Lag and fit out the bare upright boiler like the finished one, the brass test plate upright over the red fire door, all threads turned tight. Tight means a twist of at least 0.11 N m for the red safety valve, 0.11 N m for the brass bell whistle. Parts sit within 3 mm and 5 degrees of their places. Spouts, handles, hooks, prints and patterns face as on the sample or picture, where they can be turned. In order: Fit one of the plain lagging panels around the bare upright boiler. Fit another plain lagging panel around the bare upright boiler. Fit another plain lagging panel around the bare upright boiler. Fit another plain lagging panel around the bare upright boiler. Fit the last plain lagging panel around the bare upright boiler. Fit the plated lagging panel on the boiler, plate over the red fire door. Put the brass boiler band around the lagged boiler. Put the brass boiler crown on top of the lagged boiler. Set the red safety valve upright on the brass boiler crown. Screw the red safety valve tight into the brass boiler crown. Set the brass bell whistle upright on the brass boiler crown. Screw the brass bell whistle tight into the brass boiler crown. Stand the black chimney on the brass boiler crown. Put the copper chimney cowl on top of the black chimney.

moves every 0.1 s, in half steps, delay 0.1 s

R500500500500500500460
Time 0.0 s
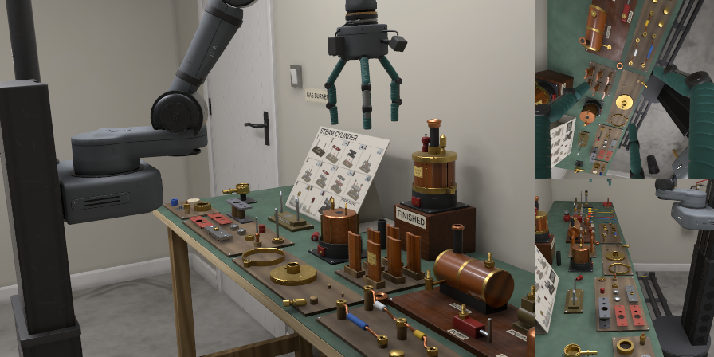C512 R547545595501600498492498400128e487472599

R501502506500486500460
R506504513500466500460
R509514523499446502460
R513526532499428502460
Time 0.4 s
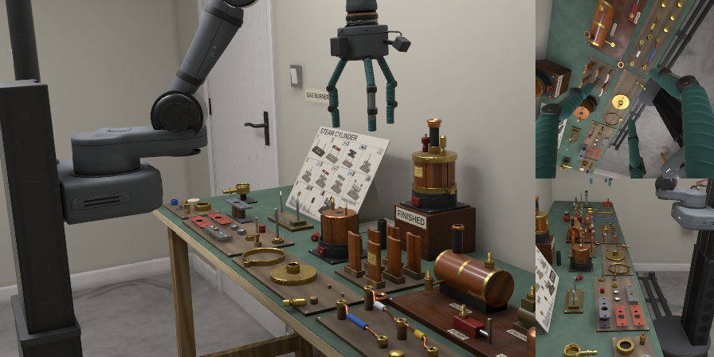C512 R548546597501600498516498401107e489473600

R515536540499416502460
R517540541499414502466
R517542541500414500500
R518542542500414500500
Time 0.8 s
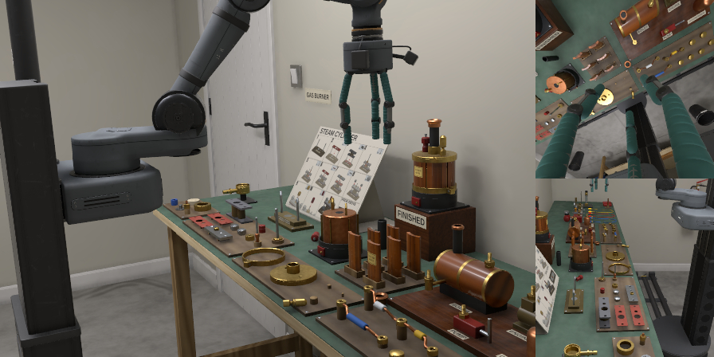C512 R552555606501600498573498431071e493475603

R518544542500412500500
R517544544502412501500
R515544543500414500500
R517544541500416500500
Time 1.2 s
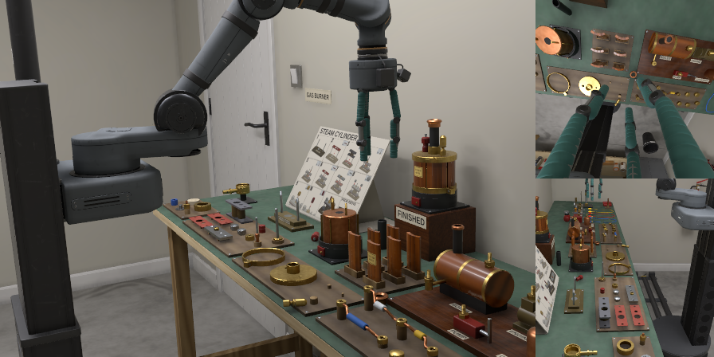C512 R555564615500600498599499483064e497479606

R515544543500414500500
R518544542500414500500
R518544542502412501500
R518544542502412501500
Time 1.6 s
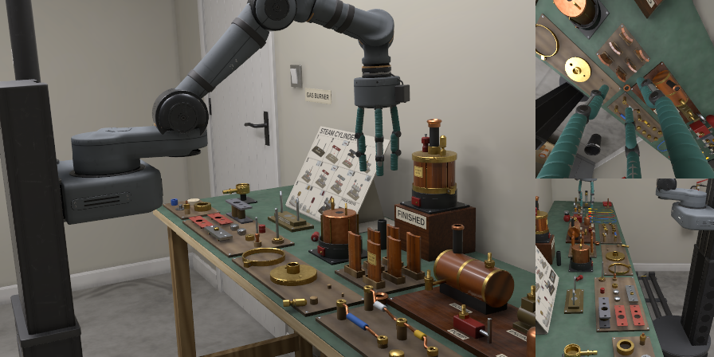C512 R559575625500600498583501555064e504486612

R517544541500414500500
R515544543500414500500
R517544544503412499500
R517546544503412499500
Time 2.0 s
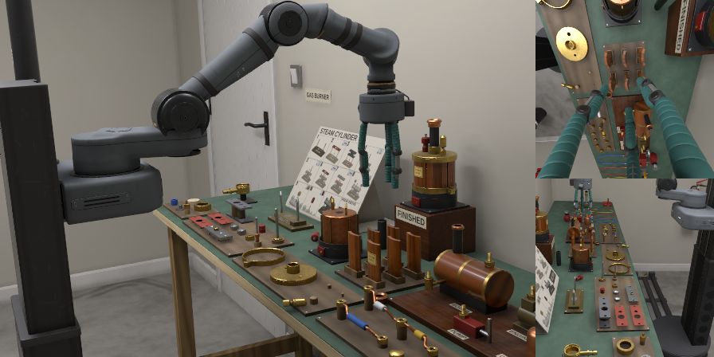C512 R563585635500600499530501595064e509495618

R516546538500414500500
R515546540500414500500
R515548543502414501500
R515550540502412501500
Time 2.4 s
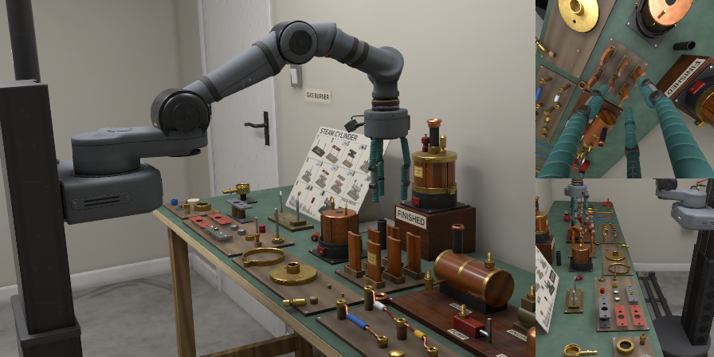C512 R566595644499600499466500594064e514506624

R515552533501418498500
R512552526501426498500
R508544517501444498500
R505536508501470498500
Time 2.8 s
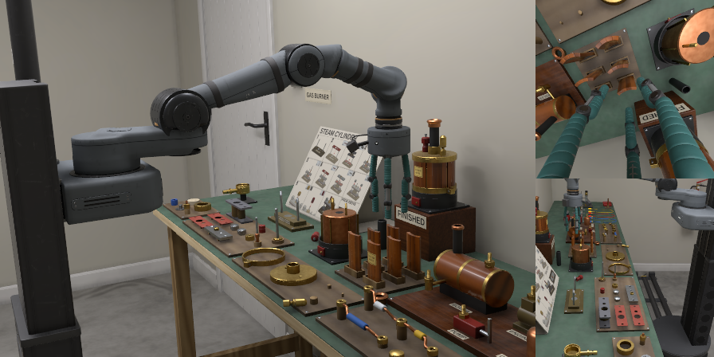C512 R569607650499600499422500562064e517516628

R502522501501488498500
R500508500
hold
R500500500
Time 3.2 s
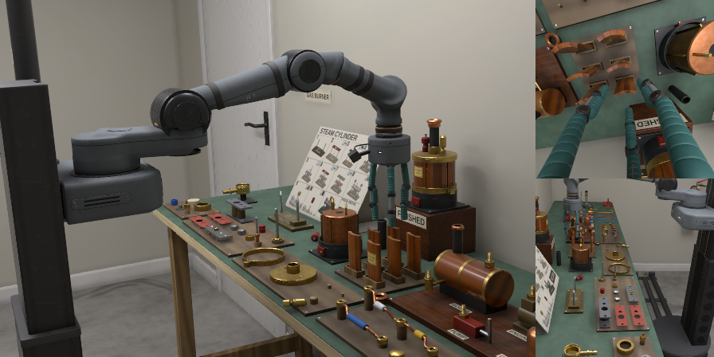C512 R569610650500600500418500558064e517518629

R501500498500500500460
R501510498500500500460
R501522498501500503460
R500530500501500503460
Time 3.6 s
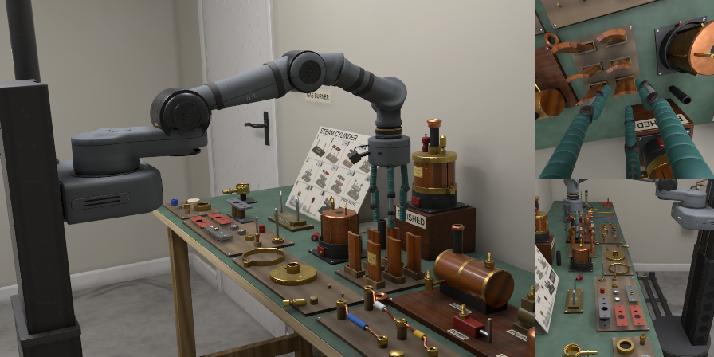C512 R569612650499600500418499558049e518520629

R500532500500500500460
R500522500501500498460
hold
R501500498500500500500
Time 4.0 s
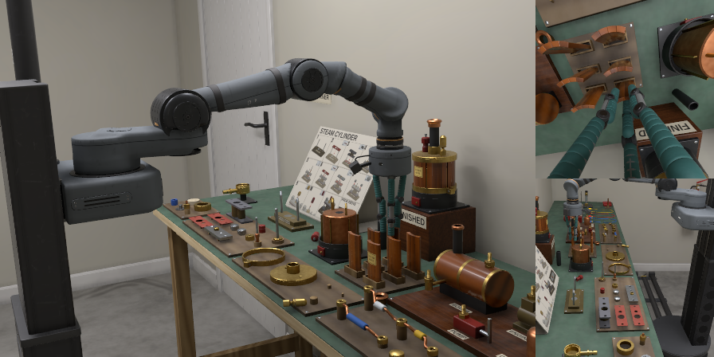C512 R569617650499600500418499558018e518522629

R500500500
hold
hold
R500496500
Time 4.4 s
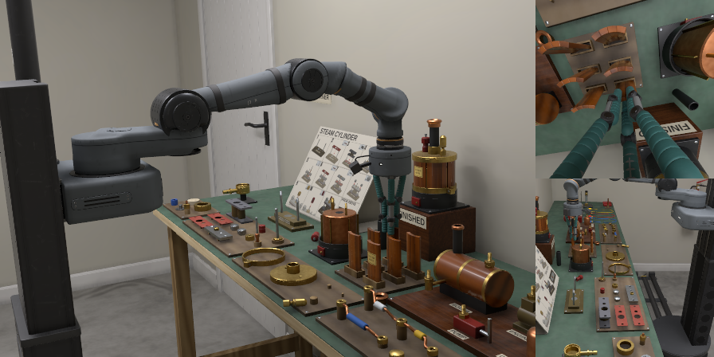C512 R569617650499600500418499558012e518523629

R500480500
R500462500500504500500
R500446500500520500500
R498438499500536500500
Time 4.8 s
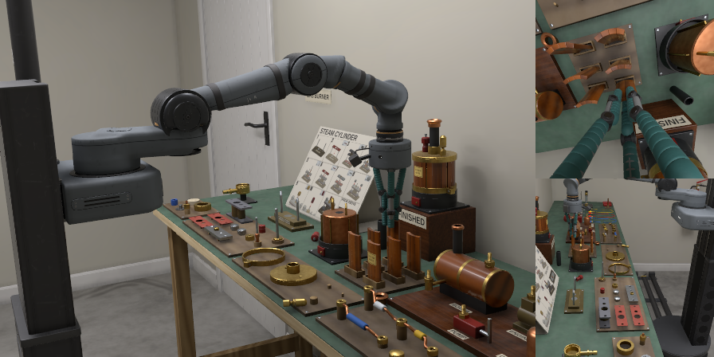C512 R569609650500600500422499563011e517518628

R498420499500552500500
R499404502500566500500
R497404508500574500500
R498416515500580500500
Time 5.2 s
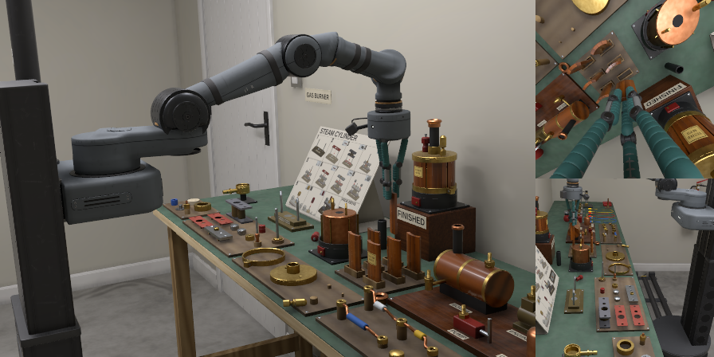C512 R569589650501600501460499592011e514508628

R496438526500584500500
R495460535500586500500
R492482542500586500500
R491496551503588499500e497518531
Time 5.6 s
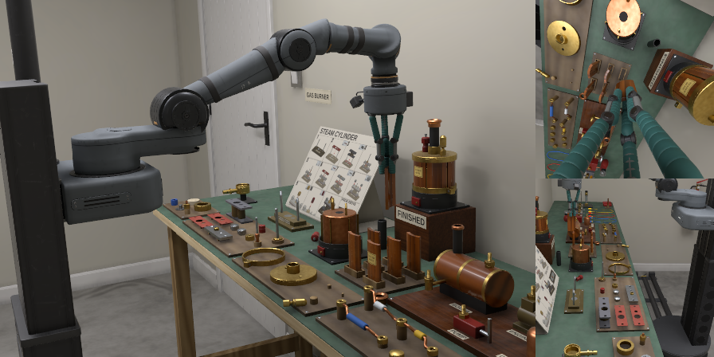C512 R568579657501600501524499597011e512507634

R491512556503586499500
R491522558503586499500
R491532563503584499500
R491538567503586499500
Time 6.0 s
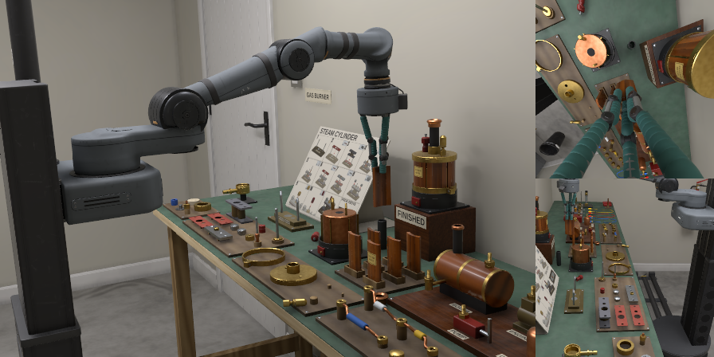C512 R565584670502600501579498562011e511514643

R490540565503586499500
R488542561504588498500
R484544556504586498500e489534536
R480546551504586500500e482508529
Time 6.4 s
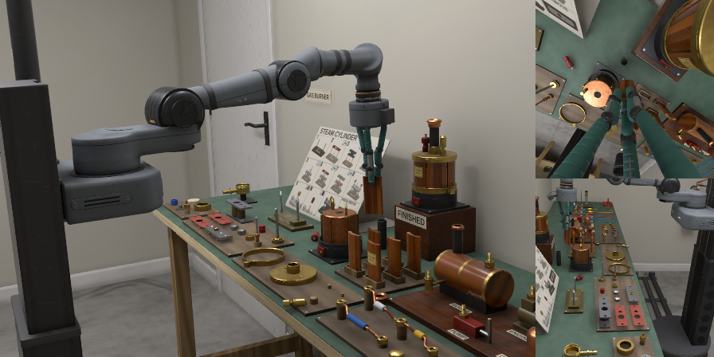C512 R562594684504600501600496500011e509525653

R479544537504578500500e480472520
R477542526504568500500e481456512
R474536514504554500500e484458506
R477526502503538499500
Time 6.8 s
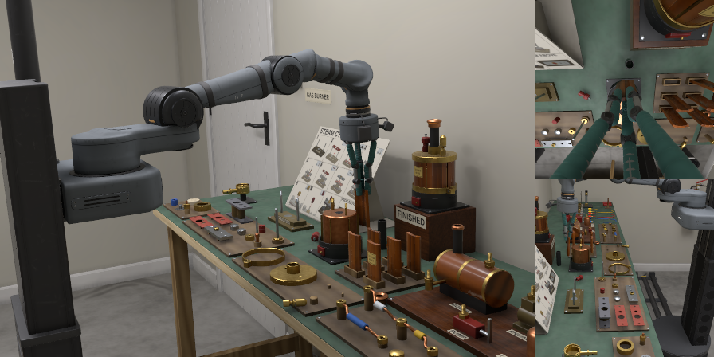C512 R557602690504600502589497454011e506521656

R485516498501522498500
hold
hold
hold
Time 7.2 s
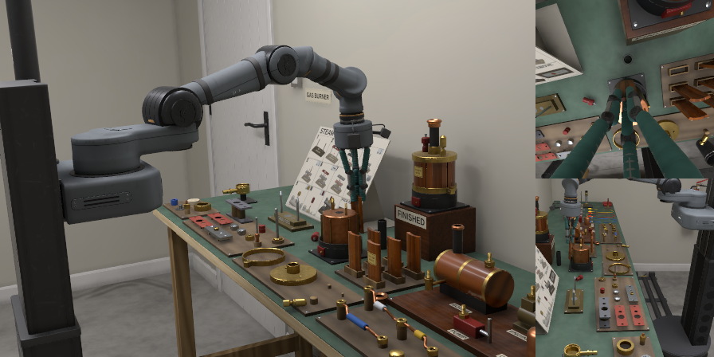C512 R555605690505600502581497442011e504515657

hold
R498500499
hold
R500500500
hold
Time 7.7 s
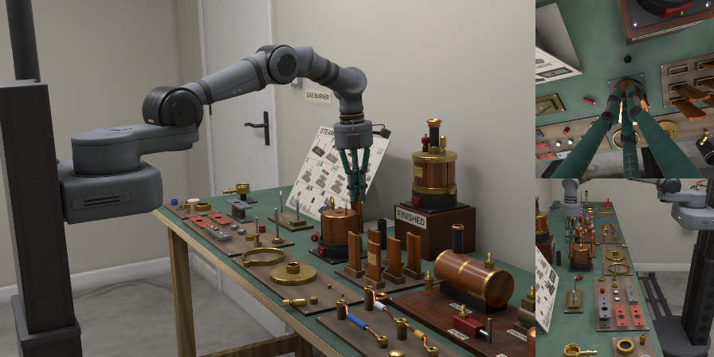C512 R555605689505600502581497442011e504515657

hold
R497500498497500505500
R492500497496500510500
R492502497497500508500
R495504497497500505500
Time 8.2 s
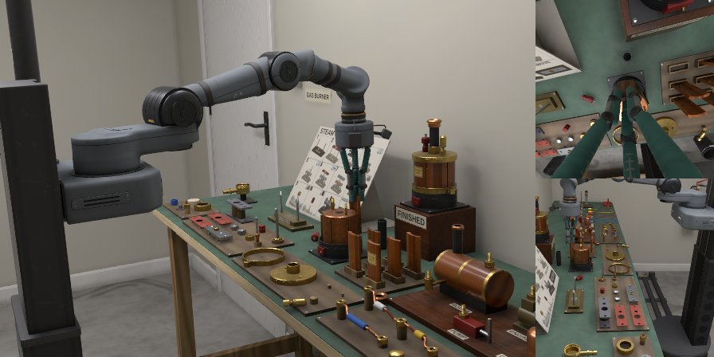C512 R554605689501600500582500442011e505520657

R495512497
R497520501
R499520502
R500518500
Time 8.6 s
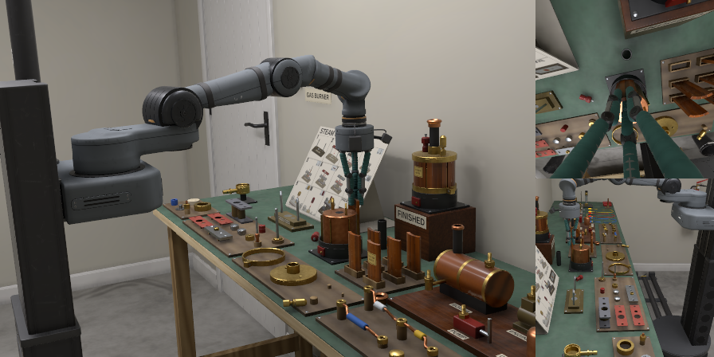C512 R553609689500600499581500442011e505523658

hold
R500502500
hold
hold
R500498500500500500540
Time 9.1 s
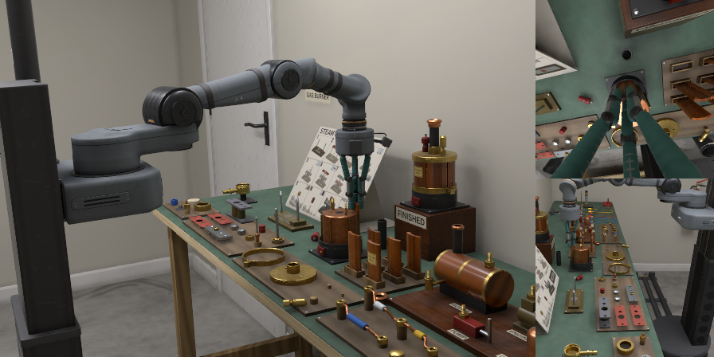C512 R553610689500600499582500442011e505524658

R500494500500500500540
R499480502500500500540
R500464500500498500540
R500456500500484500537
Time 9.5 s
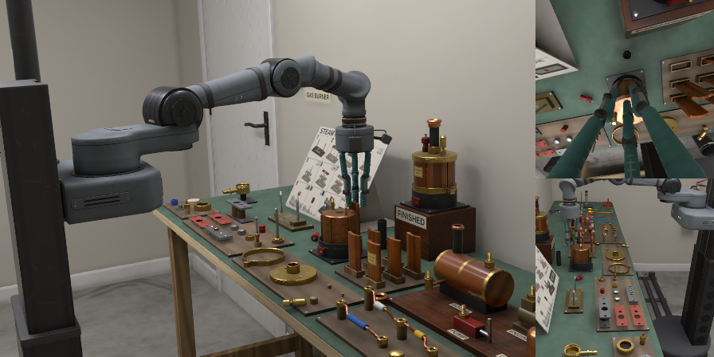C512 R553607689500600499582500442032e505523658

R498454499500468500500
R499446497500448500500
R499440490499430502500
R501454479501422503500
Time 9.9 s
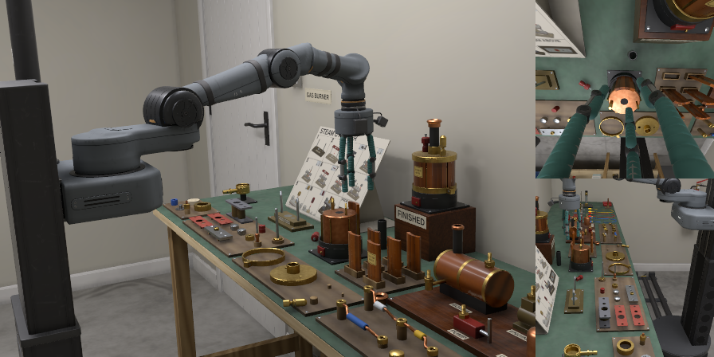C512 R553594688500600499597500477065e504516656

R502474471502418501500
R501494461500416500500
R501508453500416500500
R503518450500416500500
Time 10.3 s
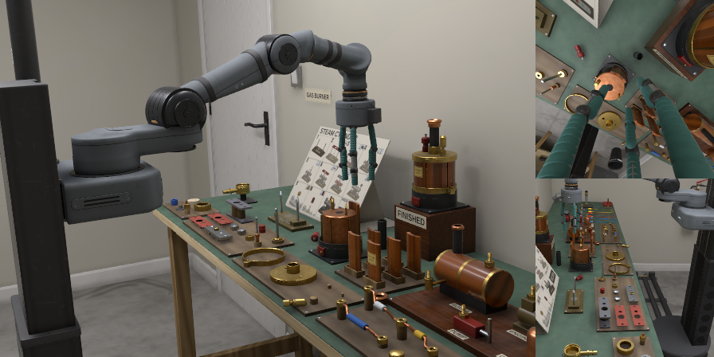C512 R553591680500600499592500540065e505507649

R504522448502416501500
R504524448501414503500
R504522448499416502500
R504522448500416500500
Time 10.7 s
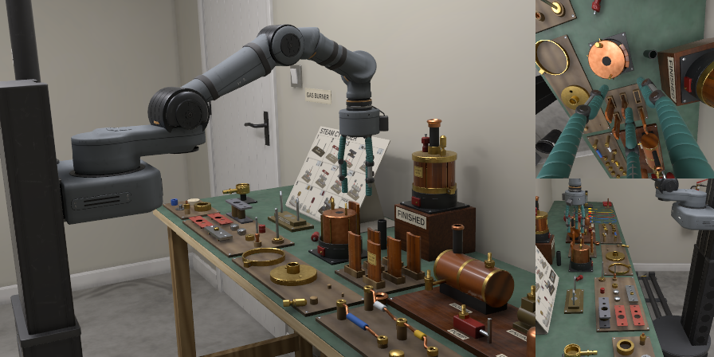C512 R554596668500600499549501587065e507503641

R503524447500416500500
R504524446500416500500
R505524447502416501500
R504524448502416501500e511502457
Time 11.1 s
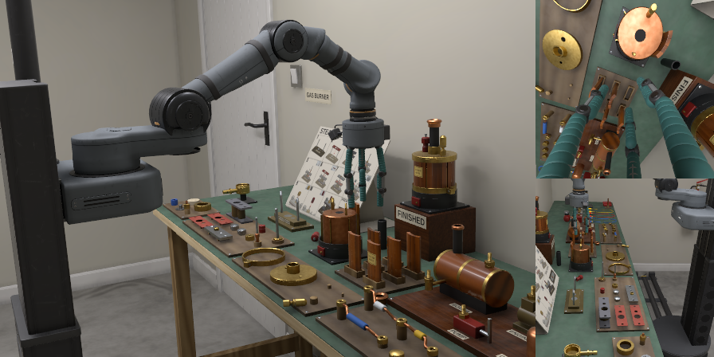C512 R555602657500600500486500599065e509501632

R504524448500416500500e510506459
R503526450500416500500
R503526457500424500500
R502524471500442500500
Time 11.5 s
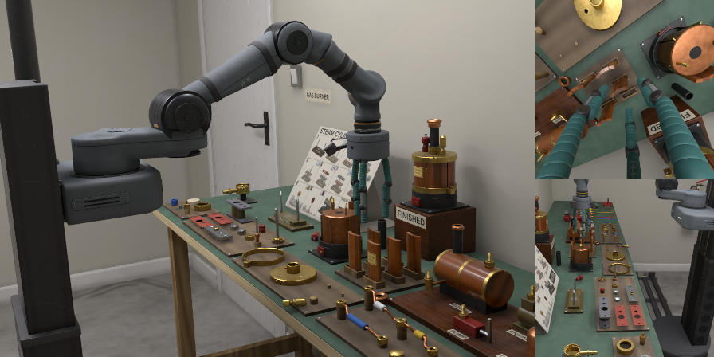C512 R556607646500600500431500572065e511503624

R501520484500460500500
R502510494500480500500
R501504498
R500500500
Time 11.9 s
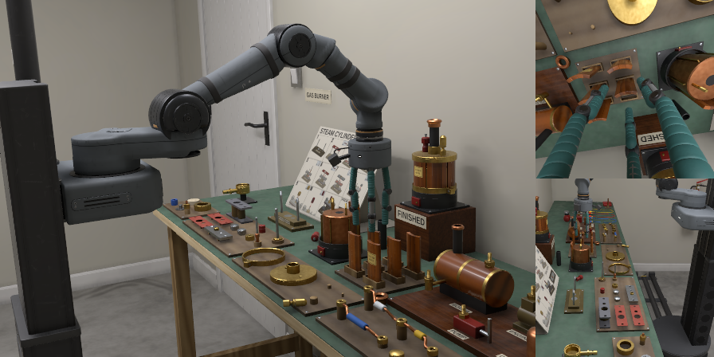C512 R556610644500600500418500558065e512504623

hold
R500500500500500500460
R500512500500500500460
R501524503500502500460
R501528503500502500460
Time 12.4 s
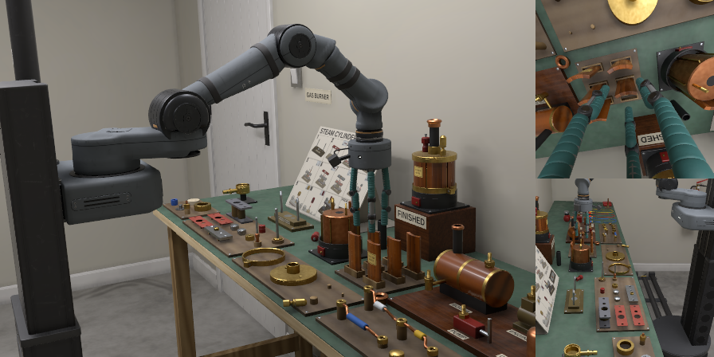C512 R556612644500600500418500558053e512506623

R499526502498500499460
R500514500498500499460
hold
R500500500
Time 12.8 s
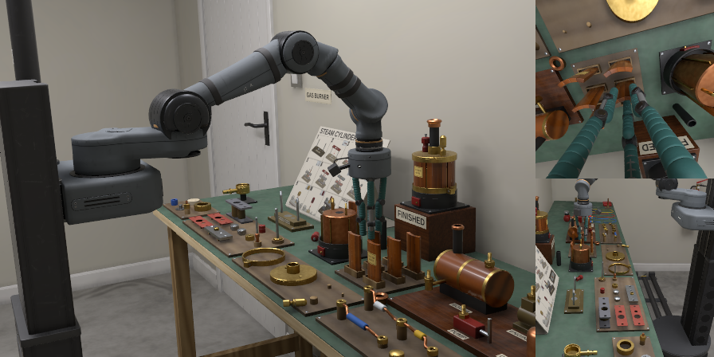C512 R556616644500600499419500558018e513508624

hold
hold
R500478500
R500454500
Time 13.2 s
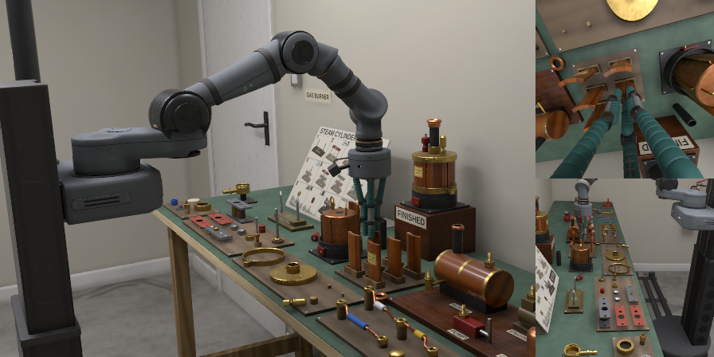C512 R556616644500600499419500558012e512506624

R500428500
R500414507499506502500
R503412528501528503500
R505422553502552501500
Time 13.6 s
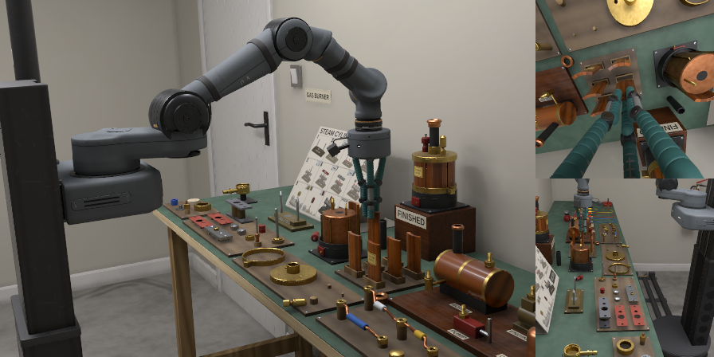C512 R556599645500600500422500562011e509498624

R506442573500570500500
R507462583500580500500
R505470589502586501500
R505472586503584499500
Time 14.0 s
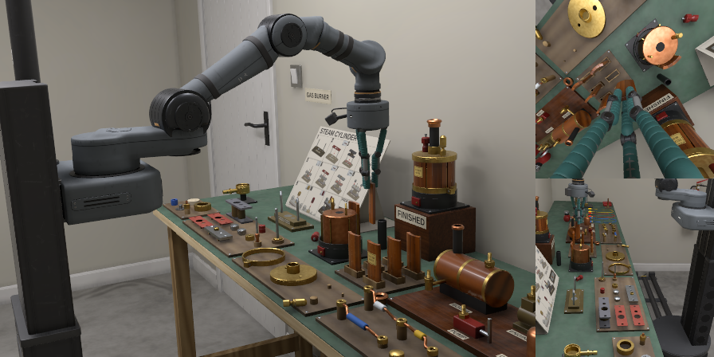C512 R558587661500600501466499594011e507501636

R495472582503584499500
R483470579504584500500
R471470576503584502500
R461470573503584502500
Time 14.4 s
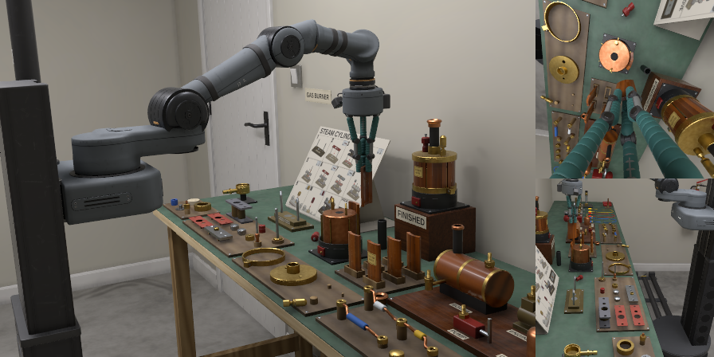C512 R555581679500600503529497596011e505505647

R457472572502584504500
R456476569502582504500
R460500560502572504500
R469528545501556503500
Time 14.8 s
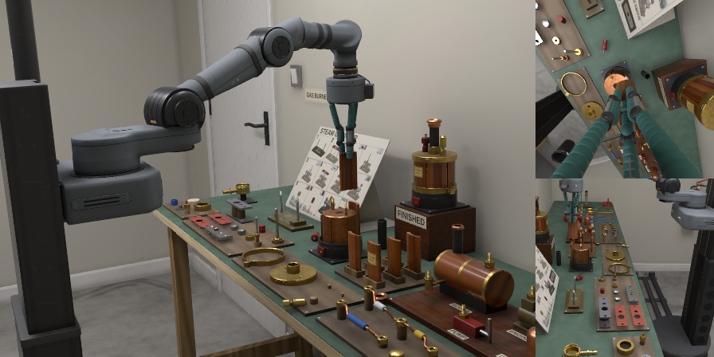C512 R546576695500600505580497560011e498504657

R483560523502534501500e496504507
R494588506
R500598496503504499500
R500592496
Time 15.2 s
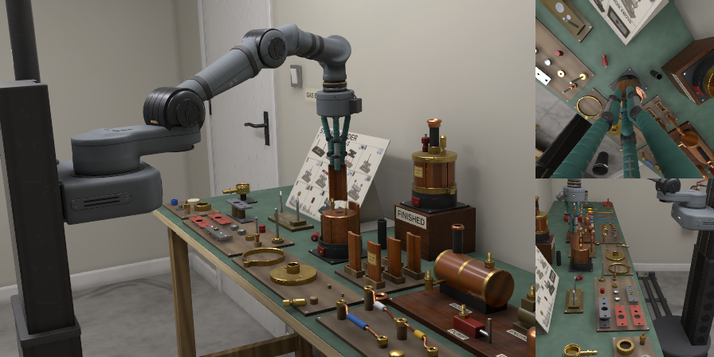C512 R542591699500600505591498542011e498507658

R499570497
R499548497
R502522497
R501506498
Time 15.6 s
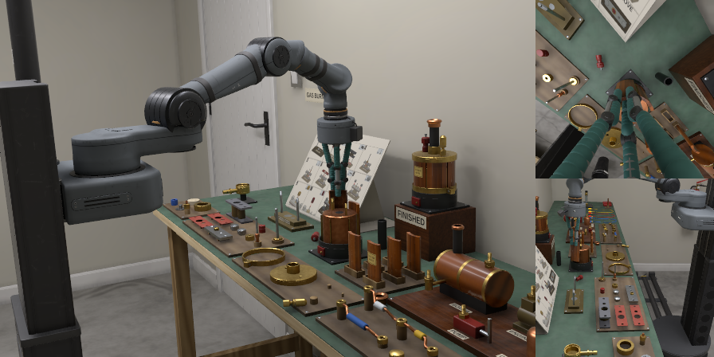C512 R542605698501600505591497541011e500511658

hold
hold
hold
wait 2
R502500494494500501500
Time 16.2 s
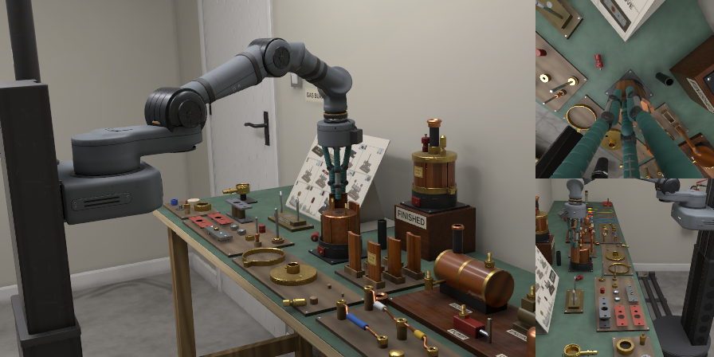C512 R542605698501600505591497541011e500511658

R500500488489500502500
R500502488490500501500
R500504493493498500500
R500512496
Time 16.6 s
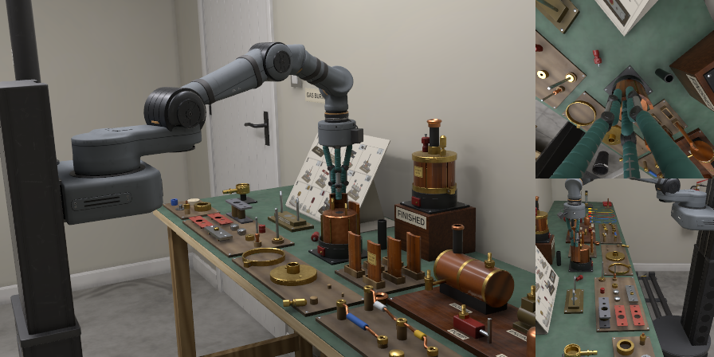C512 R543605696500600499591500542011e500514660

R500520500
R500522500
R500518500
R498510499
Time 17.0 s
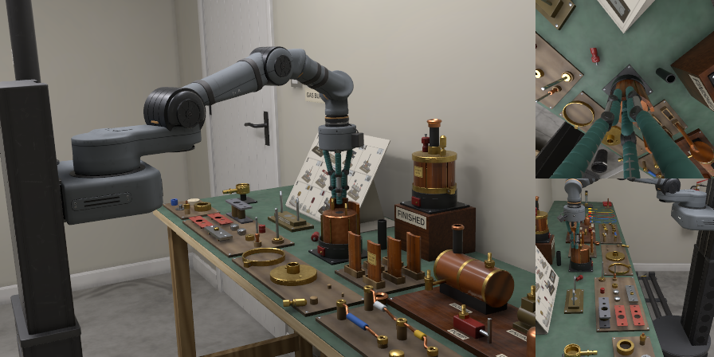C512 R543609696500600499591501542011e500517661

hold
hold
R500500500500500500540
R500494500500500500540
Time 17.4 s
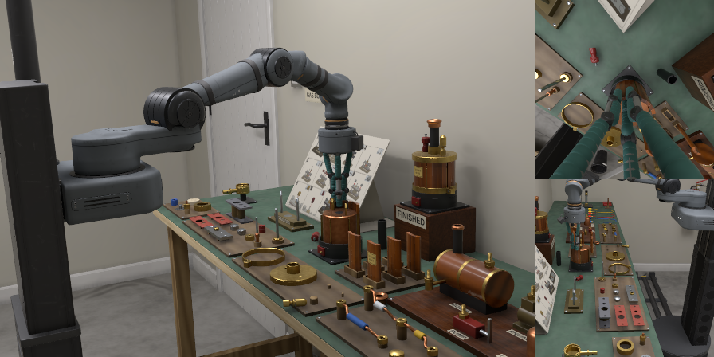C512 R543610696500600499591501542011e500517661

R500480500500500500540
R500464500500498500540
R499454497499488502539
R501450491500474500500
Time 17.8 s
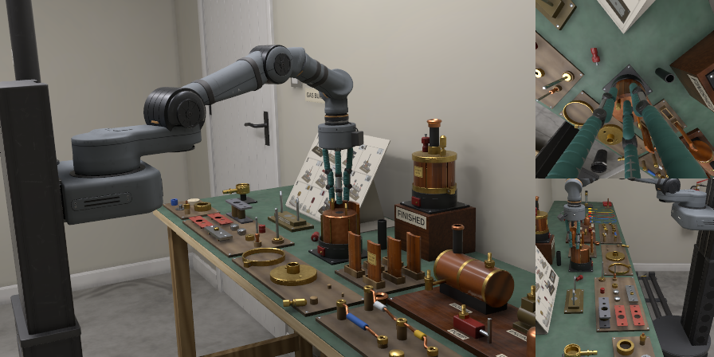C512 R543604696500600499590501544038e500513660

R499454471500450500500
R500462448501430503500
R503484424501420503500
R504506408499416502500
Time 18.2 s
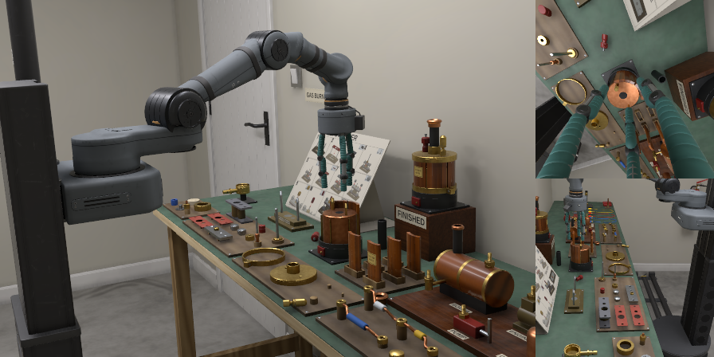C512 R543595688500600499564501577064e500502651

R502516404499414502500
R501518401501414503500
R503518402501414503500
R503518402502414501500
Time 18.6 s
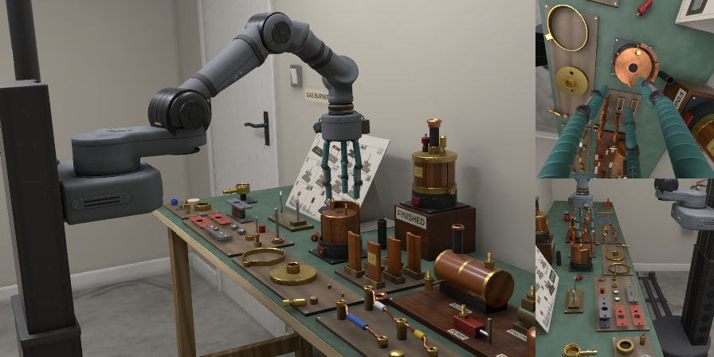C512 R543599666500600499504501600064e502495637

R502518404502416501500
R502518407499416502500
R504526419499422502500
R504534434499430502500
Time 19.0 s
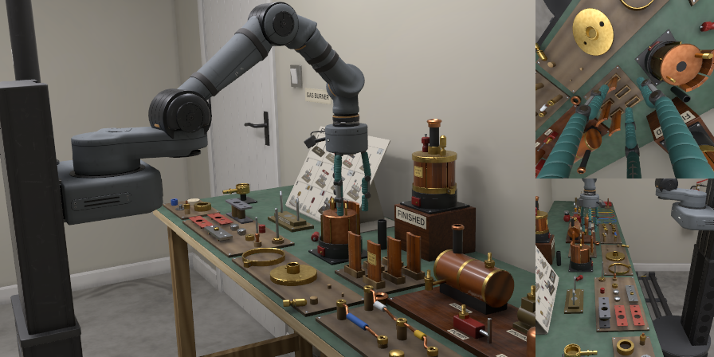C512 R544603646500600500442500582064e504492623

R501536461500450500500
R499530483500470500500
R499518494500486500500
R500504500500496500500
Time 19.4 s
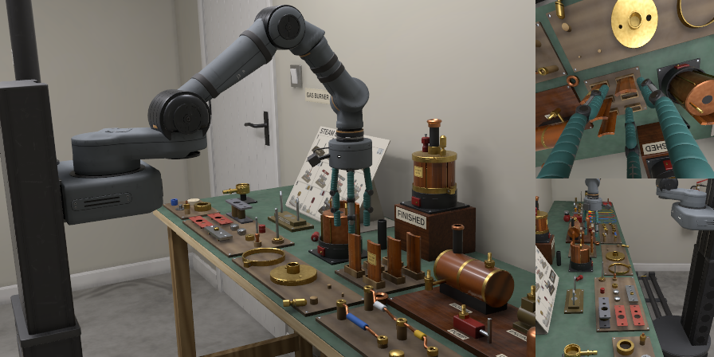C512 R544610638499600500419499558064e506495620

R500500500
hold
R500502500500500500460
R499512502498500499460
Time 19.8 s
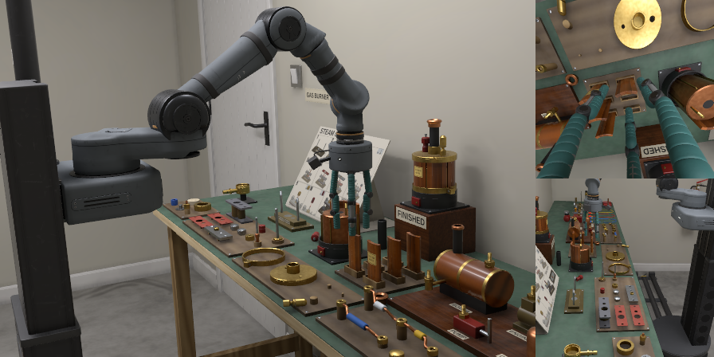C512 R544610638499600500418499557064e507495620

R499524502498502499460
R499528502500502500460
R501526503500500500460
R500516500500500500460
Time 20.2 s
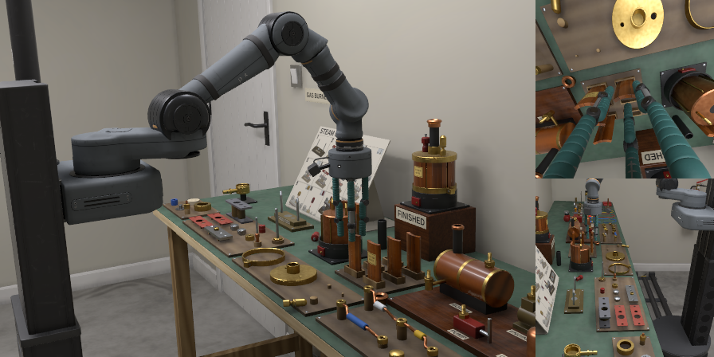C512 R544615638499600499419500558039e508498621

R500504500501500498466
hold
hold
hold
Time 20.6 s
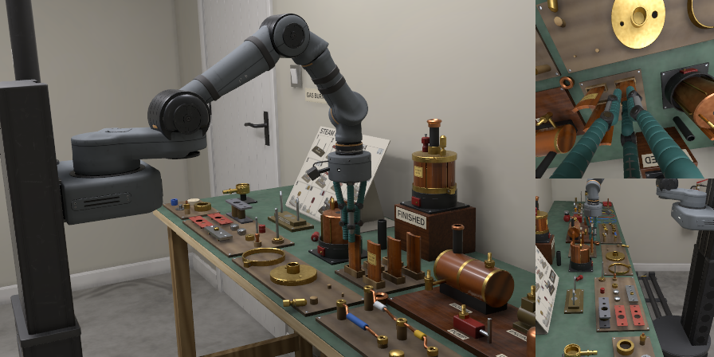C512 R543616638500600500419500558013e508499622

R502480501
R499460502500502500500
R496448502500508500500
R493444512500516500500
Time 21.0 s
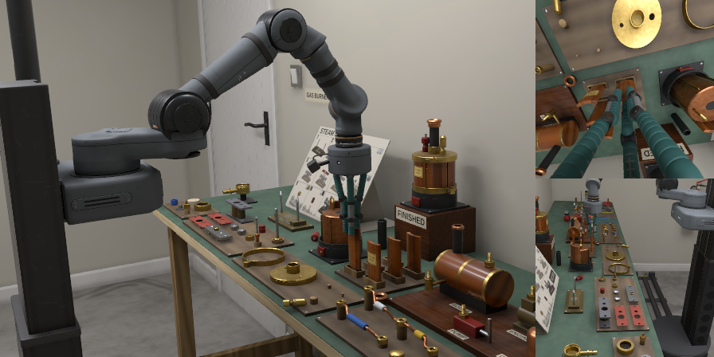C512 R543609639500600500420500560011e506494620

R478450535499528502500e471472512
R460464560497538501500e466480531
R448486578498542499500e467488548
R443504587500544500500e471496560
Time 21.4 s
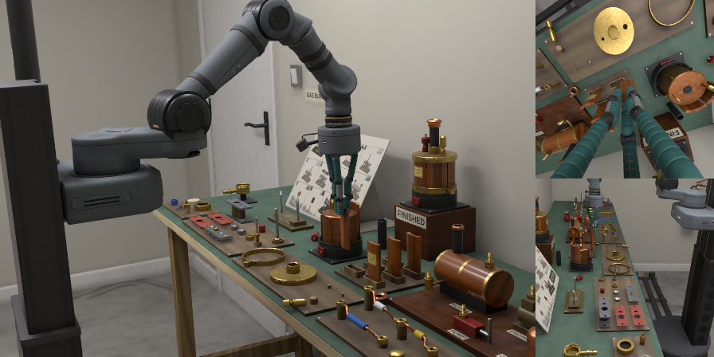C512 R536601650500600499439501579011e499489627

R442510589502544501500
R442510589502542501500
R442508589500542500500
R443508590500542500500
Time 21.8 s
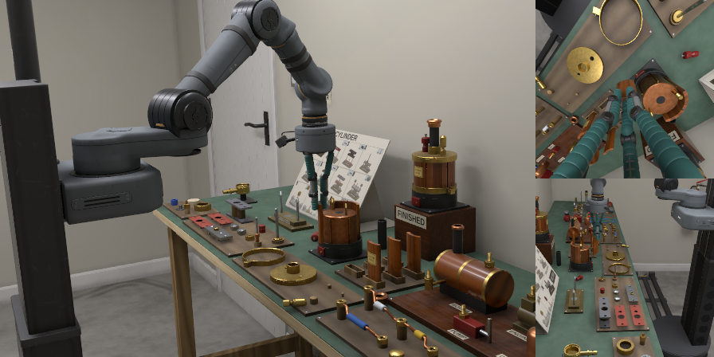C512 R523603670500600499468501595011e492490641

R456510588501542498500
R478508583501542498500
R520504565502538501500
R554502549502530501500
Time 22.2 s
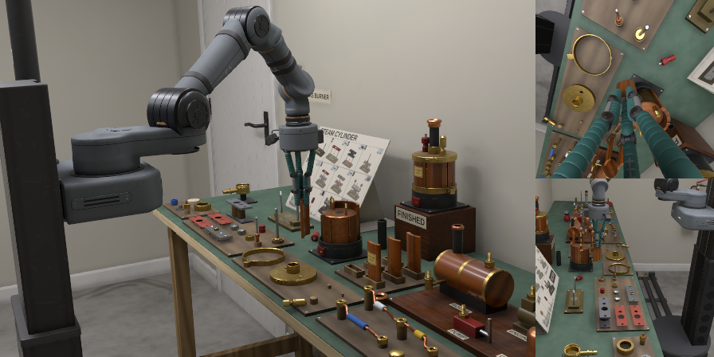C512 R517605687500600498495502600011e488492652

R559502530503520499500
R546502517502512497500
R523500508501506498500
hold
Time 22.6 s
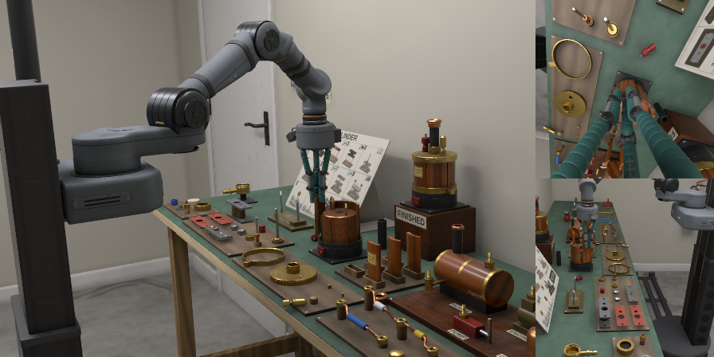C512 R528605693499600499509501600011e494501657

hold
hold
hold
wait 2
R506500494499500497500
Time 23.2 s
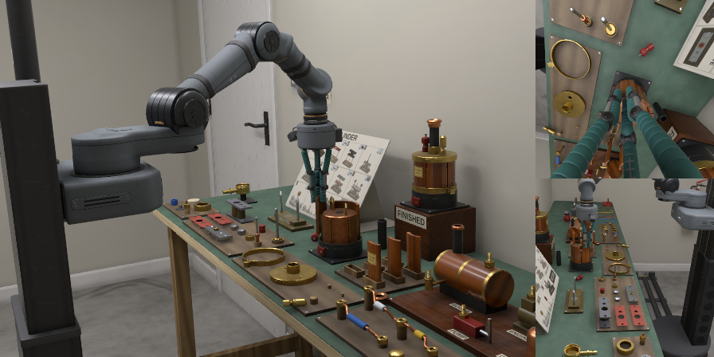C512 R528605693500600499509501600011e494501657

R512500489
R511500490
R509504494
R504512498
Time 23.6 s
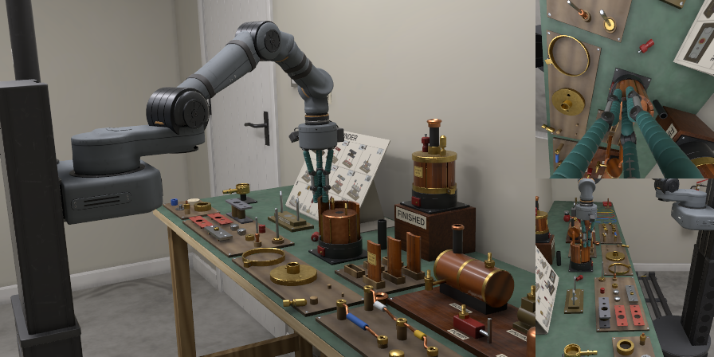C512 R530605691501600499509501600011e495501656

R501518498
R500520500498500499500
R500518500
hold
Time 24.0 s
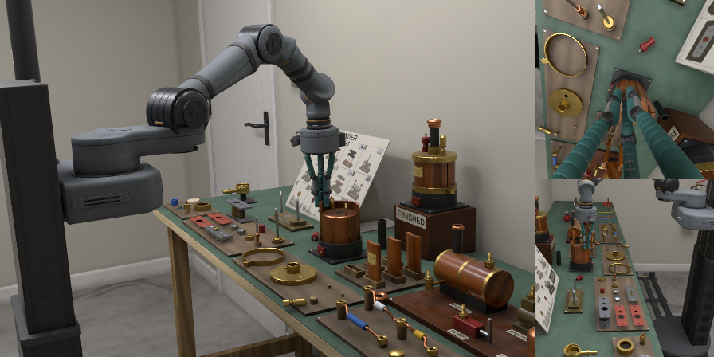C512 R531609691501600499509501600011e495504657

R501502498
R501500498
hold
R501500498500500500540
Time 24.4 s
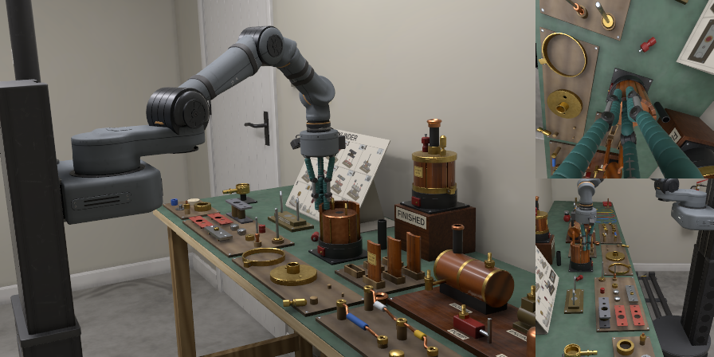C512 R531610691501600499509501600011e495504657

R501498498500500500540
R500494500498500499540
R500480500498500499540
R499464502500500500540
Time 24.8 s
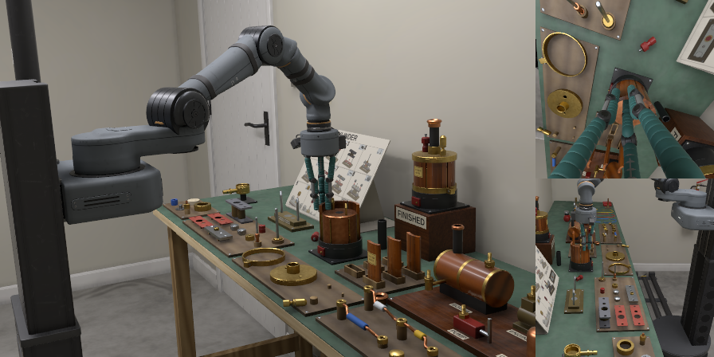C512 R531609690501600499509501600028e495503656

R499454497500494500532
R505448492500488500500
R523452472499478502500
R540462452499470502500
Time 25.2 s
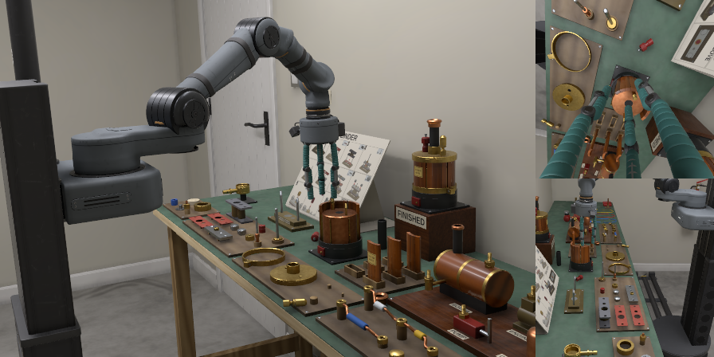C512 R532599689501600499502501600063e494497652

R554486433499466502500
R563504419500464500500
R563514419500464500500
R563514419500464500500
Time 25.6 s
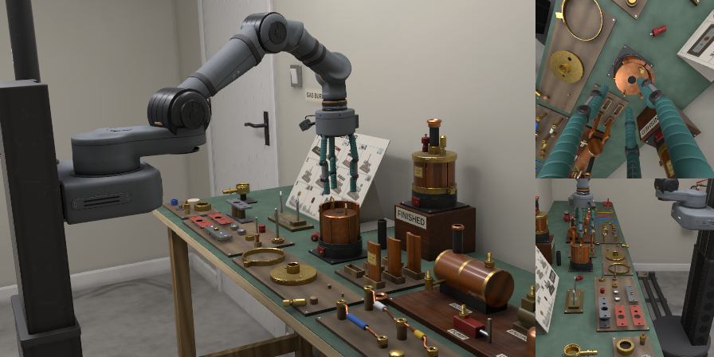C512 R544596674501600499476501597064e501497642

R563514419499464502500
R564514417500464500500
R563516419500464500500
R563514419500464500500
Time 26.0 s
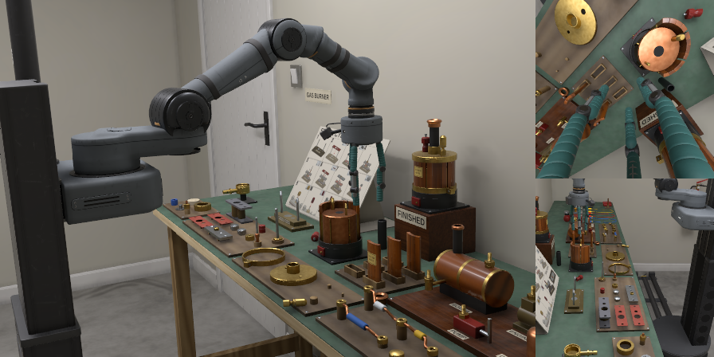C512 R558599656500600499450501587064e510503631

R565514420500464500500
R564516422500466500500
R559524426498466499500
R550532437500468500500
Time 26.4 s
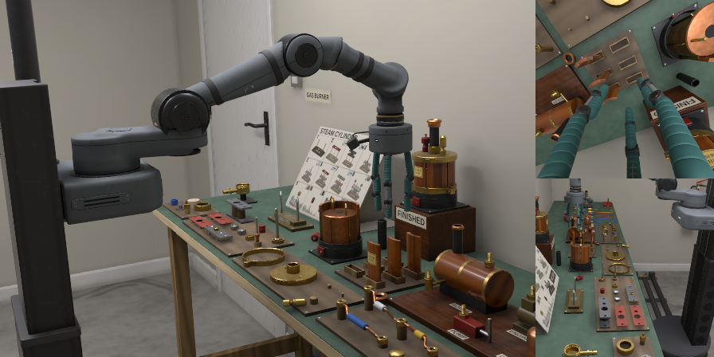C512 R571603638500600499429500571064e519514621

R532534461501476498500
R517532485499484497500
R507520497
hold
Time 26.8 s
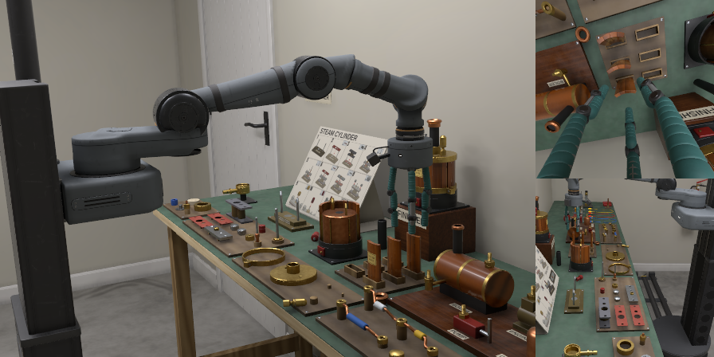C512 R577610630500600499418500558064e522522618

hold
R500498500500500500500
hold
hold
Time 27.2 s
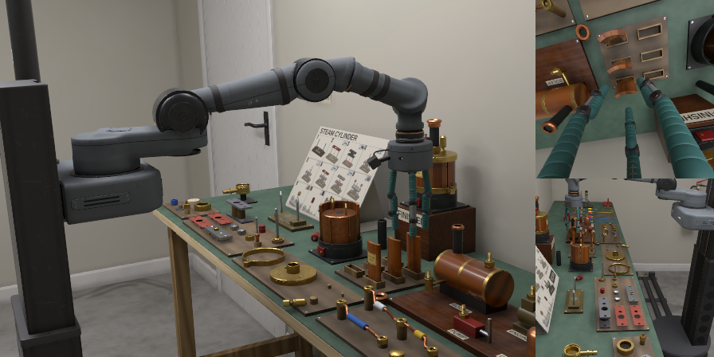C512 R577610630500600499419501558064e522522618

R500514500500500500460
R500528500500500500460
R502530501502500501460
R501526503502498501460
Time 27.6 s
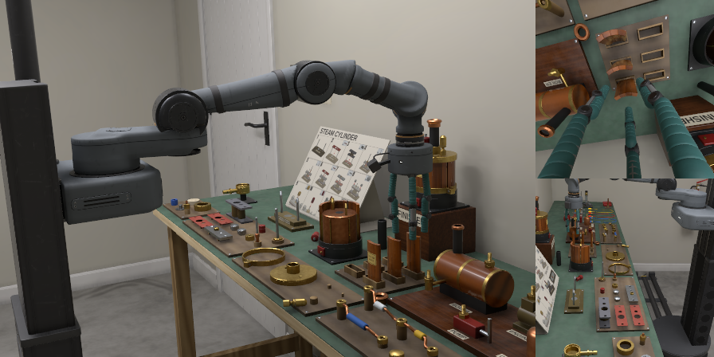C512 R577614630500600499418500558054e522526618

R499516502500498500460
R500504500500500500460
hold
hold
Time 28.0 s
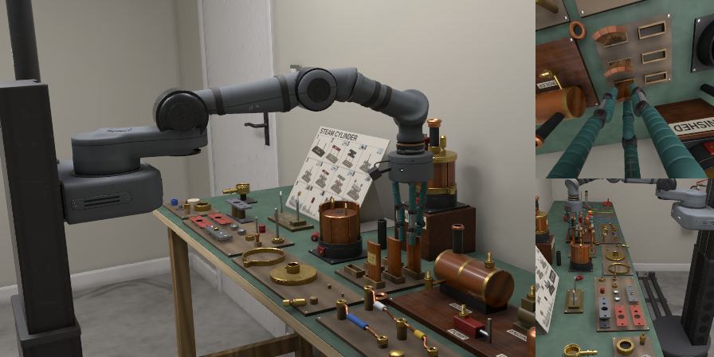C512 R577617631499600500418500557019e522527618

hold
hold
R500480500
R501460503500496500500
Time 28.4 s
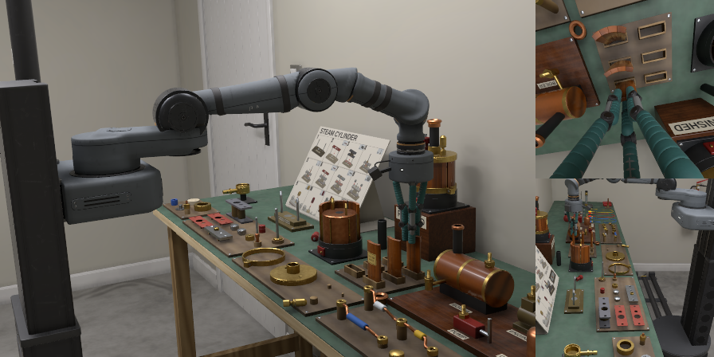C512 R577616631499600500418499557012e522526618

R498450506500476500500
R495450516500454500500
R491460532500432500500
R486472548500416500500
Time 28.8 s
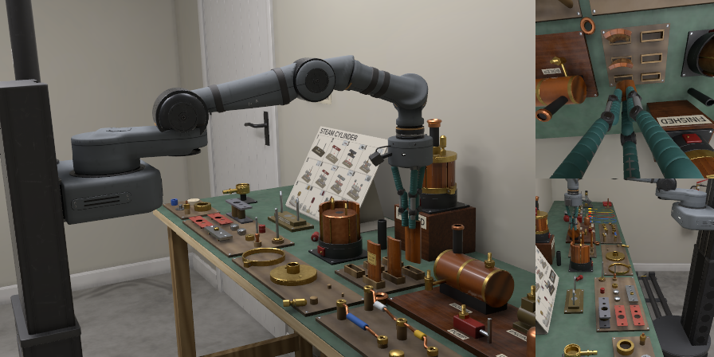C512 R577605633500600500406500535011e521520619

R483484558498414499500
R483494560498418499500
R486502552499434502500
R487506544501448503500
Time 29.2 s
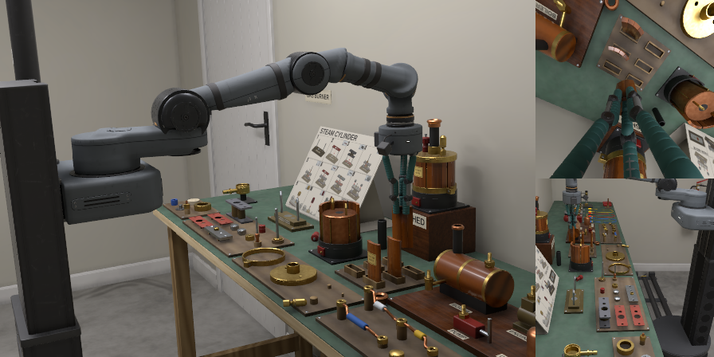C512 R574602646500600499404500473011e519521627

R484508547500442500500
R477508559501428498500
R464508572500418500500
R455506575500414500500
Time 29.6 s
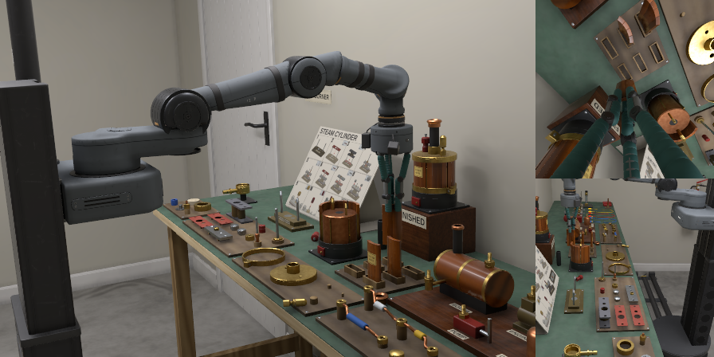C512 R570604655500600500423499436011e517521632

R444506573500416500500e471482534
R443504561500426500500
R452500543502444501500
R466500528502466501500
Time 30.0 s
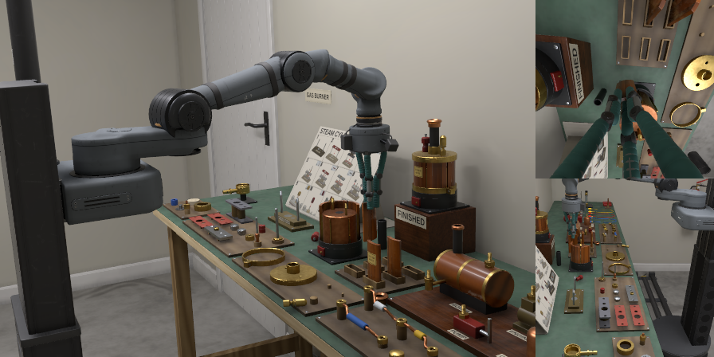C512 R557605672500600499480499402011e509516641

R483500513502484501500
hold
hold
hold
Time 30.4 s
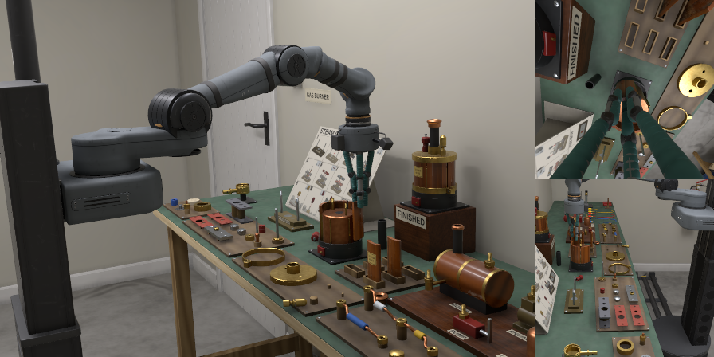C512 R554605675500600500491500400011e508515641

hold
hold
hold
hold
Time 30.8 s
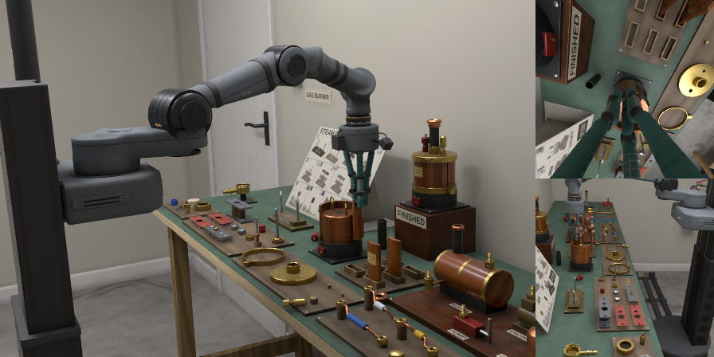C512 R554605675500600500491500400011e508515642

R492500505499500502500
R487500509
R489502507
R493504503
R496510502
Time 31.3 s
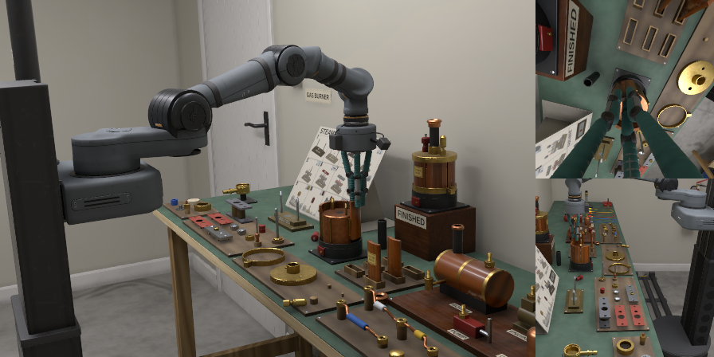C512 R552606676499600499491499400011e508515643

R496518502
R499522502
R499518502
R499510502
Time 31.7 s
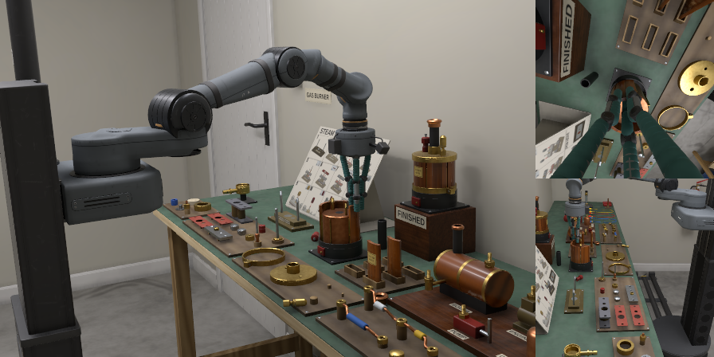C512 R552609676499600499491499400011e508517643

hold
hold
R499500502502500501540
R499496502502500501540
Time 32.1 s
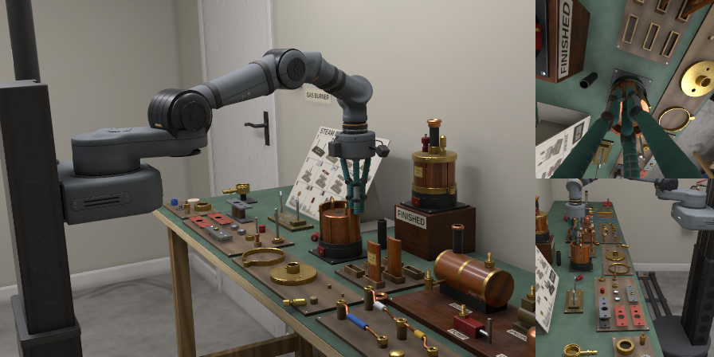C512 R552610676499600499491499400011e508517643

R499480502500500500540
R499464502500502500540
R501454498500514500540
R503452492499528502532
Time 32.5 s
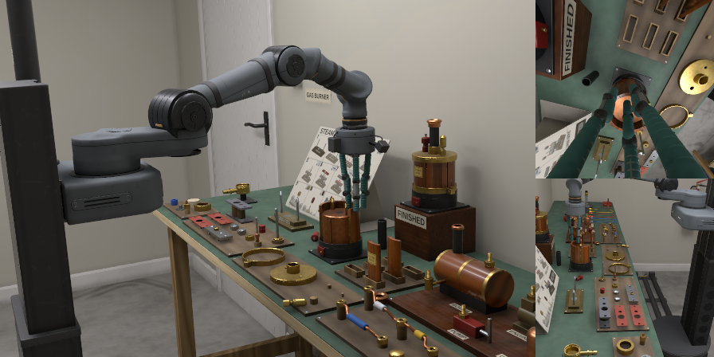C512 R551606676499600500490500400032e507515642

R506458475499550502500
R512464458498570499500
R517484435498580499500
R518508424500582500500e514492445
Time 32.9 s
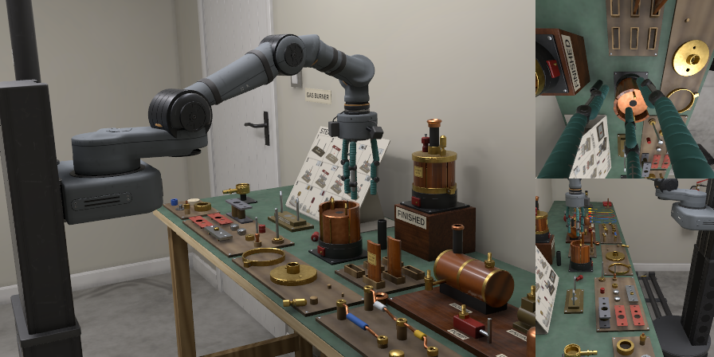C512 R553597671499600499455499411064e507508639

R521520418500584500500
R522522417500584500500
R522524417500586500500
R521522418500584500500
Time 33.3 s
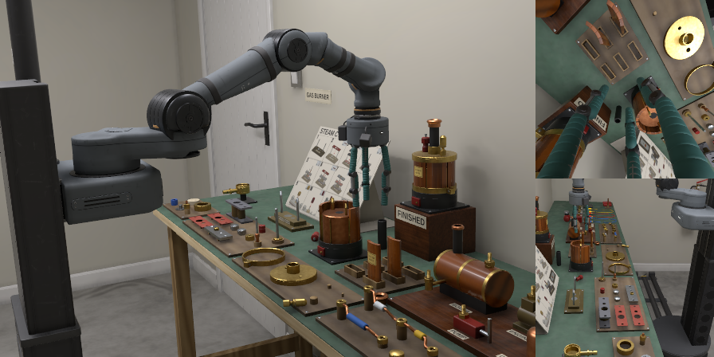C512 R558600651499600500407499463064e511506623

R519522417500584500500
R522522417500584500500
R519524425500578500500
R516524437498570499500
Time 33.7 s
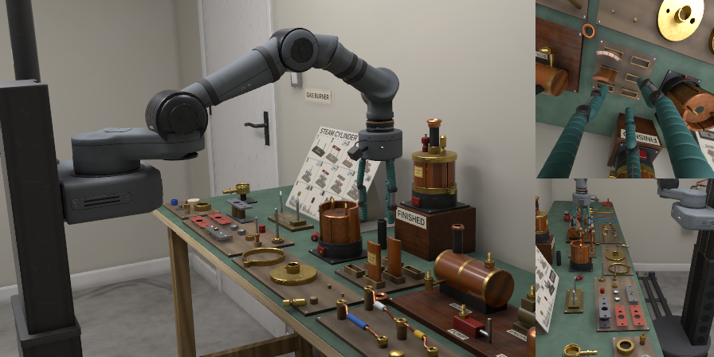C512 R563605633499600500403499526064e514507612

R511522457498552499500
R506520475500534500500
R502512489500516500500
hold
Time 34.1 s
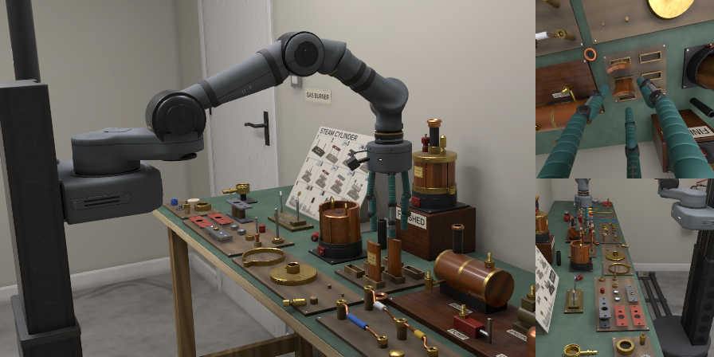C512 R564610625499600500418500558064e516509609

hold
R500514500500498500460
R500526500500498500460
R502530501498498499460
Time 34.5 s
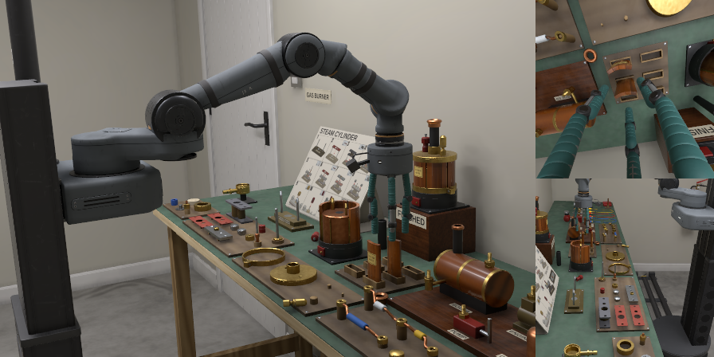C512 R564612625499600500418500557063e516510609

R502526501498498499460
R499514502500500500460
R500504500501500498460
R500498500501500498464
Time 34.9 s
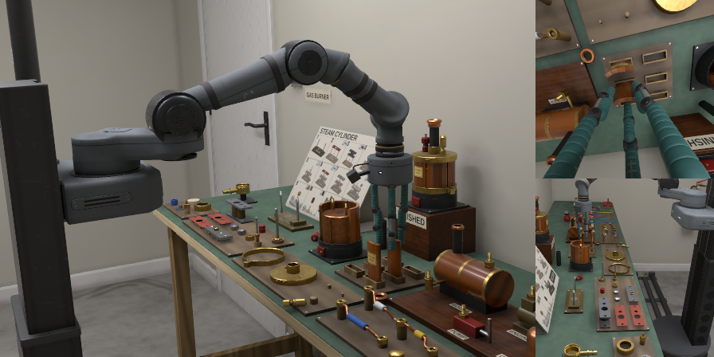C512 R565617625500600499418500557032e517512609

R500498500500500500500
R500500500
hold
R500498500
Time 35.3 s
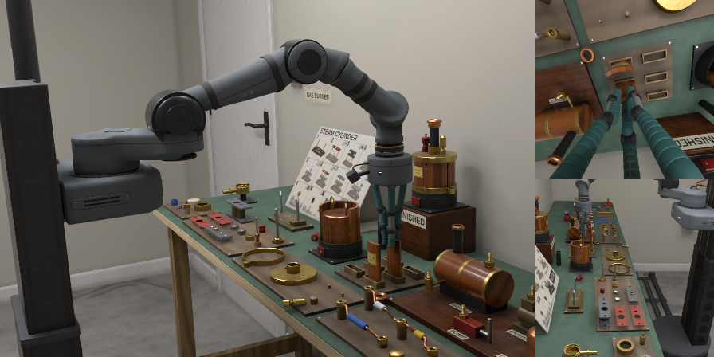C512 R565616625500600499418501557012e517512609

R500480500
R498460503500498500500
R490446515500488500500
R481440533499478502500
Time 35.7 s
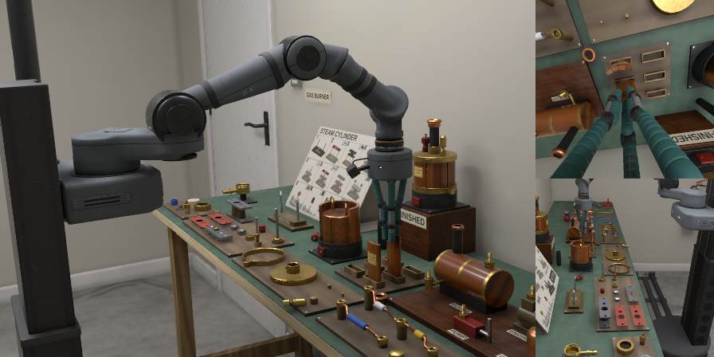C512 R564611625500600500417501555011e514507610

R468456558499462502500
R458476578499446502500e473484539
R453494586499440502500
R450504587500440500500
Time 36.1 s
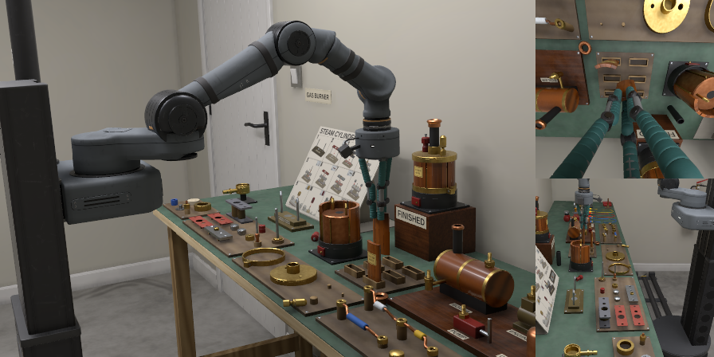C512 R557602639500600499403500525011e509502618

R452508588500440500500
R452508588502442501500
R455510578501448503500
R460508567500454500500
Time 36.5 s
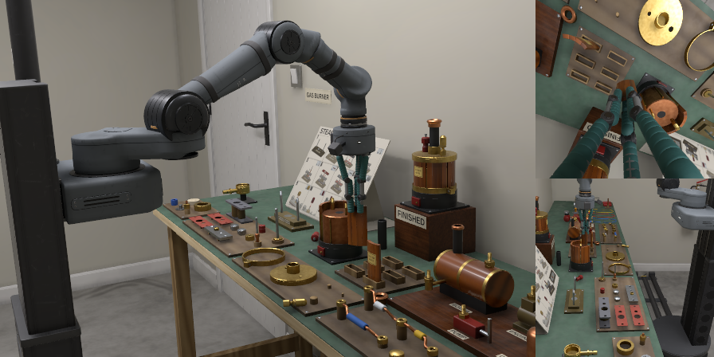C512 R546604658500600499402500480011e504502630

R468504551500464500500
R475502532502478501500
R489502514502490501500
hold
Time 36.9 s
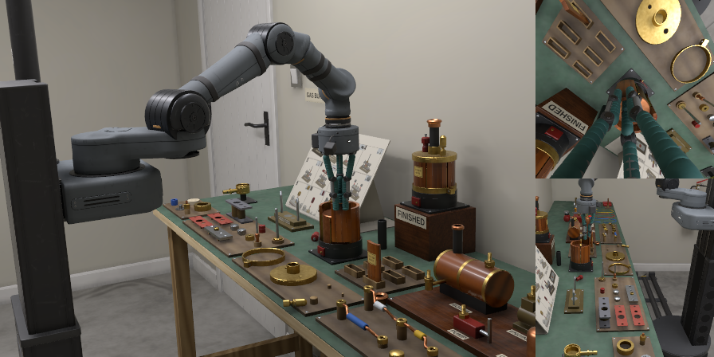C512 R540605668500600499409500459011e501503635

hold
hold
hold
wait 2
R500500507
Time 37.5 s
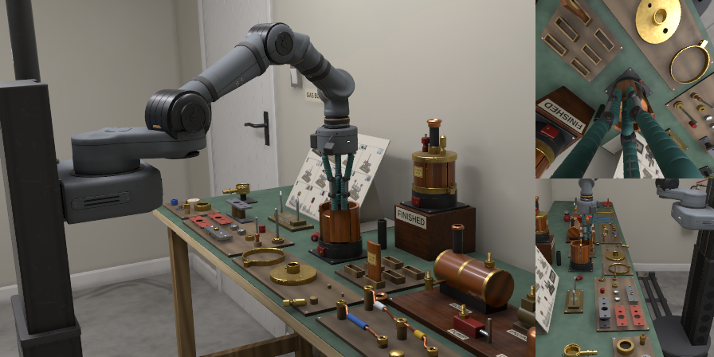C512 R540605668500600499409500458011e501503635

R501500513501500498500
R500502512
R499504509
R500510504
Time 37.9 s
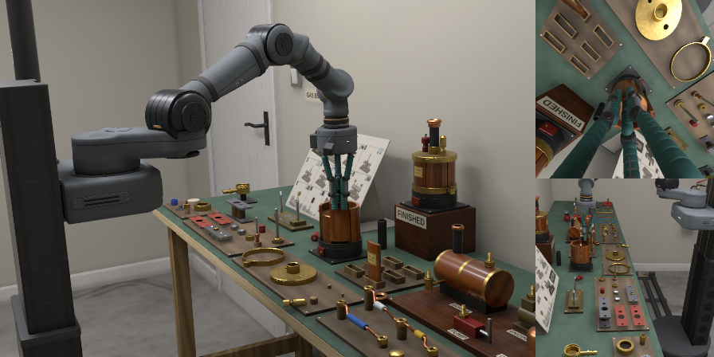C512 R540606670501600500409500458011e501503636

R500518500
R500520500
R500518500
hold
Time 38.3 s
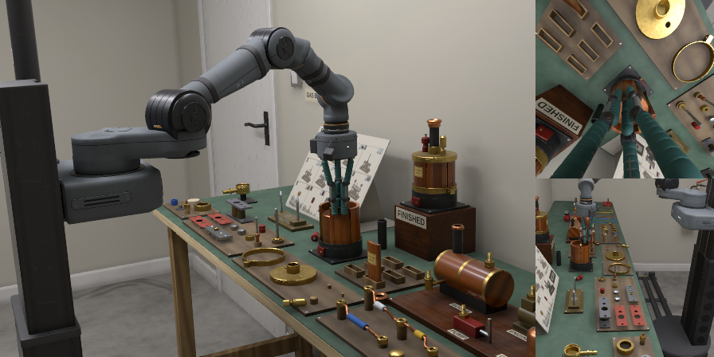C512 R540609670500600500409500458011e502505637

R500502500
hold
hold
R500498500500500500540
R500494500500500500540
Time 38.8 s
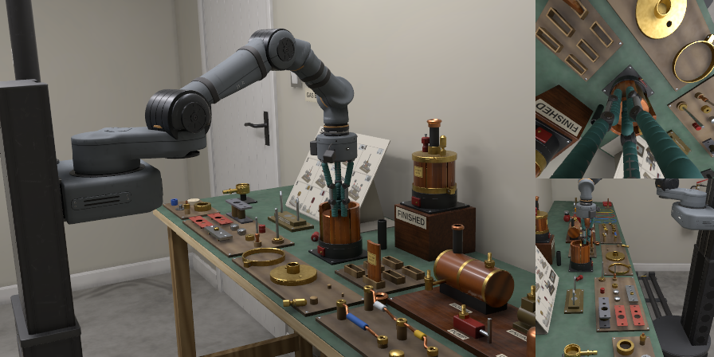C512 R540610670501600500409500458012e502506637

R500478500500500500540
R499460502500502500540
R500442500500510500539
R500430496500518500500
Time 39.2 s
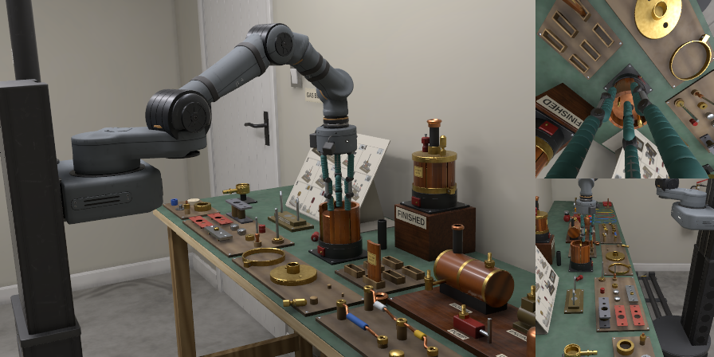C512 R540602671501600500408501461043e500501636

R505432477500530500500
R511446457500540500500
R519482429499546502500
R523520408501548503500e517500440
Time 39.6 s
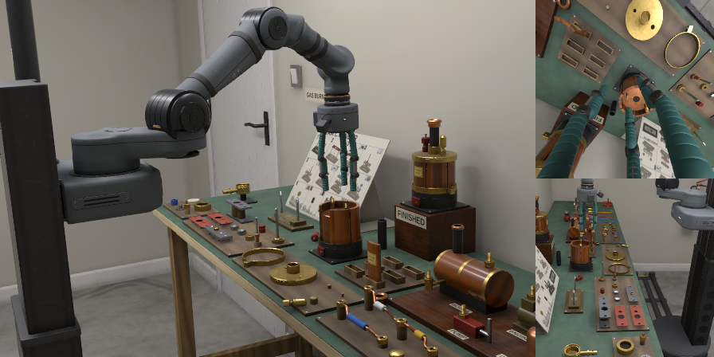C512 R542591661501600500401501488064e499494628

R525538400502548501500e518506434
R525540397500548500500e518506438
R523538401500548500500e520508442
R522540402499548502500e520512442
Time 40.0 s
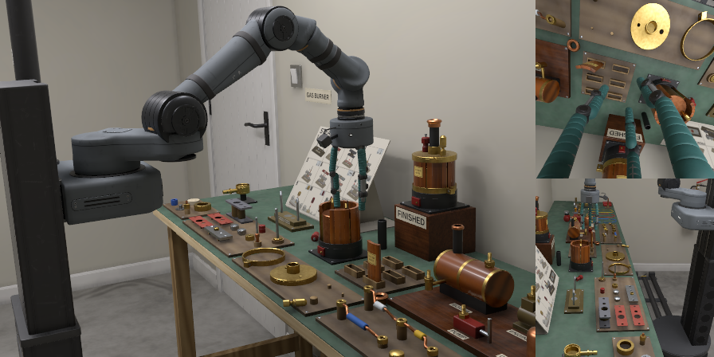C512 R547599639501600500403500526064e503495614

R522540405499546502500e521518445
R522540412500544500500
R515536439500532500500
R507528467498520499500
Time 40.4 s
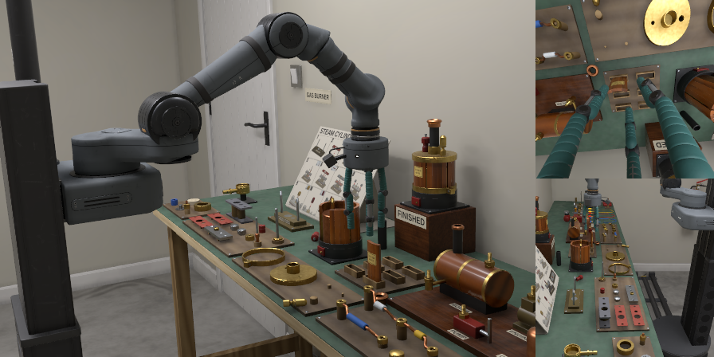C512 R551608621499600500416499554064e508499604

R504516486498510499500
hold
hold
hold
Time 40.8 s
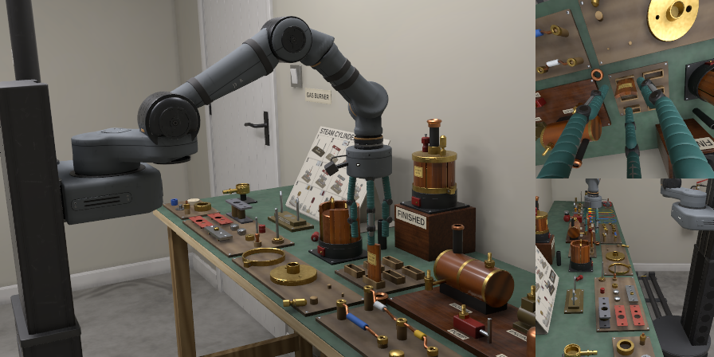C512 R552610619500600500419500558064e508500603

R499512502500498500460
R501526503500498500460
R501530503500498500460
R502524501500498500460
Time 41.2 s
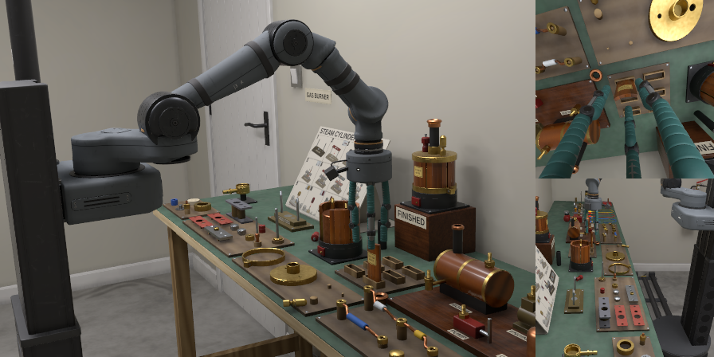C512 R552615619500600500418500557049e510503604

R500514500501500498460
R500504500501500498460
hold
hold
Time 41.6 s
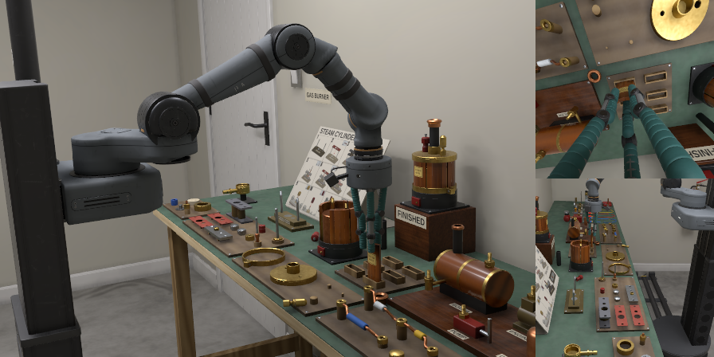C512 R552616619500600500418500557013e510504604

hold
R500480500
R498458503
R487442518
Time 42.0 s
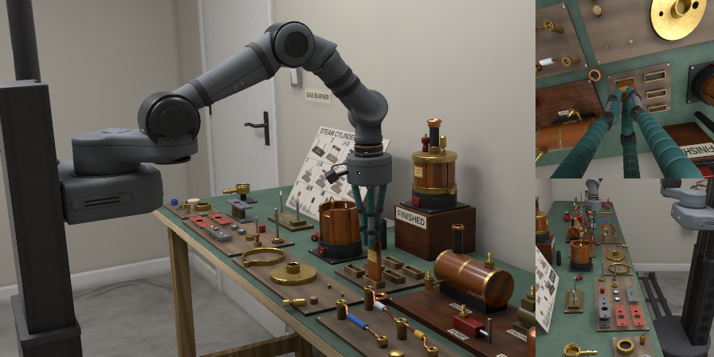C512 R552612620501600500418500557012e509501603

R473438535
R458456559
R446480575
R442496584
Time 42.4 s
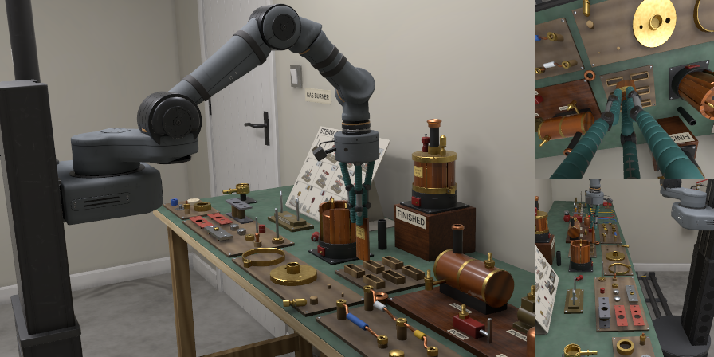C512 R543602631501600500418501557011e501493610

R443504582499502502500
R444508585
R447510587
R457508591
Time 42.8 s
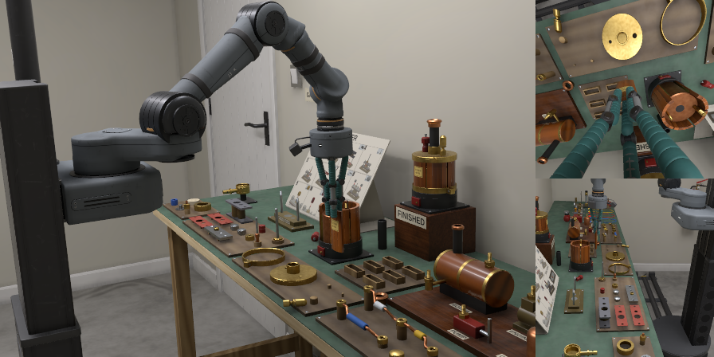C512 R531604650500600499418501558011e496492622

R466506595e484520559
R481504594
R491504589
R499502568
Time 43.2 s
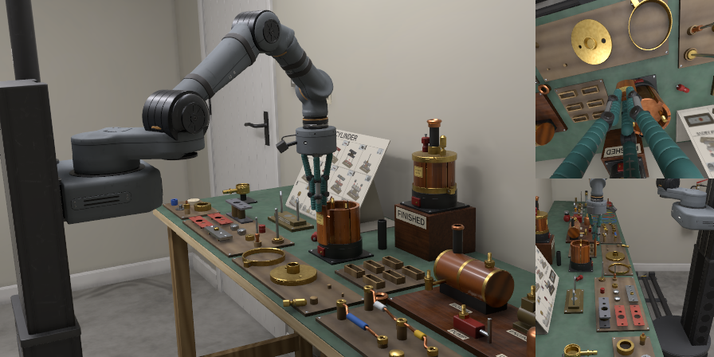C512 R526605671500600499418500558011e494497636

R503502544
R503500521
hold
hold
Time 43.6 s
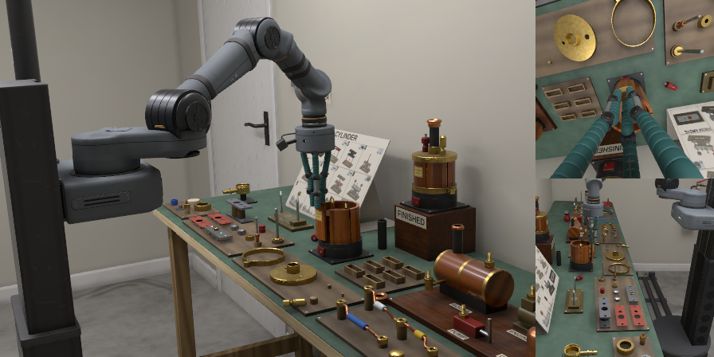C512 R527605677500600499418501557011e494499641

hold
hold
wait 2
R508500503
R515500507
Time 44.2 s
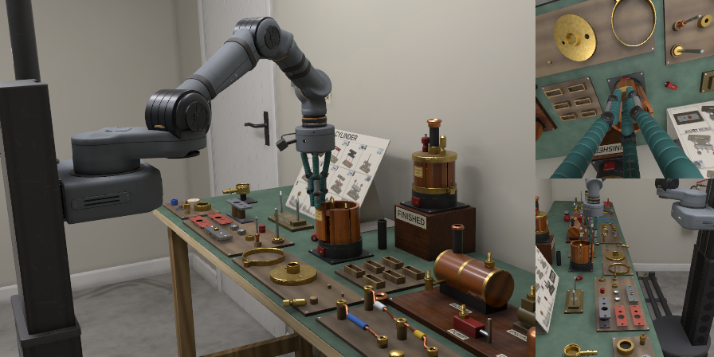C512 R527605677500600500418500557011e494499640

R513502506
R510504504501500498500
R504510500
R500518500
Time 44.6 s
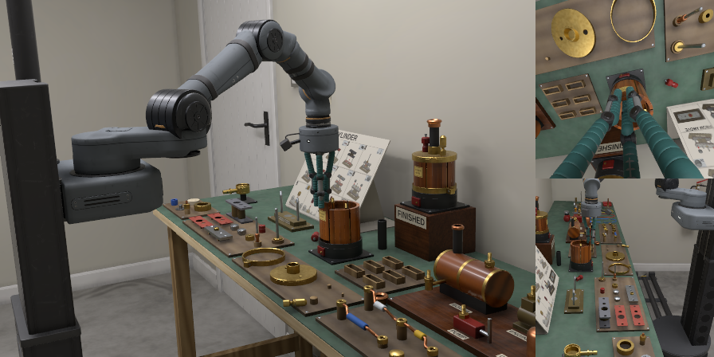C512 R529606678500600500418501558011e495501641

R500522500
R500520500
R500510500
hold
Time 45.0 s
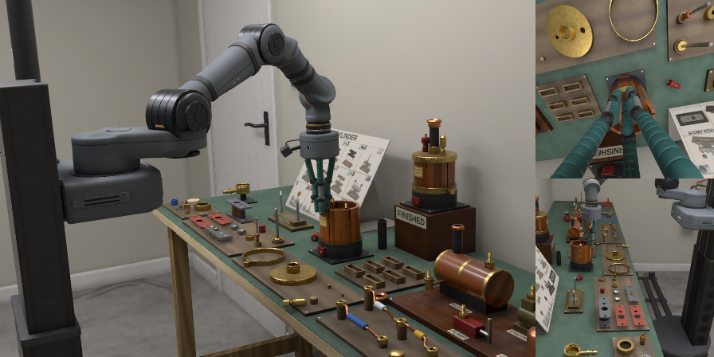C512 R529610678501600500418501558011e496503642

hold
R500500500500500500540
R500496500500500500540
R500480500500500500540
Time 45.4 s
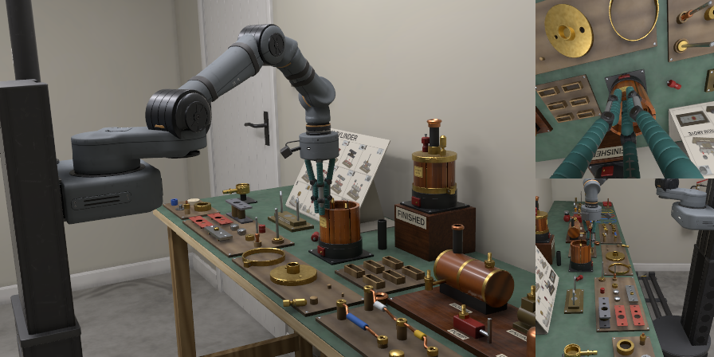C512 R529610678501600500418501558012e496503642

R500462500500500500540
R496448500500496500540
R487446499500490500540
R463464498499482502540
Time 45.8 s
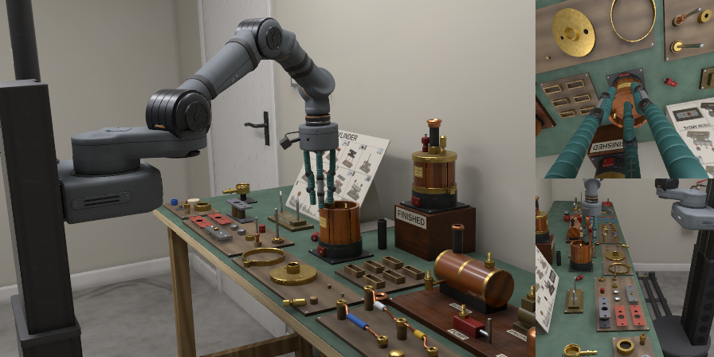C512 R529601678501600500417501556045e493496640

R440494498499480502540
R422522496500478500540
R412542494498476499540
R407550493499476502540
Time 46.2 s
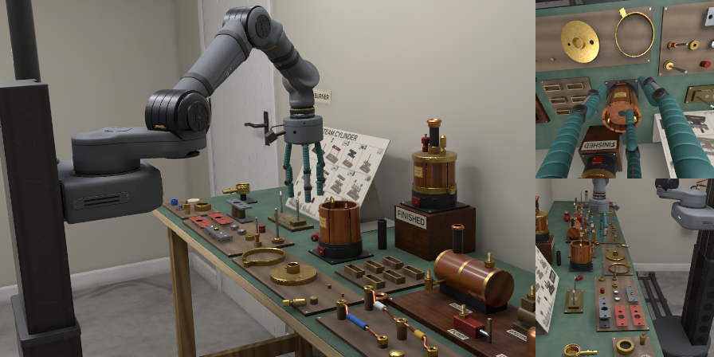C512 R515601677501600500409501541081e485492639

R409552494499478502540
R417558493499478502534e465520511
R428568495499478502500e473534523
R453580496501482503500e491544530
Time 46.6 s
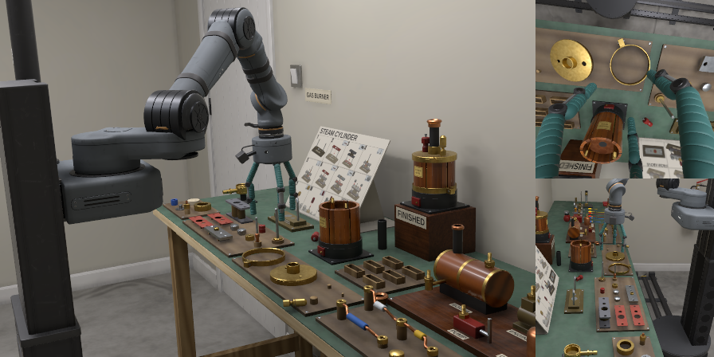C512 R497612676501600499404501527112e479494641

R477586499501484503500e504558531
R494572498500488500500
R500546500500494500500
R500520500502498501500
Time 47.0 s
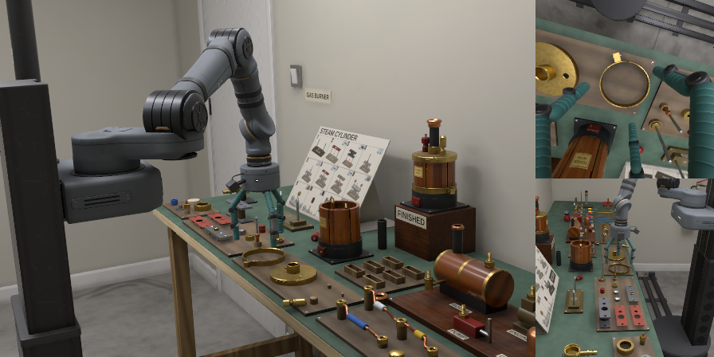C512 R491631675501600499401501514128e478507649

hold
hold
R500500500
hold
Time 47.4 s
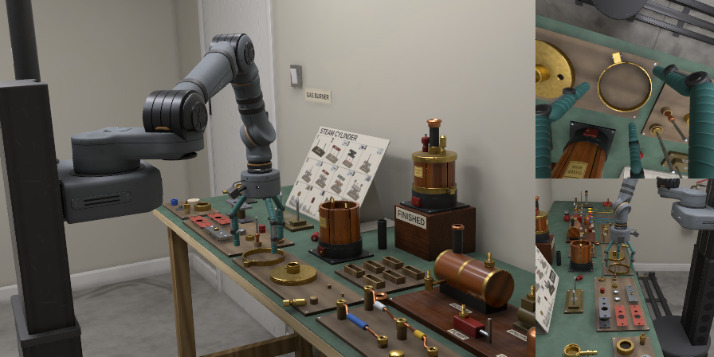C512 R491632675500600499401500514128e478507649

R497506498
R496510495
R498508496
hold
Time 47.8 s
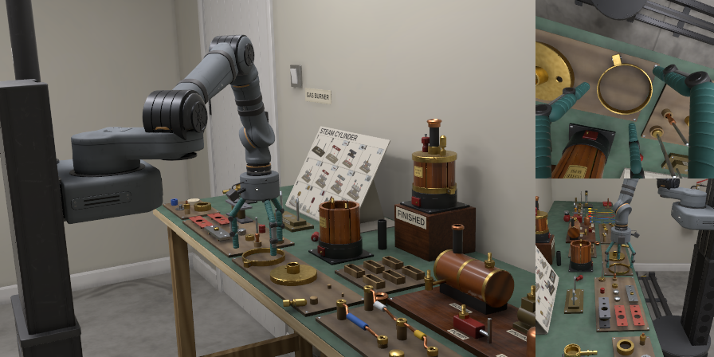C512 R490634675500600499401500514128e478508649

hold
R500510500
R500520500
R500522500
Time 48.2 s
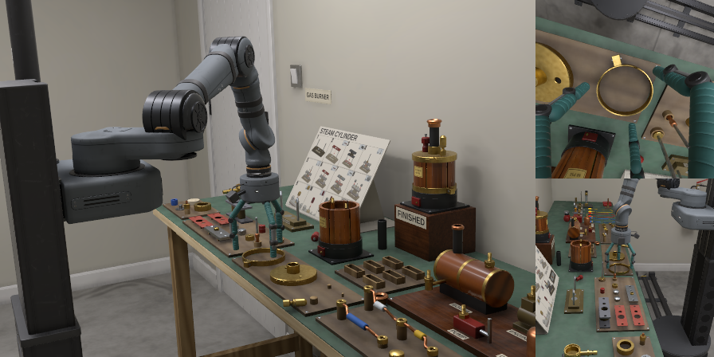C512 R490636675500600499401500514128e479510650

R500518500
R500510500
hold
hold
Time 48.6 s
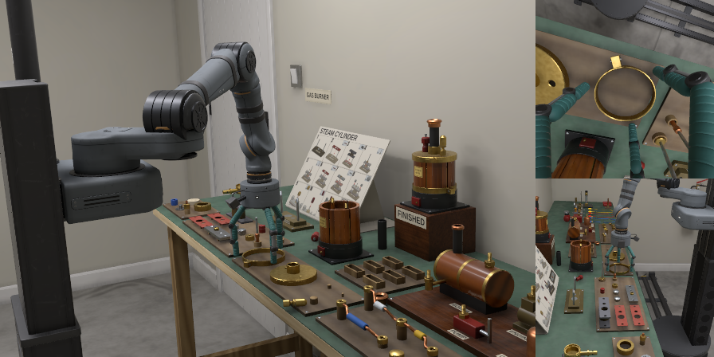C512 R490638675500600499401500514128e479512650

hold
R500502500500500500474
hold
R500502500
hold
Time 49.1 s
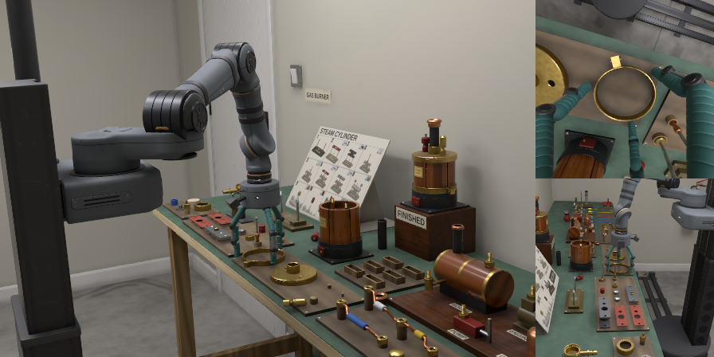C512 R490639675500600499401500514115e479512650

hold
hold
R500478500
R500452500
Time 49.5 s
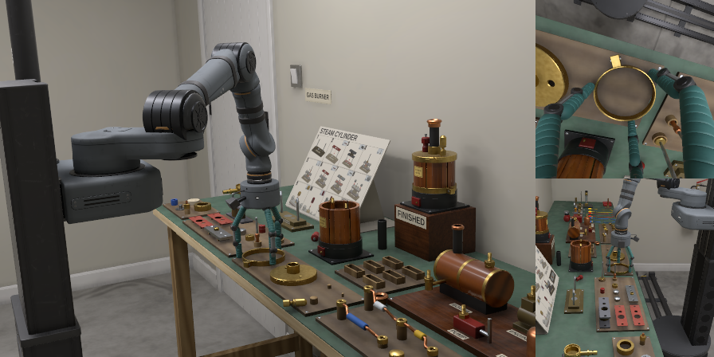C512 R490637675500600499401500514112e479511650

R502426501500498500500
R507408500500494500500
R528408504500484500500
R553416510499474502500
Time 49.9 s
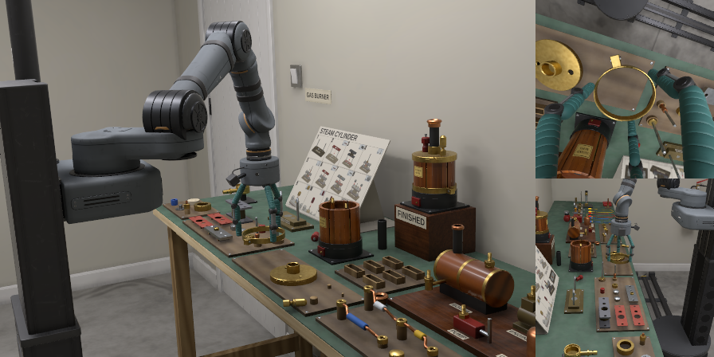C512 R493619675501600501400500508112e478497644

R574428514497464501500
R586440517498458499500
R591444517501454498500
R587446515501454498500
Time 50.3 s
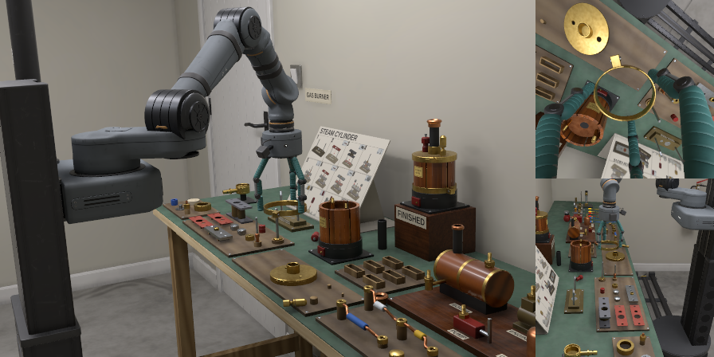C512 R510604678499600500403499477112e485493641

R590446514499454497500
R590448515498454499500
R587450515500454500500
R585456516501454498500
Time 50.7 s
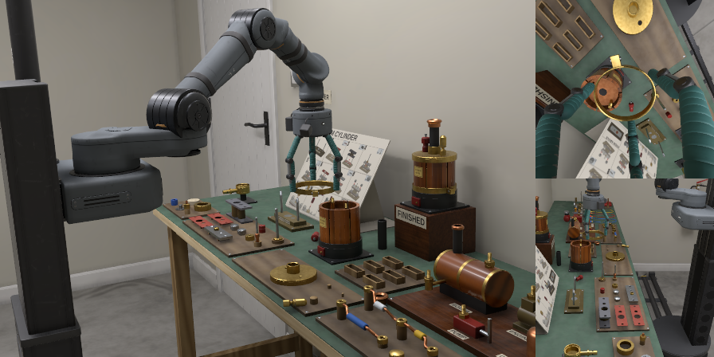C512 R530592681499600500417499444112e494495642

R568488512499456497500
R548522509499460497500
R526552507501468498500
R509564501501478498500
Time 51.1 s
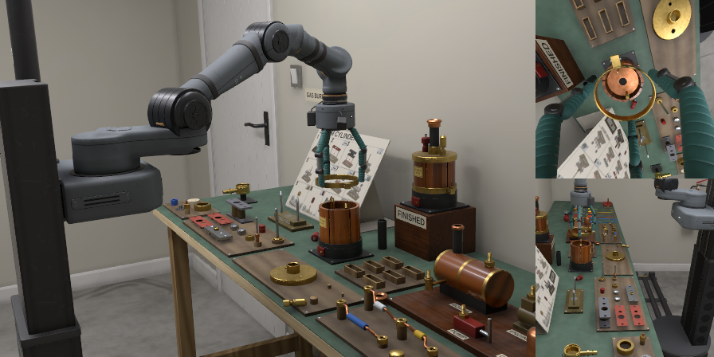C512 R541596684499600499437499422112e500504646

R501554498501488498500
R498536499501494498500
R497520501
hold
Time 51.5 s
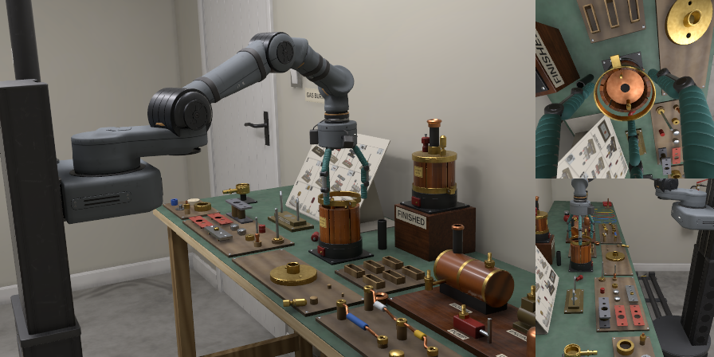C512 R541605683500600500442500419112e501508647

hold
hold
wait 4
R500500500500498500500
R498504499
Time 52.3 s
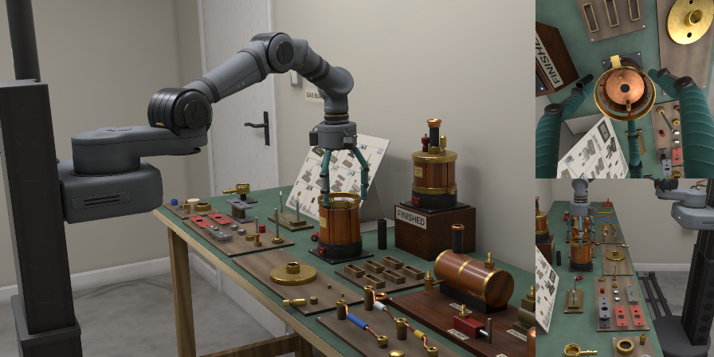C512 R541605683500600500442500419112e501508647

R498510499
R500514500e503516499
R500514500
R498514499
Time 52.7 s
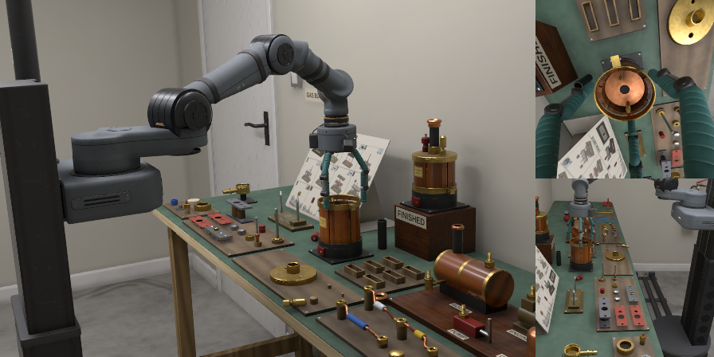C512 R541607683500600499443500418112e502510647

hold
hold
R500498500
hold
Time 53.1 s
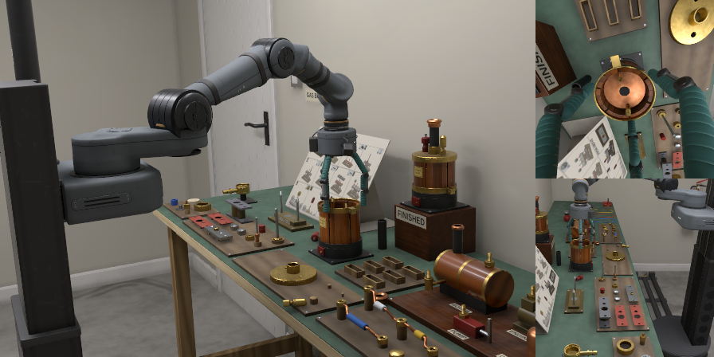C512 R541609683500600500443500418112e502511647

R500502500
R500520500
R500538500
R500552500
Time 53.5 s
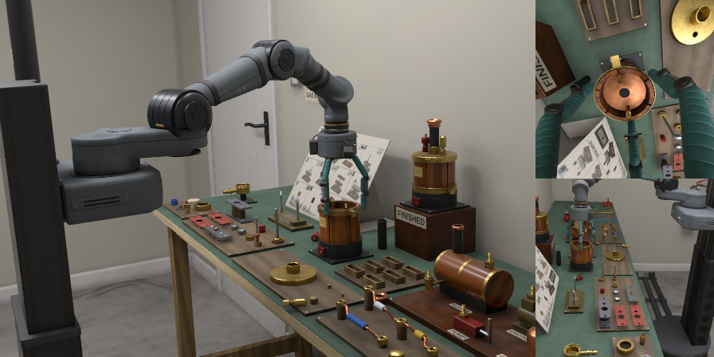C512 R541613683500600499443499418112e502514648

R502556501
R500556500
R500552500
R500540500
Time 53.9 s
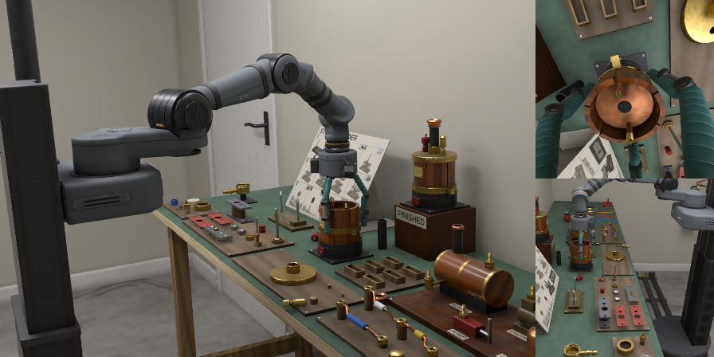C512 R541626683500600499443499418112e504522649

R500526500
R498512499
R500502500
hold
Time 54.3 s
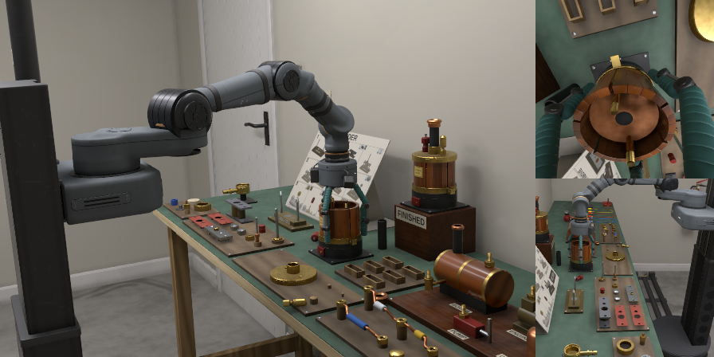C512 R541629683500600500443500418112e504524650

hold
R500500500500500500516
R500496500
R500478500
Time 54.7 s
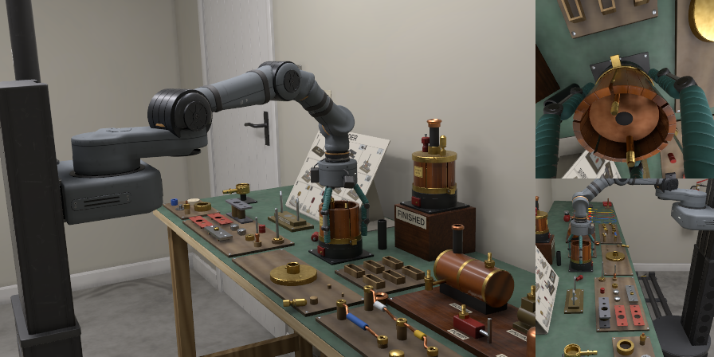C512 R541629683500600500443500418119e504524650

R501460498
R501444498
R498438499
R499434502
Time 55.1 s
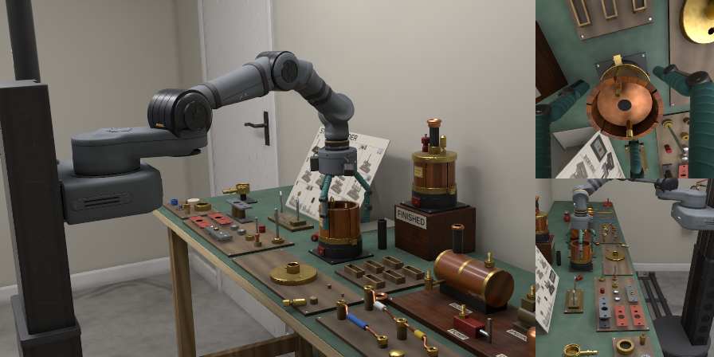C512 R541618683500600500443500418128e503516648

R500434500
R498430499
R492432495499504502500
R474456481499516502500
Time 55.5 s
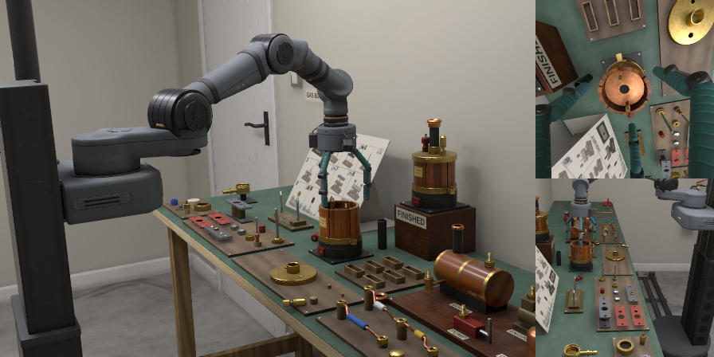C512 R540602683500600500442500419128e500506646

R455484469500528500500
R440514457500538500500e472470461
R429538451499544502500
R428550445499546502500
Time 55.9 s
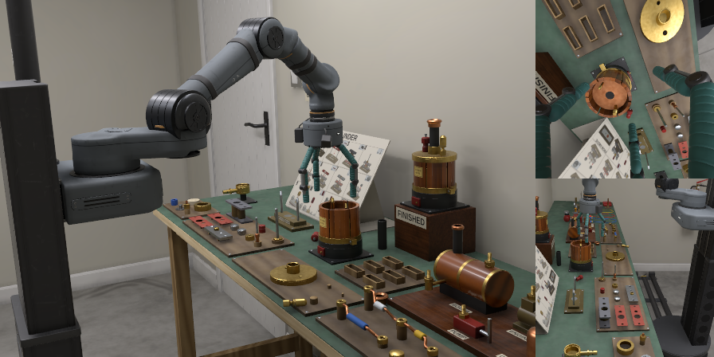C512 R530603676501600500425500434128e496499640

R430550442499546502500
R440550434500548500500
R454550423502548501500
R465548416501548503500
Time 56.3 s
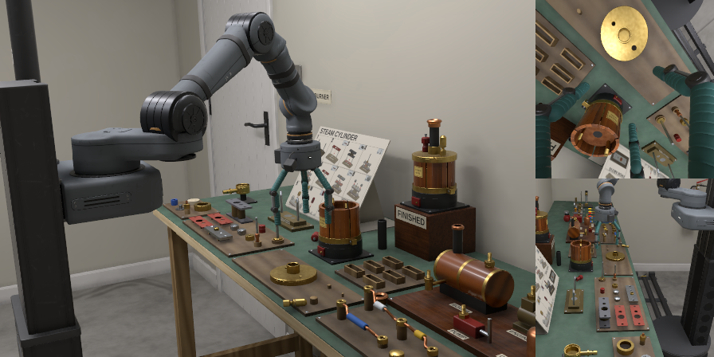C512 R515616660501600500405501469128e490497631

R472550414501548503500
R476548418499544502500
R478546427499540502500
R486536451500528500500
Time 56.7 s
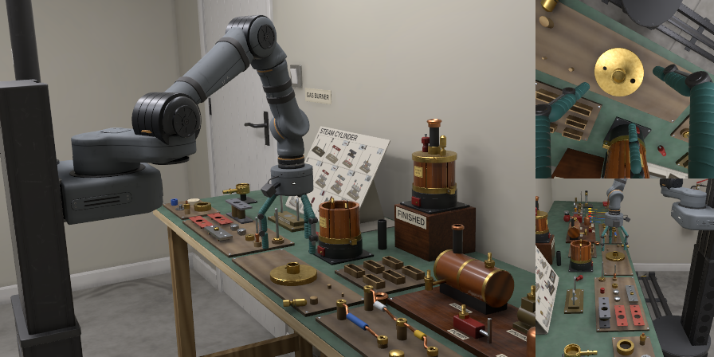C512 R509626642500600500400500504128e491500623

R492528471500518500500
R495516490
R498506499499502502500
hold
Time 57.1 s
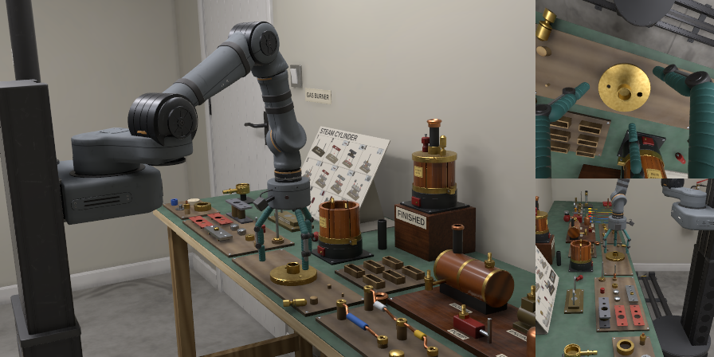C512 R508630638500600500401500512128e492502622

hold
R500518500
R500534500
R502538501
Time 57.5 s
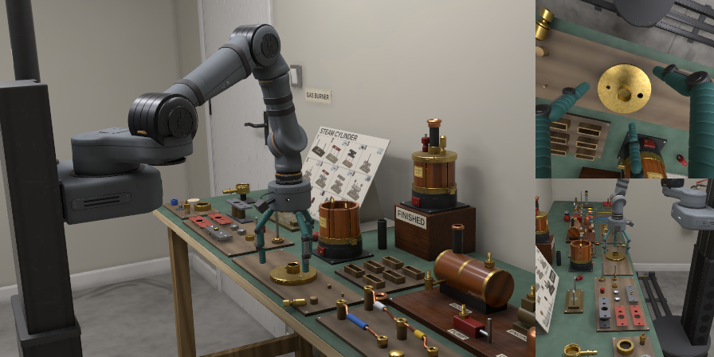C512 R508634638499600500401499512128e493505624

R503534502
R501520498
hold
R500500500
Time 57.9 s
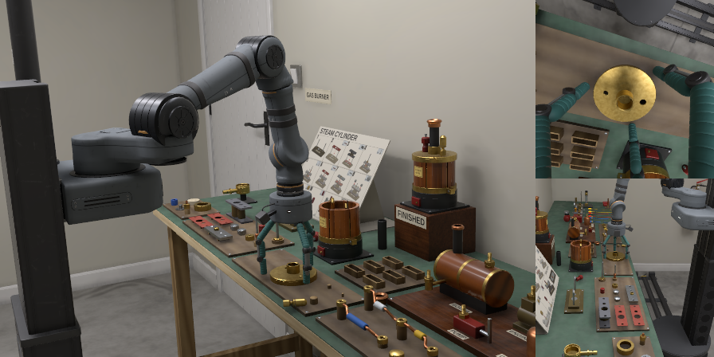C512 R508639638499600500401499512128e495509625

hold
R500500500500500500475
R500502500
hold
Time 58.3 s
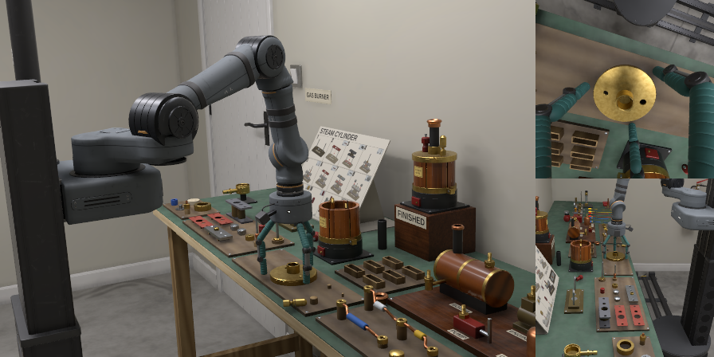C512 R508639638499600500401500512122e495509625

hold
hold
hold
R500476500
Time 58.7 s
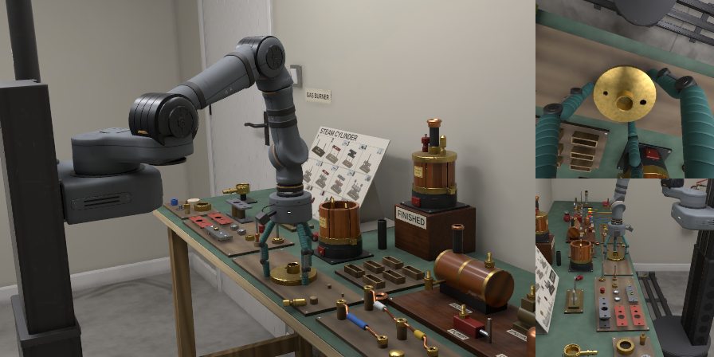C512 R508639638499600500401500512113e495509625

R502448501
R504418505
R509398513
R521394530
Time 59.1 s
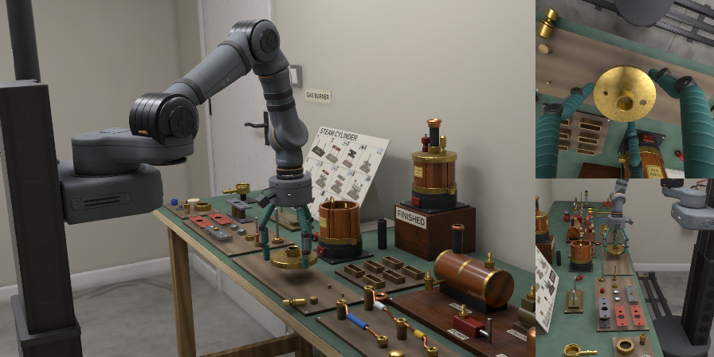C512 R509623639500600500401500512113e491496621

R532406546e484458495
R546424565
R556438576
R561452583
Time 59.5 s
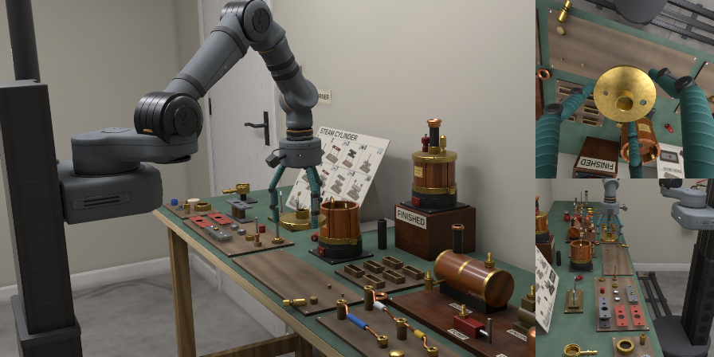C512 R517607650499600499401499512113e489490621

R563464587
R564470590
R563476587
R562492585
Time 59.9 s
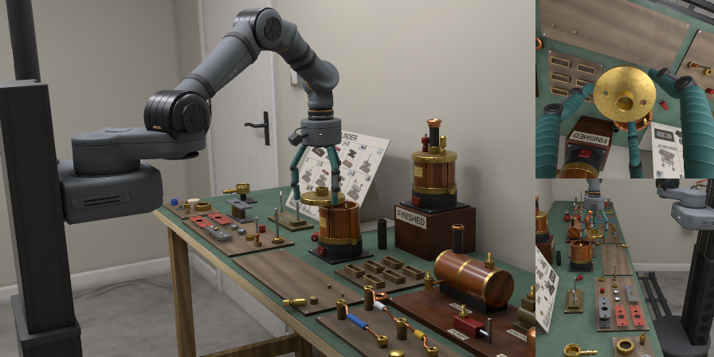C512 R533598671498600499401498512113e496497636

R557510579
R536528551
R518534523
R507522504
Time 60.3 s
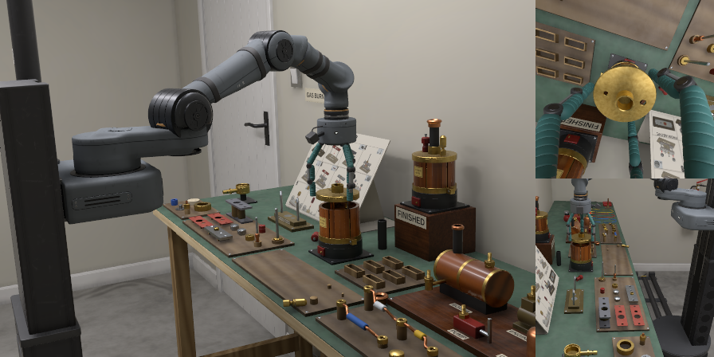C512 R541603683499600499401499512113e501507646

hold
R500498500501500498500
hold
hold
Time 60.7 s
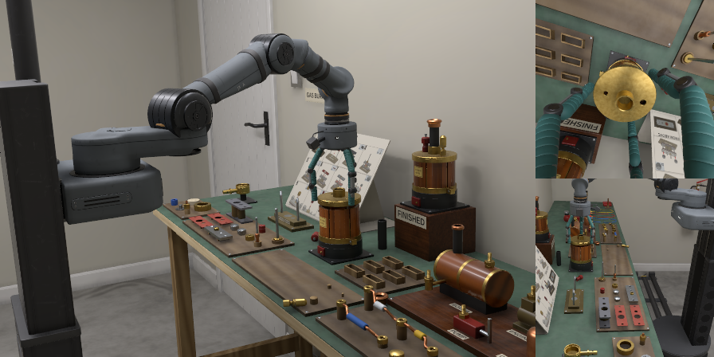C512 R541605683500600500401500512113e501508647

hold
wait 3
R498500499
R498502499500498500500
R498510499
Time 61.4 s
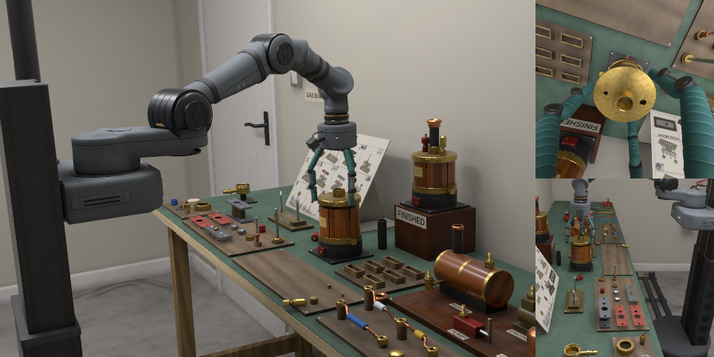C512 R541605683500600500401500512113e501509646

R500516500
R500520500
R500518500
R498510499
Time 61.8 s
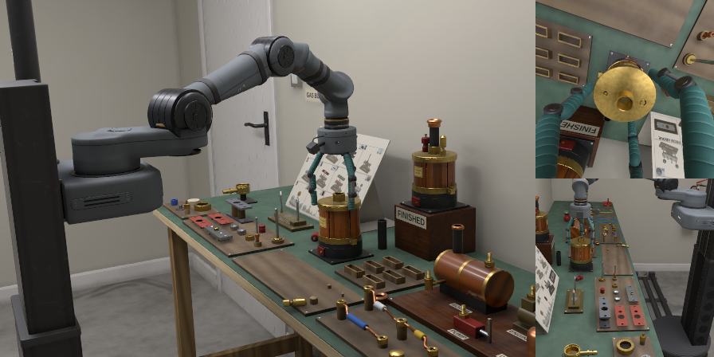C512 R541609683500600500401500511113e502511647

hold
hold
R500500500500500500515
R500496500
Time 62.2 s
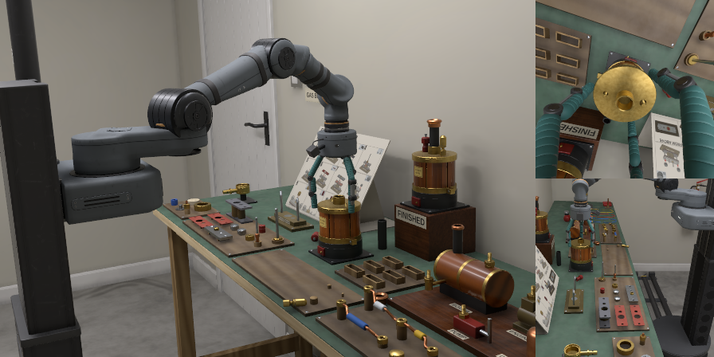C512 R541610683500600500401500511113e502511647

R500484500500500500500
R500470500
R500468500
R498472499
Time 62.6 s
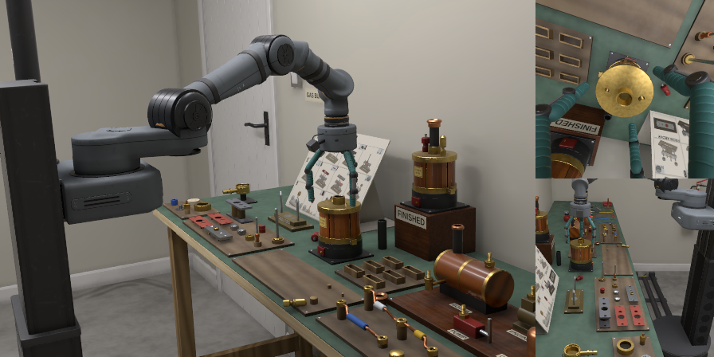C512 R541604683500600500401500512128e501508647

R500484500
R500494500
hold
hold
R498476503500506500460
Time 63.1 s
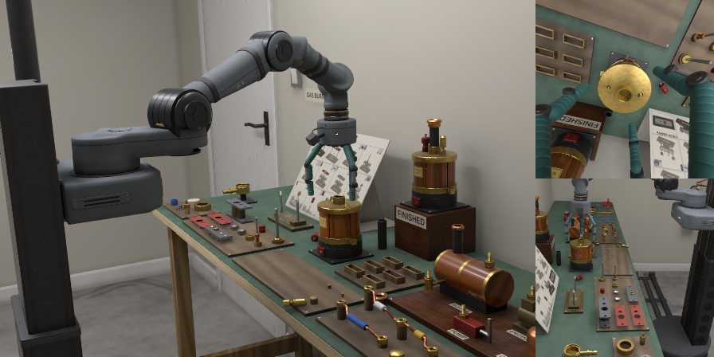C512 R541602683500600500401500511128e501507646

R495454511500512500460
R482454536500520500460
R468468562500528500460
R457490586498530499460
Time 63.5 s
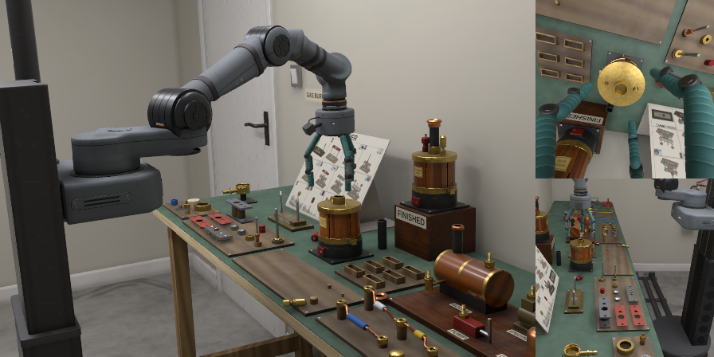C512 R538594688500600500403500523110e497504651

R452512595498532499460
R452534590500532500463e475548565
R461552577500532500500
R475578551501528498500
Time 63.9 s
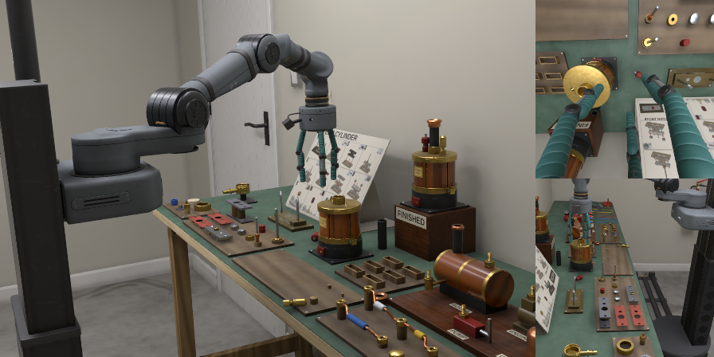C512 R529596706500600499410500544079e493510662

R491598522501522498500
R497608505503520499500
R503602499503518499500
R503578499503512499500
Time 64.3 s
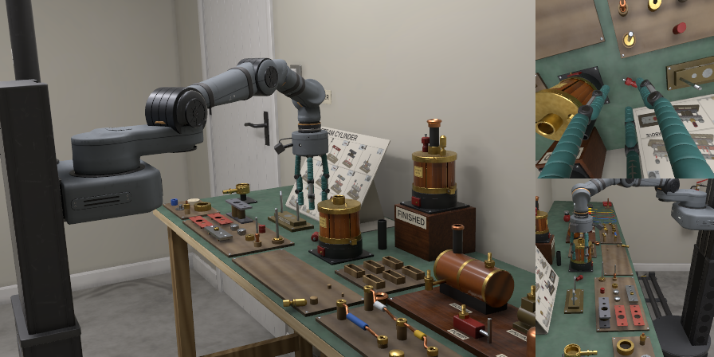C512 R525619713500600499421501562060e492528670

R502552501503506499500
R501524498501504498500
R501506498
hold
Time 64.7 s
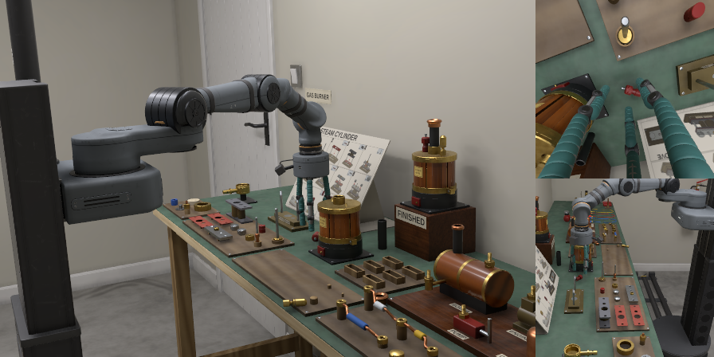C512 R526629713500600499425501566060e492532670

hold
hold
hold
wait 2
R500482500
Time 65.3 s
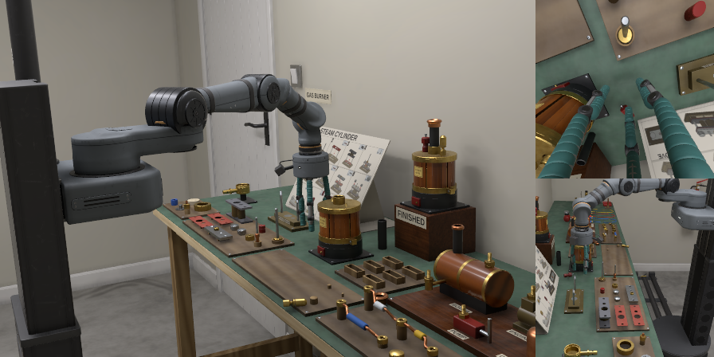C512 R526629713500600499425501566060e492532670

R500462500
R500450500
R500448500
R500450500
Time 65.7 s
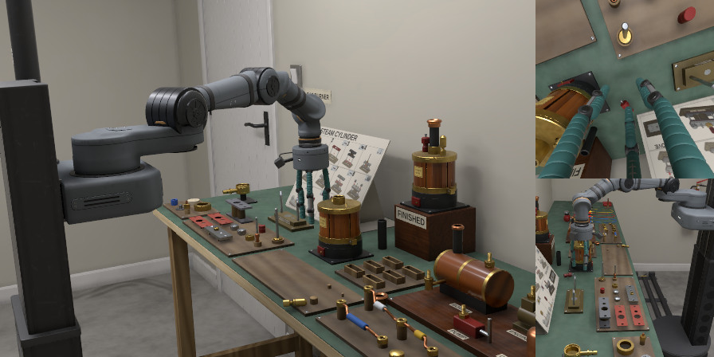C512 R526622713501600500425501566060e492527670

R499450497
R501448498e498478492
R500450500e496482491
R500458500e497478498
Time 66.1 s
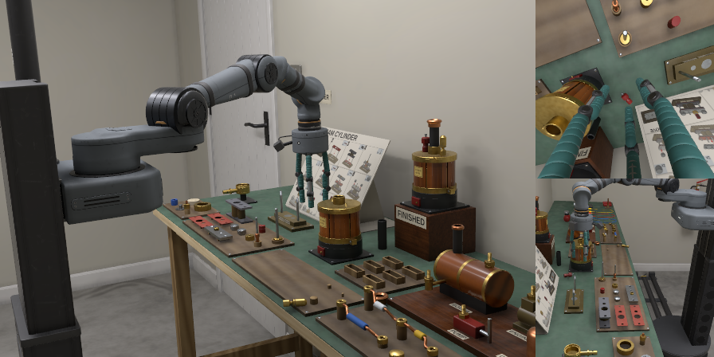C512 R526609713501600500425501566060e491519667

R500464500
R497480501
hold
hold
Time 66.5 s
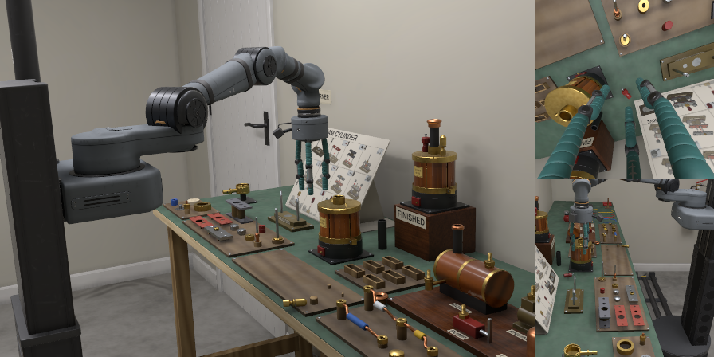C512 R526603713501600500425501566060e491516667

hold
B500501500
B500507500
B500519500
B500533500
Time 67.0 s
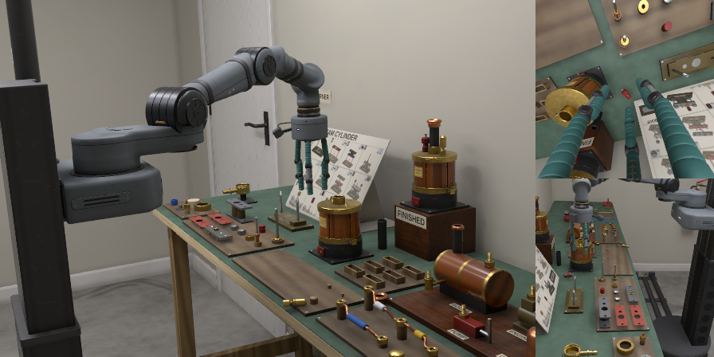C512 R525602714500600500425500566060e490516671

B500545500
B500554500
R499500502500500500500 B500559500
B500561500
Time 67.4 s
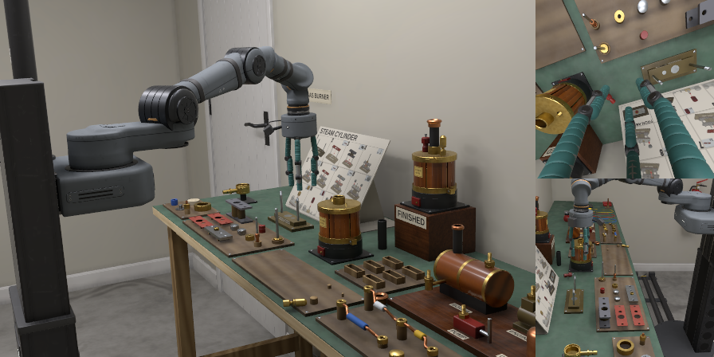C512 R516603734500600500425501566060e480516691

B500558500
B500554500
B500546500
B500535500
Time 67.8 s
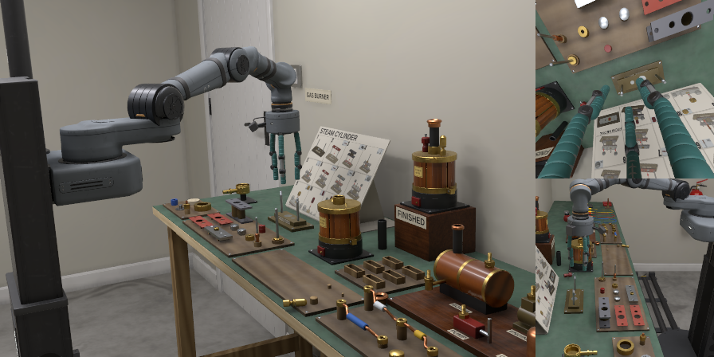C512 R506603757500600500425501566060e470516713

B500522500
B500509500
hold
hold
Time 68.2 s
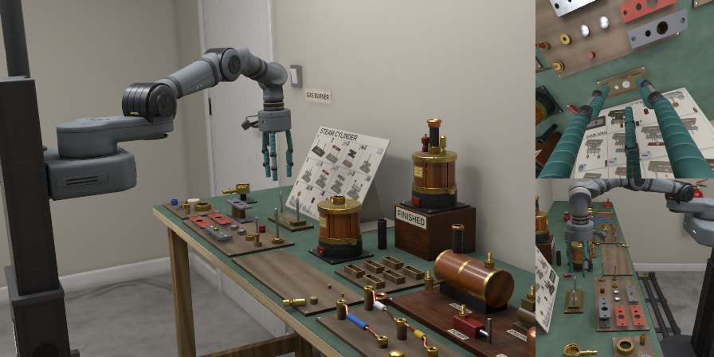C512 R502603765500600499425501566060e468516719

hold
hold
hold
hold
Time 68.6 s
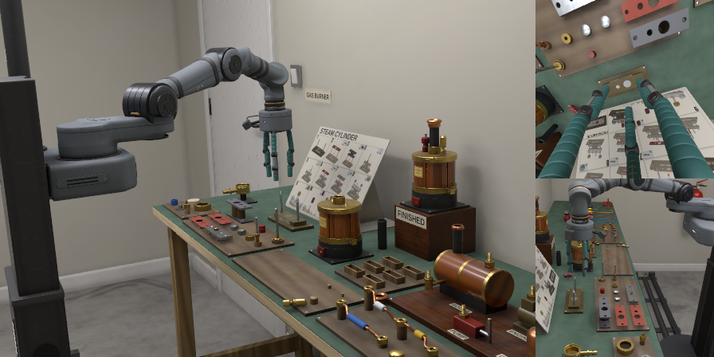C512 R502603764500600500425500566060e468516718

hold
R513498482500506500500
R529500462500514500500
R548510436500522500500
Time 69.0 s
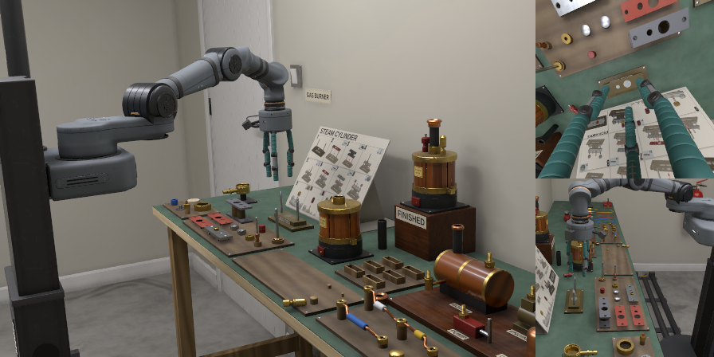C512 R504602762501600500427501568060e470515716

R559520419500526500500
R563526412500528500500
R561528415502526501500
R563530415500526500500
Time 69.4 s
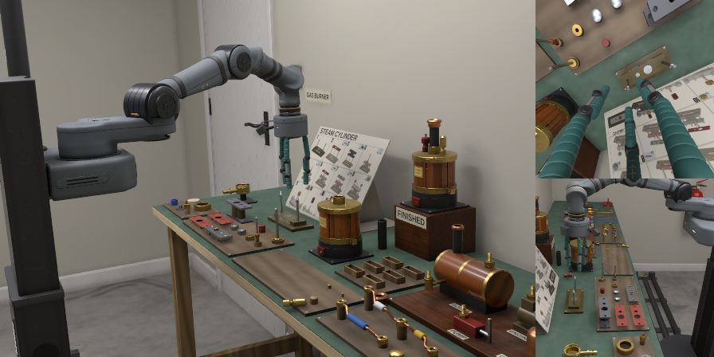C512 R517607744500600500442500581060e478514703

R565530413500528500500
R563534415500528500500
R562540416500526500500
R554554425500526500500
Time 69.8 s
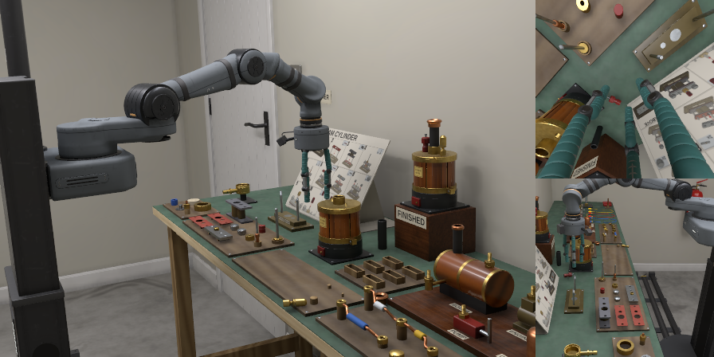C512 R529613727500600500458500591060e485518695

R543564440500524500500
R528558463498518499500
R513544487499512497500
R503524499
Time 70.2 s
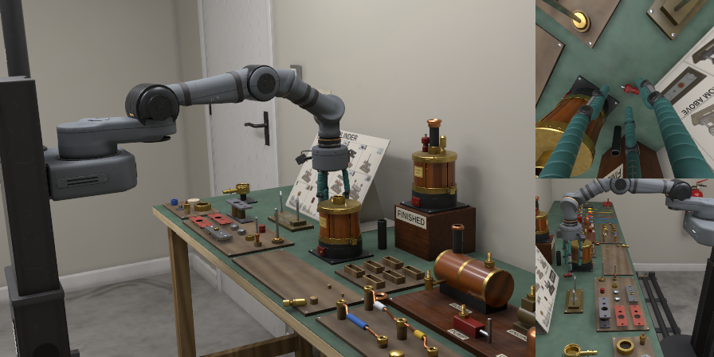C512 R539627713499600500475500597060e492530688

hold
hold
hold
hold
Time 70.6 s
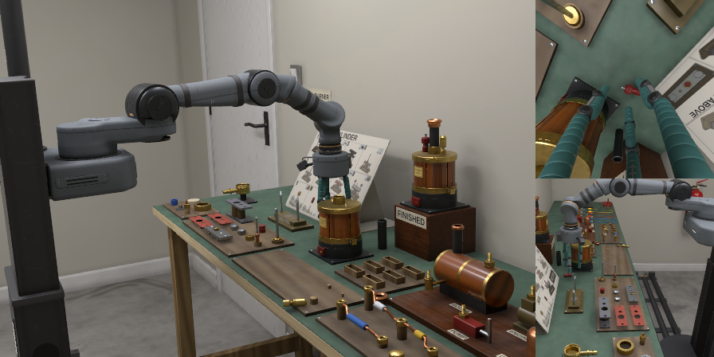C512 R539629713500600500477500597060e492530688

hold
hold
hold
R500512500500500500480
R500526500500498500500
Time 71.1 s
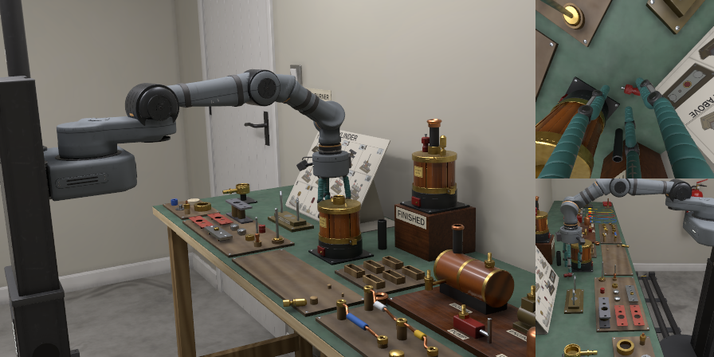C512 R539629713500600500476500597060e492530688

R500534500
R501534498500498500500
R502528501500498500500
R500524500500498500500
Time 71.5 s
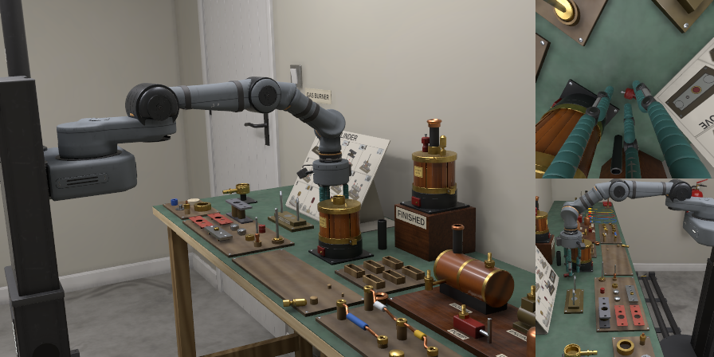C512 R539636713500600500475500597040e492537689

R500514500
hold
hold
R500500500
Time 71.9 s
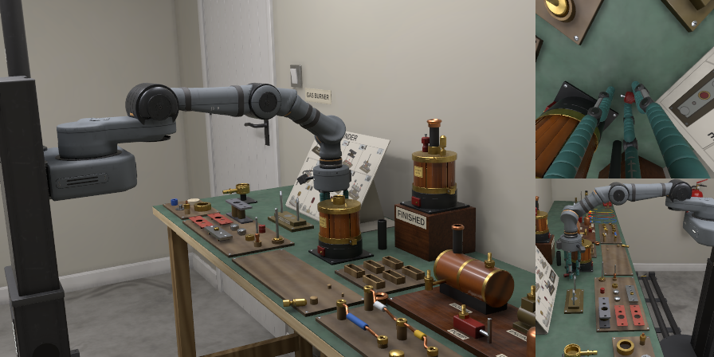C512 R539639713500600500474500597040e492539689

R500500500500500500460
R501500498
hold
R503500499
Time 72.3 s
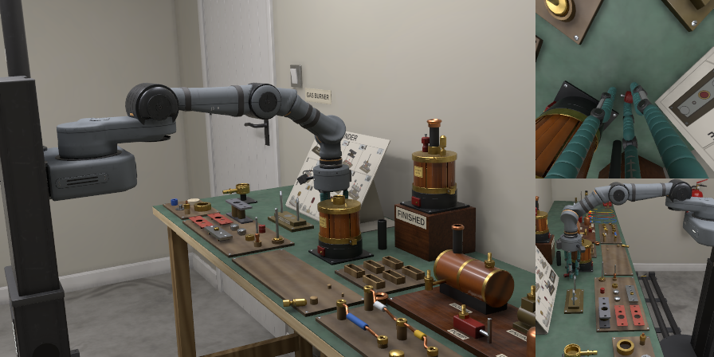C512 R539639713500600500474500597027e492539689

hold
hold
hold
R500484500497496498500e499486494
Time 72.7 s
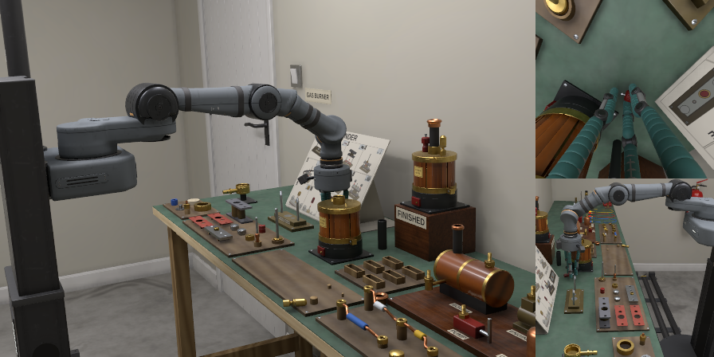C512 R539639713500600500474500597026e492539689

R501466498494490494500e494464498
R502448497486478484500
R502438497477464476500
R502430497470456472500
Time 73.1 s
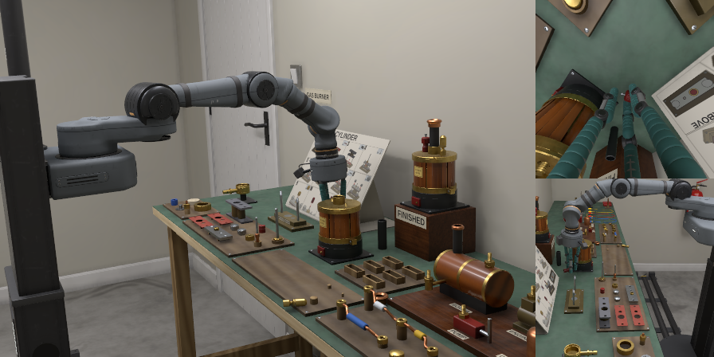C512 R540630713509599493463510592026e491531689

R503426495465454473500
R503428492459454474500
R502434489457456475500
R501438487453456477500
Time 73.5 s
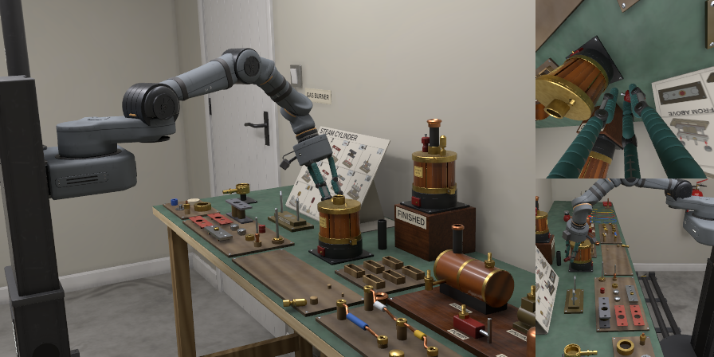C512 R540615711534591475439542568026e481516695

R501440484451460481500
R500444481448462481500e461498528
R498450477445464482500
R494456472444468484500
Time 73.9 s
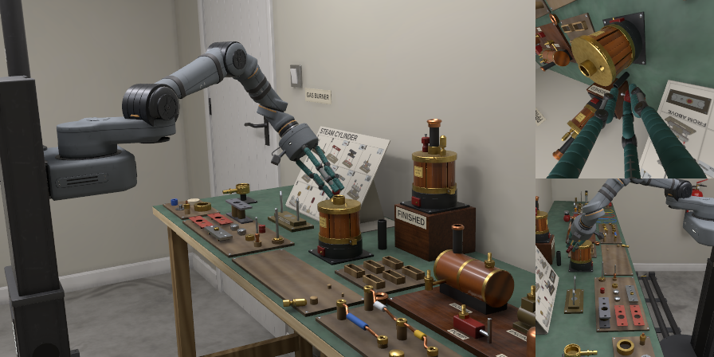C512 R540601707559569458433571520026e470512702

R492460471443472485500
R492470471446478487500
R491478473450482490500
R491482469444484491500
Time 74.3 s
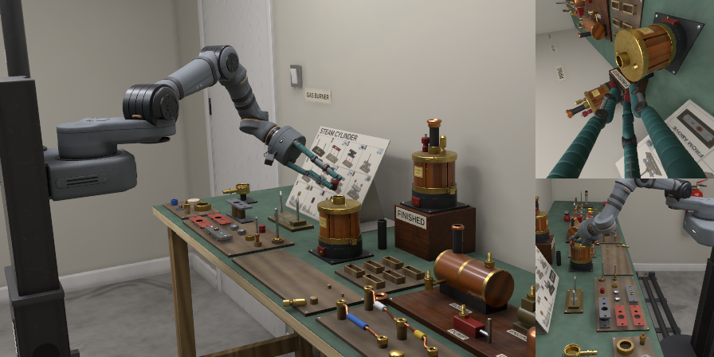C512 R539595701572547449438577483026e466514707

R490482468440484490500
R490488470435488490500
R490498475437490491500
R494510484448494493500
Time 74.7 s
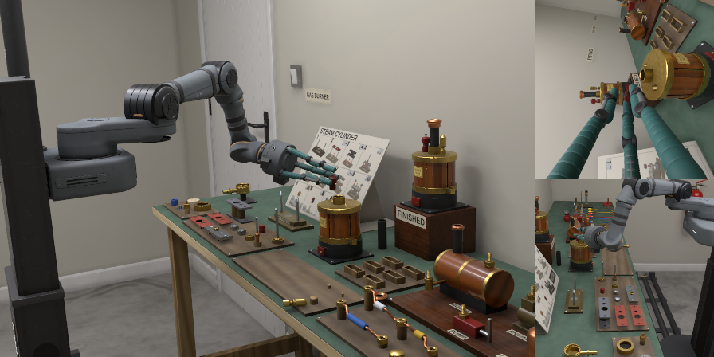C512 R537592695580516443447563444026e464525714

R496516491461498494500
R497512493479500496500
R498504499
hold
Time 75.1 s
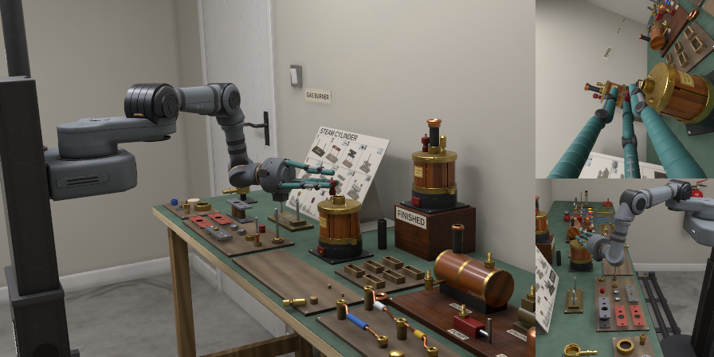C512 R536594693582499443450549429026e465539718

hold
hold
hold
hold
R499500497
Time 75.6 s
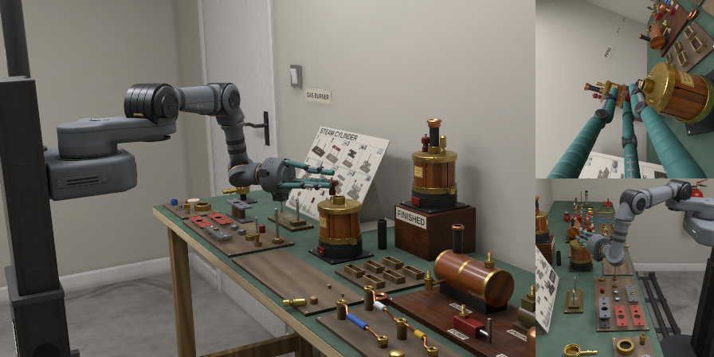C512 R536594693582500442450549429026e465539718

R499502494
R500508496
R501512498
R500512500
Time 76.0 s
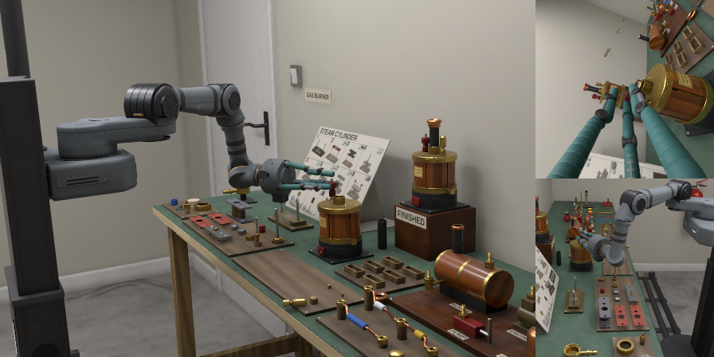C512 R536596692582500442450550429026e465541718

R497512501
hold
R500502500
hold
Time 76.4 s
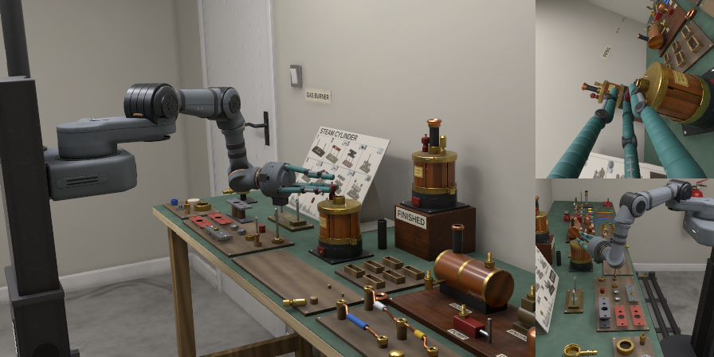C512 R536597692582499443450549429026e465542718

hold
R500500500502502501517
hold
hold
R500496500
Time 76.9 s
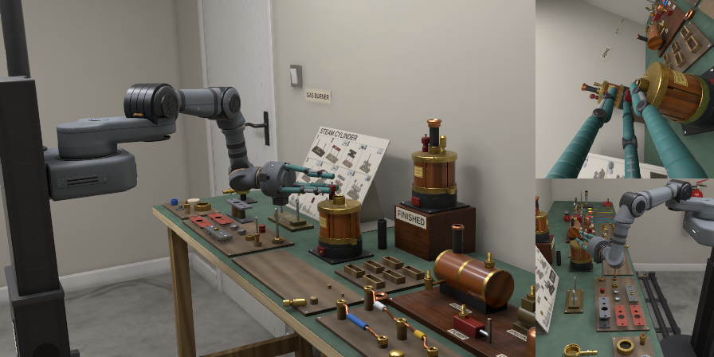C512 R536597692581500442450550429038e465542718

R500478500501500503500
R501460498502500508500
R504454498506500525500
R505458496509498541500
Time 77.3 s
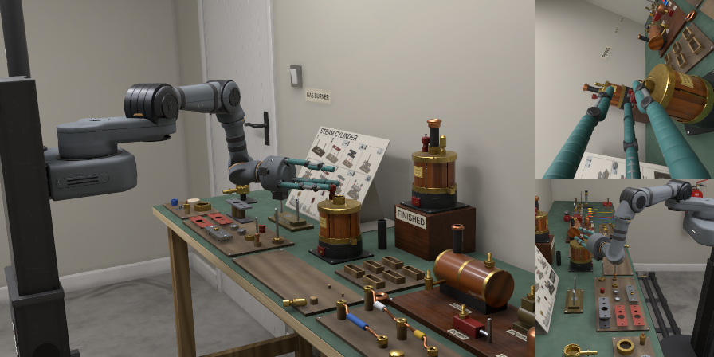C512 R536591692581505442447548430043e465529717

R506472494511496550500
R504488493513496551500
R505498496513494551500
R507502497513492551500
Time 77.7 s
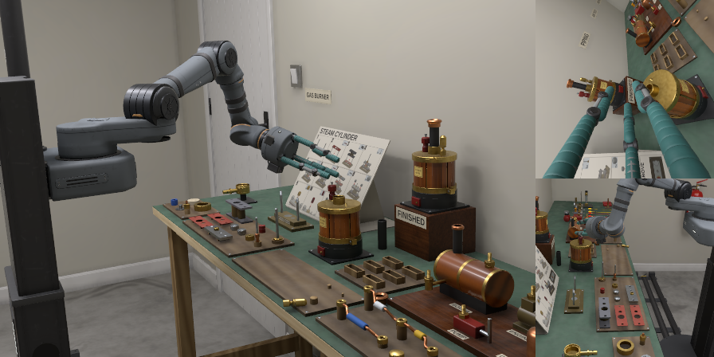C512 R537586691575540447435532431043e466503705

R506504499514490549500
R504504498515490547500
R503506499516488546500
R503506499518486547500
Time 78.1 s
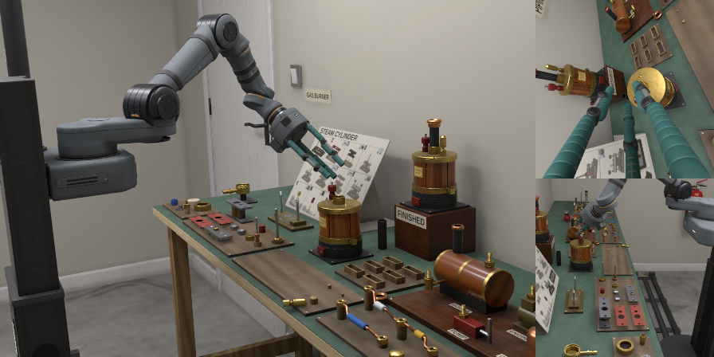C512 R538587690558570458431514429043e469490692

R503506499518484547500
R502506501519482545500
R499508502522482544500
R500508500523482543500
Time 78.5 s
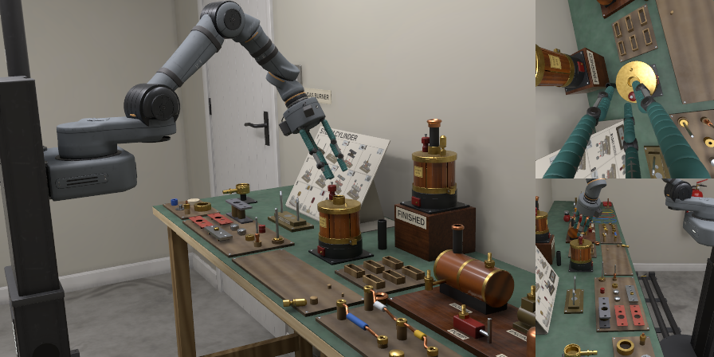C512 R538588690537589472437502423043e473487684

R498510499524482544500
R496514502525480542500
R495522504522484533500
R495528504515490521500
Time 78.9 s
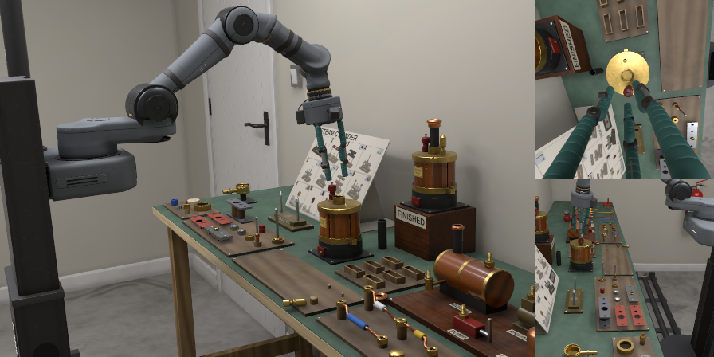C512 R538590691507600495450499414043e485495673

R496532502
R497532501501498503500
R497520501
R500506500
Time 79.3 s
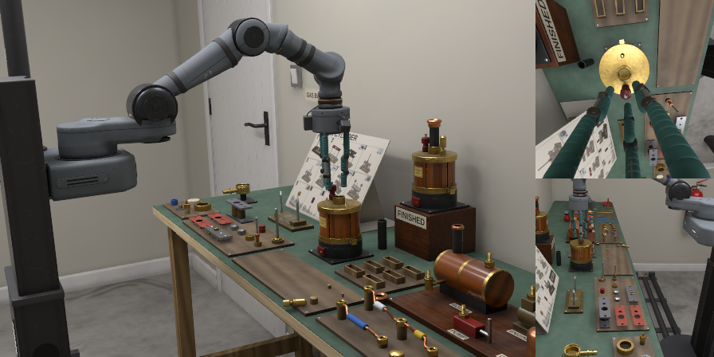C512 R538597691499600499453499412043e488499673

hold
hold
R497500501503498499460
R497502501503494499460
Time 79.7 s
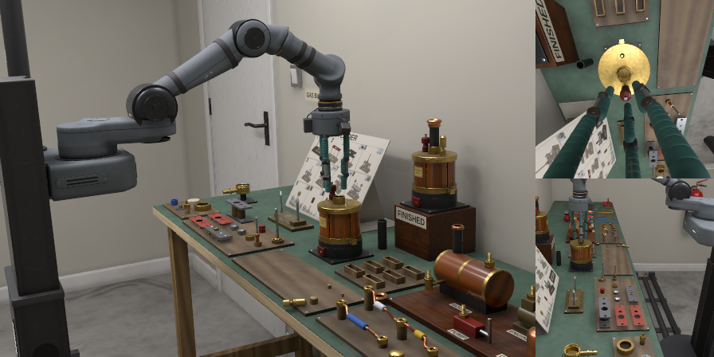C512 R538597691500600499453499412043e488499672

R498500499500496500460
R498500499500504500463
R500500500500532500500
R500500500500562500500
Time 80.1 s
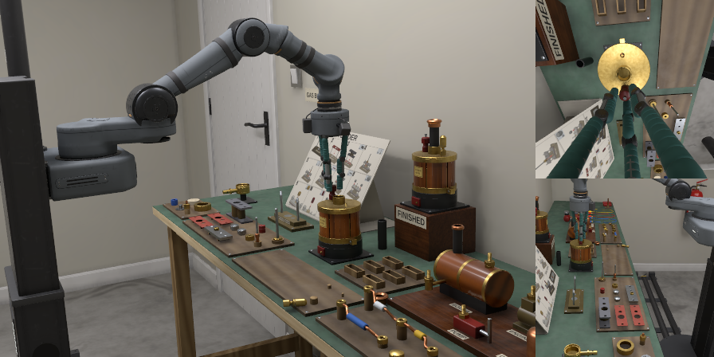C512 R537597691500600500451500413022e487498672

R498500499500588500500
R498500499500604500500
R498500499501612503500
R498500499502614501500
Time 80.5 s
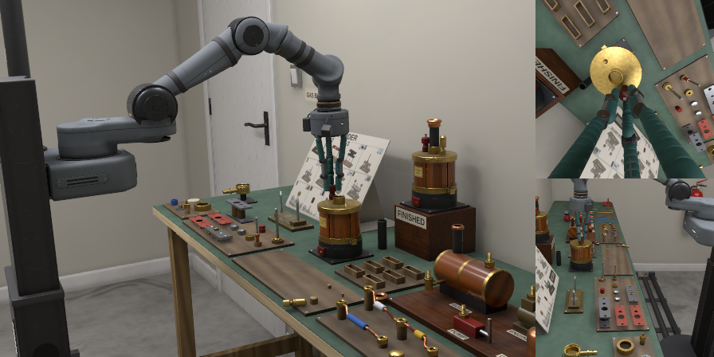C512 R537597691500600500406500465021e487498674

R498500499502614501500
R497500498502614501500
R497500498502614501500
R497500498501612503500
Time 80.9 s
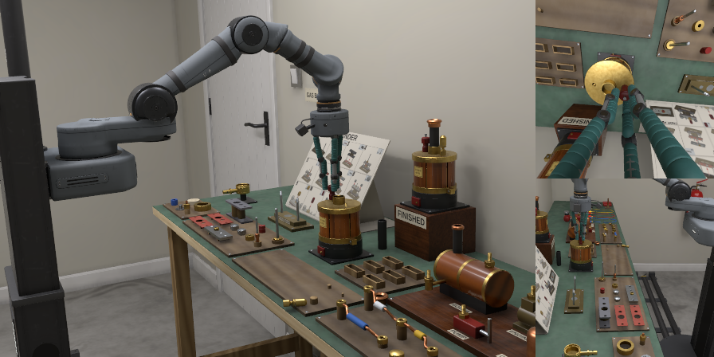C512 R537597691501600500413500549021e487497675

R496500500501614503500
R496500500502614501500
R496500500502612501500
R496500500502614501500
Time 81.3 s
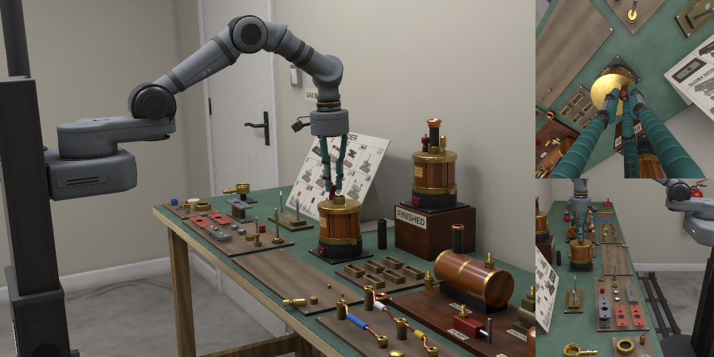C512 R537597691501600500481500598021e486497677

R496500500502614501500
R494500501502614501500
R494500501502612501500
R496500502502614501500
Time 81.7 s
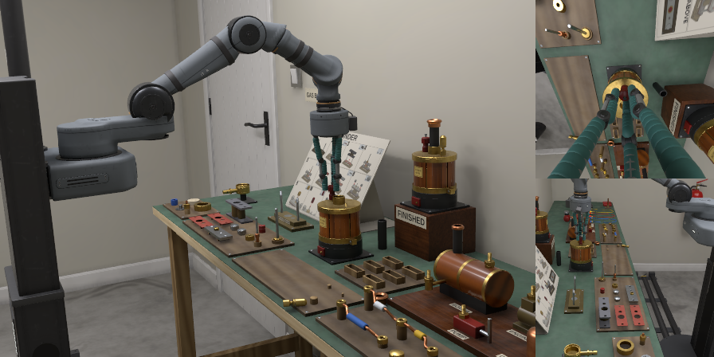C512 R537597691501600500562500578021e485497679

R496500502502614501500
R496500502502612501500
R496500502502614501500
R498500503502614501500
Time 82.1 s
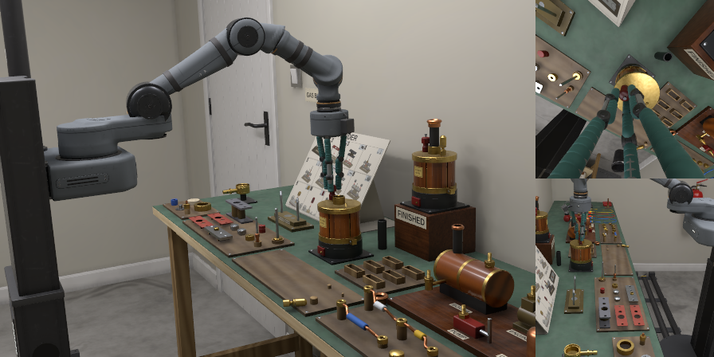C512 R537597691500600500600500503021e485498681

R498500503502614501500
R499500502502612501500
R499500502502598501500
R499500502502576501500
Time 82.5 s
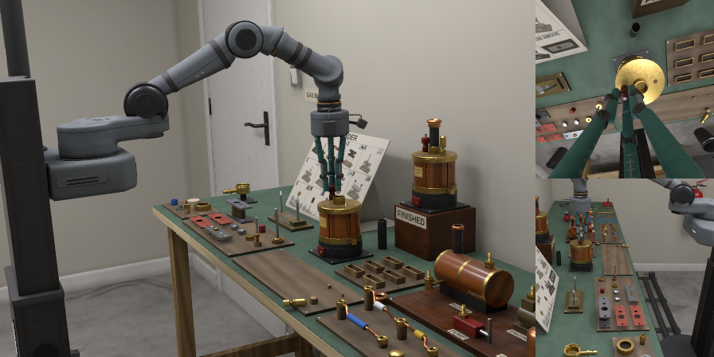C512 R537597691500600500568500427021e484500682

R499500502502542501500
hold
hold
R499500502500504500512
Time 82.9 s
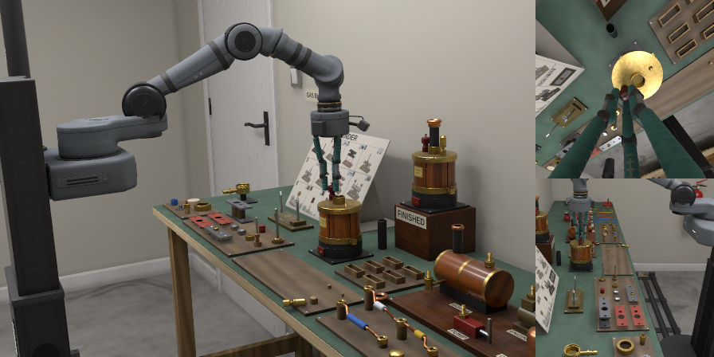C512 R537597691500600500546500411021e484501683

R499500502500506500500
hold
R500500500502496501500
R501500498502470501500
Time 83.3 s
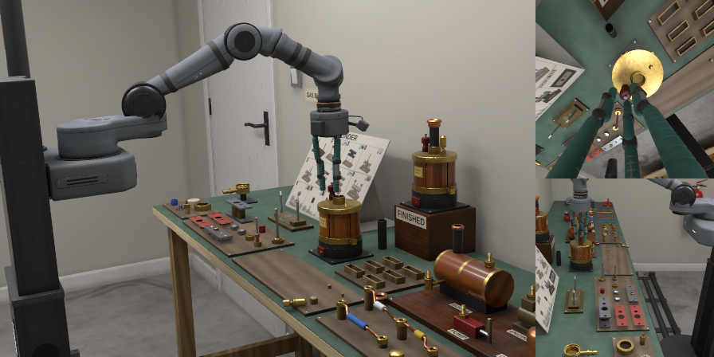C512 R537597692500600500544500410033e484501683

R500500500500440500500
R500500500501416498500
R499500502501398498500
R498500499500392500500
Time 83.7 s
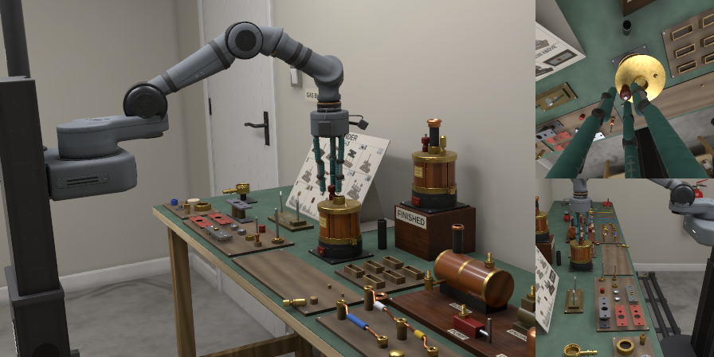C512 R537598692500600500582500443033e484499681

R500500500500392500500
R498500499500390500500
R498500499500392500500
R500500500501392498500
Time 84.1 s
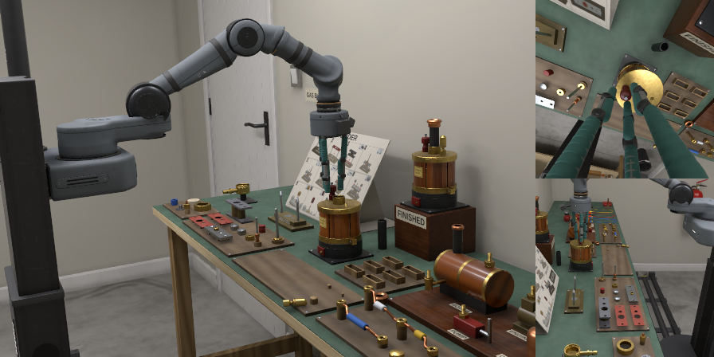C512 R537598691500600500599500512033e485498680

R500500500500392500500
R499498497500390500500
R499500497500390500500
R501500498500392500500
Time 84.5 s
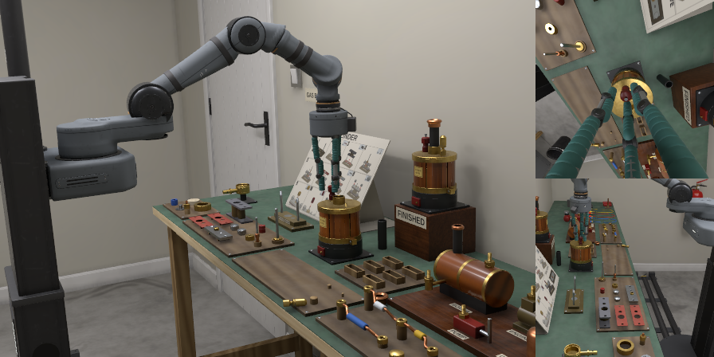C512 R537597691500600500549500587033e486497678

R500500500500392500500
R500500500500392500500
R501500498500392500500
R501500498500392500500
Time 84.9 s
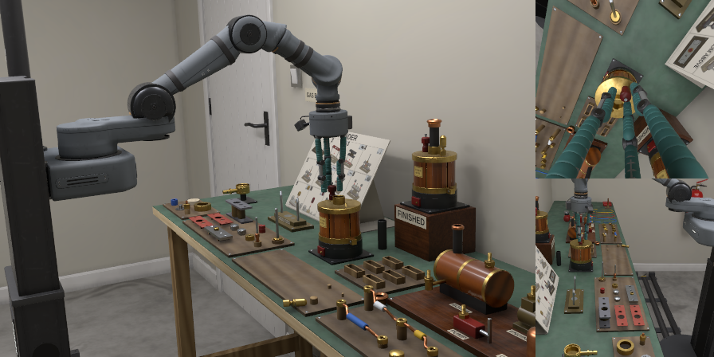C512 R537597691500600500468500595033e486497676

R500500500500392500500
R502500501500392500500
R502500501500390500500
R503500499500392500500
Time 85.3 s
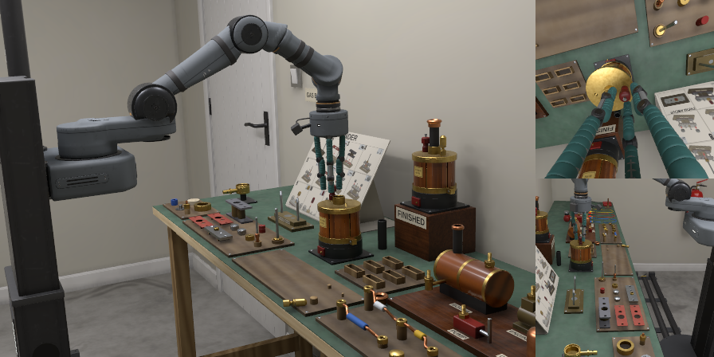C512 R537597691500600500409500541033e487497674

R500500500500396500500
R500500500500408500500
R500500500500426500500
R500500500500460500500
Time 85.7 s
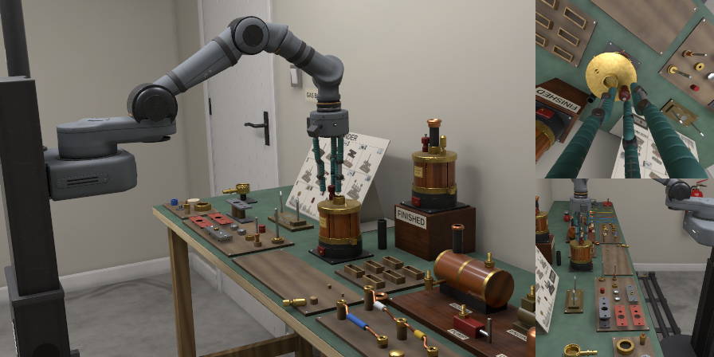C512 R537597691500600500405500468033e487498673

hold
R500500500500498500500
R500500500500500500500
R500500500500500500467
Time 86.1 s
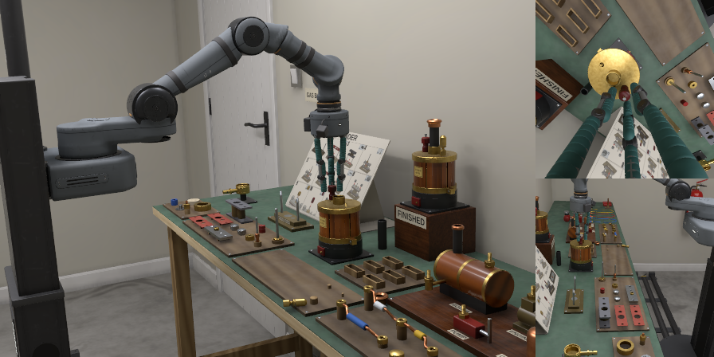C512 R537597691500600500410500457033e487498673

R500500500500498500500
R500500500500496500500
hold
R500500500500504500500
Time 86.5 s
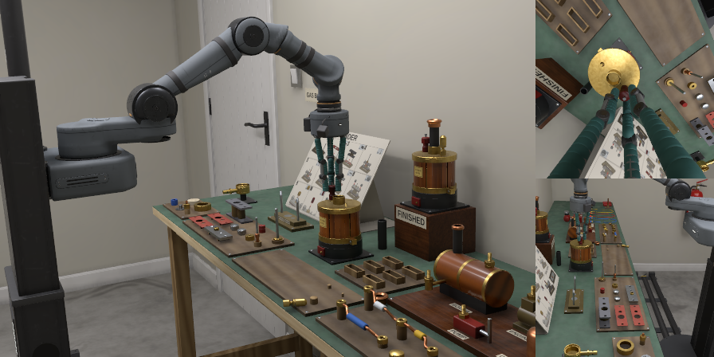C512 R537597691500600500411500455022e487498673

R500500500500530500500
R500500500500558500500
R498500499500584500500
R498500499502602501500
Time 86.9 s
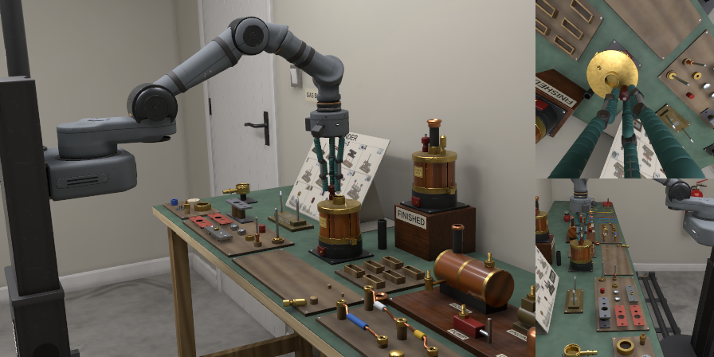C512 R537597691500600500403500476021e487498674

R498500499502606501500
R497500498502608501500
R497500498502608501500
R496500500501608503500
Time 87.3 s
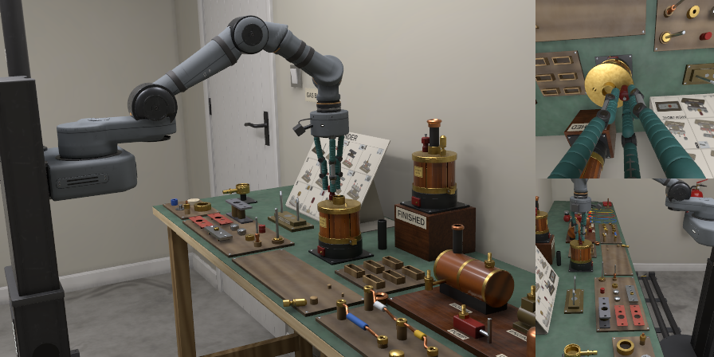C512 R537598691501600500421500562021e487497675

R496500500501608503500
R496500500502610501500
R496500500500610500500
R496500500501608503500
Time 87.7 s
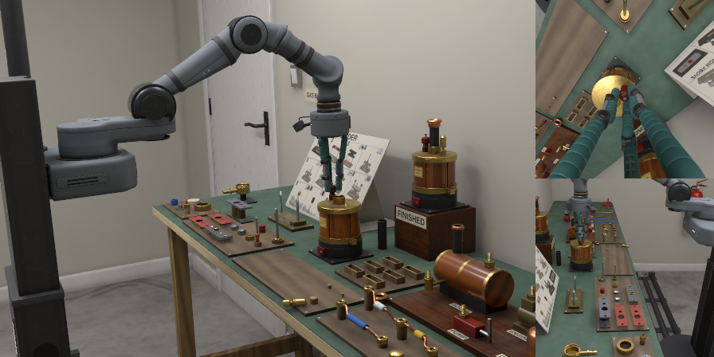C512 R537598691501600500493500600021e486497677

R494500501501606503500
R494500501499608502500
R494500501500608500500
R494500501502608501500
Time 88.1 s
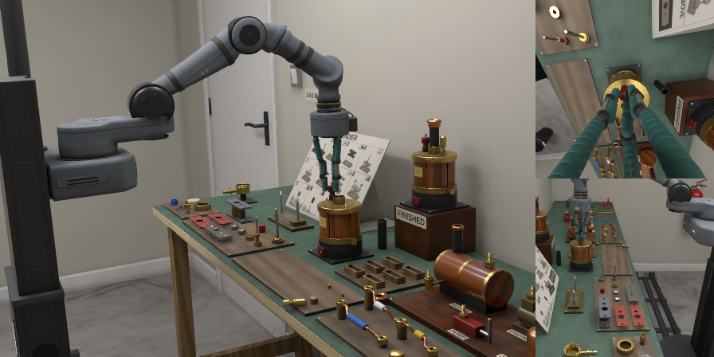C512 R537598691501600500568500573021e485497679

R496500502501608503500
R496500502501610503500
R496500502502608501500
R496500502502608501500
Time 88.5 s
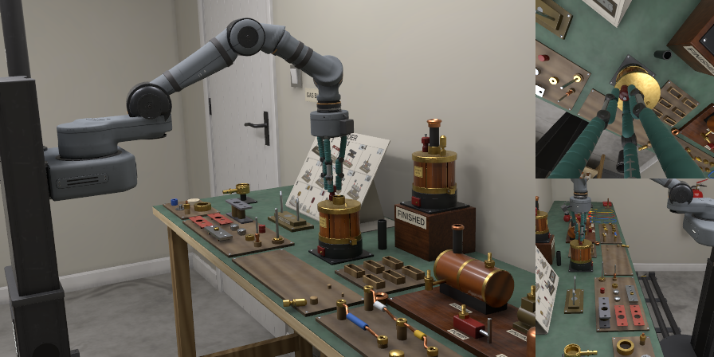C512 R537598691500600500600500499021e485498681

R498500503502610501500
R498500503502606501500
R498500503502594501500
R498500503502574501500
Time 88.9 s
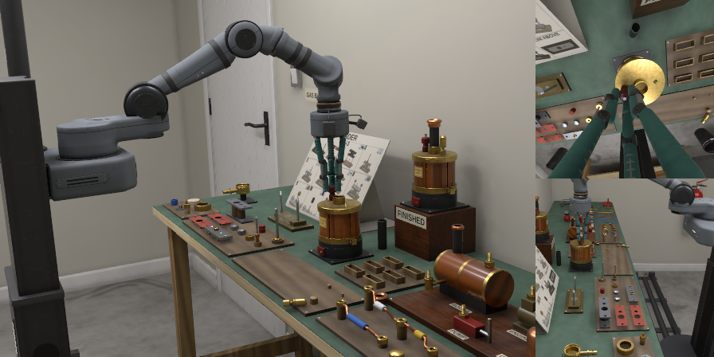C512 R537598691500600500569499427021e484500682

R499500502502542501500
hold
hold
R498500503502502501512
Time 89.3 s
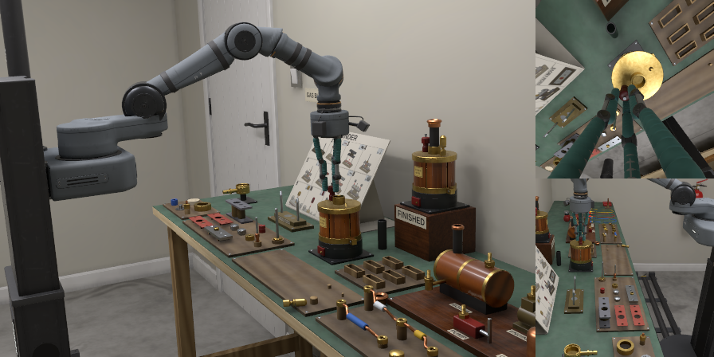C512 R537598691500600500548500412021e484501683

R498500503502506501500
hold
R500500500500496500500
R501500498500470500500
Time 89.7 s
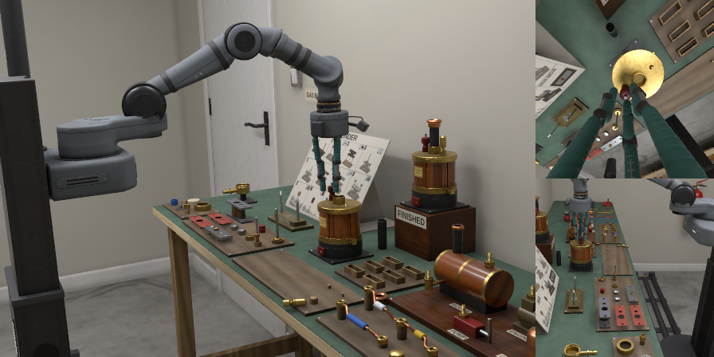C512 R537598692500600500546500411033e484501683

R501500498500440500500
R500500500500416500500
R499500502500400500500
R498500499500390500500
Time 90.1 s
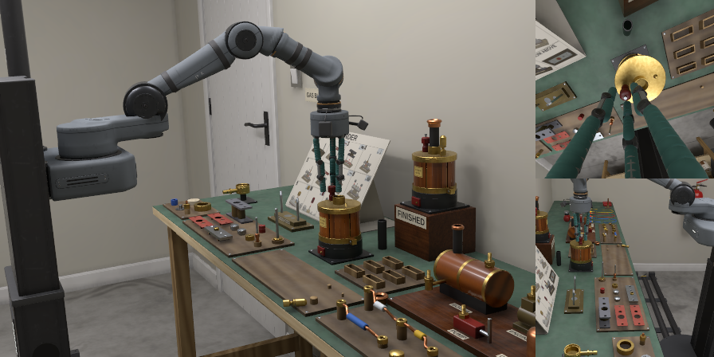C512 R537598692500600500577500436033e484500682

R500500500501390498500
R498500499501392498500
R498500499500392500500
R500500500500392500500
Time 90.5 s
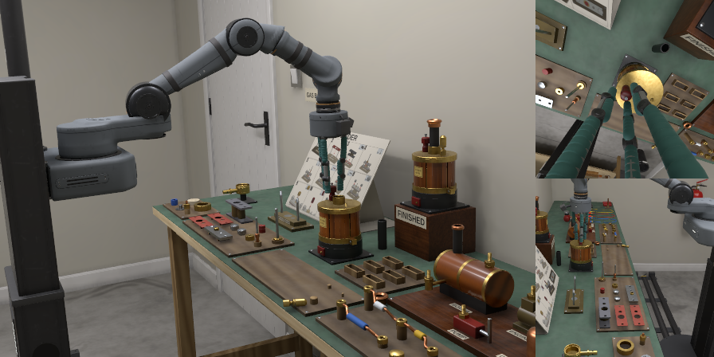C512 R537598691500600500597500524033e485498680

R500500500500390500500
R499500497500392500500
R499500497500392500500
R501500498500392500500
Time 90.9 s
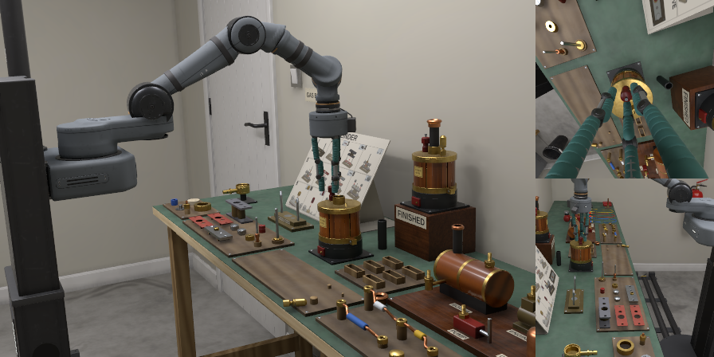C512 R536598691500600500547500588033e486497678

R500500500500392500500
R500500500500390500500
R501500498500392500500
R501500498500392500500
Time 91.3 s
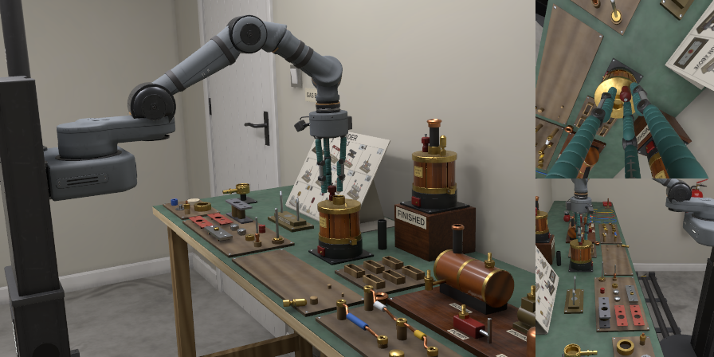C512 R537598691500600500466500594033e486497676

R500500500500392500500
R502500501500392500500
R502500501500392500500
R503500499500392500500
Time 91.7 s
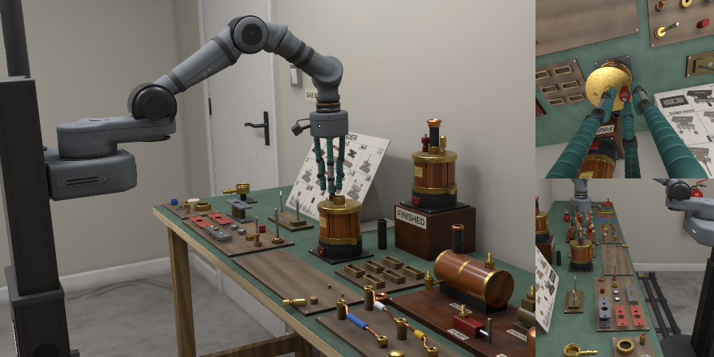C512 R537598691500600500408500538033e487497674

R501500498500394500500
R500500500500408500500
R500500500500426500500
R501500503500458500500
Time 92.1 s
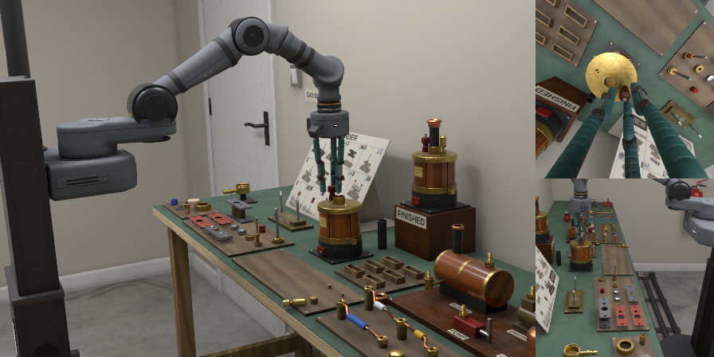C512 R537598691500600500404500472033e487498673

R500500500500486500500
R500500500
hold
R500500500500502500467
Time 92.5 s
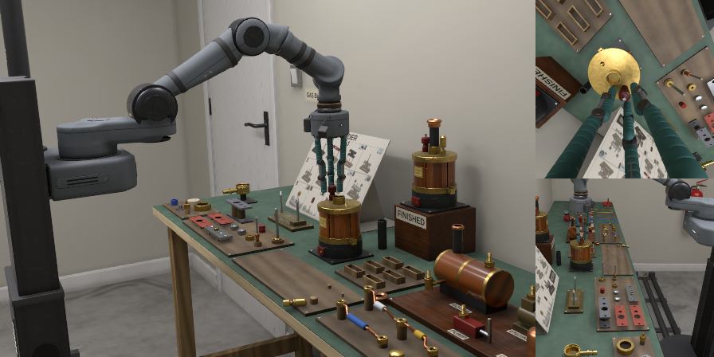C512 R537598691500600500411500454033e488498673

R500500500500498500500
R500500500500494500500
hold
R500500500500504500500
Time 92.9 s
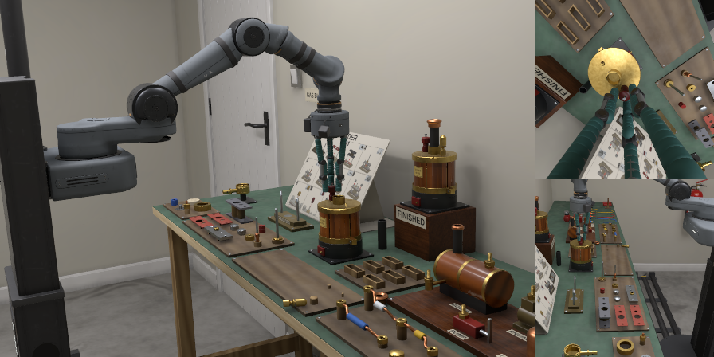C512 R537598691500600500412500452022e488498673

R498500499500530500500
R498500499500560500500
R498500499500586500500
R498500499500602500500
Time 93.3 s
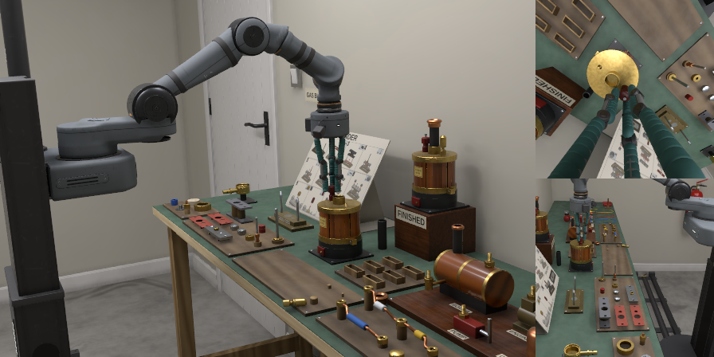C512 R537598691500600500403500474021e487498673

R498500499500608500500
R497500498502610501500
R496500500502610501500
R496500500501610503500
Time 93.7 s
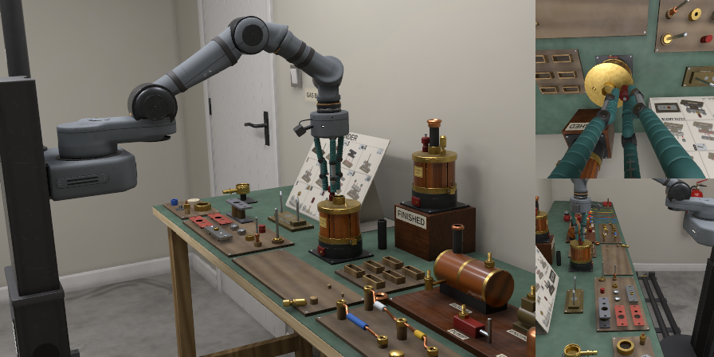C512 R537598691500600500420500560021e487497675

R496500500501610503500
R496500500502610501500
R496500500502610501500
R494500501501610503500
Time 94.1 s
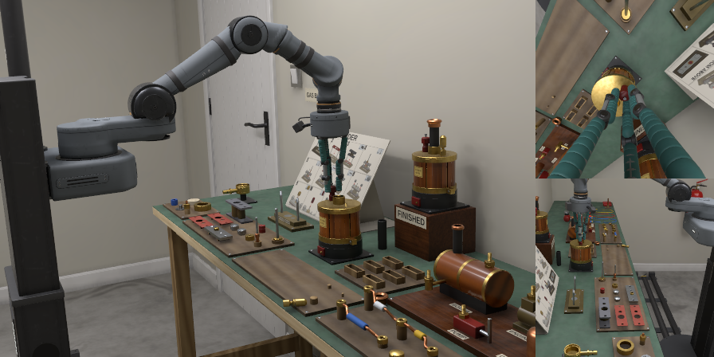C512 R537598691501600500490500600021e486497677

R494500501501610503500
R494500501502608501500
R494500501502608501500
R496500502502610501500
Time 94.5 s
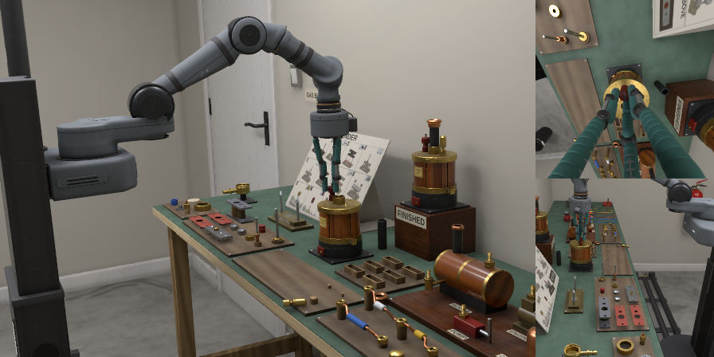C512 R537598691501600500568500574021e485497679

R496500502501610503500
R496500502502610501500
R496500502502610501500
R496500502502610501500
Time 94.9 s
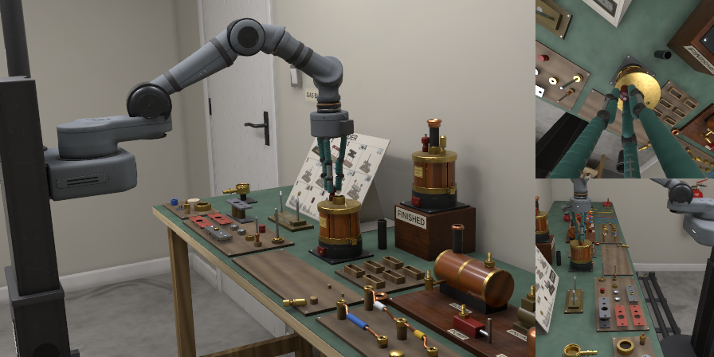C512 R537598691501600500600499510021e485498680

R498500503502610501500
R498500503502606501500
R498500503502592501500
R499500502502574501500
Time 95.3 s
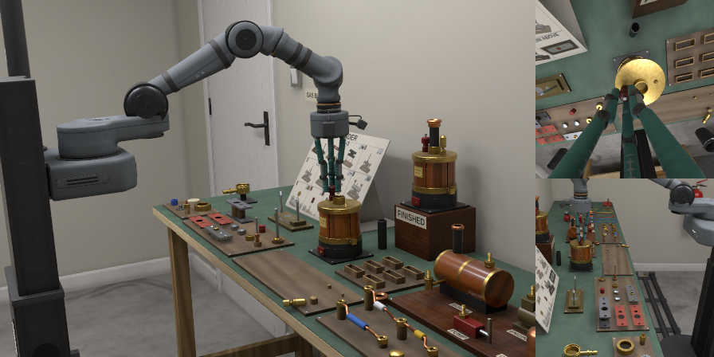C512 R537598691500600500568499427021e484500682

R499500502502542501500
R499500502502514501500
hold
hold
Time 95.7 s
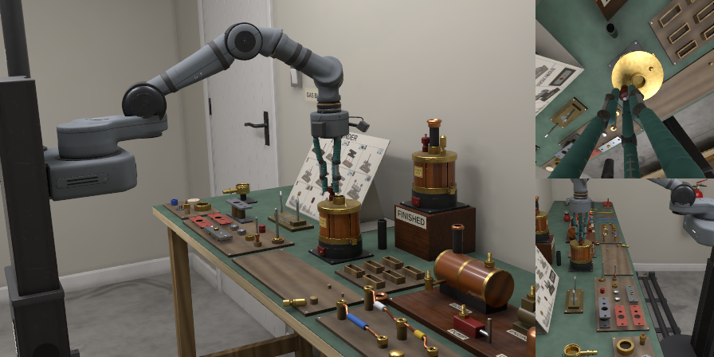C512 R537598691500600500547500412021e484501683

R499500502502502501512
R499500502502504501500
hold
R500500500500496500500
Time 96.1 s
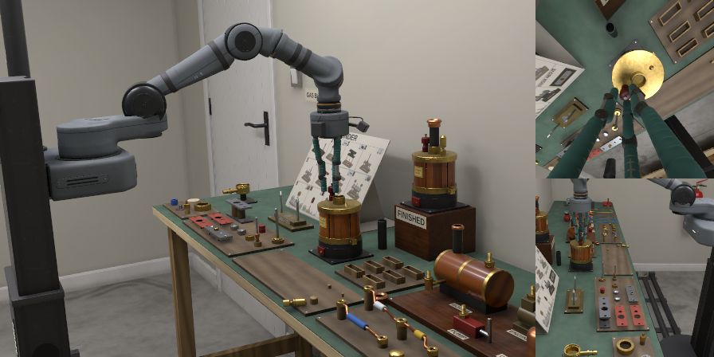C512 R537598692500600500545500411033e484501682

R500500500500470500500
R500500500500440500500
R500500500500414500500
R498500499500398500500
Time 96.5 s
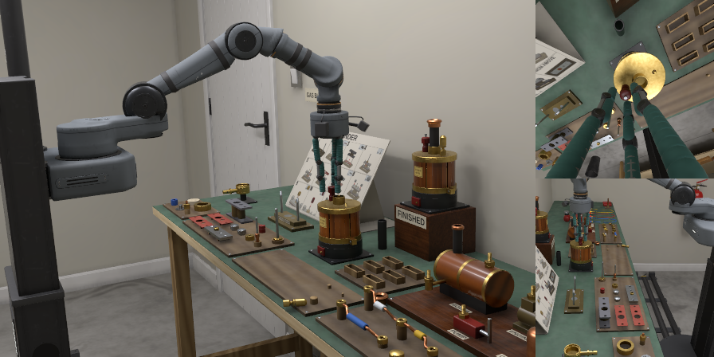C512 R537598692500600500571500429033e484500682

R498500499501392498500
R500498500501390498500
R500500500500390500500
R498500499500390500500
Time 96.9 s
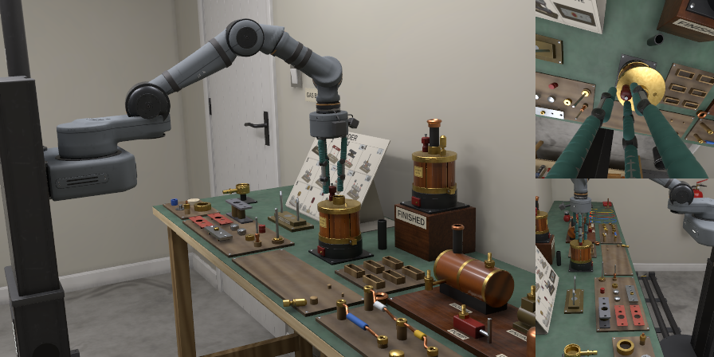C512 R537598692500600500600500505033e485498680

R498500499500390500500
R500500500500390500500
R501500498500390500500
R499500497500388500500
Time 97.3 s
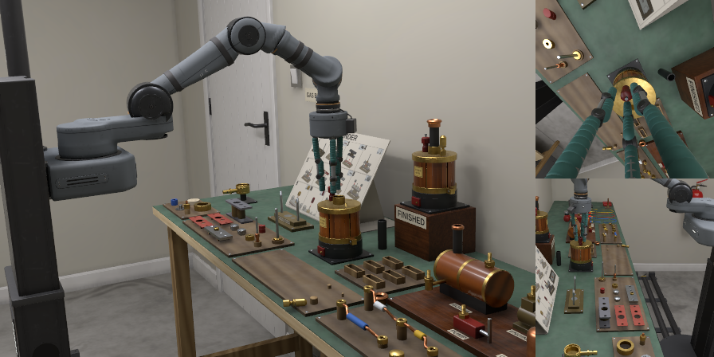C512 R537598691500600500563500578033e486497678

R499500497500388500500
R500500500500392500500
R500500500500390500500
R500500500500390500500
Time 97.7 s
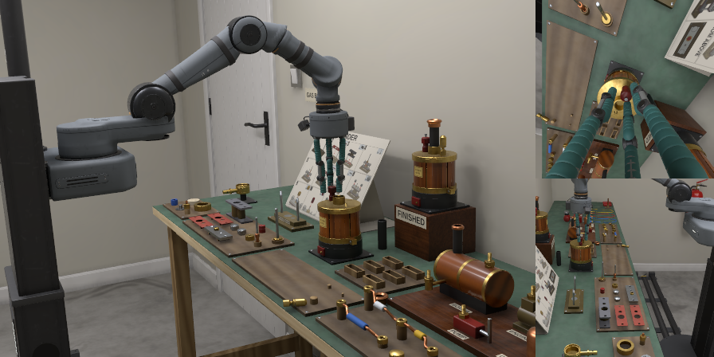C512 R537598691500600500483500599033e486497677

R501500498500390500500
R503500499500390500500
R503500499500390500500
R502500501500390500500
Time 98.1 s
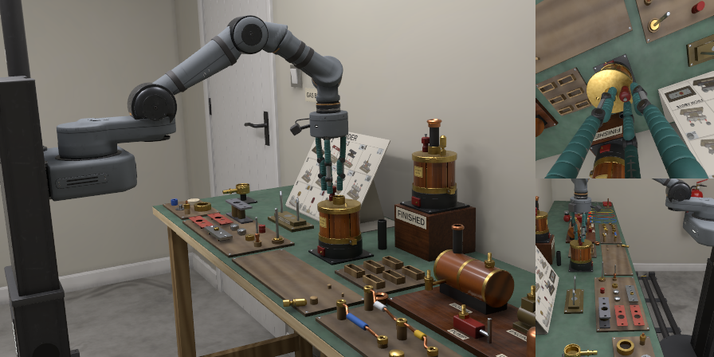C512 R537598691500600500415500553033e487497675

R500500500500390500500
R500500500500390500500
R502500501500390500500
R502500501500392500500
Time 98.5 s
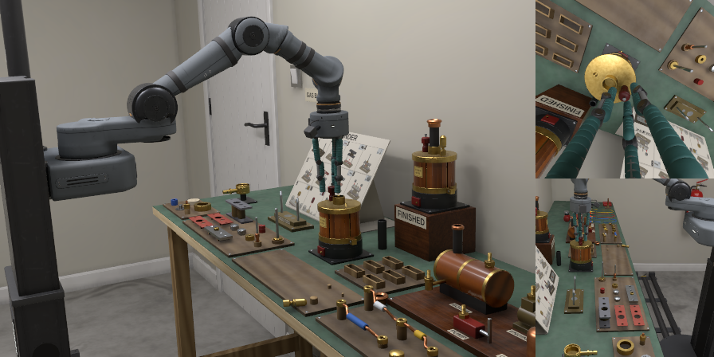C512 R537598691500600500404500471033e487498673

R500500500500406500500
R500500500500426500500
R500500500500458500500
hold
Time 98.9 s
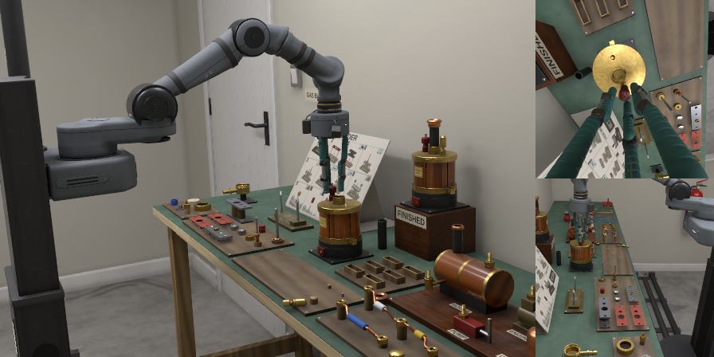C512 R537598691500600500441500419033e488499672

hold
R500500500500500500500
hold
hold
R500500500500498500467
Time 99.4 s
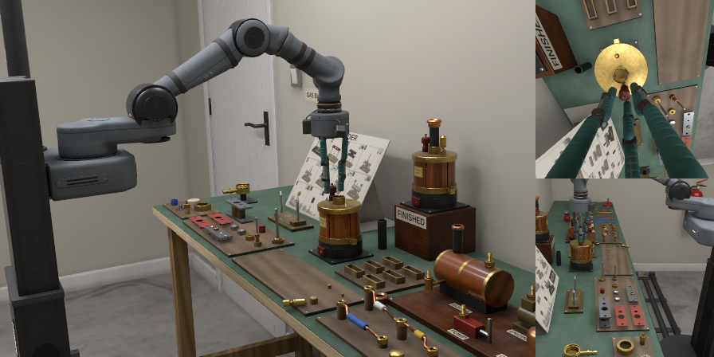C512 R537598691500600500443500418033e488499672

R500500500500496500500
R500500500500496500500
R500500500500504500500
R500500500500530500500
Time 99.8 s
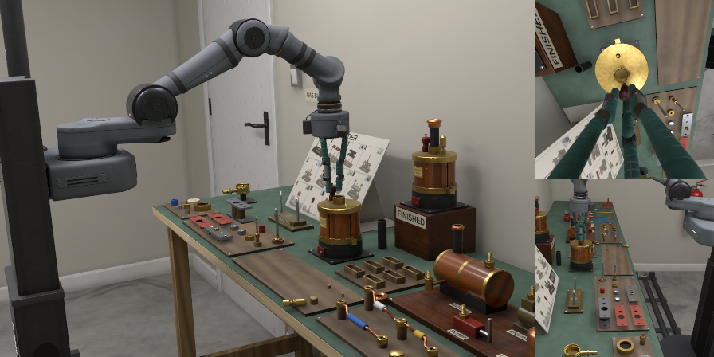C512 R537598691500600500444500417022e488499672

R500500500500558500500
R500500500500584500500
R498500499500600500500
R498500499500606500500
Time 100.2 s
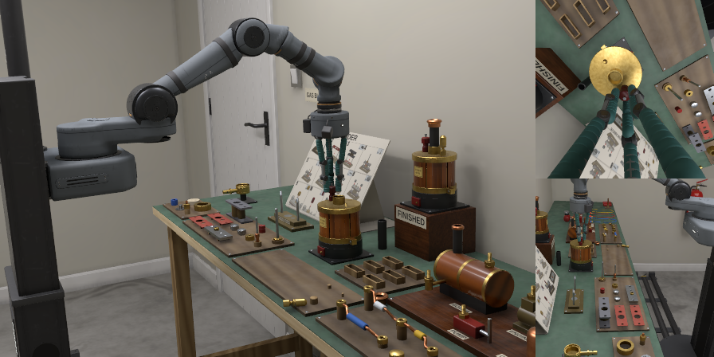C512 R537598691500600500411500454021e488498673

R498500499500608500500
R498500499502608501500
R497500498502608501500
R497500498500608500500
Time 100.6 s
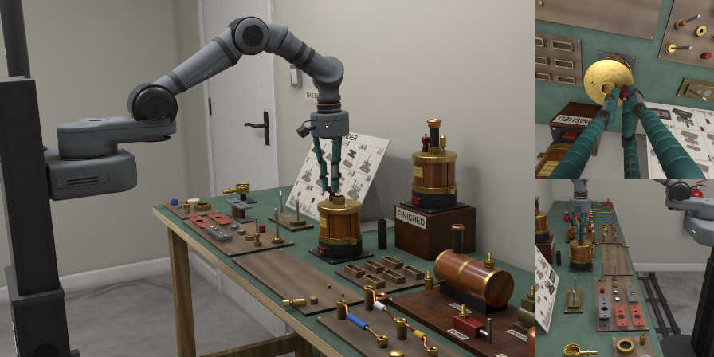C512 R537598691500600500410500543021e487497675

R496500500501610503500
R496500500502610501500
R496500500502608501500
R496500500501608503500
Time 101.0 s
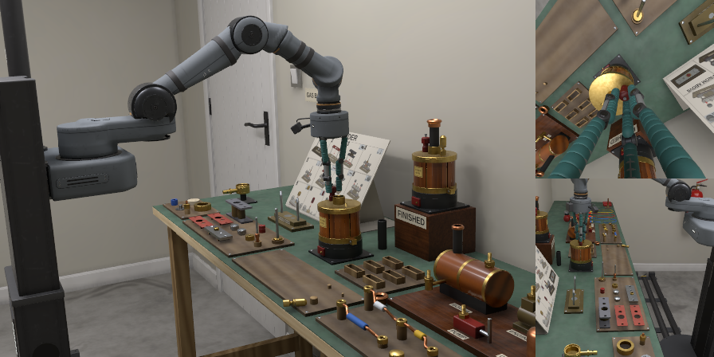C512 R537598691501600500471500596021e487497676

R496500500501608503500
R494500501502606501500
R494500501502608501500
R494500501501610503500
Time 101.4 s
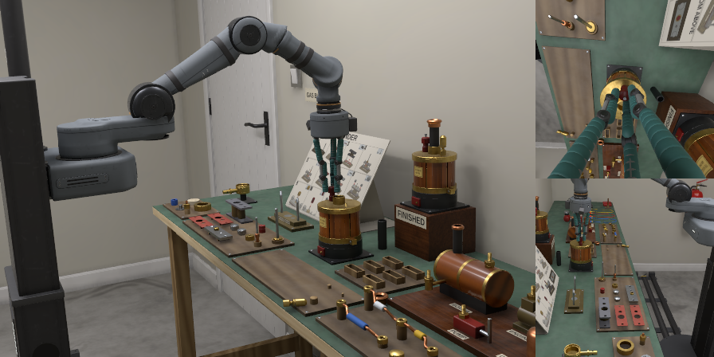C512 R537598691501600500550500586021e486497678

R494500501501608503500
R494500501502596501500
R496500502502584501500
R496500502502576501500
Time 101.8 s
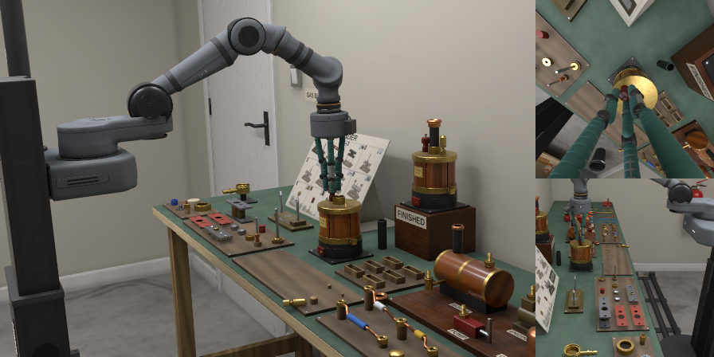C512 R537598691501600500593500537021e485498680

R496500502502568501500
R496500502502564501500
R496500502502562501500
R496500502502558501500
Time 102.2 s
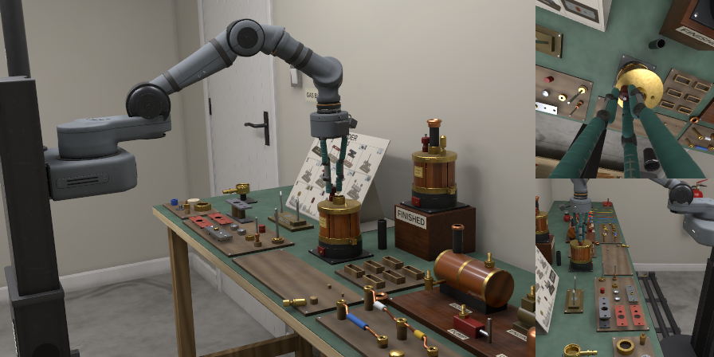C512 R537598691501600500598499482021e485499681

R498500503501552503500
R498500503501548503500
R498500503500544500500e503498499
R496500502500534500500
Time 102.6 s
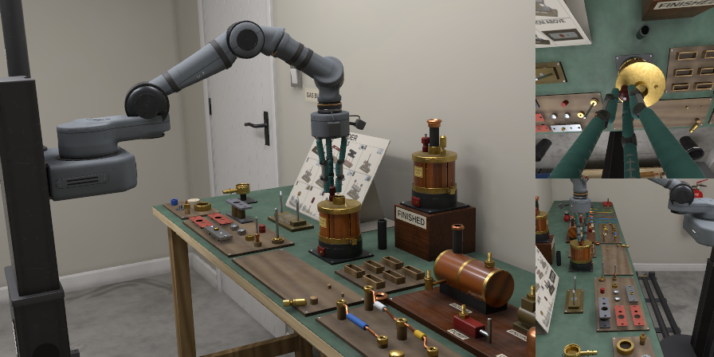C512 R537598691500600500586500449021e485499681

R498500503502524501500
R498500503502514501500
hold
hold
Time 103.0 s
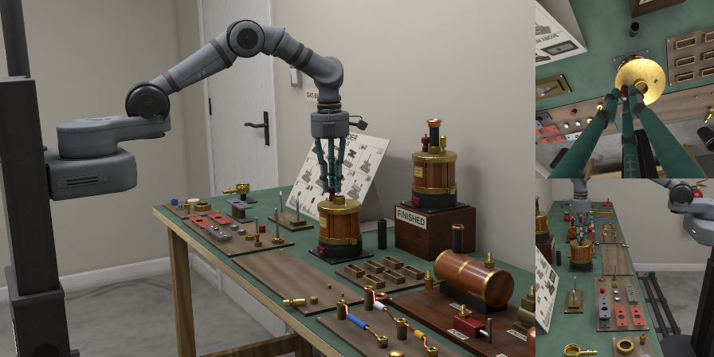C512 R537598691500600500580500440021e485499681

R498500503500500500515
R498496503
R498480503
R500464500
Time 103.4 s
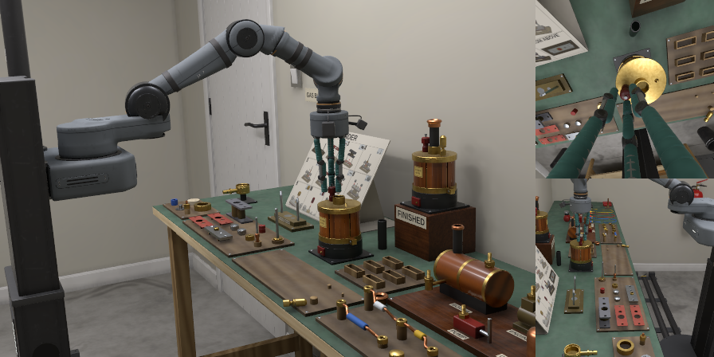C512 R537597692500600500580500439035e484498681

R501454498
R500452500
R500456500
R500464500
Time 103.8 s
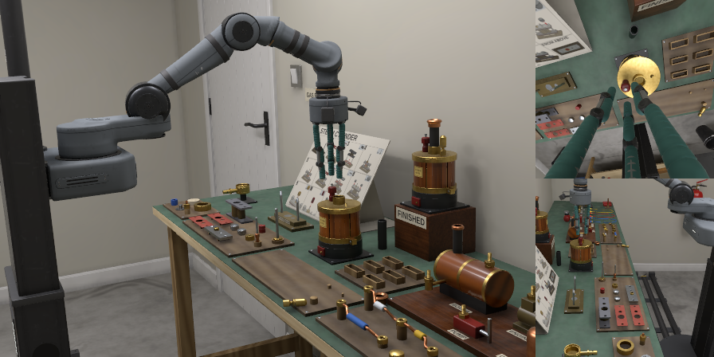C512 R537586692500600500580500439036e482494680

R500480500
hold
hold
hold
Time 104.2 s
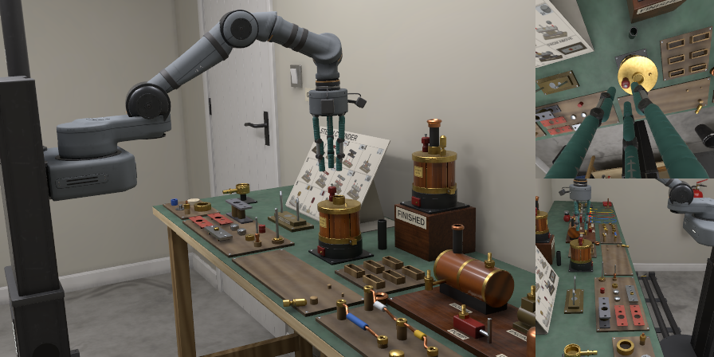C512 R537584692500600500580500440036e482493680

B500499500
B500492500
B500481500
B500467500
B500456500
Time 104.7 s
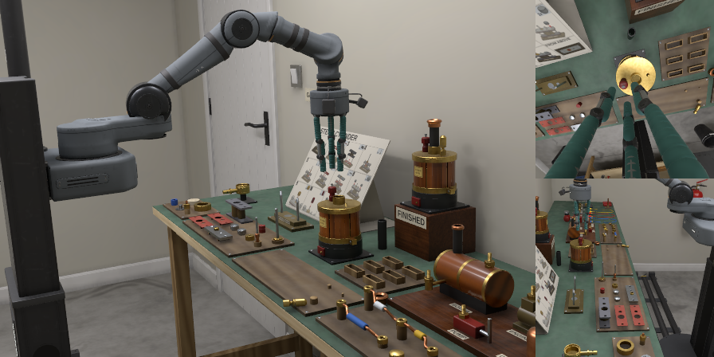C512 R539584688500600500580500440036e485493673

B500447500
B500442499
B500439499
B500440500
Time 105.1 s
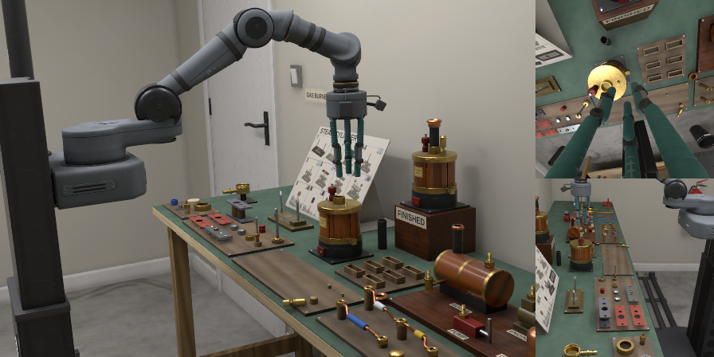C512 R549584665500600500579500439036e495493650

B500446500
B500454500
B500465500
B500478500
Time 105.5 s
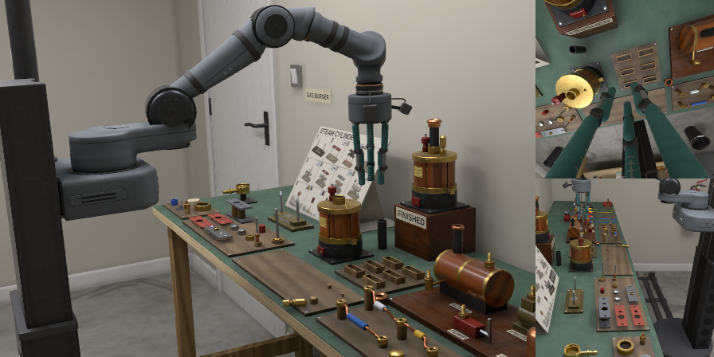C512 R559584643500600501579500439036e504493630

B500491500
hold
hold
hold
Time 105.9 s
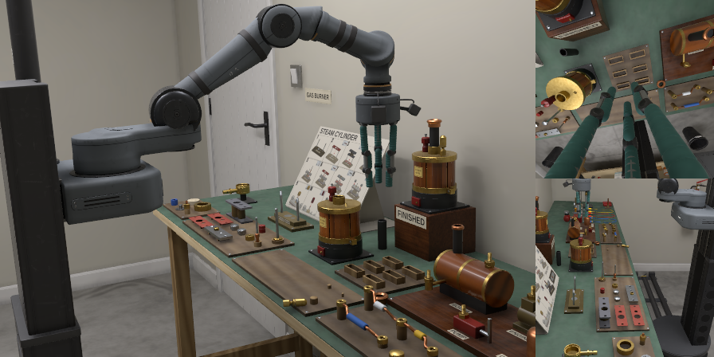C512 R560584640500600500580500439036e505493629

hold
hold
hold
hold
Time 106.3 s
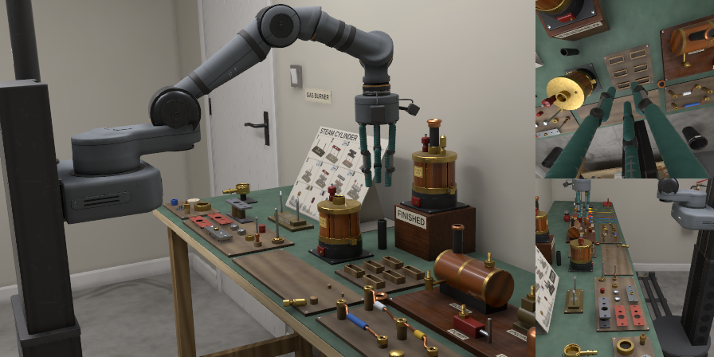C512 R560584640500600500580500439036e505493628

hold
hold
R489504488500486507524
R476512475500470514500
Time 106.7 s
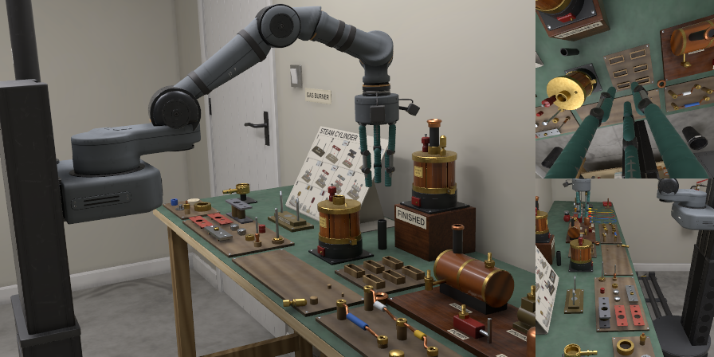C512 R560584640499600500580501441036e506494628

R464530456503454521500
R451548443507442526500
R443560436511436531500
R442562435516434531500
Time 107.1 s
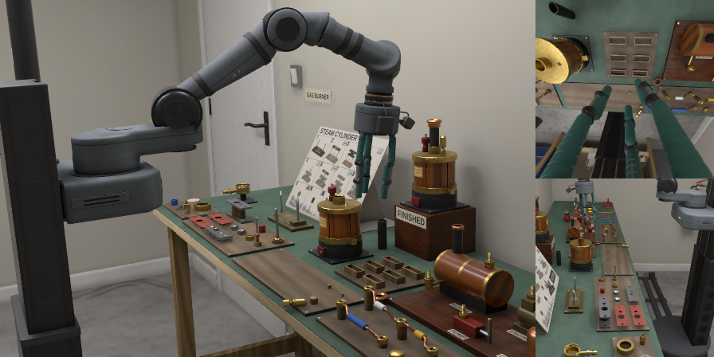C512 R552590631485599500594514469057e509496622

R440564434519436531500
R440564434521438530500
R440564434526438530500
R441564432530438531500
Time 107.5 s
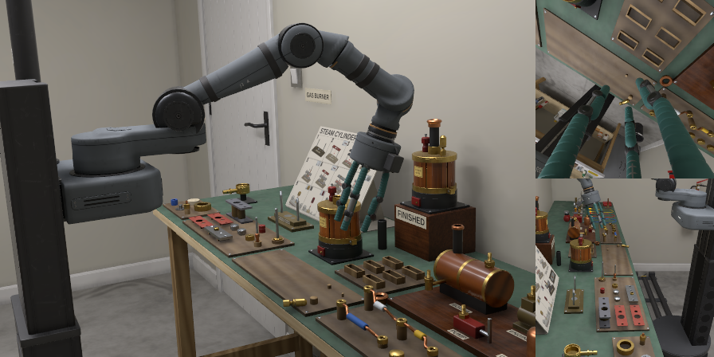C512 R537606615459591500588539525060e519509610

R443564433535440531500
R443562436536444530500
R443560440537450528500
R449554449534458524500
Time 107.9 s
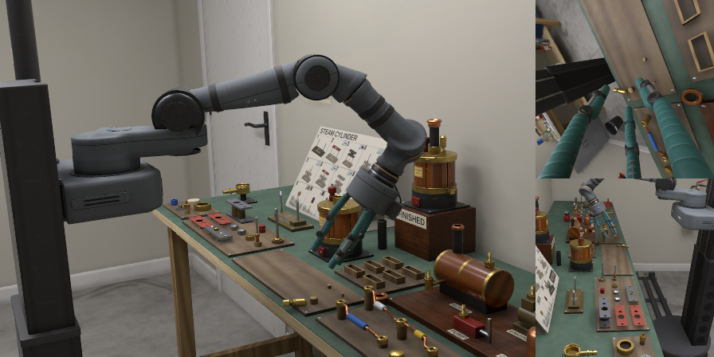C512 R524620601438579500556544570060e525527599

R462540462526470519500
R475526480517482511500
R488514493507492504500
R496504500502496501500
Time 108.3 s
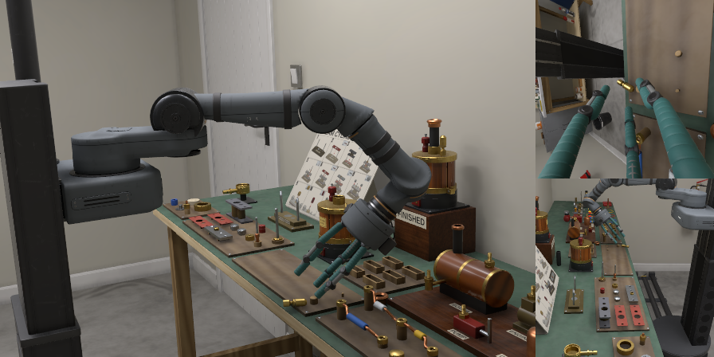C512 R517628594429570501536535586060e525537595

hold
hold
hold
hold
hold
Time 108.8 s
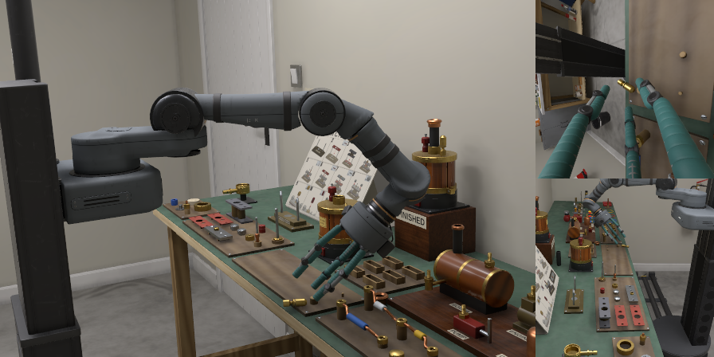C512 R517628594429570500535535587060e525537595

R493510500500500500470
R483518501
R477522502
R478522501498498499500
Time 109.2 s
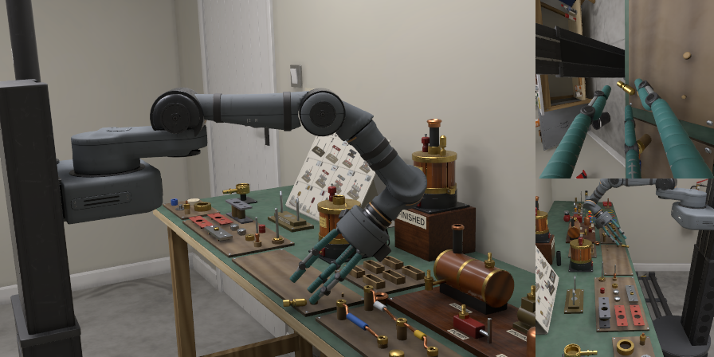C512 R513631594429570500535535587047e525537596

R480520502
R485518502501498498500
R492510502
hold
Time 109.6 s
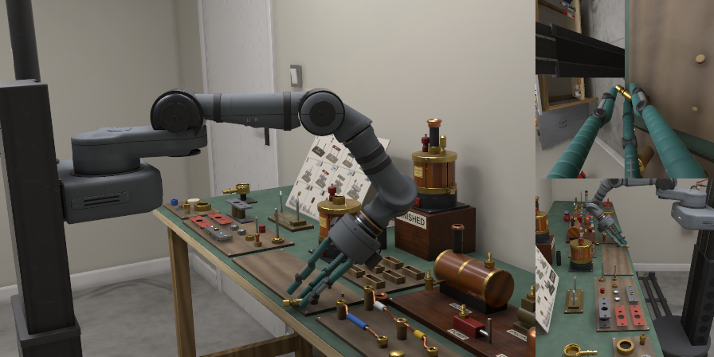C512 R510635594429571499534535587030e525537596

R500500500
hold
R500500500500500500470
R499500497
hold
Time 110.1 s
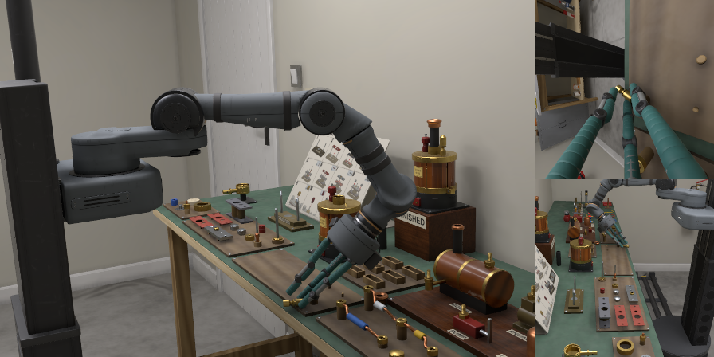C512 R510635594429571499534535587023e525537596

hold
hold
hold
R502478501
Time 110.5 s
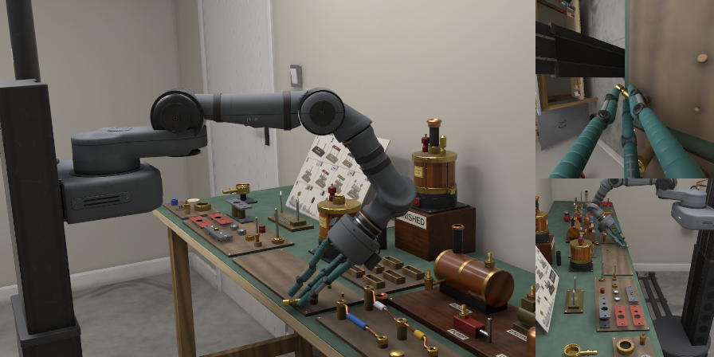C512 R510635594429571499534535587020e525537596

R503456507504498498500
R511442531520488494500
R521438556538480488500
R530446576549472482500
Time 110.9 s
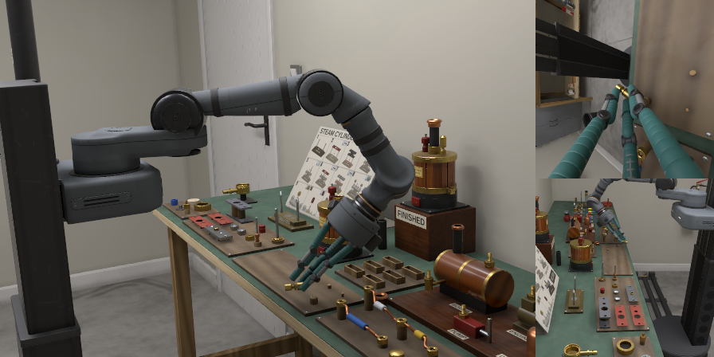C512 R512625599433574502529524593020e525527597

R534456585555468476500
R535458591558466472500
R537458592559464471500
R538460593556464467500
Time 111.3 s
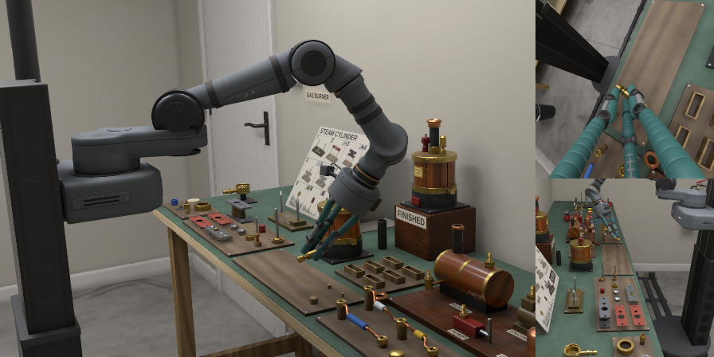C512 R520614620447582522501475597020e520510603

R538460593553464465500
R536458589550464463500
R538458590549464460500
R538458590547464456500
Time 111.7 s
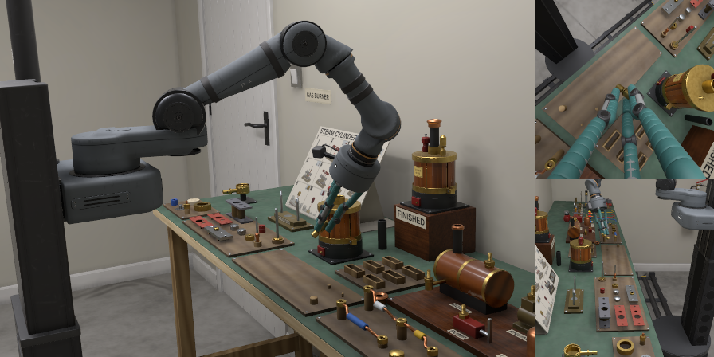C512 R529605640462583541464446576020e516501606

R539458591546464453500
R538458590543464451500
R539460588541466450500
R542470583536468450500
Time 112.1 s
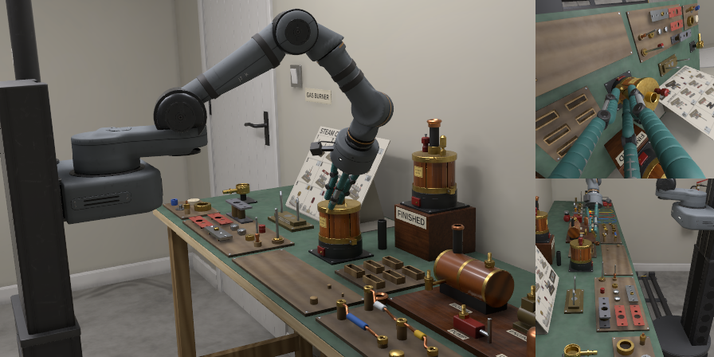C512 R537596660478578559427447543020e513496610

R542484572532472454500
R536500548521482466500
R526512526514490478500
R515510510506496490500
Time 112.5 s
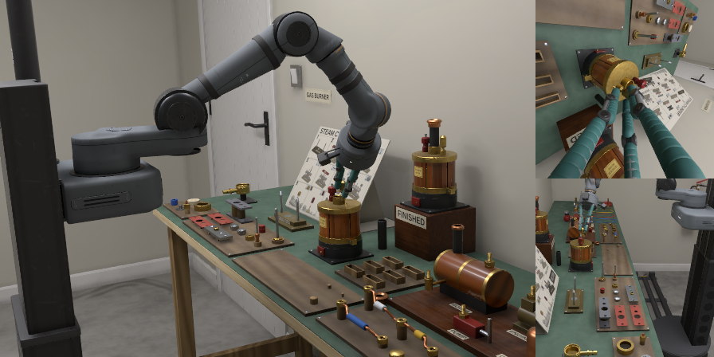C512 R544595671487572568410463523020e513498613

hold
R501500498500500500500
hold
hold
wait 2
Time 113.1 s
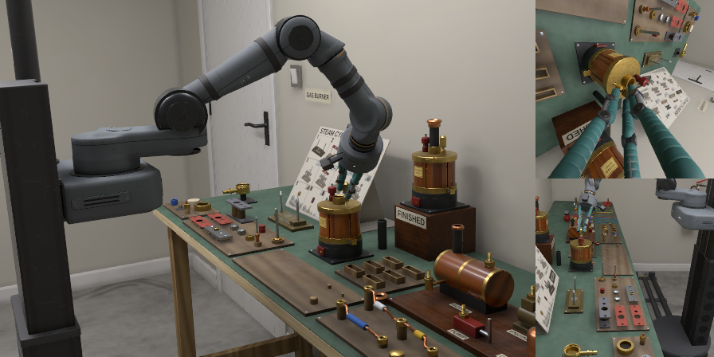C512 R545596672489571569409465521020e514500613

hold
R499502502501498498500
R499504502502496497500
R499506502
R500508500
R500512500
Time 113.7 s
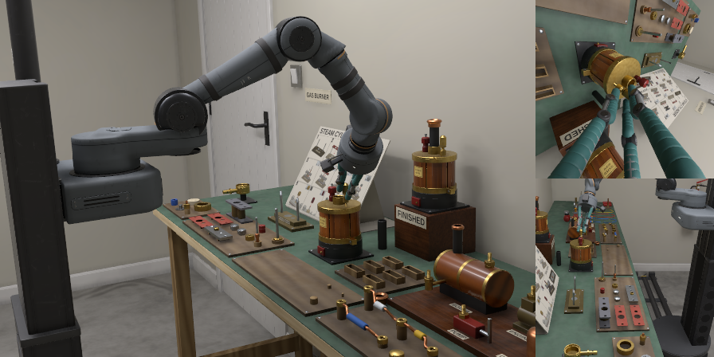C512 R545597672488571570408466519020e515501613

R500512500
hold
hold
R500502500498500499518
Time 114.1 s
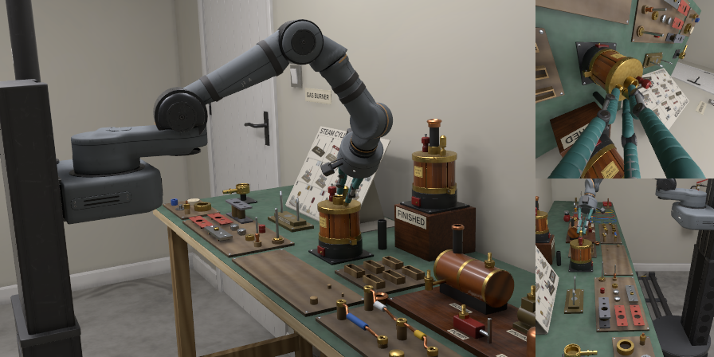C512 R545598672488571570408466519020e516502613

R500500500
hold
R499496502
R499480502499494494500
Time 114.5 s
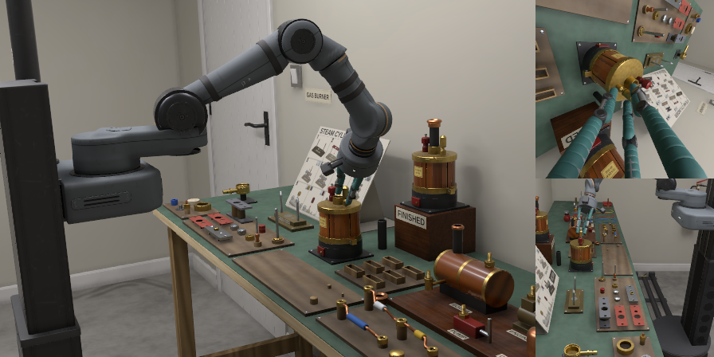C512 R545598672489571570408466519033e515502613

R501464503494486487500
R500464504485470472500
R497472508479454458500
R498482511476444456500
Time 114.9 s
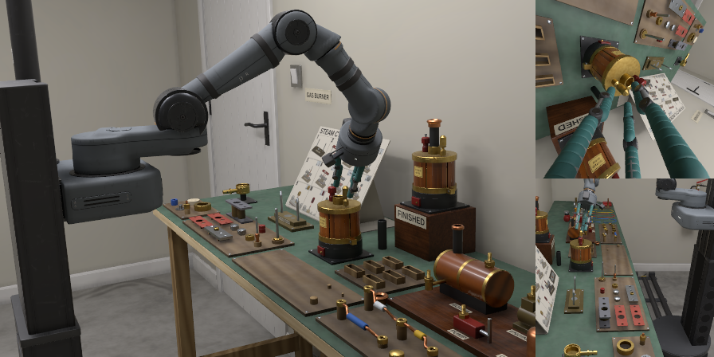C512 R545592672489578562402482505038e510494617

R501488510473442457500
R501494506476446463500
R498496506479448470500
R500496504476444471500
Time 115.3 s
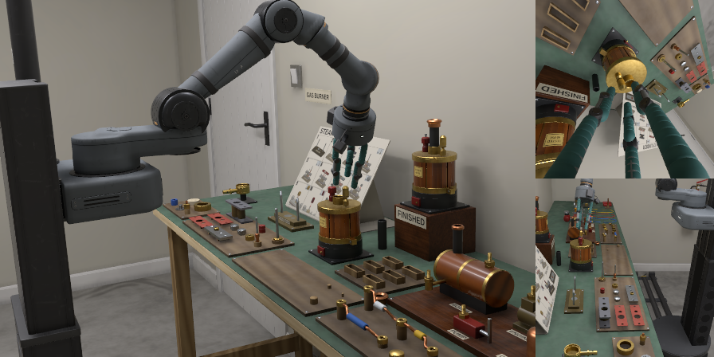C512 R545589674492590542407509464038e504490626

R499498509473438471500
R497500508471434475500
R498502506470432481500
R501504503470432484500
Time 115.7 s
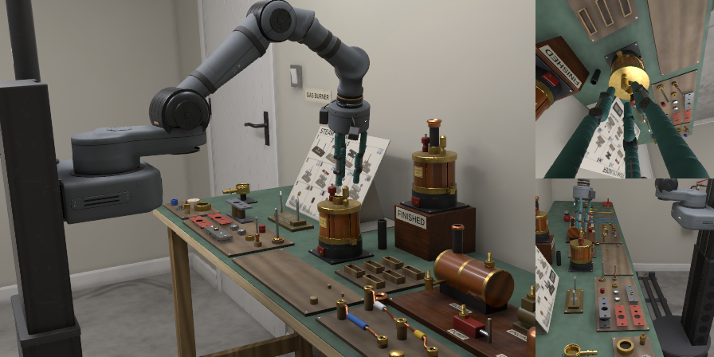C512 R545589676496598520438514423038e501492636

R499510502471438486500
R500520500479456492500
R500530500488476497500
R499534497
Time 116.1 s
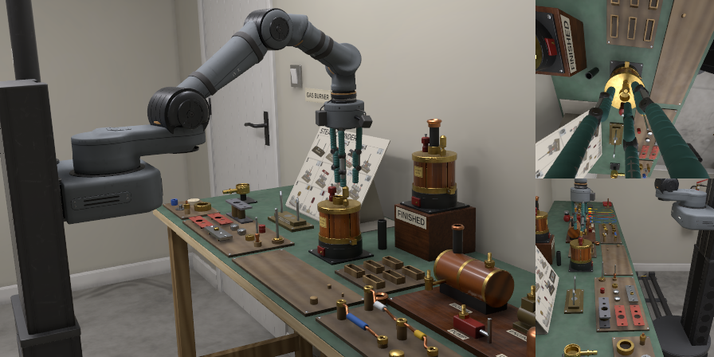C512 R545592676500600501474501403038e501497644

R500532500
R500520500
R500506500500500500500
hold
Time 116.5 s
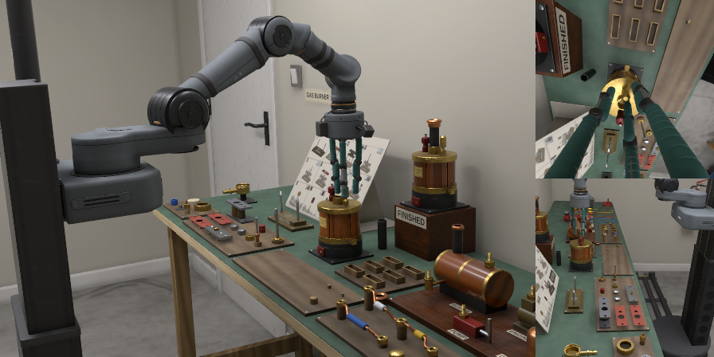C512 R545597676500600500477500403038e501499645

R500500500
R500500500500500500462
R498502499500498500500
R497502498500494500500
hold
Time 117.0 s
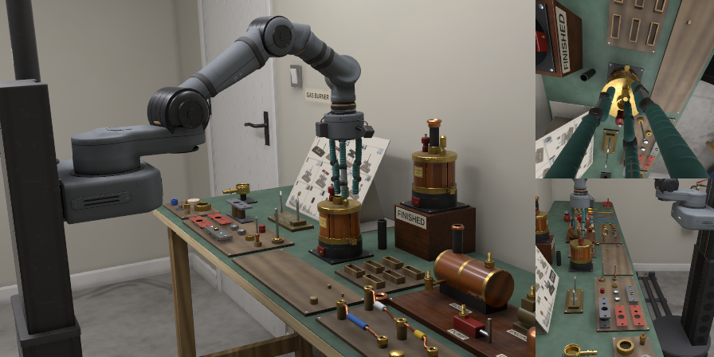C512 R545598676500600500478500402038e501499645

R499500497500504500500
R501500498500532500500
R500500500500562500500
R500500500500588500500
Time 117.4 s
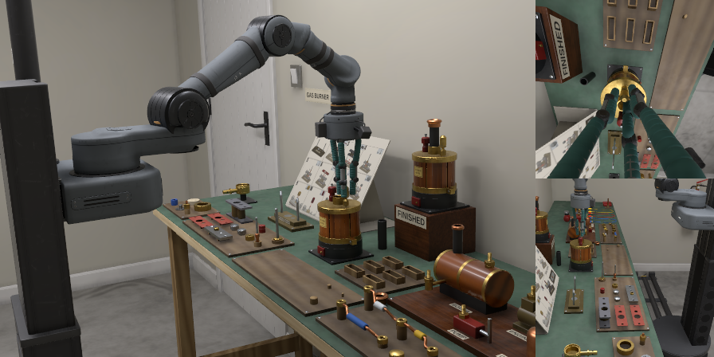C512 R545598675500600500456500410017e501498645

R498500499500606500500
R498500499500612500500
R498500499500612500500
R498500499500614500500
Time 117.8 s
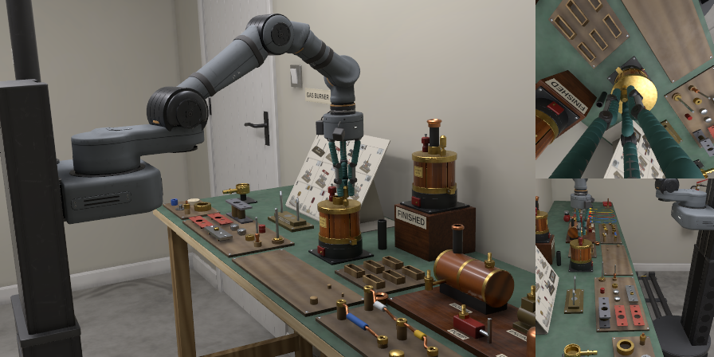C512 R545598675500600500404500472016e500497646

R497500498502614501500
R497500498502614501500
R497500498502614501500
R497500498502614501500
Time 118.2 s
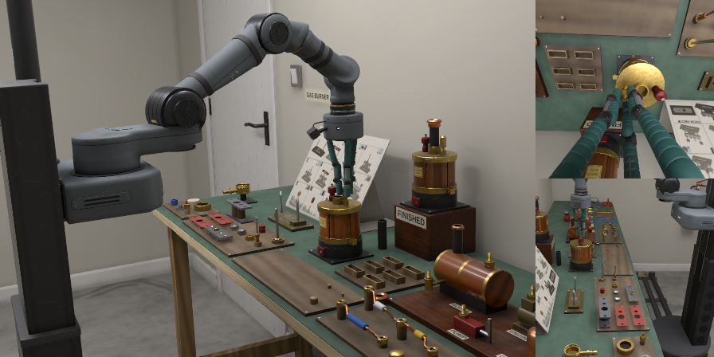C512 R545598675500600500417501555016e500497648

R497500498502614501500
R494500498502614501500
R494500498502612501500
R494502498501614503500
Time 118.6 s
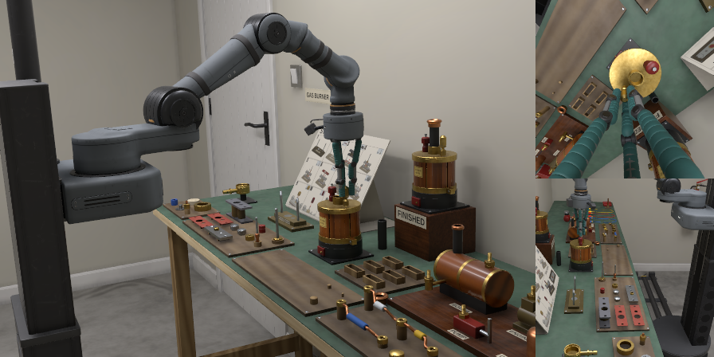C512 R545598675500600500488500599016e499497649

R496502500499614502500
R496502500500614500500
R494502501502614501500
R494502501501614503500
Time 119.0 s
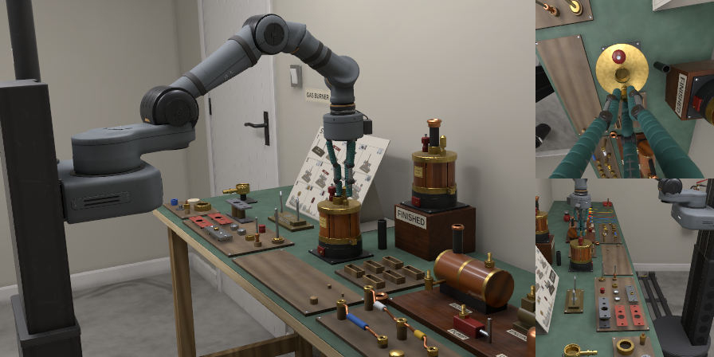C512 R545598675501600500568500573015e498497651

R494502501499614502500
R494502501499612502500
R496502502501614503500
R496502502502616501500
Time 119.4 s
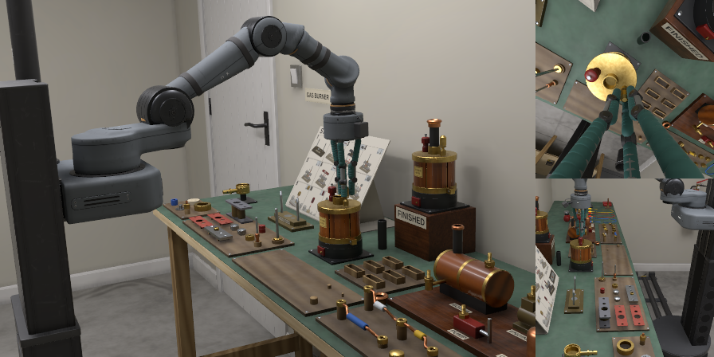C512 R545598675500600500600500496015e496499652

R496502502502612501500
R496502502502598501500
R496502502502574501500
R496502502502544501500
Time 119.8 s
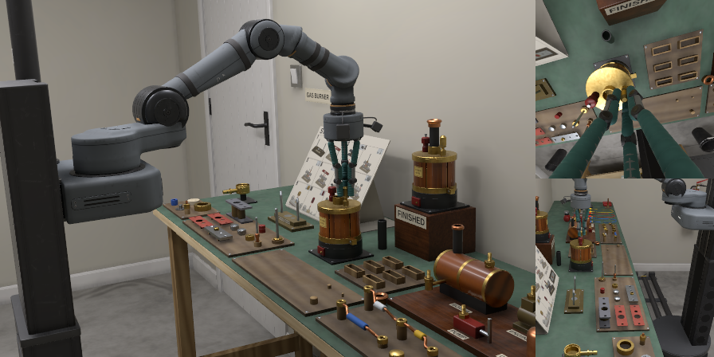C512 R545598675500600500571500430015e495500653

hold
hold
hold
R496502502500502500512
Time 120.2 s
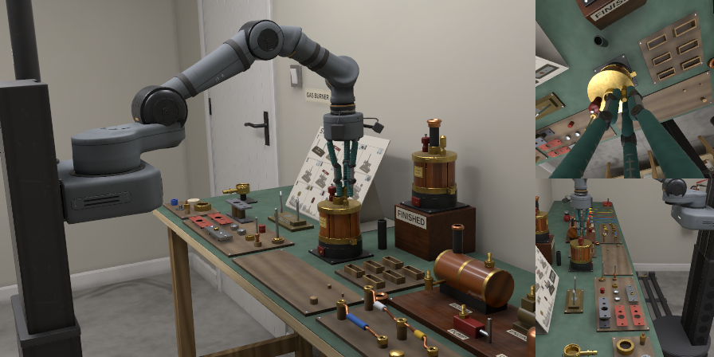C512 R545598675500600500567500425016e495500653

R496502502500504500500
R499500502
R503500499502496501500
R503500499502470501500
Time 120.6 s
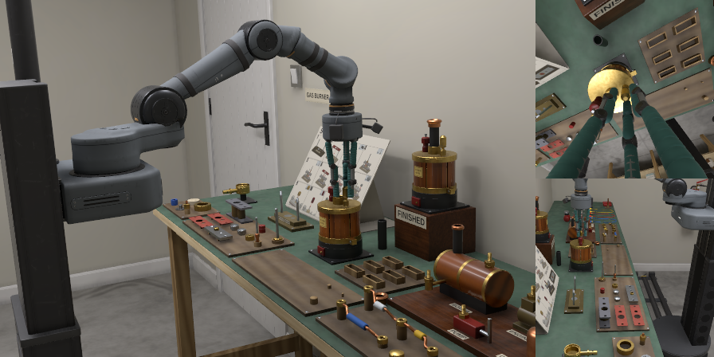C512 R544598676500600500566500425028e495500654

R500500500500442500500
R499498502500416500500
R499500502500402500500
R500500500500396500500
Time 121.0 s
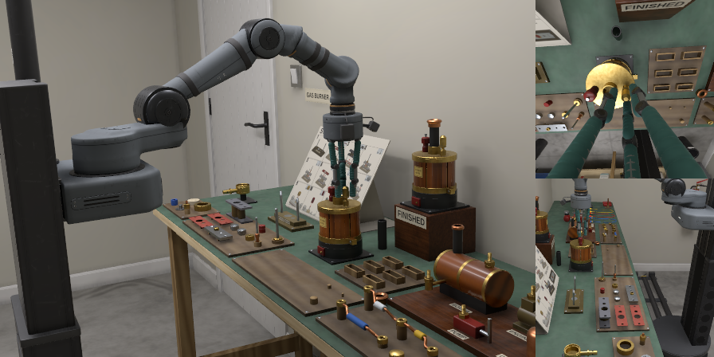C512 R544598676500600500597500474028e496499653

R498500499500394500500
R498500499500392500500
R498500499500394500500
R498500499500396500500
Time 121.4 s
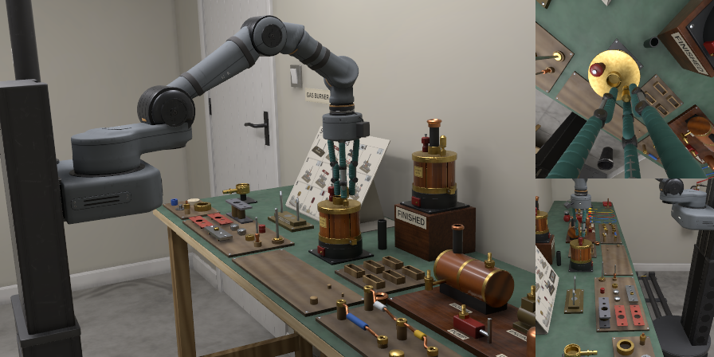C512 R544598675500600499585500552028e497498651

R501500498500394500500
R501500498502394501500
R501500498502394501500
R501500498500394500500
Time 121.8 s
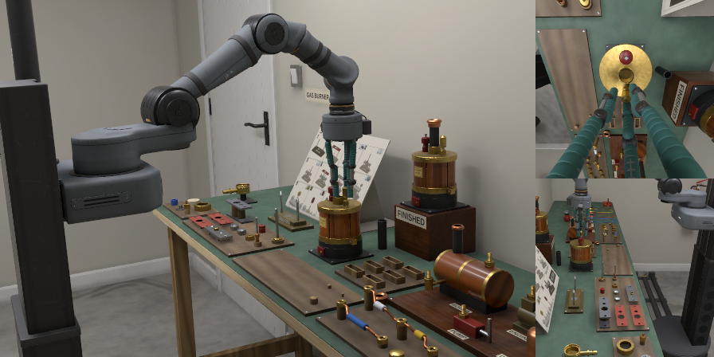C512 R544598675500600500520500598028e499497650

R500500500500394500500
R500500500500392500500
R501500498500394500500
R501500498500394500500
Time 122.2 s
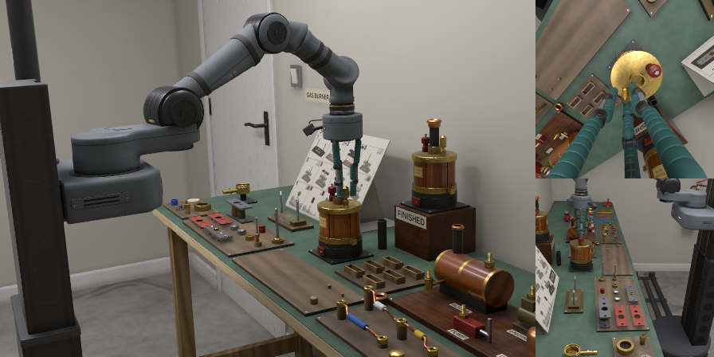C512 R544598675500600500443500582028e499497648

R503500499500394500500
R502500501500394500500
R500500500500394500500
R500500500500394500500
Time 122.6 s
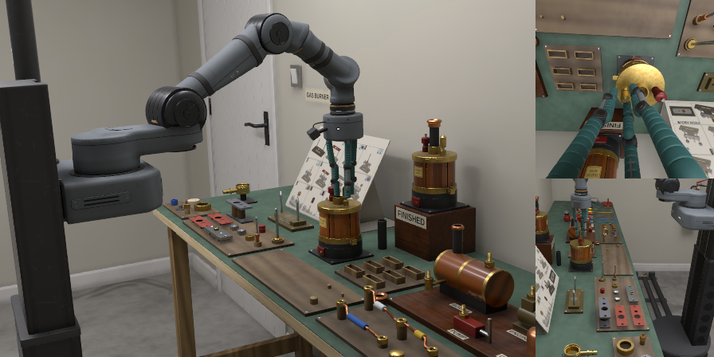C512 R544598675500600500401500515028e500497646

R502500501500396500500
R502500501500410500500
R500500500500428500500
R500500500500458500500
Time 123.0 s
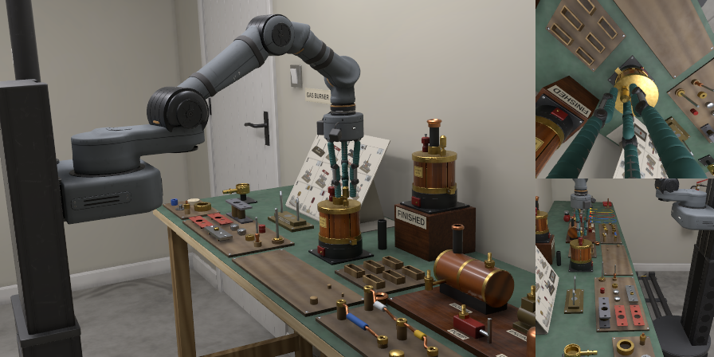C512 R545598675500600500411500454028e501498646

hold
hold
hold
R499500502500498500472
R500500500500496500500
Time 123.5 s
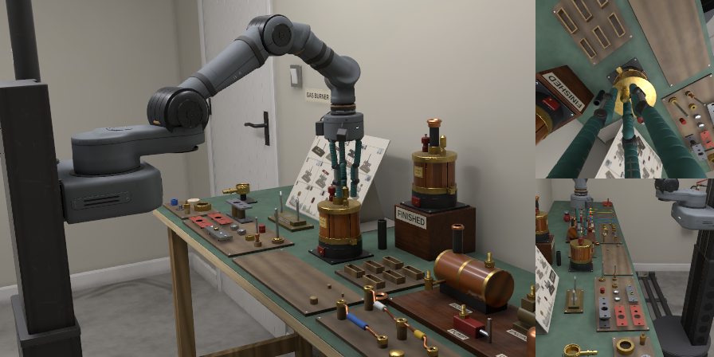C512 R545598675500600500417500444028e501498645

R500500500500496500500
R500500500500502500500
R498500499500530500500
R498500499500558500500
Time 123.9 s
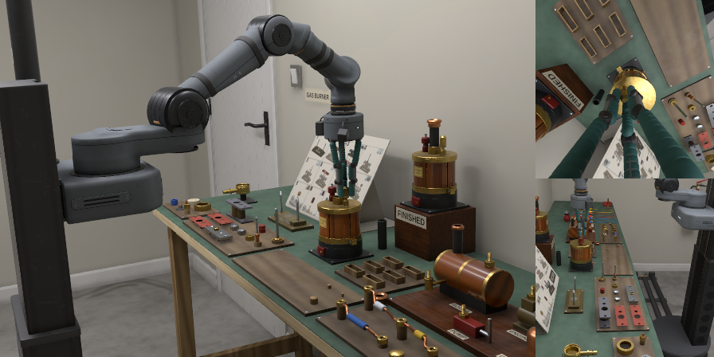C512 R545598675500600500416500446016e501498645

R498500499499582502500
R498500499499600502500
R497500498500604500500
R497500498500606500500
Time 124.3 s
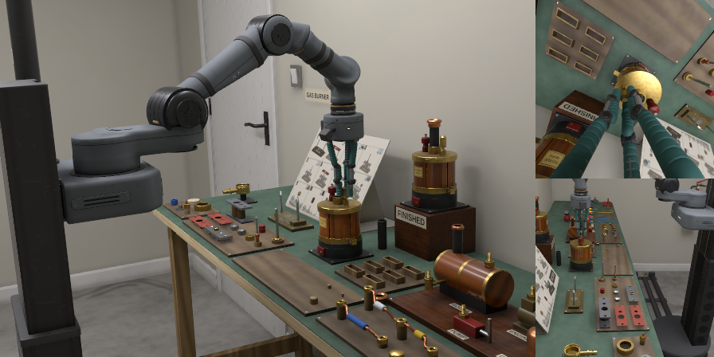C512 R545598675500600500400500508015e500497647

R497500498500606500500
R497500498500606500500
R497500498500606500500
R494500498500606500500
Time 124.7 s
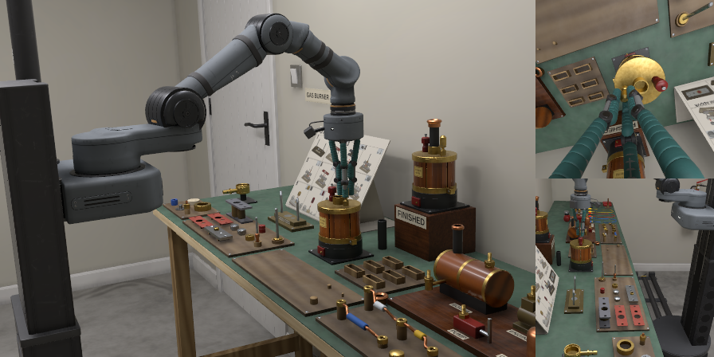C512 R545598675500600500429500571015e500497648

R494500498502606501500e490498512
R494500498502606501500
R494500498499608502500
R496500500499608502500
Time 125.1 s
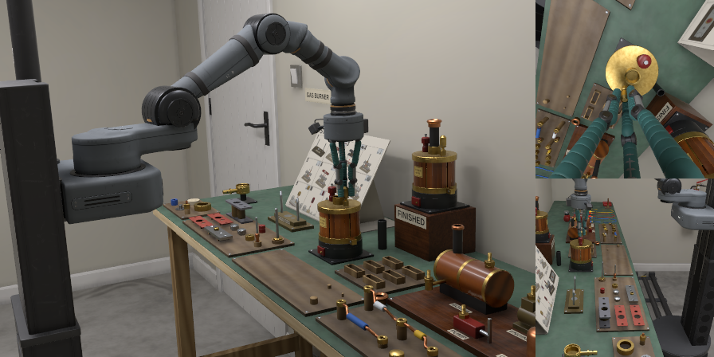C512 R545598675500600500512500599015e498497650

R494500501499606502500
R494500501499606502500
R494500501500606500500
R494500501500606500500
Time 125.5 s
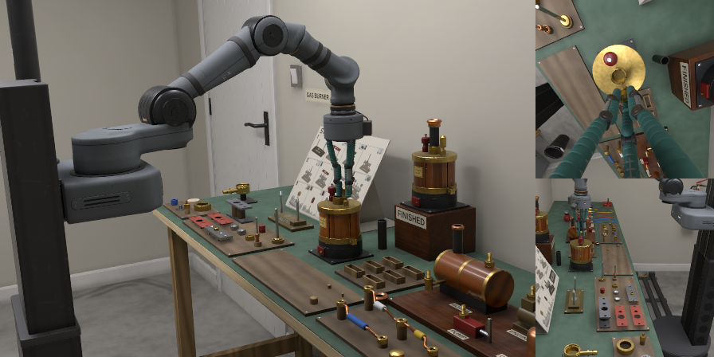C512 R545598675500600500574500567015e497498651

R494500501501604503500
R496500502502606501500
R496500502502606501500
R496500502500604500500
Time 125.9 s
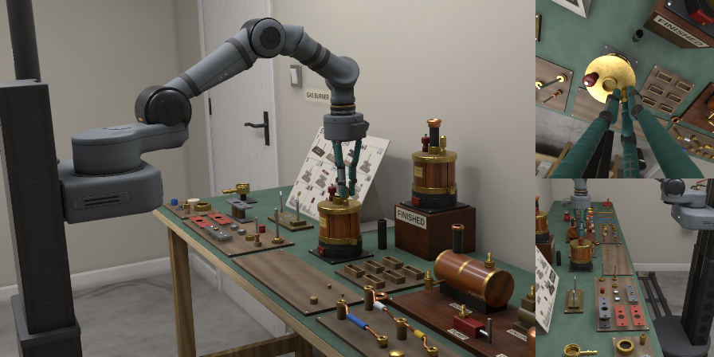C512 R545598675500600500600500492015e496499653

R496500502500590500500
R496500502502570501500
R496500502502540501500
R496500502500514500500
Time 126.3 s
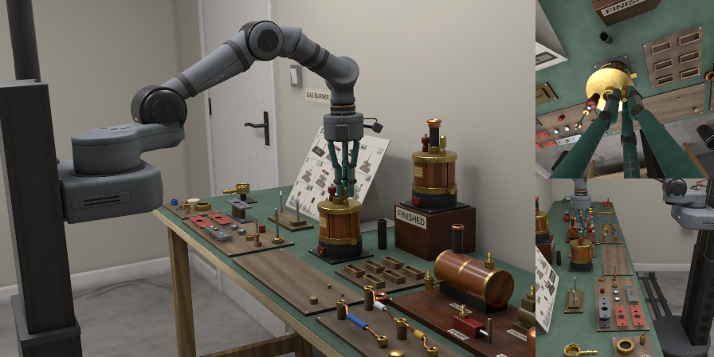C512 R545598675500600500570500429015e495501654

hold
hold
R496500502500502500512
R496500502500504500500
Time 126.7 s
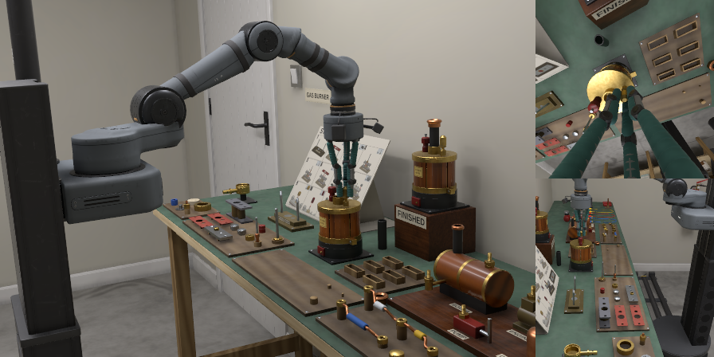C512 R545598675500600500568500427015e495501654

hold
R500500500500496500500
R503500499500470500500
R501500498500442500500
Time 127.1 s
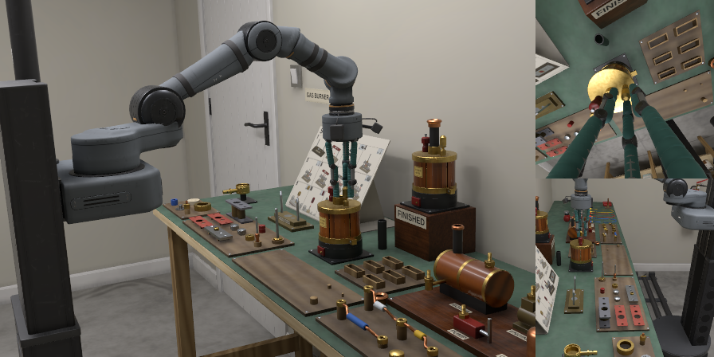C512 R544598676500600500570500428028e495501654

R500500500500418500500
R499500502500402500500
R500500500500394500500
R500500500500392500500
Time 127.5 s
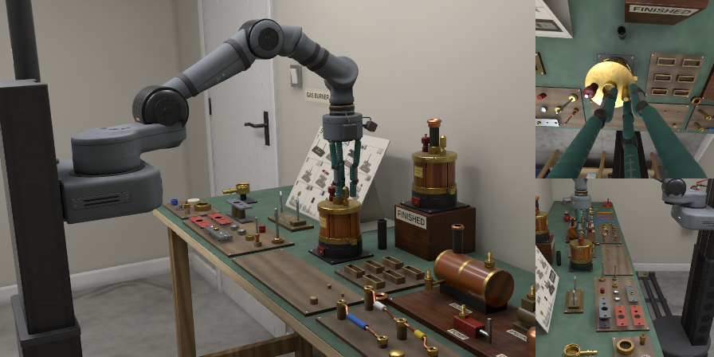C512 R544598676500600500597500476028e495500653

R498500499500396500500
R498500499500396500500
R498500499500394500500
R500500500500394500500
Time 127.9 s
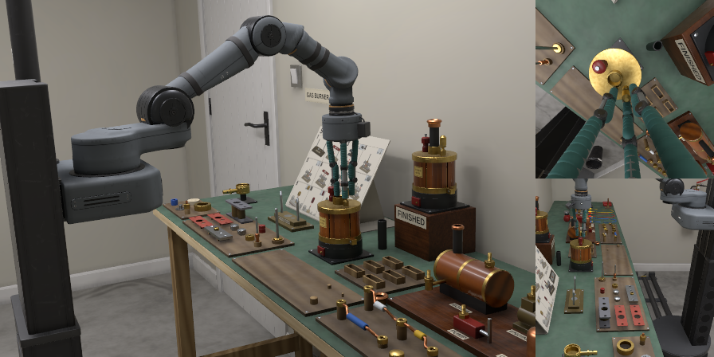C512 R544598675500600500579500562028e497498651

R501500498499394502500
R501500498499394502500
R501500498502392501500
R500500500502394501500
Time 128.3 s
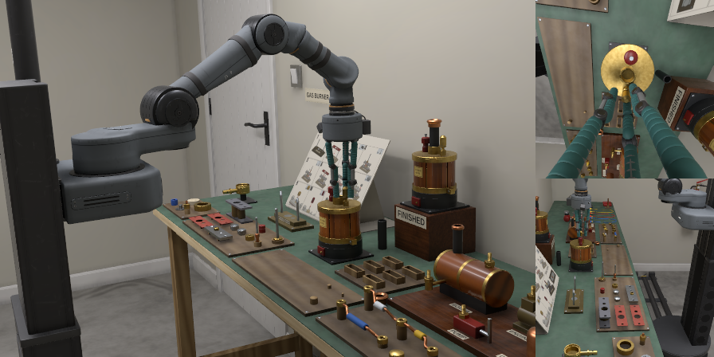C512 R544598675500600499509501600028e498497650

R501500498500394500500
R500500500500394500500
R500500500500396500500
R501500498500394500500
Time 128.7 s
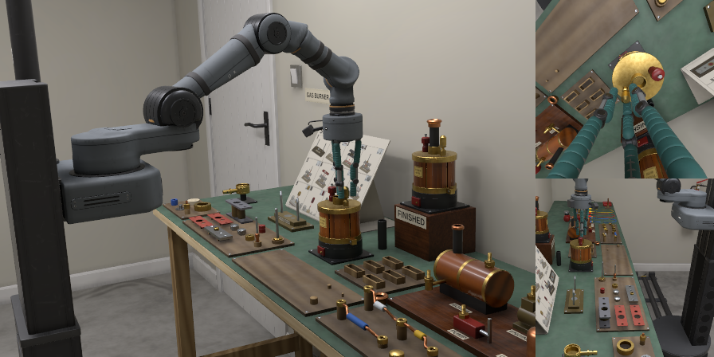C512 R544598675500600500434500575028e499497648

R503500499500394500500
R502500501500394500500
R502500501500394500500
R500500500500398500500
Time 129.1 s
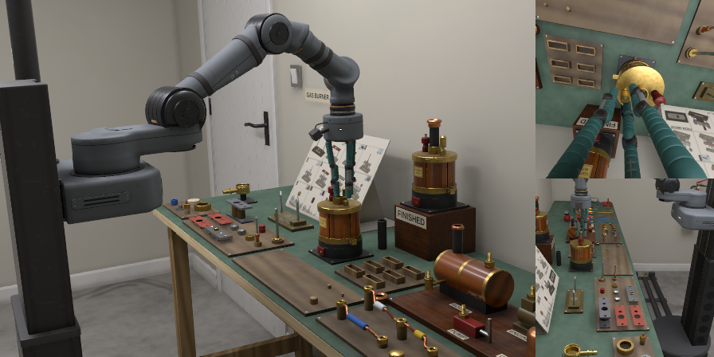C512 R544598675500600500400500504028e500497647

R500500500500410500500
R500500500500430500500
R502500501500460500500
R502500501500486500500
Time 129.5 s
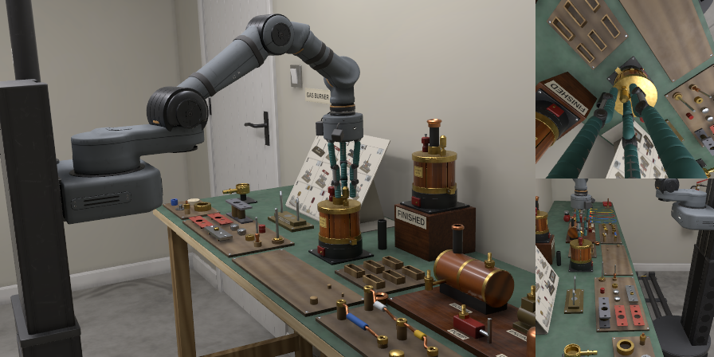C512 R544598675500600500416500446028e501498646

R500500500
hold
R500500500500500500472
R500500500500498500500
R500500500500496500500
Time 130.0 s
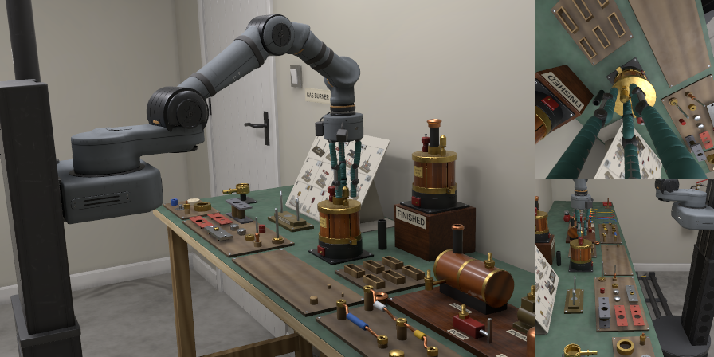C512 R545598675500600500418500443027e501498646

hold
R500500500500504500500
R498500499500528500500
R498500499500558500500
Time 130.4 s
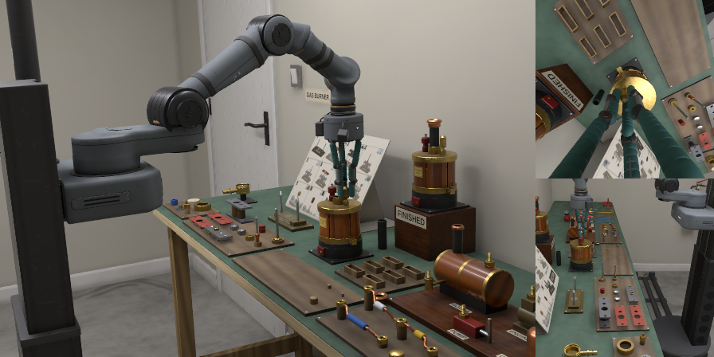C512 R545598675500600500416500445016e501498646

R498500499499584502500
R497500498499600502500
R497500498500604500500
R497500498500606500500
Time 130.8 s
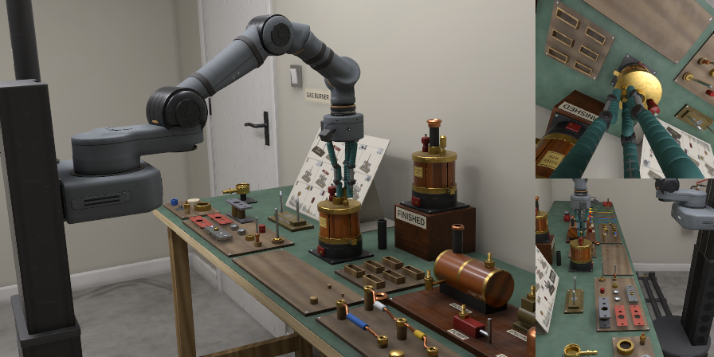C512 R545598675500600500400500507015e500497647

R497500498500606500500
R497500498500608500500
R495500497500606500500
R494500498500606500500
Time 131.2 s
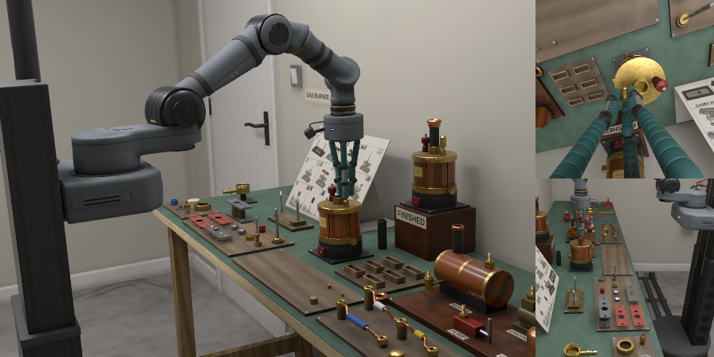C512 R545598675500600500429500571015e500497648

R494500498502606501500
R494500498502606501500
R494500498500606500500
R493500500499606502500
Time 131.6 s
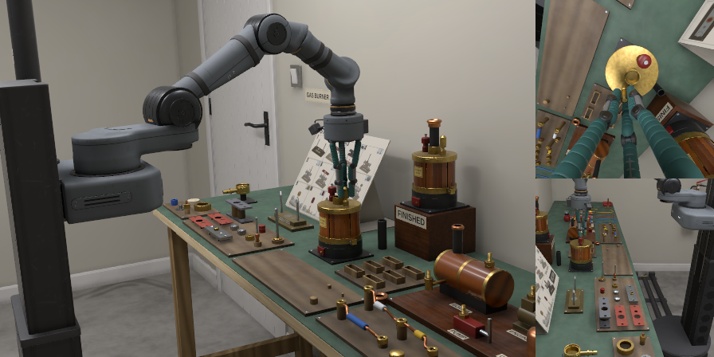C512 R545598675500600500513500599015e498497650

R494500501501606503500
R494500501502608501500
R494500501500606500500
R494500501499606502500
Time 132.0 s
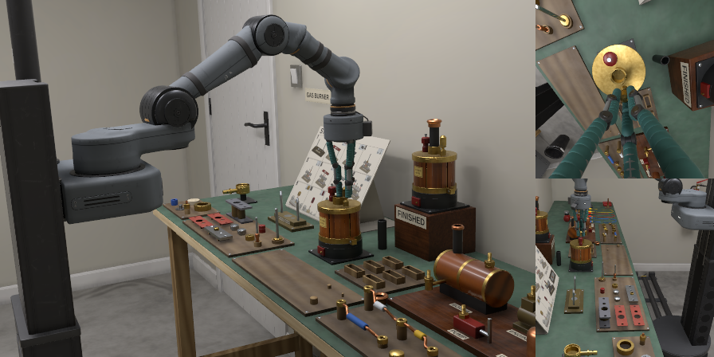C512 R545598675500600500574500567015e498498651

R494500501502606501500
R496500502502606501500
R496500502501608503500
R496500502501604503500
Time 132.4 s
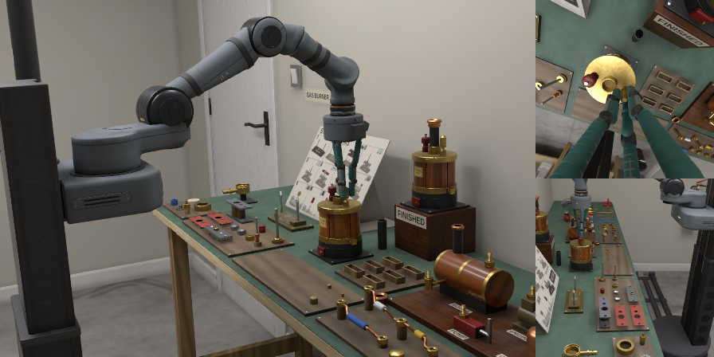C512 R545598675500600500598500482015e496499653

R496500502500590500500
R496500502500570500500
R496500502502540501500
R496500502500514500500
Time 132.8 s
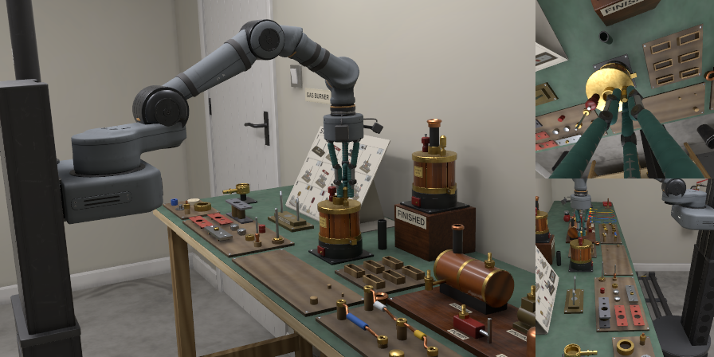C512 R545598675500600500573500431015e495500653

hold
hold
R496500502500502500512
R496500502502504501500
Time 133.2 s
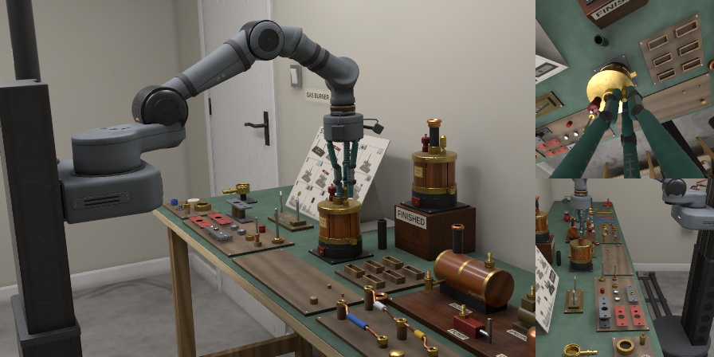C512 R545598675500600500568500426016e495500653

hold
R502500501500496500500
R503500499500470500500
R500500500500440500500
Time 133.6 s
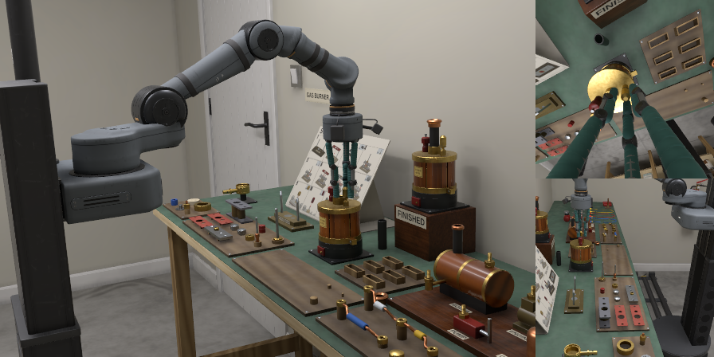C512 R544598676500600500570500428028e496500653

R498500499500416500500
R497500501500400500500
R500500500500392500500
R500500500500390500500
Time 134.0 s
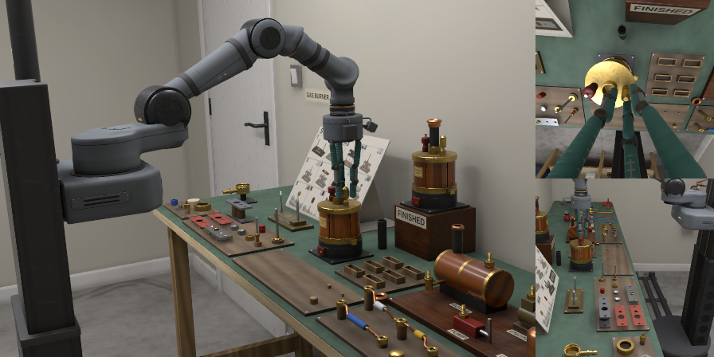C512 R544598676500600500599500487028e497499652

R501500498500392500500
R498500499500394500500
R498500499500394500500
R500500500500392500500
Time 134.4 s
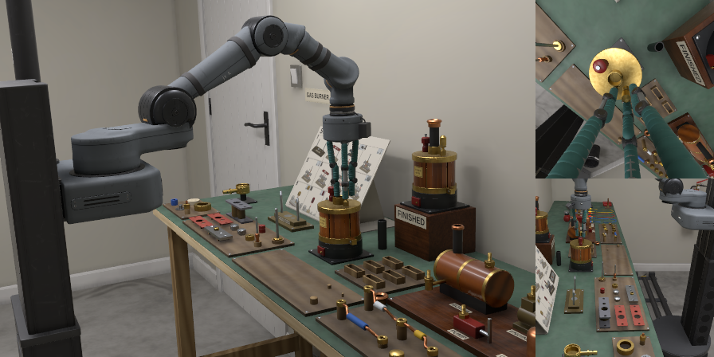C512 R544599675500600499577500564028e498498651

R501500498502392501500
R501500498502392501500
R501500498500392500500
R500500500500392500500
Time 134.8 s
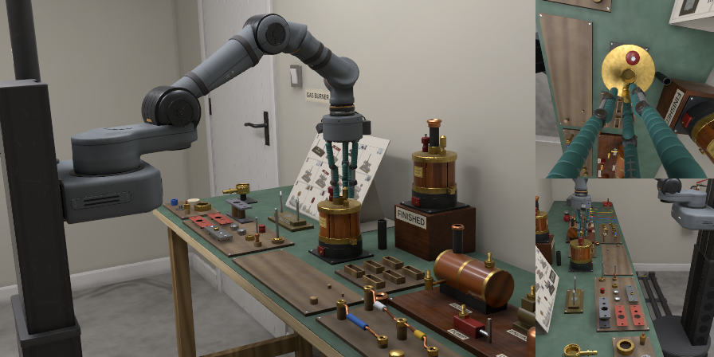C512 R544599675500600500504500600028e499497649

R500500500500392500500
R501500498500392500500
R501500498500392500500
R501500498500392500500
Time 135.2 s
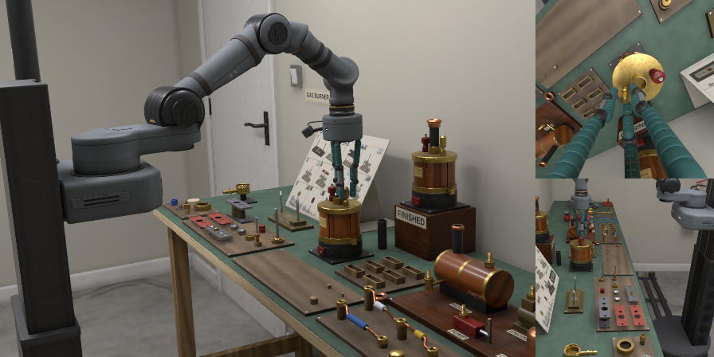C512 R544598675500600500429500571028e500497648

R500500500500392500500
R502500501500394500500
R502500501500392500500
R500500500499392502500
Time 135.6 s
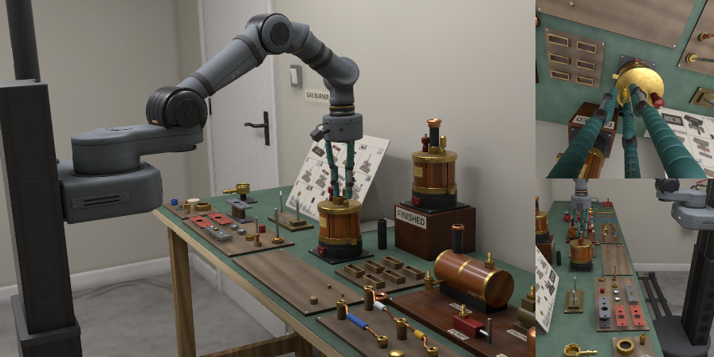C512 R544598675500600500400500496028e501498646

R500500500500392500500
R501500503500394500500
R502500501500408500500
R500500500500426500500
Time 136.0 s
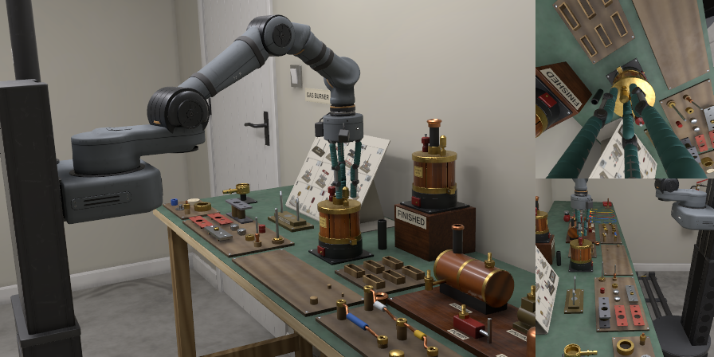C512 R544598675500600500427500431028e501498645

R500500500500458500500
R500500500500486500500
hold
hold
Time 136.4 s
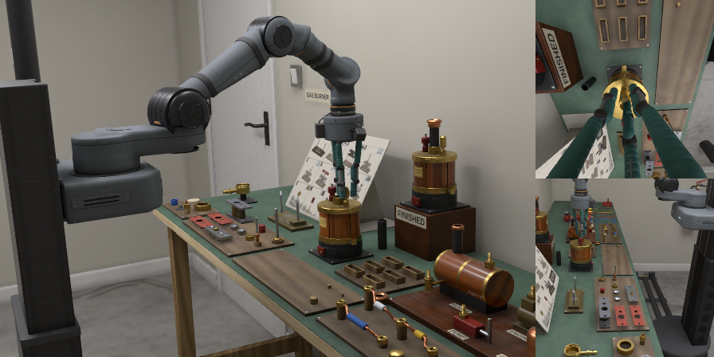C512 R545598675500600500456500410028e501499645

R500500500500498500473
R500500500500496500500
R500500500500496500500
R500500500500504500500
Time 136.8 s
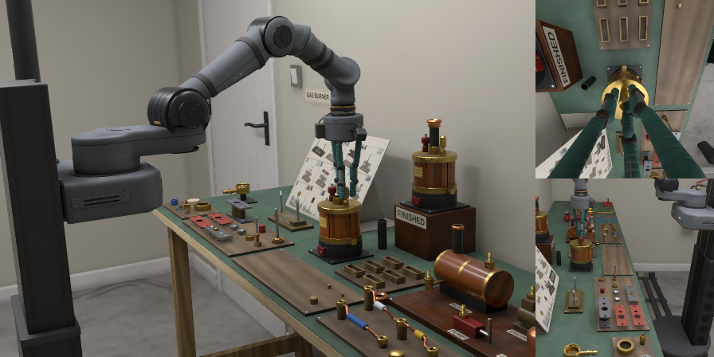C512 R545598675500600500457500410019e501499645

R497500501500528500500
R498500499500556500500
R498500499500582500500
R498500499500598500500
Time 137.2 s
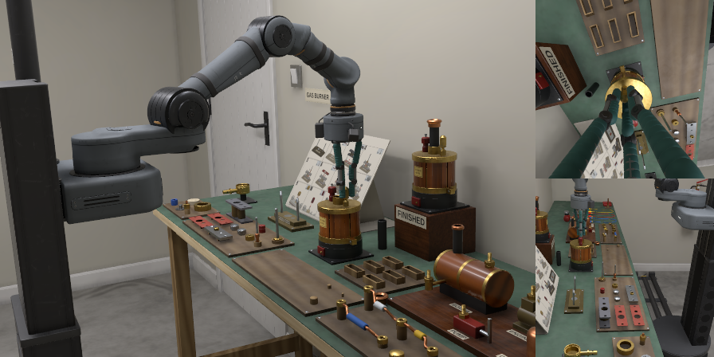C512 R545599675500600500426500433016e501498645

R498500499500604500500
R497500498502606501500
R497500498502604501500
R497500498499604502500
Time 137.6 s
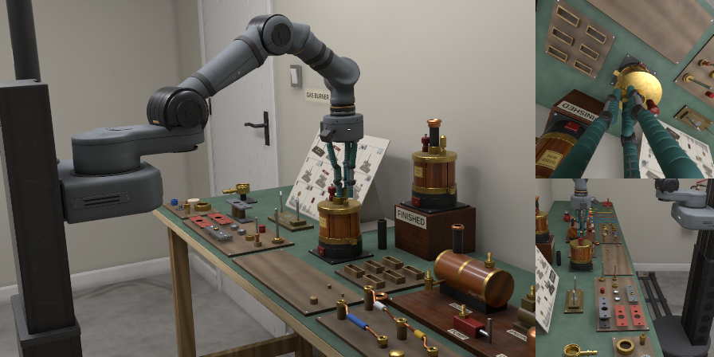C512 R545599675500600500400500506015e501498646

R497500498501604503500
R495500497502606501500
R494500498500604500500
R494500498499604502500
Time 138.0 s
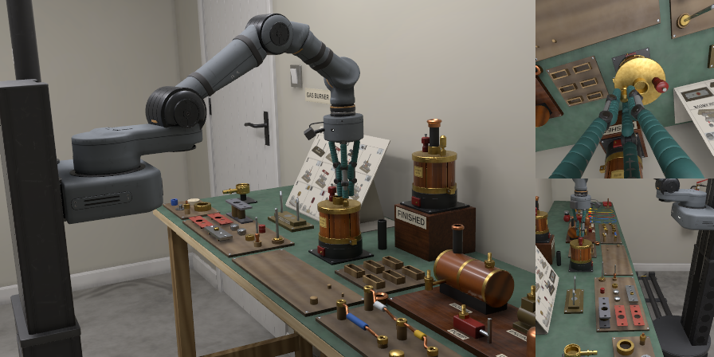C512 R545599675500600500434500575015e500497648

R494500498501606503500
R494500498502604501500e491500514
R494500498500604500500
R493500500499606502500
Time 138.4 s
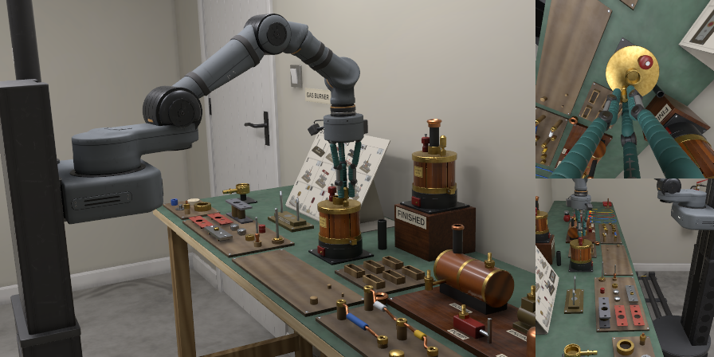C512 R545599675500600500508500600015e498497650

R493500500499606502500
R493500500499602502500
R494500501501596503500
R494500501502586501500
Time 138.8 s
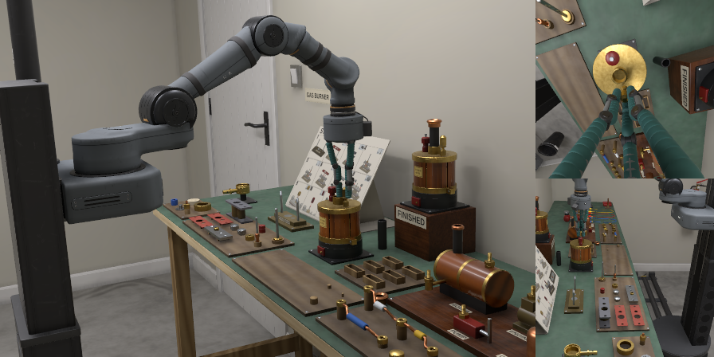C512 R545599675500600500575500566015e497498652

R494500501502574501500
R493500503501568503500
R493500503499562502500
R493500503502558501500
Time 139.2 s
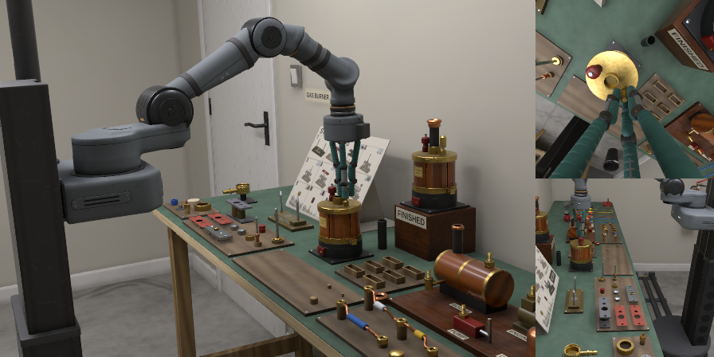C512 R545599675500600500598500518015e496499652

R493500503502556501500
R496500502499552502500
R496500502499548502500
R496500502502542501500
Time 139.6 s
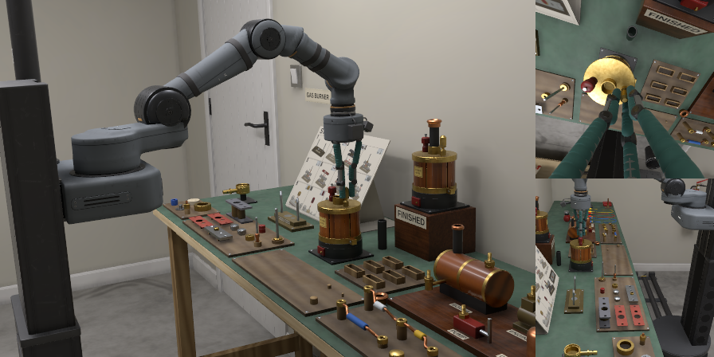C512 R545599675500600499598500479016e496500653

R495500504502532501500
R496500502500522500500
R495500504500512500500
hold
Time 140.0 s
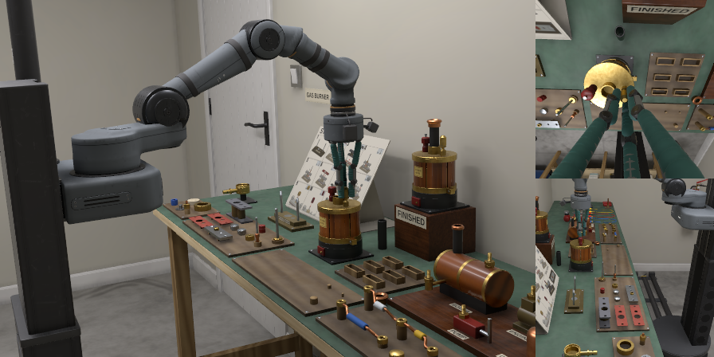C512 R545599675501600500593499463016e496500653

hold
R496498502501502503535
R496494502
R496474502500500500500
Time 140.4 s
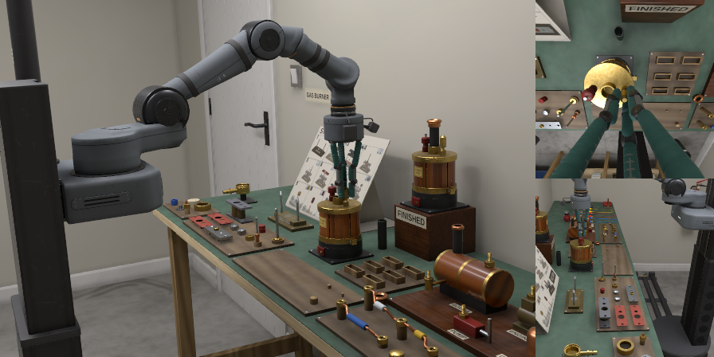C512 R544598676499600500592501462020e496500653

R497452501503498499500
R499438497511488502500
R504436493518478505500
R507452493530464505500
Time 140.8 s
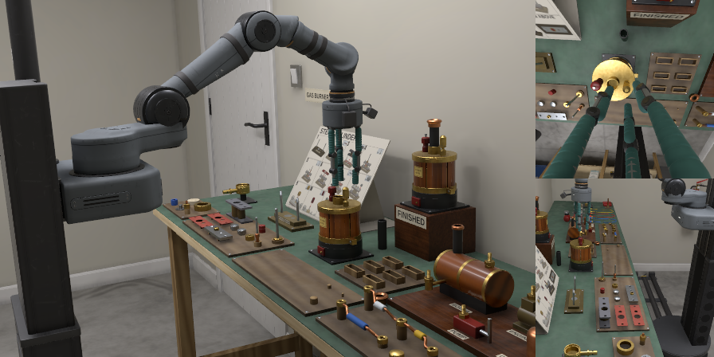C512 R544588676499600505595502468049e494495651

R506474490541454502500
R507488488547452501500
R507494488547452497500
R506500490550454492500
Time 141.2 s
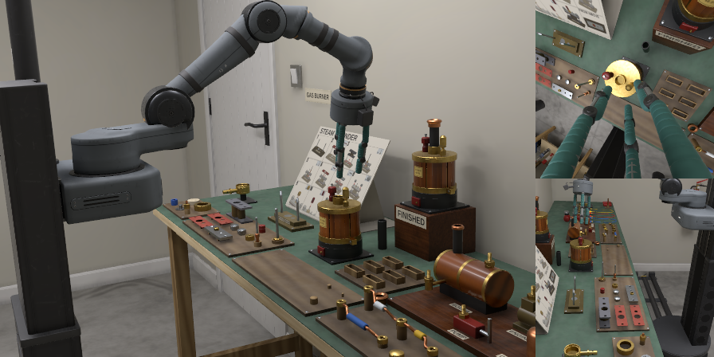C512 R545582673491593537599507508051e500491634

R505502489550456489500
R506502487546460487500
R506504490546464484500
R505508492548466480500
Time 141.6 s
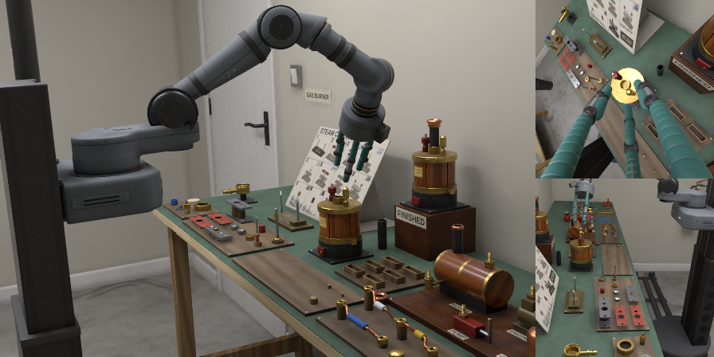C512 R546582671484578560593492535051e506494624

R506508490550466477500
R506508490553468472500
R505510492555472469500
R502516497555476469500
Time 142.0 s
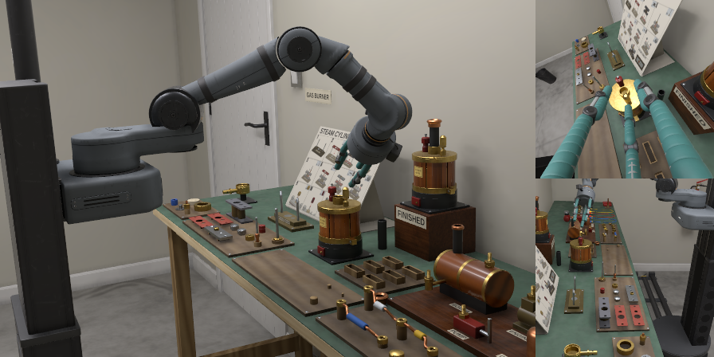C512 R548584669479554582578459547051e516506611

R501524503552480469500
R498540518543486473500
R495552530530492479500
R491550532515496488500
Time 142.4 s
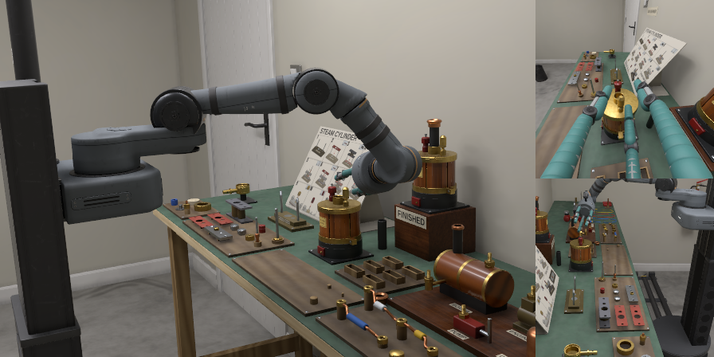C512 R548591671476527593560429536051e523527604

R492538528
R495520516
hold
hold
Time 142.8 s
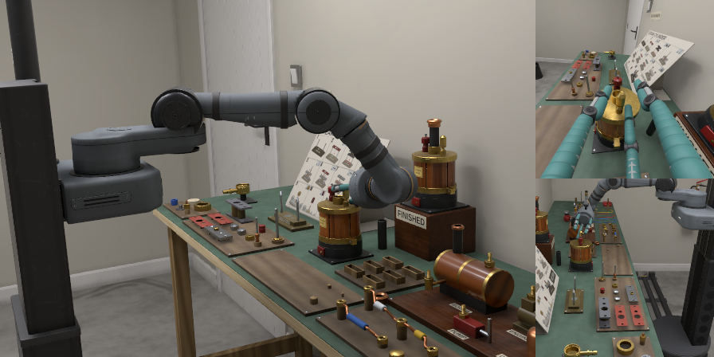C512 R546598676476524594557425534051e524537607

hold
hold
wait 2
R502500501500500500460
R502502501500500500460
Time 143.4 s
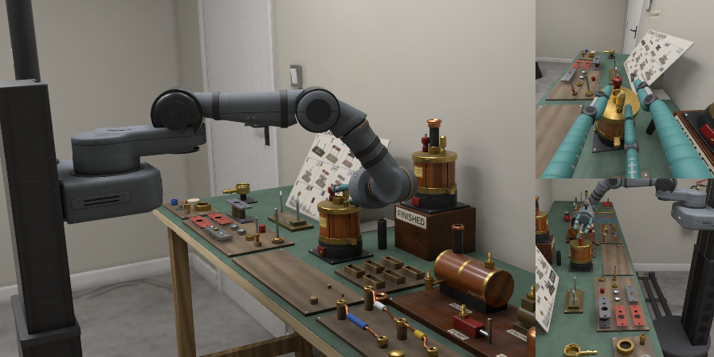C512 R546598676476524594557426534050e524537607

R500506500500500500460
R498508499499500502460
R497506498500502504466
R497504498498504506500
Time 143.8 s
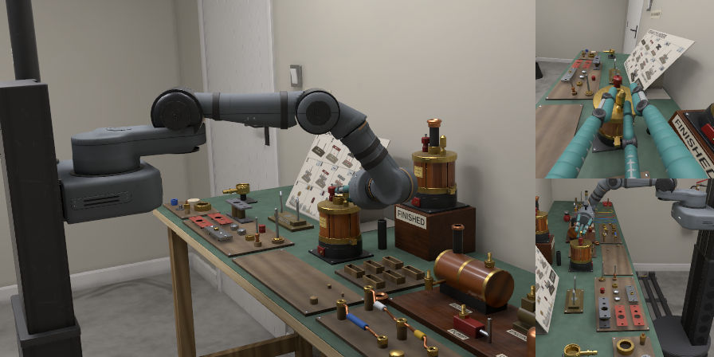C512 R546598676476524594558426534030e524538607

R496506495497516508500
R494506494498528511500
R494506491497540512500
R493506489495548516500
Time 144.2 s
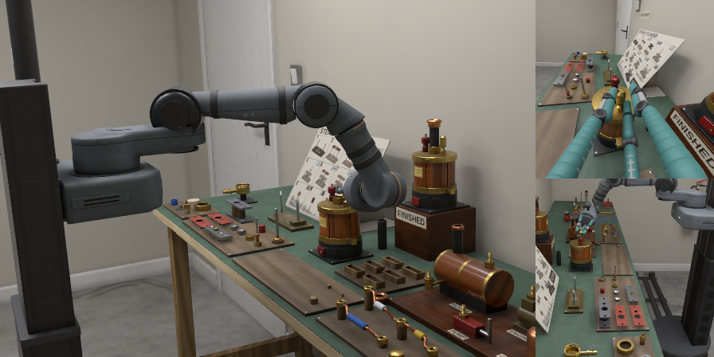C512 R546598676487522597563426525029e523533606

R491506485494550520500
R489506484496550521500
R486506484498550525500
R485506486500546526500
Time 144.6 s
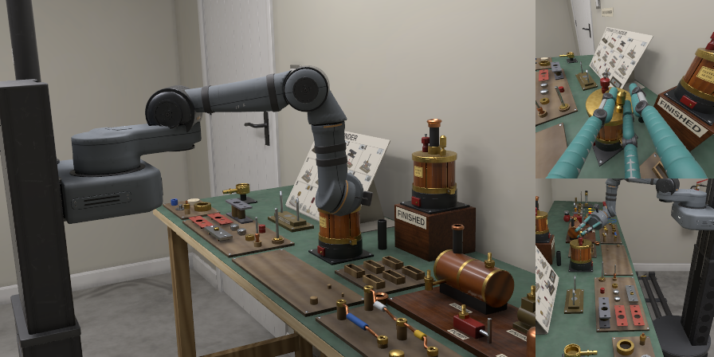C512 R546598675530520593568427494028e517525608

R484506488498534525500
R484508488498522525500
R484508488500512526500
hold
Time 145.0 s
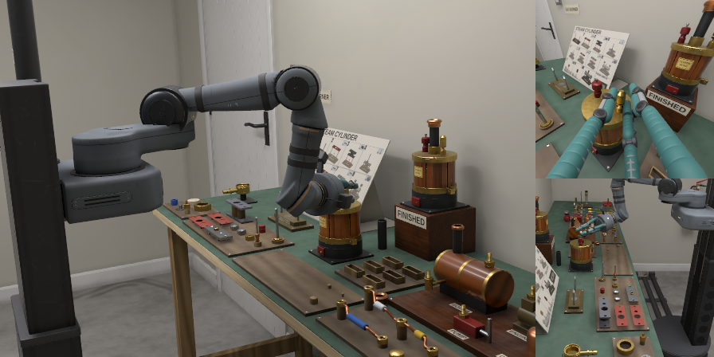C512 R546598675549519585566428478028e514526611

hold
hold
hold
hold
R492504495493498512520
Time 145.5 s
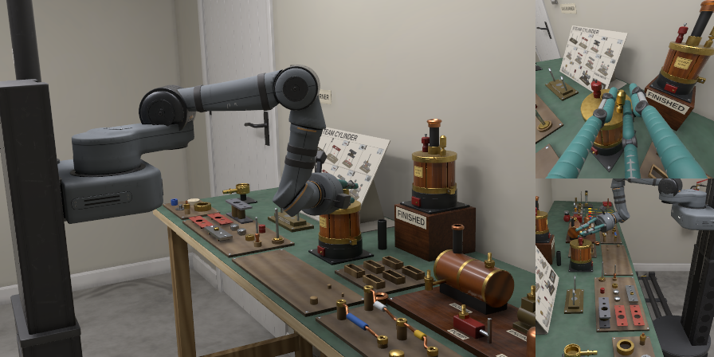C512 R546598675550520584565428478028e514525612

R497500501487494501500
R502496501490496501500
R503492499
R503494499
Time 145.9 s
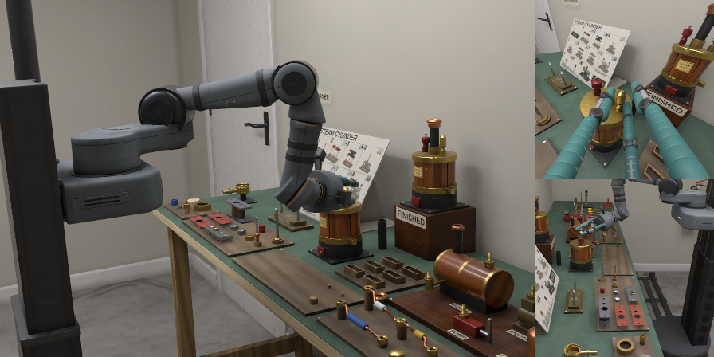C512 R546598675548523584564424484046e513521613

hold
hold
hold
R492486490492496495489
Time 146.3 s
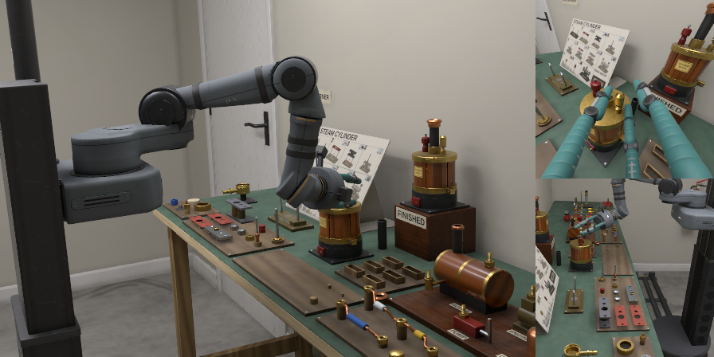C512 R547597675548524584565426484049e513520613

R488470478484490485500
R486456465472484473500
R489456458461478464500
R505480465456470461500
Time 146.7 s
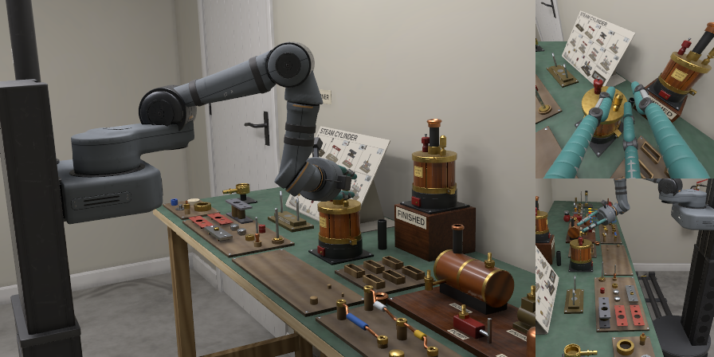C512 R544590669545532584553416503038e508506607

R526510478456464458500
R544536487457462456500
R552550493457460456500
R551552501458458457500
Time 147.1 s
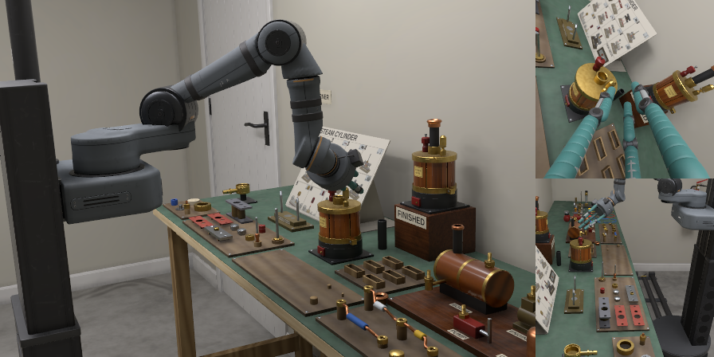C512 R550594664535546582518411543038e509504608

R547552508460456458500
R541552521463454460500
R539552532466452460500
R535550541468448461500
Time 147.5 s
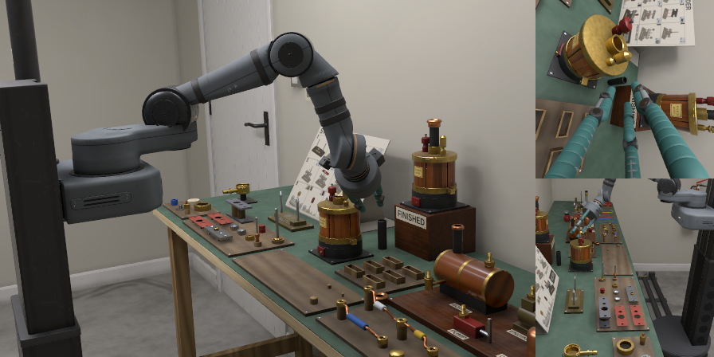C512 R561605667523560577472429564038e514512614

R532548546470448462500
R529548547475448465500
R525546547478450467500
R518536535486462477500
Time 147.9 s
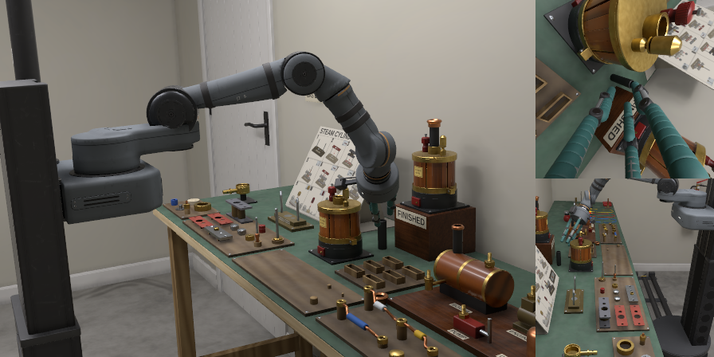C512 R568616677510571570429456555038e519524623

R508526524491476487500
R504512509495490492500
hold
hold
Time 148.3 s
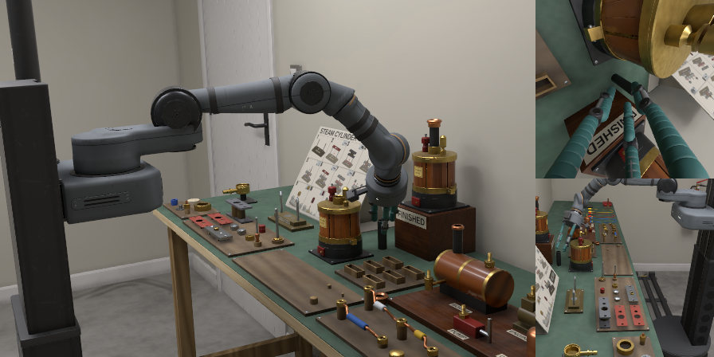C512 R570621681506575566417467545038e520529625

hold
hold
hold
hold
R501510510
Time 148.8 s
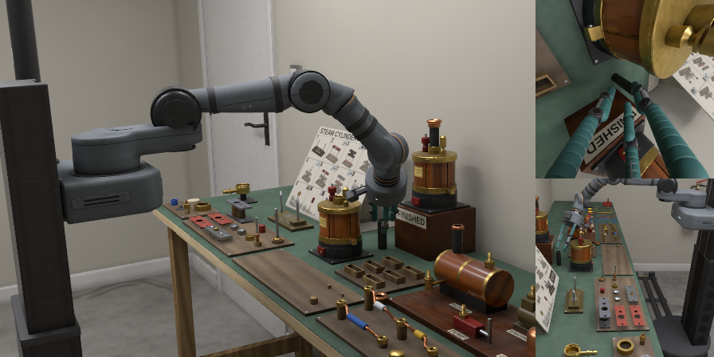C512 R570621681507575566417467546038e520529625

R500520519
R499526523
R502524523
R501522522
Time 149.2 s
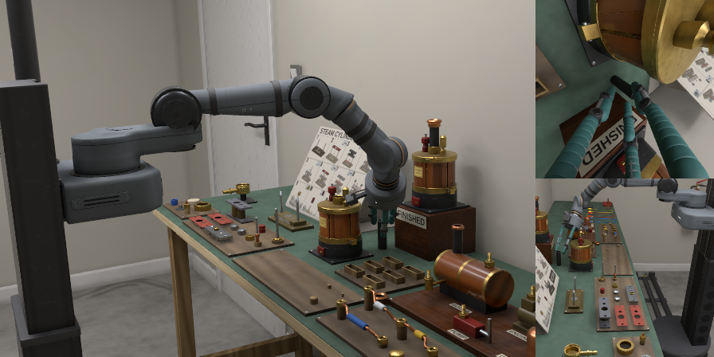C512 R570625685506575566418466546038e519535628

R499518516502500501500
R499510509
R501504503
hold
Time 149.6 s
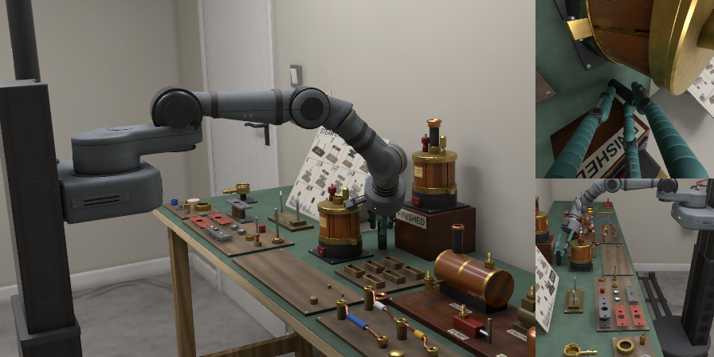C512 R570628688506574567418466545038e519538629

hold
R503500499500500500463
hold
R503500499
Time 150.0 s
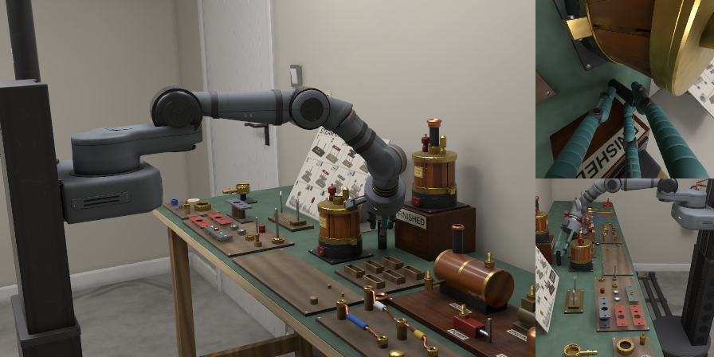C512 R570629688506574567418466545035e519539629

hold
hold
hold
R500476500
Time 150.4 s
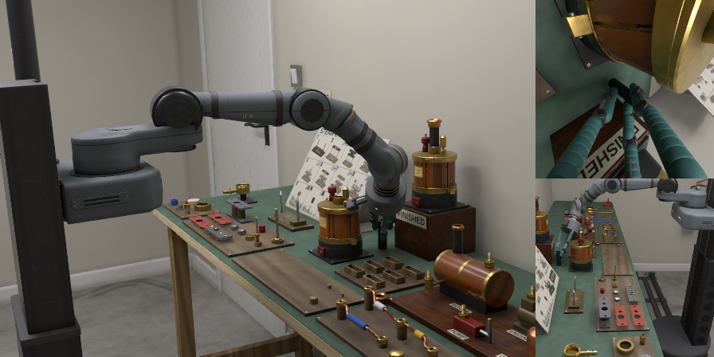C512 R570628688506574567418466545029e519539629

R500450500500502500500
R500422500498504499500
R497402501500506500500
R496392500499508502500
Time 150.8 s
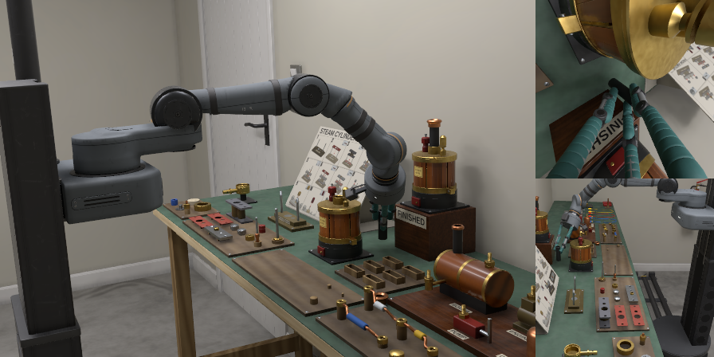C512 R570616688508574566419467547028e517523630

R492392497499508502500
R478396493499510502500
R460404492502510501500
R444424488502510501500
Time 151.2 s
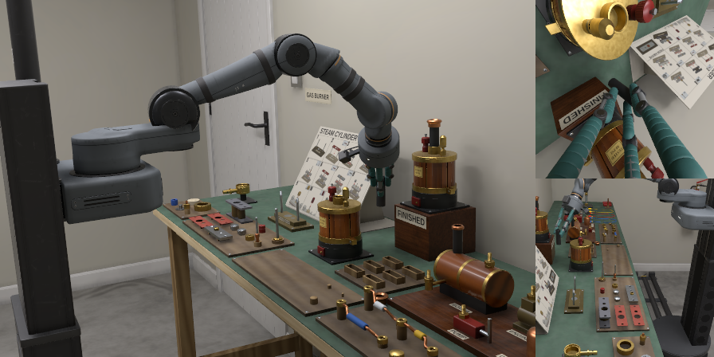C512 R568596687513575565422467553028e511506630

R434446484499510502500
R439470485499508502500
R443488485499506502500
R435500483501508503500
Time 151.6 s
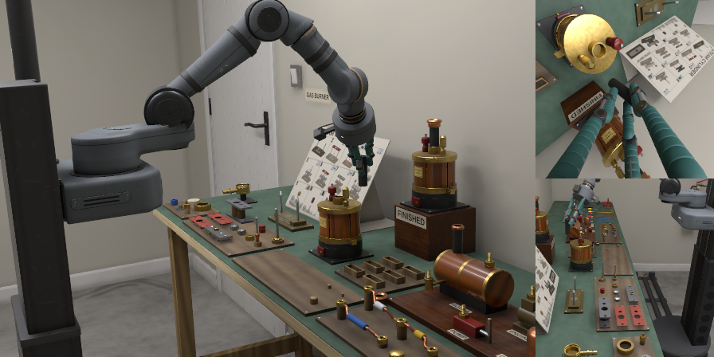C512 R554583684519575564427467560028e496487630

R426506482502510501500
R442516487500508500500
R467524493499506502500
R489520495
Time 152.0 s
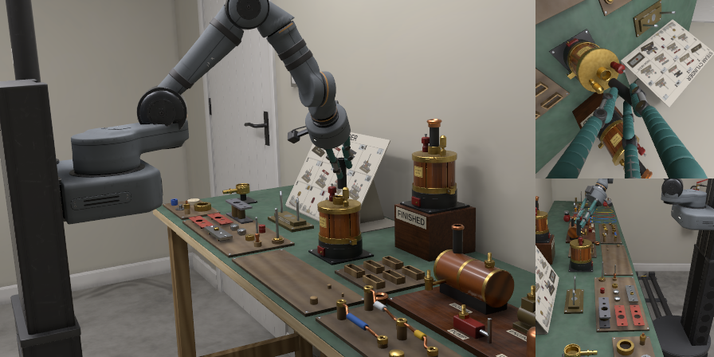C512 R541584681523574563431467564028e489483631

hold
R501500498
hold
hold
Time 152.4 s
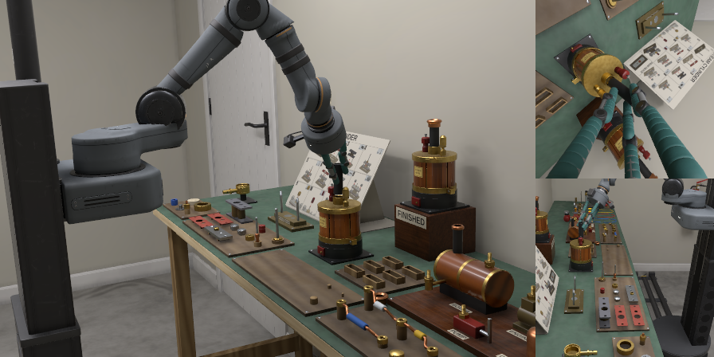C512 R540587680523574563432466565028e489483631

hold
hold
R500498500
hold
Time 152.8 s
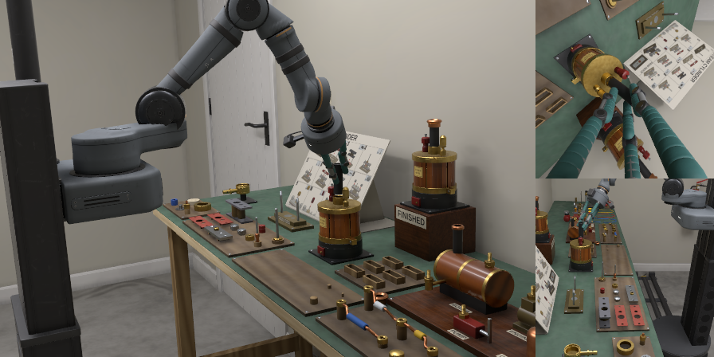C512 R540587680523574563432466565028e489483631

hold
hold
R500500500
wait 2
R500502500
R498504499499502497500
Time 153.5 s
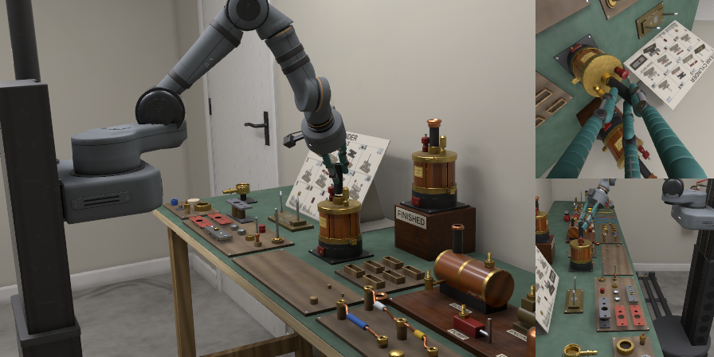C512 R540587680523574563432466565028e489484631

R498506499
R498506499
R500508500
R500510500
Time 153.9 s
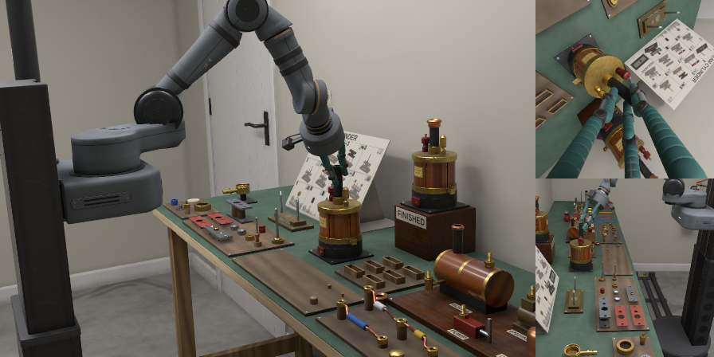C512 R540588680524574562432467566028e489484632

R500510500
R500508500
R500504500
hold
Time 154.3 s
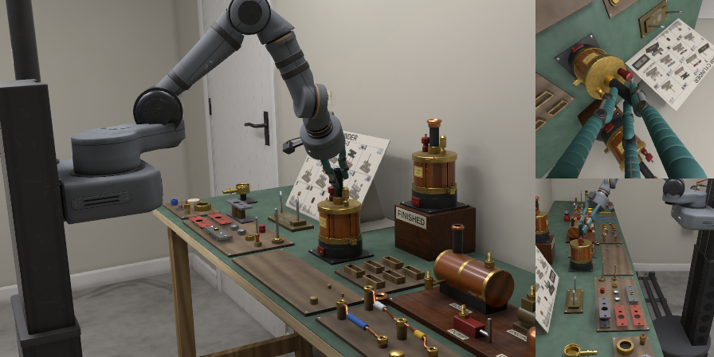C512 R540590680524574562432467566028e490486632

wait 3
R498500499
hold
R498498499
hold
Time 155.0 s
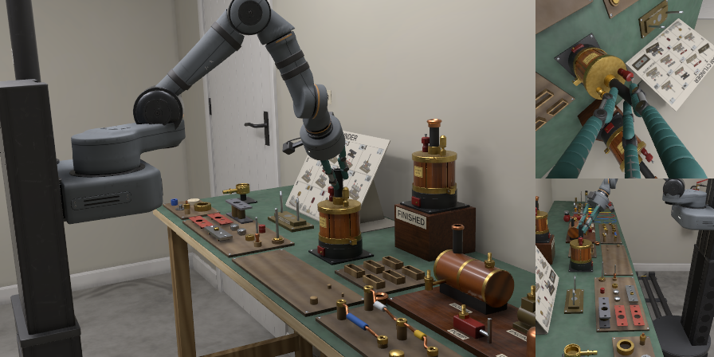C512 R540590680524574562432467566028e490486632

hold
hold
R498512499
R498522499
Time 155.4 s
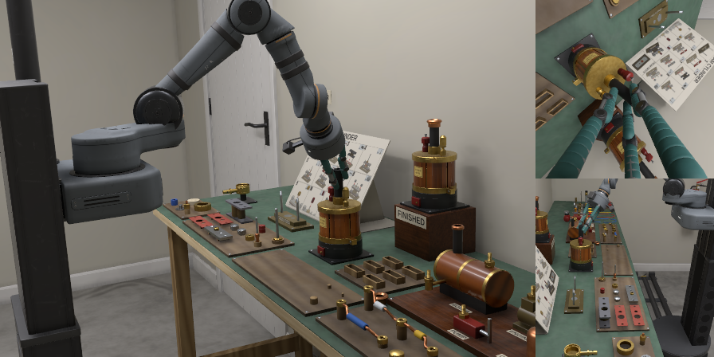C512 R540591680524574562432467566028e490486632

R498518499
hold
R498500499499500502500
hold
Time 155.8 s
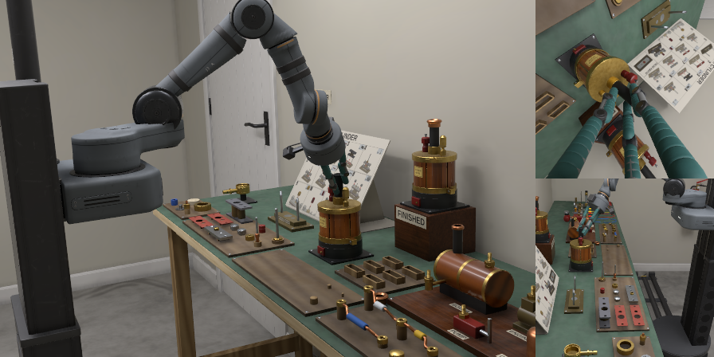C512 R540593680524574562432467566028e492488632

hold
R498498499500500500540
R498496499500500500540
R498496499500500500540
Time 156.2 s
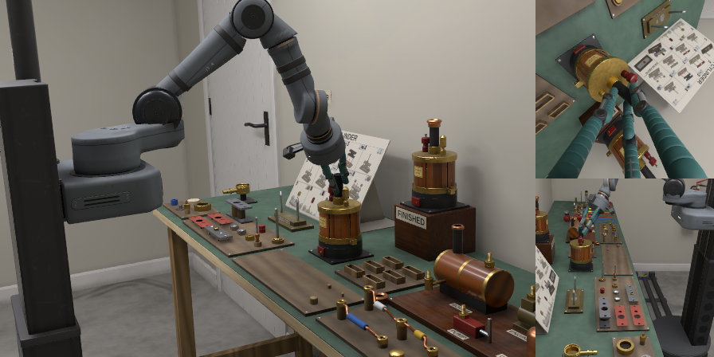C512 R540593680524574562432467566032e491488632

R500496500500500500540
R500480500499500502540
R500456500497498501500
R500434493493496500500
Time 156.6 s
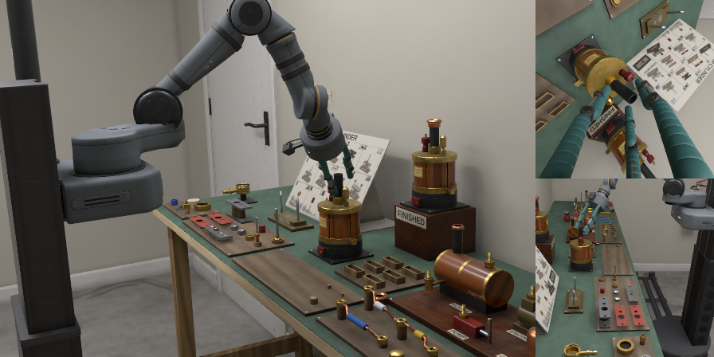C512 R540588680524575562432467566065e489484632

R501428484487496501500
R507462462482494503500
R514504440480492502500
R517538421480492502500
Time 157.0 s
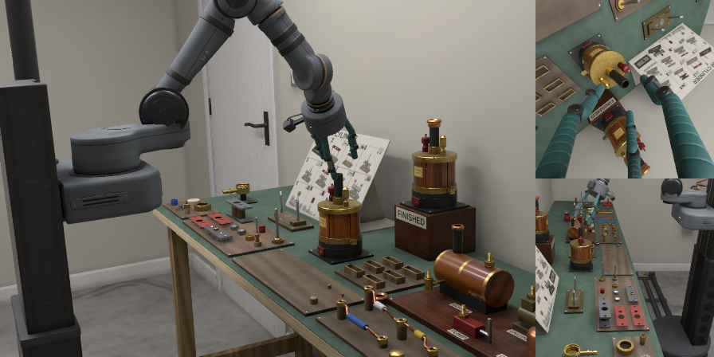C512 R541580672521583552429475566079e485477628

R518556412479492503500
R514564410479490503500
R514566410479490503500
R517564409479492503500
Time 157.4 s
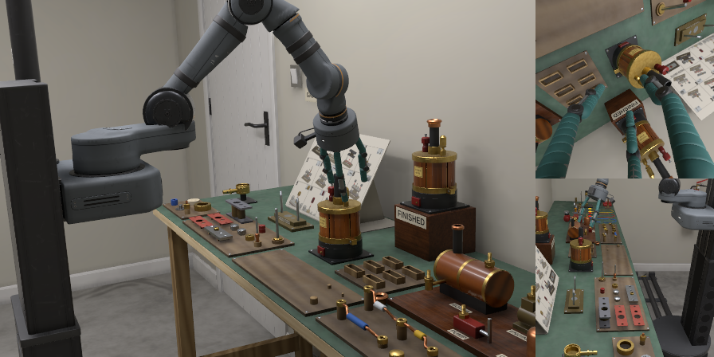C512 R544593652515590540425484564079e494482621

R515564408477492502500
R515564408476492504500
R515562408478492505500
R515564408478490505500
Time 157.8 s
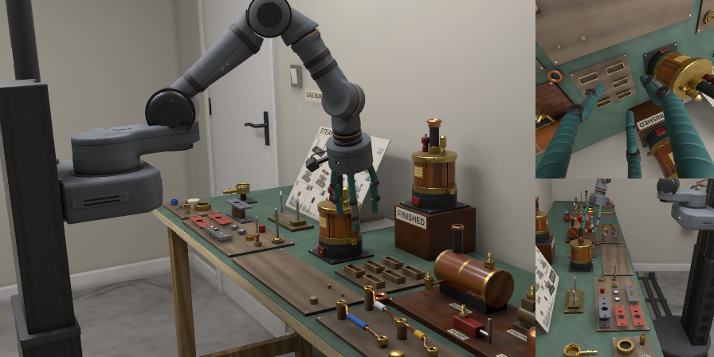C512 R548607632510596526421491561079e504490614

R516562411479490503500
R516562411479492503500
R513562411480492506500
R515562413480490506500
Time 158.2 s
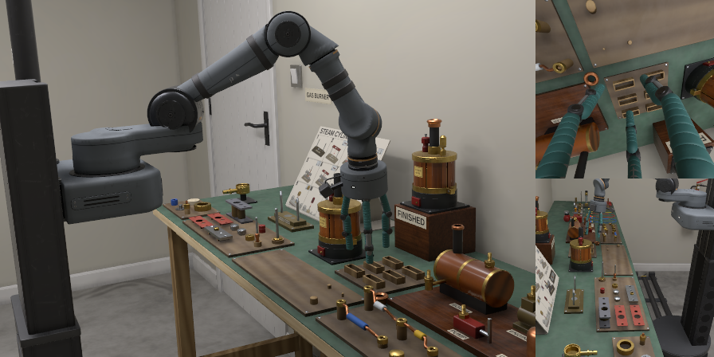C512 R551621612504599512417497556079e513501607

R515558420481490504500
R509548444485494502500
R505536470489498502500
R502518489494498501500
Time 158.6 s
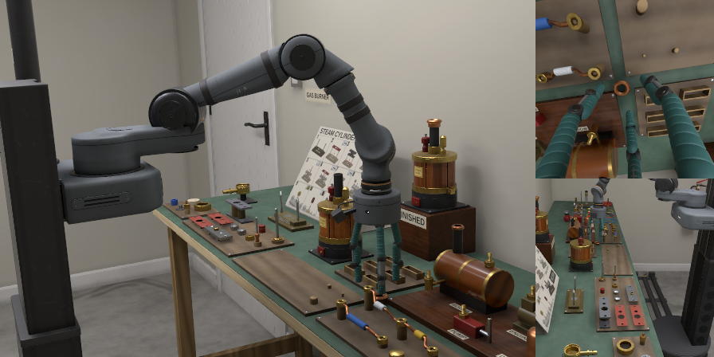C512 R553632599500600501414499552079e518511602

R501504498
hold
hold
R500510500500500500460
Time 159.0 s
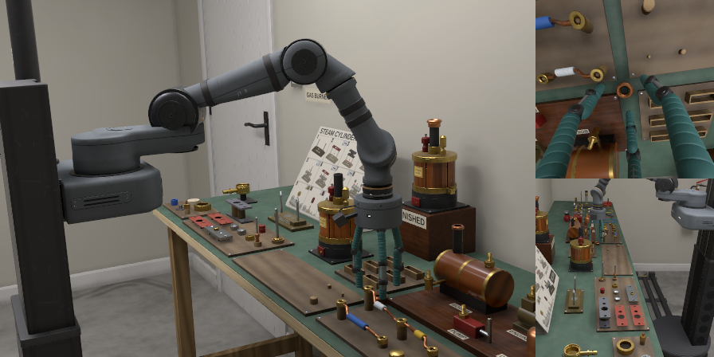C512 R553633598500600500414500551079e518512602

R500518500500500500460
R500520500500500500460
R499518502500500500460
R499510502498500499460
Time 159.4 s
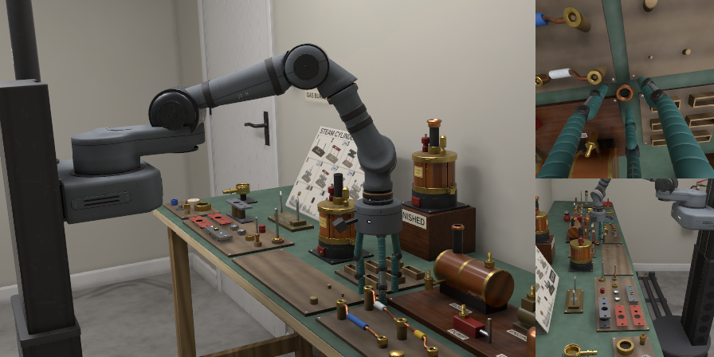C512 R553637598500600500414500551062e519514602

R500502500498500499460
R500500500500500500460
R500500500500500500460
hold
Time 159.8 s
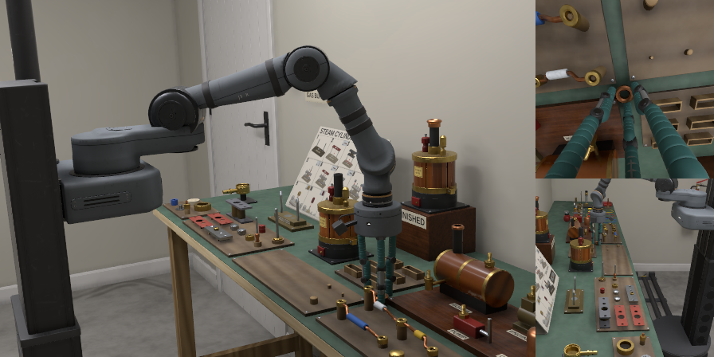C512 R553637598500600500414500551036e519515603

hold
hold
hold
R500482500
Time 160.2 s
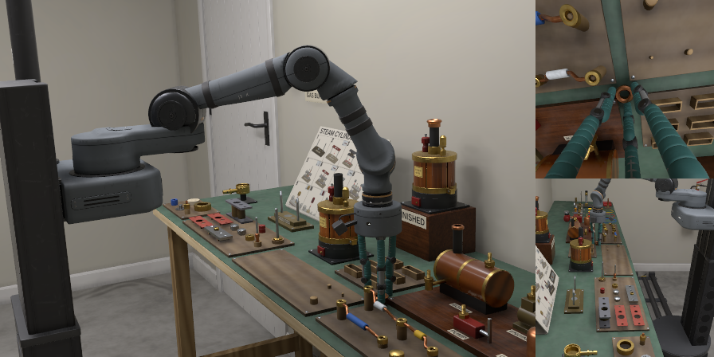C512 R553637599500600499414501551035e519515603

R498464503
R493452522
R488448545
R484442566
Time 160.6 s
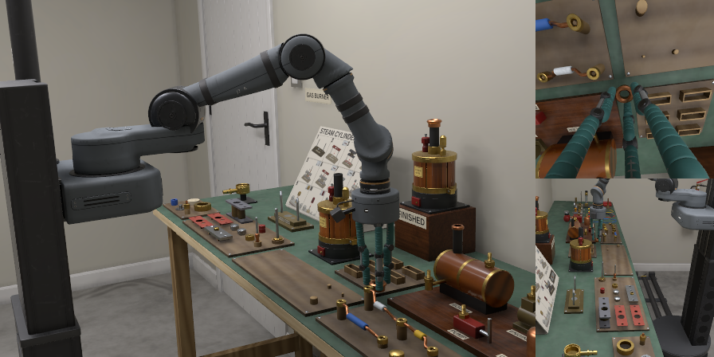C512 R552628603501600500414501551035e516507607

R482438581
R479438586
R477440585
R480440584
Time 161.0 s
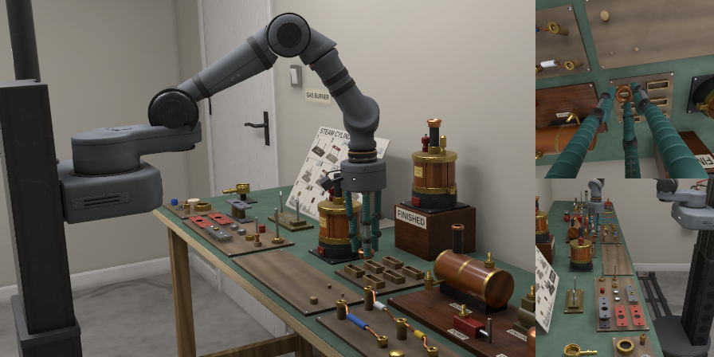C512 R548614622501600499414501551035e508496620

R479438586
R479440586
R479440586
R480440584
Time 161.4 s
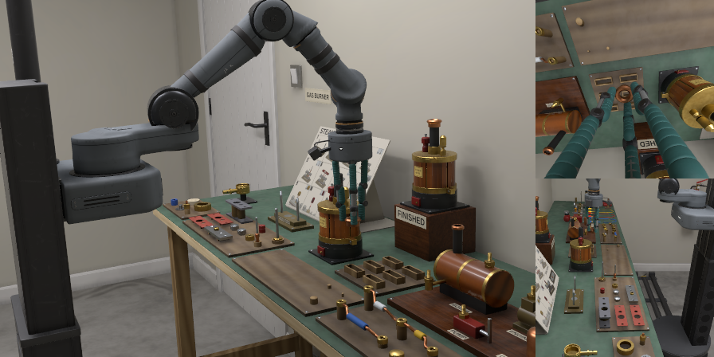C512 R543600641501600499414501551035e499488631

R480440584
R480440584
R481440587
R483442586
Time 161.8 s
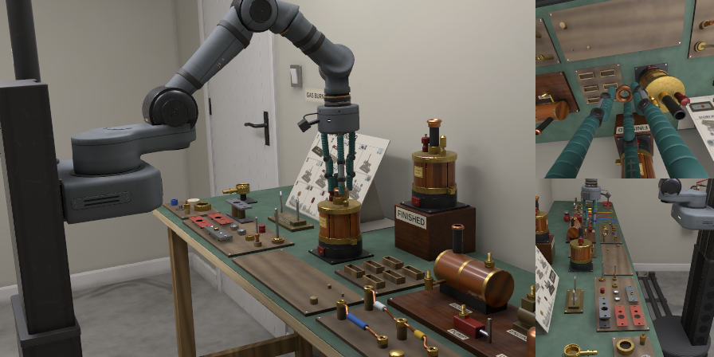C512 R539589657501600499414501551035e493485638

R487446589
R498462589
R509480584
R519502559
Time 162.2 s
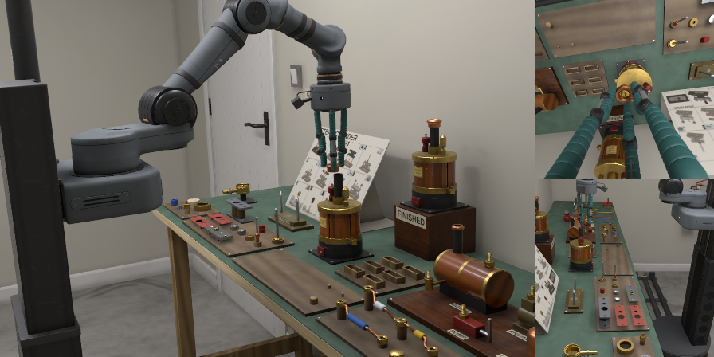C512 R538578679500600499414501551035e489488650

R524516534
R517514511
hold
hold
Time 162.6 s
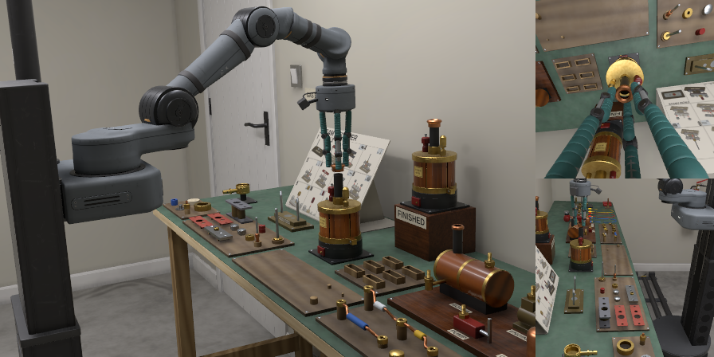C512 R541581683500600499414501551035e492493653

hold
hold
R502500501
hold
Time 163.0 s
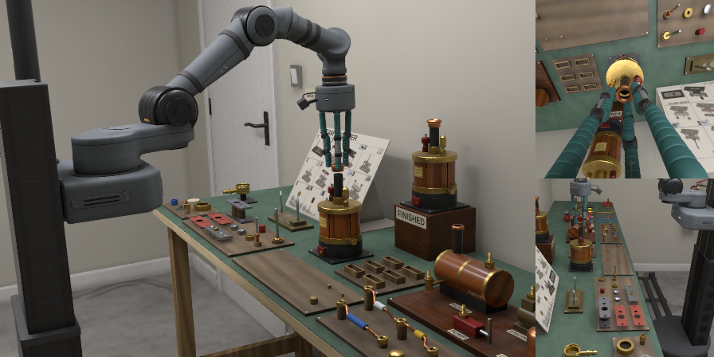C512 R541580683500600499414501551035e492493653

hold
hold
R502502501502500501500
R503504499
R503510499
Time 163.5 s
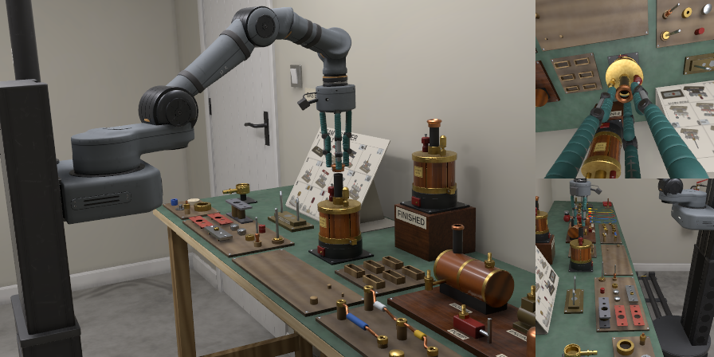C512 R541581683500600500414500551035e493493653

R500518500
R500520500
R500516500
R500508500
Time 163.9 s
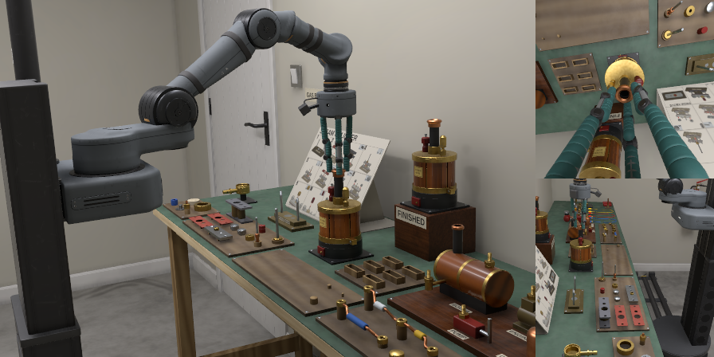C512 R542585683500600500414500551035e494494653

hold
hold
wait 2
R502500501500500500535
R502496501
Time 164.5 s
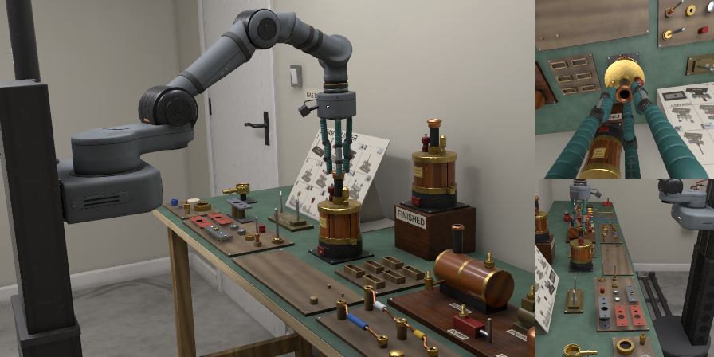C512 R541585683500600500414500551035e494494654

R501484498
R502470494502500497500
R510462473505500489500e473458478
R516462449506500483500e462442462
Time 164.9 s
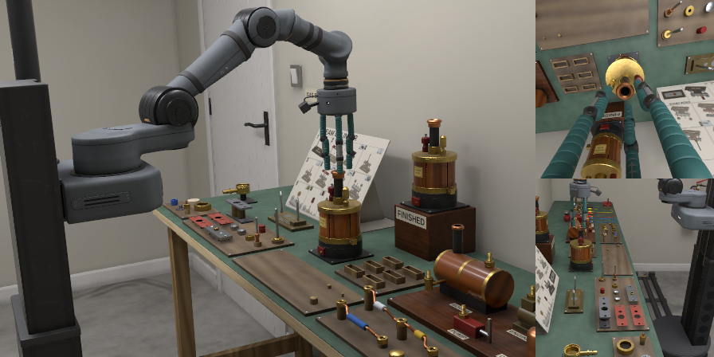C512 R542581682502600501414501551058e491489651

R521472433508500479500e463442450
R524486428508500479500
R522494436506502483500
R519498443505500484500
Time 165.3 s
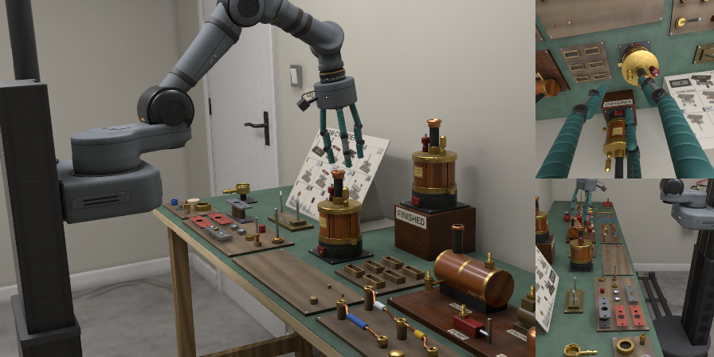C512 R546576669516598507415510551070e485480643

R521500437506500483500
R525502426507500481500
R521508437505500484500
R514512459505500489500
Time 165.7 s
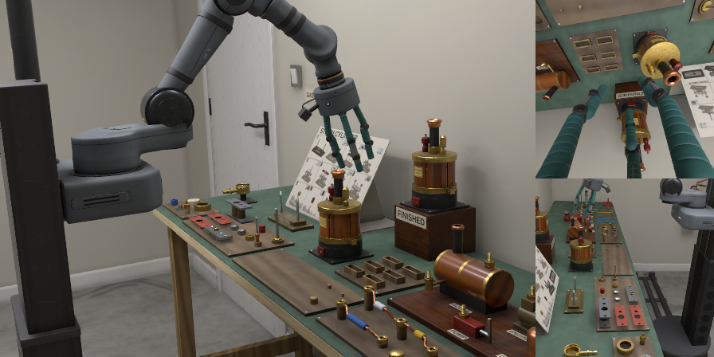C512 R551576655529595512417519552070e481475633

R508508484
R502502497
hold
hold
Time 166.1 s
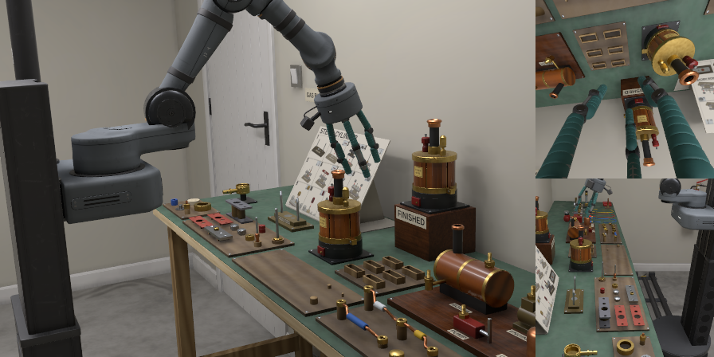C512 R553577650534593514418522553070e481474629

hold
hold
hold
hold
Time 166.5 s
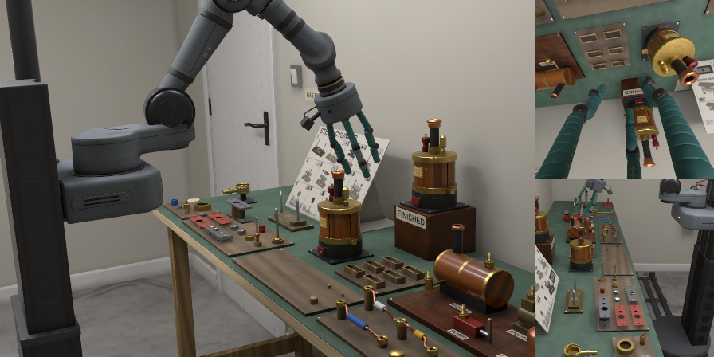C512 R553577650534593514418522553070e481474629

hold
hold
hold
hold
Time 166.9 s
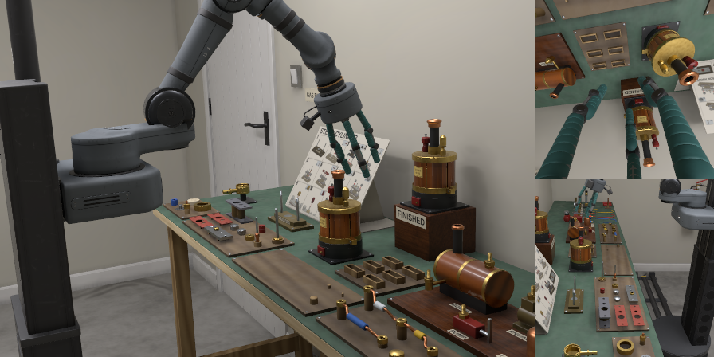C512 R553577650534593514418522553070e481474629

done
